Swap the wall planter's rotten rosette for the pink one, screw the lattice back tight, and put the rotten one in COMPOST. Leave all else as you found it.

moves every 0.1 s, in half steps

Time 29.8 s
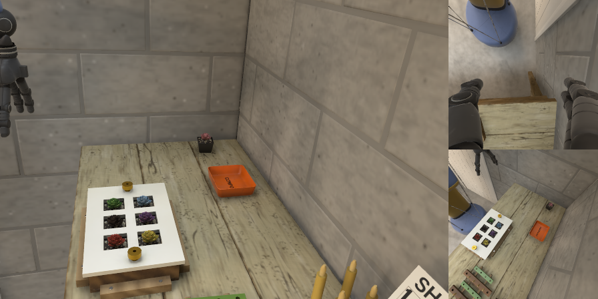C526 R357610512499600500485500599152t500408677i515590678m485590678e401501416

R499498499t500501500i500499500m500499500
R503498494500502500500t500509500i500491500m500491500
R509500489500504500500t500512500i500488500m500488500e499486484
R521500476500506500500t500511500i500489500m500489500e496470469
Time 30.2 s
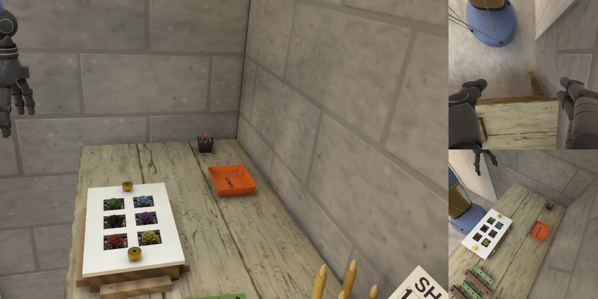C526 R359611510499600500487500599139t500418677i515580679m485580679e401500414

R536500459500510500500t500509499i500490499m500490499e511476452
R552500445500516500500t500507500i500489500m500489500e532496436
R567502431500520500500t500506500i500489500m500489500e545508422
R575504424500522500500t500506500i500489500m500489500e545510413
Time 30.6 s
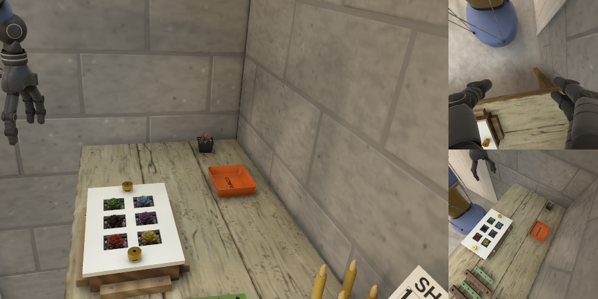C526 R371611498499600500500500600118t500427677i515567678m485567678e406497401

R573504423500522500500t500507500i500489500m500489500e541508411
R572504422499522499500t500507500i500489500m500489500e520486412
R573502423499522499500t500508500i500489500m500489500e507472413
R573502426499522499500t500508500i500488500m500488500e513486413
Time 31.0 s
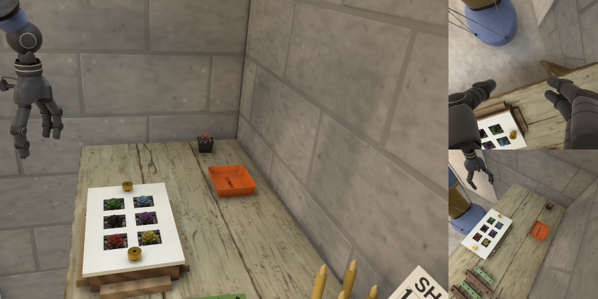C526 R388613480500600500517500599096t500436677i515554678m485554678e412495381

R575502424499522499500t500509500i500488500m500488500e520504415
R575504424499524499500t500509500i500488500m500488500e523512415
R575504424500524500500t500509500i500488500m500488500e518512416
R575504424499522499500t500509500i500488500m500488500
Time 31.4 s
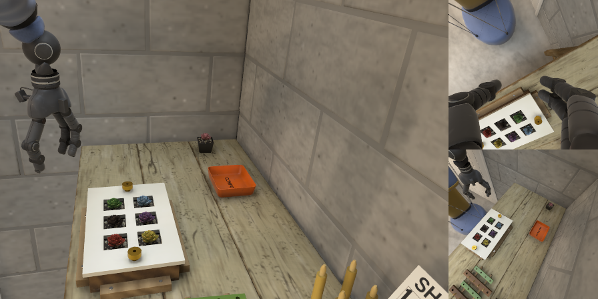C526 R405614463499600501534500594071t500446677i515540678m485540678e416496361

R573504426499522499500t500511500i500488500m500488500
R573502426499522499500t500511500i500494500m500494500
R576504423499522499500t500512500i500494500m500494500e505514422
R575502424499522499500t500512500i500496500m500496500e501512426
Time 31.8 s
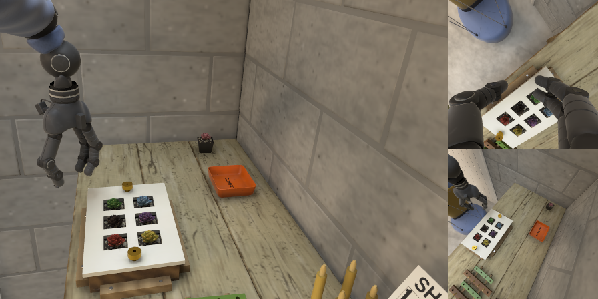C526 R422615446500600501549500587049t500460677i515531678m485531678e418500343

R575502424499524499500t500513500e501514429
R573504426499524499500t500509498i500491498m500491498e495506437
R573504426499522499500t500504500i500499500m500499500e480484445
R573502426499522499500t500502500e480486448
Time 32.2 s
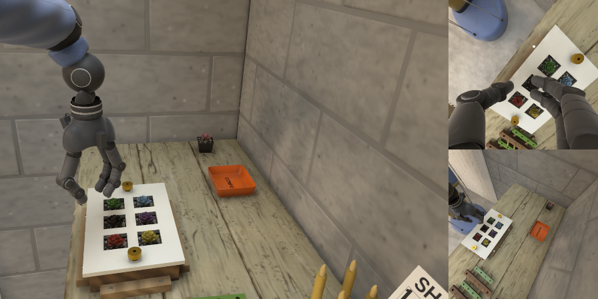C526 R438617429499600500564500577033t500470676i515525678m485525678e416499328

R573500426499522499500e490504447
R573504426499522499500e497518446
R575504424499522499500e498520450
R567502431499520499500e498518459
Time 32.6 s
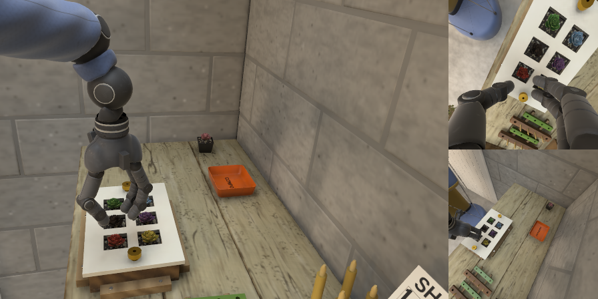C526 R455618412499600500576500565034t500471677i515528678m485528678e414502316

R554500446499516499500e499514469
R536500462499512499500e500510479
R521498478499508499500
R510498491
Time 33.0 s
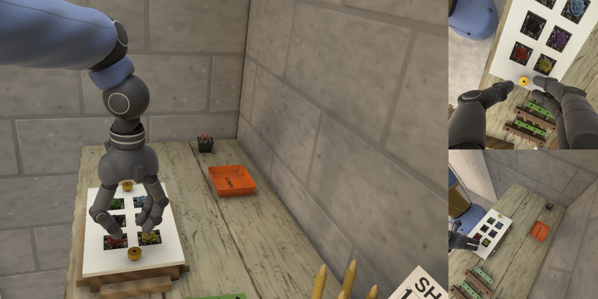C526 R462619404499600500581500559034t500471677i515528678m485528678e414503311

R504498496499502499500
hold
hold
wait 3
R497496503
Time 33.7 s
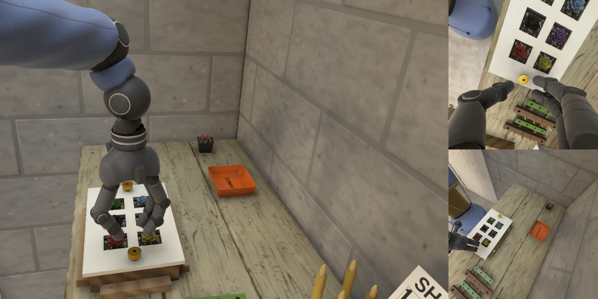C526 R463619403500600500581500558034t500471677i515528678m485528678e414503311

R496494504
hold
hold
hold
R497498500
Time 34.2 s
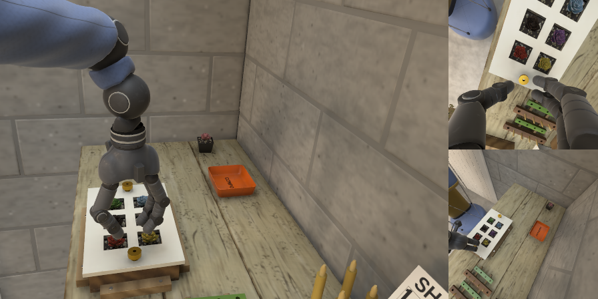C526 R463618404500600500581500558034t500471677i515528678m485528678e413503311

R496498498 B501501501
R495498494 B502501502
R492498491 B503502502
R489498485500502500500 B504503503
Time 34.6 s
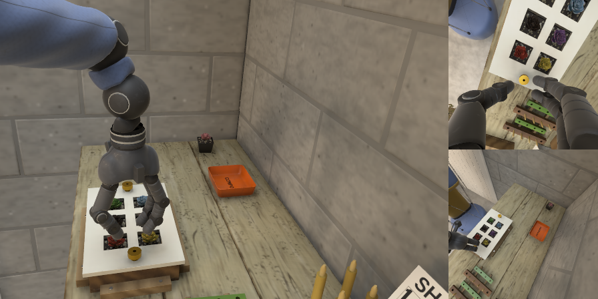C526 R462618404500600500581500559034t500471677i515528678m485528678e414503311

R488496484 B505503504
R487496482500502500500 B507503505
R486498478 B508504505
R484498474500502500500 B508505505
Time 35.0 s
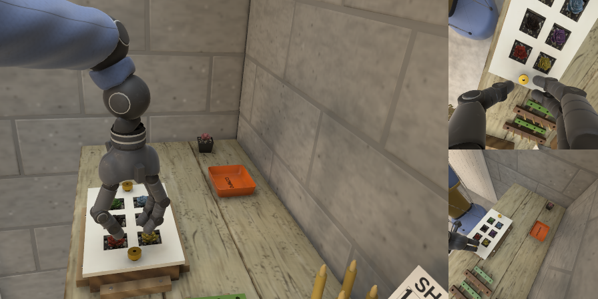C526 R463618404500600500581500559034t500471677i515528678m485528678e416504309

R480498472500504500500 B509506506
R479496468e485500468 B510506508
R478496466500502500500 B510506508
R478496463500504500500 B511507508
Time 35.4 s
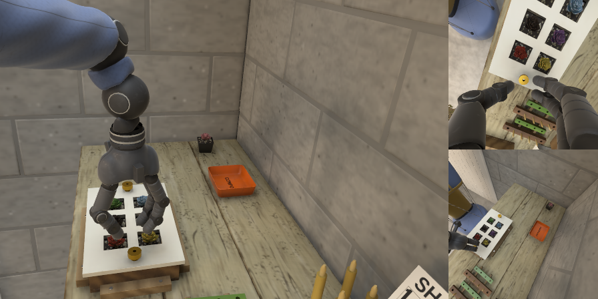C526 R462618404500600501581500558034t500471677i515528678m485528678e419504308

R475498461 B512508509
R475498461499504501500 B513508509
R474496459 B513508510
R474496456499504499500 B513508510
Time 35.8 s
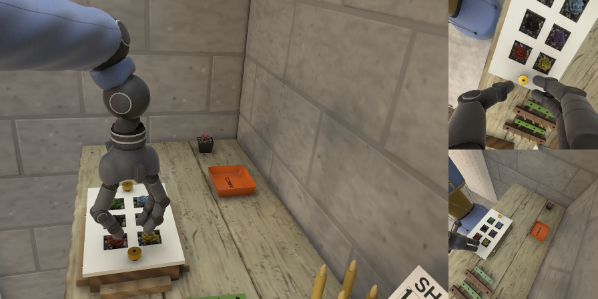C526 R463618404500600500581500559034t500471677i515528678m485528678e422505307

R473496455499504499500e477504454 B514508510
R471498453499504501500e477504454 B514508510
R473498455499504501500e478510452 B514509511
R473498455500504500500e477512451 B514509511
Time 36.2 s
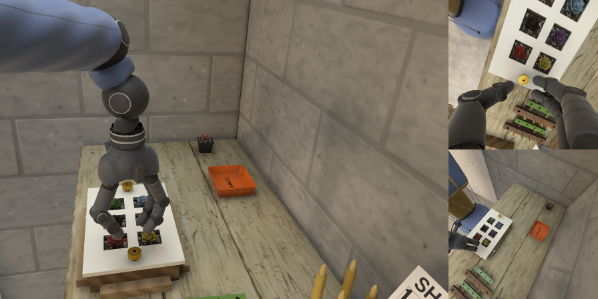C526 R463618404500600500581500559034t500471677i515528678m485528678e426506305

R473496455500504500500 B515509510
R471496453499504501500 B515508510
R471498453499504501500 B514508511
R471498453500504500500 B514509511
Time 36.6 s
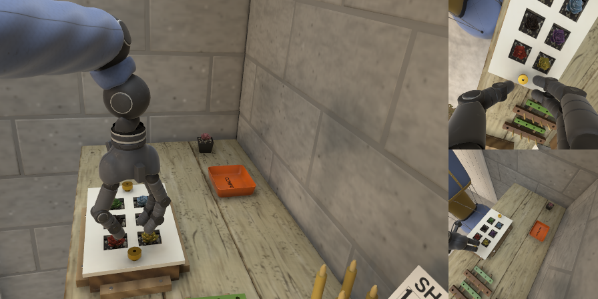C526 R463618404500600500581500559034t500471677i515528678m485528678e429509304

R473498455500504500500 B514509510
R475496458499504501500e474512459 B513508509
R475496458499504501500 B513508509
R475496461499504501500 B512507509
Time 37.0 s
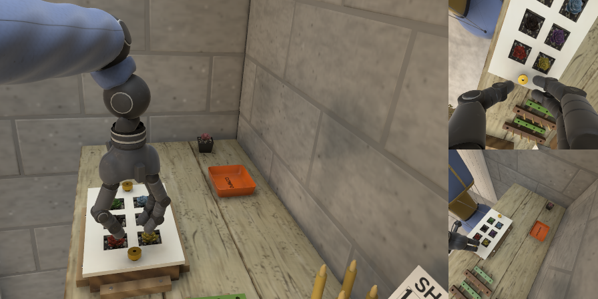C526 R463618404500600500581500559034t500471677i515528678m485528678e432511303

R476498462 B512507509
R478498463499504499500 B511507509
R479498468 B511507508
R480496472500502500500 B510506507
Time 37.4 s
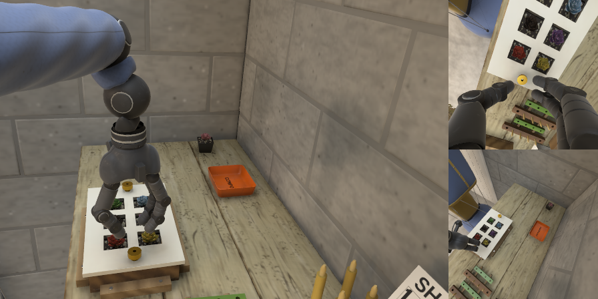C526 R463618405500600500581499559034t500471677i515528678m485528678e434515303

R482496474499502501500 B509505506
R484498474499502501500e483510475 B507504506
R486498478500502500500 B507504505
R485496481500502500500 B506504504
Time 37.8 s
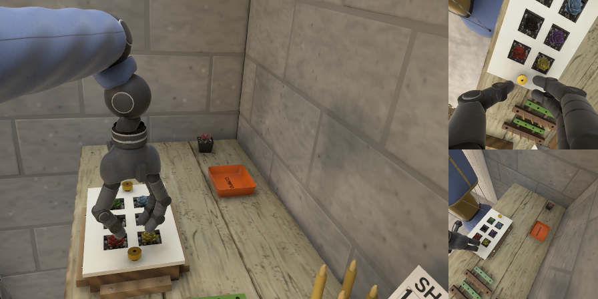C526 R463618405500600500581500559034t500471677i515528678m485528678e435517302

R489498485 B505503504
R491498490 B504502503
R492498491500502500500 B503502502
R495496494
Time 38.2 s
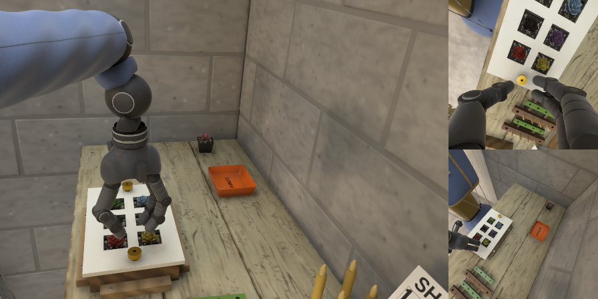C526 R463618405500600501581500559034t500471677i515528678m485528678e436519302

R496496498
hold
hold
hold
R497504500e496504493
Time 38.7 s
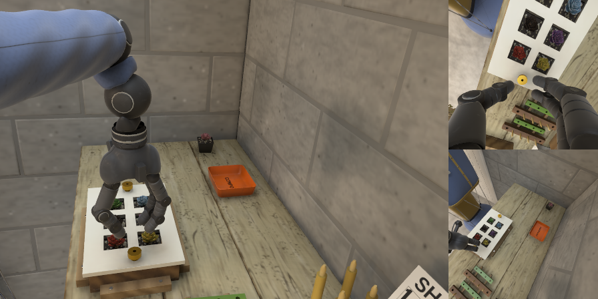C526 R463618405500600500581500559034t500471677i515528678m485528678e436519302

R497512497e493500493
R497524494e492498494
R496534493e496508490
R496534493
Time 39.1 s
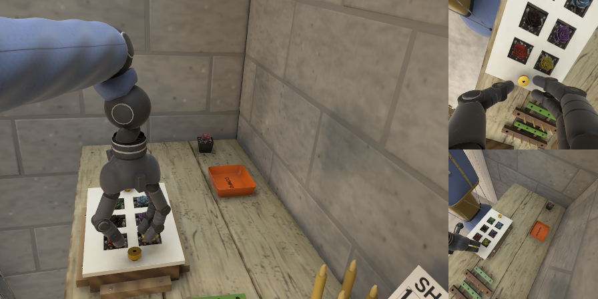C526 R463624404500600500581500559034t500471677i515528678m485528678e435519301

R496528496t500505500i500495500m500495500
R499524499i500497500m500497500
R497522500t500505499i500496499m500496499
R497518503t500503500i500497500m500497500
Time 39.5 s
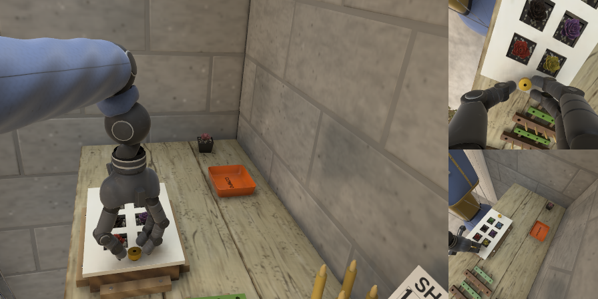C526 R463630403500600500581500559026t500475677i515524678m485524678e437522301

R497512503t500505500i500495500m500495500
R497506503500498500500
R497500500500496500500t500504500i500495500m500495500
R497498500500496500500t500503499i500497499m500497499
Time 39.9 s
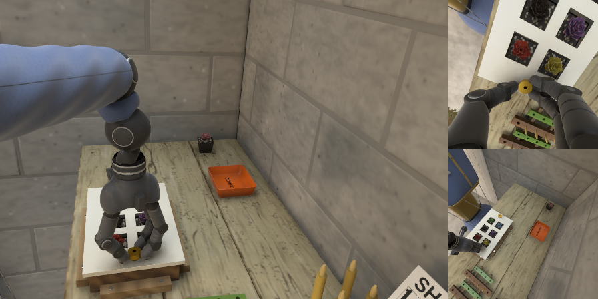C526 R463632403500600500580500560019t500479677i515521679m485521678e437523301

R497498500500490500500t500509496i500492497m500493497
R499498501500466500500t500514493i500488495m500488495e495502494
R499498501499440499500t500513494
R500496500499420499500t500514494i500488496m500488496e497500497
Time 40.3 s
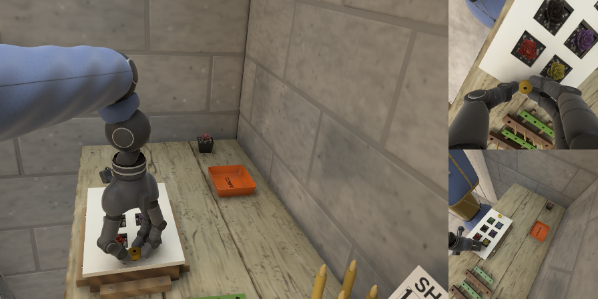C526 R463633403500600500562500578016t500481675i515519677m485520677e437523301

R500496500500410500500t500514495
R499496501500408500500e496504493
R499496501499408499500i500490497
R499496501499408499500e497502497
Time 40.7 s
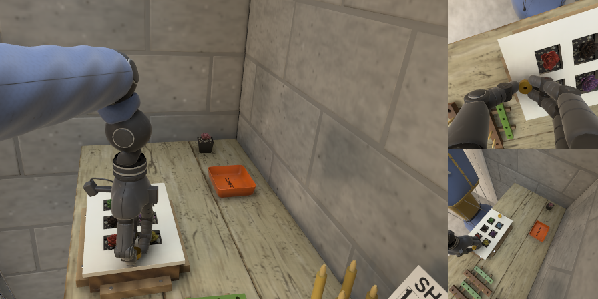C526 R463633403500600501498499600016t500481676i515519677m485519677e437522301

R499496501500406500500
R499496501500406500500e497502497
R497496503499406499500
R497496503499406499500e500500500
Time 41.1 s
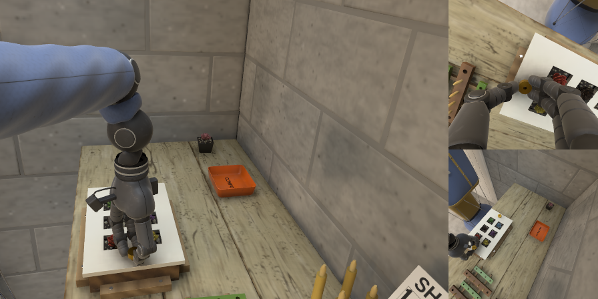C526 R464632403500600501434499575016t500481676i515518678m485519677e437522301

R497496503500406500500
R497496503500406500500e497500500
R496496504499406499500
R496496504499406499500
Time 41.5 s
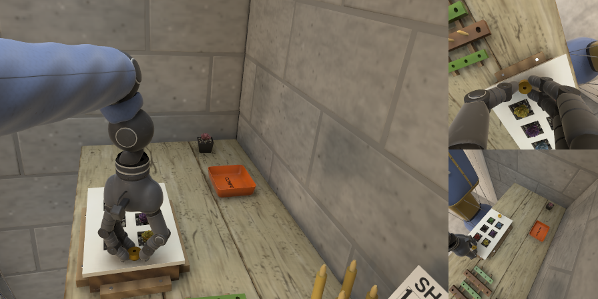C526 R464632403500600501401500513016t500480676i515518678m485519678e437520302

R494496503500408500500e499502501
R494496503500408500500
R494496503499406499500e497500497
R494496503499406499500
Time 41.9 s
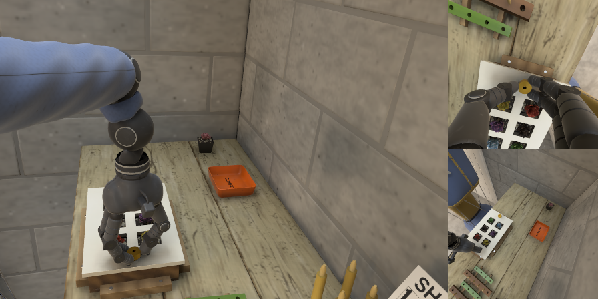C526 R464632404500600501416500446016t500480676i515518678m485519677e437520303

R494496503500406500500e497500497
R494496500500406500500
R494496500499406499500
R494496500497406500500e499500499
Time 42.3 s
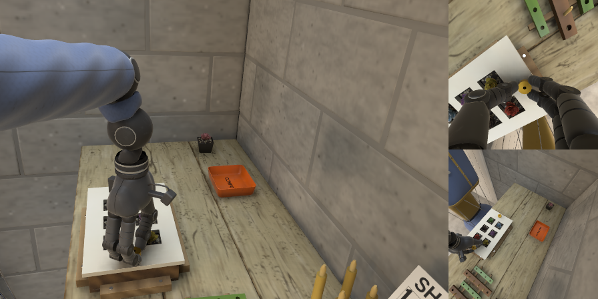C526 R464632404500600501472501404016t500480676i515518678m485519677e437519303

R494496500499408501500
R494496500500406500500e495502494
R493496498500406500500
R494496497499406499500e496500496
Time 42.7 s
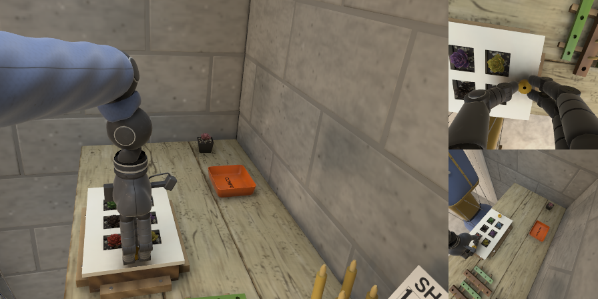C526 R463632404499600501541501409016t500480676i515518678m485519677e436518303

R496496498499408499500
R496496498499412499500e496502496
R497496497500416500500i500491497m500491497
R496496498500442500500t500507498i500496499m500496499
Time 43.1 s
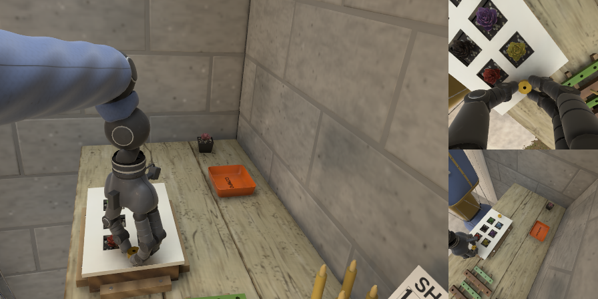C526 R463632404500600501589500455016t500480676i515518678m485519677e436518303

Rt500499500i500501500m500501500
Rt500498500i500501500m500501500
Rt500497500i500502500m500503500
Rt500497500i500503500m500504500
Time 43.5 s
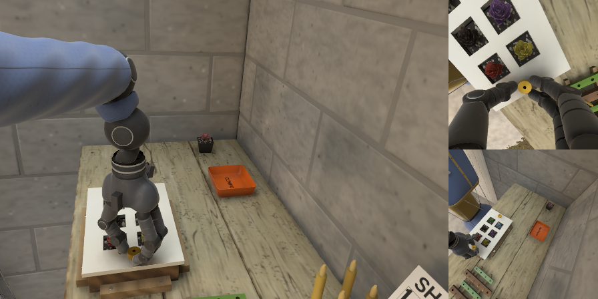C526 R462632404500600501593500464021t500477677i515521678m485521678e436518302

Rt500493500i500508500m500508500
Ri500508500m500506500
hold
Ri500502500
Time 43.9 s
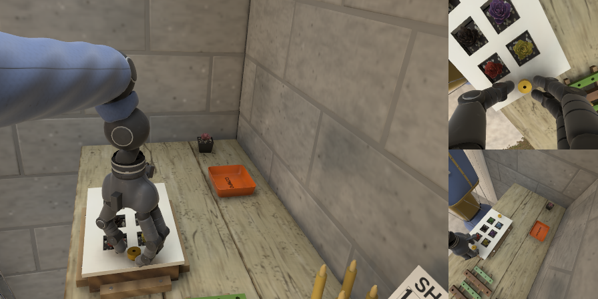C526 R462632403500600501593500464034t500471677i515529678m485528678e436518302

R499498501500520500500
R500498503500552500500e501500504
R500496503500578500500
R500496503500590500500
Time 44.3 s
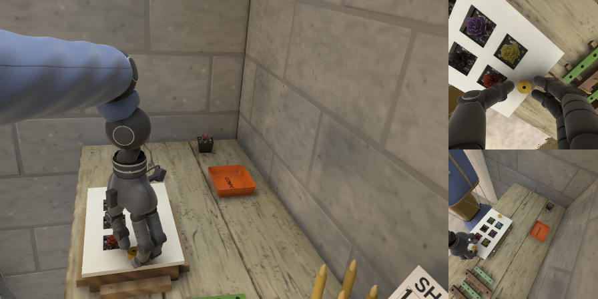C526 R463632404500600501569501428035t500471677i515529678m485528678e436518303

R499498501500594500500e502508496
R499496501500594500500
R500496503500594500500e499506496
R499498501500594500500
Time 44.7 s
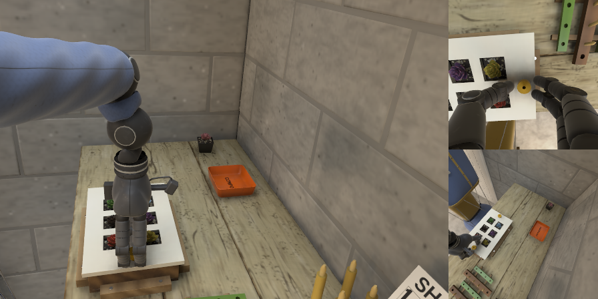C526 R463632404499600500505500400035t500471677i515529678m485528678e436518303

R499496501500594500500e499508493
R499496501500594500500
R500498500500594500500e499510490
R500498500500594500500
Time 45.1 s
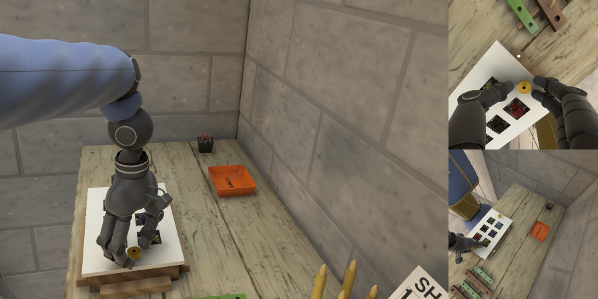C526 R464632404499600500438500421035t500471677i515529678m485528678e437519303

R500498500500596500500e498510489
R497498500500594500500
R497496500500594500500e496510487
R499498499501594499500e495508491
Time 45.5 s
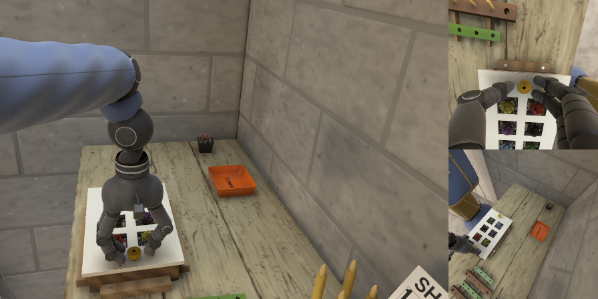C526 R464632403499600501402500481035t500471677i515529678m485528678e437520302

R499498499500594500500
R497498500501596501500e498510491
R497496500501596501500
R497496500500594500500
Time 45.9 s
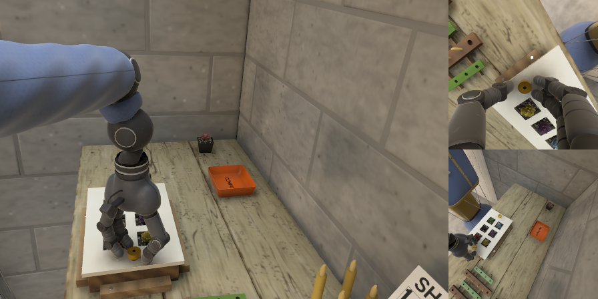C526 R464632403499600501414499551035t500471677i515529678m485528678e436521301

R497498500500594500500e497508494
R497496500500594500500
R494496500500594500500e497508494
R494498500500594500500
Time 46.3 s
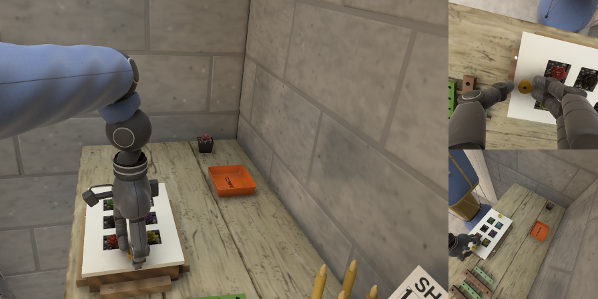C526 R463632402500600501469499595035t500471677i515529678m485528678e436522301

R496498501500596500500e499506496
R496496501500594500500
R496496501500594500500e500508494
R497498503501594501500t500507500i500493500m500493500
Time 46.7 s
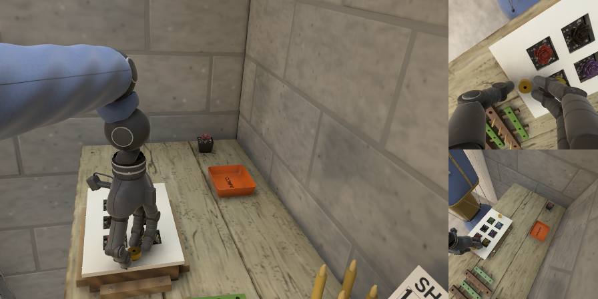C526 R463632402500600500539500592035t500471677i515528678m485528678e436523301

R497498503501594501500t500501500i500499500m500499500e499506496
R497498503500594500500t500505499i500496499m500496499
R496496504500592500500t500505500i500494500m500495500e499504496
R496496504500580500500t500505500i500495500m500496500
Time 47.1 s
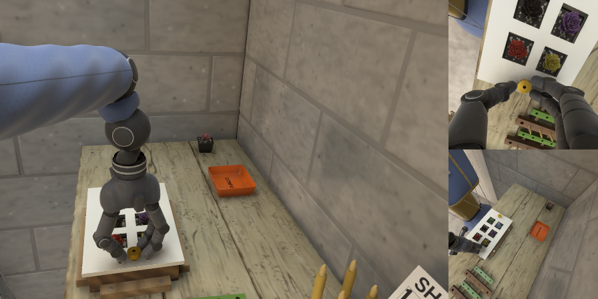C526 R463632403500600500589500546023t500477676i515522678m485522678e437523301

R496496501500550500500t500504500i500495500m500496500
R497498500500514500500t500499500i500496500m500496500
R499498501501472499500t500504498i500496498m500497499
R499498501500438500500t500509496i500493497m500495498e496502493
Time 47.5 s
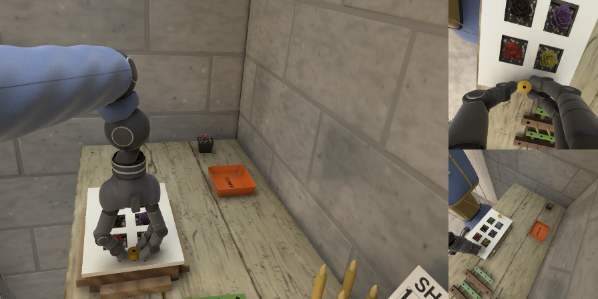C526 R463632403500600501588500547018t500478676i515520678m485519678e437523301

R497498500499416499500t500513495i500491496m500493497
R499496501499406499500i500491497e496502493
R500496500500404500500
R500496500500404500500e495502494
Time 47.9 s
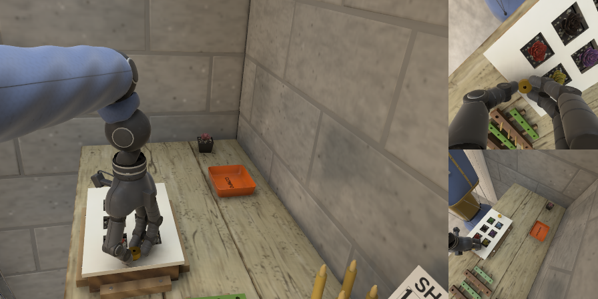C526 R463632402500600501537499593016t500480675i515520677m485518677e437523300

R499496501499406499500
R499496501499404499500
R499496501499404499500e497502497
R499496501499404499500
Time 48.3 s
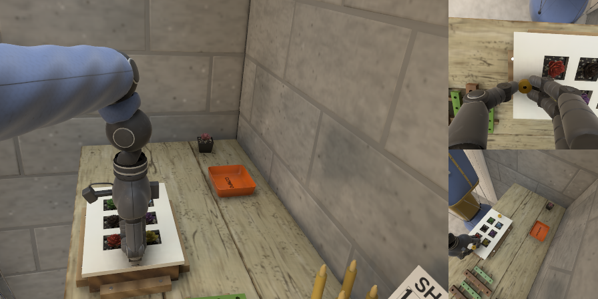C526 R464632403500600501467499594016t500480675i515520677m485518677e436522301

R499496501499406499500e497502497
R499496501500404500500
R499496501500406500500e497502497
R497496503499404499500
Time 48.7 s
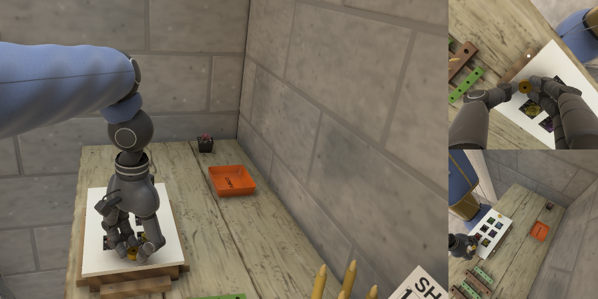C526 R464632403500600502413499549016t500480675i515520678m485519677e436522301

R497496503499404499500e500498500
R496496501499404499500
R496496501499404499500e499500499
R496496501499404499500
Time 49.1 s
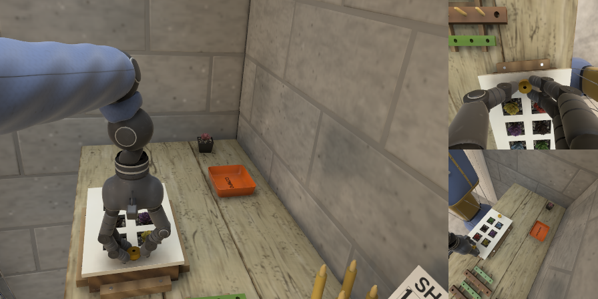C526 R464632404500600501402500479016t500480676i515520678m485518677e436520302

R496496501499404499500e499502499
R497496500500404500500
R497496500500404500500e496500498
R497496500499404499500
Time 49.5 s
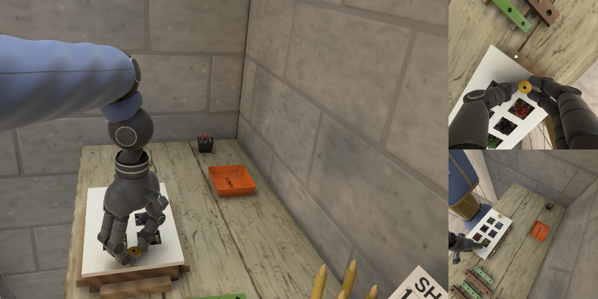C526 R463632404499600501441500419016t500480676i515519678m485518677e436520302

R497496500499406499500e499500499
R497496500499404499500
R497496500499404499500e497500497
R496496498500404500500
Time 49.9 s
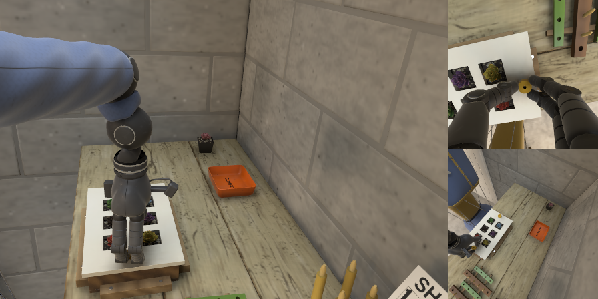C526 R463632404499600500510501400016t500480676i515519678m485518677e436518303

R497494500500406500500e496502496
R497496500499404499500
R497496500499404499500e496500496
R497496500500406500500
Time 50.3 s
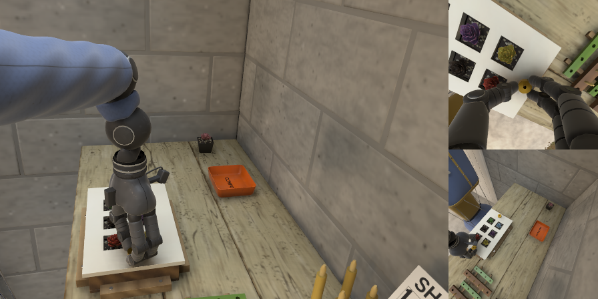C526 R463632404500600500573500432016t500480676i515519678m485518677e436518303

R497496500500412500500e496504493
R497496500499430499500t500506498i500495498m500496499
Rt500501500i500499500m500499500
Rt500498500i500501500m500501500
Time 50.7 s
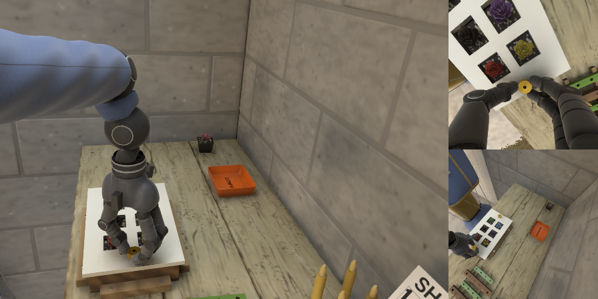C526 R463632403500600500594500465018t500479676i515521678m485519677e436517303

Rt500497500i500502500m500503500
Rt500496500i500504500m500504500
Rt500494500i500506500m500507500
Ri500506500m500507500
Rt500496500
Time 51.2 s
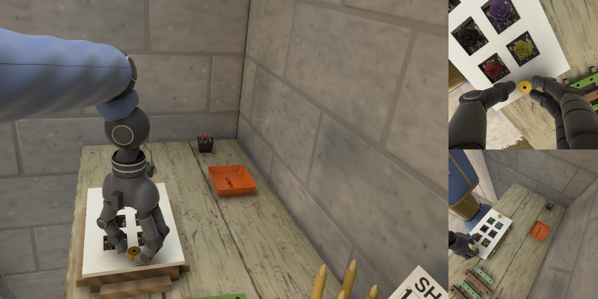C526 R463632403500600500594500465030t500473676i515526678m485525677e436517303

hold
R497496500500516500500
R499496501500546500500e497506494
R500498503501572501500
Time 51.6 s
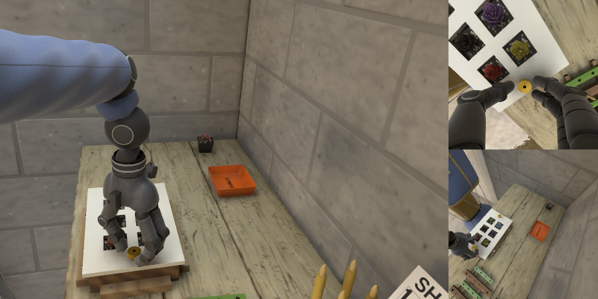C526 R463632403500600500587500451034t500471676i515528678m485528677e436517303

R498498504501588501500e500508494
R499498501500594500500
R499496501499594499500e500506494
R499496501500594500500
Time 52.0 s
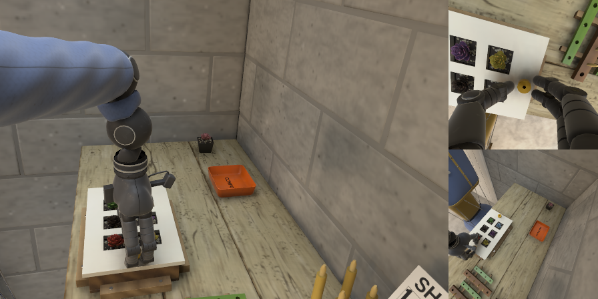C526 R463632404499600500535500406034t500471676i515528678m485528677e436518303

R500496503501594499500e499508493
R500498503501594499500
R499496501500594500500e499508493
R500498500500594500500
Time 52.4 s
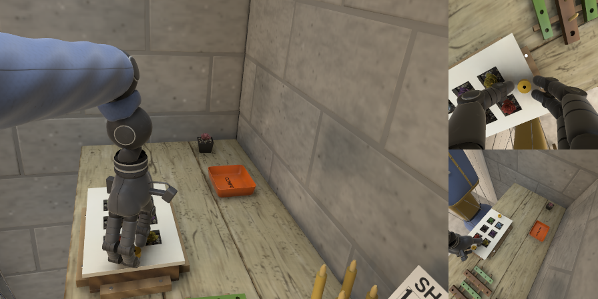C526 R463632404500600501465500406034t500471676i515528678m485528677e436519303

R500498500500594500500e499506496
R500498500500594500500
R500496500500594500500e499510490
R497496500501594499500
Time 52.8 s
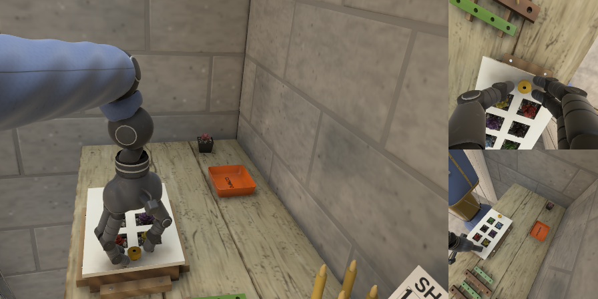C526 R464632403500600500412500453034t500471676i515528678m485528677e437520303

R497498500500594500500e499508493
R499498499500594500500
R497496500500596500500e498508491
R497498500500594500500
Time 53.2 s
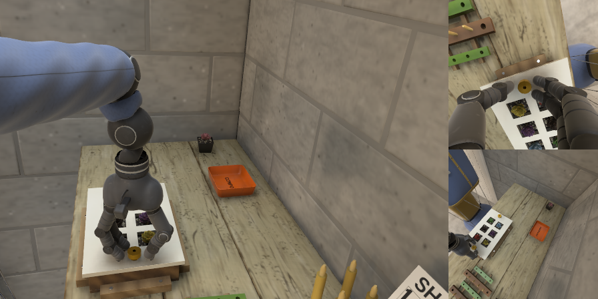C526 R464632403500600500403500522034t500471676i515528678m485528677e437521302

R497498500500594500500e499508493
R497498500501594499500
R497496500501594499500e495508491
R496496498501594501500
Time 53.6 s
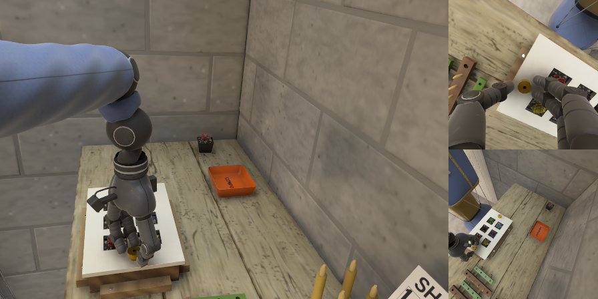C526 R464632403500600501441500581034t500471676i515528678m485528677e436521301

R496496501501596501500e497506494
R496498501500594500500
R496496501500594500500e500506497
R496498501500594500500
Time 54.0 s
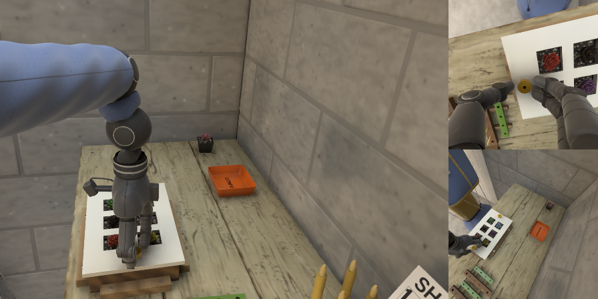C526 R463632403500600500509500600034t500471676i515528678m485528677e437522301

R496498501500594500500t500504500i500495500m500496500e499508493
R496498501500594500500t500510500i500489500m500490500
R496496504501594499500m500490500e497506494
R496496504501590499500t500502500i500498500m500499500
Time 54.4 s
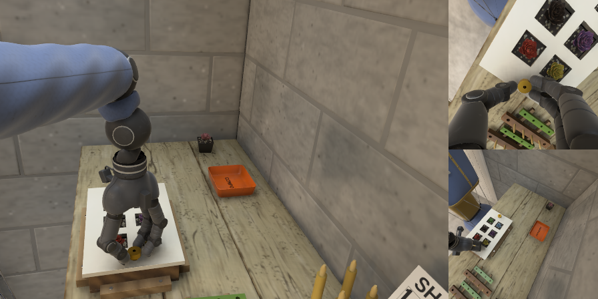C526 R463632403500600500572500569020t500478676i515520678m485521678e437522301

R497496503500586500500t500504498i500497498m500498499
R497498503501560501500t500509496i500494497m500495498e499508496
Rt500511496i500493497m500493498
R499496501500478500500i500493498
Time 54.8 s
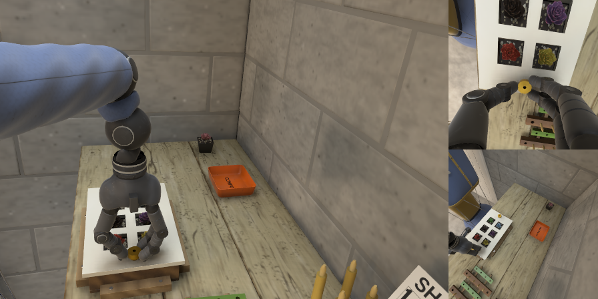C526 R463632403500600500595500533017t500479675i515519677m485519677e437522301

R500496500499442499500t500509497
R500496500499420499500t500510497i500492498m500494499e496504493
R500496500500408500500t500511496m500494498
R500496500500404500500e495504491
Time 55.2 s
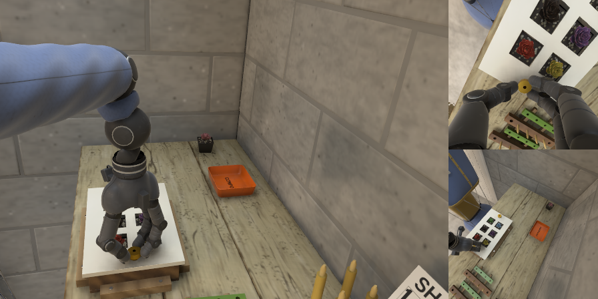C526 R463632403500600500564500577017t500479676i515519677m485518677e437523301

R500496500500404500500
R499496501499404499500e497500497
R499496501499404499500
R499496501499404499500e499500501
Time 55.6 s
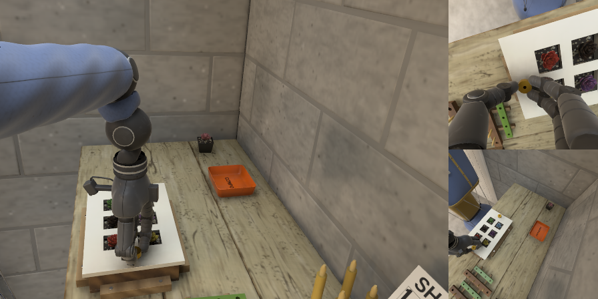C526 R463632402500600501497499600017t500480676i515519678m485519677e436522301

R500496503499404499500
R500496503499404499500e499500499
R499496501500406500500
R497496503499404501500e499500499
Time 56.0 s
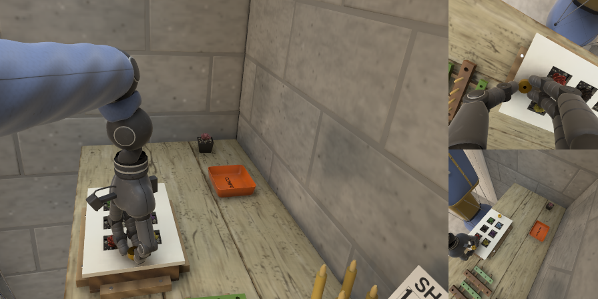C526 R464632403500600501432499573017t500480676i515519678m485519677e436522301

R497496503499404499500
R497496503499404499500e499500499
R497496503499404499500
R497496503499404499500e499500499
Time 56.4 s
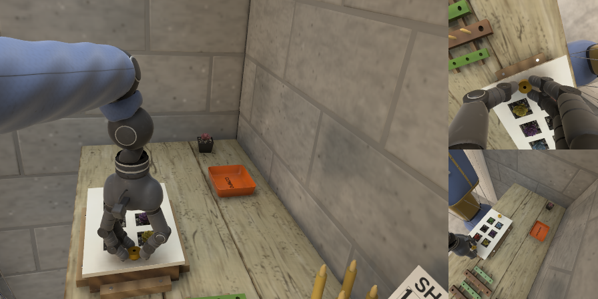C526 R464632403500600501400500509017t500480676i515519678m485519677e437520302

R497496503500404500500
R497496503500404500500e496502496
R496496501499404499500
R496496501499404499500e497498500
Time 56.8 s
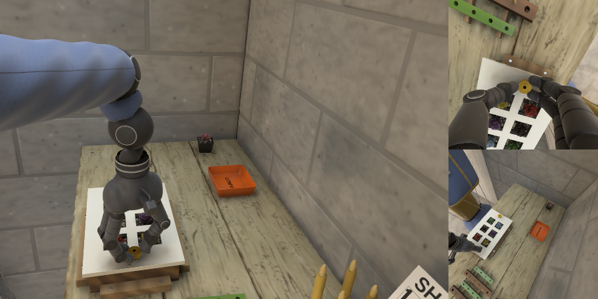C526 R464632404500600501420500441017t500480676i515519678m485519677e436520302

R496496501500404500500
R496496501500406500500e497502497
R496496501499404499500
R496496501499404499500e499500499
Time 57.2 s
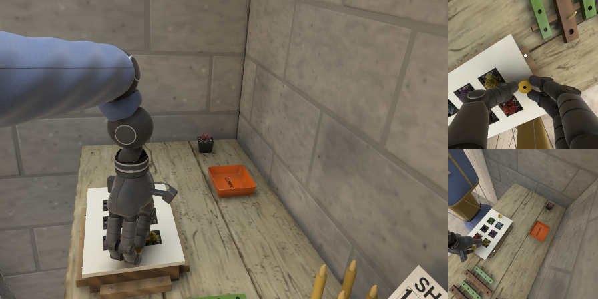C526 R463632404500600501480501402017t500480676i515519678m485519677e436519303

R497496500499406499500
R496496498500406500500e494502497
R496496498500406500500
R497496500499406499500e496502496
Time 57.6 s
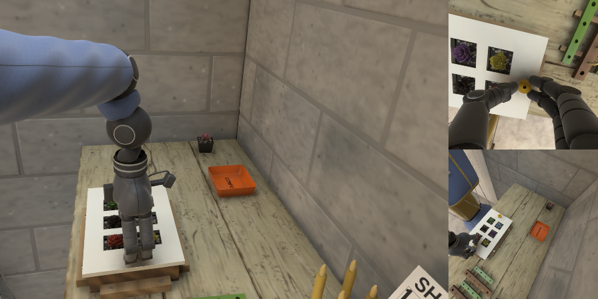C526 R463632404500600501549501413016t500480676i515519678m485518677e436518303

R497496500499406499500
R497496500497410500500e499500496
R499496499499424501500t500507498i500495499m500496499
R497496500500458500500t500502500i500499500m500499500
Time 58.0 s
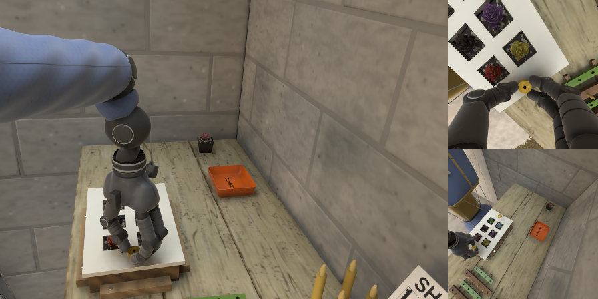C526 R463632403500600500592500461017t500479676i515519678m485518677e436517303

Rt500499500i500501500m500501500
R499496501500502500500t500498500i500502500m500502500
Rt500497500i500503500m500504500
Rt500495500i500506500m500506500
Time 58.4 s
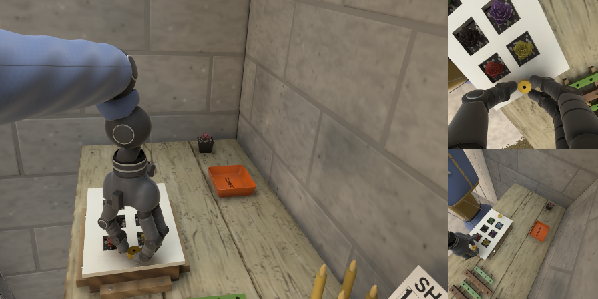C526 R463631403500600501594501465022t500477676i515521678m485521677e436518303

Rt500494500i500506500m500507501
R497498500i500505500
hold
R499498501500510500500
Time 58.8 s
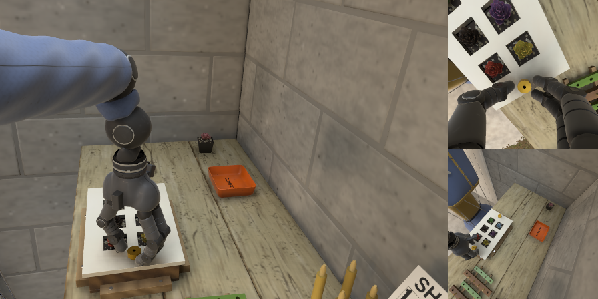C526 R463631403500600500594501465033t500471676i515527678m485527678e436518303

R497496503500540500500e499500499
R497496503500568500500
R498498504500584500500e500506494
R500498503500592500500
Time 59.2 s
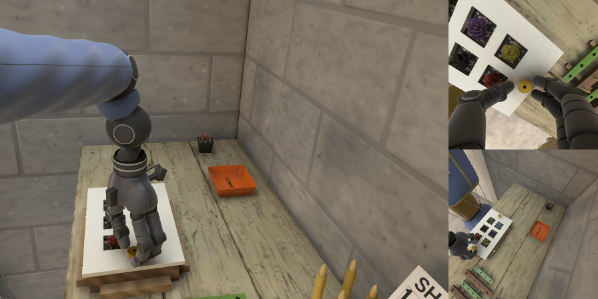C526 R463632404499600500569501427034t500471676i515528678m485527678e436517303

R500496503500594500500e502508496
R499498501500594500500
R500498500500594500500e499510493
R500498500500594500500
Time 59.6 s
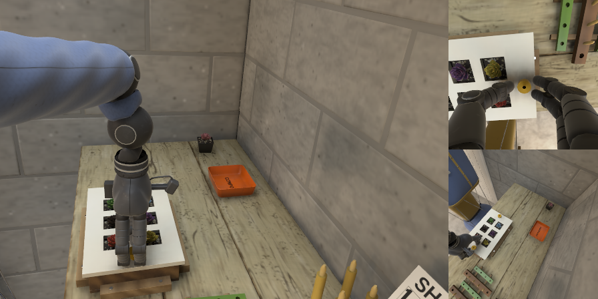C526 R463632404499600500504500400034t500471676i515528678m485527678e436518303

R499496501500594500500e499506496
R499496501500594500500
R500496500500594500500e499508496
R500498500500594500500
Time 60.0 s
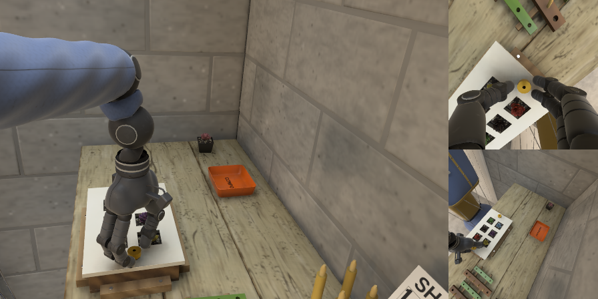C526 R464632403499600501437500422034t500471676i515528678m485527678e436519303

R500498500500594500500e499510493
R500498500500596500500
R497498500500594500500e499510493
R497498500500594500500
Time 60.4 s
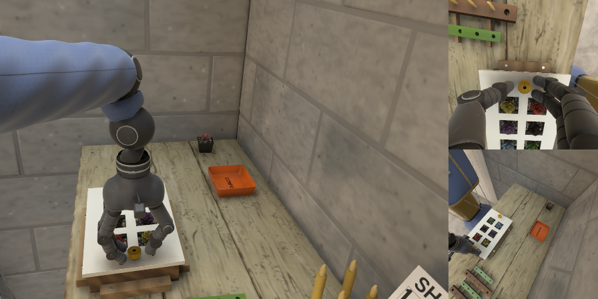C526 R464632403499600501402499483034t500471676i515528678m485527678e437520302

R497496500500594500500e496508493
R496498498500594500500
R496498498500596500500e498510491
R497498500500594500500
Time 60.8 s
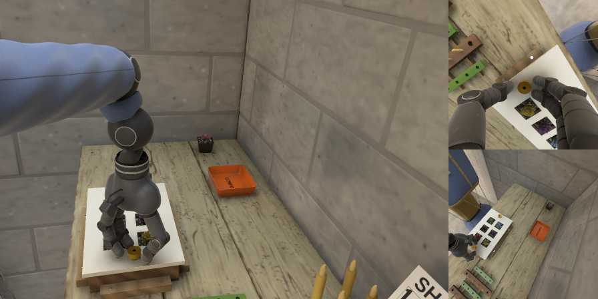C526 R464632403499600501415499552034t500471676i515528678m485527678e436521301

R497496500500594500500e497508494
R494498500500594500500
R494496500500594500500e497506494
R496496501500594500500
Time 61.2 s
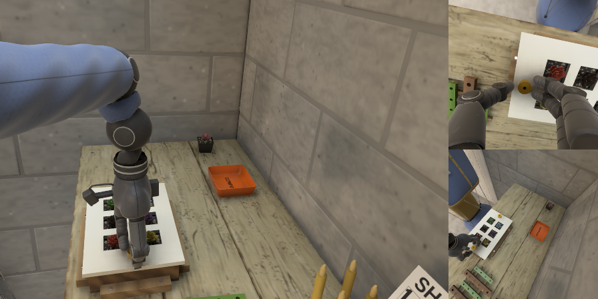C526 R463632402500600501470499595034t500471676i515528678m485527678e436522301

R496496501500594500500e500508494
R496498501500594500500
R496498501500596500500t500503500i500497500m500497500e499506496
R497498503500596500500t500511500i500489500m500490500
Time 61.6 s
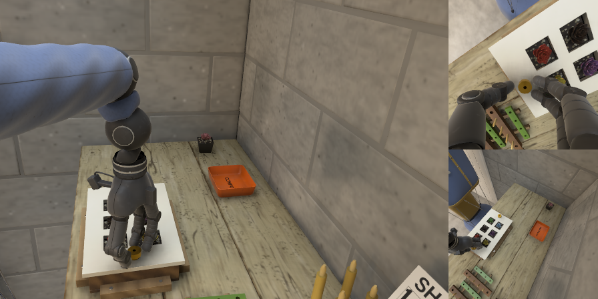C526 R463632402500600500541500591033t500471676i515527678m485527678e437522301

R497496503501594499500t500502499i500498499m500498499e497508494
R497498503501592499500t500502500i500497500m500497500
R496496504500586500500t500501500i500499500m500499500e500506494
R497496503501566501500t500507499i500494499m500495499
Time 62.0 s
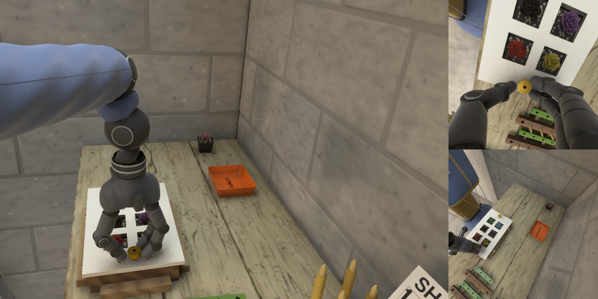C526 R463632403500600500590500544024t500476676i515522678m485522678e437523301

R497496503500530500500t500511497i500491498m500492498
R497498500500488500500t500499500i500499500m500500501
R499498501500448500500t500503499i500497499m500498500e496504493
R497498500500422500500t500508497i500493497m500495498
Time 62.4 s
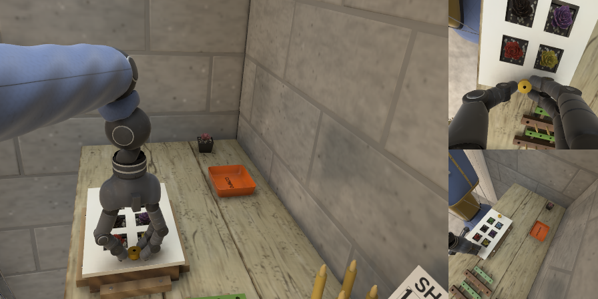C526 R463632403500600501588500548019t500478676i515520678m485520678e437523301

R497498500499410499500t500512496i500491497m500492497e496502496
R500496500499406499500i500491497
R500496500500404500500i500490497m500492497e496502496
R500496500500404500500
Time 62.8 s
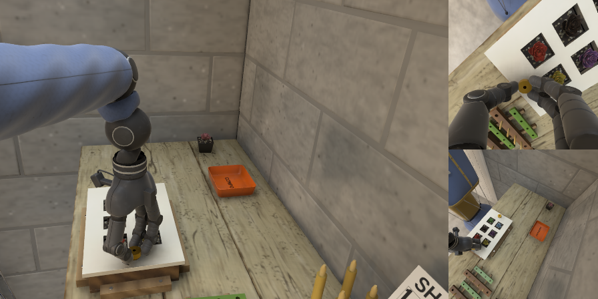C526 R463632402500600501535499594017t500480676i515520678m485519677e436522301

R499496501499406499500e499502496
R499496501499406499500
R499496501499404499500e497502497
R499496501500404500500
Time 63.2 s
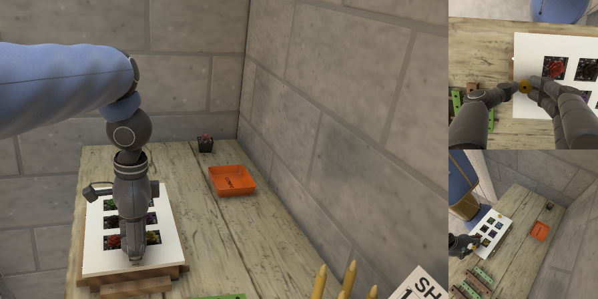C526 R464632402500600501465499594016t500480676i515520678m485519677e436522301

R499496501500404500500e496500498
R499496501499404499500
R497496503499404499500
R497496503499406499500e500502500
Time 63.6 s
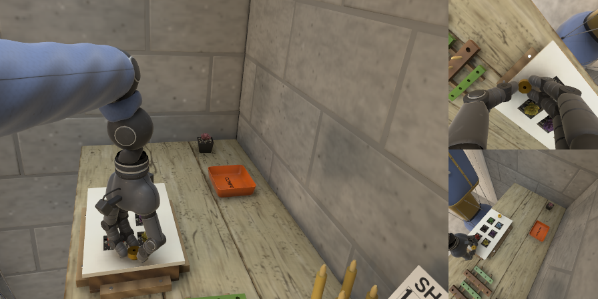C526 R464632403500600501411499546016t500480676i515519678m485519677e436522301

R497496503499406499500
R497496503499404499500e499498499
R497496500499404501500
R496496501499404501500e499500499
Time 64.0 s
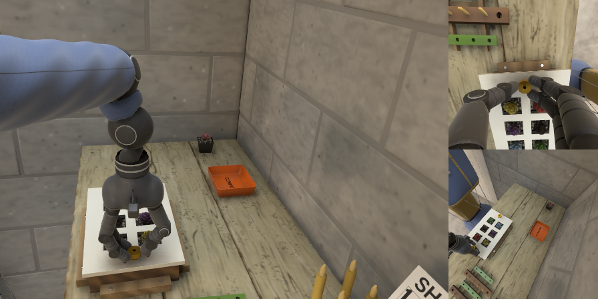C526 R464632403499600501403500477017t500480676i515519678m485519677e437520302

R496496501500406500500
R496496501500406500500e496500496
R496496501499404499500
R496496501499404499500e497500497
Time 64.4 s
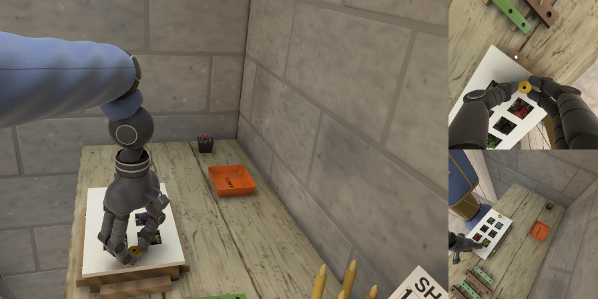C526 R464632404499600500442500418016t500480676i515519678m485519677e437519303

R496496501500404500500
R497496500500404500500e497502497
R497496500500406500500
R496496501499406499500e497502494
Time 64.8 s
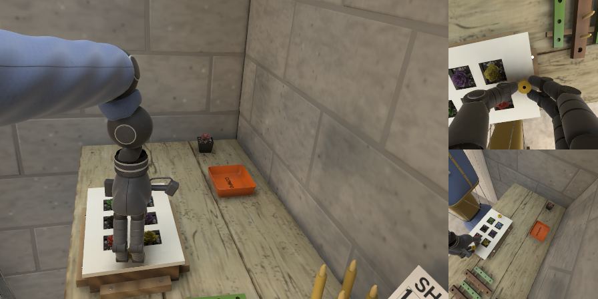C526 R463632404499600500511501401016t500480676i515519678m485518677e436518303

R496496498499404499500
R496496498500406500500e493502493
R497496500500406500500
R497496500499410499500e497500497
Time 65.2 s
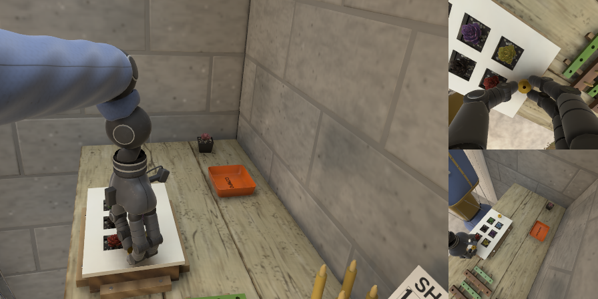C526 R463631403500600501574501433016t500480676i515519678m485518677e436518303

R497496500499418499500t500509497i500494498m500495499
R497496500500452500500t500503499i500498499m500498499
Rt500499500i500501500m500501500
Rt500498500i500502500m500502500
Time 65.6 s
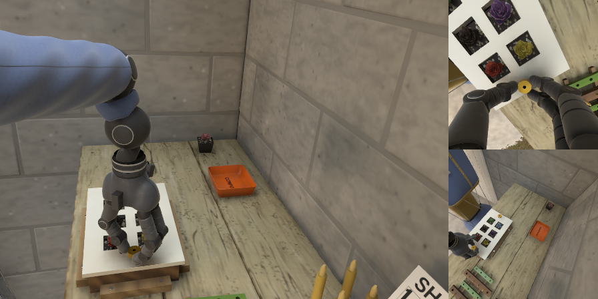C526 R463631403500600501594501465018t500479676i515520678m485519677e435518302

Rt500497500i500503500m500503500
Rt500496500i500504500m500504500
Rt500493500i500506500m500507500
Rt500495500
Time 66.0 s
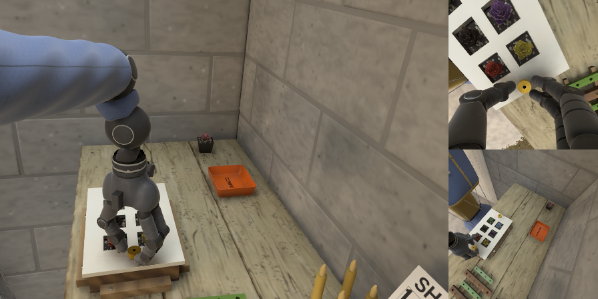C526 R463631403500600501594500465030t500473676i515525678m485525677e435518302

Ri500504500
R499498501500506500500
R497498503500534500500e500502500
R497498503500564500500
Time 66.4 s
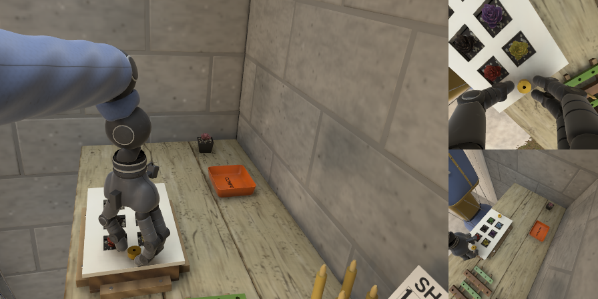C526 R463631403500600501586501449034t500471676i515528678m485527678e435517303

R497496503500582500500
R500496503500590500500e501506499
R500496503500594500500
R500496503500596500500e500506497
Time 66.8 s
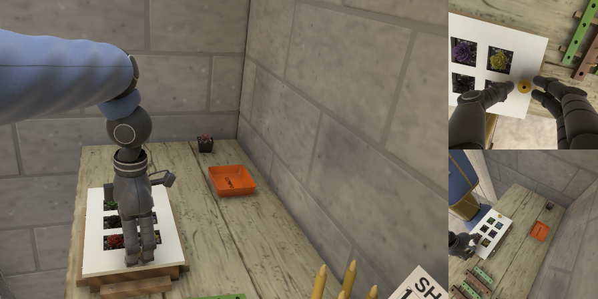C526 R463631404499600500534501406034t500471676i515528678m485527678e436518303

R499498501500596500500
R499498501500594500500e499508493
R500498500500594500500
R501496501500596500500e499508493
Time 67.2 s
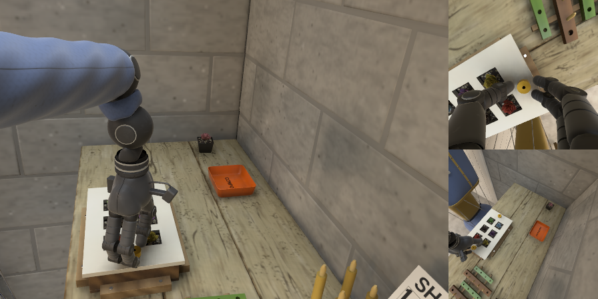C526 R464631403499600500463500407034t500471676i515528678m485527678e436519303

R500498503500594500500
R499498501500594500500e499510490
R499498499500594500500
R499496499500596500500e496510490
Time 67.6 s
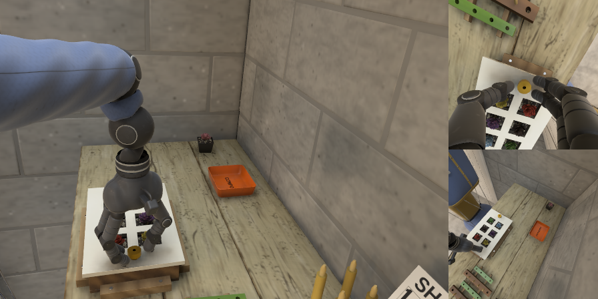C526 R464632403499600501411499454034t500471676i515528678m485527678e437520302

R497498500500596500500
R497498500500594500500e496508490
R497498500500594500500
R497496500500596500500e498510489
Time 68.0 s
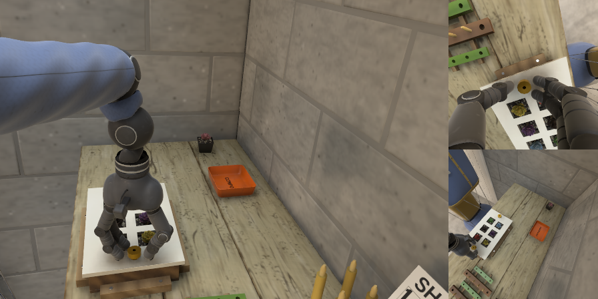C526 R464632403499600501403499524034t500471676i515528678m485527678e436521302

R497498500500596500500
R497498500500594500500i500499500e498508491
R496498498500594500500t500509500i500491500m500492500
R496496498500594500500t500501500i500499500m500499500e496508490
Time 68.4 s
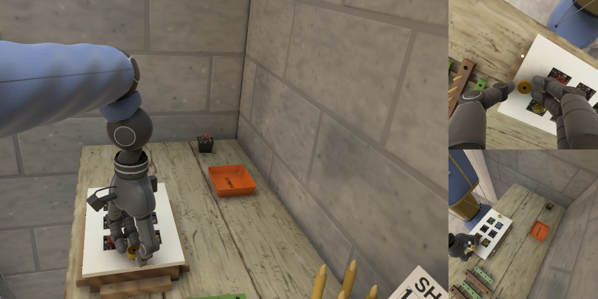C526 R464632402500600501443499582027t500475676i515524678m485525678e436522301

R496496501500594500500t500501500i500499500
R496496501500590500500t500504500i500495500m500496500e497506494
R496498501500572500500t500504500i500495500m500496500
R496496501500540500500t500504500i500495500
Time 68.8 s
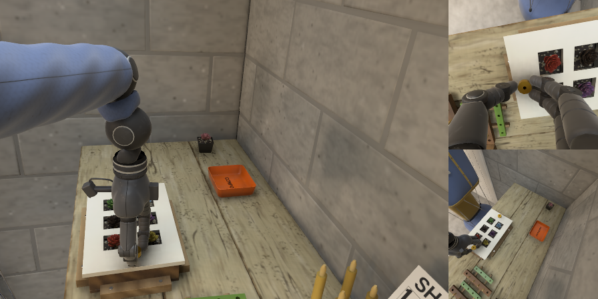C526 R463632402500600501499499600021t500478676i515521678m485522678e436522301

R499498501500504500500t500504500i500496500m500496500
R499498501500464500500t500501500i500499500m500501500e496504490
R499496501500434500500t500504498i500496498m500497499
R499496501500416500500t500509496i500492497m500494498e496502496
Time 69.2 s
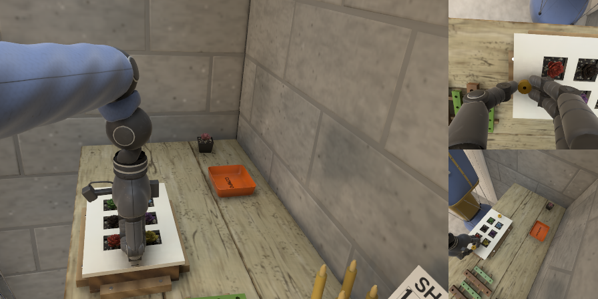C526 R463632402499600501466499594019t500479676i515519678m485521678e436522301

R500498503499408499500t500512495i500490496m500491497
R500496503499406499500e500502497
R500496503500404500500
R498496504500404500500e497500497
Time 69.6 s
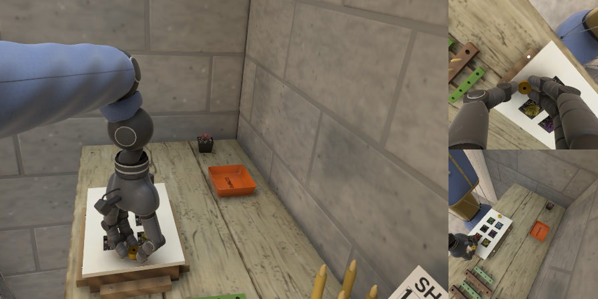C526 R464632403499600501413499549016t500480676i515518677m485520677e436522301

R498496504499406499500
R498496504499404499500i500493498e499498499
R497496506500404500500
R496496504500404500500e497500497
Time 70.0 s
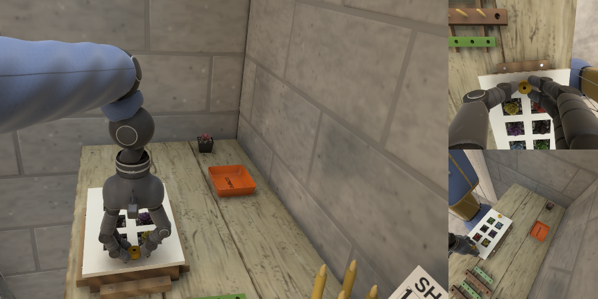C526 R464632403499600501402499479016t500480676i515518677m485519677e436520302

R496496504500404500500
R496496504500404500500e499498499
R496496504501404499500
R494496503500406497500e496504493
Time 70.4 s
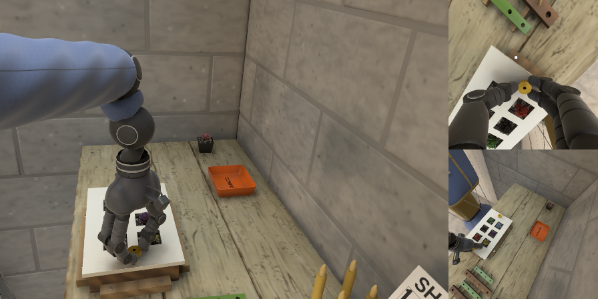C526 R464632404499600501441500419016t500480676i515518677m485519677e436519303

R494496503499404499500
R494496503500404500500e497502497
R493496501500404500500
R493496501500404500500e496502496
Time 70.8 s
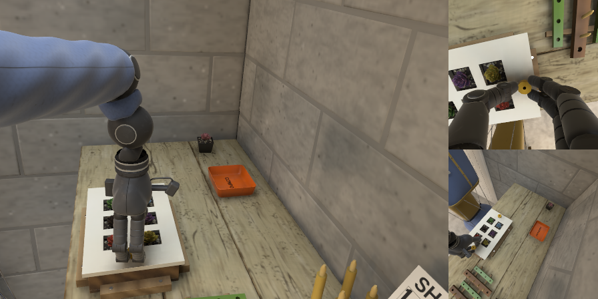C526 R463632404499600500510501401016t500480676i515518677m485519677e436518303

R494496500499404499500
R494496500499406499500e497500497
R494496500500406500500
R496496498500408500500e495504491
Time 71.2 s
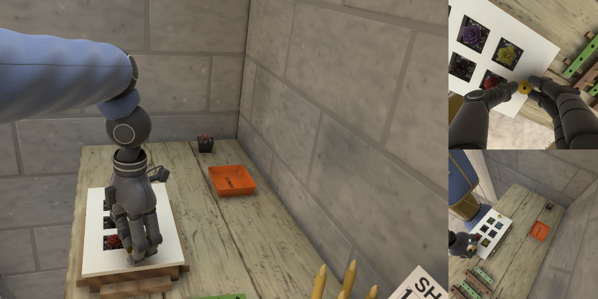C526 R463631404500600500573501432016t500480676i515518677m485520677e436518303

R496496498500412500500
R497494500499432499500
R497492500500466500500
R497490500500490500500
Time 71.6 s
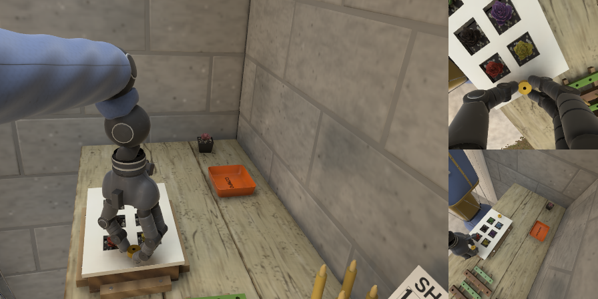C526 R463631403500600501594501466016t500480676i515518677m485520677e435518302

hold
hold
R499496501
hold
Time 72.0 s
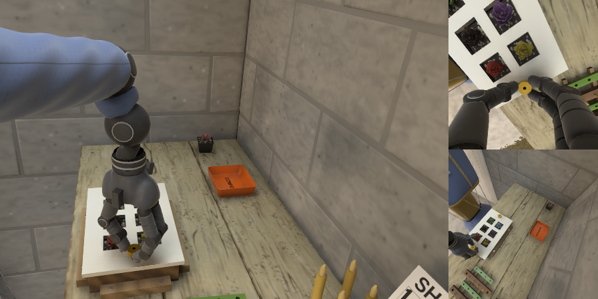C526 R463630403500600501594500466016t500480676i515518677m485520677e435518302

hold
R497486500e493494498
R497474503500504500500
R495456507500518500500
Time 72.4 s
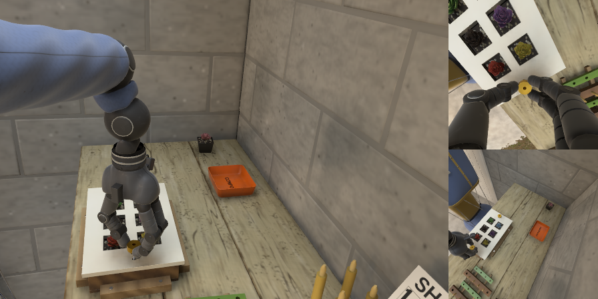C526 R463627403500600501593500463016t500480676i515518677m485520677e434516302

R493446517500534500500
R487460552500550500500
R480482585499558501500e536452575
R476494602499560501500e543450593
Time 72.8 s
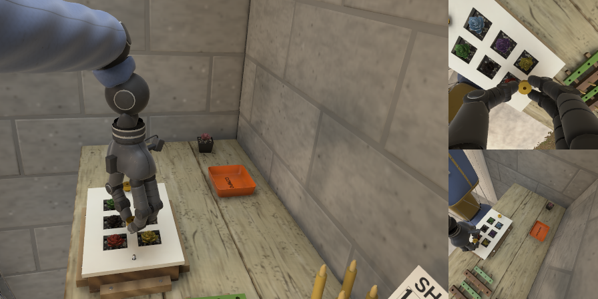C526 R460620416500600500573500431016t500480676i515518677m485520677e437507312

R473496605500560500500e544462590
R473498605503560500500e544470590
R473498605503562500500e542476591
R475498606503562500500e540480596
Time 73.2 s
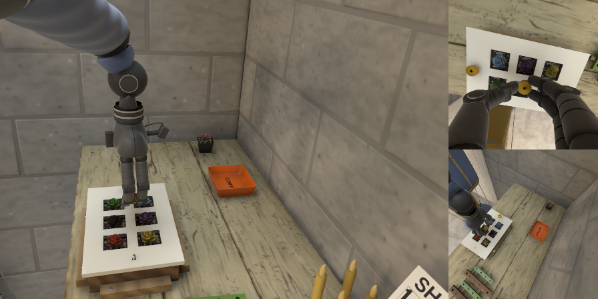C526 R455620439500600499534499406016t500480676i515518677m485520677e447498335

R473498608503562500500e536484597
R475498606503562500500e532488595
R473498605503560500500e531494596
R475496604503560500500e528496596
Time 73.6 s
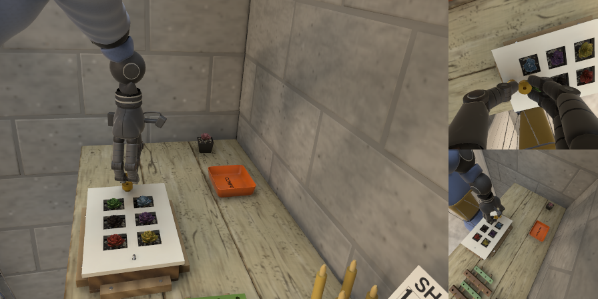C526 R450620462500600499488499401016t500480676i515518677m485520677e454493359

R475498604503562500500e525500596
R475498604503562500500e521504597
R473498605503562500500e518506600
R473498605501560499500e516508599
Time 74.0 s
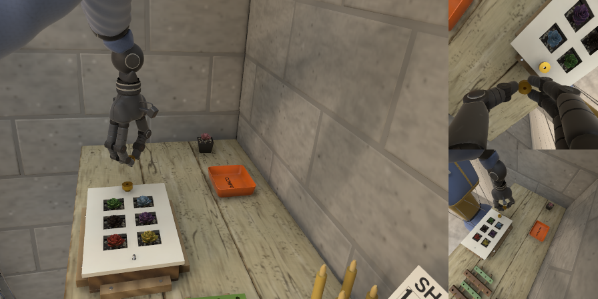C526 R445620485500600500444499417016t500480676i515518677m485520677e458492382

R475500604501560499500e513514598
R475514598501566501500e517524593
R479532587503572500500e521536586
R486560559501570499500e531556567
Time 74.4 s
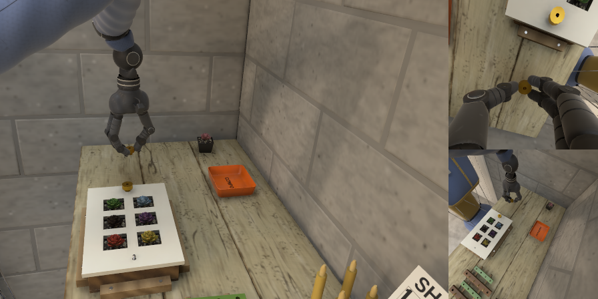C526 R440625505500600500411500455016t500480676i515518677m485520677e461496405

R491582532501568499500e537570547
R495584512503558500500e537570529
R497572503503544500500e530558516
R497552500501530499500
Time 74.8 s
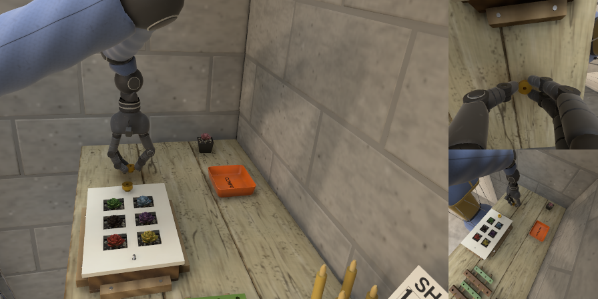C526 R440643508499600500400499493016t500480676i515518677m485520677e468510413

R497534500500518500500
R497518500500508500500
R497512500t500508498i500494498m500494498
Rt500503499i500498499m500498499
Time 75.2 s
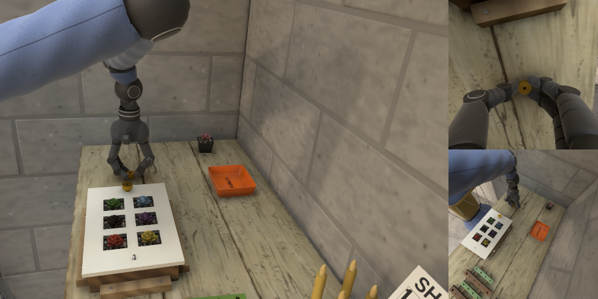C526 R440647508499600500400500499016t500480676i515518677m485520677e470514415

R499500501t500499500i500501500m500501500
Rt500498500i500502500m500502500
Rt500497500i500503500m500503500
Rt500496500i500505500m500504500
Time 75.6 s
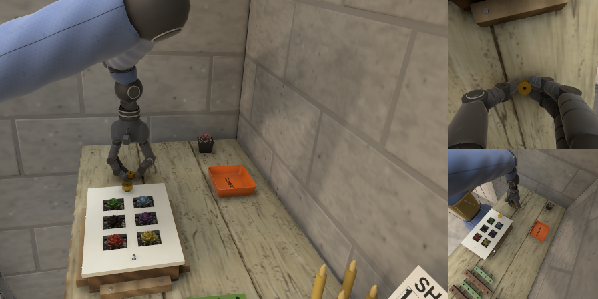C526 R440647508500600500400500498022t500477676i515520678m485522677e470514415

Rt500494500i500509500m500507500
Ri500507500m500505500
Rt500496500
Rm500501501
hold
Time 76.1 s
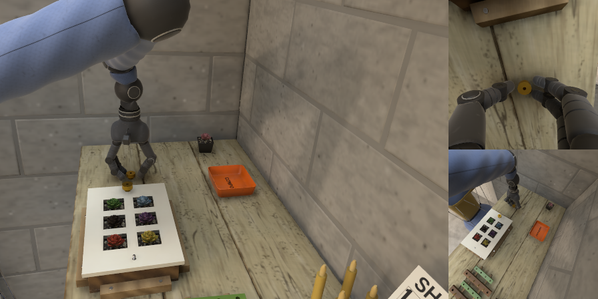C526 R440647508500600500400500498035t500471676i515528678m485528678e470514415

hold
R499490501
R499478501500502500500
R497462500500512500500
R497448500500526500500
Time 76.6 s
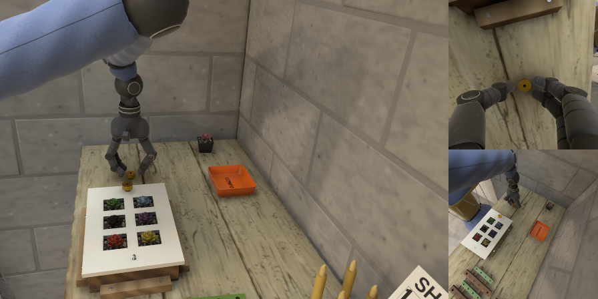C526 R440643508499600500400499502035t500471676i515528678m485528678e469512413

R497434500500548500500e487470480
R499426501500566500500e486468478
R499430496500572500500e490476474
R501436486499574501500e493484468
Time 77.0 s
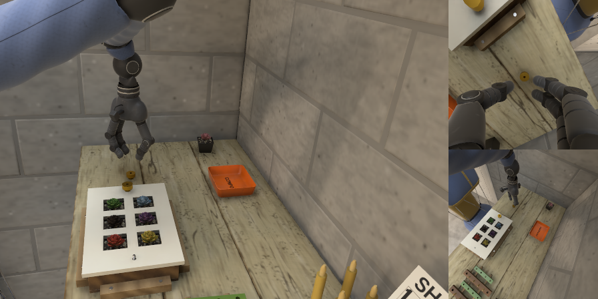C526 R440628507500600501411499545035t500471676i515528678m485528678e466505408

R501450472499574501500e498490459
R503462459500574500500
R504478445500574500500e499492442
R505490434499574501500e486474434
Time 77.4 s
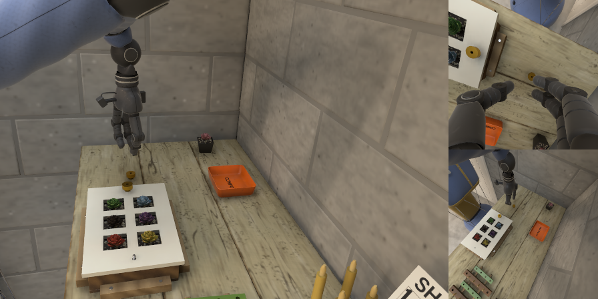C526 R441620498500600501449499586035t500471676i515528678m485528678e466503397

R507494427499574501500e489484429
R508496425500576500500e498506421
R510498424500576500500e503518419
R508498423499574501500e501520421
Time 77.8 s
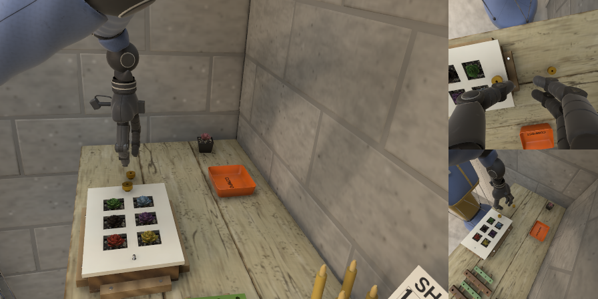C526 R443620482500600501505499600035t500471676i515528678m485528678e464502379

R506498432499568501500e499518428
R504498442497560500500e498514438
R502498458497542500500e491502457
R501498477499524499500e489490475
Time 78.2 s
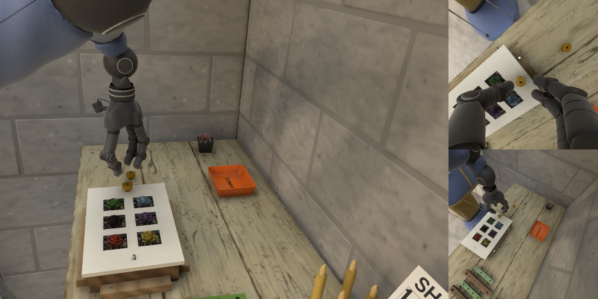C526 R445620469500600500546500589035t500471676i515528678m485528678e463504366

R499498490500512500500e486484488
Re488482492
R499498499
hold
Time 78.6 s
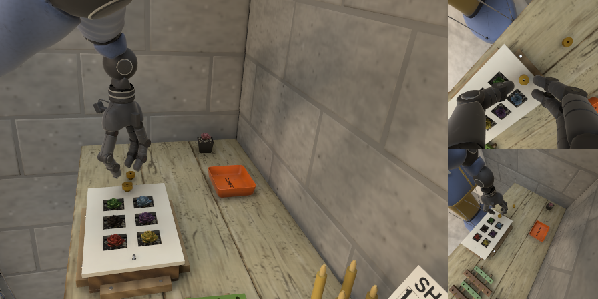C526 R445620467500600500551500586035t500471676i515528678m485528678e460500365

hold
hold
R497506500
R497516500
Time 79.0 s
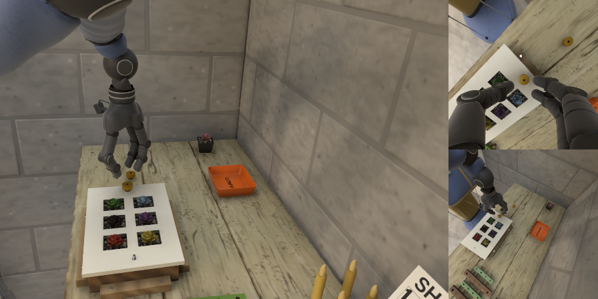C526 R445621467500600501551500586035t500471676i515528678m485528678e461501365

R500528500
R501536499t500503501i500497501m500495500
R501534499t500511501i500489501m500489500
R497528500t500503500i500498500m500497499e508514503
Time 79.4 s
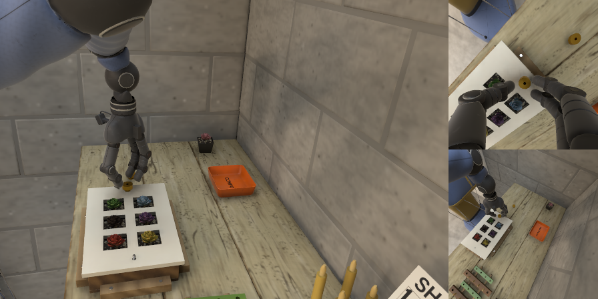C526 R446628466499600500551500586028t500474677i515525678m485524678e464505366

R496522501t500502500i500497500m500497500e507512505
R497516500t500502499i500498499m500498499
R499508501t500509497i500492498m500493498
R499502501499496499500t500515496i500489497m500489497
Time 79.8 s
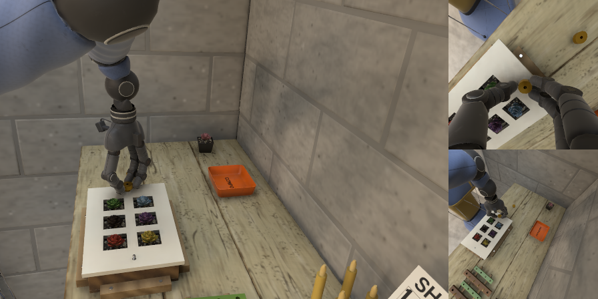C526 R446632466500600500551500586019t500479676i515521678m485521678e465507367

Rt500516494i500487496m500488496
R497498500500490500500
R499498501500466500500
R499498501500438500500m500489496e497498497
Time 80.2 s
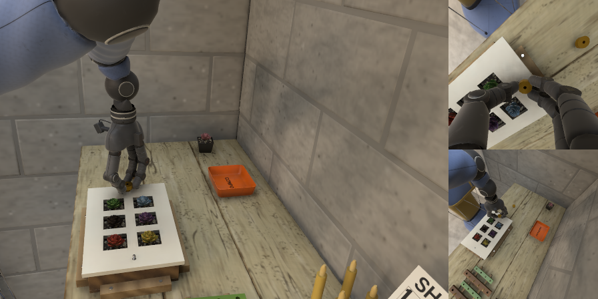C526 R446632466500600500539500592016t500481676i515520678m485519677e465507368

R499498501500418500500
R499496501499408499500e497496497
R499498501499406499500e497494500
R499498501500404500500
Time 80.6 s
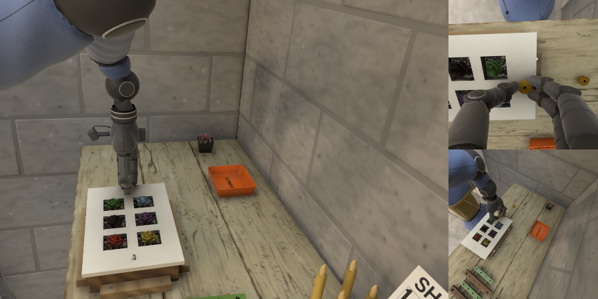C526 R446632466500600500474500597016t500481676i515519678m485519677e464505368

R499496501500404500500e496496498
R499498501499404499500
R497498503499406499500e497494503
R497496503500404500500
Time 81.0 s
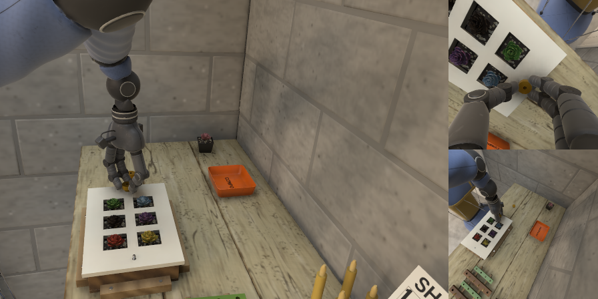C526 R447632467500600500417500556016t500481676i515519678m485519677e463503368

R499496501500404500500e496494498
R499498501499404499500
R496498501499406499500e496494501
R496498501500406500500
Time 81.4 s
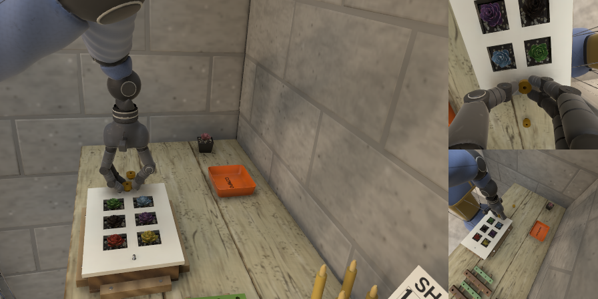C526 R447632467500600500401500486016t500480676i515519678m485519677e462501369

R496496501500406500500e496494498
R496496501500404500500
R496498501499404499500e497490500
R497498500500404497500
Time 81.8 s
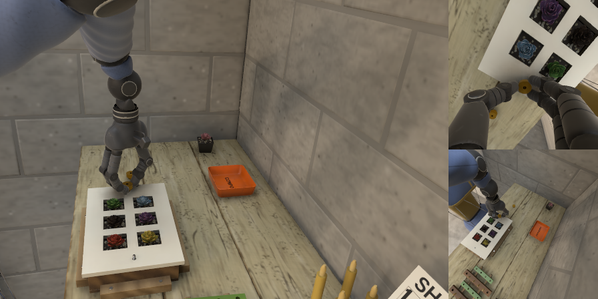C526 R446632468499600501435500424016t500480676i515519678m485519677e461499370

R494496500500406500500e496492498
R496498498500406500500
R496498498500404500500e494492500
R496496498500404500500
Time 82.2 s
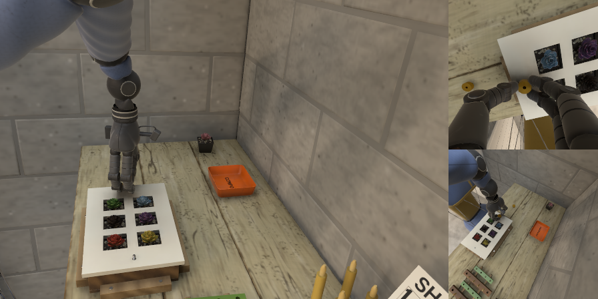C526 R446632468499600501501501400016t500480676i515519678m485518677e460497371

R496498498499406499500
R496498498499406499500e494492500
R496496498500404500500
R497496497500404500500e494492497
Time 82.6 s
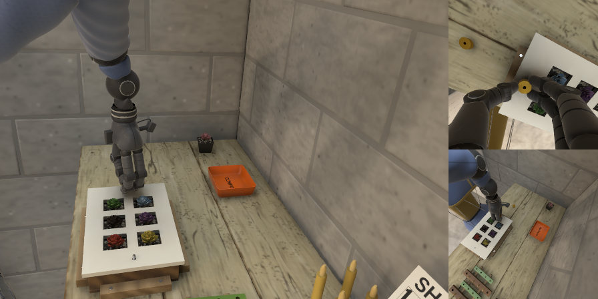C526 R445632467499600500567501426016t500480676i515519678m485518677e458495372

R497498497500406500500
R497498497499406499500e494492500
R497496497500408500500
R497496497500414500500t500514494i500490496m500491497e493492498
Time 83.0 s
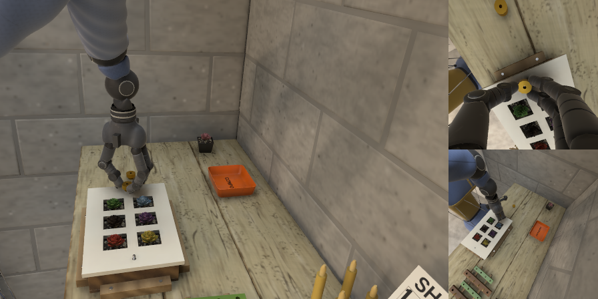C526 R445632467499600500599501488016t500480676i515519678m485518677e457493372

R499498499500440500500t500507498i500495498m500496499
Rt500499500i500499500m500501500
Rt500498500i500501500m500501500
Rt500497500i500502500m500502500
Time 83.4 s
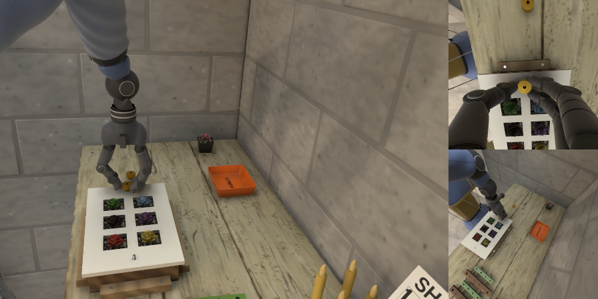C526 R445632467499600500599501515020t500478676i515520678m485520677e456492372

R497498500t500497500i500504500m500504500
Rt500493500i500507500m500507500
Rt500494500i500507500
Ri500505500m500505500
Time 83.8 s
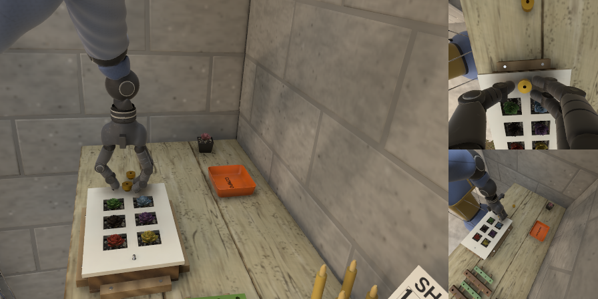C526 R445632467499600500599501514032t500471676i515527678m485526677e456492372

Ri500502500
R497498503499522499500
R497498503500554500500
R498498504500576500500e507512493
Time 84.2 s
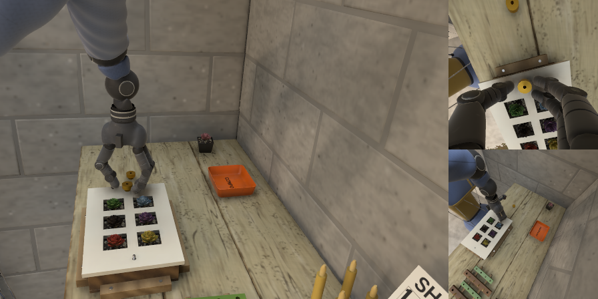C526 R445632467499600500599501487035t500471676i515528678m485528678e457493372

R500496503500588500500
R497496503500592500500e507510496
R497498503500592500500
R498498504500594500500e509514495
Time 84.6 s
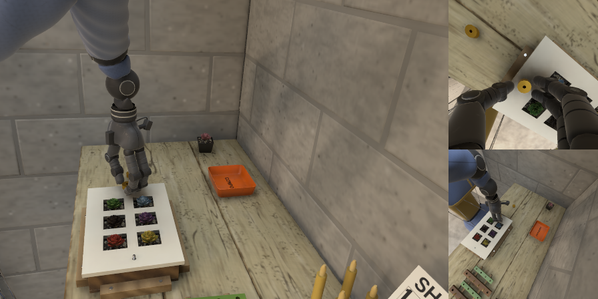C526 R445632467499600500568501427035t500471676i515528678m485528678e458494372

R500500503500596500500
R500498503500596500500e507512493
R499496501500594500500
R499496501500594500500e506512492
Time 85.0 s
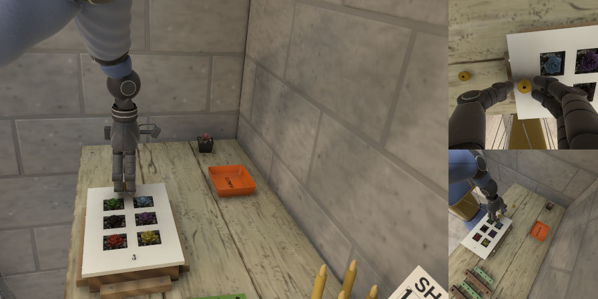C526 R446632468499600500503501400035t500471676i515528678m485528678e460497371

R500498500500594500500
R500498500500594500500e506514492
R500498500500594500500
R499498501500594500500e507514493
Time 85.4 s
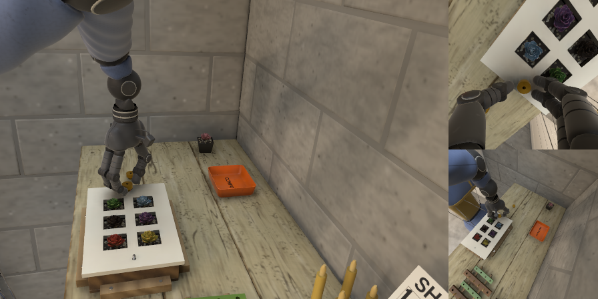C526 R446632467499600501436500423035t500471676i515528678m485528678e461499370

R497498500500592500500
R499498499500594500500e506512495
R499498499500594500500
R497498500500596500500e506512495
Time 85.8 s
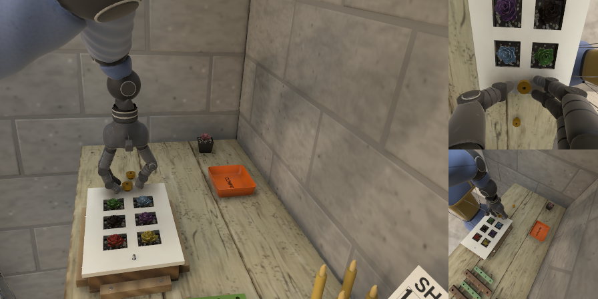C526 R446632467500600501401500484035t500471676i515528678m485528678e462501369

R497498500499594501500
R497496500499592501500e505512493
R497498500500594500500
R497498500500594500500e506512492
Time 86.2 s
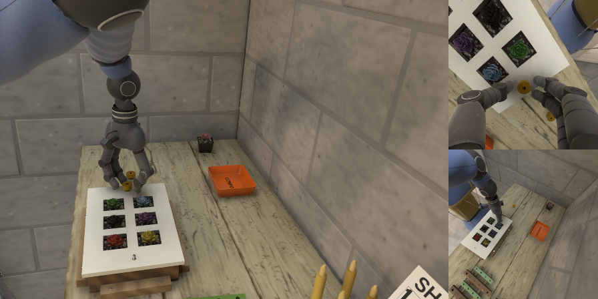C526 R446632466499600501415499553035t500471676i515528678m485528678e463503368

R497498500500594500500
R496498501500594500500e506510495
R494498500500594500500
R494498500500594500500e503510494
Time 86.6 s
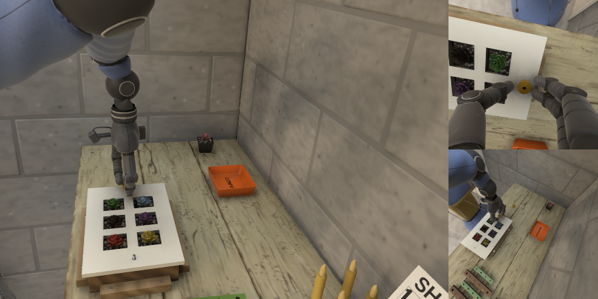C526 R446632466500600501470499595035t500471676i515528678m485528678e464505368

R497498500500594500500t500506500i500493500m500495500
R496496501500596500500t500505500i500496500m500497500e504510496
R496498501500594500500t500504499i500497499
R494498503500590500500t500504500i500495500m500496500e506510497
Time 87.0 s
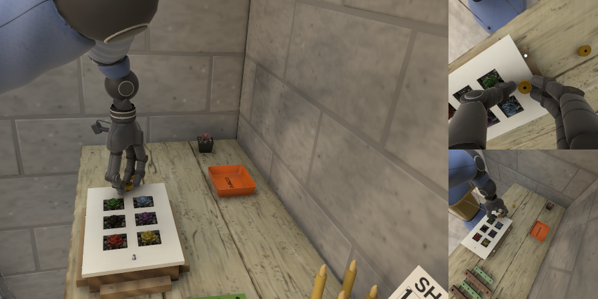C526 R446632466500600500540500592026t500476676i515524678m485525677e465507367

R497498503500580500500t500504500
R497496503500552500500t500503501
R497498500500516500500t500501500i500496500m500496500
R497498500500470500500t500499500i500501500e499500496
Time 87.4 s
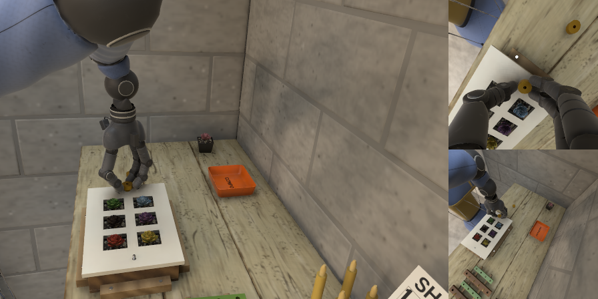C526 R445632466500600500563500577020t500478677i515520678m485521678e466508367

R499498501500436500500i500500499m500496501
R500498500500416500500t500504499i500496499m500499500e496496496
R500498500500408500500t500510497i500492498m500496498
R499498501500404500500t500514496i500489497m500493497e496494496
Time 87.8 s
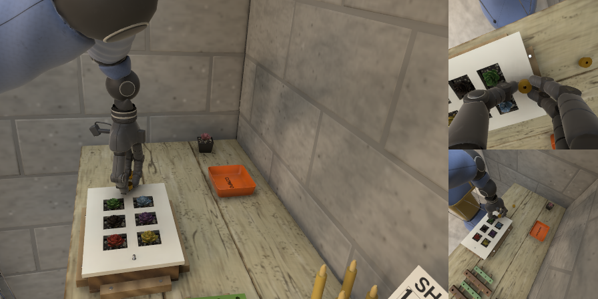C526 R446632466499600500505500600017t500480676i515520678m485519678e465506367

R499498501500404500500t500512496m500492497
R497496503499402499500i500489496
R497498503499404499500e497494500
R497498503500404500500
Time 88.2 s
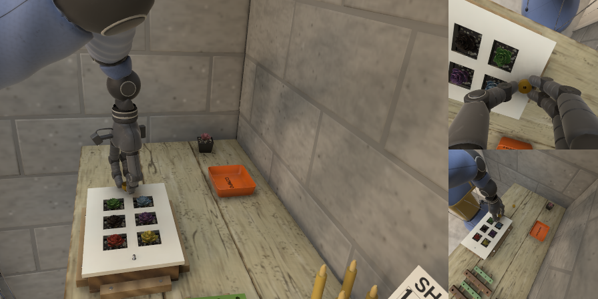C526 R446632466500600500438499578016t500480676i515519678m485518677e464504368

R497496503500404500500e496494496
R497496503500404500500
R496496501501404499500e494492497
R496498501501406499500
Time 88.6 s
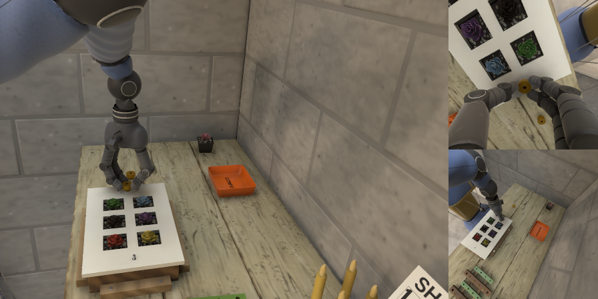C526 R447632467499600501401499517016t500480676i515519678m485518677e463502368

R496496501499404499500e497492503
R497496503499404499500
R497498503500404500500e496494498
R497496500500406500500
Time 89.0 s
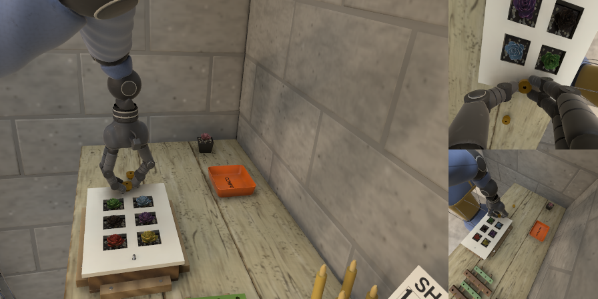C526 R446632467499600501415500447016t500480676i515519678m485518677e462500369

R496496501500406500500e496492501
R496498501500404500500
R497496500499404499500e496492501
R497496500499406499500
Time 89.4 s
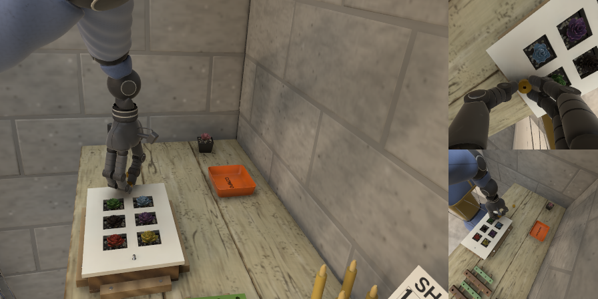C526 R446632468499600500471500404016t500480676i515519678m485518677e461498371

R496498501500404500500e494492500
R497496500500404500500
R497496500500406500500e494492500
R497498500500406500500
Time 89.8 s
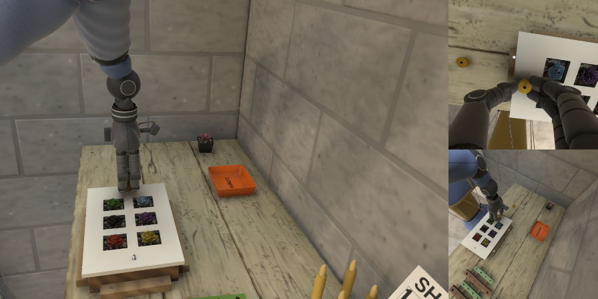C526 R446632467499600500542500409016t500480676i515519678m485518677e459496372

R497496500501406499500e494492497
R497496500501404499500
R497496500500404500500t500512495m500494498e496492501
R497496500499404499500
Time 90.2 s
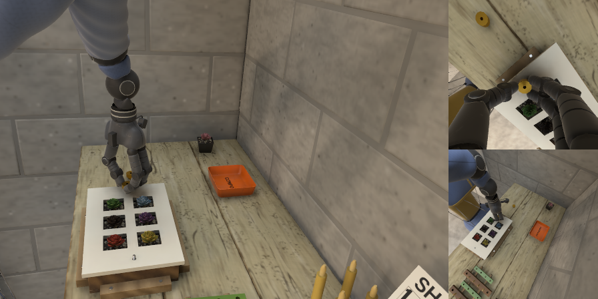C526 R445632467499600500592501460016t500480676i515519678m485518677e458494372

R497498500499406499500e494490500
R497496500500410500500
R497496500500430500500t500507498i500494498m500497499
R499498501500468500500t500501500i500499500m500499500
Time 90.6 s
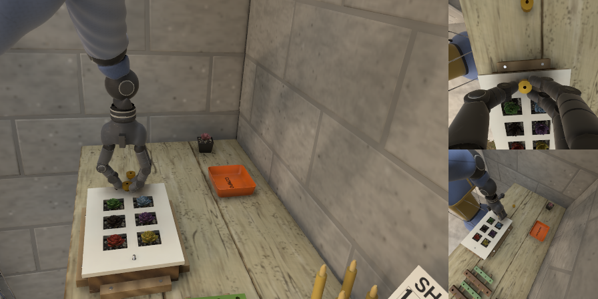C526 R445632467499600500599501516016t500480676i515519678m485518677e457492372

Rt500498500i500501500m500501500
Rt500497500i500503500m500503500
Rt500497500i500504500m500504500
Rt500493500i500507500m500508500
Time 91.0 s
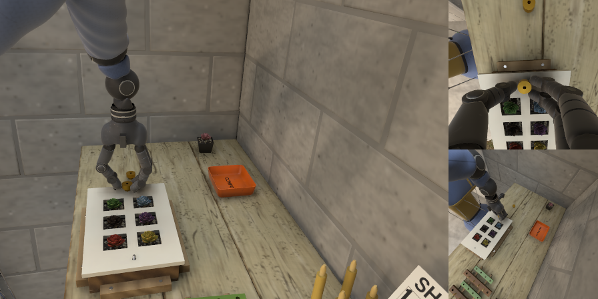C526 R445632467499600500599501516023t500476677i515523678m485522678e457492373

Rm500508500
Rm500505500
R497496500
R497496500500516500500e500500497
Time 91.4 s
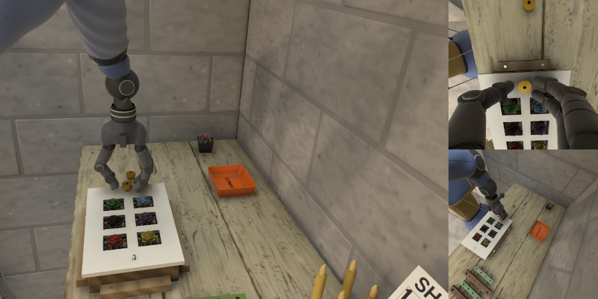C526 R445632467499600500599501515034t500471677i515528678m485528678e457492372

R497498503500546500500
R498498504500572500500e506510497
R498498504500586500500
R497496503500594500500e507512493
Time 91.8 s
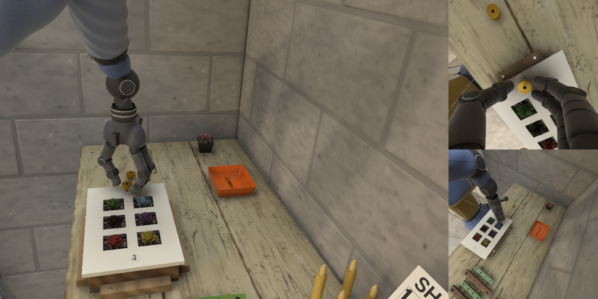C526 R445631467499600500592501460034t500471677i515528678m485528678e457493372

R499498501500596500500
R499498501499594499500e509514498
R500500503499594499500
R498498504500594500500e506512495
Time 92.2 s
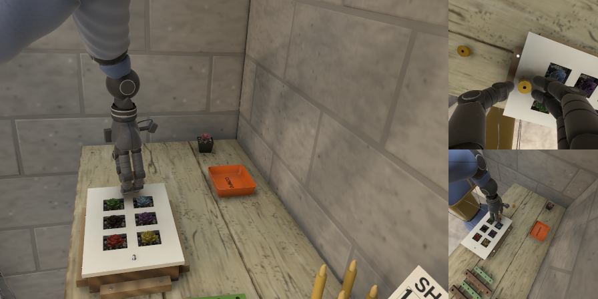C526 R446632468499600500542500409034t500471677i515528678m485528678e459495372

R499498501500594500500
R500496500500596500500e506512492
R500498500500594500500
R500498500500594500500e509514492
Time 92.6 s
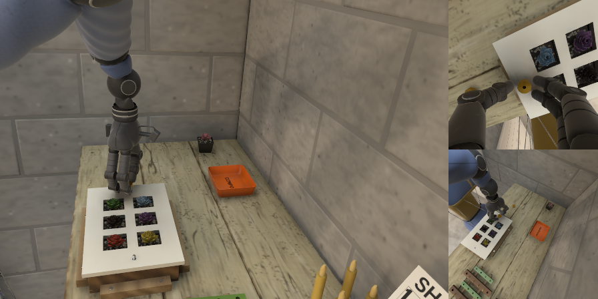C526 R446632467499600500472500404034t500471677i515528678m485528678e460497371

R499498501500594500500
R499496501500594500500e506512495
R500498500500594500500
R500498500499594499500e507514493
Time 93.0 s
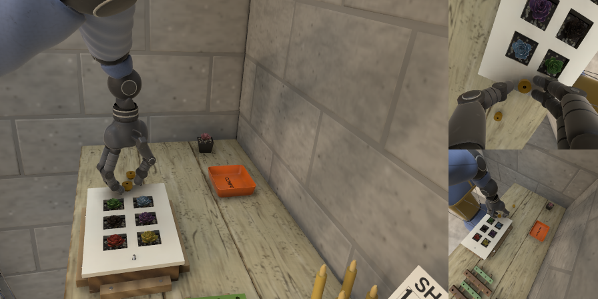C526 R447632467499600501416499446034t500471677i515528678m485528678e462500370

R499498499500592500500e505514493
R497498500500596500500
R497498500500596500500e506512492
R497498500500594500500
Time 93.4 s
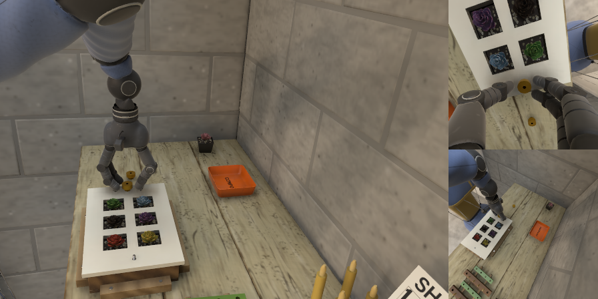C526 R447632467499600501401499515034t500471677i515528678m485528678e462502369

R496498498500594500500e506512492
R496498498499594501500
R497496500500594500500e505512493
R497498500500594500500
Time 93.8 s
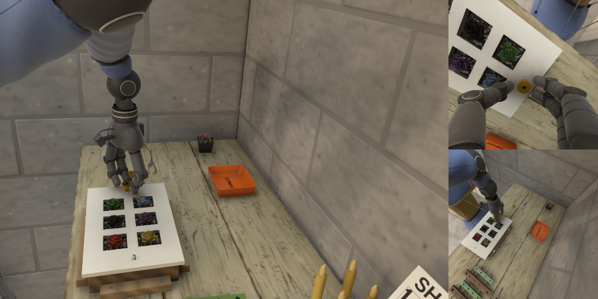C526 R446632466500600500435499576034t500471677i515528678m485528678e463504368

R497498500500594500500e505510493
R496498501500594500500
R496498501500596500500t500505500i500495500m500496500e504510496
R496498501500594500500t500508500i500493500m500493500
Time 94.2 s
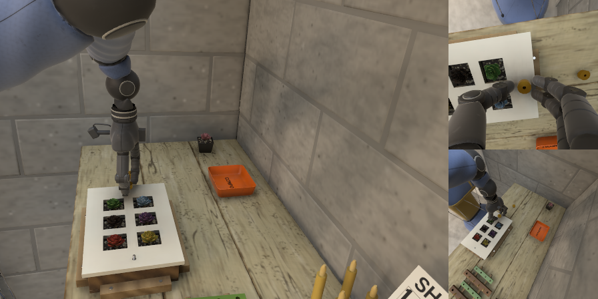C526 R446632466500600500502500600030t500473677i515526678m485526678e464505367

R496496501500594500500t500504499i500497499m500498500e506512495
R496498501500590500500t500504500i500496500m500497500
R496498501500586500500t500505500i500495500m500496500e504510496
R496498501500558500500t500504500i500496500
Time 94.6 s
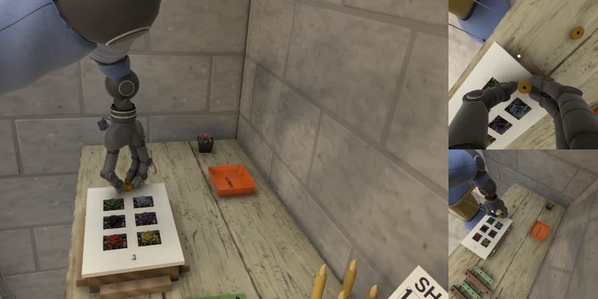C526 R446632466500600500562500578020t500478677i515521678m485521678e465507367

R497496503500522500500t500499500i500496500m500496500
R499498501500480500500t500502499i500498499m500499500
R499498501500442500500t500508497i500495498m500496498e499500496
R500498500500420500500t500513495i500492497m500494497
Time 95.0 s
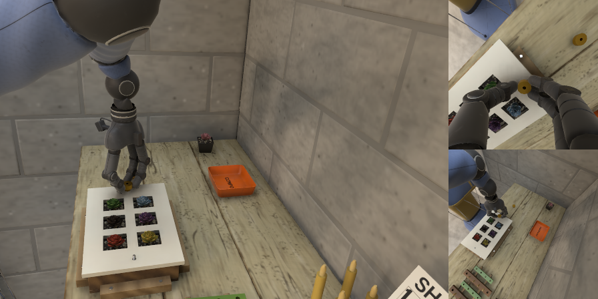C526 R446632466499600500541500591018t500479676i515519678m485519677e465507367

R500496500500408500500t500514495i500491497m500493497e496494496
R500496500500406500500
R500496503500404500500m500493498e496494498
R500496503501404499500m500492498
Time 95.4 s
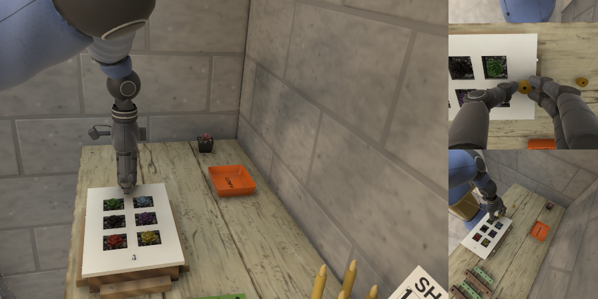C526 R446632466499600500472499596016t500480676i515518677m485519677e464506367

R500496503501404499500e494494500
R500496503499404499500
R498496504499404499500e496492504
R498496504500406500500
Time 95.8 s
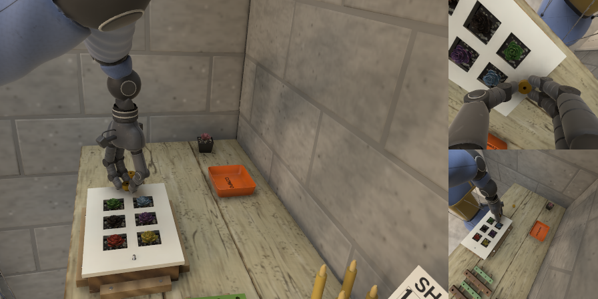C526 R446632466499600500415499553016t500480676i515518677m485519677e463503368

R498496504500406500500e497494500
R498496504500404500500
R497496506500404500500e496492501
R496496504501404499500
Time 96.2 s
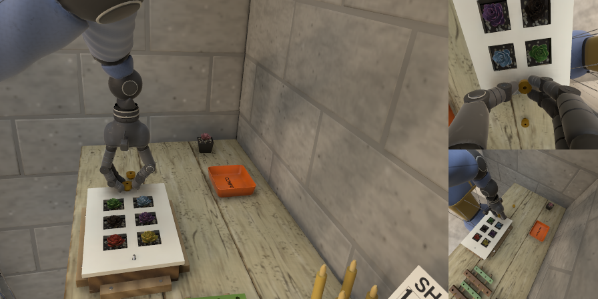C526 R447632467499600500401499483016t500480676i515518678m485519678e462501369

R496496504501406499500e496492501
R496496504500406500500
R494496503500404500500e496492501
R494496503500404500500
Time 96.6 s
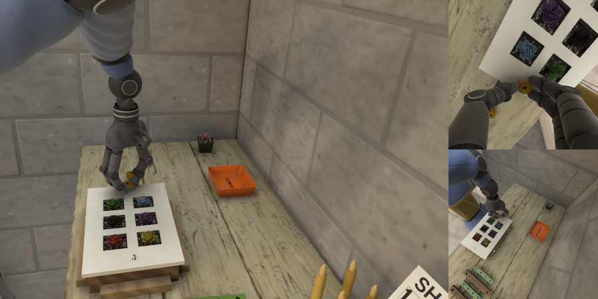C526 R447631467499600500437499423016t500480676i515518678m485519678e461499370

R494496503500404500500e494492500
R494496503500404500500
R493496501501404499500e494494500
R494496500501406499500
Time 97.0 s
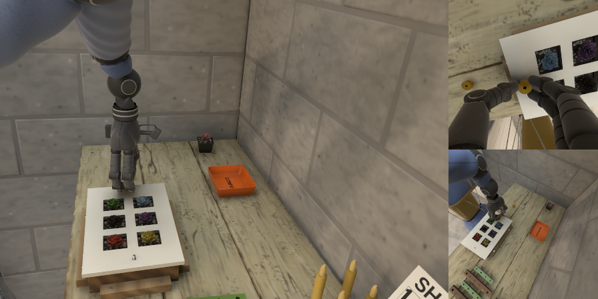C526 R446631468499600500504500400016t500480676i515518678m485519678e460497371

R494496500500404500500e496492498
R494496500500406500500
R496496498500406500500e493492498
R496496498500404500500
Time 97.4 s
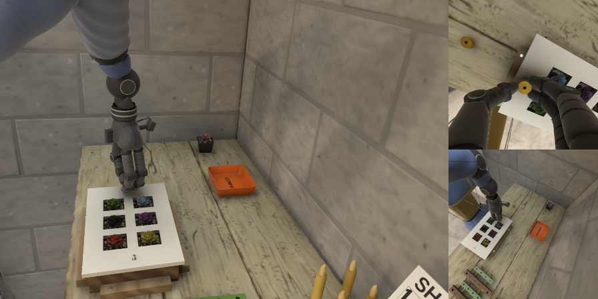C526 R446631468499600500569500427016t500480676i515518678m485519678e458494372

R496496498500404500500
R497496497500404500500e494492497
R497496497500406500500
R499496499500410500500e493492498
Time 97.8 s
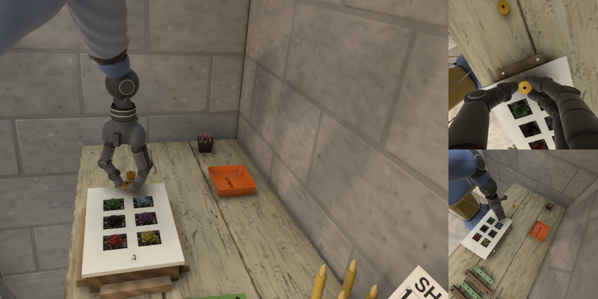C526 R445631467499600500600501491016t500480676i515518678m485519678e457492373

R499496499500424500500t500508497i500495498m500495498
R499496499500460500500t500502500i500499500m500499500
Rt500499500i500501500m500501500
Rt500498500i500502500m500502500
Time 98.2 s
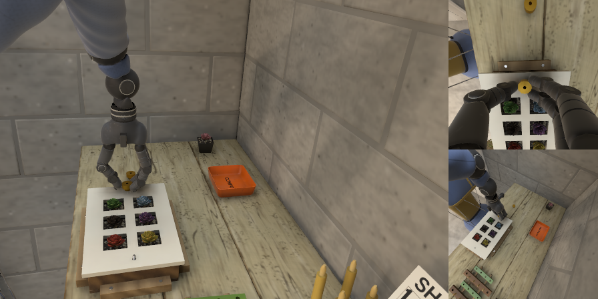C526 R445631467499600500598501517019t500478677i515520678m485520678e456491372

R499498501t500497500i500503500m500504500
Rt500495500i500506500m500506500
R499498501499502499500t500493500i500508500m500506500
Ri500506500
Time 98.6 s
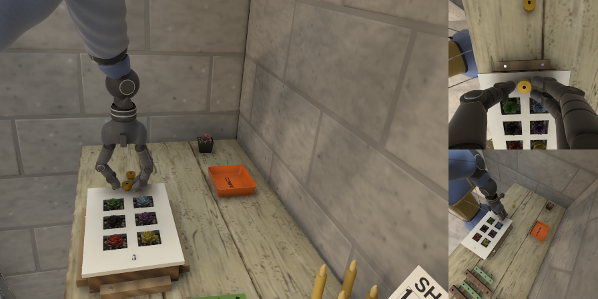C526 R445631467499600500599501516031t500472677i515526678m485526678e456491373

hold
R496496501501510499500
R496498501501540499500m500501500
R497498503500568500500e506510495
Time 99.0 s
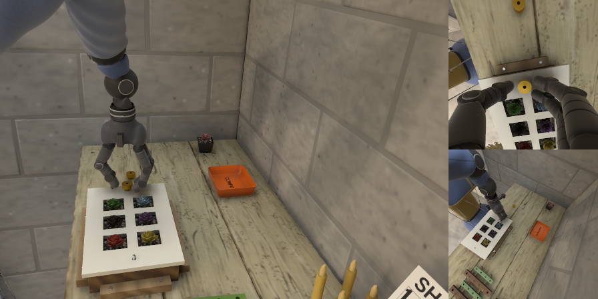C526 R445631467500600500600500496035t500470677i515528678m485528678e457492372

R498498504500584500500
R498496504500592500500e507512496
R499498501500594500500
R499498501500594500500e509512495
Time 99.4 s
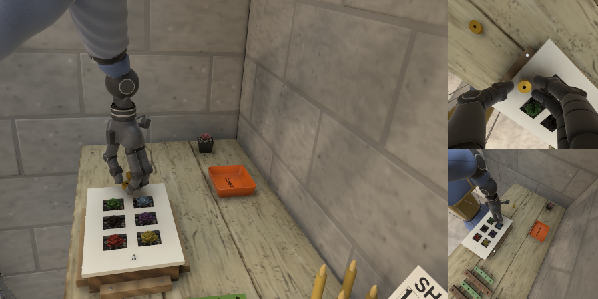C526 R445631467499600500574500433035t500470677i515528678m485528678e458494372

R500498503500594500500
R498498504500594500500e509512498
R500498503500596500500
R500498500499596499500e506512495
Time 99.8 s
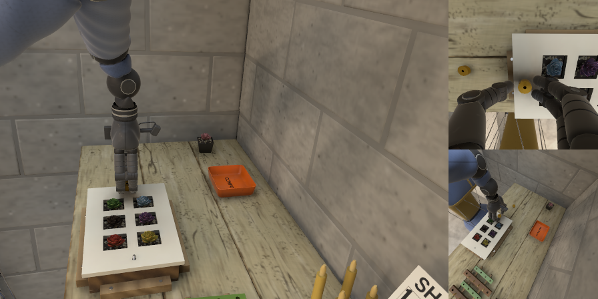C526 R446631468499600500512500401035t500470677i515528678m485528678e459496372

R500498500499596499500
R499498501500594500500e507514493
R499498501500594500500
R499498499500594500500e507514493
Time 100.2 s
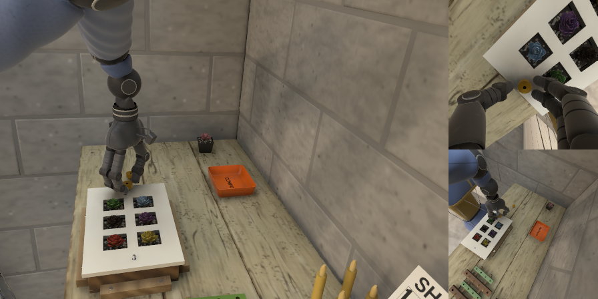C526 R446631468499600500443499418035t500470677i515528678m485528678e461498371

R499498499500596500500
R499498499500594500500e505512490
R500498500499594499500
R499496501499594499500
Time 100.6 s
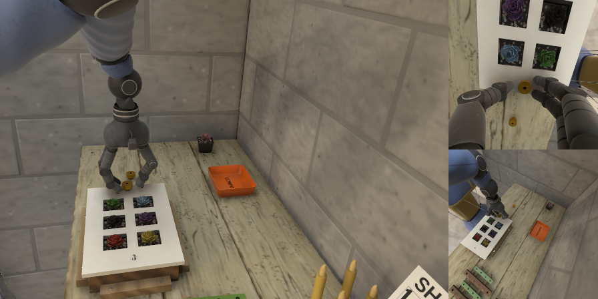C526 R447631467499600500403499476035t500470677i515528678m485528678e462500370

R497498500500594500500e508514490
R497500497500594500500
R496498498500594500500e505512490
R497498500500594500500
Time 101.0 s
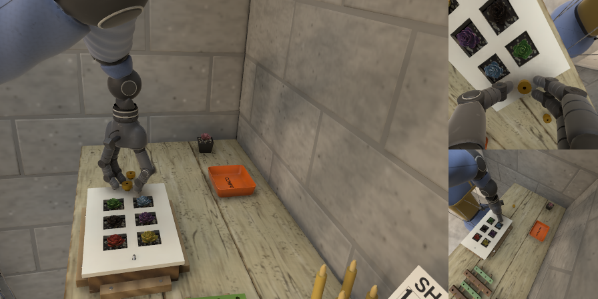C526 R446632467499600500411499545035t500470677i515528678m485528678e463503369

R497496500500594500500e505512490
R497498500500594500500
R496498501500594500500e506512495
R494498500500594500500
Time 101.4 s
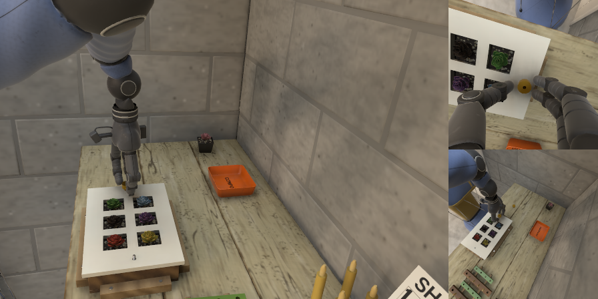C526 R446631466499600500463499593035t500470677i515528678m485528678e464505368

R494498500500594500500t500504500i500497500m500497500e505512493
R496498501500594500500t500511500i500489500m500489500
R497496503500594500500t500503499i500498500m500498500e504510496
R497498503500592500500t500503500i500497500m500498500
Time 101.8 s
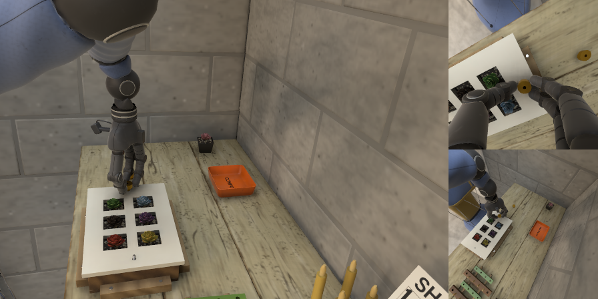C526 R446631466499600500533500594023t500476677i515522678m485522678e465506367

R496498501500586500500t500502500i500499500m500499500
R496498501500564500500t500507499i500494499m500494499e503508497
R496498501500532500500t500511496i500491497m500491497
R499496501500488500500t500501500i500499500m500499500
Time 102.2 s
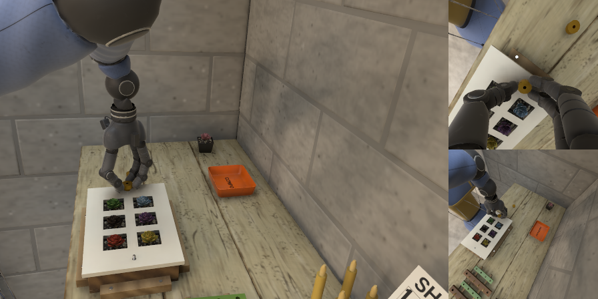C526 R446632466499600500565500576017t500480676i515520678m485519677e465507367

R499496501500448500500t500505498i500497499m500498499
R499496501500422500500t500510497i500494498m500495499e496496498
R500498500499410499500t500513495i500491497m500492498
R500496500499406499500e496494498
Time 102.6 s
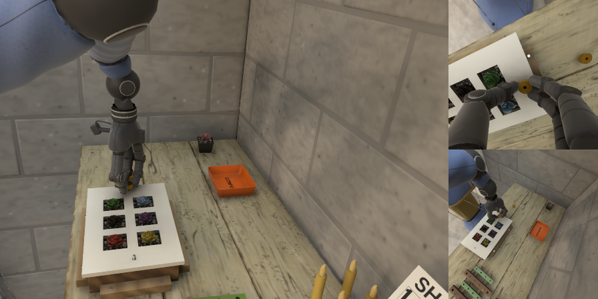C526 R446632466499600500511500599016t500480676i515520678m485519678e465506367

R500496503500404500500i500490497m500492497
R500496503500404500500e497494497
R500496503500406500500i500491497
R497496503500406500500e496492501
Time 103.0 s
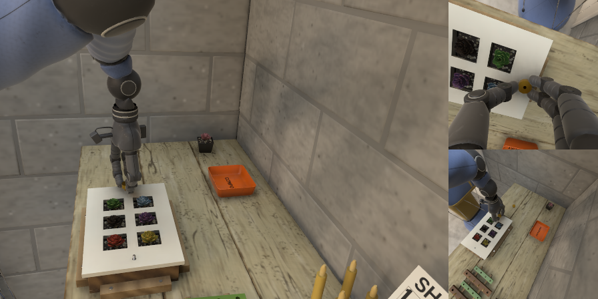C526 R446632466499600500443499582016t500480676i515519678m485519677e464505368

R499496501500404500500
R497496503500404500500e496492501
R497496503500406500500
R497496503500406500500e496492501
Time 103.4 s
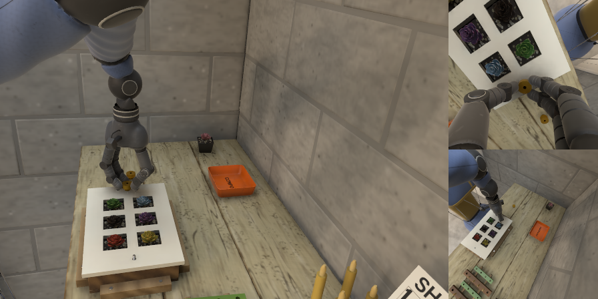C526 R447632467499600500403499524016t500480676i515519678m485519677e463503369

R497496503500406500500
R497496503500404500500e494492503
R497496503500404500500
R496496501501404499500e494494500
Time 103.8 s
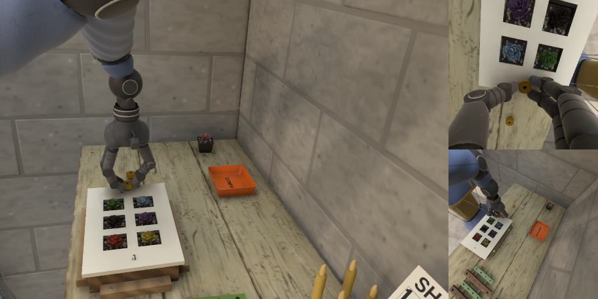C526 R447631467499600500412499453016t500480676i515519678m485519677e462500370

R496496501501404499500
R496496501500404500500e494492503
R496496501499404499500
R497496500499406499500e496492501
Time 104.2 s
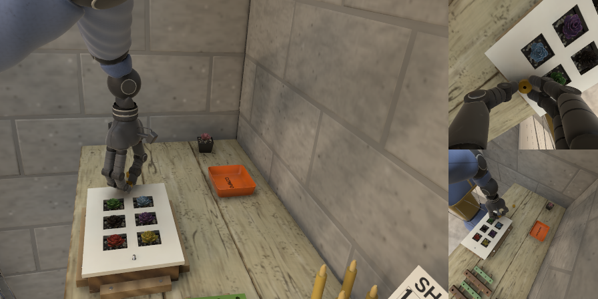C526 R446631468500600499465499406016t500480676i515519678m485519677e460498371

R497496500500404500500
R497496500500404500500e494492497
R497496500500406500500
R497496500500404500500e494490497
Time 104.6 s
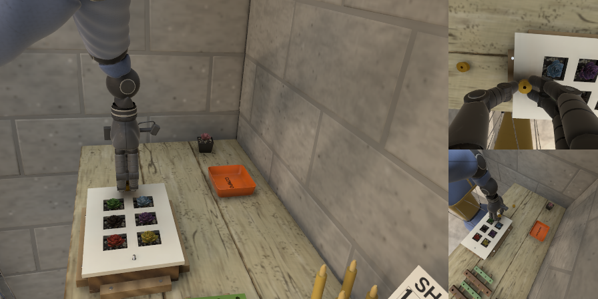C526 R446631468499600499535500406016t500480676i515519678m485519677e459496372

R497496500500404500500
R497496500500404500500e494492497
R499496499500404500500
R499496499500404500500e494492497
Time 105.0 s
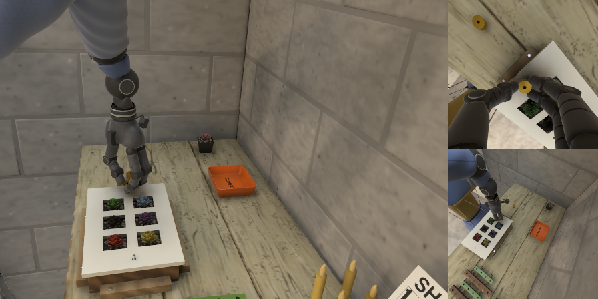C526 R445631467499600500589500454016t500480676i515519678m485518677e458494372

R499496499500406500500
R499496499500410500500e494492497
R499496499500420500500t500509497i500493498m500495499
R499496501500452500500t500503499i500498499m500498499
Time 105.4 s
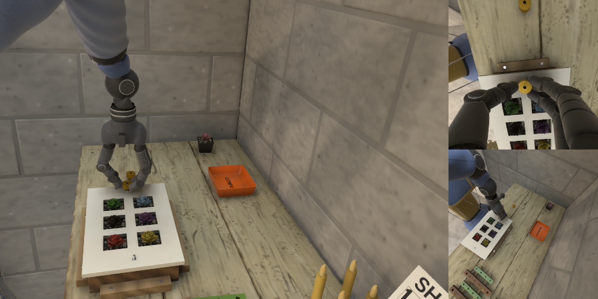C526 R445631467499600500599501515017t500480676i515519678m485519677e456492372

R499496501500486500500t500499500i500501500m500501500
Rt500498500i500502500m500502500
Rt500497500i500503500m500503500
Rt500496500i500504500m500504500
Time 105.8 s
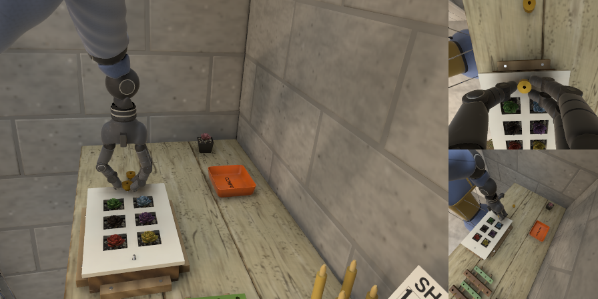C526 R445631467499600500599501517022t500477677i515522678m485521677e456491372

Rt500493500i500507500m500507500
Ri500505500
Ri500504500
R499498501500506500500t500499500
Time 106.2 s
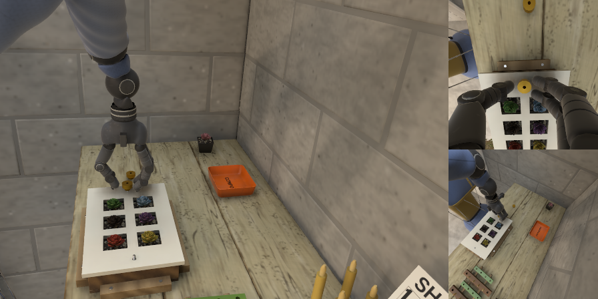C526 R445631467499600500599501516034t500470677i515527678m485527678e456491372

R497498503500534500500
R497498503500562500500e503508497
R497498503500580500500
R497496503499590499500e507510496
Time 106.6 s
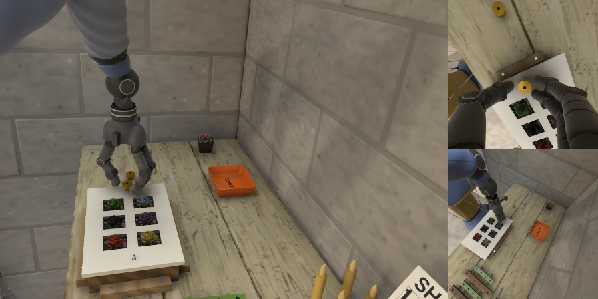C526 R445631467499600500595501468035t500470677i515528678m485528678e457493372

R500498503499592499500
R500498503500594500500e507512496
R498498504500594500500
R497498503500596500500e507512496
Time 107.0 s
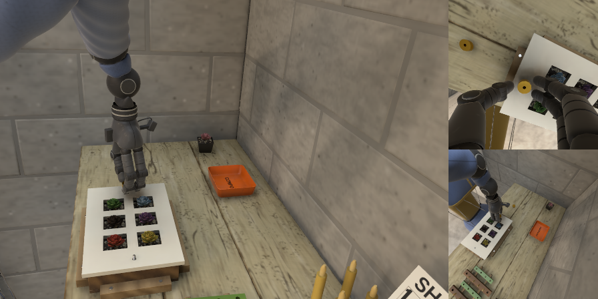C526 R446631468499600500551500414035t500470677i515528678m485528678e458495372

R499498501500598500500
R500496500499598499500
R500498500499598499500e507512496
R500498503500598500500
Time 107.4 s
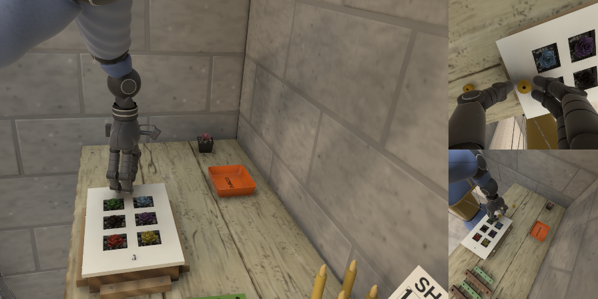C526 R446631467499600500479499402035t500470677i515528678m485528678e460497371

R499498501500598500500e506514492
R499498499500596500500
R499498499499596499500e507512493
R500498500499596499500
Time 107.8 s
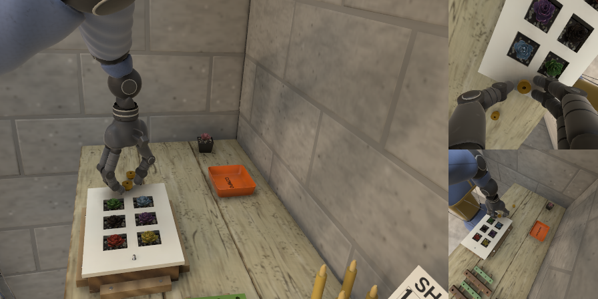C526 R447631467499600500419499442035t500470677i515528678m485528678e461499370

R499498501500594500500e507512493
R497498500500594500500
R496496498500594500500e505512490
R496498498500592500500t500504500i500496500m500497500
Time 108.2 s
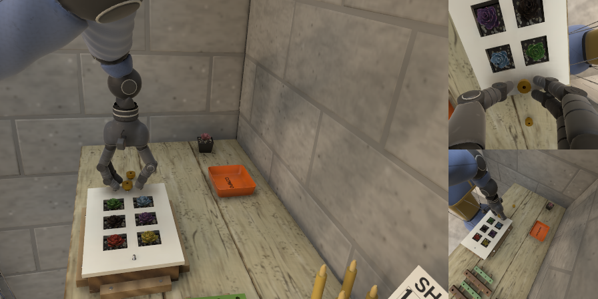C526 R446631467499600500400499509035t500471677i515528678m485528678e462501369

R499498499500592500500t500511500i500489500m500489500e506514492
R497498500500592500500t500503499i500498500m500498500
R497498500500590500500t500503500i500497500m500498500e505512493
R497498500500586500500i500495500m500496500
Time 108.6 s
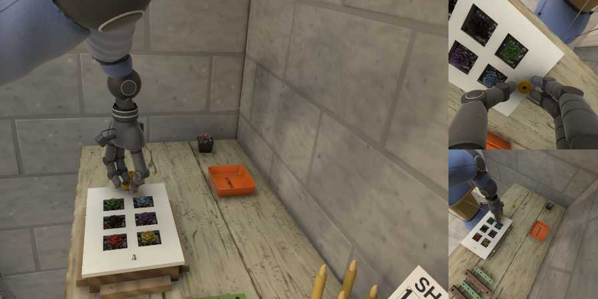C526 R446631466499600500429499570024t500476676i515523678m485523678e463503368

R497496500500560500500t500499500i500495500m500496500
R497498500500526500500t500499500i500495500m500496500
R499498501500484500500t500503499i500499499m500500499
R499498501499446499500t500508498i500495498m500496499e497494503
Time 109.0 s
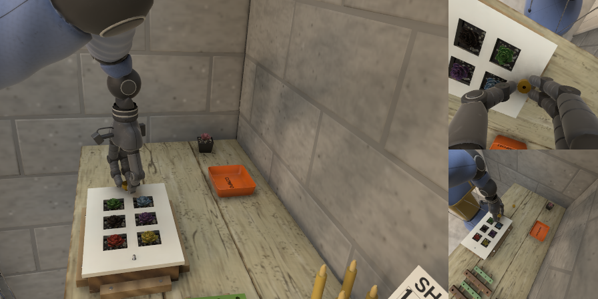C526 R446631467499600501434499575020t500477676i515520678m485520677e464505367

R499498501499422499500t500513496i500492497m500493498
R497498503500410500500t500512496i500490496m500492497e496492501
R497498503500406500500m500492497
R497496503500406500500i500490497m500492497e496492504
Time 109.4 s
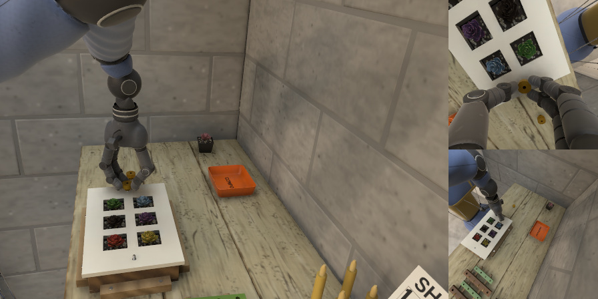C526 R447631467499600500402499518016t500479676i515519677m485518677e463502368

R497496503500408500500t500511496
R497496503500408500500e496494501
R497498503500406500500
R497496503500406500500e494492503
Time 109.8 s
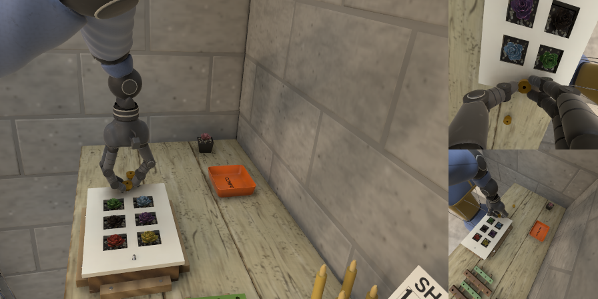C526 R446631467499600500414499450016t500479676i515519678m485518677e462500370

R497496503500406500500
R497498503501406499500e494492503
R496498501501406499500
R496496501500406500500
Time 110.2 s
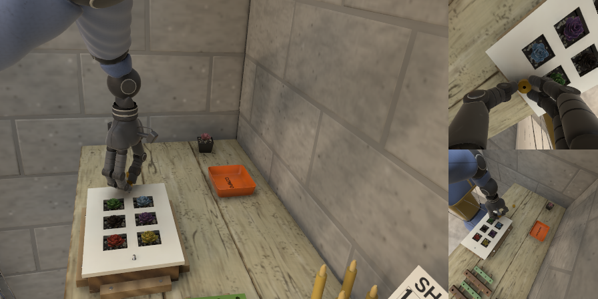C526 R446631467499600500468500405016t500479676i515519678m485518677e460498371

R496496501500408500500e494494503
R496498501500408500500
R496496501500406500500e494492500
R496496501500406500500
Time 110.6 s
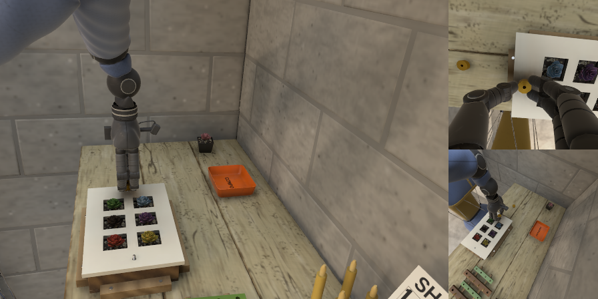C526 R446631467499600499537500407016t500480676i515519678m485518677e459496372

R496498501501406499500e494492497
R497496500501406499500
R497496500500406500500
R497498500500408500500e496494498
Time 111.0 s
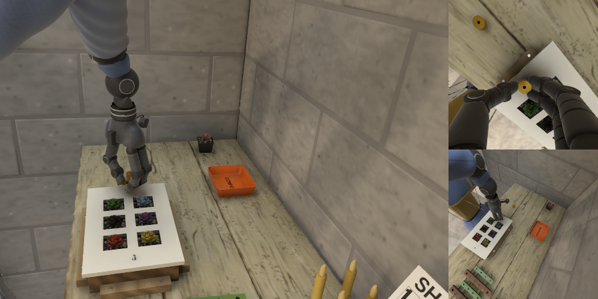C526 R445631467500600500589500454016t500480676i515519678m485518677e458494372

R497496500500406500500
R496496498500410500500
R497496500500422500500e494496497
R497492500500452500500
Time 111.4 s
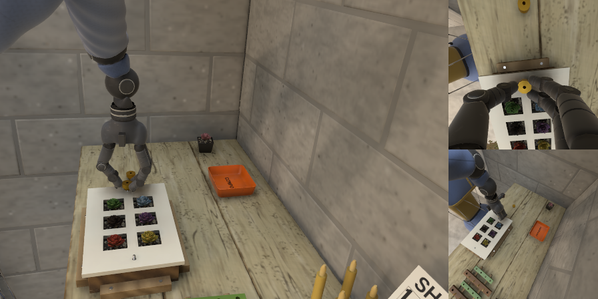C526 R445631467499600500599500514016t500480676i515519678m485518677e456492372

R496488501500482500500
Rt500509497i500492497m500494498
R499496501t500507498i500493498m500495499
hold
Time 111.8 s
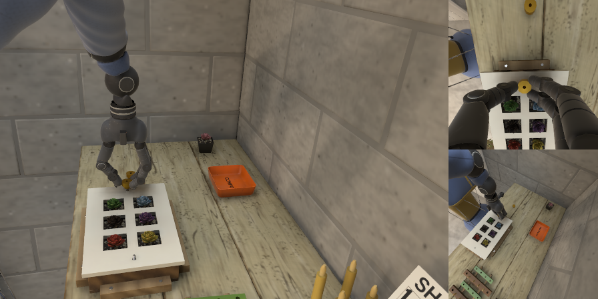C526 R445630467499600500598501518017t500479676i515519678m485519677e455491372

hold
R497488500t500508497
R497474503499506499500
R495456510499526499500
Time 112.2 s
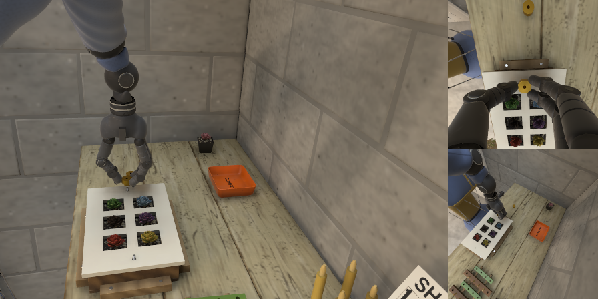C526 R445626467500600500599500514017t500479676i515519678m485519678e454489371

R492446521500548500500e483478499
R487460552500564500500t500509497i500492497m500494498e494484535
R482484584500572500500t500510496i500491496m500493497e510498580
R479498605500576500500t500511496i500490496m500492497e518506600
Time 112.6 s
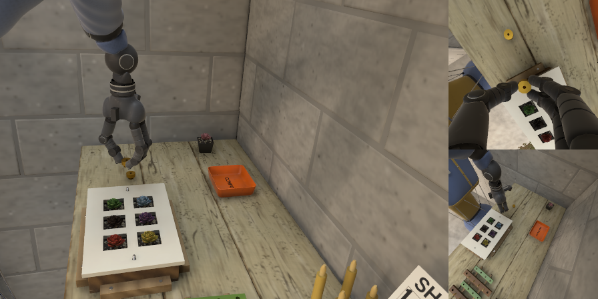C526 R443620481500600500594500465016t500479676i515519678m485518677e453486380

R477500609500580500500e516512604
R475498609500580500500e513516601
R473496608501580499500e511520598
R475496606501580499500e508522595
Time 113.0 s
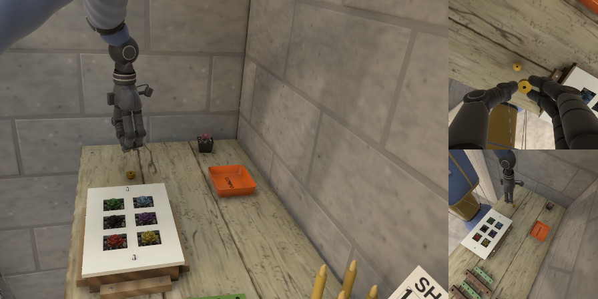C526 R438620504500600499557499418016t500479676i515519678m485518677e455488404

R476498608501582499500e506526597
R476500608501580499500e504528596
R476502605501580499500e502532592
R480514591501580499500e506540581
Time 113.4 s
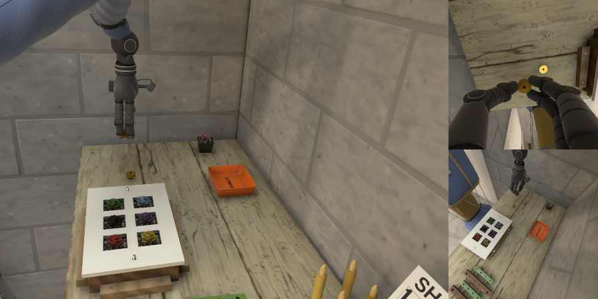C526 R434620527499600499498499400016t500479676i515519678m485518677e455493426

R483532574501580499500e512552570
R488556549501578499500e524564554
R492576526501578499500e532574538
R495582512501570499500e534576529
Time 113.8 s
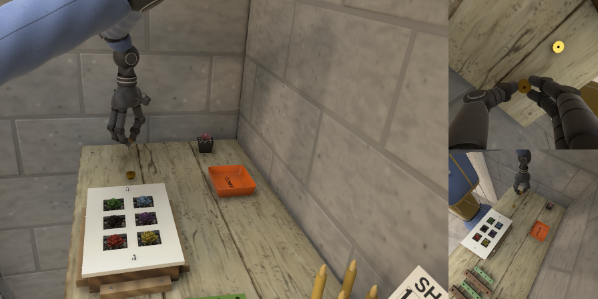C526 R432634537499600499443499418016t500479676i515519678m485518677e459506439

R497576503501560499500e532570517
R497554500501542499500e524550508
R497538500501526499500
R497522500501512499500
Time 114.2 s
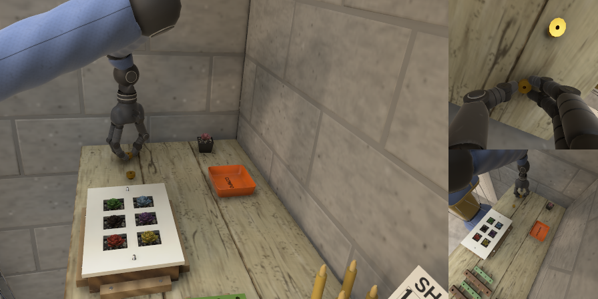C526 R432646537500600500422499437016t500479676i515519678m485518677e464517443

R497514500t500507497i500494498m500495498
R499506501t500502499i500498499m500498499
R499500501500500500500t500499500i500501500m500501500
Rt500498500i500502500m500502500
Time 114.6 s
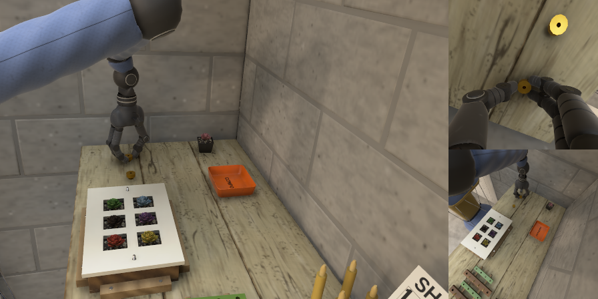C526 R432647537500600500422500438019t500478676i515520678m485519677e464519443

Rt500497500i500503500m500504500
Rt500496500i500504500m500505500
Rt500493500i500508500m500507500
Rt500495500i500506500
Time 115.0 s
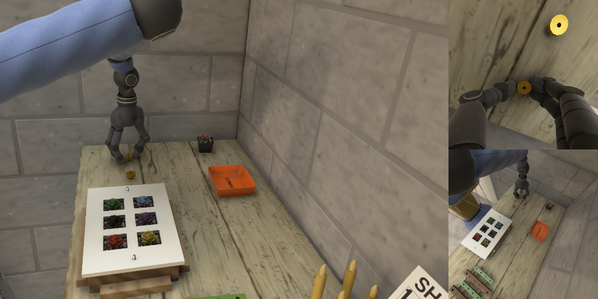C526 R432647537500600500422500437030t500472676i515525678m485525677e464519443

Rm500504501
hold
hold
hold
R499488501
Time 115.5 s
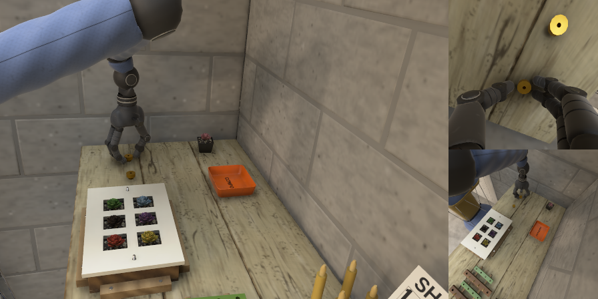C526 R432647537500600500422500437035t500471676i515528678m485528678e464519443

R499474501t500495500i500505500m500505500
R497460500t500487500i500513500m500513500
R497448500500502500500t500479500i500521500m500521500
R497432503500504500500t500475500i500526500m500526500
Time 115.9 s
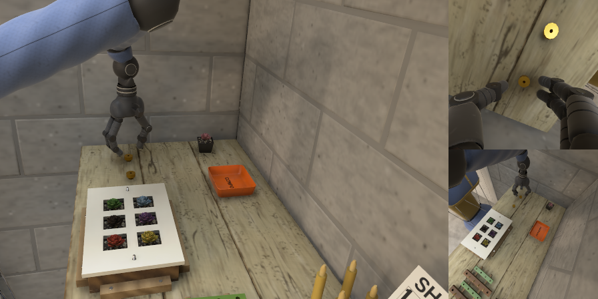C526 R432638537500600500421500438065t500455676i515542678m485543678e463515440

R497418497499506499500t500473500i500528500m500527500e483452481
R506418471499510499500t500472500i500528500m500528500e488450457
R511428441500512500500t500473500i500525500m500528499e501460429
R519458413499512501500t500476501i500525500m500523500e516480407
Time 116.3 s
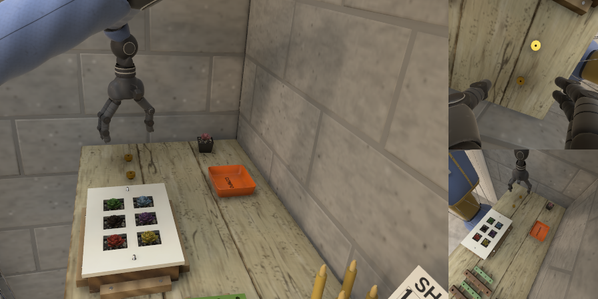C526 R434622528500600501417501444133t500421677i515576679m485577679e461504430

R524486398499510501500t500486501e523496401
R525498394499508501500t500494500i500510499m500510499e524504395
R525498394499510501500t500495499e518504395
R524498392497510500500t500496499
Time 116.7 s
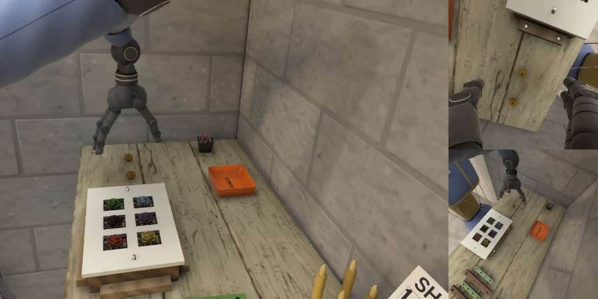C526 R440621504499600501413500451152t500409677i515590678m485590678e466504406

R522498394499510499500t500497499i500501500m500501500
R522498394497510500500e501502388
R524498392497510500500e477474391
R522498394497508500500e474476391
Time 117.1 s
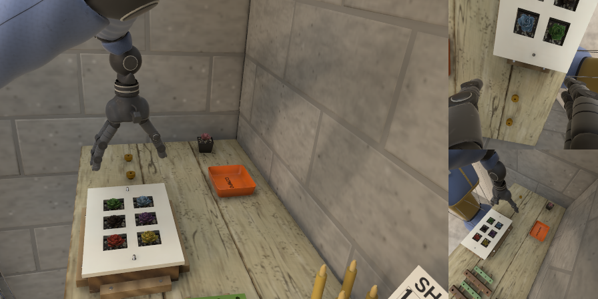C526 R445621480500600500410500457152t500408677i515591678m485591678e465502382

R523496391497508500500e480498383
R524498392499510501500e485516382
R525498391499510501500e481520380
R524498392497510500500e476524384
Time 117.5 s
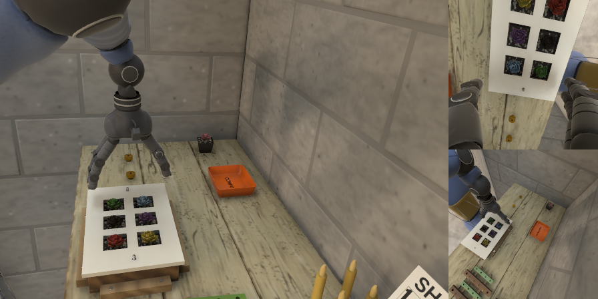C526 R451621456499600501407499464152t500408677i515591678m485591678e460503355

R524496392499510499500e469528385
R524496392499510499500e465532386
R524496395497510500500e460530393
R520502412497508500500e455508417
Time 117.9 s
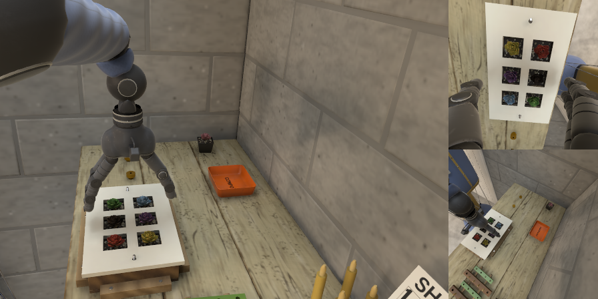C526 R456622432499600501404499471152t500408677i515591678m485591678e452510330

R516506431497508500500e461500439
R508510464e483506469
R502516487497502497500
R499510499
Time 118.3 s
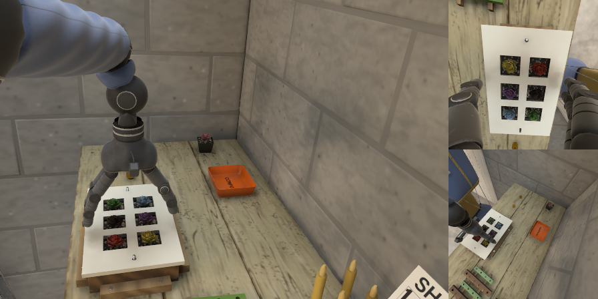C526 R458625425500600500404500473152t500408677i515591678m485591678e447510322

R497502500
R497498500500502500500
hold
hold
hold
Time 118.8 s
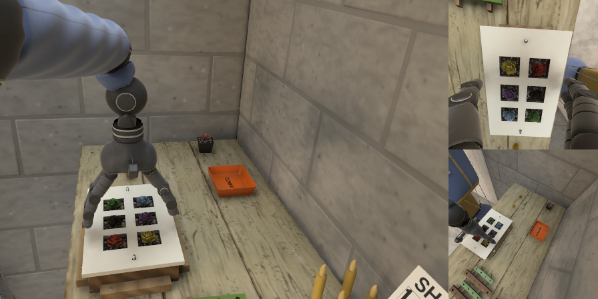C526 R458625425500600500403500474152t500408677i515591678m485591678e447511321

Rt500499499i500502499m500501499
Rt500491495i500509496m500509496
Rt500482488i500519489m500519489
Rt500477483i500524485m500524485
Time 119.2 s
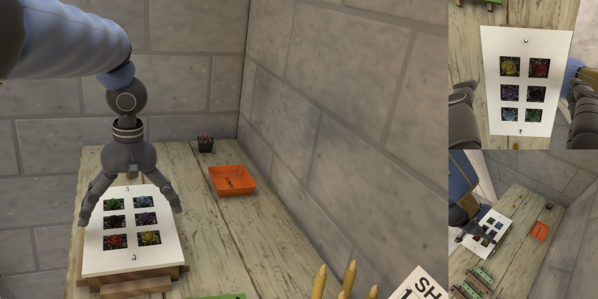C526 R458625425500600500403500474152t500396669i515602672m485602672e447511322

Rt500481485i500520486m500520486
Rt500489490
hold
Ri500502498
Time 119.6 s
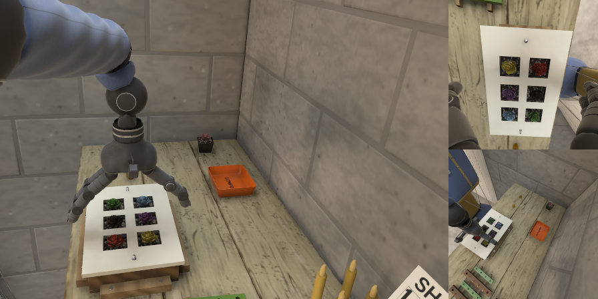C526 R458625425500600500403500474152t500381656i515618661m485618660e447511322

hold
R497500506
R495506512
R492514521
R488524532
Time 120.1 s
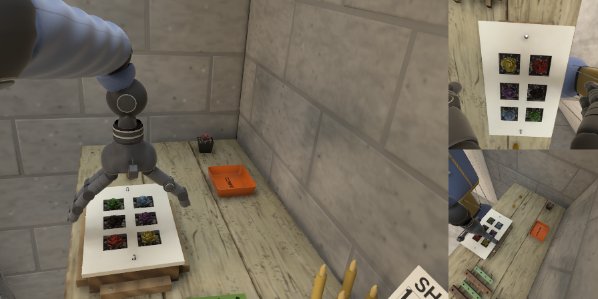C526 R457627427500600500403500474152t500381656i515619660m485618660e449511324

R487530539500498500500
R487532536e526506538
R490528525
R491524514
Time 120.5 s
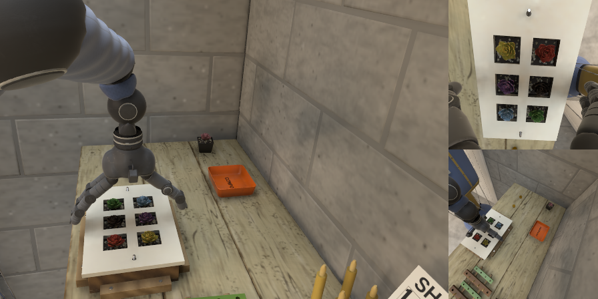C526 R455634434500600499404499474152t500381656i515619660m485618660e455511334

R495522507
R497522503
R499520501
R499516501
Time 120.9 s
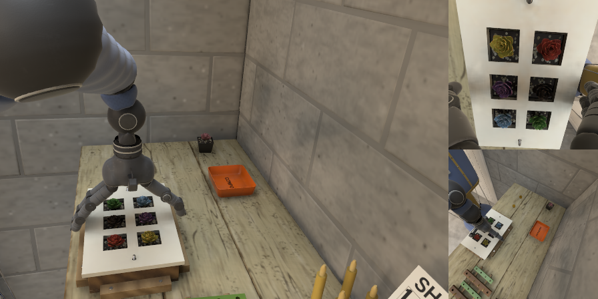C526 R455639435500600500404499474152t500381656i515619660m485618660e458514335

R497510503
R496504501
hold
hold
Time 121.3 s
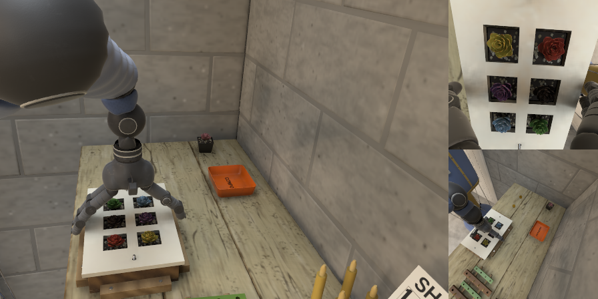C526 R454641435500600500404500474152t500381656i515619660m485618660e458515336

Rt500508508i500491506m500491506
Rt500512510i500487508m500487508
Rt500512510i500488508
Rt500501500i500503497m500504497
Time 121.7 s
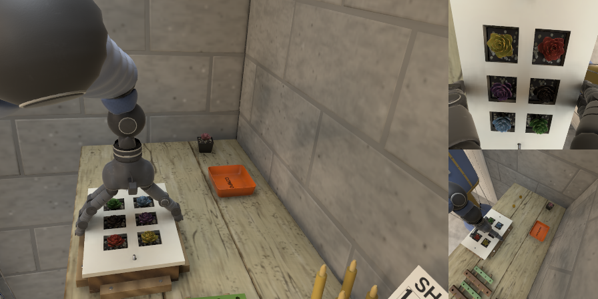C526 R455641435500600500404500474152t500388663i515611665m485611665e458515335

R499498501t500508504i500499500m500499500
Rt500516509i500491505m500492505
Rt500523511i500483509m500483509
Rt500521510i500483509m500483509
Rt500521510i500483509m500483509
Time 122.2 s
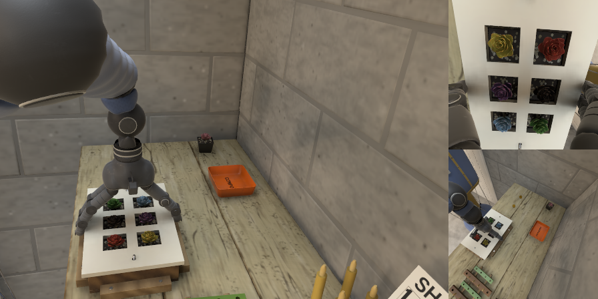C526 R455641435500600500404500474152t500391664i515611664m485611664e458515335

Rt500520510
Ri500483509m500483509
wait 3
R499496501
R499494501
R497492503
R497490503t500519509i500482509m500483509
R499490501
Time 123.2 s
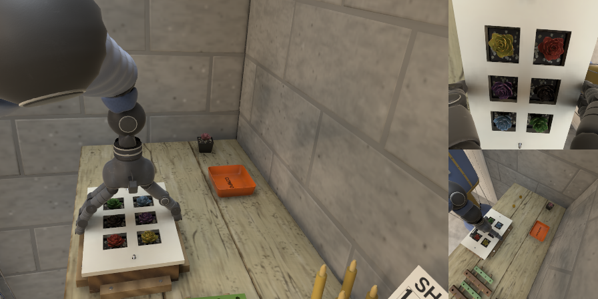C526 R455640435500600500404500474152t500391664i515611665m485611665e458515335

R497492500
hold
hold
hold
R497494503
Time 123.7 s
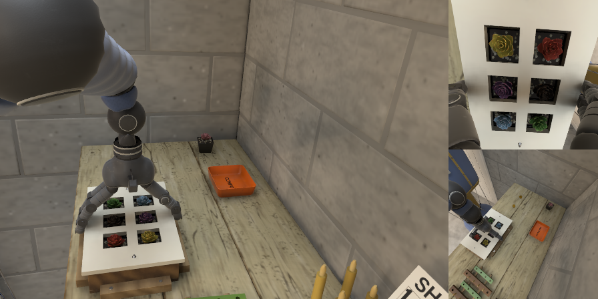C526 R455640435500600500404500474152t500391664i515610665m485611665e458515335

R497492503
R499488501
R499486501e493494495
R497486500
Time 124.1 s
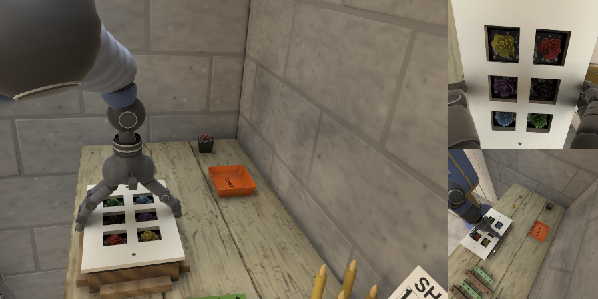C526 R455638435500600500404499474152t500391664i515610665m485611665e457513335

R496484501
R497484503t500518509m500482509
R499484501
R499484501
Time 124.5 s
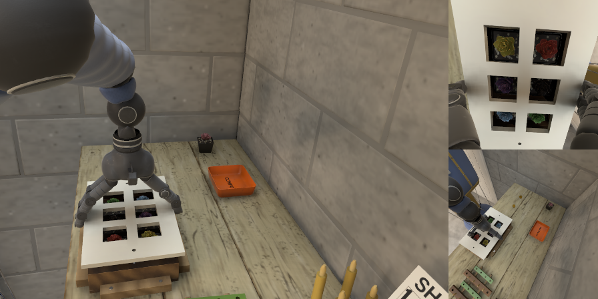C526 R455635435500600500404500474152t500390664i515610665m485610665e456512335

R497486500
R497486500
R499488501
R499490501
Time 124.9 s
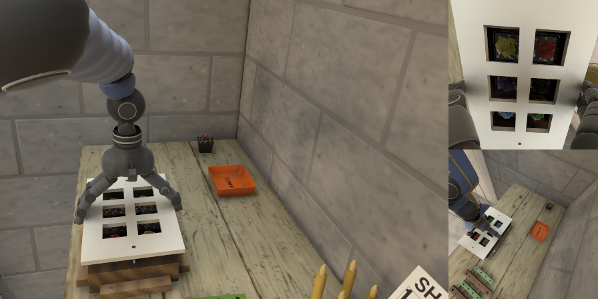C526 R455633435500600500404500474152t500390664i515610665m485610665e455511334

hold
hold
hold
R497496503
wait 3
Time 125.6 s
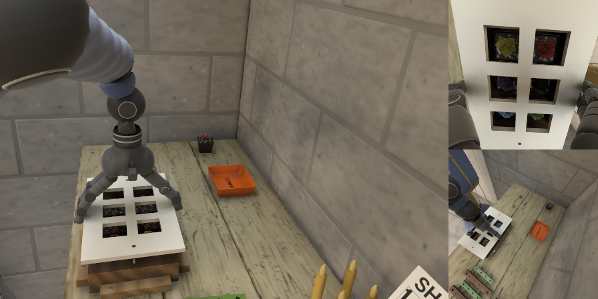C526 R455633435500600500404500474152t500390664i515610665m485610665e455511334

R499490501
R497480503t500517509i500482509
R494468514
R490462528e495474521
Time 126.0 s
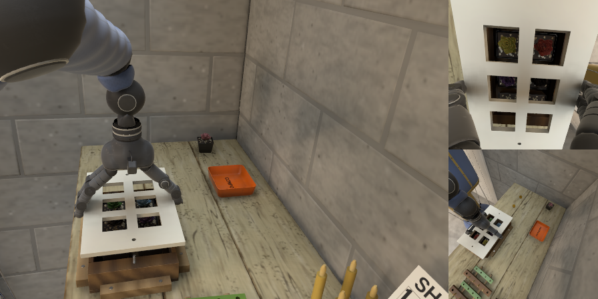C526 R454628437500600500404500474152t500389664i515609665m485609666e454509334

R486472553e507472550
R481486574e520478573
R480496585e525484585
R479498587e524488586
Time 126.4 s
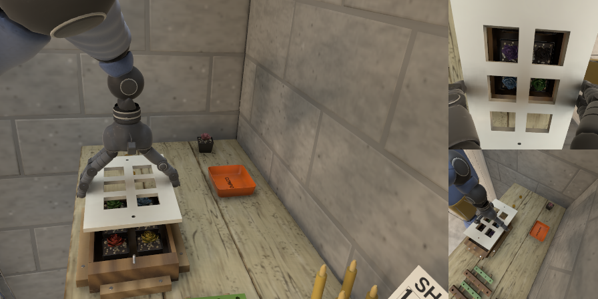C526 R451626453500600499404500474152t500389663i515609665m485609666e458503350

R477496585e521490583
R477494585e518492583
R477496588e517494587
R477498588e514496584
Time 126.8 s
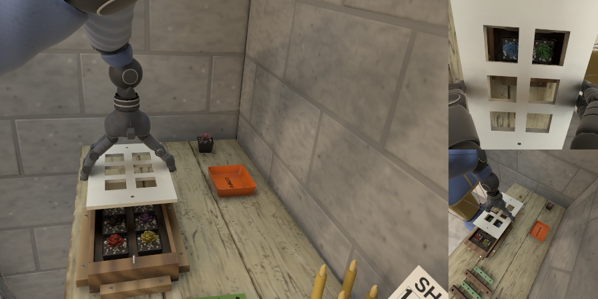C526 R446626472500600499404499474152t500389663i515609665m485609666e461499371

R479498587e511498584
R477496588e508500584
R477496588e504500582
R479496587e503502581
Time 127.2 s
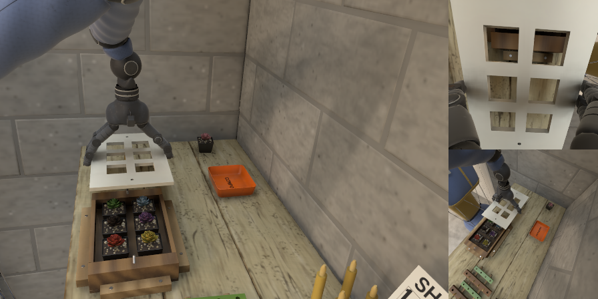C526 R442626491500600499404499474152t500389663i515609665m485609666e463498392

R479496587e500504581
R477498585e497506581
R479498587e496506582
R479498587e495508580
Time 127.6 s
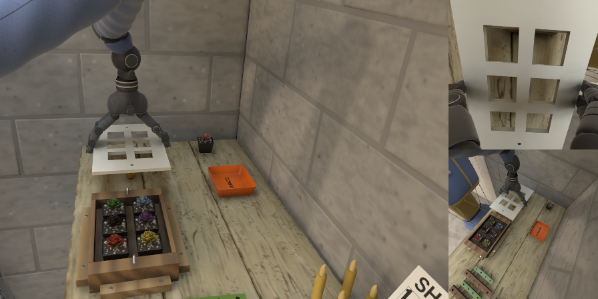C526 R438626510500600499403499474152t500389663i515609665m485609666e462498411

R479512581e496516579
R481530571e501526572
R488552543e510538553
R493568517e518548532
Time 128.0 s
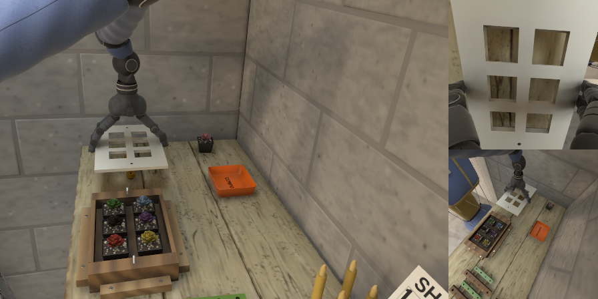C526 R435635523500600499404499474152t500389663i515609665m485609666e461503427

R499566501e520546517
R497550500e518536511
R497534500e512526508
R497522500e510520505
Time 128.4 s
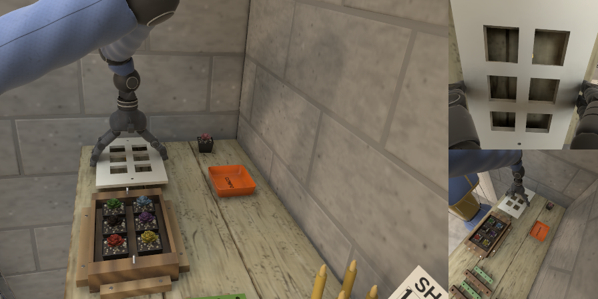C526 R435646523500600499404500474152t500389663i515609665m485609666e464511431

R499514501e507514502
R499510501t500513507i500487507m500487507
Rt500504503i500496503m500496503
R497500500t500499499i500501499m500501499
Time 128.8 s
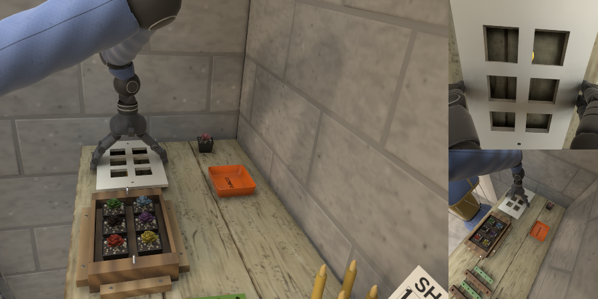C526 R435648523500600500404500474152t500388663i515610665m485610666e465513431

Rt500498498i500502498m500502498
Rt500498497i500504497m500504497
Rt500496496i500505497m500505497
Rt500495496i500507496m500508496
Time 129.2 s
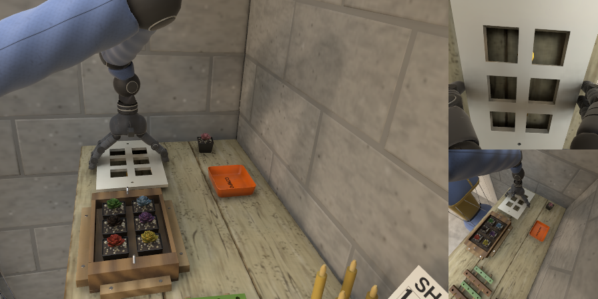C526 R435649523500600500404500474152t500385659i515614662m485614662e465513431

Rm500505497
hold
R497498503t500499499
hold
hold
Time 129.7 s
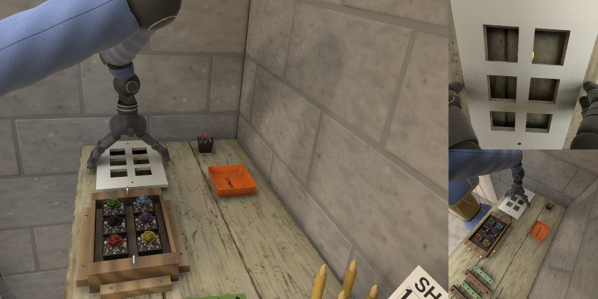C526 R435649523500600500404500474152t500381657i515617661m485618660e465513432

hold
R499488501
R499476501
R497462500
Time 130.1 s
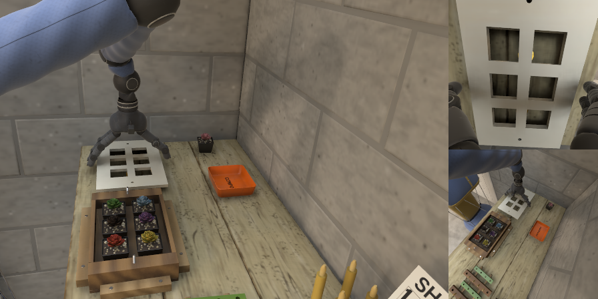C526 R435645523500600500404500474152t500381657i515617661m485618660e465511431

R497452500t500504504i500495503m500495503
R497442500t500512511i500487509m500487509e485466484
R499436501m500487509e484462482
R499432499t500513510i500490507m500490507e484462479
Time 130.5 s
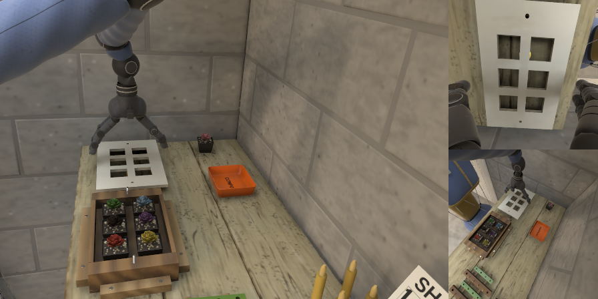C526 R435633523500600500404500474152t500392666i515606668m485607668e462504427

R500434492t500514510i500488508m500489508e486464472
R501444475t500514508i500487508m500486508
R504456456t500513506i500487507m500486507
R504474442t500512503i500487504m500486504
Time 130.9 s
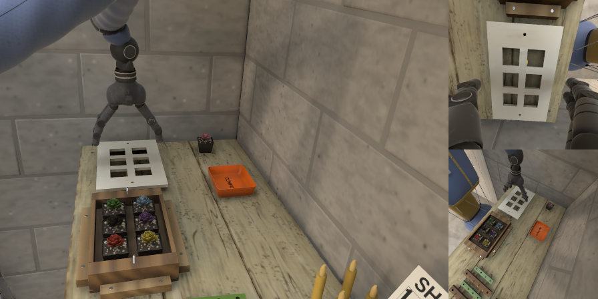C526 R436622515500600500404500474152t500408675i515592677m485592676e459497418

R506488435t500507501i500489502m500490502
R505496434t500502501i500488501m500488501e507498437
R505498434t500498500i500488500m500487500e505498437
R505498434t500502500i500488500m500488500e505500434
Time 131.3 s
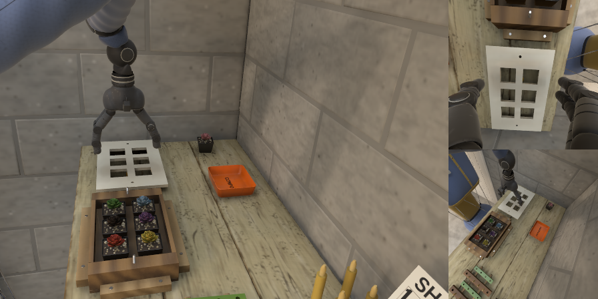C526 R438621501500600500404500474142t500411677i515576678m485576678e461495403

R508498434t500511500i500489500m500488500e505502434
R508498434t500512500i500488500m500488500e503504432
R506498432t500511500i500488500m500487500e502506431
R506498432t500509500i500488500m500488500e499506431
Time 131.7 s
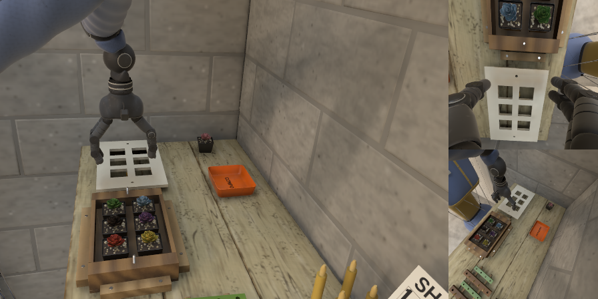C526 R440621485500600500404500474115t500425677i515562678m485562678e461496388

R508498434t500509500i500488500m500488500e499506431
R505498434t500509500i500488500m500488500e498508429
R505498434t500510500i500488500m500488500e495508429
R506498432t500511500i500488500m500488500e491510427
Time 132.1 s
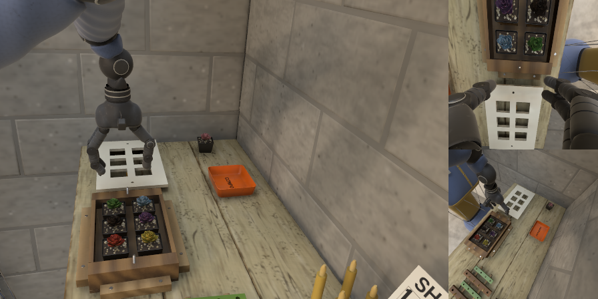C526 R442621470500600500404500474089t500436677i515548678m485548678e460497372

R506496432t500511500i500488500m500488500e490512426
R508496434t500511500i500488500m500488500e490514426
R506498432t500510500i500488500m500488500e487514426
R506498432t500511500i500488500m500489500e484516426
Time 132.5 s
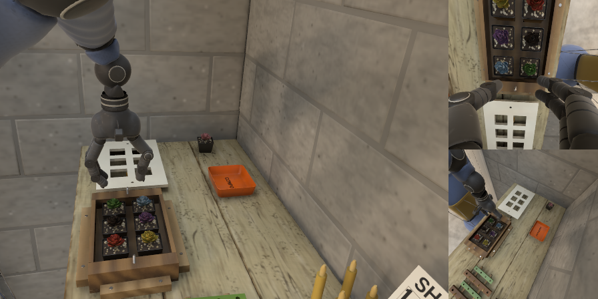C526 R443621455500600501404500473062t500449677i515534678m485534678e457499355

R505498434t500512500i500495500m500495500e482518427
R506498435t500512500i500496500m500496500e481520425
R508496434t500512500i500498500e478522425
R506496435i500499500m500499500e477522429
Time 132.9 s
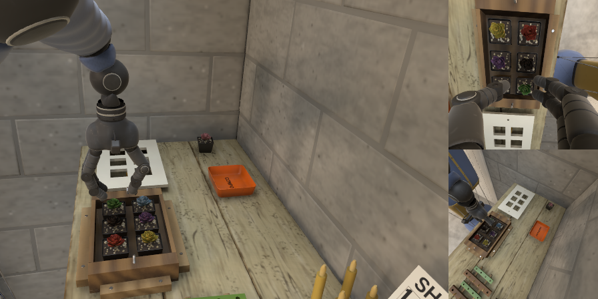C526 R445621440500600501404500474043t500463677i515529678m485529678e452503339

R503498441t500506498i500494499m500494499
R502502460t500504500i500499500m500499500
R501506480t500506499i500496499m500497499
R500504494t500513497i500492498m500492498
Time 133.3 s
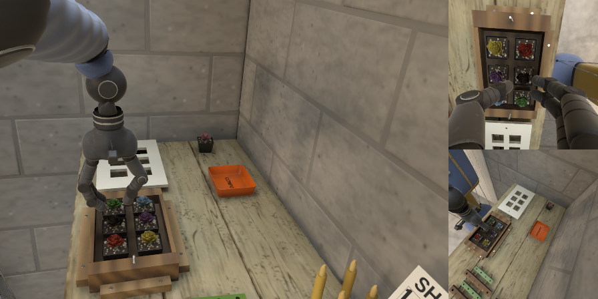C526 R446622432499600500404500474033t500470676i515526678m485526677e449507329

R499500499t500502500i500500499m500501500
Ri500504501m500504501
hold
hold
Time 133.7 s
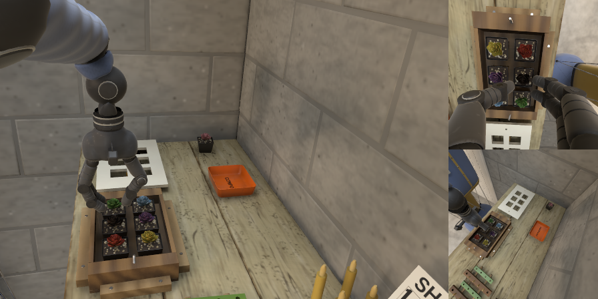C526 R446623432500600500404500474034t500471676i515527678m485527678e449507329

hold
R497508503
R497518503
R499526501
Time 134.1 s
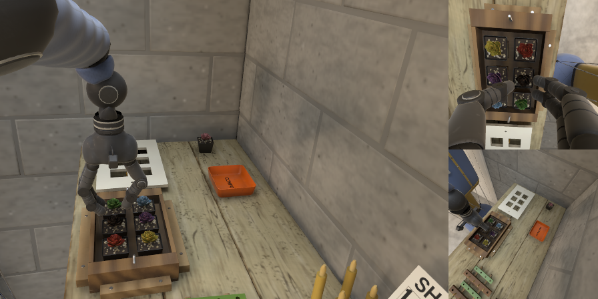C526 R446626432500600500404500474034t500471676i515528678m485528678e450508329

R497528500
R497526500e508514500
R497522500
R496518501
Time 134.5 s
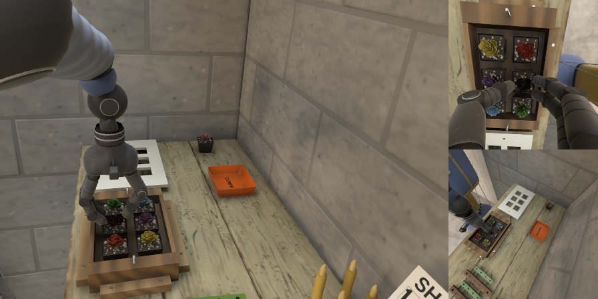C526 R446632432499600500404499474034t500471676i515528678m485528678e453510331

R497518503
R499518501
R499514501
R497508500
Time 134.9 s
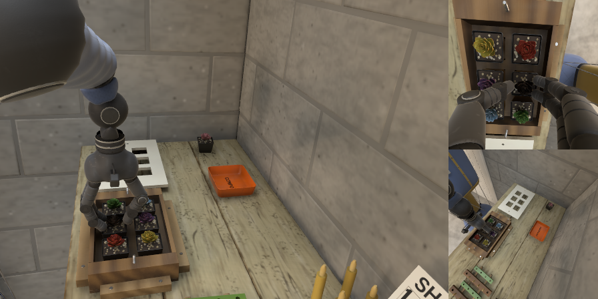C526 R446635432500600500404500474035t500471676i515528678m485528678e455513332

R496500501
hold
Rt500499500i500495500m500495500
hold
Ri500495500
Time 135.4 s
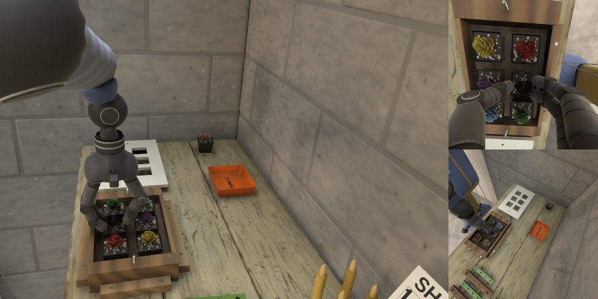C526 R446635432500600500404500474033t500470676i515525678m485526678e455513332

Ri500495500m500501500
Ri500495500m500501500
Ri500499500m500499500
Rt500504499i500498499m500496499
Rt500505499
Rt500504499
hold
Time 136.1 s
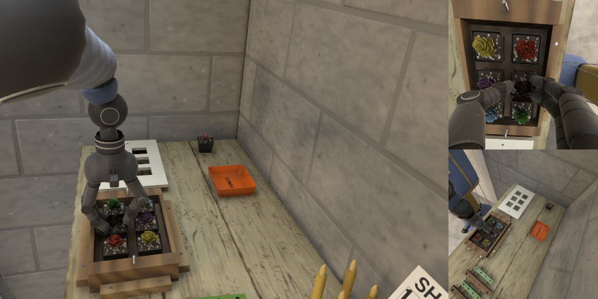C526 R446636432500600500404500474031t500470676i515522678m485524678e455513332

hold
R497494500
R499488501
R499484501i500497499
R497478503t500504499
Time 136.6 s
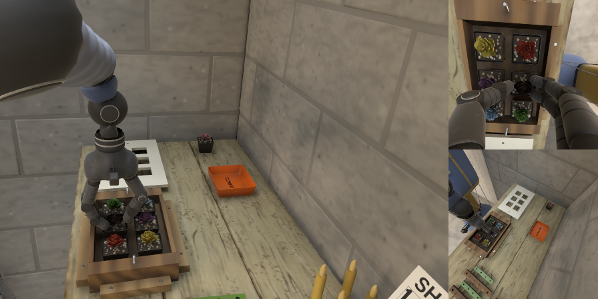C526 R446634432499600500404499474031t500470676i515522678m485524678e454512331

R497466503
R497454500m500497499e478480485
R497446500t500505499e474474486
R499440501
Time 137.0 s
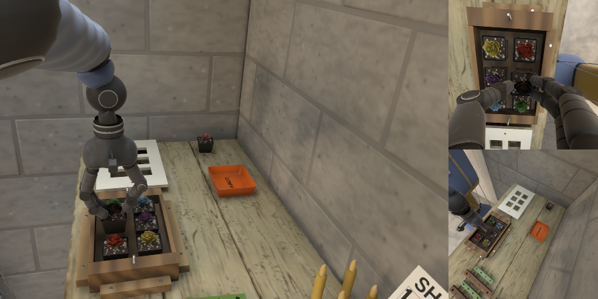C526 R446625432500600500404500474031t500470676i515522678m485524678e450508329

R504432507
R512430516i500496499m500496499
R533448540e497472530
R553476562e520478558
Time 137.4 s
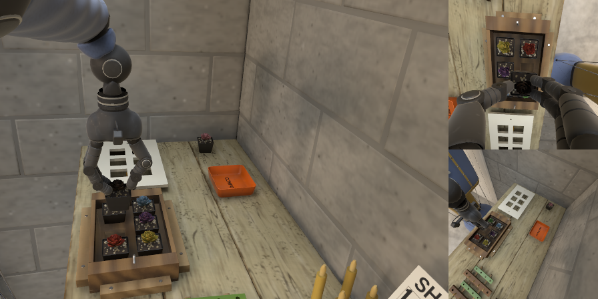C526 R450612436500600500404500474031t500470676i515522678m485524678e447501331

R566492573e532488571
R567496574e532494571
R566498573e530498570
R566496573e529500571
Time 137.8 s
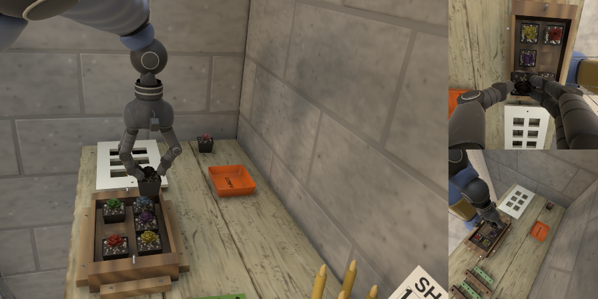C526 R465611452499600499404498474030t500470676i515522678m485524678e454498348

R567496574e527500572
R566498576e526502574
R564498574e523504573
R566498573e522506575
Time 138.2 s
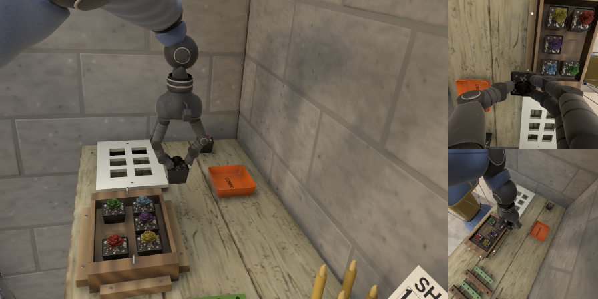C526 R480611468499600499404498474030t500470676i515522678m485524678e459498365

R566498573e520506576
R566498573e519508577
R566498573e516510580
R567498574
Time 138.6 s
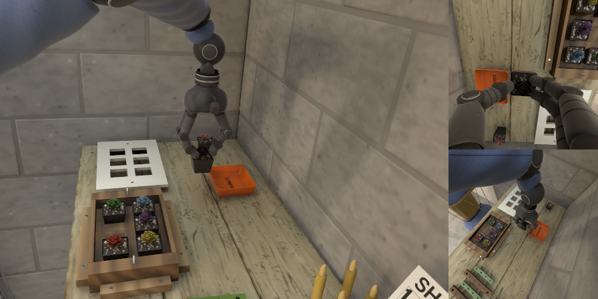C526 R495611484499600499404499474030t500470676i515522678m485524678e462498383

R567498574
R564500571
R558516564
R550532555e513530571
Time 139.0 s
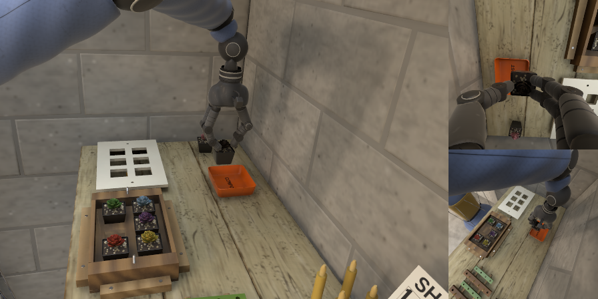C526 R510613499499600499404499474030t500470676i515522678m485524678e465502402

R531544534
R515546516
R504536504
R499520501
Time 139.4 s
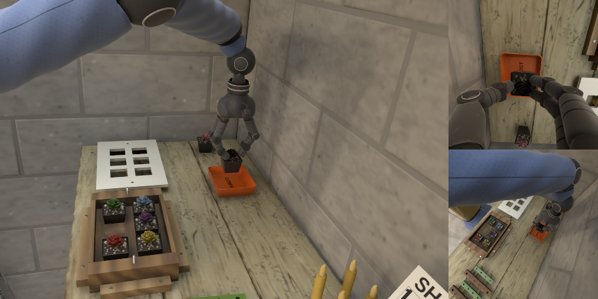C526 R515623504499600500404499474030t500470677i515522678m485524678e468508408

R496508501
hold
hold
hold
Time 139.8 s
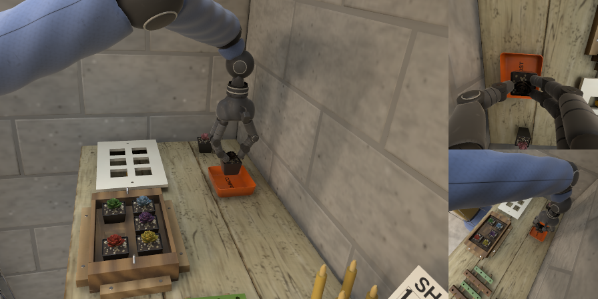C526 R515624504500600500404500474030t500470677i515522678m485524678e468509408

R497508500
R499520501
R500534503
R501540504
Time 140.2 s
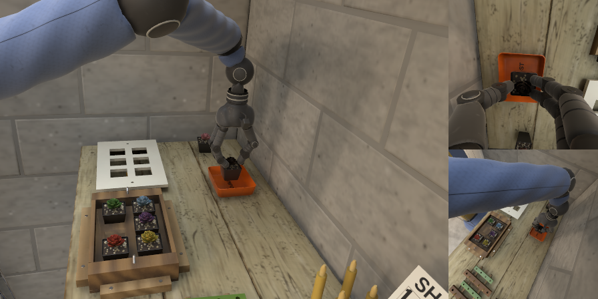C526 R515630504500600500404500474030t500470677i515522678m485524678e470511408

R501534504
R498522504
R496514501
R497510500t500504499i500498500m500498500
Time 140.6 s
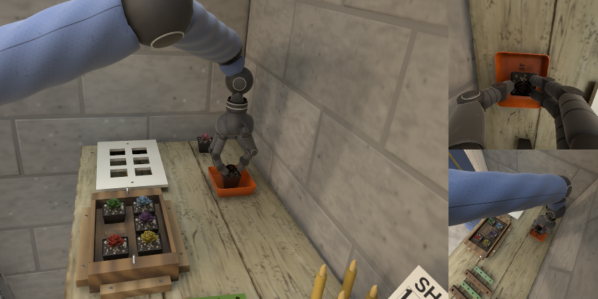C526 R515636504500600500404500474030t500470677i515522678m485524678e471515409

Rt500501500i500499500m500499500
Rt500499500i500501500m500501500
Rt500498500i500502500m500502500
Rt500497500i500503500m500503500
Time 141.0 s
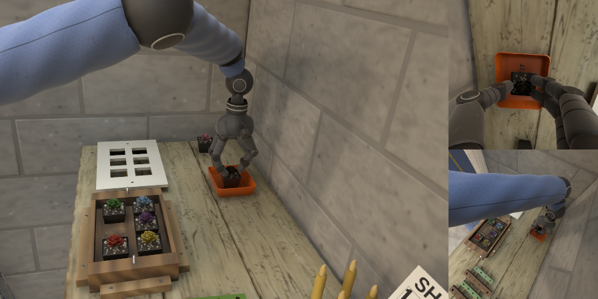C526 R516636504500600500404500474034t500468677i515524678m485526678e472516409

hold
Rt500499500i500505500m500503500
Rt500502500
hold
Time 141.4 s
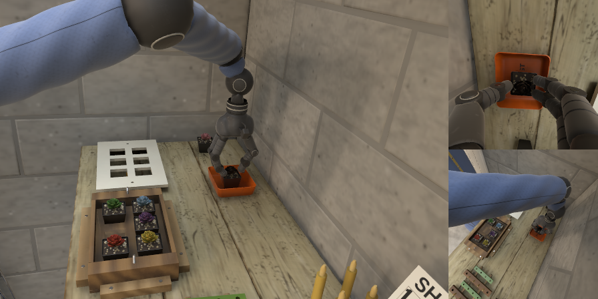C526 R516636504500600500404500474038t500468677i515529678m485529678e472516409

hold
R496494501
R496492501
R497492500
hold
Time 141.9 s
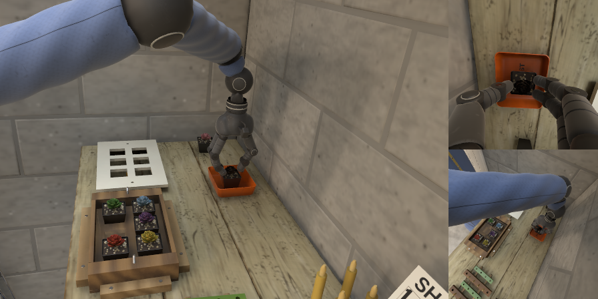C526 R515635504500600500404500474038t500469677i515529678m485529678e471515409

hold
hold
R499486501
R497474503t500501500i500499500m500499500e493488507
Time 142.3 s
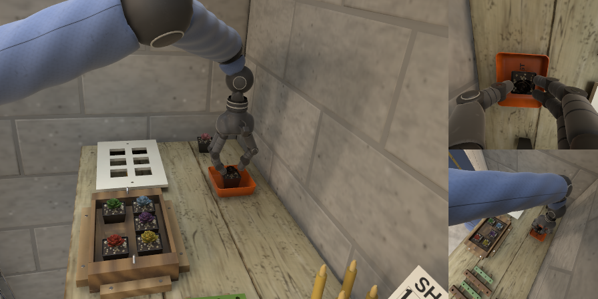C526 R516634504500600500404500474038t500469677i515529678m485529678e471515409

R496458501e488478505
R496448504t500501500
R490446522t500501500
R482454546
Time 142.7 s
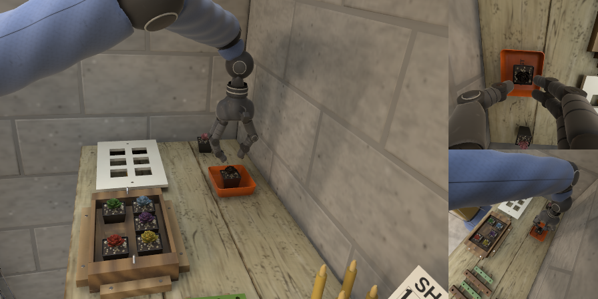C526 R514623507500600500404500474036t500470677i515528678m485528678e468509410

R472472576
R464490597
R459500607e482512600
R459498607
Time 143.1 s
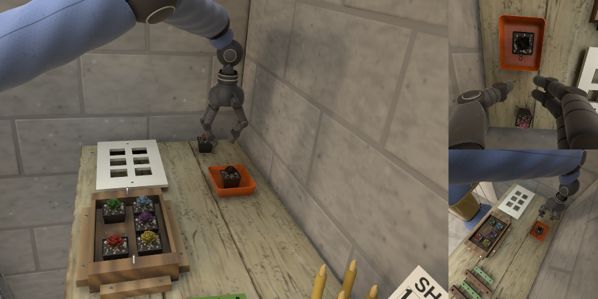C526 R507622528500600499404499474035t500470677i515528678m485528678e465509428

R459496607
R459498607
R461500606
R462498601
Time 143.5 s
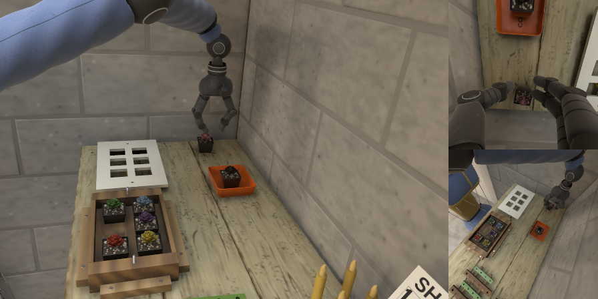C526 R499621551499600499404499474035t500470677i515528678m485528678e458513449

R464500589
R472504571e468520572
R482510540
R491514517
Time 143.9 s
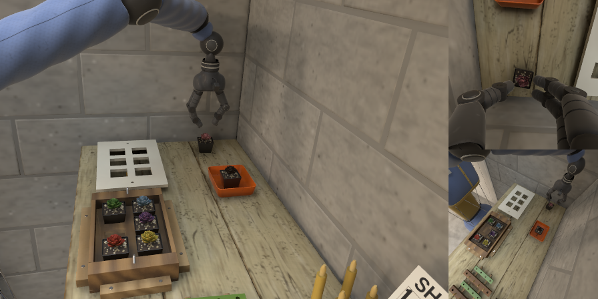C526 R495623564500600499404500474035t500470677i515528678m485528678e452516464

R499510501
R500504500
hold
hold
hold
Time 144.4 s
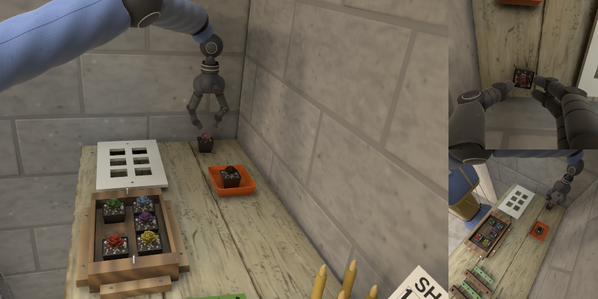C526 R495625565500600500404500474035t500470677i515528678m485528678e452517464

hold
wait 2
R497498497
hold
hold
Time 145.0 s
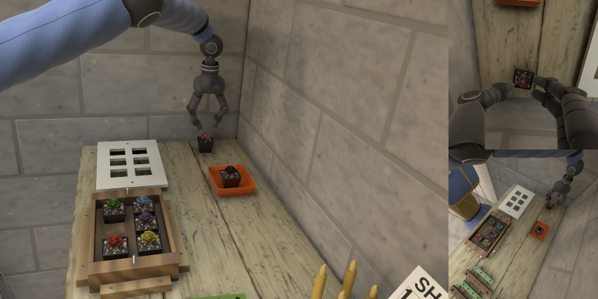C526 R495625564500600500404500474035t500470677i515528678m485528678e453517463

hold
R496508504500506500500
R497518506500514500500
R498526507500518500500
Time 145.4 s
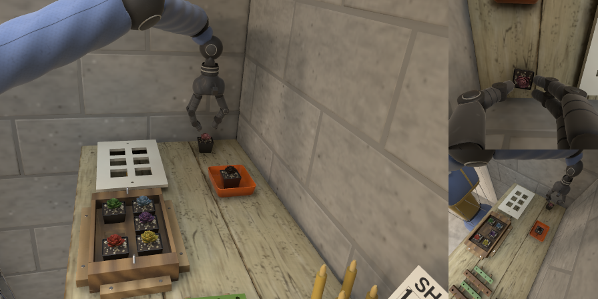C526 R495627565500600500402500479035t500470677i515528678m485528678e453519464

R498528507500516500500
R496526504500510500500
R496522501
R497520500
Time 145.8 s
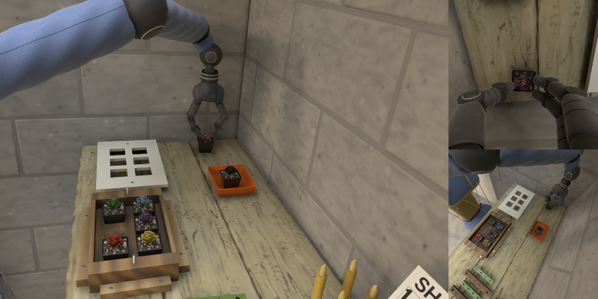C526 R495633566499600500401499487035t500470677i515528678m485528678e455524465

R497520500
R497518500
R497514500
R497506500
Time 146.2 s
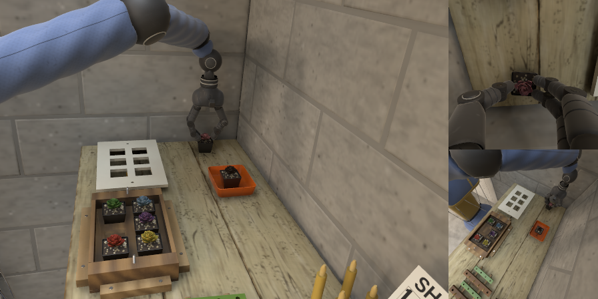C526 R494637566499600500401499487035t500470677i515528678m485528678e456526465

hold
R499500501t500504500i500495500m500496500
Rt500505500m500495500
Rt500501500i500495500m500495500
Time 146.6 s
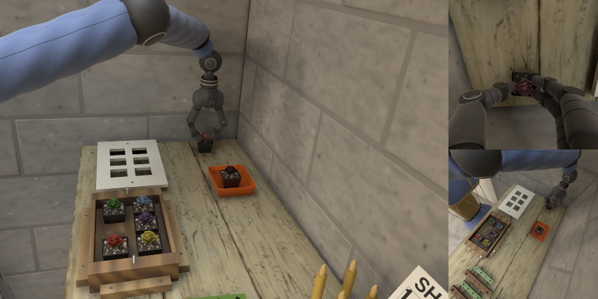C526 R495637566499600500401499487031t500472677i515525678m485527678e456526465

Rt500499500i500494500m500500499
Rt500504499i500498499m500498499
Rt500508498i500497499m500496499
Ri500498499
R497494500i500497499
R497490500t500506498
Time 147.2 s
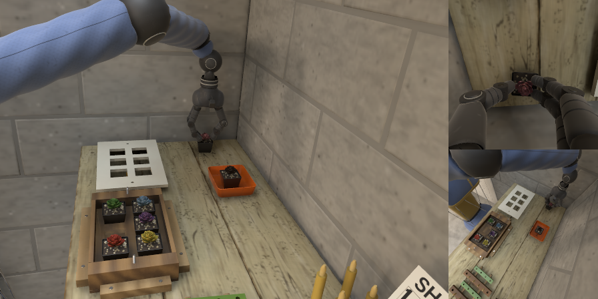C526 R495637566499600500401499487030t500473677i515525678m485527678e456526465

R497486500
R497484500
R497484500
R497486500
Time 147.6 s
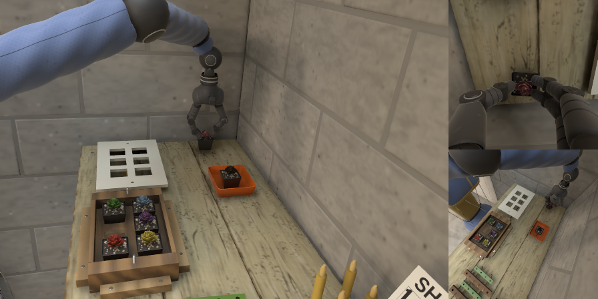C526 R495634566500600500401500486030t500473677i515525678m485527678e455525465

R497490500
hold
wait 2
R497490500
R497480500
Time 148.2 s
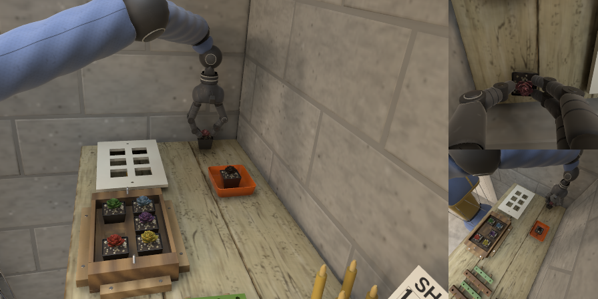C526 R495633566500600500401499487030t500473677i515525678m485527678e455524465

R497464500
R497450500
R497432497
R493420490500498500500e472446501
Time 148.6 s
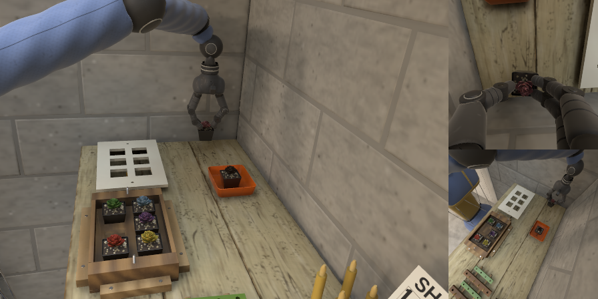C526 R494623565500600500401500487030t500473677i515525678m485527678e453519464

R485428462499496499500e479428471
R475444436e502438439
R472468418499498501500e523460415
R469488409500498503500e532476407
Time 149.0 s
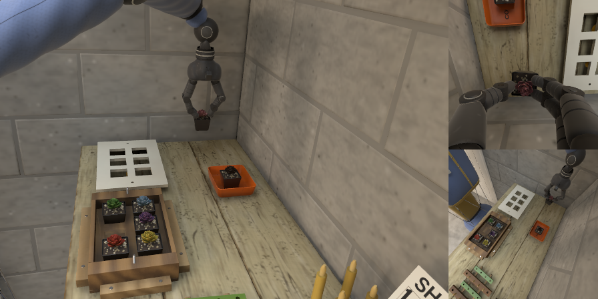C526 R490611554501600500401500484030t500473677i515525678m485527678e452504451

R468498408e533482403
R465498408499498501500e527484405
R464498409499496501500e523486409
R464496409
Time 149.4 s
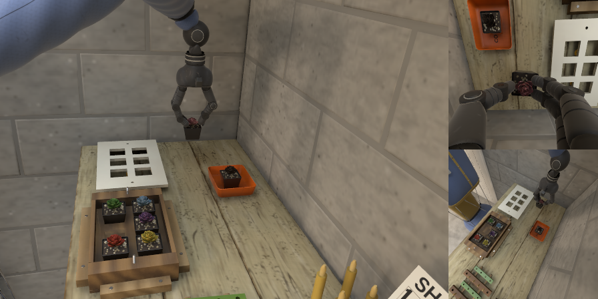C526 R483612533501600500402501482030t500473677i515525678m485527678e458499428

R466496409499498501500
R466500409
R466498409499498501500
R466496409e504492412
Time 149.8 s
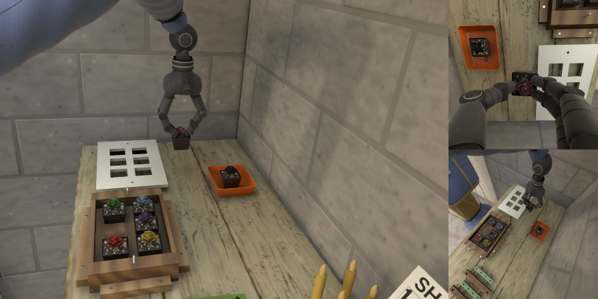C526 R476611513501600500402501481030t500473677i515525678m485527678e461497408

R465496410499498501500e500492414
R465498410499498501500e501498415
R466498409499498501500e500500414
R466498409499498501500e496502412
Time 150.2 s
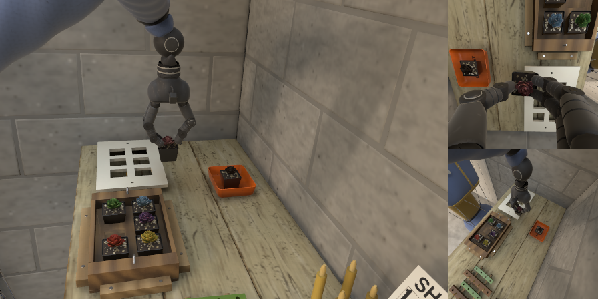C526 R468611493501600501402501479030t500473677i515525678m485527678e461495388

R466498409499498501500e492504413
R466496409499498501500e489504413
R465496410499498501500e489506413
R466496412499498501500e486508413
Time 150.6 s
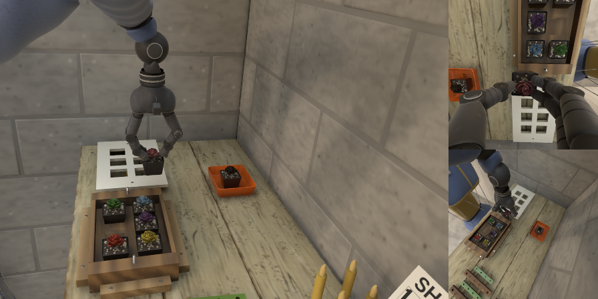C526 R461611472501600501402501478030t500473677i515525678m485527678e458496367

R466496412499496501500e480510413
R465498410e478512412
R465498408
R466498409499498501500
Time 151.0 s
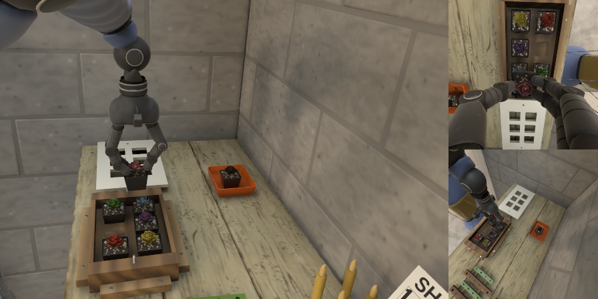C526 R454611452500600501403501476030t500473677i515525678m485527678e453498347

R466498409
R467502416496498501500e469520415
R475524436497498500500e482526441
R484546461497498500500e502534466
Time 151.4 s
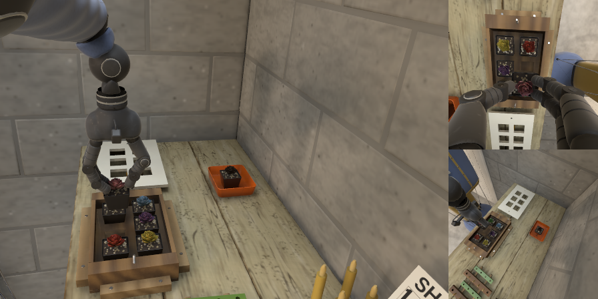C526 R447614435501600501403501474030t500473677i515525678m485527678e447503329

R492552483t500505499i500496499m500494498e516534488
R497546497499498501500e518528500
R499536501e515522502
R496530501
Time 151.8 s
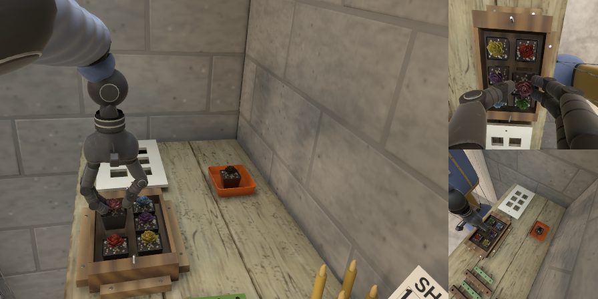C526 R447625432500600500404500473030t500473677i515524678m485526678e450508329

R496526501
R499526501
R499522501
R499516501
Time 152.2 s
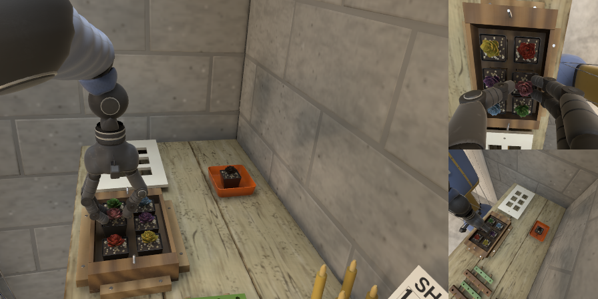C526 R447631432500600500404500473030t500472677i515524678m485526678e453512330

R499514501
R497514500
R496512501
R497510503
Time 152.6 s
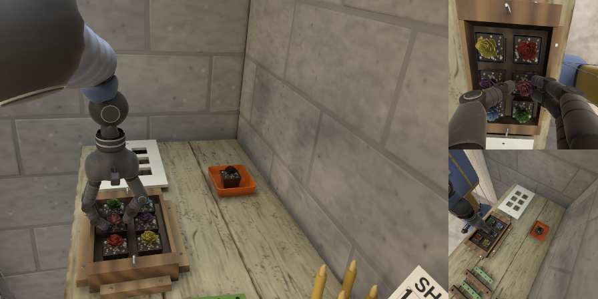C526 R447635432500600500404500473030t500472677i515524678m485526678e455514331

hold
hold
R497498500
R497498500
Rt500504498i500497499m500497499
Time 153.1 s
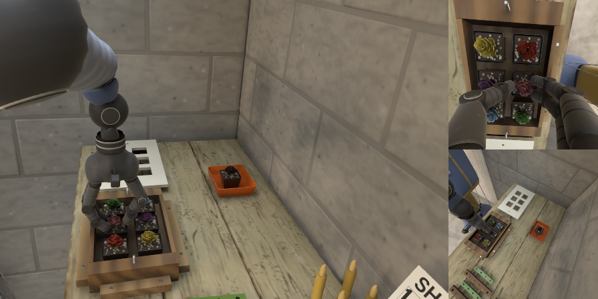C526 R447636432500600500404500473031t500472677i515524678m485526678e455514331

Rt500501500i500499500m500499500
Rt500499500i500501500m500501500
Rt500498500i500503500m500502500
Rt500497500i500504500m500504500
Rt500497500
Ri500503500
Rm500502500
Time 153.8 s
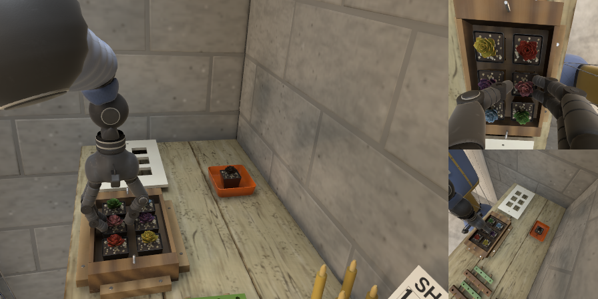C526 R447636432500600500404500473038t500468677i515527678m485529678e455514331

Ri500502500
R499496501
R499494501m500501500
R497492500i500501500m500499500
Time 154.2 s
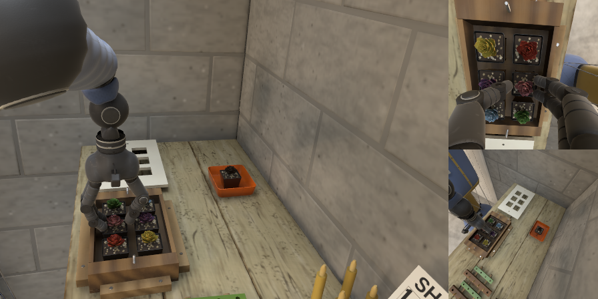C526 R447635432500600500404500473039t500468677i515529678m485531678e455514331

R496490501t500501499e495496494
R497486503e492492494
R499476501t500496499i500505500m500504500
R499462501t500487500i500513500m500513500
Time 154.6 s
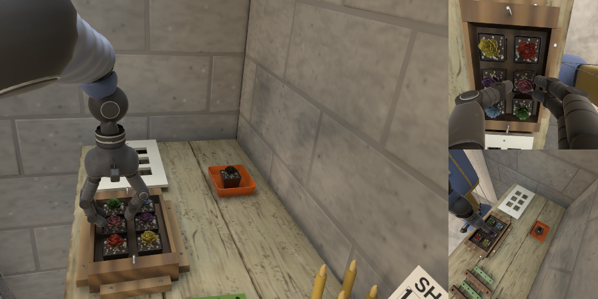C526 R447631432500600500404500473042t500467676i515532678m485531678e454512331

R497450506t500479500i500520500m500521500
R493450525t500475500i500525500m500526500
R490456552t500473500i500527500m500527500e502464544
R489474583t500474500i500528500m500528500e519462580
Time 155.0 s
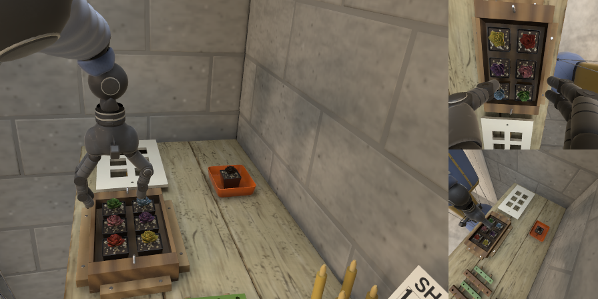C526 R446621440500600500404500473101t500437677i515561679m485561678e452505335

R486490601t500473500i500524500m500527500e532472601
R483498610t500476500i500526499m500522500e534480609
R483498610t500476496i500528493m500527493e528484609
R482500608t500475488i500529487m500528487e524490607
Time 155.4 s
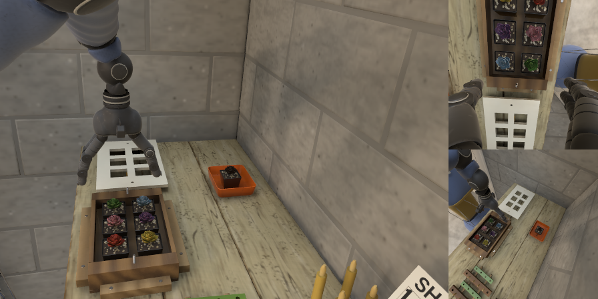C526 R443621463500600499404500473152t500406675i515594676m485593676e458498361

R482498608t500473481i500529482m500530482e520494606
R483498610t500478483e516496604
R483498610t500487489i500512492m500512492e512498603
R485498608i500504497e508500601
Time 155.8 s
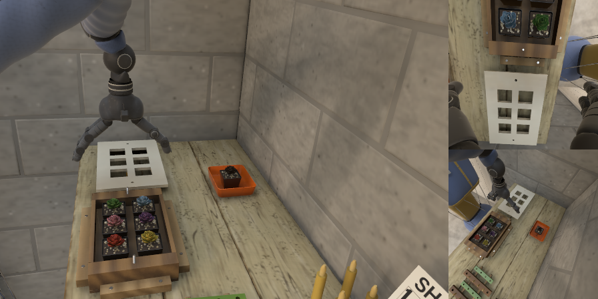C526 R440621487500600499404499473152t500381657i515618660m485618660e461496386

R485498608e503502599
R483498607e499504598
R483500607e496508598
R484514601e498518593
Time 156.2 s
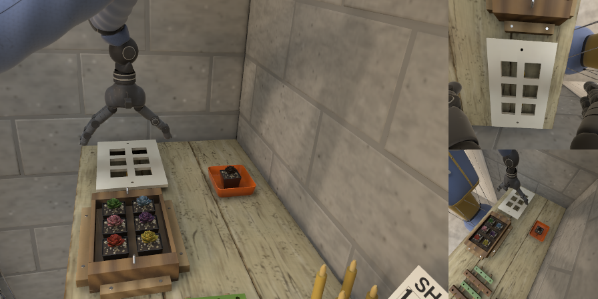C526 R437622511500600499404499473152t500381656i515618660m485619660e460496410

R485530591e501528588
R491546562e508534566
R494556532e515538540
R497544511e516532518
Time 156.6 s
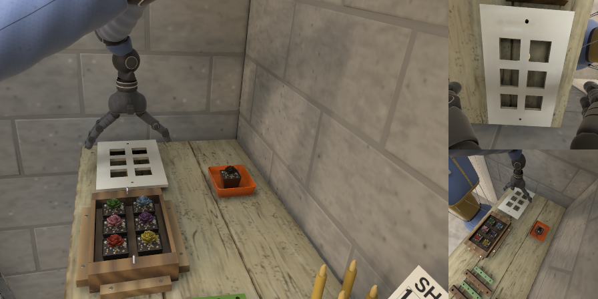C526 R435633522500600499404499473152t500381656i515618660m485619660e461502426

R499526501e512522505
R497510500e507510499
R497502500
hold
hold
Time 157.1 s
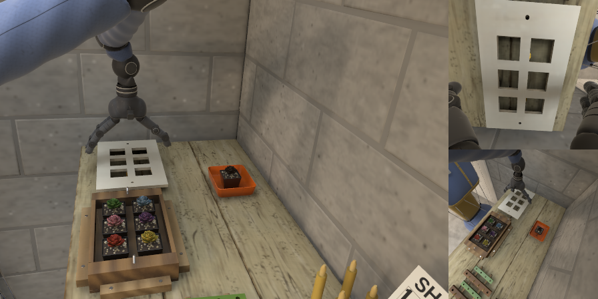C526 R435635522500600500404500473152t500381656i515618660m485619660e462505427

hold
R499508501
R497518503
R497528503
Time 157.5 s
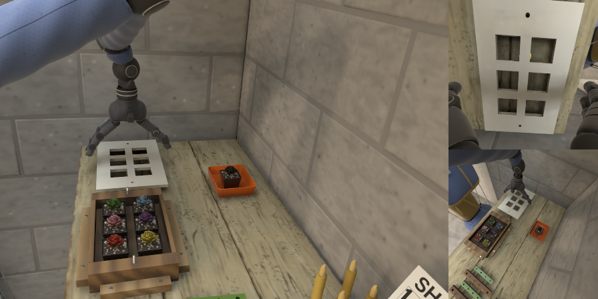C526 R435638522500600499404500473152t500381656i515618660m485619660e463506428

R499532501
R499530501
R499524501
R499522501500502500500
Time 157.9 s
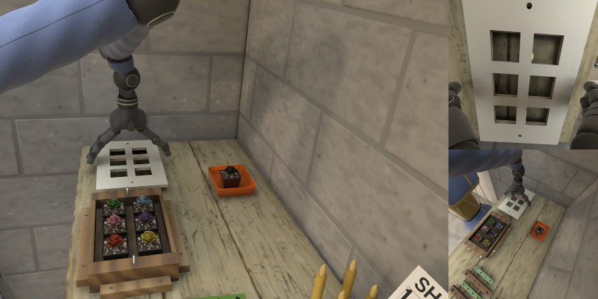C526 R436645522500600499404500473152t500381656i515618660m485619660e465511430

R497522500
R497520500
R499516501e504508504
R497508503
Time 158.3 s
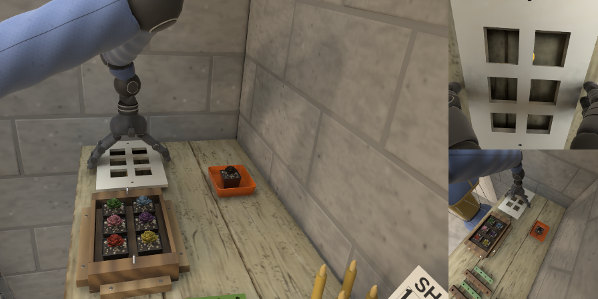C526 R436649522500600499403500474152t500381656i515618660m485619660e466513431

hold
hold
Rt500505505i500495503m500495503
Rt500513511i500487509m500487509
Rm500487508
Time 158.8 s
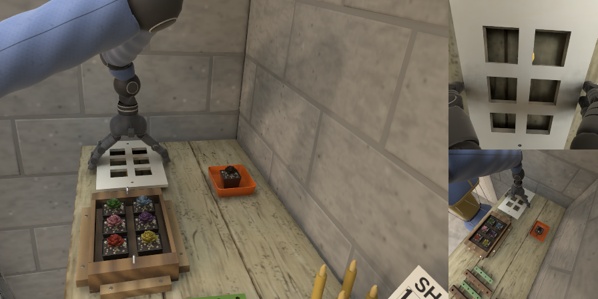C526 R436649523500600499403500474152t500385661i515613663m485614663e466513431

Rt500503502i500499500m500499500
Rt500508504i500495502m500496502
Rt500517509i500488506m500490506
Rt500522511i500483509m500484509
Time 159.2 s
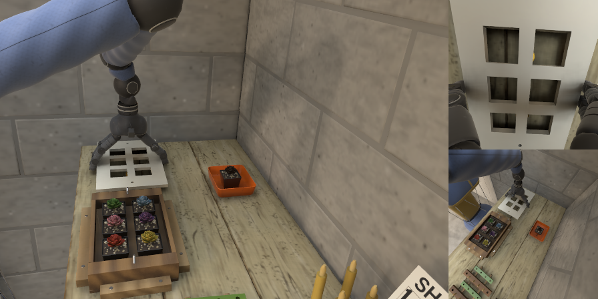C526 R436649523500600499403500474152t500389664i515611664m485612664e466513431

Ri500483509
Rt500522511i500481509m500482509
Rt500523512i500479510m500480509
hold
hold
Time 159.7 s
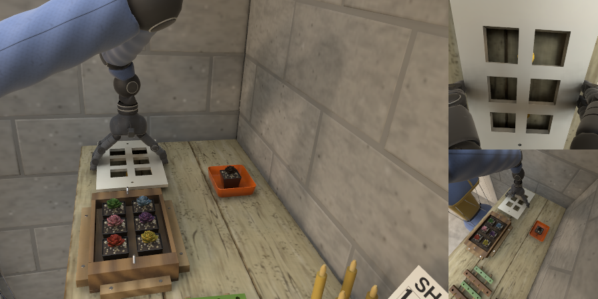C526 R436649523500600500403500474152t500389664i515609665m485610665e466513431

R499492501
R497482500
R497464500
R499446501
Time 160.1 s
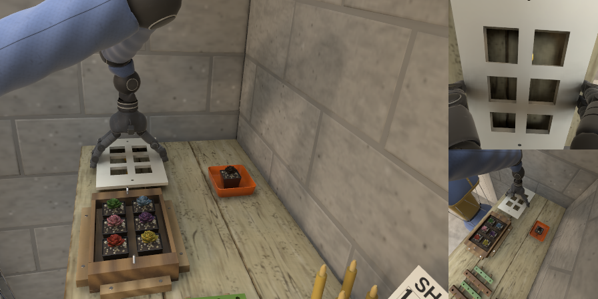C526 R436645522500600500403500474152t500389664i515609665m485609665e465511430

R499428501
R499418496e482454471
R504426472e485456451
R510446445e496468433
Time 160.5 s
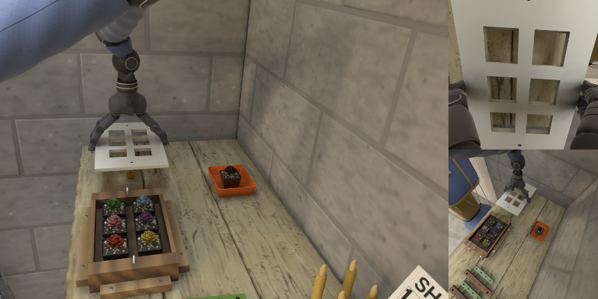C526 R436630520500600500403500474152t500389664i515609665m485609665e461502423

R515470427e507484421
R517488417e510494416
R519498413e510500413
R517498414e510502413
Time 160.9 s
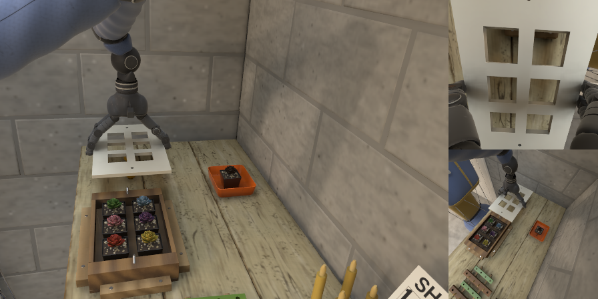C526 R440626502500600500403500474152t500389664i515609665m485609665e463499404

R517496414e506504411
R517496414e502504409
R517496412e500506408
R516496413e498508408
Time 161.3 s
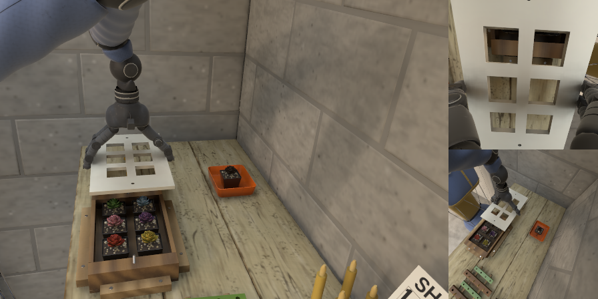C526 R444626483500600500403500474152t500389664i515609665m485609665e463500384

R517496414e493510406
R517496414e489510407
R517496412e486512404
R517496414e485516406
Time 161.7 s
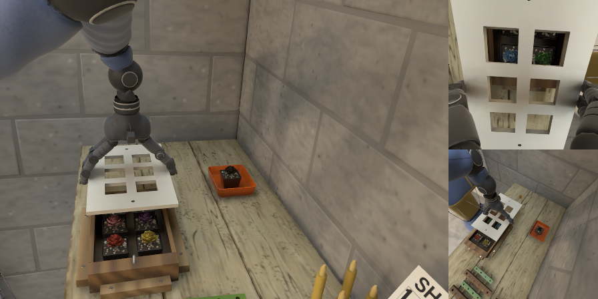C526 R448626463500600500403500474152t500389664i515609665m485609665e461502363

R517496414e481518407
R517496414499500499500e476520405
R517500414e475524407
R517502423e476526417
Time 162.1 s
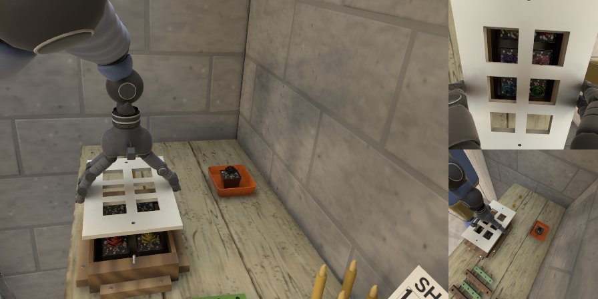C526 R453627444500600501404500474152t500389664i515609665m485609665e456506341

R511518444t500523512i500480510e489528446
R506530468
R502528487
R499516499
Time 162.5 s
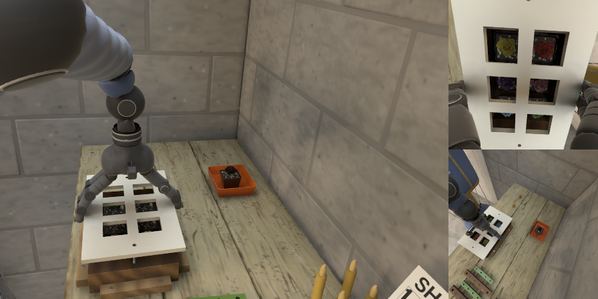C526 R455633435500600500404500474152t500389664i515609666m485609665e455511333

R496506501
hold
hold
R499496501
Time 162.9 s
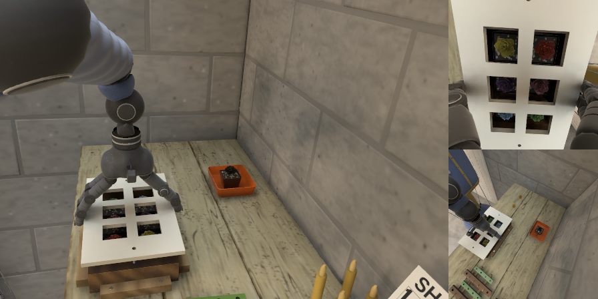C526 R454634435500600500404500474152t500389664i515609666m485609665e455512334

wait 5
R497496503
hold
hold
hold
R497500500
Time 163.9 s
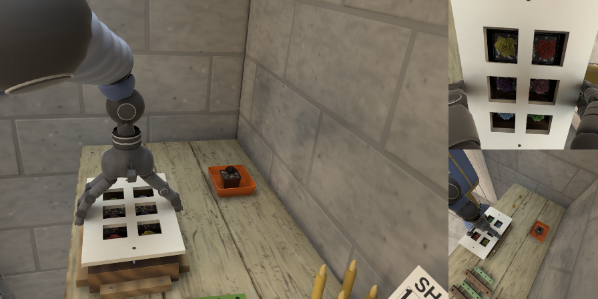C526 R454634435500600500404500474152t500389664i515609666m485609665e456512334

R497502500
R497504500
R496504501
R496506501
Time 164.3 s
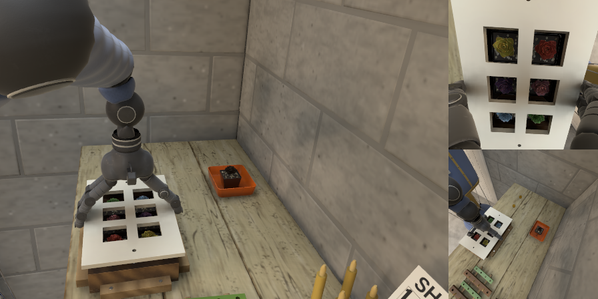C526 R454635435500600500403500474152t500389664i515609666m485609665e456513334

R497506500
R499506501
R499506501
R499506501
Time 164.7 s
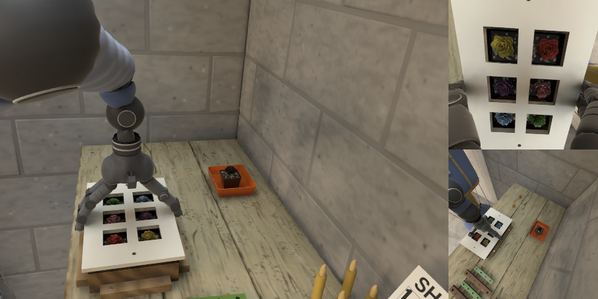C526 R454638435500600500404500474152t500389664i515609666m485609665e457514335

R497506500
R496508501
R496508501
R499506501e501504499
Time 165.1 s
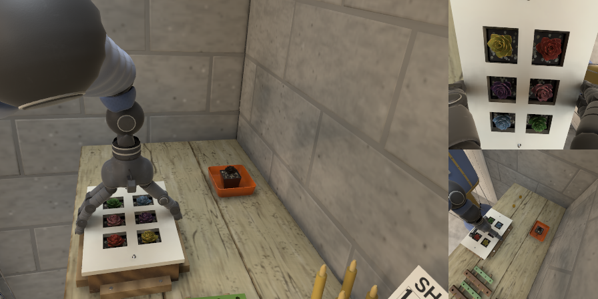C526 R454640435500600500404500474152t500389664i515609666m485609665e458516335

R499504501
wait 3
Rt500511506i500490505m500491504
Rt500501500i500500501m500500501
Rt500499499i500502499m500502499
Rt500498498i500503498m500503499
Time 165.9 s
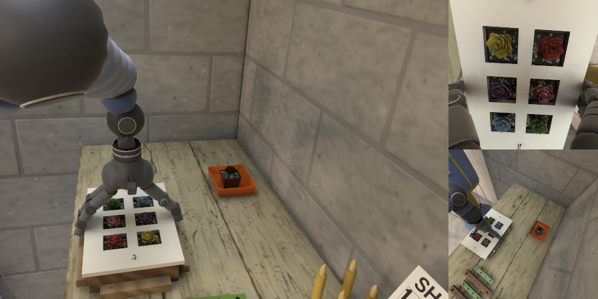C526 R454641435500600500404500474152t500387662i515611664m485611664e458515336

Rt500496497i500503498m500504498
Rt500493493i500507496m500506497
Rt500494495m500505497
Rt500497497
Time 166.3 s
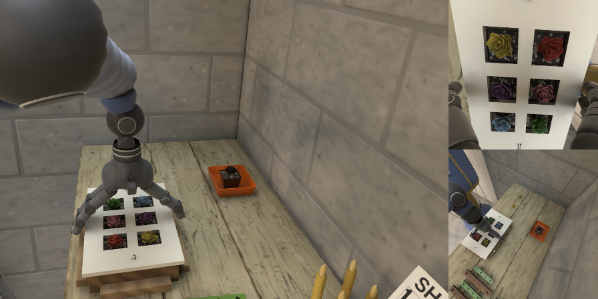C526 R454641435500600500404500474152t500380656i515618660m485617661e458515335

Rm500502499
Rm500501499
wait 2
R497492500
R497484500
R499470501t500510508i500491505m500491506
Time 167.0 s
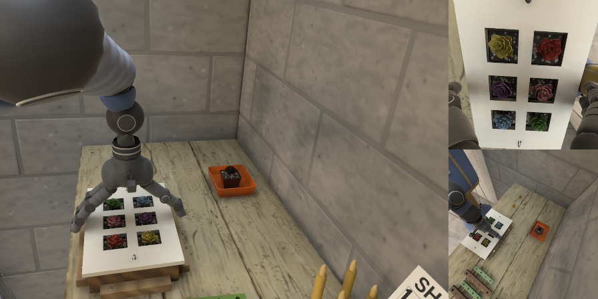C526 R454639435500600500404500474152t500381657i515618661m485618661e458515335

R497456503500496500500t500513511i500487508m500487509
R496440504500488500500t500513510e475470487
R495424510500478500500t500511509i500490507m500492506
R490428533497468500500t500511508i500488509m500487508
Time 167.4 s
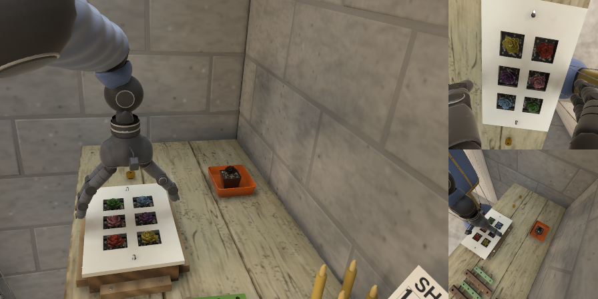C526 R454625437500600501407500462152t500396669i515604669m485605670e453508333

R482454570497464500500t500510507i500488508m500486509
R477480597499464501500t500513506i500487507m500486507e524466595
R473494605500464500500t500511504i500486504m500487504e526472603
R473498605500466500500t500509502i500488502m500487501e525478602
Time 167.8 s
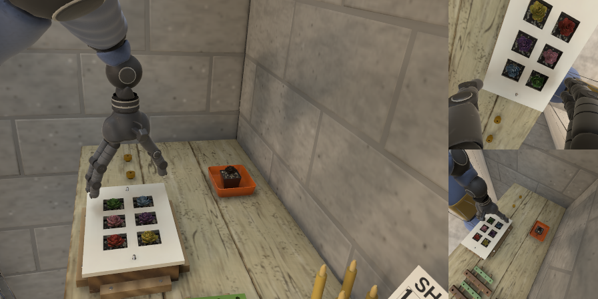C526 R449621457500600499421500438152t500410676i515588678m485587678e456499353

R472500603501466501500t500503501i500489501m500488500e522486602
R472498603501466501500t500502500i500488500m500488500e518490600
R475498604503466500500t500505500i500488500m500488500e513492598
R473498605503466500500t500510500i500488500m500488500e510494601
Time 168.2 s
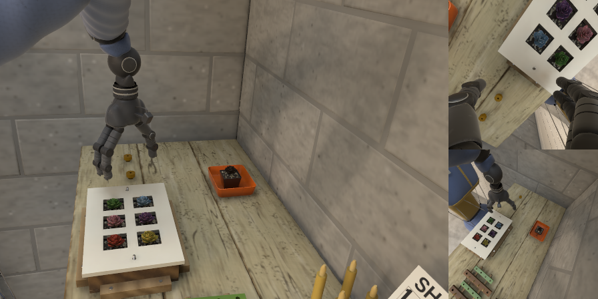C526 R444621480500600499440499420134t500416677i515573678m485572678e460495378

R475498604501468499500t500511500i500488500m500488500e506496599
R473498605501466499500t500510500i500488500m500488500e500498602
R473498605501466501500t500509499i500488500m500488500e496498600
R474498602501466501500t500509499i500488500m500488500e492498596
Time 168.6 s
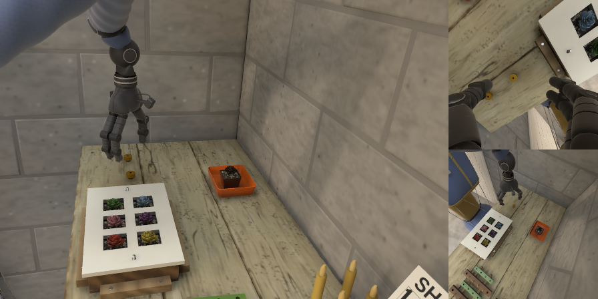C526 R439621502499600499462499407107t500429677i515559678m485557678e459493402

R474500602501466499500t500509500i500488500m500488500e488500597
R472500603501466499500t500510500i500488500m500488500e484502595
R472500603503466500500t500511500i500488500m500488500e481504595
R475512598503464500500t500511500i500488500m500488500e481510593
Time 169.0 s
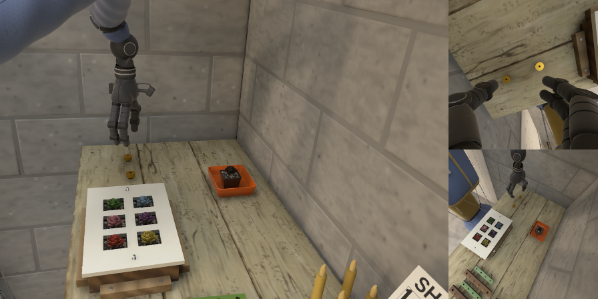C526 R434622525500600499488499401081t500441677i515545678m485543678e455493424

R477534588501460499500t500511500i500488500m500488500e487520590
R482552567501462499500t500510500i500488500m500488500e495530575
R491558538503470500500t500512500i500489500m500490500e505532547
R497550511503478500500t500512500i500495500m500495500
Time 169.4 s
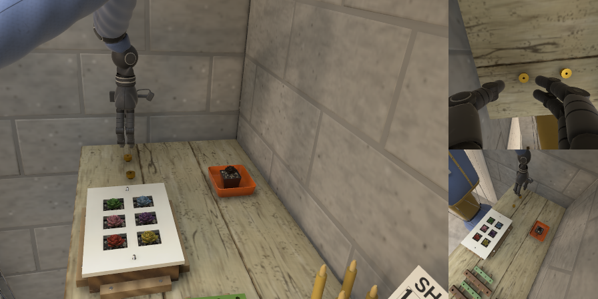C526 R431633537500600499514499401054t500454677i515531678m485530678e452497441

R499532501501488499500t500512500i500496500m500497500
R497518500501494499500t500512500
R497508500t500501500i500499500
Rt500506499i500493499m500494499
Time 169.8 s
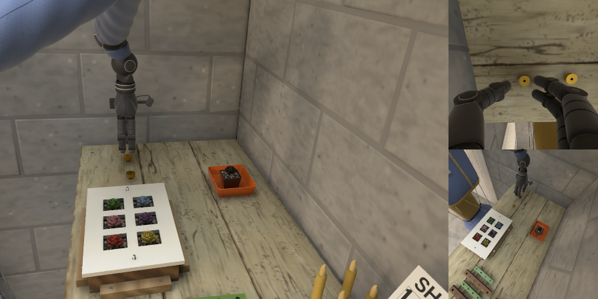C526 R431637537500600500518500402042t500464677i515529678m485528678e453500443

R500498500500500500500t500504500i500499500m500499500
R499498501
Rt500501500i500501500m500501500
Rt500502500i500501500m500502500
Ri500501500
hold
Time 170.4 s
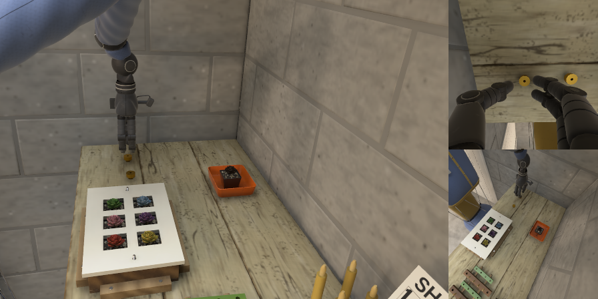C526 R431637537500600500518500402035t500470676i515528678m485528678e453500443

R497502500
R496508498
R494516500
R494522500
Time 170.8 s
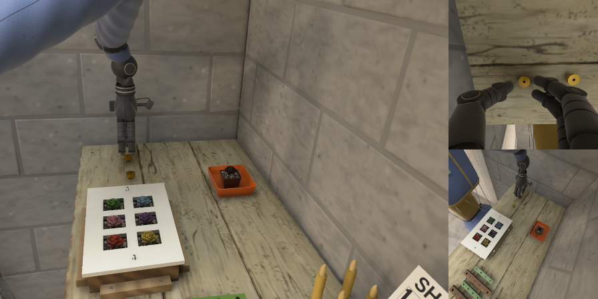C526 R431640537500600500518500402035t500470676i515528678m485528678e454501443

R497526500
R497526500
R497522500
R497516500
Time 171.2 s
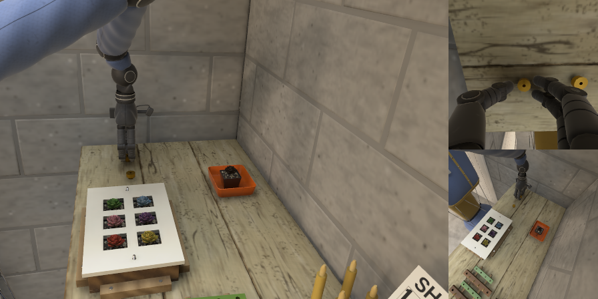C526 R431645537500600500518500402035t500470676i515528678m485528678e456505445

R499512501
hold
hold
Rt500504500i500496500m500496500
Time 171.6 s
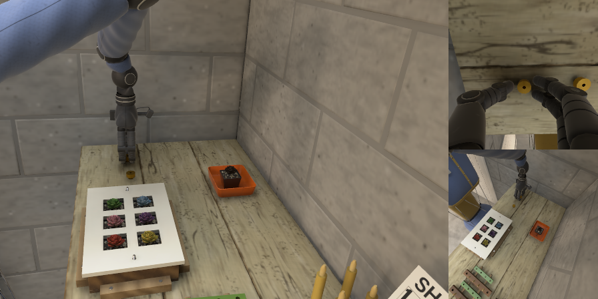C526 R431647537500600500518500402035t500470676i515528678m485528678e456506446

R496498501t500511500i500489500m500489500
Rt500504499i500497499m500497499
Rt500502500i500498500m500498500
Rt500502500i500499500m500499500
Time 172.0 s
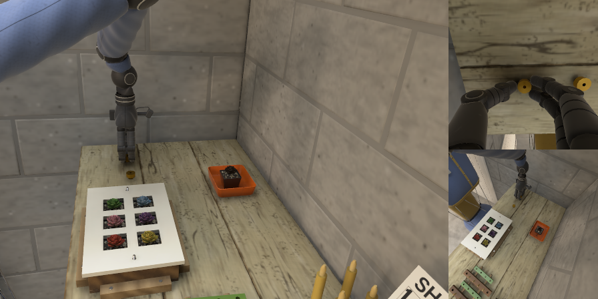C526 R431647537500600500518500402024t500476676i515523678m485523677e456506446

Rt500508498i500493499m500494499
Rt500515495i500488497m500488497
Rt500499500i500501500m500496500
Rt500504499i500496499m500498499
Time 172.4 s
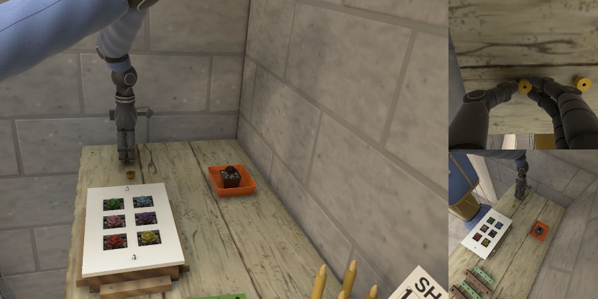C526 R431647537500600500518500402018t500479676i515521678m485519678e456506446

Rt500511496i500491497m500493497
Rt500514495i500490497m500492497
Rt500512496
Rt500512496i500490497
hold
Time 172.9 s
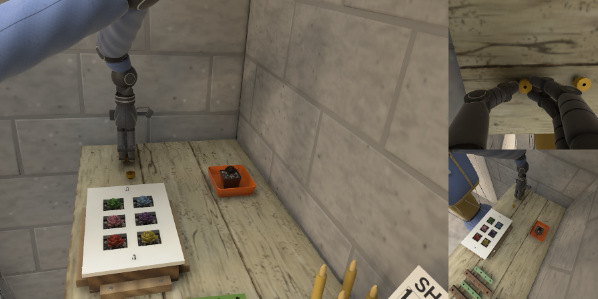C526 R431647537500600500518500402016t500481676i515520678m485519677e456506446

hold
R499488501
R499474501500498500500
R497452500500486500500
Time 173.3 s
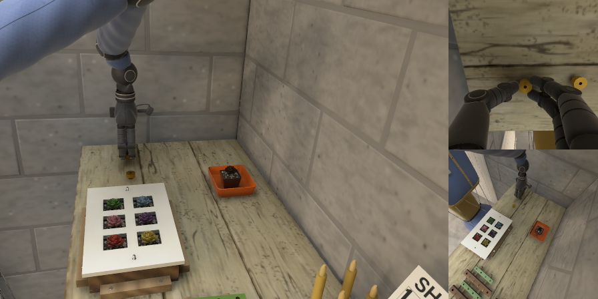C526 R431643537500600500520500402016t500481676i515520678m485519677e456505445

R499430499500474500500e474450480
R500410494500460500500
R501402483499450501500t500512495i500488496m500491497
R508418452497444500500t500514494i500487495m500489496
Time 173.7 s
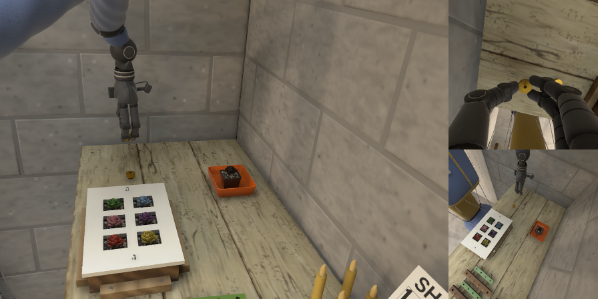C526 R431624534500600500551500414016t500481676i515520678m485519677e449491438

R515444421499440499500t500516494i500485495m500488496
R519472399500442500500t500517493m500487496e498460402
R521490392499448501500e504472402
R523498391499450501500i500485494e504480402
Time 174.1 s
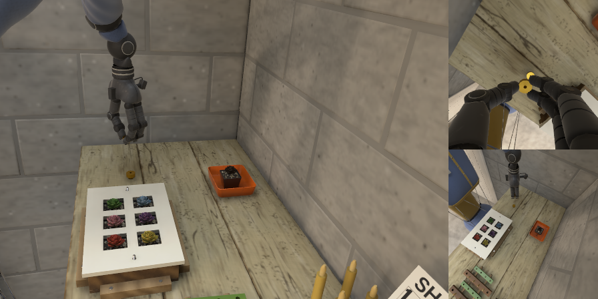C526 R436619511500600501582500442015t500481676i515520678m485519677e447481417

R520498393497450500500
R520498393497450500500
R520498393497450500500
R520496393497452500500e492492399
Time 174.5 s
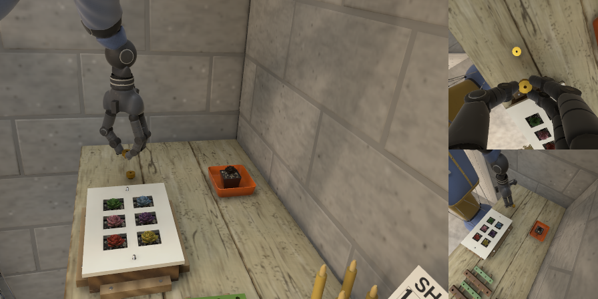C526 R441620488500600500597500477015t500481676i515520678m485518677e447478395

R521496395497452500500e488492400
R517498409497458500500e489494410
R512498427497466500500e491500430
R508498452497478500500e494502452
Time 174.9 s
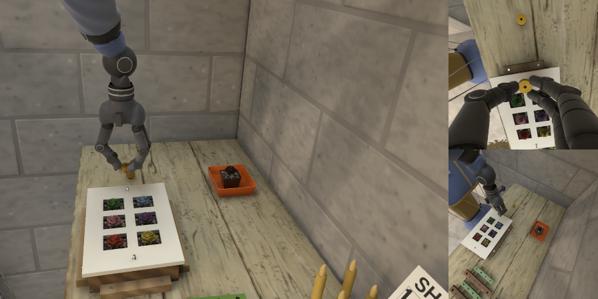C526 R444620469500600500600500506015t500481676i515520678m485518677e444477375

R504498475499488499500e497502473
R502496490499494499500t500514494i500487495m500490496
R499496496t500511496i500490496m500492497
hold
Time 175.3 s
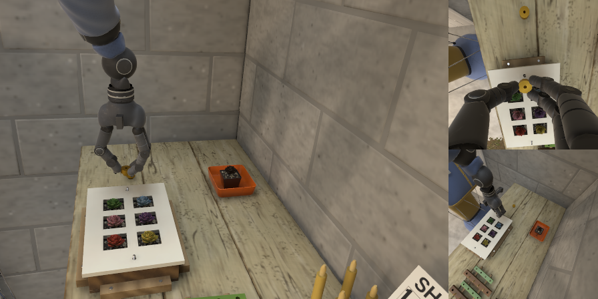C526 R445619466500600500599500510016t500481676i515520678m485519677e444477371

hold
Rm500492497
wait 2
R497506503
R498518504
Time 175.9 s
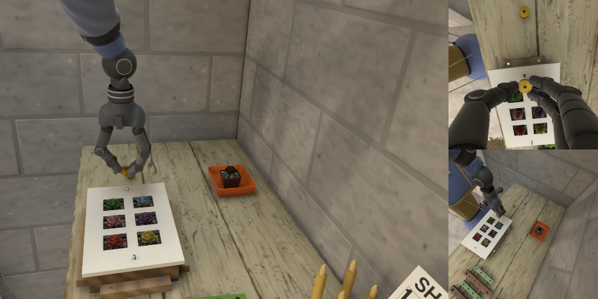C526 R445620466500600500599500510016t500481676i515520678m485519677e444477372

R498530507
R497536508
R497530506
R497518503
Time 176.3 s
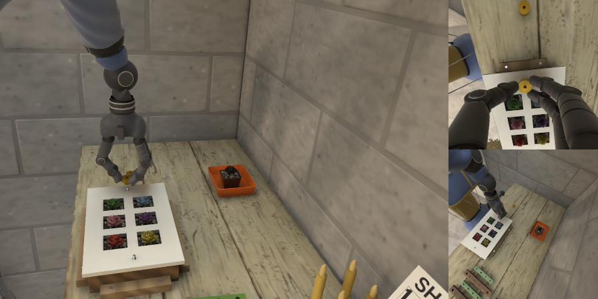C526 R445627467500600500599500510016t500481676i515520678m485519677e448481376

R497512503
R497510503e520522493
R497508500e525532489
R499510499t500512495i500489496e525532489
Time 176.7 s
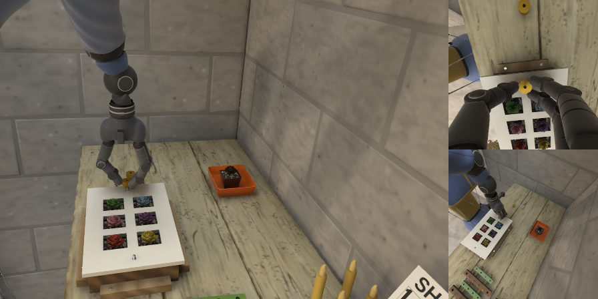C526 R445630468500600500599500510015t500481676i515520677m485518677e452485375

Rt500514494i500487496m500491497e517522492
Rt500516493i500486495m500490496
Rt500517493m500489497
R497506500i500485495
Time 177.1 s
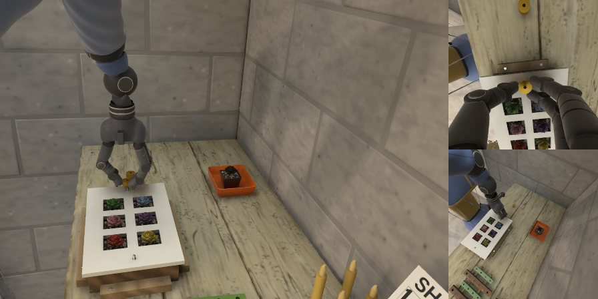C526 R445630468500600500599500510015t500481676i515520677m485517676e453487375

Rm500490497
R499500499
R499494499
R497492497
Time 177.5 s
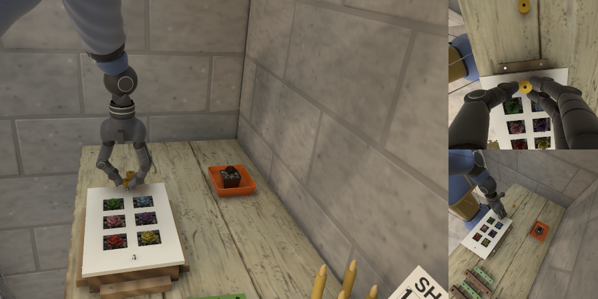C526 R445630467500600500599500510015t500481676i515520677m485518677e453487375

R497490497t500514494i500487496m500491497
R497492497t500511496i500489497m500493498
R497494500
Ri500489496
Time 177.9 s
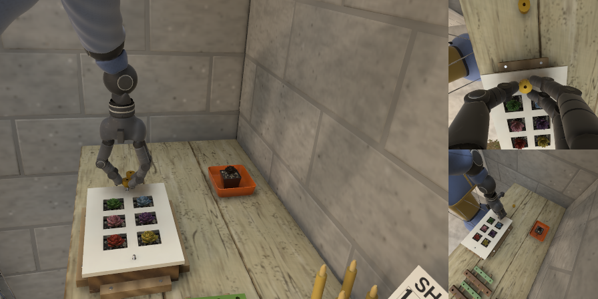C526 R445629467500600500599500510016t500481676i515520678m485518677e452486373

hold
hold
R497500500
R497502500
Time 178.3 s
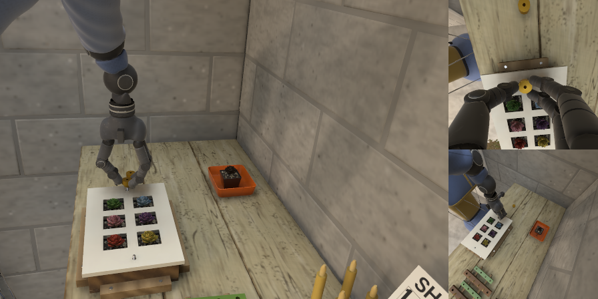C526 R445629467500600500599500510016t500481676i515520678m485518677e452486374

R499504501
R499506501
R497506500
R497506500
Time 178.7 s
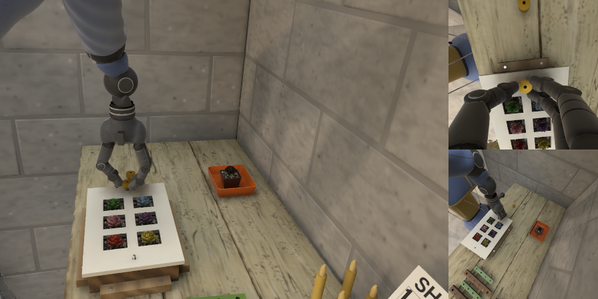C526 R445630467500600500599500510016t500481676i515520678m485518677e453487374

R497504500
hold
R496500501t500512495
Ri500489496
Rt500513495i500488496m500491497
Rt500515494i500486495m500490496
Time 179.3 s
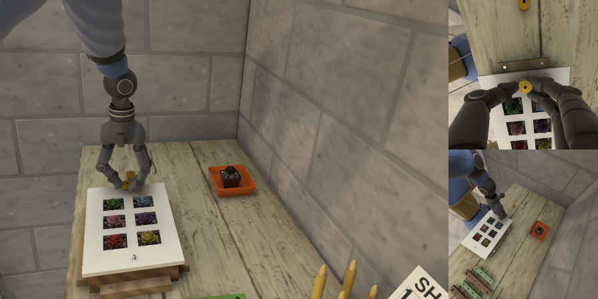C526 R445631467501600500600499510015t500481676i515520677m485518677e454488374

R497500500500504500500t500516493m500489496
R497500503500532500500t500514494i500487495m500491496e503506497
R497500503501562501500t500513495i500488496m500492497
R497498503501582501500t500512495e509514495
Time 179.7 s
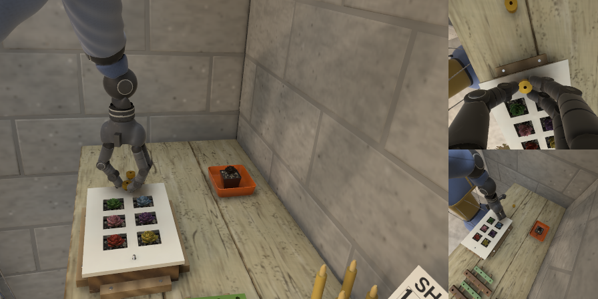C526 R445631467500600500599500486015t500481676i515520677m485518677e454489373

R498498504500590500500t500511496i500489497m500493498
R498500504500594500500i500490497e510512499
R498500504500596500500
R500500503500594500500t500511496e510514496
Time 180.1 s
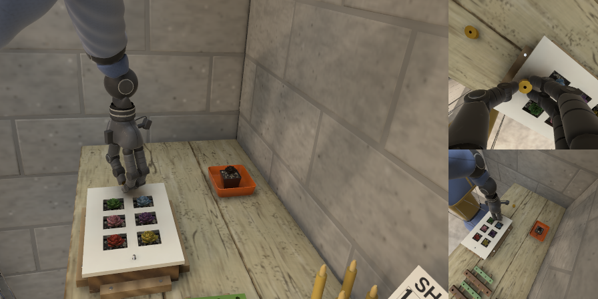C526 R445631467500600500567500426016t500481676i515520677m485518677e456490374

R500500503500594500500
R500500503501594499500m500494498e510516493
R501500501503596500500
R501498501501594501500i500491497e509514492
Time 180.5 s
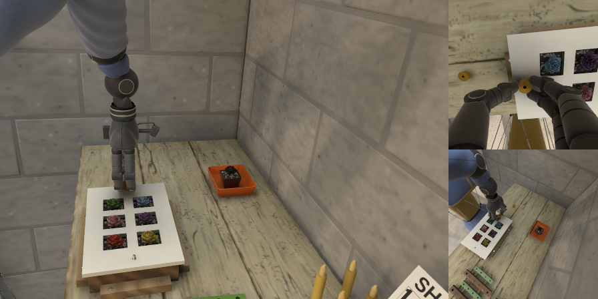C526 R446631468500600500503500400016t500481676i515520677m485518677e457493373

R501500501500594500500
R501500501500594500500e507512496
R501500499500594500500
R501500499501594499500e508516490
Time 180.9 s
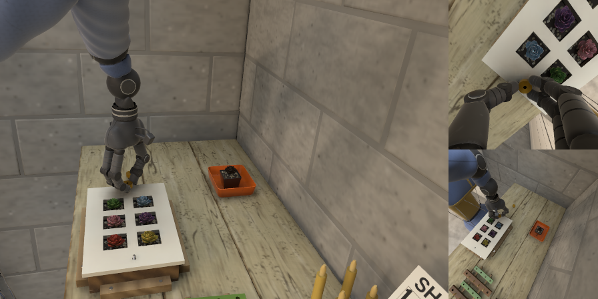C526 R446631468500600500437500423016t500481676i515519677m485518677e459495372

R501500499501594499500
R500500497500596500500e508514490
R500500497500594500500
R500500497500594500500e508512490
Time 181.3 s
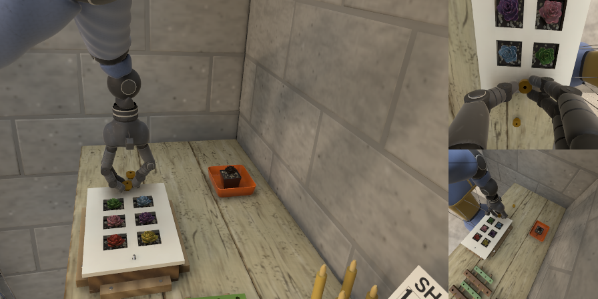C526 R447631467500600500402500482016t500481676i515520677m485518677e460497371

R499500496501594499500
R497500497501594499500e508514490
R497500497500594500500
R496500496500596500500e506512492
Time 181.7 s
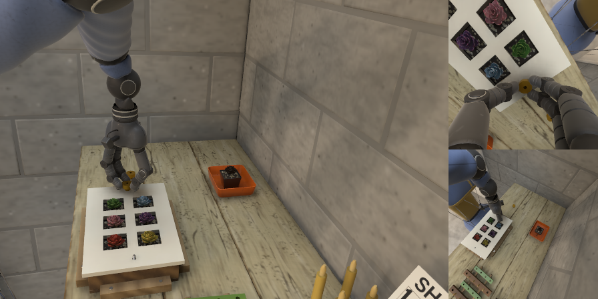C526 R447631467500600500414500551016t500481676i515520677m485518677e461499369

R494500497500594500500
R494500497500594500500e505512493
R496500498500594500500
R494500500500594500500e507514496
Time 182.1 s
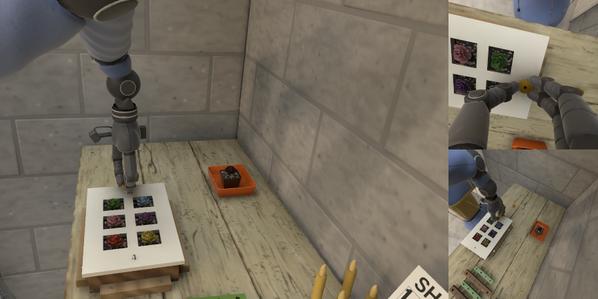C526 R447631466500600500468500595016t500481676i515520677m485519677e462501369

R494500500500594500500
R494500500501594499500e506512495
R493500501501592499500
R493500501500588500500e506512497
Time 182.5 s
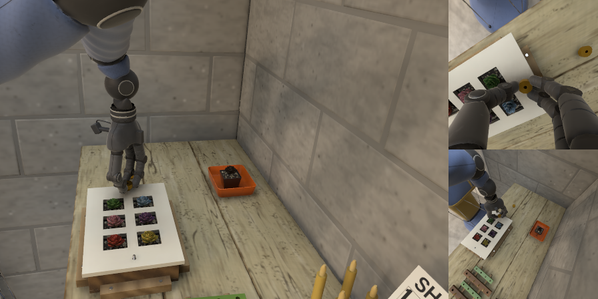C526 R446632466500600500538500593016t500481676i515520677m485519677e463503368

R496500501500568500500t500506498i500495499m500496499
R496500501500532500500t500501500i500499500m500499500
Rt500499500i500501500m500501500
Rt500497500i500503500m500503500
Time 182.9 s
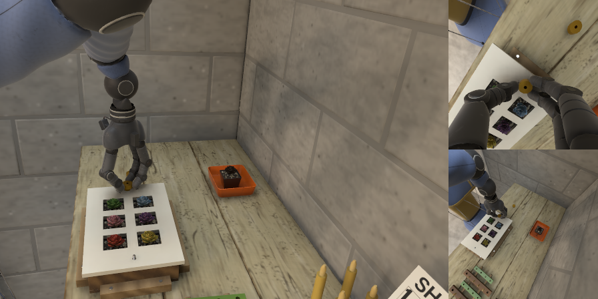C526 R446631466500600500564500577018t500480676i515521677m485520678e464504368

Rt500496500i500504500m500504500
Rt500492500i500507500m500507500
Rt500493500i500507500m500508500
Ri500503500m500505500
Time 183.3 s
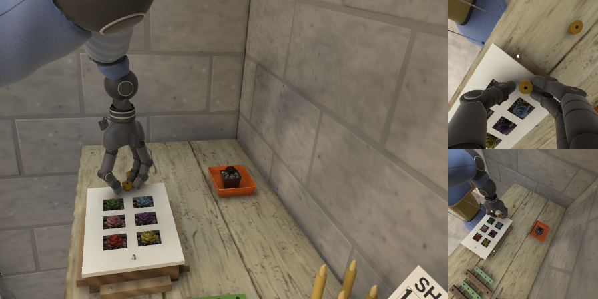C526 R445632466500600500564500577031t500473676i515528677m485526678e464504368

hold
R499496501500484500500t500499500
R499496501500454500500e497498500
R499498501499428499500
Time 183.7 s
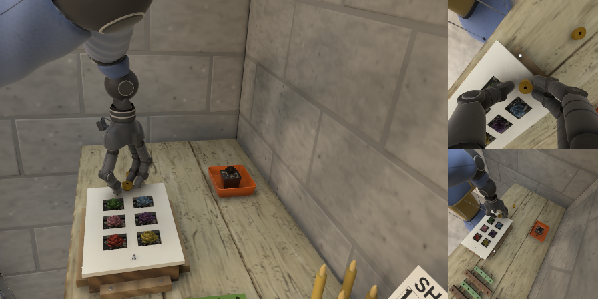C526 R446632466500600500550500586035t500471676i515528677m485528678e463504368

R500498500499414499500e497494500
R500496500500408500500
R500496503500406500500e496494496
R500498503499406499500
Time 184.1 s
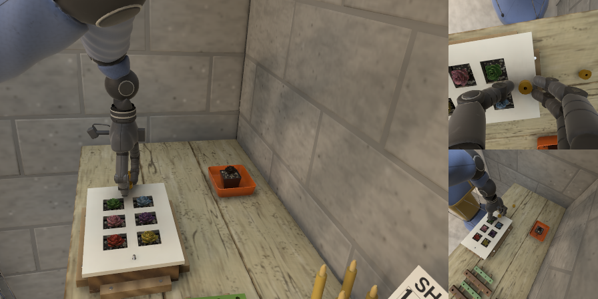C526 R446632466500600500485500599035t500471676i515528677m485528678e462502368

R500498503499406499500e496494501
R499498501499406501500
R499496501499406501500e496496498
R500496503499404499500
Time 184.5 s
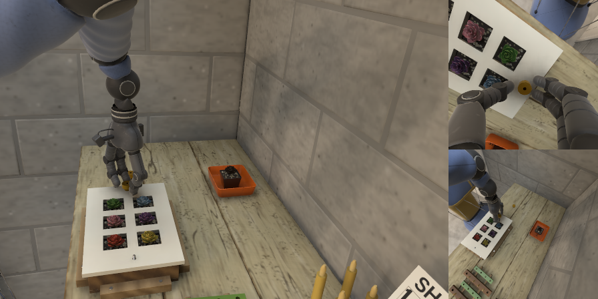C526 R446632466500600500424500565035t500471676i515528677m485528678e461500369

R498496504499404499500e497492503
R498498504500408500500
R498498504500408500500e496494498
R497498503500406500500
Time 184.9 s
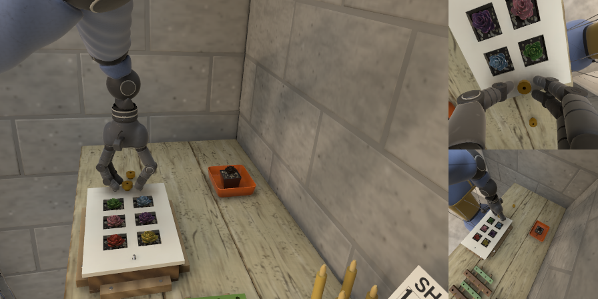C526 R447632467500600500400500499035t500471676i515528677m485528678e460498370

R497496503499404499500e494492503
R497498503499406499500
R496498504500406500500e496492501
R497496503500406500500
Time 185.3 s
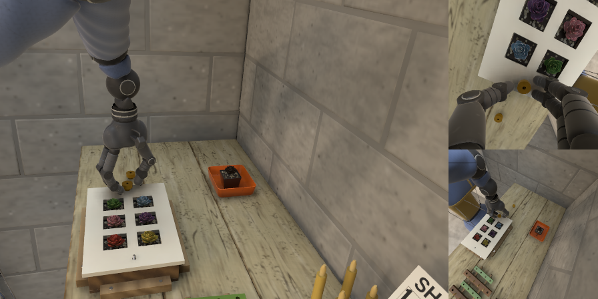C526 R446632467500600500425500433035t500471676i515528677m485528678e459496371

R496496501500406500500e494492500
R494498503500406500500
R496498504499406499500
R496498501499406499500e496492504
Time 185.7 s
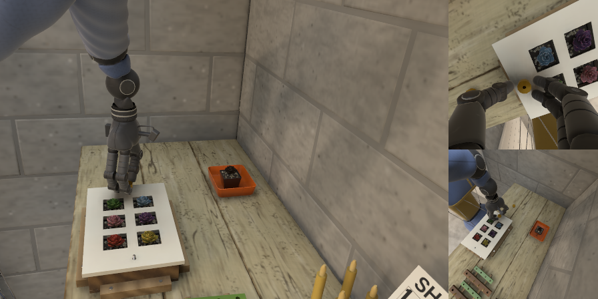C526 R446631467500600500488500401035t500471676i515528677m485528678e458494372

R496498501499406501500
R497496500499408501500e494492500
R497496500500406500500
R496496501500406500500e493492498
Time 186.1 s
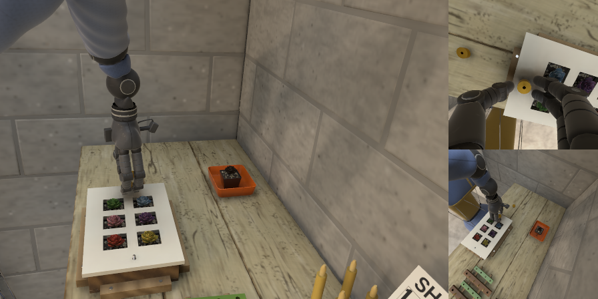C526 R446631467500600500556500417035t500471676i515528677m485528678e456491373

R496498498500406500500t500504500i500496500m500496500
R496498498499406499500t500511500i500489500m500489500e494492500
R497498500499408499500t500507501i500493501m500493501
R497498500500410500500t500503500i500498500m500498500e496492501
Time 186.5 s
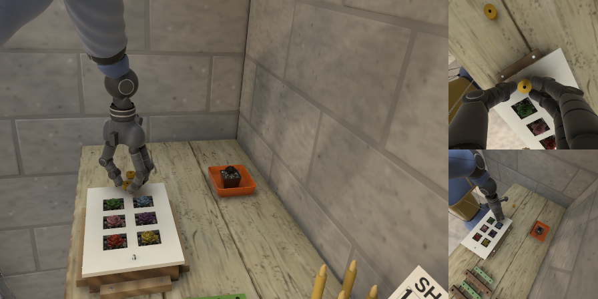C526 R445631467500600500597500474020t500478677i515521678m485521678e455489374

R499498499500416500500t500506497i500497498m500496498
R499498499500442500500t500510495i500493497m500493497
R497498500t500511495m500492497
R499496501500520500500t500511496i500492498m500492498
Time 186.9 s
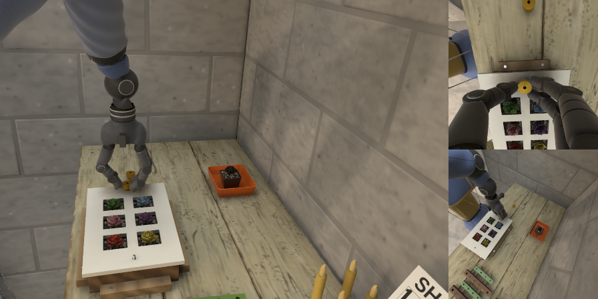C526 R445631467500600500599500516017t500480675i515520677m485519677e454488374

R499496501500558500500
R499496501500580500500e525538483
R497496503500590500500i500494498
R499498501500596500500i500493498
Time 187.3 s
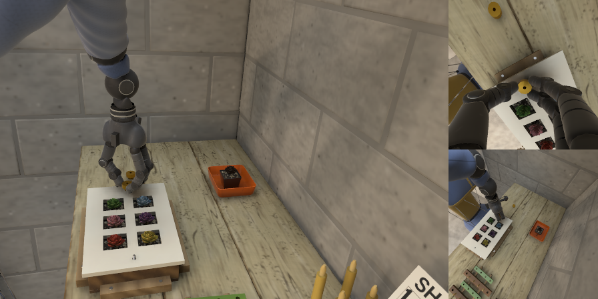C526 R445631467500600500593500463017t500480676i515519677m485519677e458493372

R499498501500596500500
R499498501500596500500e509516492
R499498501500594500500
R499496501500594500500
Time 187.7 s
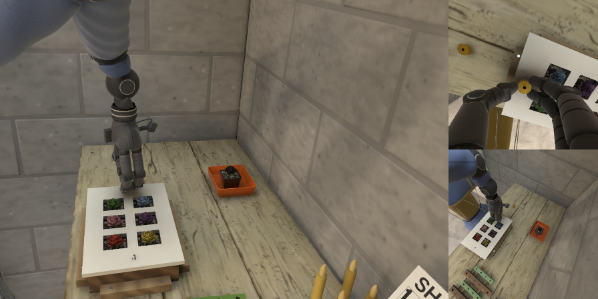C526 R446631467500600500545500411017t500480676i515519677m485519677e460497371

R499498501500596500500e507512493
R499498501501596499500
R499496501501596499500e506512492
R500498500500594500500
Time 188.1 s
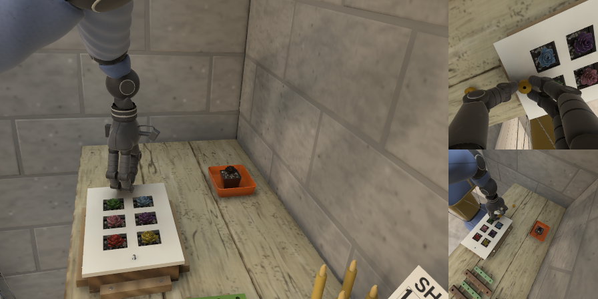C526 R446631467500600500474500403017t500479676i515519677m485519677e461499370

R500498500500594500500e506512495
R499498499500596500500
R499498499500596500500e506512492
R499498499500596500500
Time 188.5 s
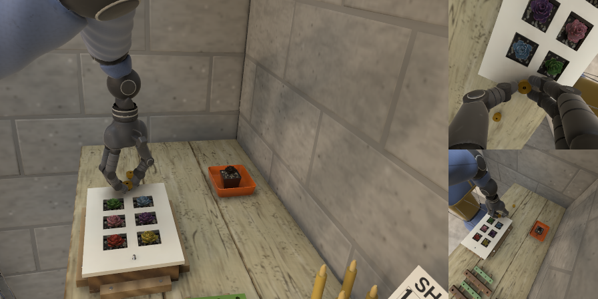C526 R447632467500600500416500445016t500480676i515518677m485519677e462501370

R497498500501594499500e506512492
R497498500501594499500
R497496500500594500500e506512492
R497498500500596500500
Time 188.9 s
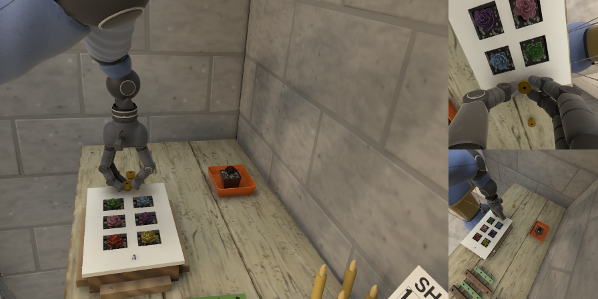C526 R447632467500600500401500514016t500480676i515518677m485519677e463503369

R497498500500596500500e505510493
R497498500500596500500
R496498498500594500500e505510493
R497498500501594499500
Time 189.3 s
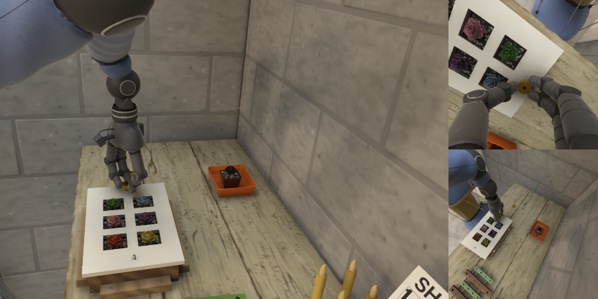C526 R446632466500600500435500576016t500480676i515519677m485519677e464505368

R496498501501596499500
R496498501500596500500e504510496
R496498501500596500500
R496496501500596500500e504510499
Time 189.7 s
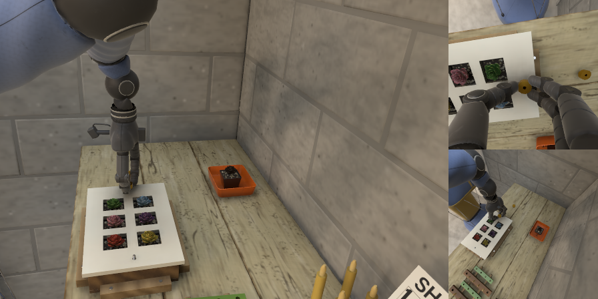C526 R446632466500600500502500600016t500480676i515519677m485519677e465507368

R496498501500592500500e499498499
R496498501500590500500e496490501
R496496501500576500500t500507498i500496499m500495498
R497498503500542500500t500502500i500499500m500499500
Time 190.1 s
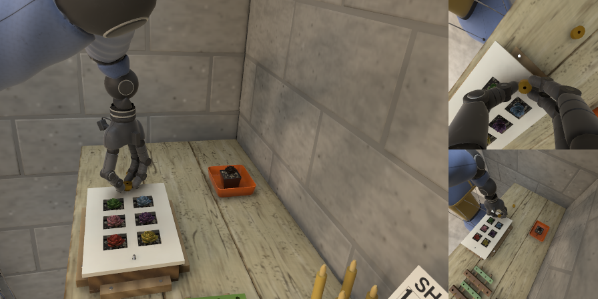C526 R445632466500600500562500578017t500480676i515519677m485519677e465506368

R499498501500510500500t500499500i500501500m500501500
Rt500498500i500503500m500502500
Rt500497500i500504500m500504500
Rt500495500i500506500m500506500
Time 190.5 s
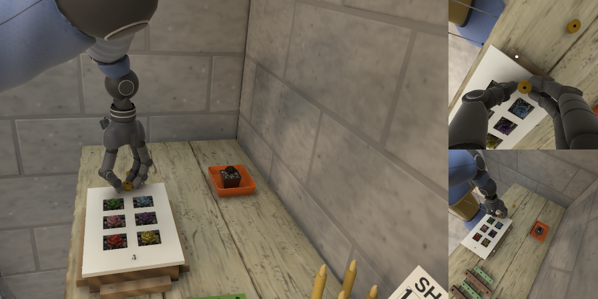C526 R446632466500600500566500575022t500477676i515521677m485521678e465506368

Rt500494500i500506500m500507500
hold
Rt500497500
R497498500500490500500
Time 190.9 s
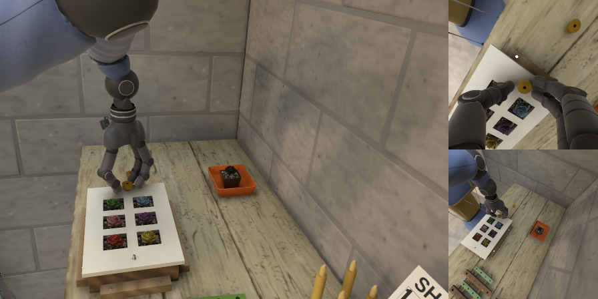C526 R446632466500600500566500576033t500471676i515527677m485528678e465506368

R499498501500460500500e496496496
R499498501500432500500
R499496501500416500500
R500498500500408500500e496496496
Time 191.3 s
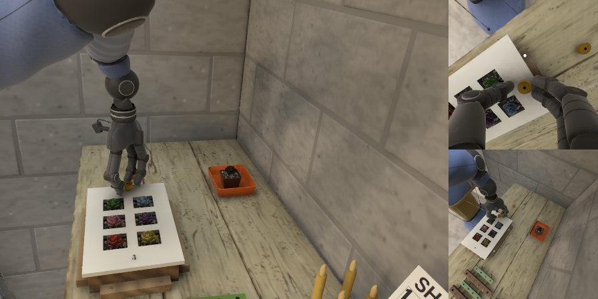C526 R446632466500600500527500596034t500471676i515527677m485528678e464505368

R500498500499404499500
R499496501499404499500e497494500
R500496503500406500500e496494496
R501498501500408500500
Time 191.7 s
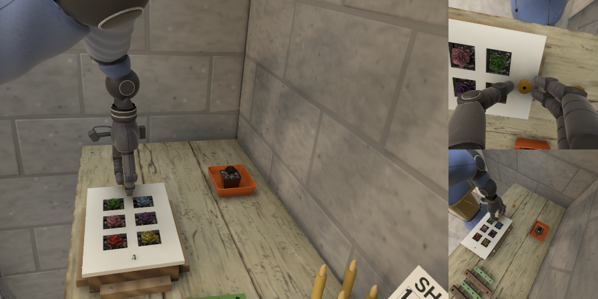C526 R446632466500600500456500590034t500471676i515527677m485528678e463503368

R499498501500406500500e496496498
R499498501499406499500
R500498503499406499500e497494503
R498498504499406501500
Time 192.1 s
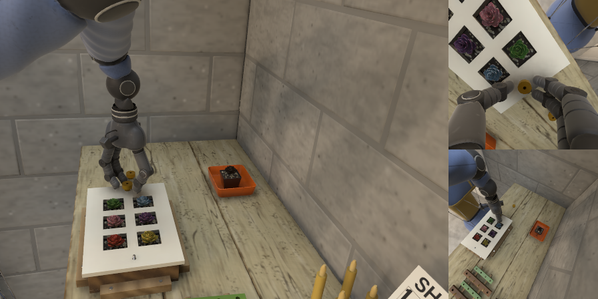C526 R447632467500600500408500539034t500471676i515527677m485528678e462501369

R497498503499406501500e497494500
R497498503500406500500
R497496503500406500500e496492501
R497496503499406499500
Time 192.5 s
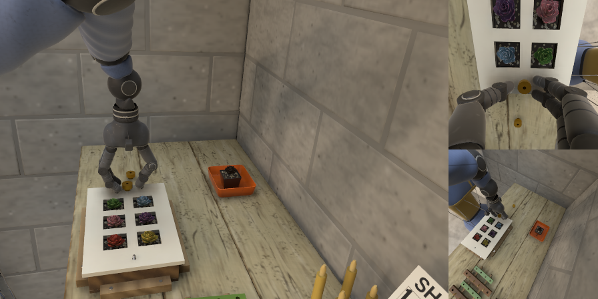C526 R447632467499600500405499468034t500471676i515527677m485528678e461499370

R497498503499406499500e497494503
R496498501500404500500
R496498501500406500500e494494497
R496498501500406500500
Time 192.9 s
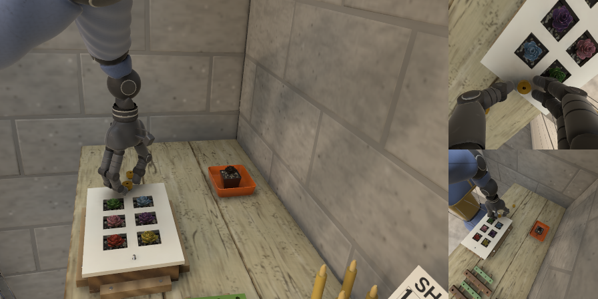C526 R446632467500600500450500414034t500471676i515527677m485528678e460497371

R494498503500406500500e496492501
R496498501500406500500
R496496501500406500500e494492500
R496496501500406500500
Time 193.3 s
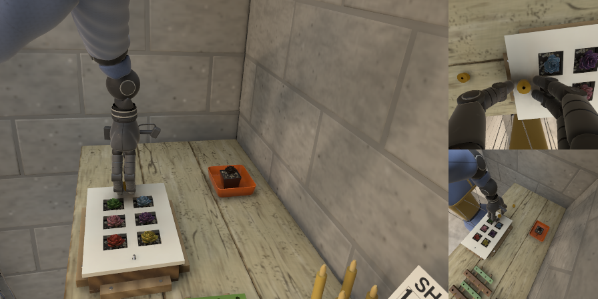C526 R446632467500600500518500402034t500471676i515527677m485528678e458494372

R496496501500406500500e494492503
R497500500499406499500
R497498500499406499500t500503500i500498500m500498500
R496498498499406501500t500511500i500490500m500489500e493494498
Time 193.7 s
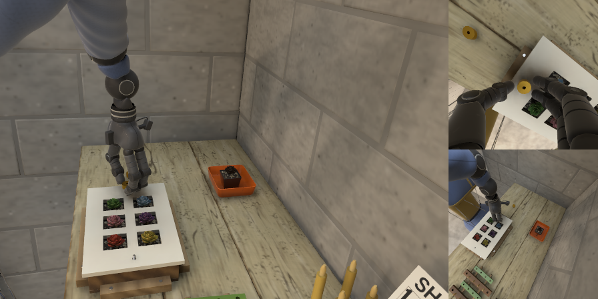C526 R446632467500600500579500438034t500471676i515527677m485528678e457492373

R496496498499406501500t500502500i500499500m500499500
R497496500500408500500t500502500i500499500m500498500e494492497
R499498499500412500500i500496500m500496500
R499498499500436500500i500496500m500496500
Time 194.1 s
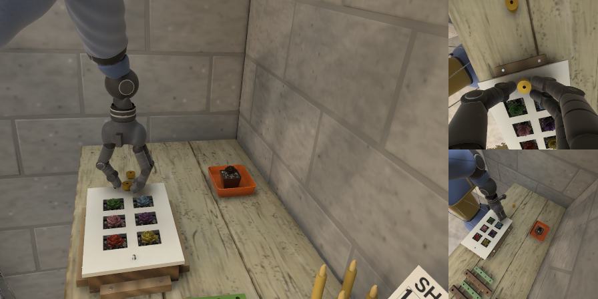C526 R445632467500600500600500503025t500476676i515523678m485523678e455490373

R499498501500470500500t500499500m500496500
R497498503500512500500t500500501i500501500m500499500
R497498503500552500500t500505499i500497499m500497499e503504497
R497498503500578500500t500510497i500493498m500494498
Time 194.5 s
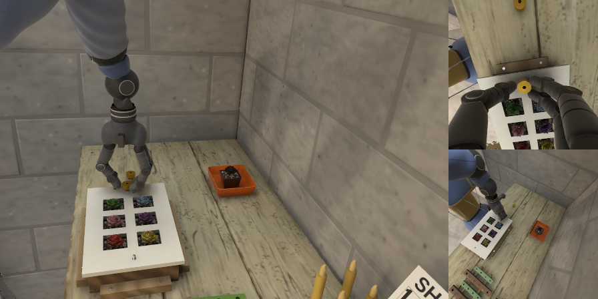C526 R446632467500600500600500498021t500476677i515521678m485520678e455490373

R497498503500590500500t500513495i500490497m500491497
R499498501500594500500e509512495
R499498501501594499500m500491497
R499496501500596497500t500511496
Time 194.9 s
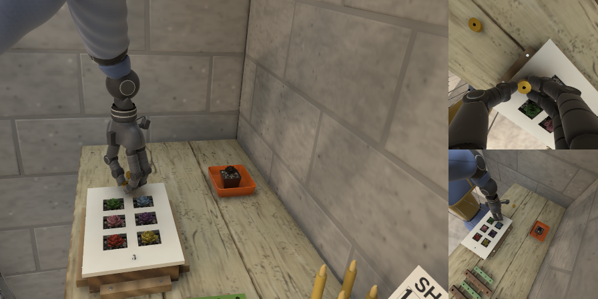C526 R446632467500600500576500435017t500479676i515518677m485518677e457492373

R500496503500596500500e506512495
R500498503500596500500
R499496501500596500500e507512493
R500498500500594500500
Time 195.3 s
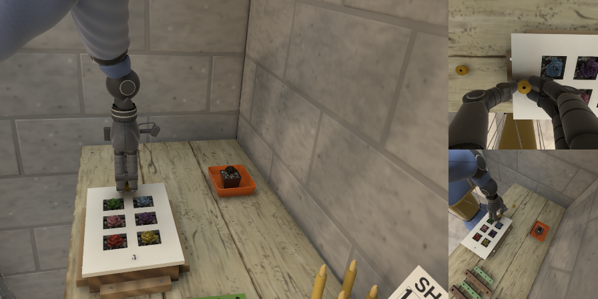C526 R446632467500600500513500401016t500479676i515518677m485518677e458495372

R500498500500596500500e506514492
R500496500501596499500
R500496500501594499500e506512492
R500498500500594500500
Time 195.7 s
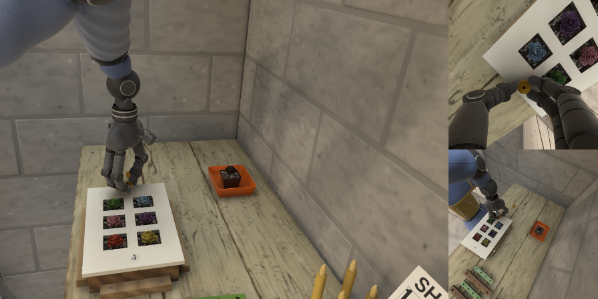C526 R446632467500600500444500417016t500479676i515518677m485518677e460497371

R500498500500596500500e509514495
R500498500500596500500
R499498499500596500500e506512492
R500498497500596500500
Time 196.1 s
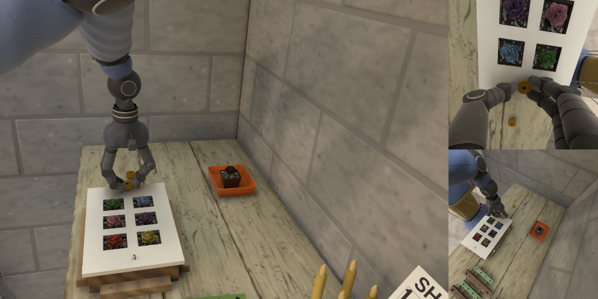C526 R447632467499600500403499475016t500479676i515518677m485518677e461499370

R499496499499596499500e506512495
R499498499499594499500
R499498499500594500500e503510492
R497498497501594499500
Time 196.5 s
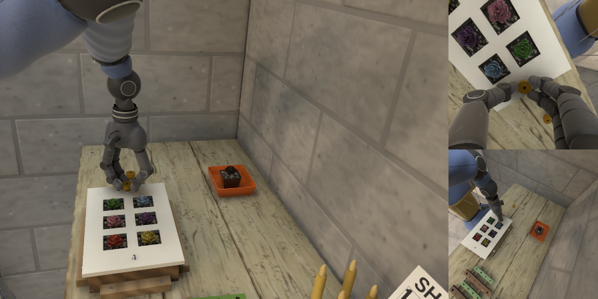C526 R447632467500600500411500545016t500480676i515519677m485518677e462501369

R496498498501596499500e505510490
R496498498500596500500
R496498498500596500500
R497498500500596500500e504510496
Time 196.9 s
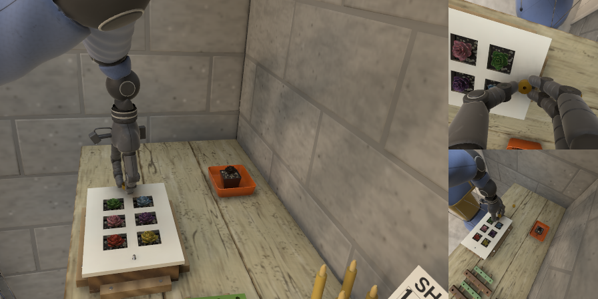C526 R446632466500600500463500593016t500480676i515519677m485518677e464504368

R497498500500594500500
R496498501500596500500e506510497
R496498501500594500500
R496498501500592500500e504510499
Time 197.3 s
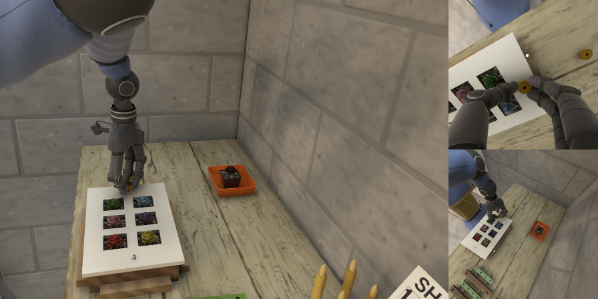C526 R446632466500600500534500594016t500480676i515519677m485518677e464505368

R496498501500580500500t500507498i500493498m500493498
R497498500500546500500t500502499i500498499m500498499
Rt500499500i500501500m500501500
Rt500498500i500502500m500502500
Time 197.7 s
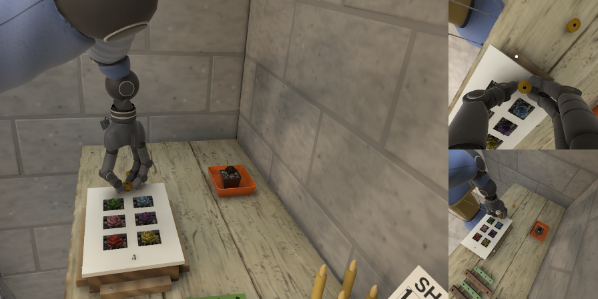C526 R446632466500600500566500575018t500479676i515520677m485519677e465506368

Rt500497500i500503500m500503500
Rt500496500i500504500m500504500
Rt500494500i500507500m500507500
R497496503i500507500
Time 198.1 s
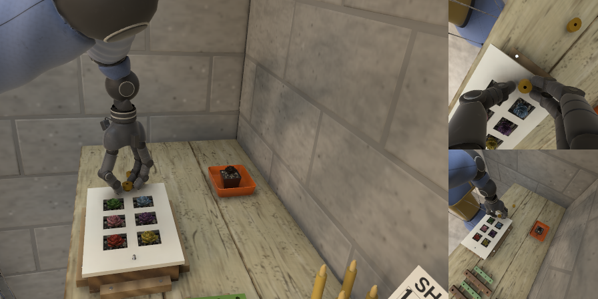C526 R446632466500600500566500575030t500473676i515526678m485525677e465506368

Ri500504500
R497496503499494499500
R499498501499466499500t500499500
R499498501500436500500e497498494
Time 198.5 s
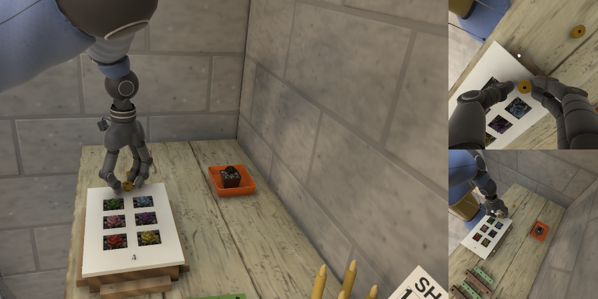C526 R446632466500600500552500586034t500471676i515529678m485527678e465506368

R500498500500418500500
R500496500500410500500e495494494
R499498501500406500500
R499498501500404500500e497496497
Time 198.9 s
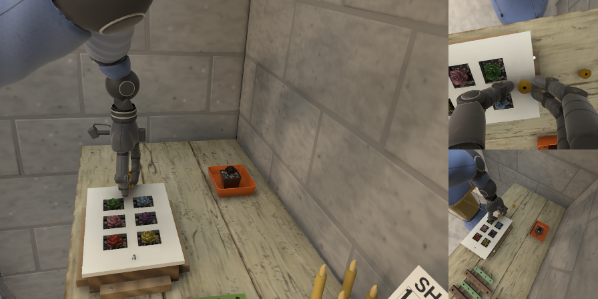C526 R446632466500600500486500599035t500471676i515529678m485527678e464504368

R500498500499406499500
R500496503499406499500e497494500
R500498503500406500500
R500496503500404500500e496494498
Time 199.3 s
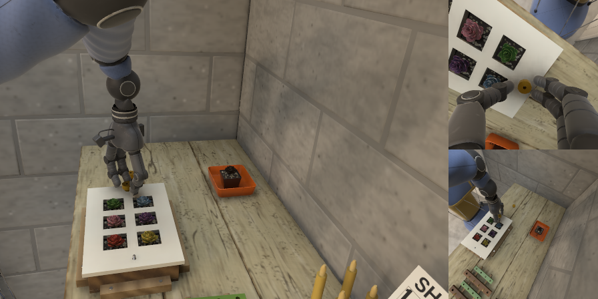C526 R447632466500600500424499565035t500471676i515529678m485527678e463503368

R499498501500404500500
R497498503499406499500e494492503
R497498503499406499500
R498496504500406500500e496492501
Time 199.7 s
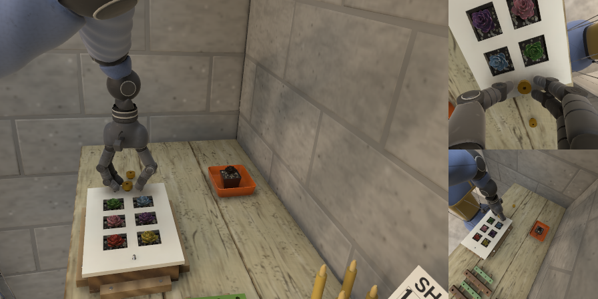C526 R447632467500600500400500499035t500471676i515529678m485527678e462500369

R498496504500406500500
R497498503499406499500
R496498501499406499500e494494503
R496498501500404500500
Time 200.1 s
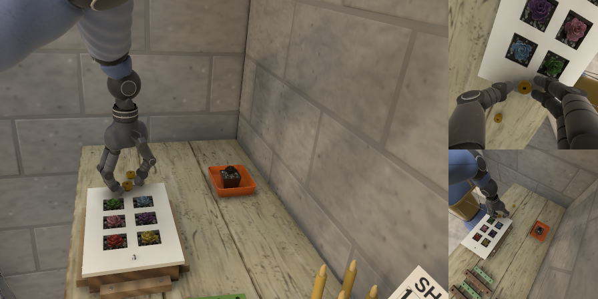C526 R447632467500600500426500433035t500471676i515529678m485527678e460498371

R494496503500406500500e494492500
R497498503500406500500
R497498503500406500500e496492504
R496498501500406500500
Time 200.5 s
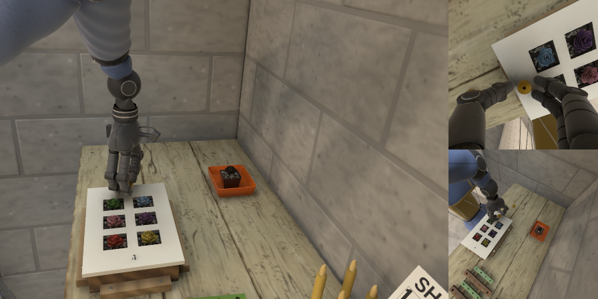C526 R446632467499600500488500401035t500471676i515529678m485527678e459496371

R494496500499406499500
R494496500499406499500e494492503
R496498501500404500500
R496498501500406500500e494492500
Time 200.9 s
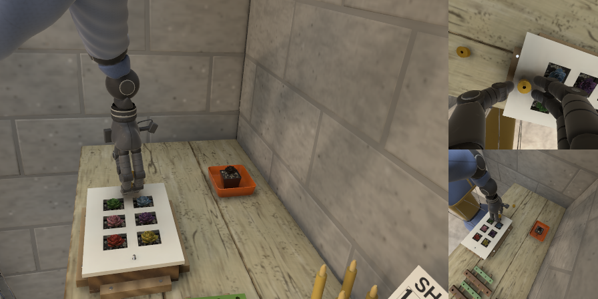C526 R446632467500600500557500418035t500471676i515529678m485527678e458494372

R497498500499406501500t500501500i500499500
R497496500499406501500t500509500i500491500m500491500e494492503
R497498500500406500500t500511500i500489500m500490500
R497498500501408499500t500500501i500500501m500500501e493494498
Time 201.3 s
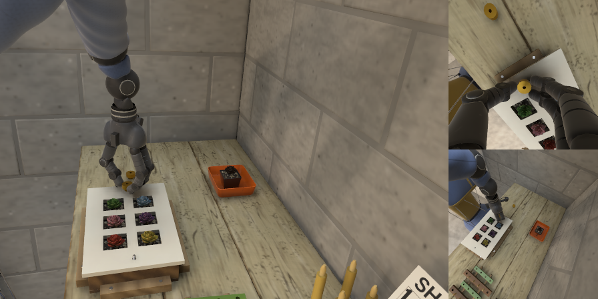C526 R445632467500600500597500475020t500478676i515521678m485520678e456491373

R497498497500412500500t500503499i500497499m500498499
R497498497499430499500t500507497i500495498m500495498
R499498501500462500500t500514495i500489497m500489497
R499496501500502500500
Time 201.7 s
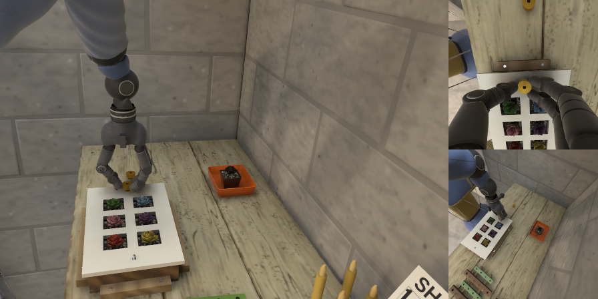C526 R445632467500600500599500516017t500479676i515519677m485518677e455490373

R499496501500544500500e503504497
R497498503500574500500t500511496
R498498504500588500500e507512496
R500496503500594500500t500511496
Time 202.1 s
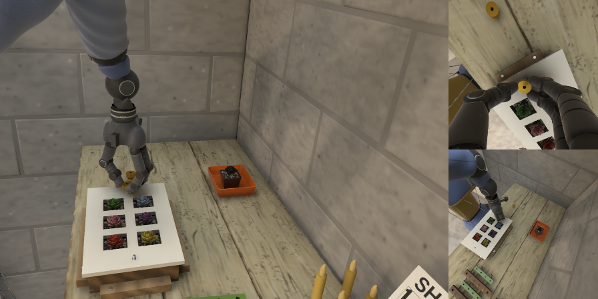C526 R445632467499600500592500461016t500479676i515519677m485518677e456491373

R500496503500596500500e507512493
R500498503500596500500
R500498503501596499500
R501498501501596499500e506512492
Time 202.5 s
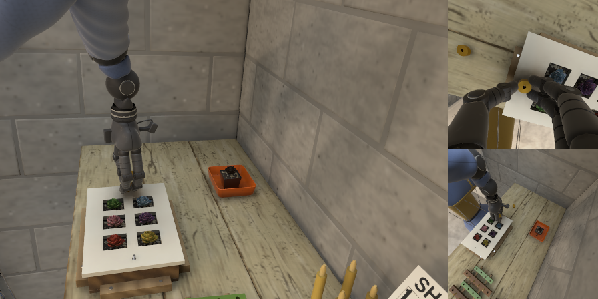C526 R446632467499600500542501409016t500479676i515519677m485517677e458494372

R501498501500596500500
R501498501500594500500
R501498501500594500500e507514493
R500496500500596500500
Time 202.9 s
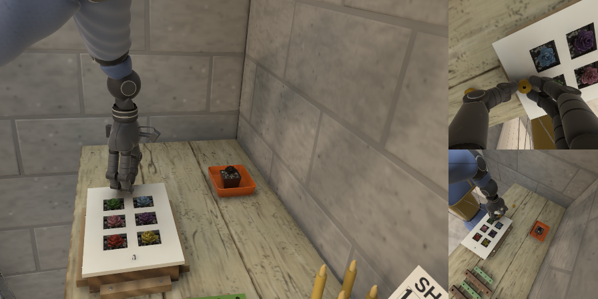C526 R446632467499600500472500404016t500479676i515519677m485518677e459496371

R500496500499596499500e507512493
R501498499500596500500e506512492
R500498497500596500500
R500498497500596500500e508514490
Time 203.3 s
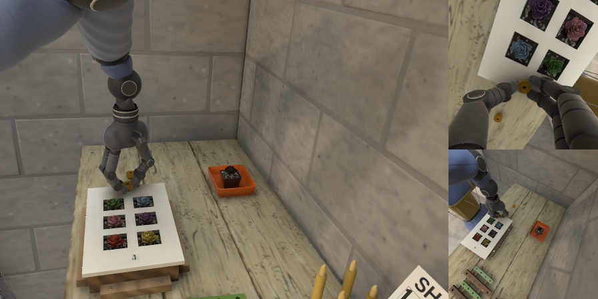C526 R447632467499600500415500447016t500480676i515519677m485518677e461498370

R499498499500594500500
R497498497499596499500e506510492
R497498497499594499500
R497498497500594500500e505510493
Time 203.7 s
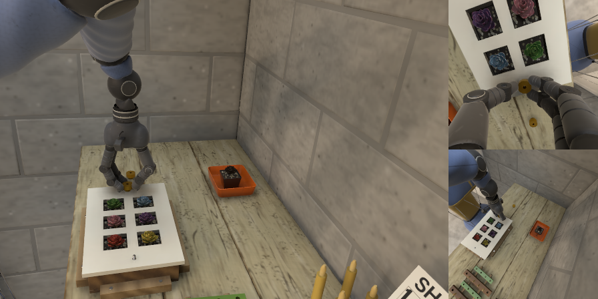C526 R447632467500600500401500516016t500480676i515519677m485518677e462501369

R497498497500594500500
R494498497500596500500
R494498497500596500500e505512493
R494498497500596500500
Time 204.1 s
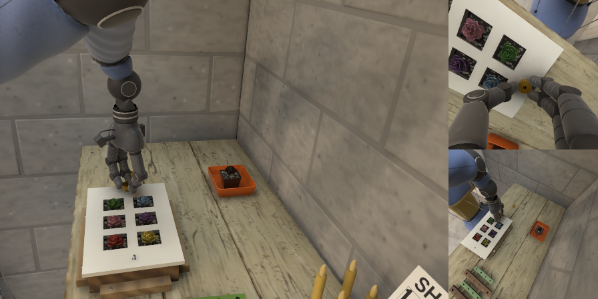C526 R447632466500600500437499577016t500480676i515519678m485518677e463503368

R494498500499594499500e506510497
R494498500500596500500
R494498500500594500500e504510496
R494498500500596500500
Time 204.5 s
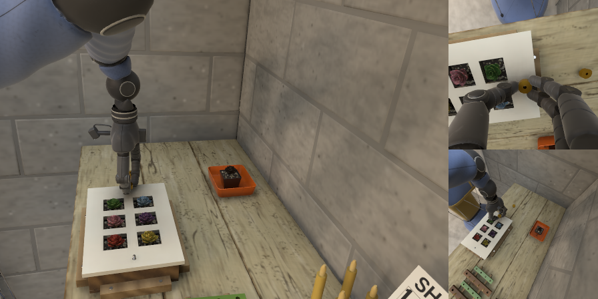C526 R446632466500600500504500600016t500480676i515520678m485518677e464504368

R494498503500596500500e504508499
R494498503500592500500
R494498503500586500500t500509497m500494498
R497498503500554500500t500504499i500497499m500497499
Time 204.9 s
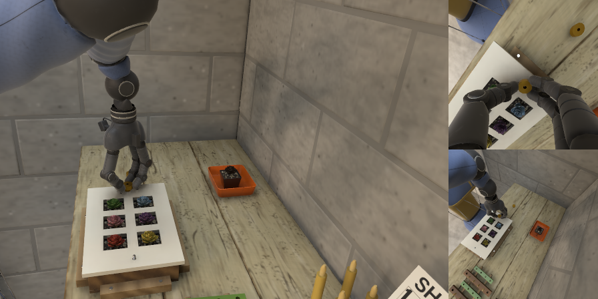C526 R446632466500600500564500577016t500480676i515520678m485518677e465506368

Rt500499500i500501500m500501500e499500499
Rt500498500i500502500m500502500
Rt500497500i500503500m500503500
Rt500496500i500504500m500504500
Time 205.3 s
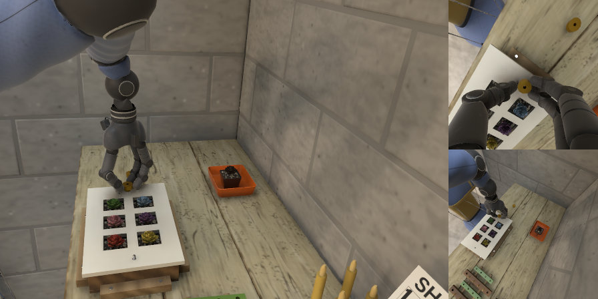C526 R446632466500600500566500575022t500477676i515522678m485521677e465506368

R496498501t500494500i500506500m500508500
hold
Rt500496500
R499498501500498500500i500502500
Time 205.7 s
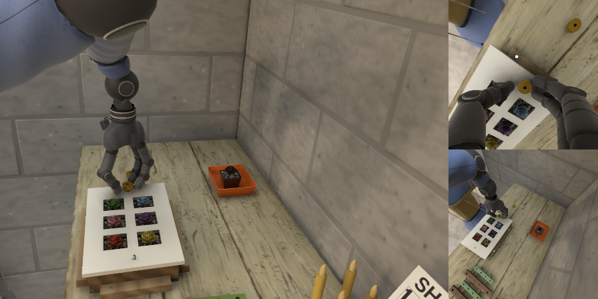C526 R446632466500600500566500575033t500471676i515527678m485528677e465506368

R499498501500474500500m500501500
R499498501500444500500
R500496500499422499500e497496497
R500496500499412499500m500500501
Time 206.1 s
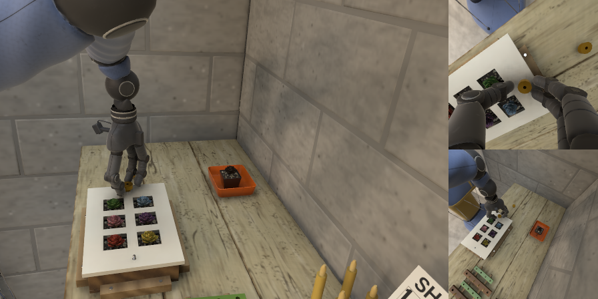C526 R446632466500600500526500597035t500471676i515528678m485528677e464505368

R499498501500408500500e496494496
R499500501500406500500
R500498500500406500500e496494498
R499496501499406499500
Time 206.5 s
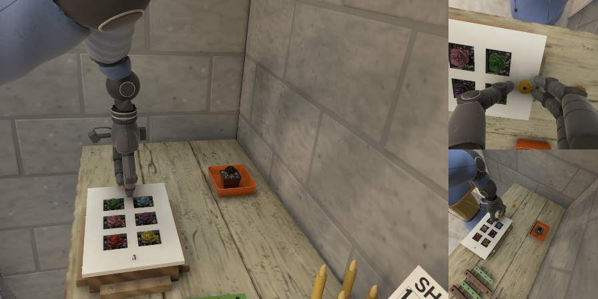C526 R446632466500600500457500590035t500471676i515528678m485528678e463503368

R500496503499406499500
R500498503499406501500e497496500
R499498501499408501500
R497496503500406500500e494494500
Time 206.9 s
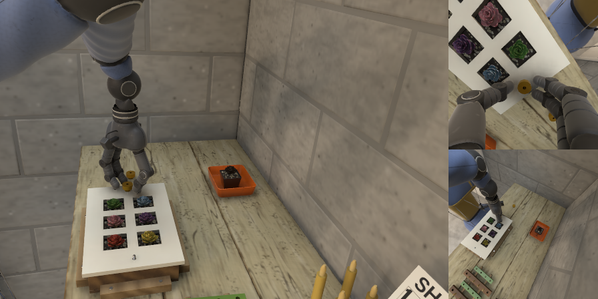C526 R447632466499600500408500540035t500471676i515528678m485528678e462502369

R497498503500406500500
R497498503500406500500e496494501
R497498503500406500500
R497498503499406499500e497492503
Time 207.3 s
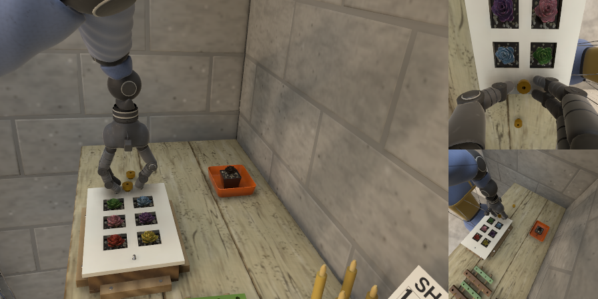C526 R446632467499600500405499470035t500471676i515528678m485528678e461500370

R497498503499406499500
R496496504500406500500e496492501
R497496503500406500500
R496498501500406500500e496494501
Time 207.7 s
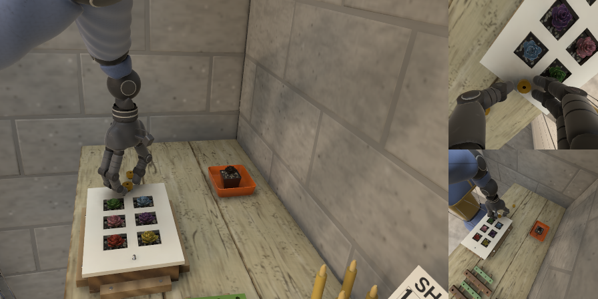C526 R446632467500600500448500414035t500471676i515528678m485528678e460497371

R494500503500406500500
R496498501500406500500e496494501
R496496501500408500500
R496496501500406500500e494492500
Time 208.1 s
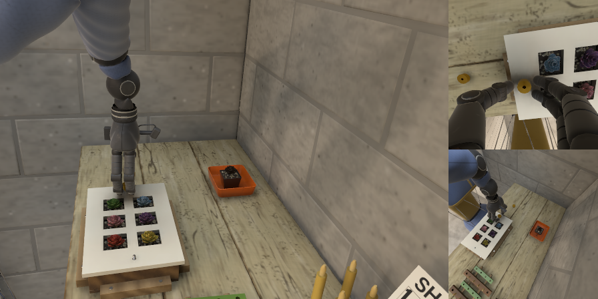C526 R446632467499600500517500401035t500471676i515528678m485528678e459495372

R496498501500406500500
R494498500500406500500m500499499e494492500
R496498498500406500500t500508500i500491500m500490499
R497498500499406499500t500502500i500499500m500498500
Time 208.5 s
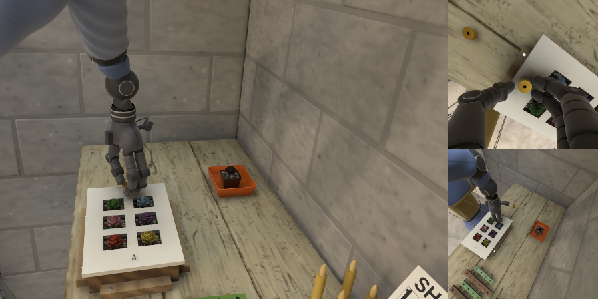C526 R445632467500600500577500436028t500474676i515525678m485524678e457493373

R497498500499410499500i500499500m500499500e494492503
R497496500500414500500t500504500i500495500m500496500
R497496500500432500500t500504500i500496500m500496500
R497498500500464500500i500495500
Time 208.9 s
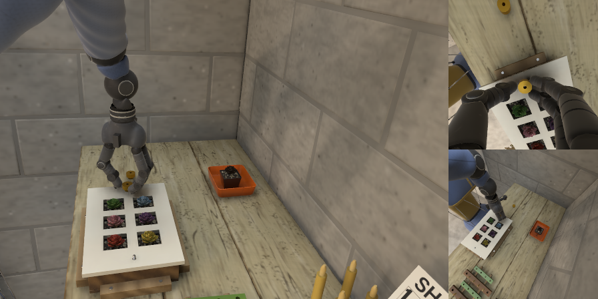C526 R445632467500600500599500487021t500477676i515522678m485521678e456491373

R497498500500502500500t500504500i500499500m500496500e500500500
R497498503500542500500t500504499i500496499m500497499e501502499
R497498503500572500500t500512496i500490497m500491497
R499498501500586500500t500518492i500484494m500485494
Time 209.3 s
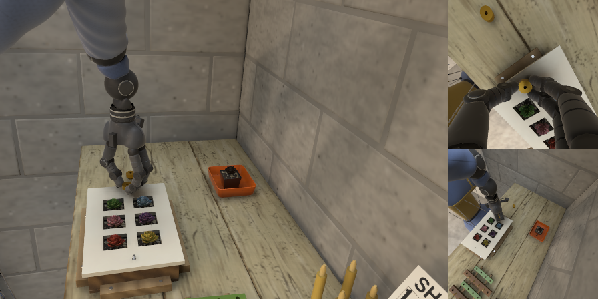C526 R445632467500600500588500453017t500480676i515520678m485519677e457492373

R500498503500592500500t500518492m500485494e509512495
R500498503500594500500t500519492i500484494m500486495
R499496501500594500500e507512493
R499498501500594500500t500519492
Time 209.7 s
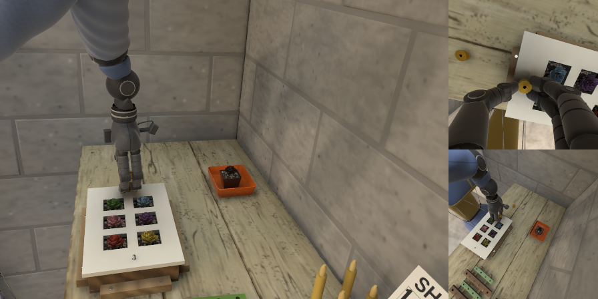C526 R446632467499600500536500407015t500480676i515519677m485517677e458494373

R500498500500594500500e507512493
R500496500500596500500
R500496500499594499500
R499498499500594500500e506512492
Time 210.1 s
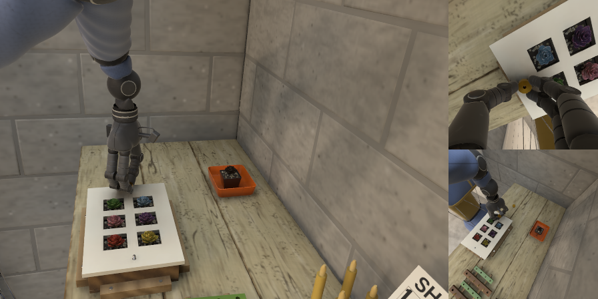C526 R446632468499600500465499406015t500480676i515519677m485517677e460497372

R499498499501596499500
R499496499500594500500
R497498497500594500500e506514492
R497498497500596500500
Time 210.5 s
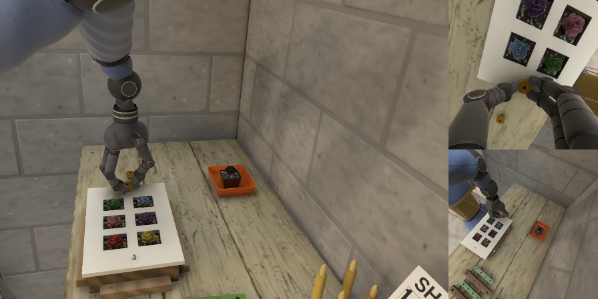C526 R446632467499600500412500452015t500480676i515518677m485517677e461499370

R497496497499596499500e505510493
R497498497499594499500
R496498498500594500500e505510493
R496498498500594500500
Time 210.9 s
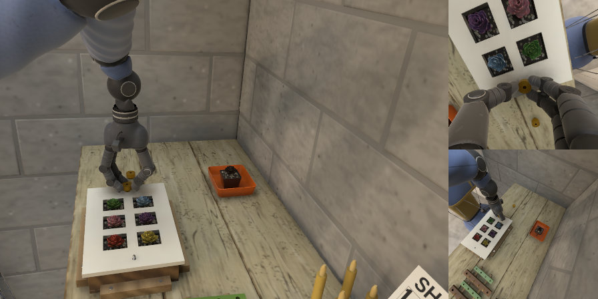C526 R447632467500600500402500522015t500480676i515518677m485517677e462501369

R494498497500596500500e506512492
R494498497500596500500
R494498497500596500500e506512492
R496498498500596500500
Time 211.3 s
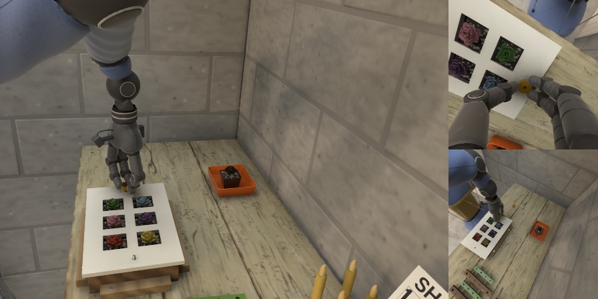C526 R446632466500600500441500581015t500480676i515519677m485517677e463503369

R494498500500594500500e506510495
R496498501500594500500
R496498501500596500500e504510496
R494498503501596499500
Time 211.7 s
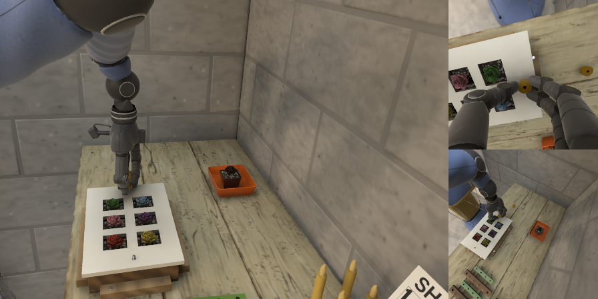C526 R446632466500600500509500600015t500480676i515518677m485517677e464504368

R494498503501594499500
R496498501500588500500e504510496
R497498503500580500500
R497498503500550500500
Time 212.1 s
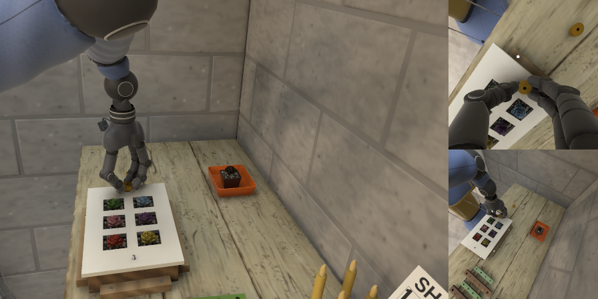C526 R445632467500600500565500576014t500481676i515516677m485519678e465506368

Ri500488495m500484494
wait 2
Rt500510496i500495498m500491497
Rt500499500i500499500m500499500
R499496499t500498500i500501500m500501500
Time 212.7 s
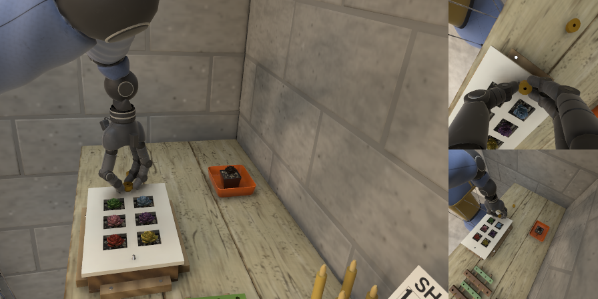C526 R445632467500600500567500574016t500480676i515517677m485521678e465506368

Rt500497500i500502500m500502500
R499498499t500497500i500504500m500503500
Rt500493500i500509500m500506500
Ri500510500m500507499
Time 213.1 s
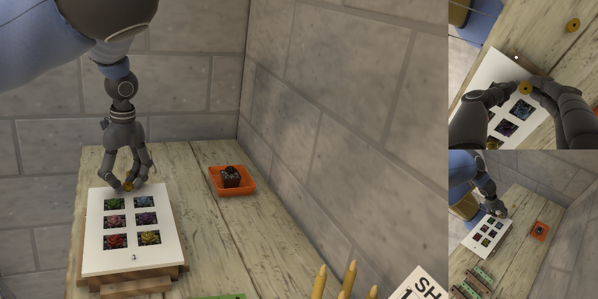C526 R445632466500600500567500574025t500476676i515522677m485525678e465506368

Rt500495500i500510500m500504499
Ri500504500m500501500
Ri500500501
Rt500499501
hold
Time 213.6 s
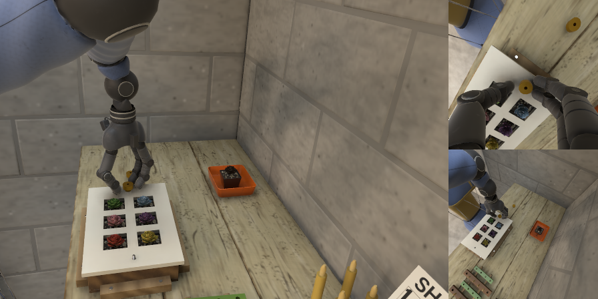C526 R445632466500600500567500574035t500471676i515529678m485528678e465506368

R496492501
R496482501
R499470501500494500500
R499456501499484499500e484474488
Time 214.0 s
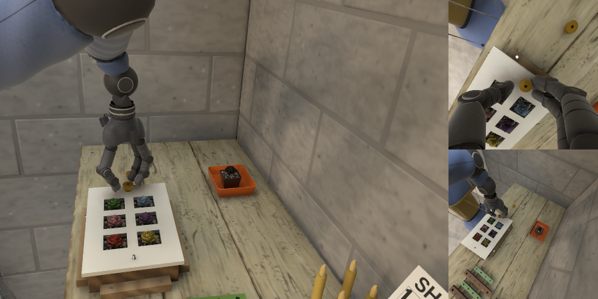C526 R445629466500600500566500575035t500470677i515528678m485528678e464505367

R497454511499466499500e482470500
R494466529500444500500e488476519
R491480546499428501500e497484541
R490490560499424501500e503486557
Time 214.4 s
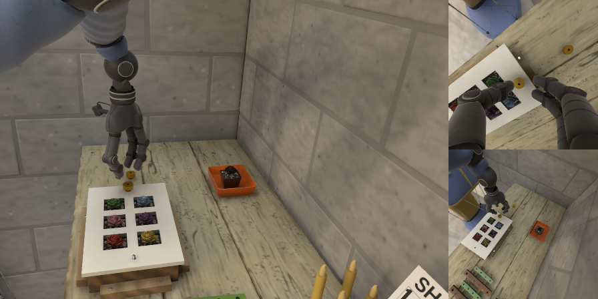C526 R445622472500600500532500595035t500470677i515528678m485528678e461498372

R488498565500424500500e504490564
R488498567500422500500e502490565
R487498566500424500500e500492565
R487498566501422499500e497492565
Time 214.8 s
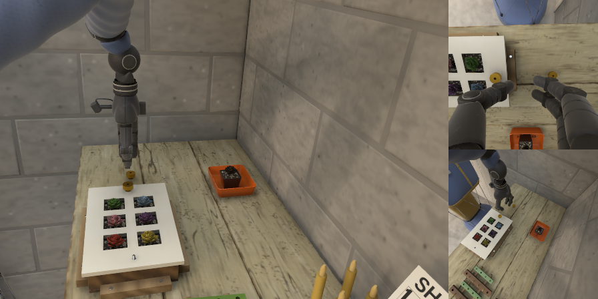C526 R443622486500600499475501597035t500470677i515528678m485528678e461495387

R488500565501422499500e496492561
R490502560500424500500e494494559
R490506558500424500500e494496556
R490514552500424500500e496498552
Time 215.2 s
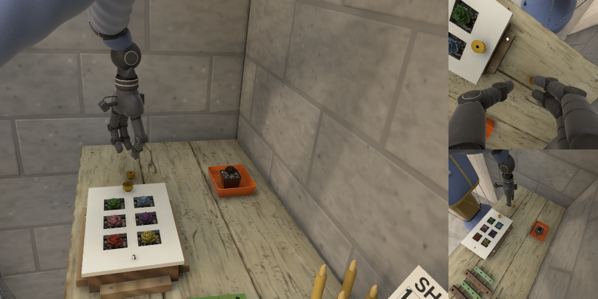C526 R441622500500600499425500566035t500470677i515528678m485528678e459493402

R491524541500424500500e501504545
R494532532501422499500e502508538
R496540522501424499500e504512534
R495546515501426501500e506516530
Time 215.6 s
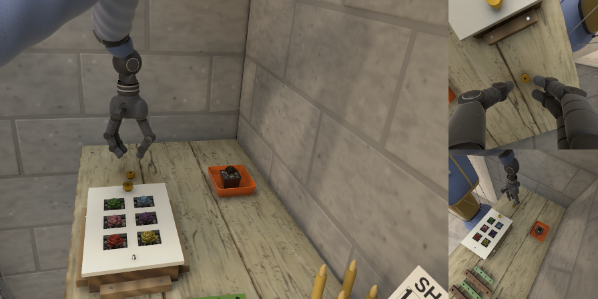C526 R440630507500600500401500513035t500470677i515528678m485528678e458493412

R497540508500440500500
R497528506501460499500
R496514501501478499500
R497506500500490500500
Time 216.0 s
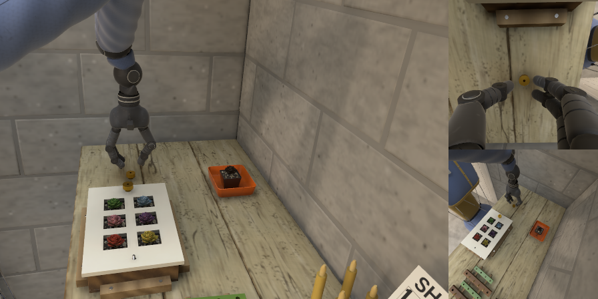C526 R440637508500600500402500480035t500470677i515528678m485528678e459496416

R497502500500496500500
hold
hold
hold
R497504503
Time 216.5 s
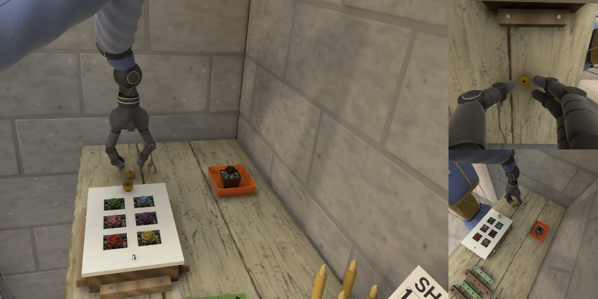C526 R440637508500600500402500478035t500470677i515528678m485528678e459496416

R497512503
R497520503
R497524503
R499526501
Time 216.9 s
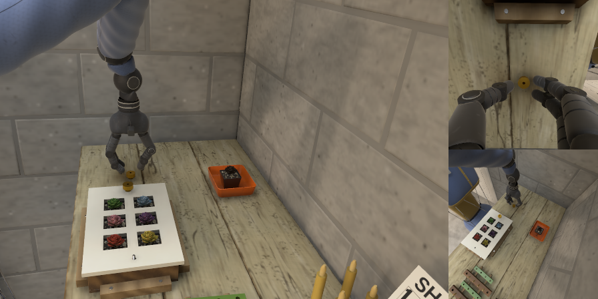C526 R439642508500600500402500478035t500470677i515528678m485528678e461499418

R499524501e508516509
R497520500e507512507
R497514500
R496508501
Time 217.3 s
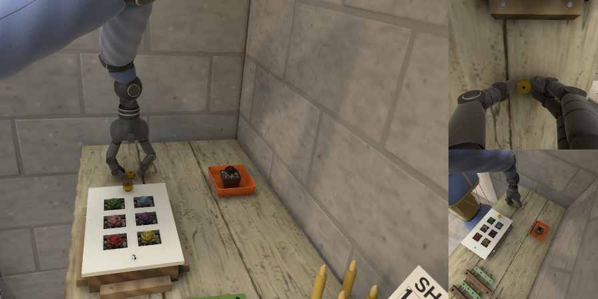C526 R440647508500600500402500479035t500470677i515528678m485528678e462501420

hold
R499498501
Rt500505500i500495500m500496500
Rt500511500i500489500m500489500
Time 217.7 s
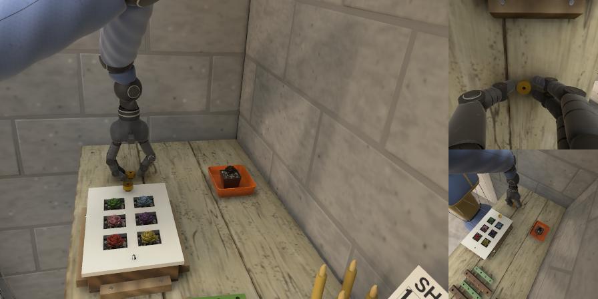C526 R440647508500600500402500478031t500473677i515526678m485527678e462502420

Rt500506498i500495498m500496499
Rt500503500i500497500m500498500
Rt500503499i500498499m500498499
Rt500509498i500493499m500493499
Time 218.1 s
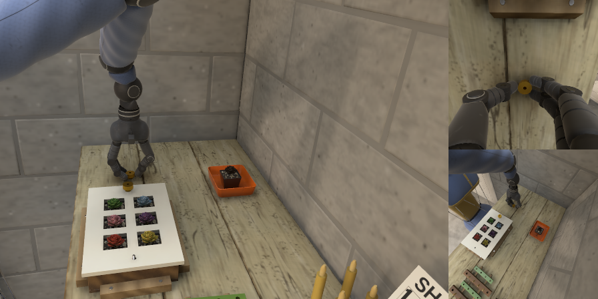C526 R440647508500600500402500478020t500478676i515520678m485522678e462502420

Rt500514495i500489497m500489497
Rt500514495i500489497m500489497
hold
Rt500513495i500489496m500489496
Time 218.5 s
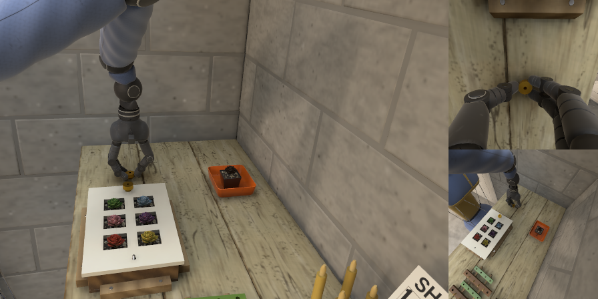C526 R440647508500600500402500478016t500481676i515519678m485520678e462502420

Rt500514495
hold
Rt500514494i500488496m500488496
R499496501t500515494
R497486500
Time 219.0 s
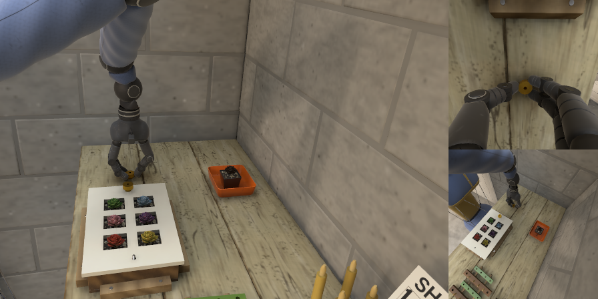C526 R440647508500600500402500478016t500481676i515519678m485520678e462502420

R497474500500498500500m500487496
R497452500500484500500t500516493i500487495
R497432500500468500500e473454479
R499412496500452500500t500517493i500485495m500486495e461436468
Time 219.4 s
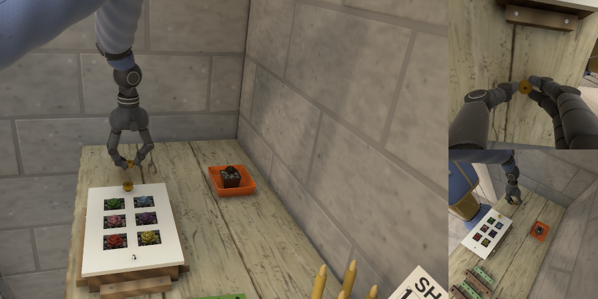C526 R440635508500600500407500462016t500481676i515519678m485520678e459495416

R502400485499438499500
R508416455499430499500
R515444424499426501500
R522470402499430501500e482472400
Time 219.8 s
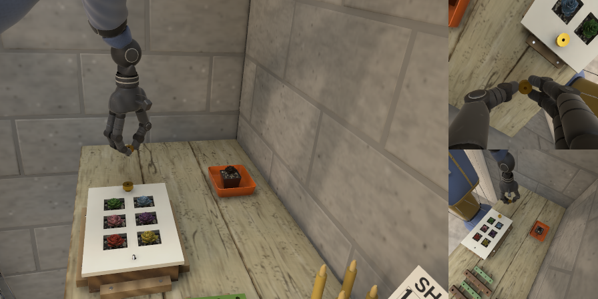C526 R442620496500600501439500420016t500481676i515519678m485520678e450482401

R522490394499436501500e485482400
R521498392497438500500e487490399
R521498392497438500500e485496397
R521496395499440499500e484500396
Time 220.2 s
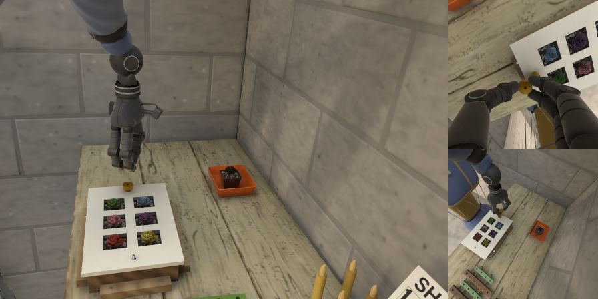C526 R447619472500600501483501402016t500481676i515519678m485520678e447479378

R522496394499440499500e481504396
R522496394497440500500e477506397
R521498392497438500500e474512397
R521498392497438500500e471516394
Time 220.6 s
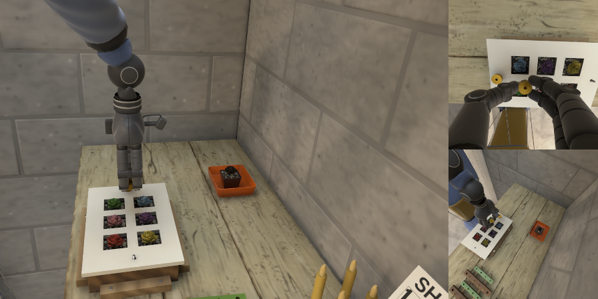C526 R452620448499600501529501404016t500481676i515519678m485520678e441481354

R522496394497440500500e468518396
R524494392499440499500e463524393
R522496394497440497500e461526397
R521496392496440498500e460530402
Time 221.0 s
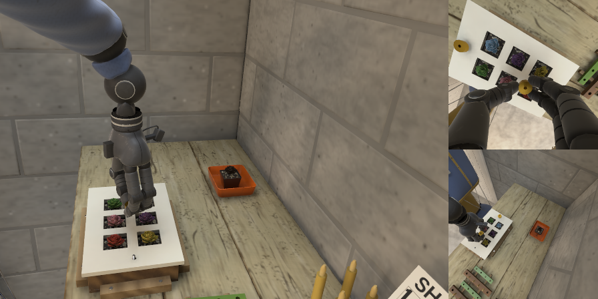C526 R457620423500600501568501427016t500481676i515519678m485520678e433486330

R522496396497442500500
R520496412497448500500e476560408
R517496426496458498500e493578415
R510496451496472498500e502566442
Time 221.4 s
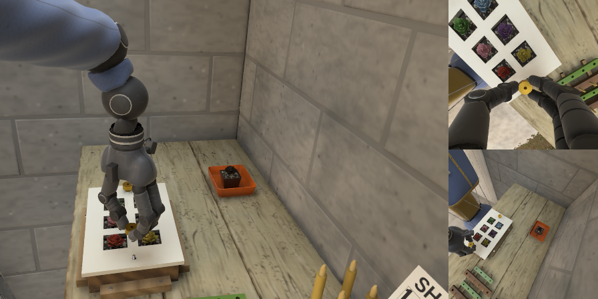C526 R461620405499600501590501456016t500481676i515519678m485520678e427499308

R506496473497484500500e503544468
R502496490496492498500e508528485
R500496497e510524491
Re510522491
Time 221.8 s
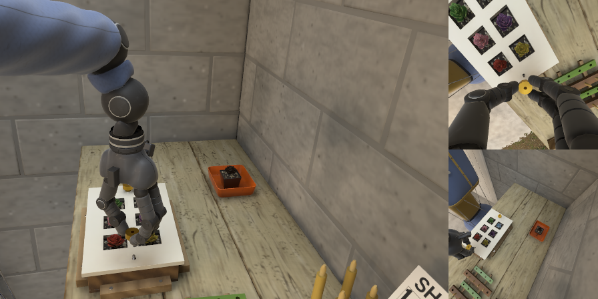C526 R462619403500600500592500461016t500481676i515519678m485520678e428506304

hold
R497498500e505518490
hold
hold
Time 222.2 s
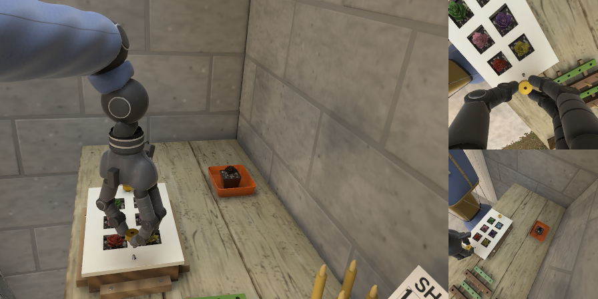C526 R462620402500600500592500460016t500481676i515519678m485520678e429508303

hold
R498506504t500516494i500486494
R497518506
R497532508
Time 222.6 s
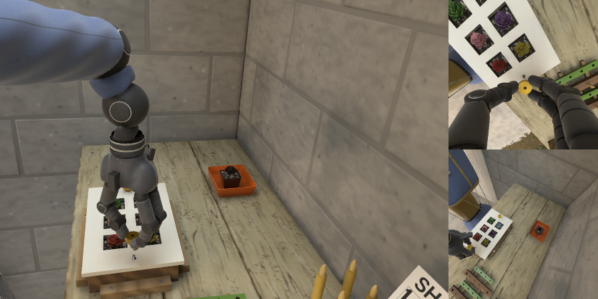C526 R462623403500600499592500460016t500481676i515518678m485520678e430509304

R497538508e523534495
R498530507e522542491
R498520504e516538488
R497512503e508522490
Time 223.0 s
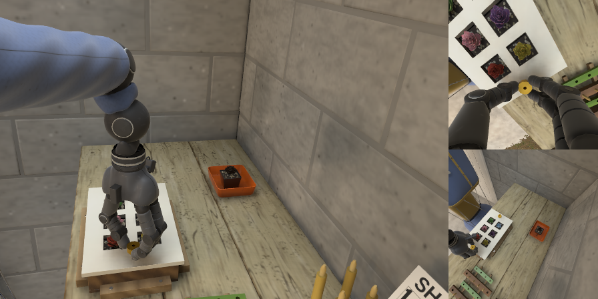C526 R462629404500600499592500460016t500481676i515518678m485520678e435515304

R496510501
R499510501500498500500
R499510501
hold
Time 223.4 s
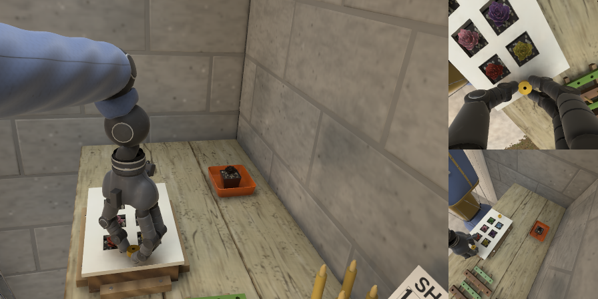C526 R462632404500600499592500461015t500481676i515518677m485519677e436516304

hold
hold
R497498503501534499500
R498498504501568499500t500514494i500489496m500489496e499510493
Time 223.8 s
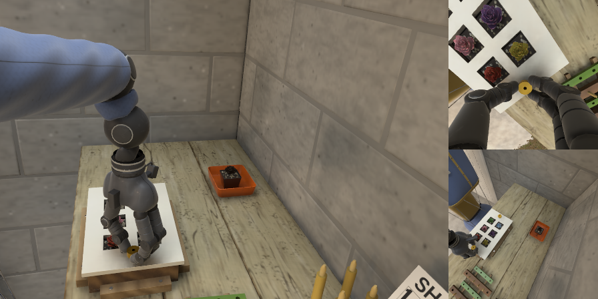C526 R462632404500600500584500446015t500481676i515518677m485520678e436517304

R500498503500586500500t500513495
R501498504500592500500t500512495i500490496m500490496e503508497
R501500501501594499500i500490497e500508494
R501498501501592499500t500511496i500491497
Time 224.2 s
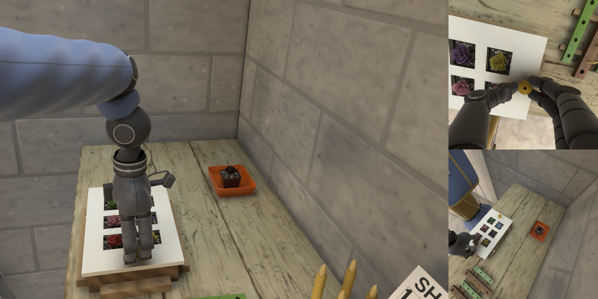C526 R463632404500600500531500405016t500480676i515518677m485520677e437517304

R501498501501594499500m500490497e499510493
R500498500500596500500
R501498499500596500500m500491497e499510493
R501500499501594499500
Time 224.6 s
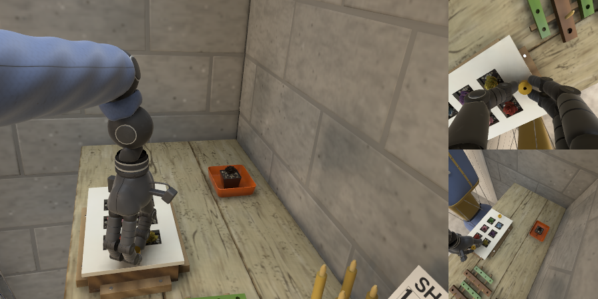C526 R464632404500600500460500408016t500480676i515518677m485520677e437518304

R499498499501592499500e498510491
R500498497500594500500
R500500497500594500500e499508493
R497500497500594500500
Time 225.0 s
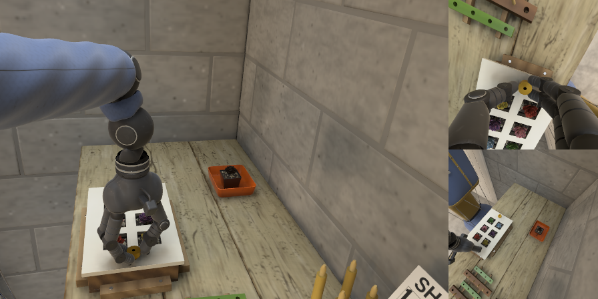C526 R464632403500600500410500456016t500480676i515518677m485520677e437519303

R496498496501594499500e496512493
R496500496501594499500
R494500497500594500500e497510494
R494500497500594500500
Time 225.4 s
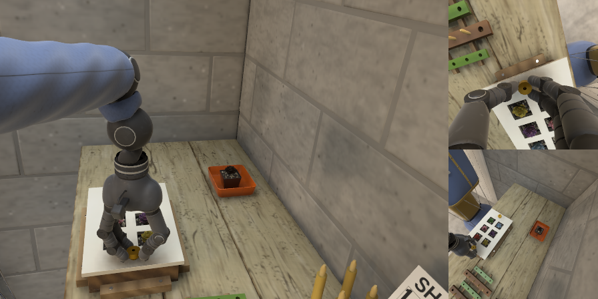C526 R464632403500600500403500526016t500480676i515518677m485520677e436520302

R494498497500594500500e497506497
R493500498500594500500
R493500498500594500500
R493498498500594500500e499510493
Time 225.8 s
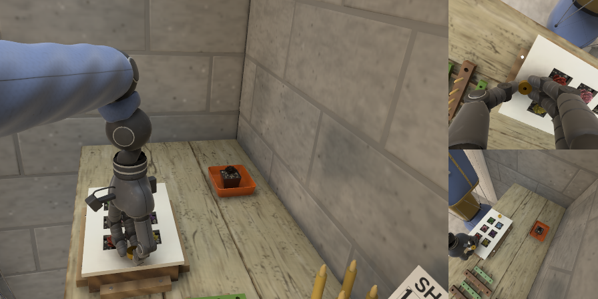C526 R463632402500600500444500583016t500480676i515518677m485520677e436522301

R492500500500594500500
R493500501500596500500e499506496
R493498501500594500500
R491498502500592500500e500508497
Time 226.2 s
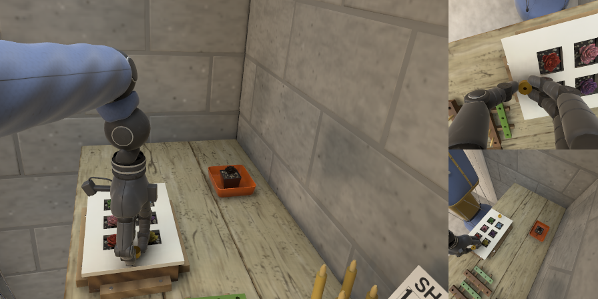C526 R463632402500600500512500599016t500480676i515518677m485520677e436522301

R491500502500594500500e500506497
R493500504500594500500i500493498e501504499
R493500504501596499500e500508497
R496500504501592499500e500510494
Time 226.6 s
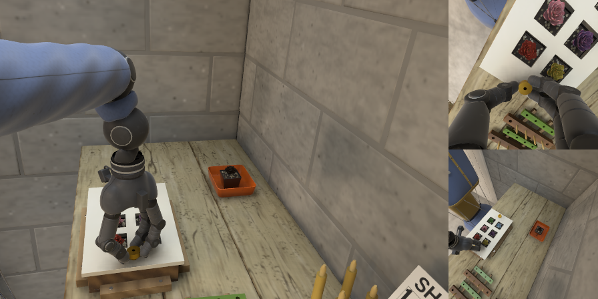C526 R462632403500600500574500567016t500481676i515518677m485520678e437521302

R496500504500588500500
R496500504500568500500t500506498i500495499m500494499
R496500504500532500500t500501500i500499500m500499500
Rt500499500i500501500m500501500
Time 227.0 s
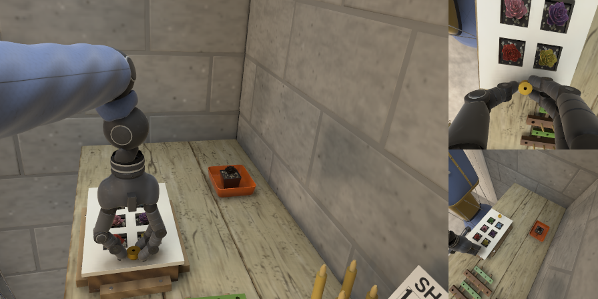C526 R462632403500600500595500533018t500480677i515519678m485521678e437522302

R496500501500498500500t500497500i500502500m500502500
Rt500496500i500504500m500503500
Rt500492500i500507500m500507500
Ri500508500m500508500
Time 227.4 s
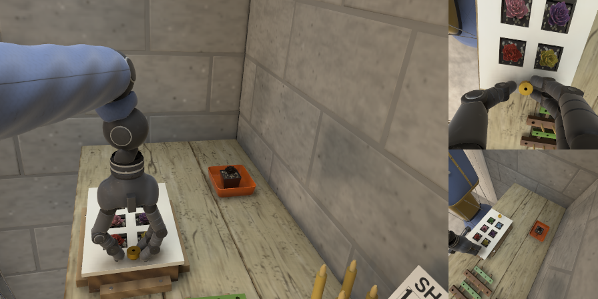C526 R462632403500600500594500533029t500474677i515524678m485526678e438522302

Rt500495500i500506500
Ri500503500m500501500
R499496501500484500500m500498500e496502496
R499496501500454500500
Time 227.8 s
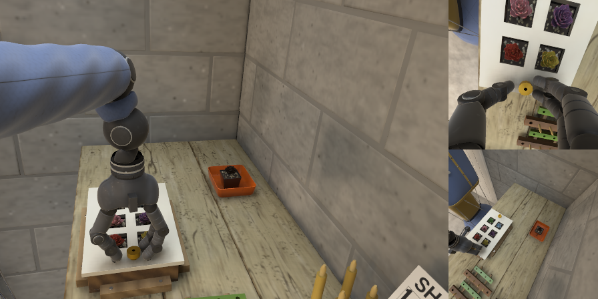C526 R462632403500600500591500543035t500471677i515528678m485529678e437522302

R500496500500428500500e496502496
R500498500500412500500
R500496500500408500500e496504496
R500496500499406501500
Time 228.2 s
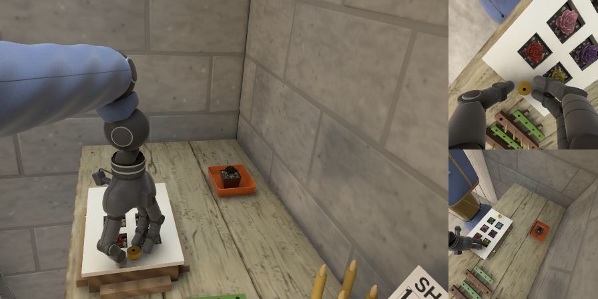C526 R462632403500600500545500589035t500471677i515528678m485528678e437522302

R500496500497406500500e500500500
R500498500499406499500
R499496501500406500500e496502496
R499496501499406501500
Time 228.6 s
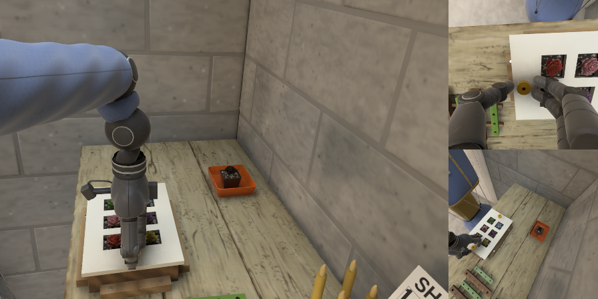C526 R463632403500600500476500597035t500471677i515528678m485528678e437521302

R501496501499406501500e499500499
R500498503500404500500
R499496501500406500500e496502496
R499496501500406500500
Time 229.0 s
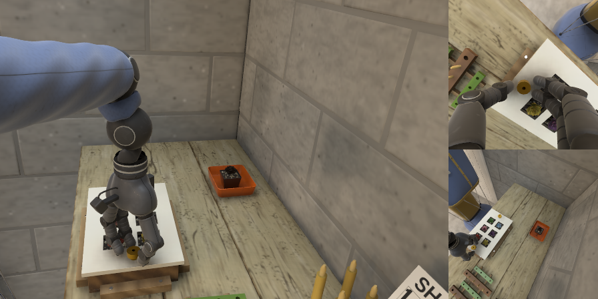C526 R463632403500600500418500557035t500471677i515528678m485528678e437520302

R498496504499406499500e499500499
R497498503499406499500
R497496503499406501500e500502497
R499498501499406501500e499498499
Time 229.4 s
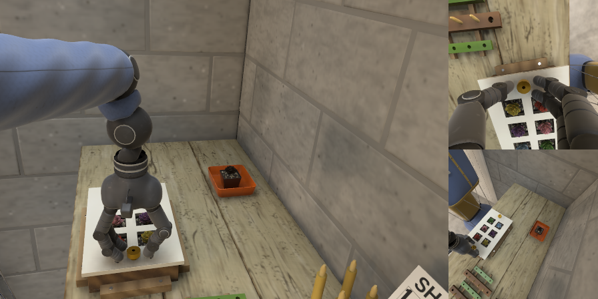C526 R463632403500600500401500488035t500471677i515528678m485528678e437519303

R498498504500406500500
R498496504500404500500e497502497
R497496503500406500500
R497496503500406500500e497502497
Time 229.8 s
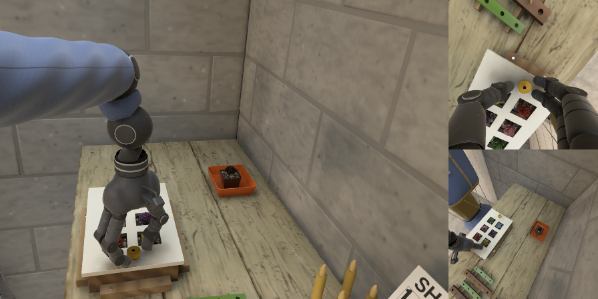C526 R463632404500600500433500426035t500471677i515528678m485528678e437519303

R496496501500406500500
R496496501499406499500e497502497
R496498501499406499500
R496496501500406500500e496504496
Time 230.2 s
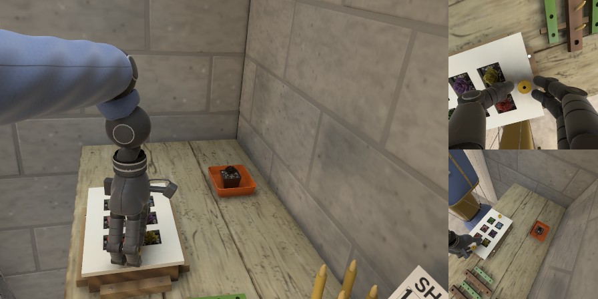C526 R463632404500600500499500400035t500471677i515528678m485528678e436518303

R496496501499404501500
R496496501499406501500t500505500i500496500m500495500e497500497
R496498501500406500500t500508500i500492500m500493500
R496498501500404500500t500504499i500497500m500497499e496504493
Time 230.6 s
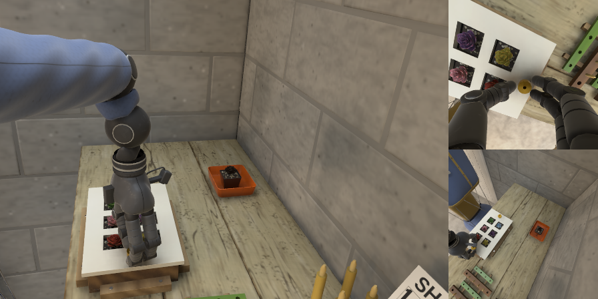C526 R463632404500600500565500424025t500476677i515524678m485523678e436517303

R496498498499408501500t500504500i500496500m500496500
R497496500499416501500t500505500i500496500m500495500e499502496
R497498500500442500500t500504500m500496500
Rt500499500i500495500m500495500
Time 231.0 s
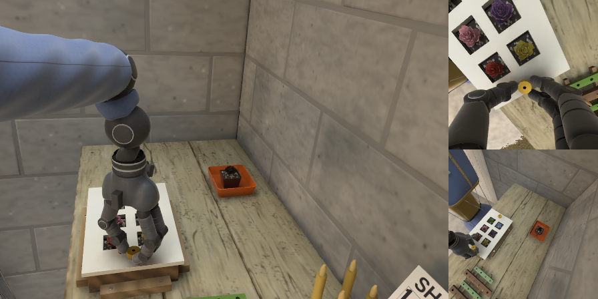C526 R462632403500600500594500467019t500479677i515521678m485520678e436517303

R499498501500520500500t500503498i500498499m500498499
R499498501500558500500t500509497i500495498m500495498e500504497
R497498503500582500500t500514495i500493497m500492497
R497496503501592499500m500492497e497506497
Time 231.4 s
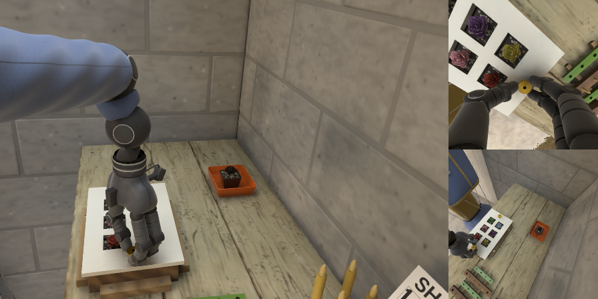C526 R462632404499600500570500428017t500480676i515519677m485520678e436517304

R499498501501596499500i500492498m500491497
R499496501500596500500
R499496501500594500500e501506499
R499498501499594499500i500492497
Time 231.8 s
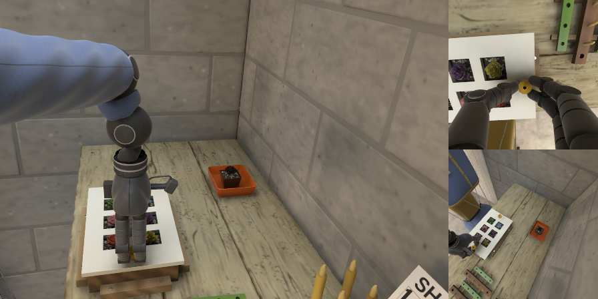C526 R463632404500600500505500400016t500480676i515519678m485519678e436518304

R499496501500594497500e500508494
R500496500501596499500
R500498500501596499500e499510493
R497498500500594500500
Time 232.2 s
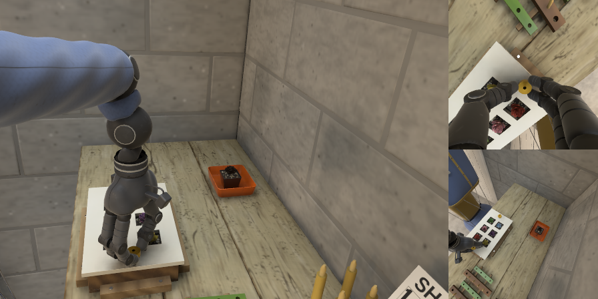C526 R463632404500600500438500422016t500480676i515519677m485519678e437518303

R497496500500594500500e499508493
R497498500501596499500
R497498500501596499500e497508494
R497496500500596500500
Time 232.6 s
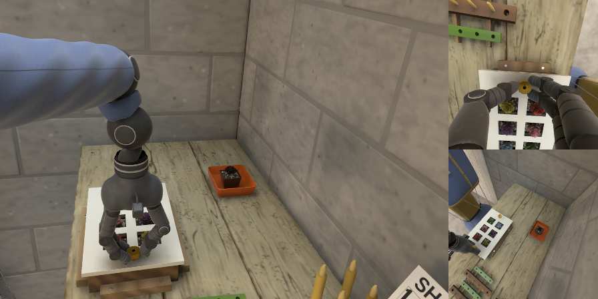C526 R464632403500600500402500482016t500480676i515519677m485519678e437519303

R497496500500596500500e500508494
R497498500501596499500
R496498501501594499500e498510491
R496498501500596500500
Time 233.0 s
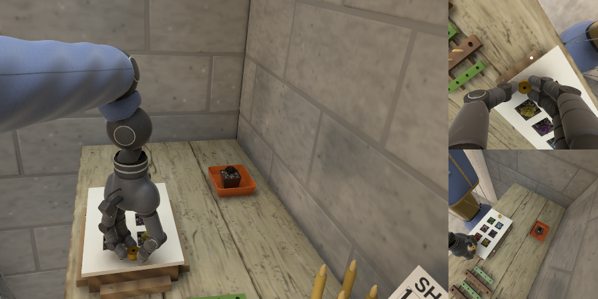C526 R463632403500600500415500552016t500480676i515519677m485519678e437520302

R496496501500596500500e497508494
R496496501501596499500
R496498501501596499500e498510491
R496498501500594500500
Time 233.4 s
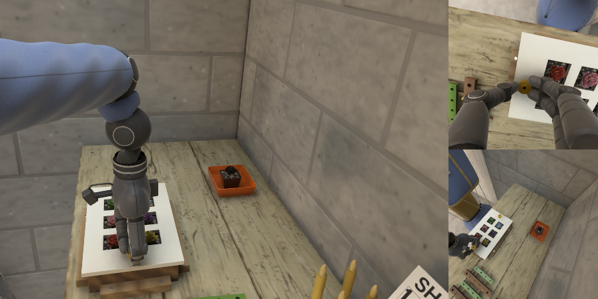C526 R463632402500600500471500596016t500480676i515519677m485519678e437521302

R496496501500596500500e499506496
R496498501501596499500
R496498501501596499500e497510494
R497496503500594500500
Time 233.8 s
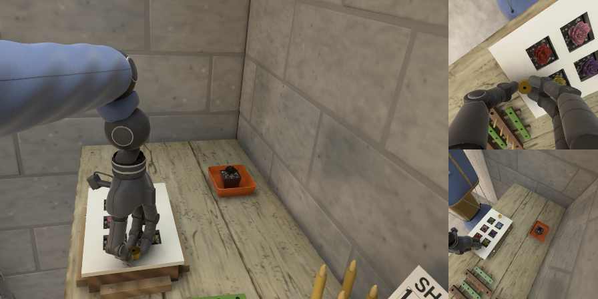C526 R463632402500600500542500591016t500480676i515519677m485519678e437522301

R496496504500596500500e500506497
R496498504501594499500
R497498503501590499500e498510491
R497498503500576500500t500508497i500496498m500494498
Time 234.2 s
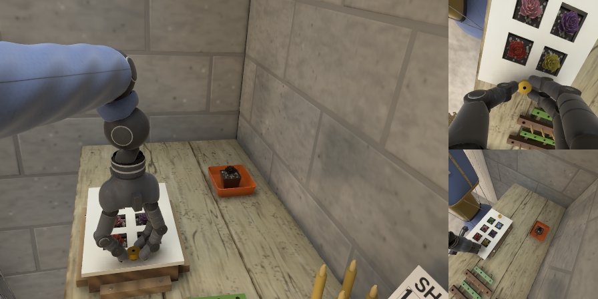C526 R462632403500600500590500544016t500480676i515519677m485519678e437522302

R497496503500542500500t500502500i500499500m500499500
R499498501500510500500t500499500i500501500m500501500
R499498501t500497500i500502500m500502500
Rt500497500i500503500m500503500
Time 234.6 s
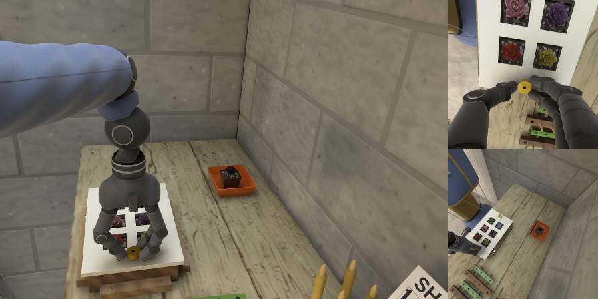C526 R462632403500600500594501534021t500477676i515521677m485521678e437522302

Rt500495500i500506500m500506500
Rt500494500i500507500m500506500
Rm500505500
Rt500497500
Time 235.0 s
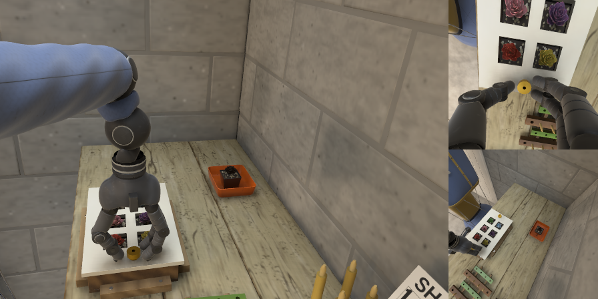C526 R462632403500600500594501534033t500472677i515527677m485527678e437522302

R496496501500490500500
R497496500500460500500e495502494
R500498500500432500500i500500501
R500496500500416500500e497506494
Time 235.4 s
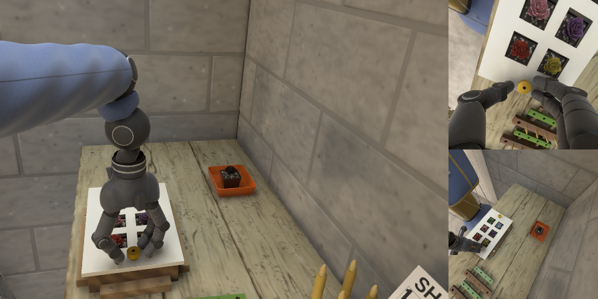C526 R463632403499600500576500565034t500471677i515528678m485528678e437522302

R499496499500408500500
R499496501500406500500e496498498
R499498501499406499500
R499496501499406499500
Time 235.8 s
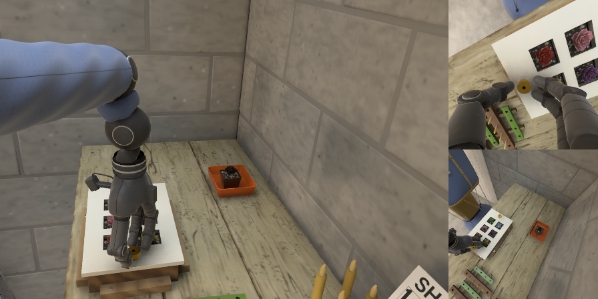C526 R463632403500600500515500599034t500471677i515528678m485528678e437521302

R500498500499406501500e500504497
R500498500499404501500
R500496503500406500500e497502497
R500496503500406500500
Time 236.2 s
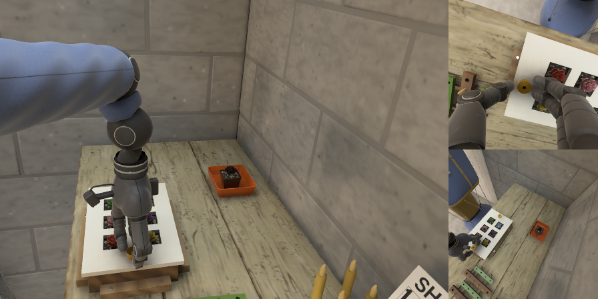C526 R463632403499600500445500584034t500471677i515528678m485528678e437521302

R499496501499406499500e499500499
R499498501499406499500
R498498504499406501500e500500497
R498498504499406501500
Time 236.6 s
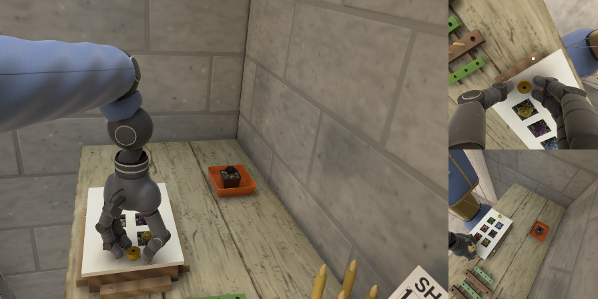C526 R464632403499600500404499527034t500471677i515528678m485528678e437520303

R498496504500406500500e497498500
R497496503500406500500
R496496501500404500500e496502496
R497498503500406500500
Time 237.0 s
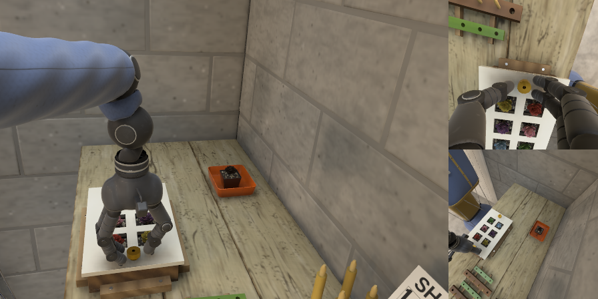C526 R463632403499600500410499457034t500471677i515528678m485528678e437519303

R497498503500406500500e499500501
R496498504500406500500
R496496504500406500500
R496496501499406499500e497502497
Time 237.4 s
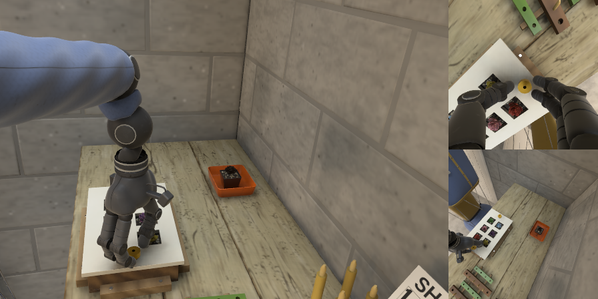C526 R463632404500600500460500408034t500471677i515528678m485528678e437519303

R496496501499404499500
R496496501499406501500e497500497
R496498501499406501500
R496498501500406500500t500503500i500496500m500497500e496502493
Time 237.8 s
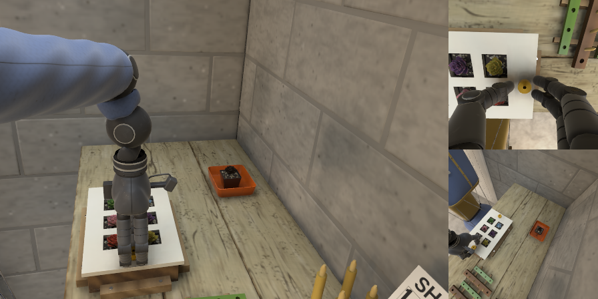C526 R463632404500600499531499405034t500471677i515528678m485528678e437517304

R496498498500408500500t500511500i500489500m500489500
R496496498500406500500t500503499i500497499m500498499e495504494
R497498500499408501500t500503500i500496500m500497500
R497496500499414501500t500501500i500498500m500499500e497504494
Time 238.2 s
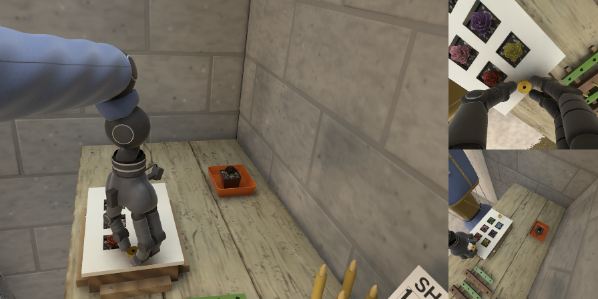C526 R463632403500600499584500446023t500476676i515522678m485523678e436517304

R496498501500436500500t500507498i500494498m500494499
R496498501500468500500t500512496i500491497m500491497
R499496501500512500500t500513495i500490496m500491497
R499496501500552500500t500511496e499504496
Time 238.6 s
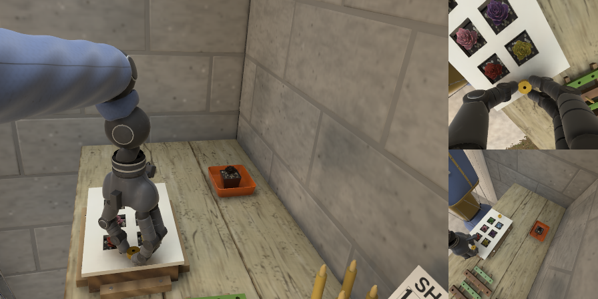C526 R462632403500600500590500456017t500480676i515519677m485519677e436517303

R500496503500576500500
R500496503501590499500e497504497
R500496503500594497500
R500496503499596499500i500492498
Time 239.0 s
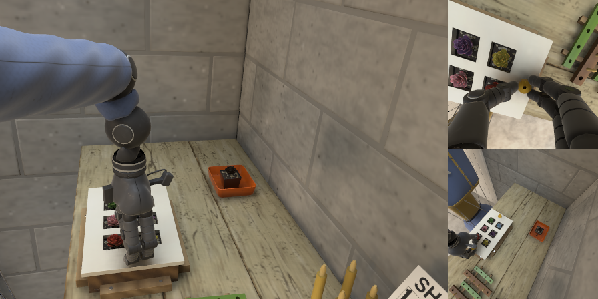C526 R463632404500600499542499409016t500480676i515518677m485519677e436517304

R500496503500596500500e502510493
R499496501501596499500
R500496500501594499500e497508494
R500496500500594500500
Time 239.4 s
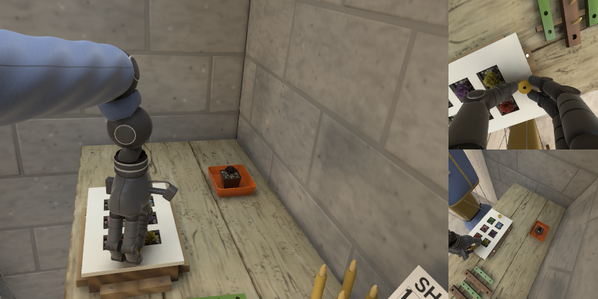C526 R463632404499600500471500404016t500480676i515518678m485519677e437518304

R499496501500596500500e499508493
R500496500500596497500
R499496499500596497500e498510491
R497498500500596500500
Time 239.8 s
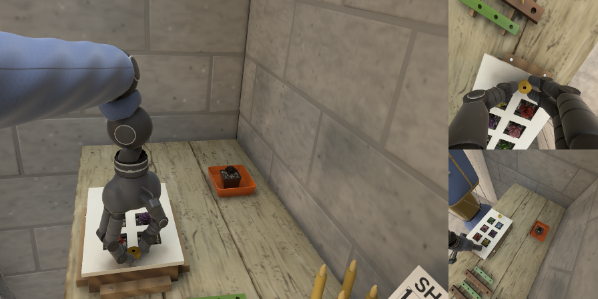C526 R464632403500600500415500447016t500479676i515518678m485519677e437519303

R497496500500596500500e499508493
R497496500500596500500
R497498500501594499500e496508493
R497498500501594499500
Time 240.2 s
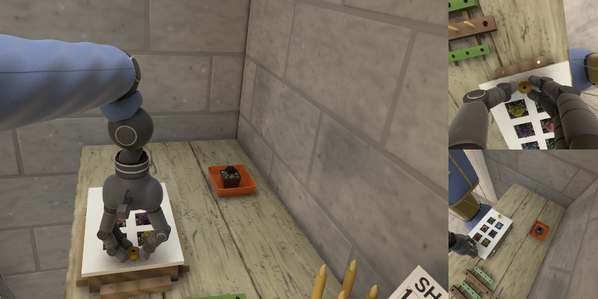C526 R464632403500600500401500516016t500480676i515518678m485519677e437520303

R496496498500596500500e499508496
R497498500500596500500
R496498501500594500500e499510493
R494496500501594499500
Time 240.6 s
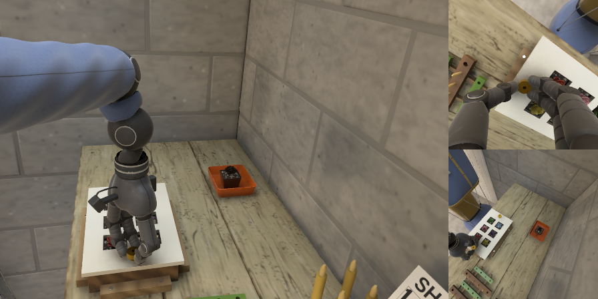C526 R463632403499600500437500577016t500479676i515518678m485518677e437520302

R496496501500596497500e498508491
R496496501500596500500
R496496501500596500500e499506496
R496498501500596500500
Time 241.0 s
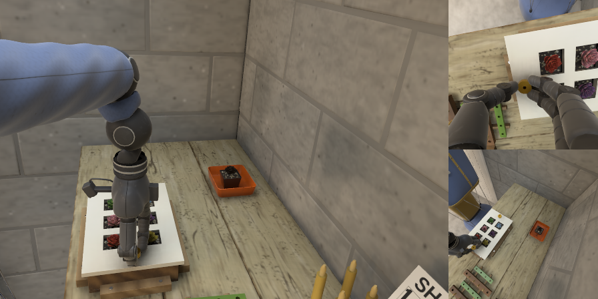C526 R463632402500600500504500600016t500479676i515518678m485518677e437521302

R494496503500594500500e498508491
R497498503501596499500
R497498503501596499500e497506497
R496496504500594500500
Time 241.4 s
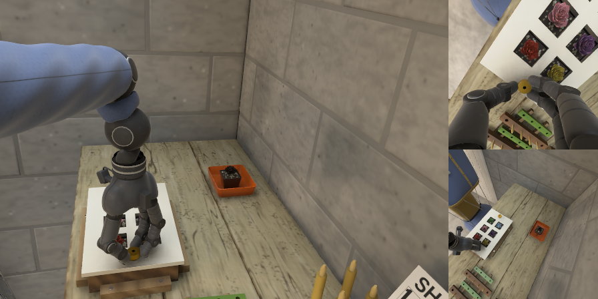C526 R463632403500600500569500572016t500479676i515518678m485519677e437522301

R496496504500592500500
R497498503500582500500t500509497i500494498m500495499e500508494
R497498503500548500500t500503499i500498499m500498499
Rt500499500i500501500m500501500
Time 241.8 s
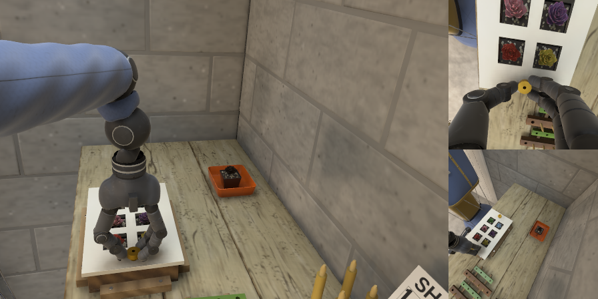C526 R462632403499600500595501532017t500479676i515519678m485519677e437522302

Rt500498500i500502500m500502500
Rt500497500i500503500m500503500
Rt500496500i500504500m500504500
Rt500493500i500509500m500508500
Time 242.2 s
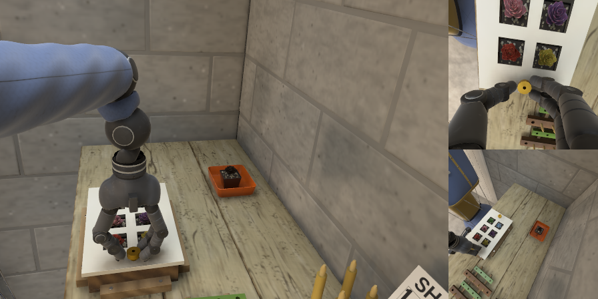C526 R462632403499600500594501533025t500475676i515522678m485523677e437522302

Rt500495500i500507500m500506500
hold
R499496501499494499500
R499496501499466499500
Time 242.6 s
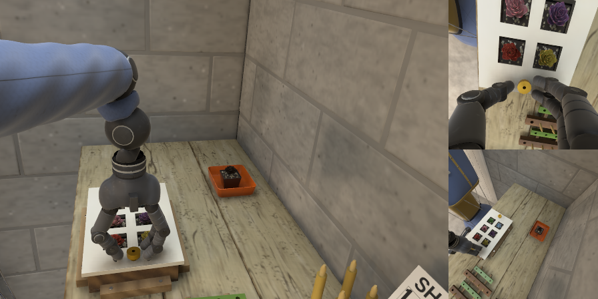C526 R462632403500600499593500538035t500471676i515528678m485528677e437522302

R497496500500436500500e495508491
R499498499500416500500
R499498499500408500500e495506491
R500498500500406500500
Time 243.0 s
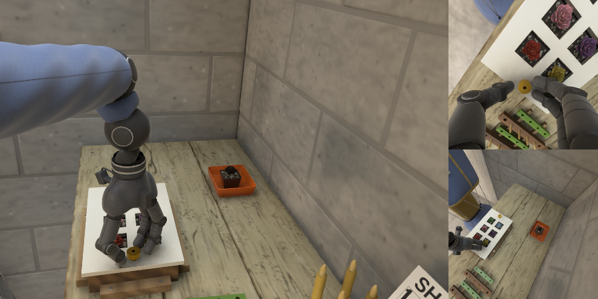C526 R463632402500600500552500585035t500471676i515528678m485528677e437522301

R500496503500406500500e496502496
R499496501500406500500
R500496500500404500500e496502496
R500498500499406501500
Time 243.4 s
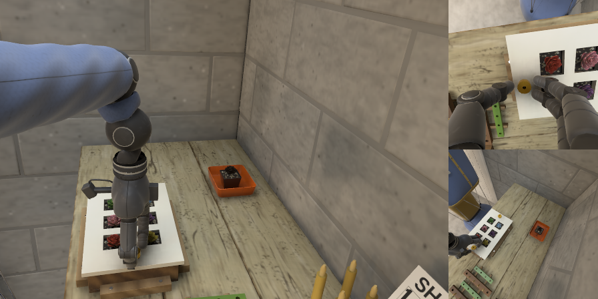C526 R463632402499600501483499599035t500471676i515528678m485528677e436522301

R499498501497404500500e501500499
R499498501499406499500
R500496503500406500500e499504496
R500496503500406500500e499498501
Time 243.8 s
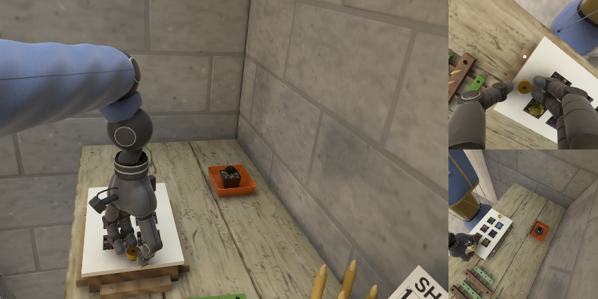C526 R464632403499600500422499563035t500471676i515528678m485528677e437521302

R498496504500406500500
R497498503500404500500e499502499
R497498503500406500500
R497496503500406500500e499500501
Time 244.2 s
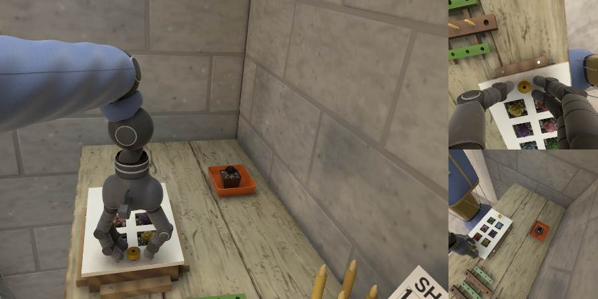C526 R464632403499600500400499496035t500471676i515528678m485528677e437520302

R497498503500404500500
R497498503500404500500e499500501
R497498503500408500500
R496496504500406500500e500500500
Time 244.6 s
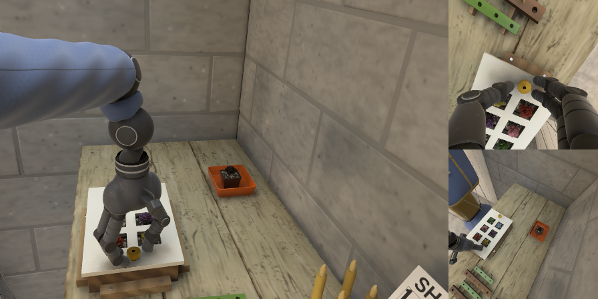C526 R463632403499600500427499431035t500471676i515528678m485528677e437519303

R496496504500404500500
R497496503500404500500e499500499
R496498501500406500500
R496498501499406499500e496502493
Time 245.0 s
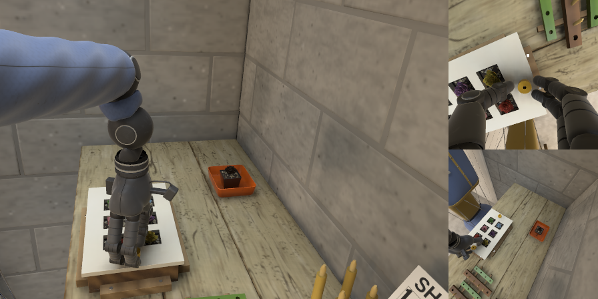C526 R463632404499600500491500400035t500471676i515528678m485528677e437518304

R494498500500406500500
R496496501500406500500t500501500i500499500e496500498
R496496501500406500500t500509500i500490500m500491500
R496496501500406500500t500510500i500489500m500489500e496502496
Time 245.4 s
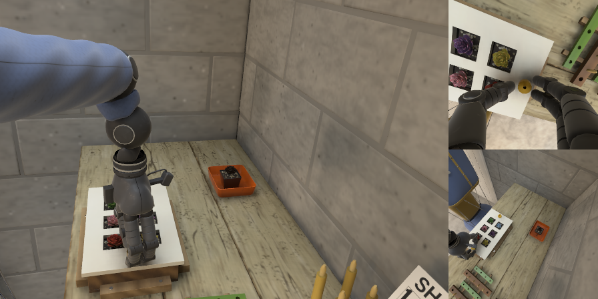C526 R462632404499600500559500419026t500475676i515524678m485524678e436517304

R496498498500408500500t500500501i500499500m500501500
R496498498500412500500t500504499i500497499m500498500e496504496
R497498500500430500500t500509497i500494498m500496499
R499496501500462500500t500514495i500489497m500489497
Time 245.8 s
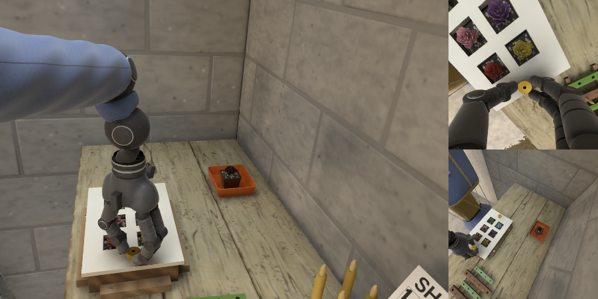C526 R462632403500600500594500465018t500479676i515520678m485520677e436517303

R499496501500502500500
R499496501500544500500t500510497i500492498m500494499
R499496501500574500500t500508498i500495499m500496499e500504500
R499496501499588499500t500508497
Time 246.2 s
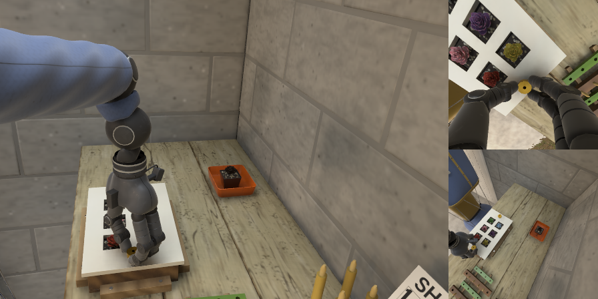C526 R463632404499600500574500433017t500479676i515519678m485519677e436517304

R500496503499594499500t500510496i500493498m500494498e503504500
R500498503500596500500t500511496i500492497m500493498
R499498501500596500500t500511496e500510492
R499496501501594499500t500512496i500491497m500491498
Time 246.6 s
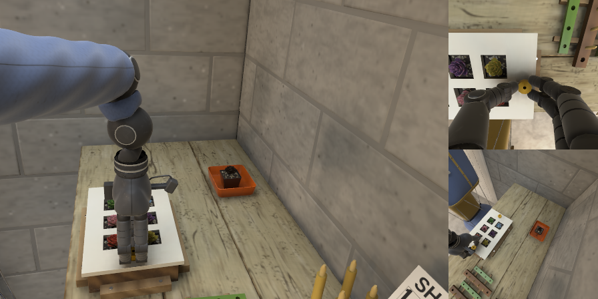C526 R463632404499600500511500401016t500480676i515519678m485519677e437518304

R499496501500594500500m500492497e499508493
R499498499500594500500
R499498501499594499500e500506494
R497496500499596499500
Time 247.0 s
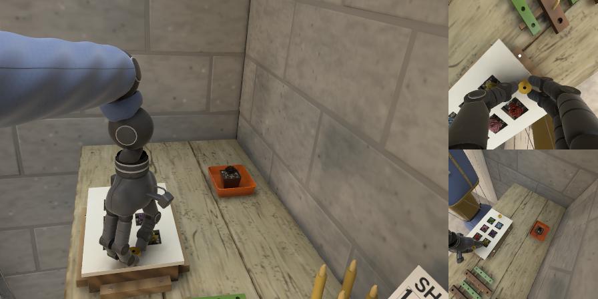C526 R463632404499600500443499418016t500480676i515518678m485519677e437518304

R497496500500596500500e499508496
R497498500501596499500
R497498500501596499500e496512490
R497498500500596500500
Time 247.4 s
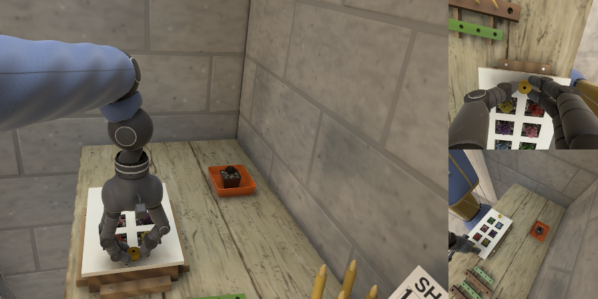C526 R464632403499600500403499477016t500480676i515518678m485519677e437520303

R497496500500596500500e499508496
R497498500500594500500
R497498500500594500500e498510491
R497498500500596500500
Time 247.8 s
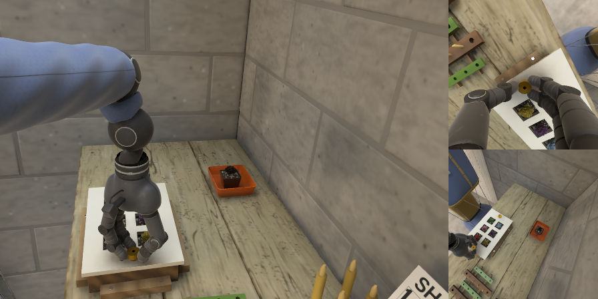C526 R464632403499600500411499547016t500480676i515518678m485519677e437520302

R496498501500596500500e499508493
R496498501500596500500
R496496501500594500500e498508491
R496496501501596499500
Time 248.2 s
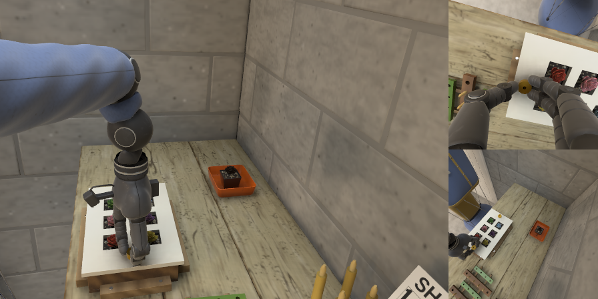C526 R463632402499600500465499594016t500480676i515518678m485519677e437521302

R496498501500596497500e497508494
R496498501500594500500
R496496504500596500500e500506497
R497498503500596500500
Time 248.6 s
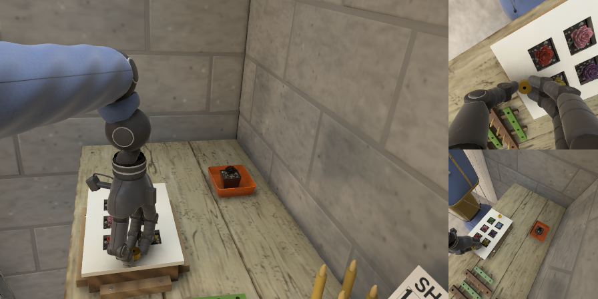C526 R463632402500600500536500593016t500480676i515518678m485519677e437522301

R497498503500594500500e499506496
R497498503501594499500
R497498503500592497500e500508497
R497498503500586500500t500511496i500493498m500494498
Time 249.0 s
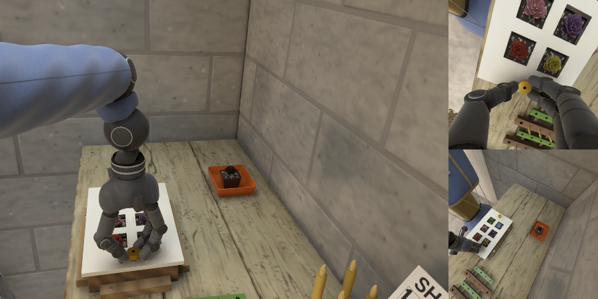C526 R462632403500600500588500548016t500480676i515518678m485519677e437522302

R497498503500554500500t500504498i500497499m500497499
Rt500499500i500501500m500501500
Rt500498500i500502500m500502500
Rt500497500i500503500m500503500
Rt500496500i500504500m500504500
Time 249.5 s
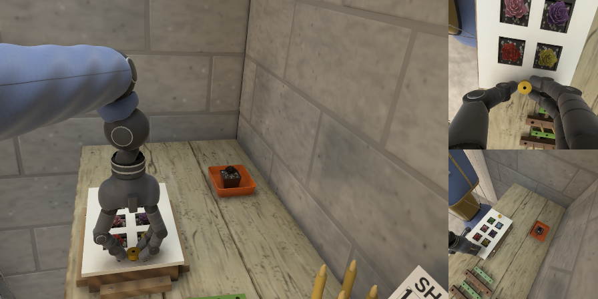C526 R462632403500600500594500534021t500478677i515521678m485521677e437523302

Rt500493500i500508500m500508500
R499496501m500505500
hold
R497496503500498500500m500501501
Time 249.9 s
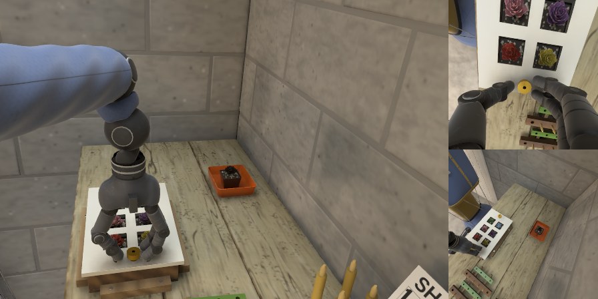C526 R462632403500600500594500534034t500471677i515528678m485527677e437523302

R499498501500474500500e496500496
R497498500500444500500
R497496500500422500500
R499496499500410500500e496504496
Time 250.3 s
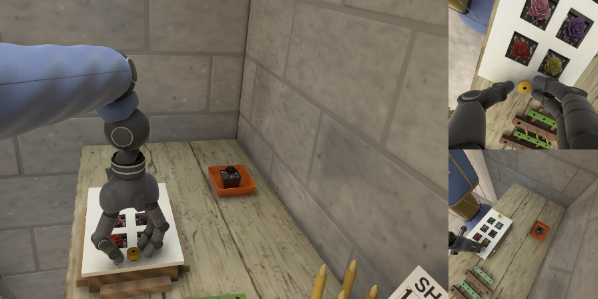C526 R462632403500600500575500566035t500471677i515529678m485528678e437523301

R500498500500406500500
R500496500499404499500e497500500
R500498500497404500500
R499496501499404501500e499502499
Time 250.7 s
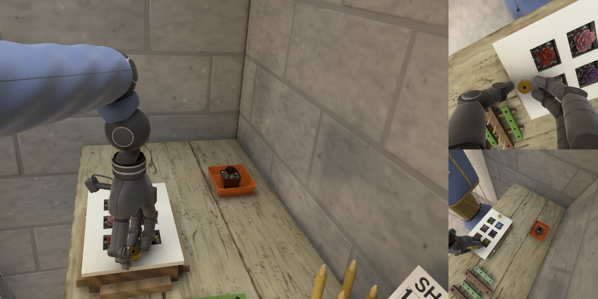C526 R463632402500600500513500599035t500471677i515529678m485528678e437522302

R500496503500406500500
R500496500500406500500e497502497
R499498501500404500500
R500496503500404500500e499500499
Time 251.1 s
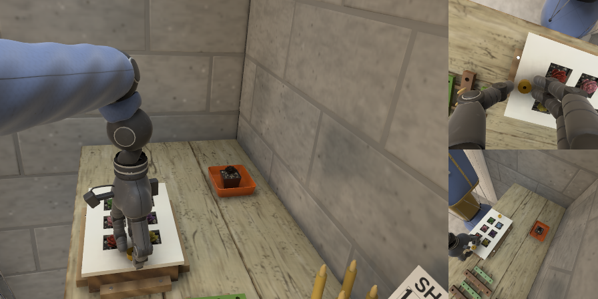C526 R463632403499600500444499583035t500471677i515529678m485528678e437521302

R500498503499404499500
R498496504499406499500e499500499
R497498503499404501500
R497496503499404501500e499502496
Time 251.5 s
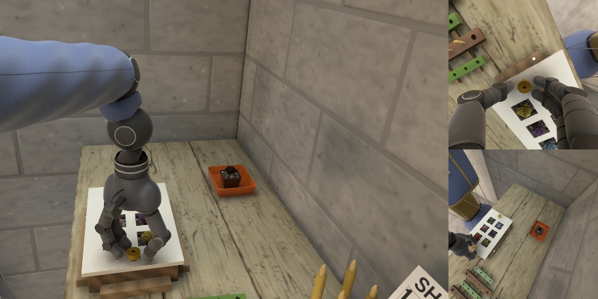C526 R464632403499600500403500524035t500471677i515529678m485528678e437520303

R497498503500404500500e497500497
R497496503500404500500
R497498503500404500500e497502497
R497498503500406500500
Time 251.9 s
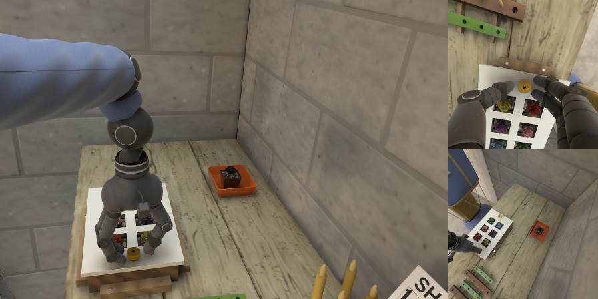C526 R464632403499600500412499453035t500471677i515529678m485528678e437519303

R497496503500406500500e499500501
R497496503500406500500
R494496503500406500500e497502497
R494498503500404500500t500502500i500498500m500497500
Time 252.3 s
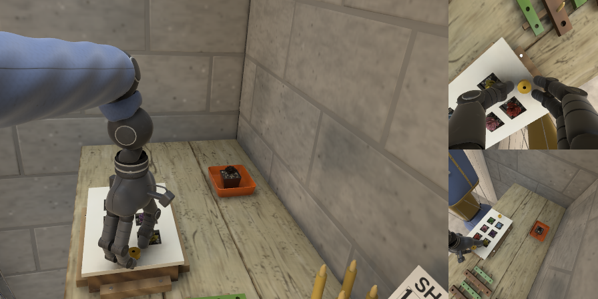C526 R463632404499600500464500407035t500471677i515529678m485528678e437518303

R496496501500404500500t500511500i500489500m500489500e497502497
R497498500500404500500t500504499i500497499m500497499
R496496501499408499500t500503500i500498500m500497500e496502493
R496498501499414499500t500504500i500495500m500495500
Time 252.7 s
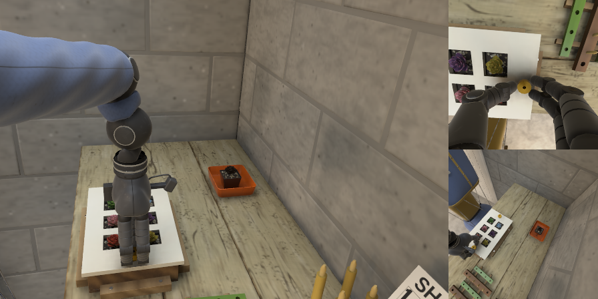C526 R463632404500600500535500406024t500476676i515523677m485522678e436518304

R496496501500438500500t500504500i500496500m500495500
R497498500500470500500t500504500i500496500e496502496
R500498500500512500500t500504498i500498499m500496498
R499498501500550500500t500512495i500492497m500491496
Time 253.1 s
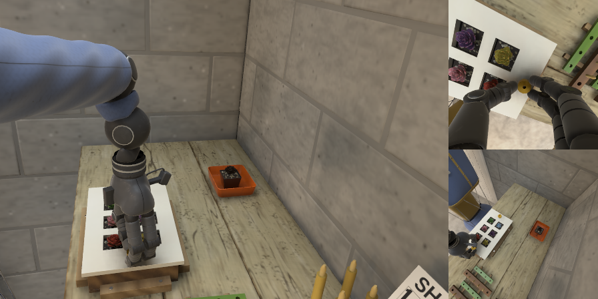C526 R463632404500600500556500417019t500478677i515520678m485519678e436517304

R500498503500576500500t500520491i500487495m500485494e502508496
R501496501500590500500t500521491i500486495m500484494
R501496501500596500500e500508494
R500496500501598499500m500486495
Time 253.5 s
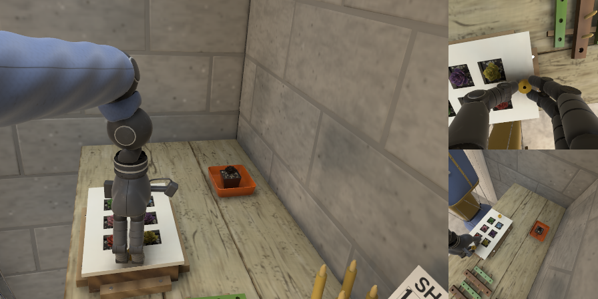C526 R463632404499600500495500400015t500480676i515518677m485517677e437518304

R500496500500596497500e498508491
R500496500499596499500
R500496500500598500500e499506496
R499496499500596500500
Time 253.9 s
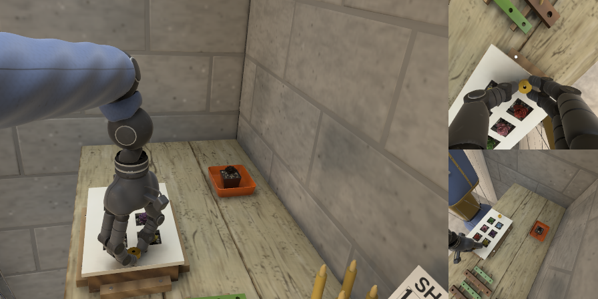C526 R463632404499600500429499429015t500480676i515519677m485518677e437519304

R499496499500596500500e499512490
R499496499500596500500e498510491
R497496497500596497500
R497496497500596497500e498510491
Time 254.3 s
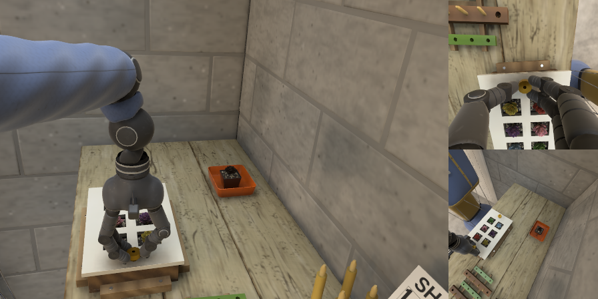C526 R464632403500600500400500494015t500480676i515519677m485518677e437520303

R496496498500596500500
R496496498500598500500e497506494
R496496498500598500500
R494496500500596500500e498510491
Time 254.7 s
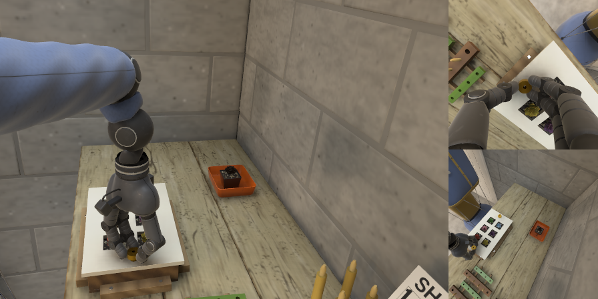C526 R464632403499600500422500563015t500480676i515519677m485518677e437521302

R494496500500594500500
R494496500499594499500e499508493
R494496500499594499500
R493496501501592499500e496506496
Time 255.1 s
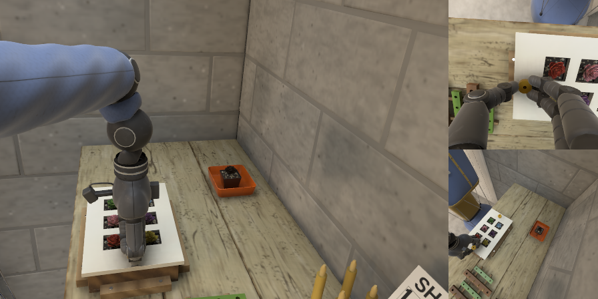C526 R463632402499600500482500598015t500481676i515519677m485518677e437522302

R494496503501592499500
R494496503500592500500
R494496503500592500500e500506497
R496496504500592500500t500518492m500486495
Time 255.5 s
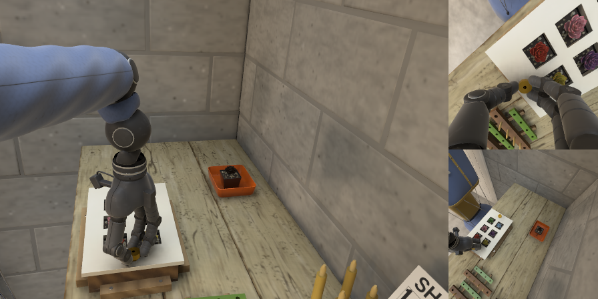C526 R463632402500600500550500587015t500481676i515519677m485518678e437522301

R497496503500590500500t500513495i500491497m500490497e500506497
R497496503500588500500t500514494i500491497m500489496
R497498503500580500500t500517493i500489496m500487495e499506496
R499498501500550500500t500518492m500483493
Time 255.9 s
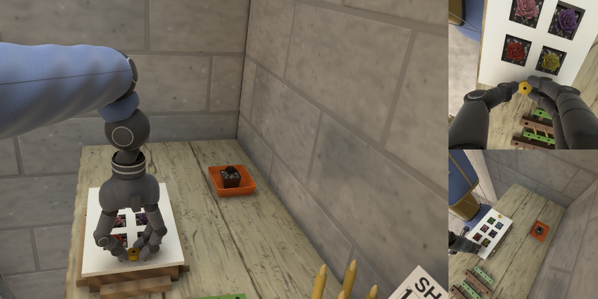C526 R462632403499600500592501539015t500481676i515516677m485520678e437522302

Rt500519492i500490496m500481493
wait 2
Rt500510496i500495498m500490496
Rt500499500i500499500m500499500
R499496499499502499500t500498500i500502500m500501500
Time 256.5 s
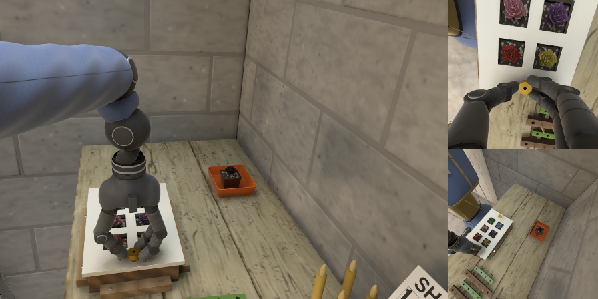C526 R462632403499600500595501532016t500480676i515516677m485521678e437522302

Rt500497500i500503500m500502500
Rt500497500i500504500m500503500
R499498499t500492500i500509500m500508500
Rt500491500i500512500
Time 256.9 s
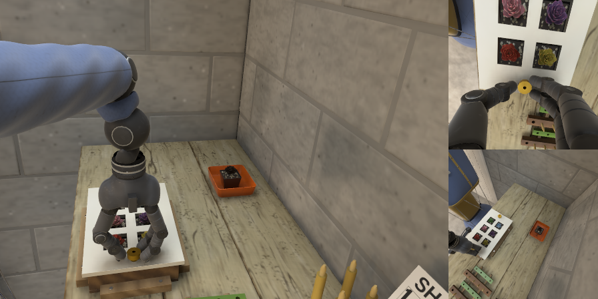C526 R462632403500600500595500531025t500475676i515521677m485525679e437522302

Ri500512501
Ri500506501
Rt500499501i500501501
hold
Rm500500499
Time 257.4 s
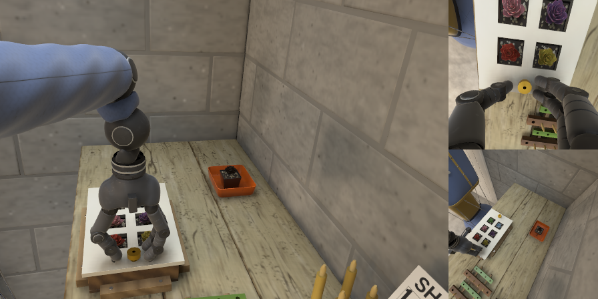C526 R462632403500600500595500532040t500468677i515531678m485530679e437522302

R497492500
R497482500
R497468503t500492500i500508500m500508500
R497454503t500484500i500516500m500516500
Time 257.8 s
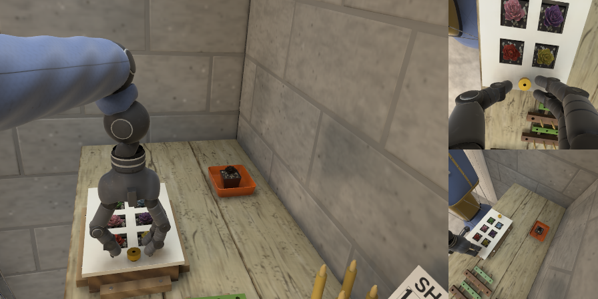C526 R462628403500600500595500532046t500465677i515534678m485533678e436521301

R499438501t500481500i500519500m500519500e481482491
R497422500e475472493
R496416501e476472495
R497424503e480476496
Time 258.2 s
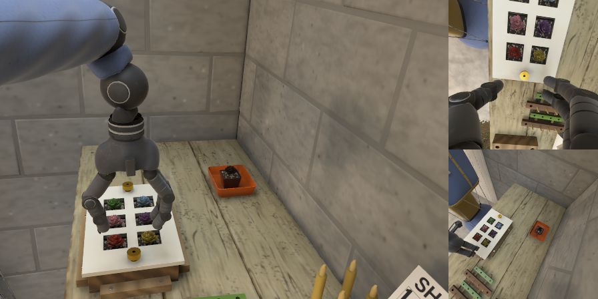C526 R462612403500600500595500532078t500449677i515550678m485549678e432515301

R499444501e486482499
R499464501e492490497
R497480503e496496498
Re497500497
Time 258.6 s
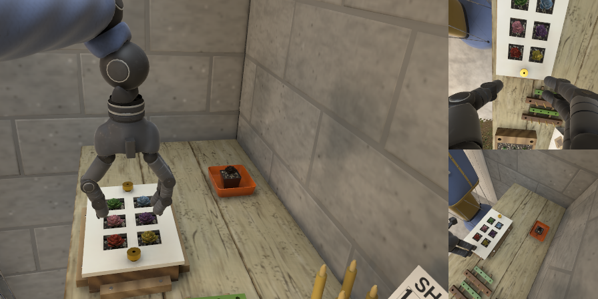C526 R462605403500600500595500532079t500449677i515550678m485550678e429511301

R499496501
R499496501
hold
hold
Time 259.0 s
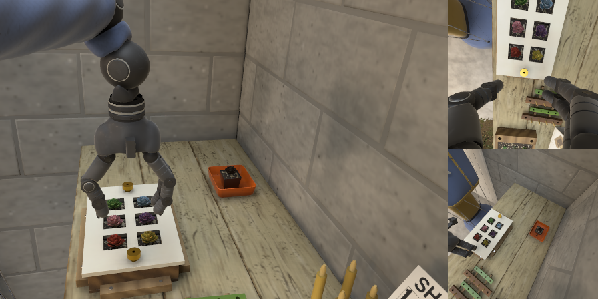C526 R463605403500600500595500532079t500449677i515550678m485550678e429511301

hold
hold
hold
hold
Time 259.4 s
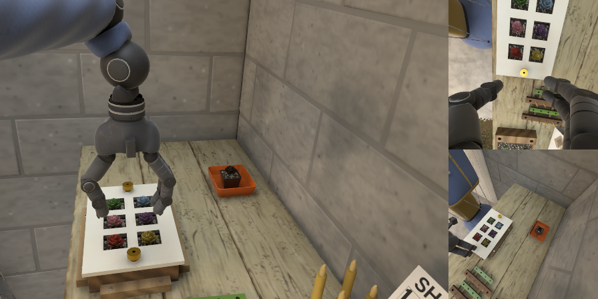C526 R463605403500600500595500532079t500449677i515550678m485550678e429511301

done
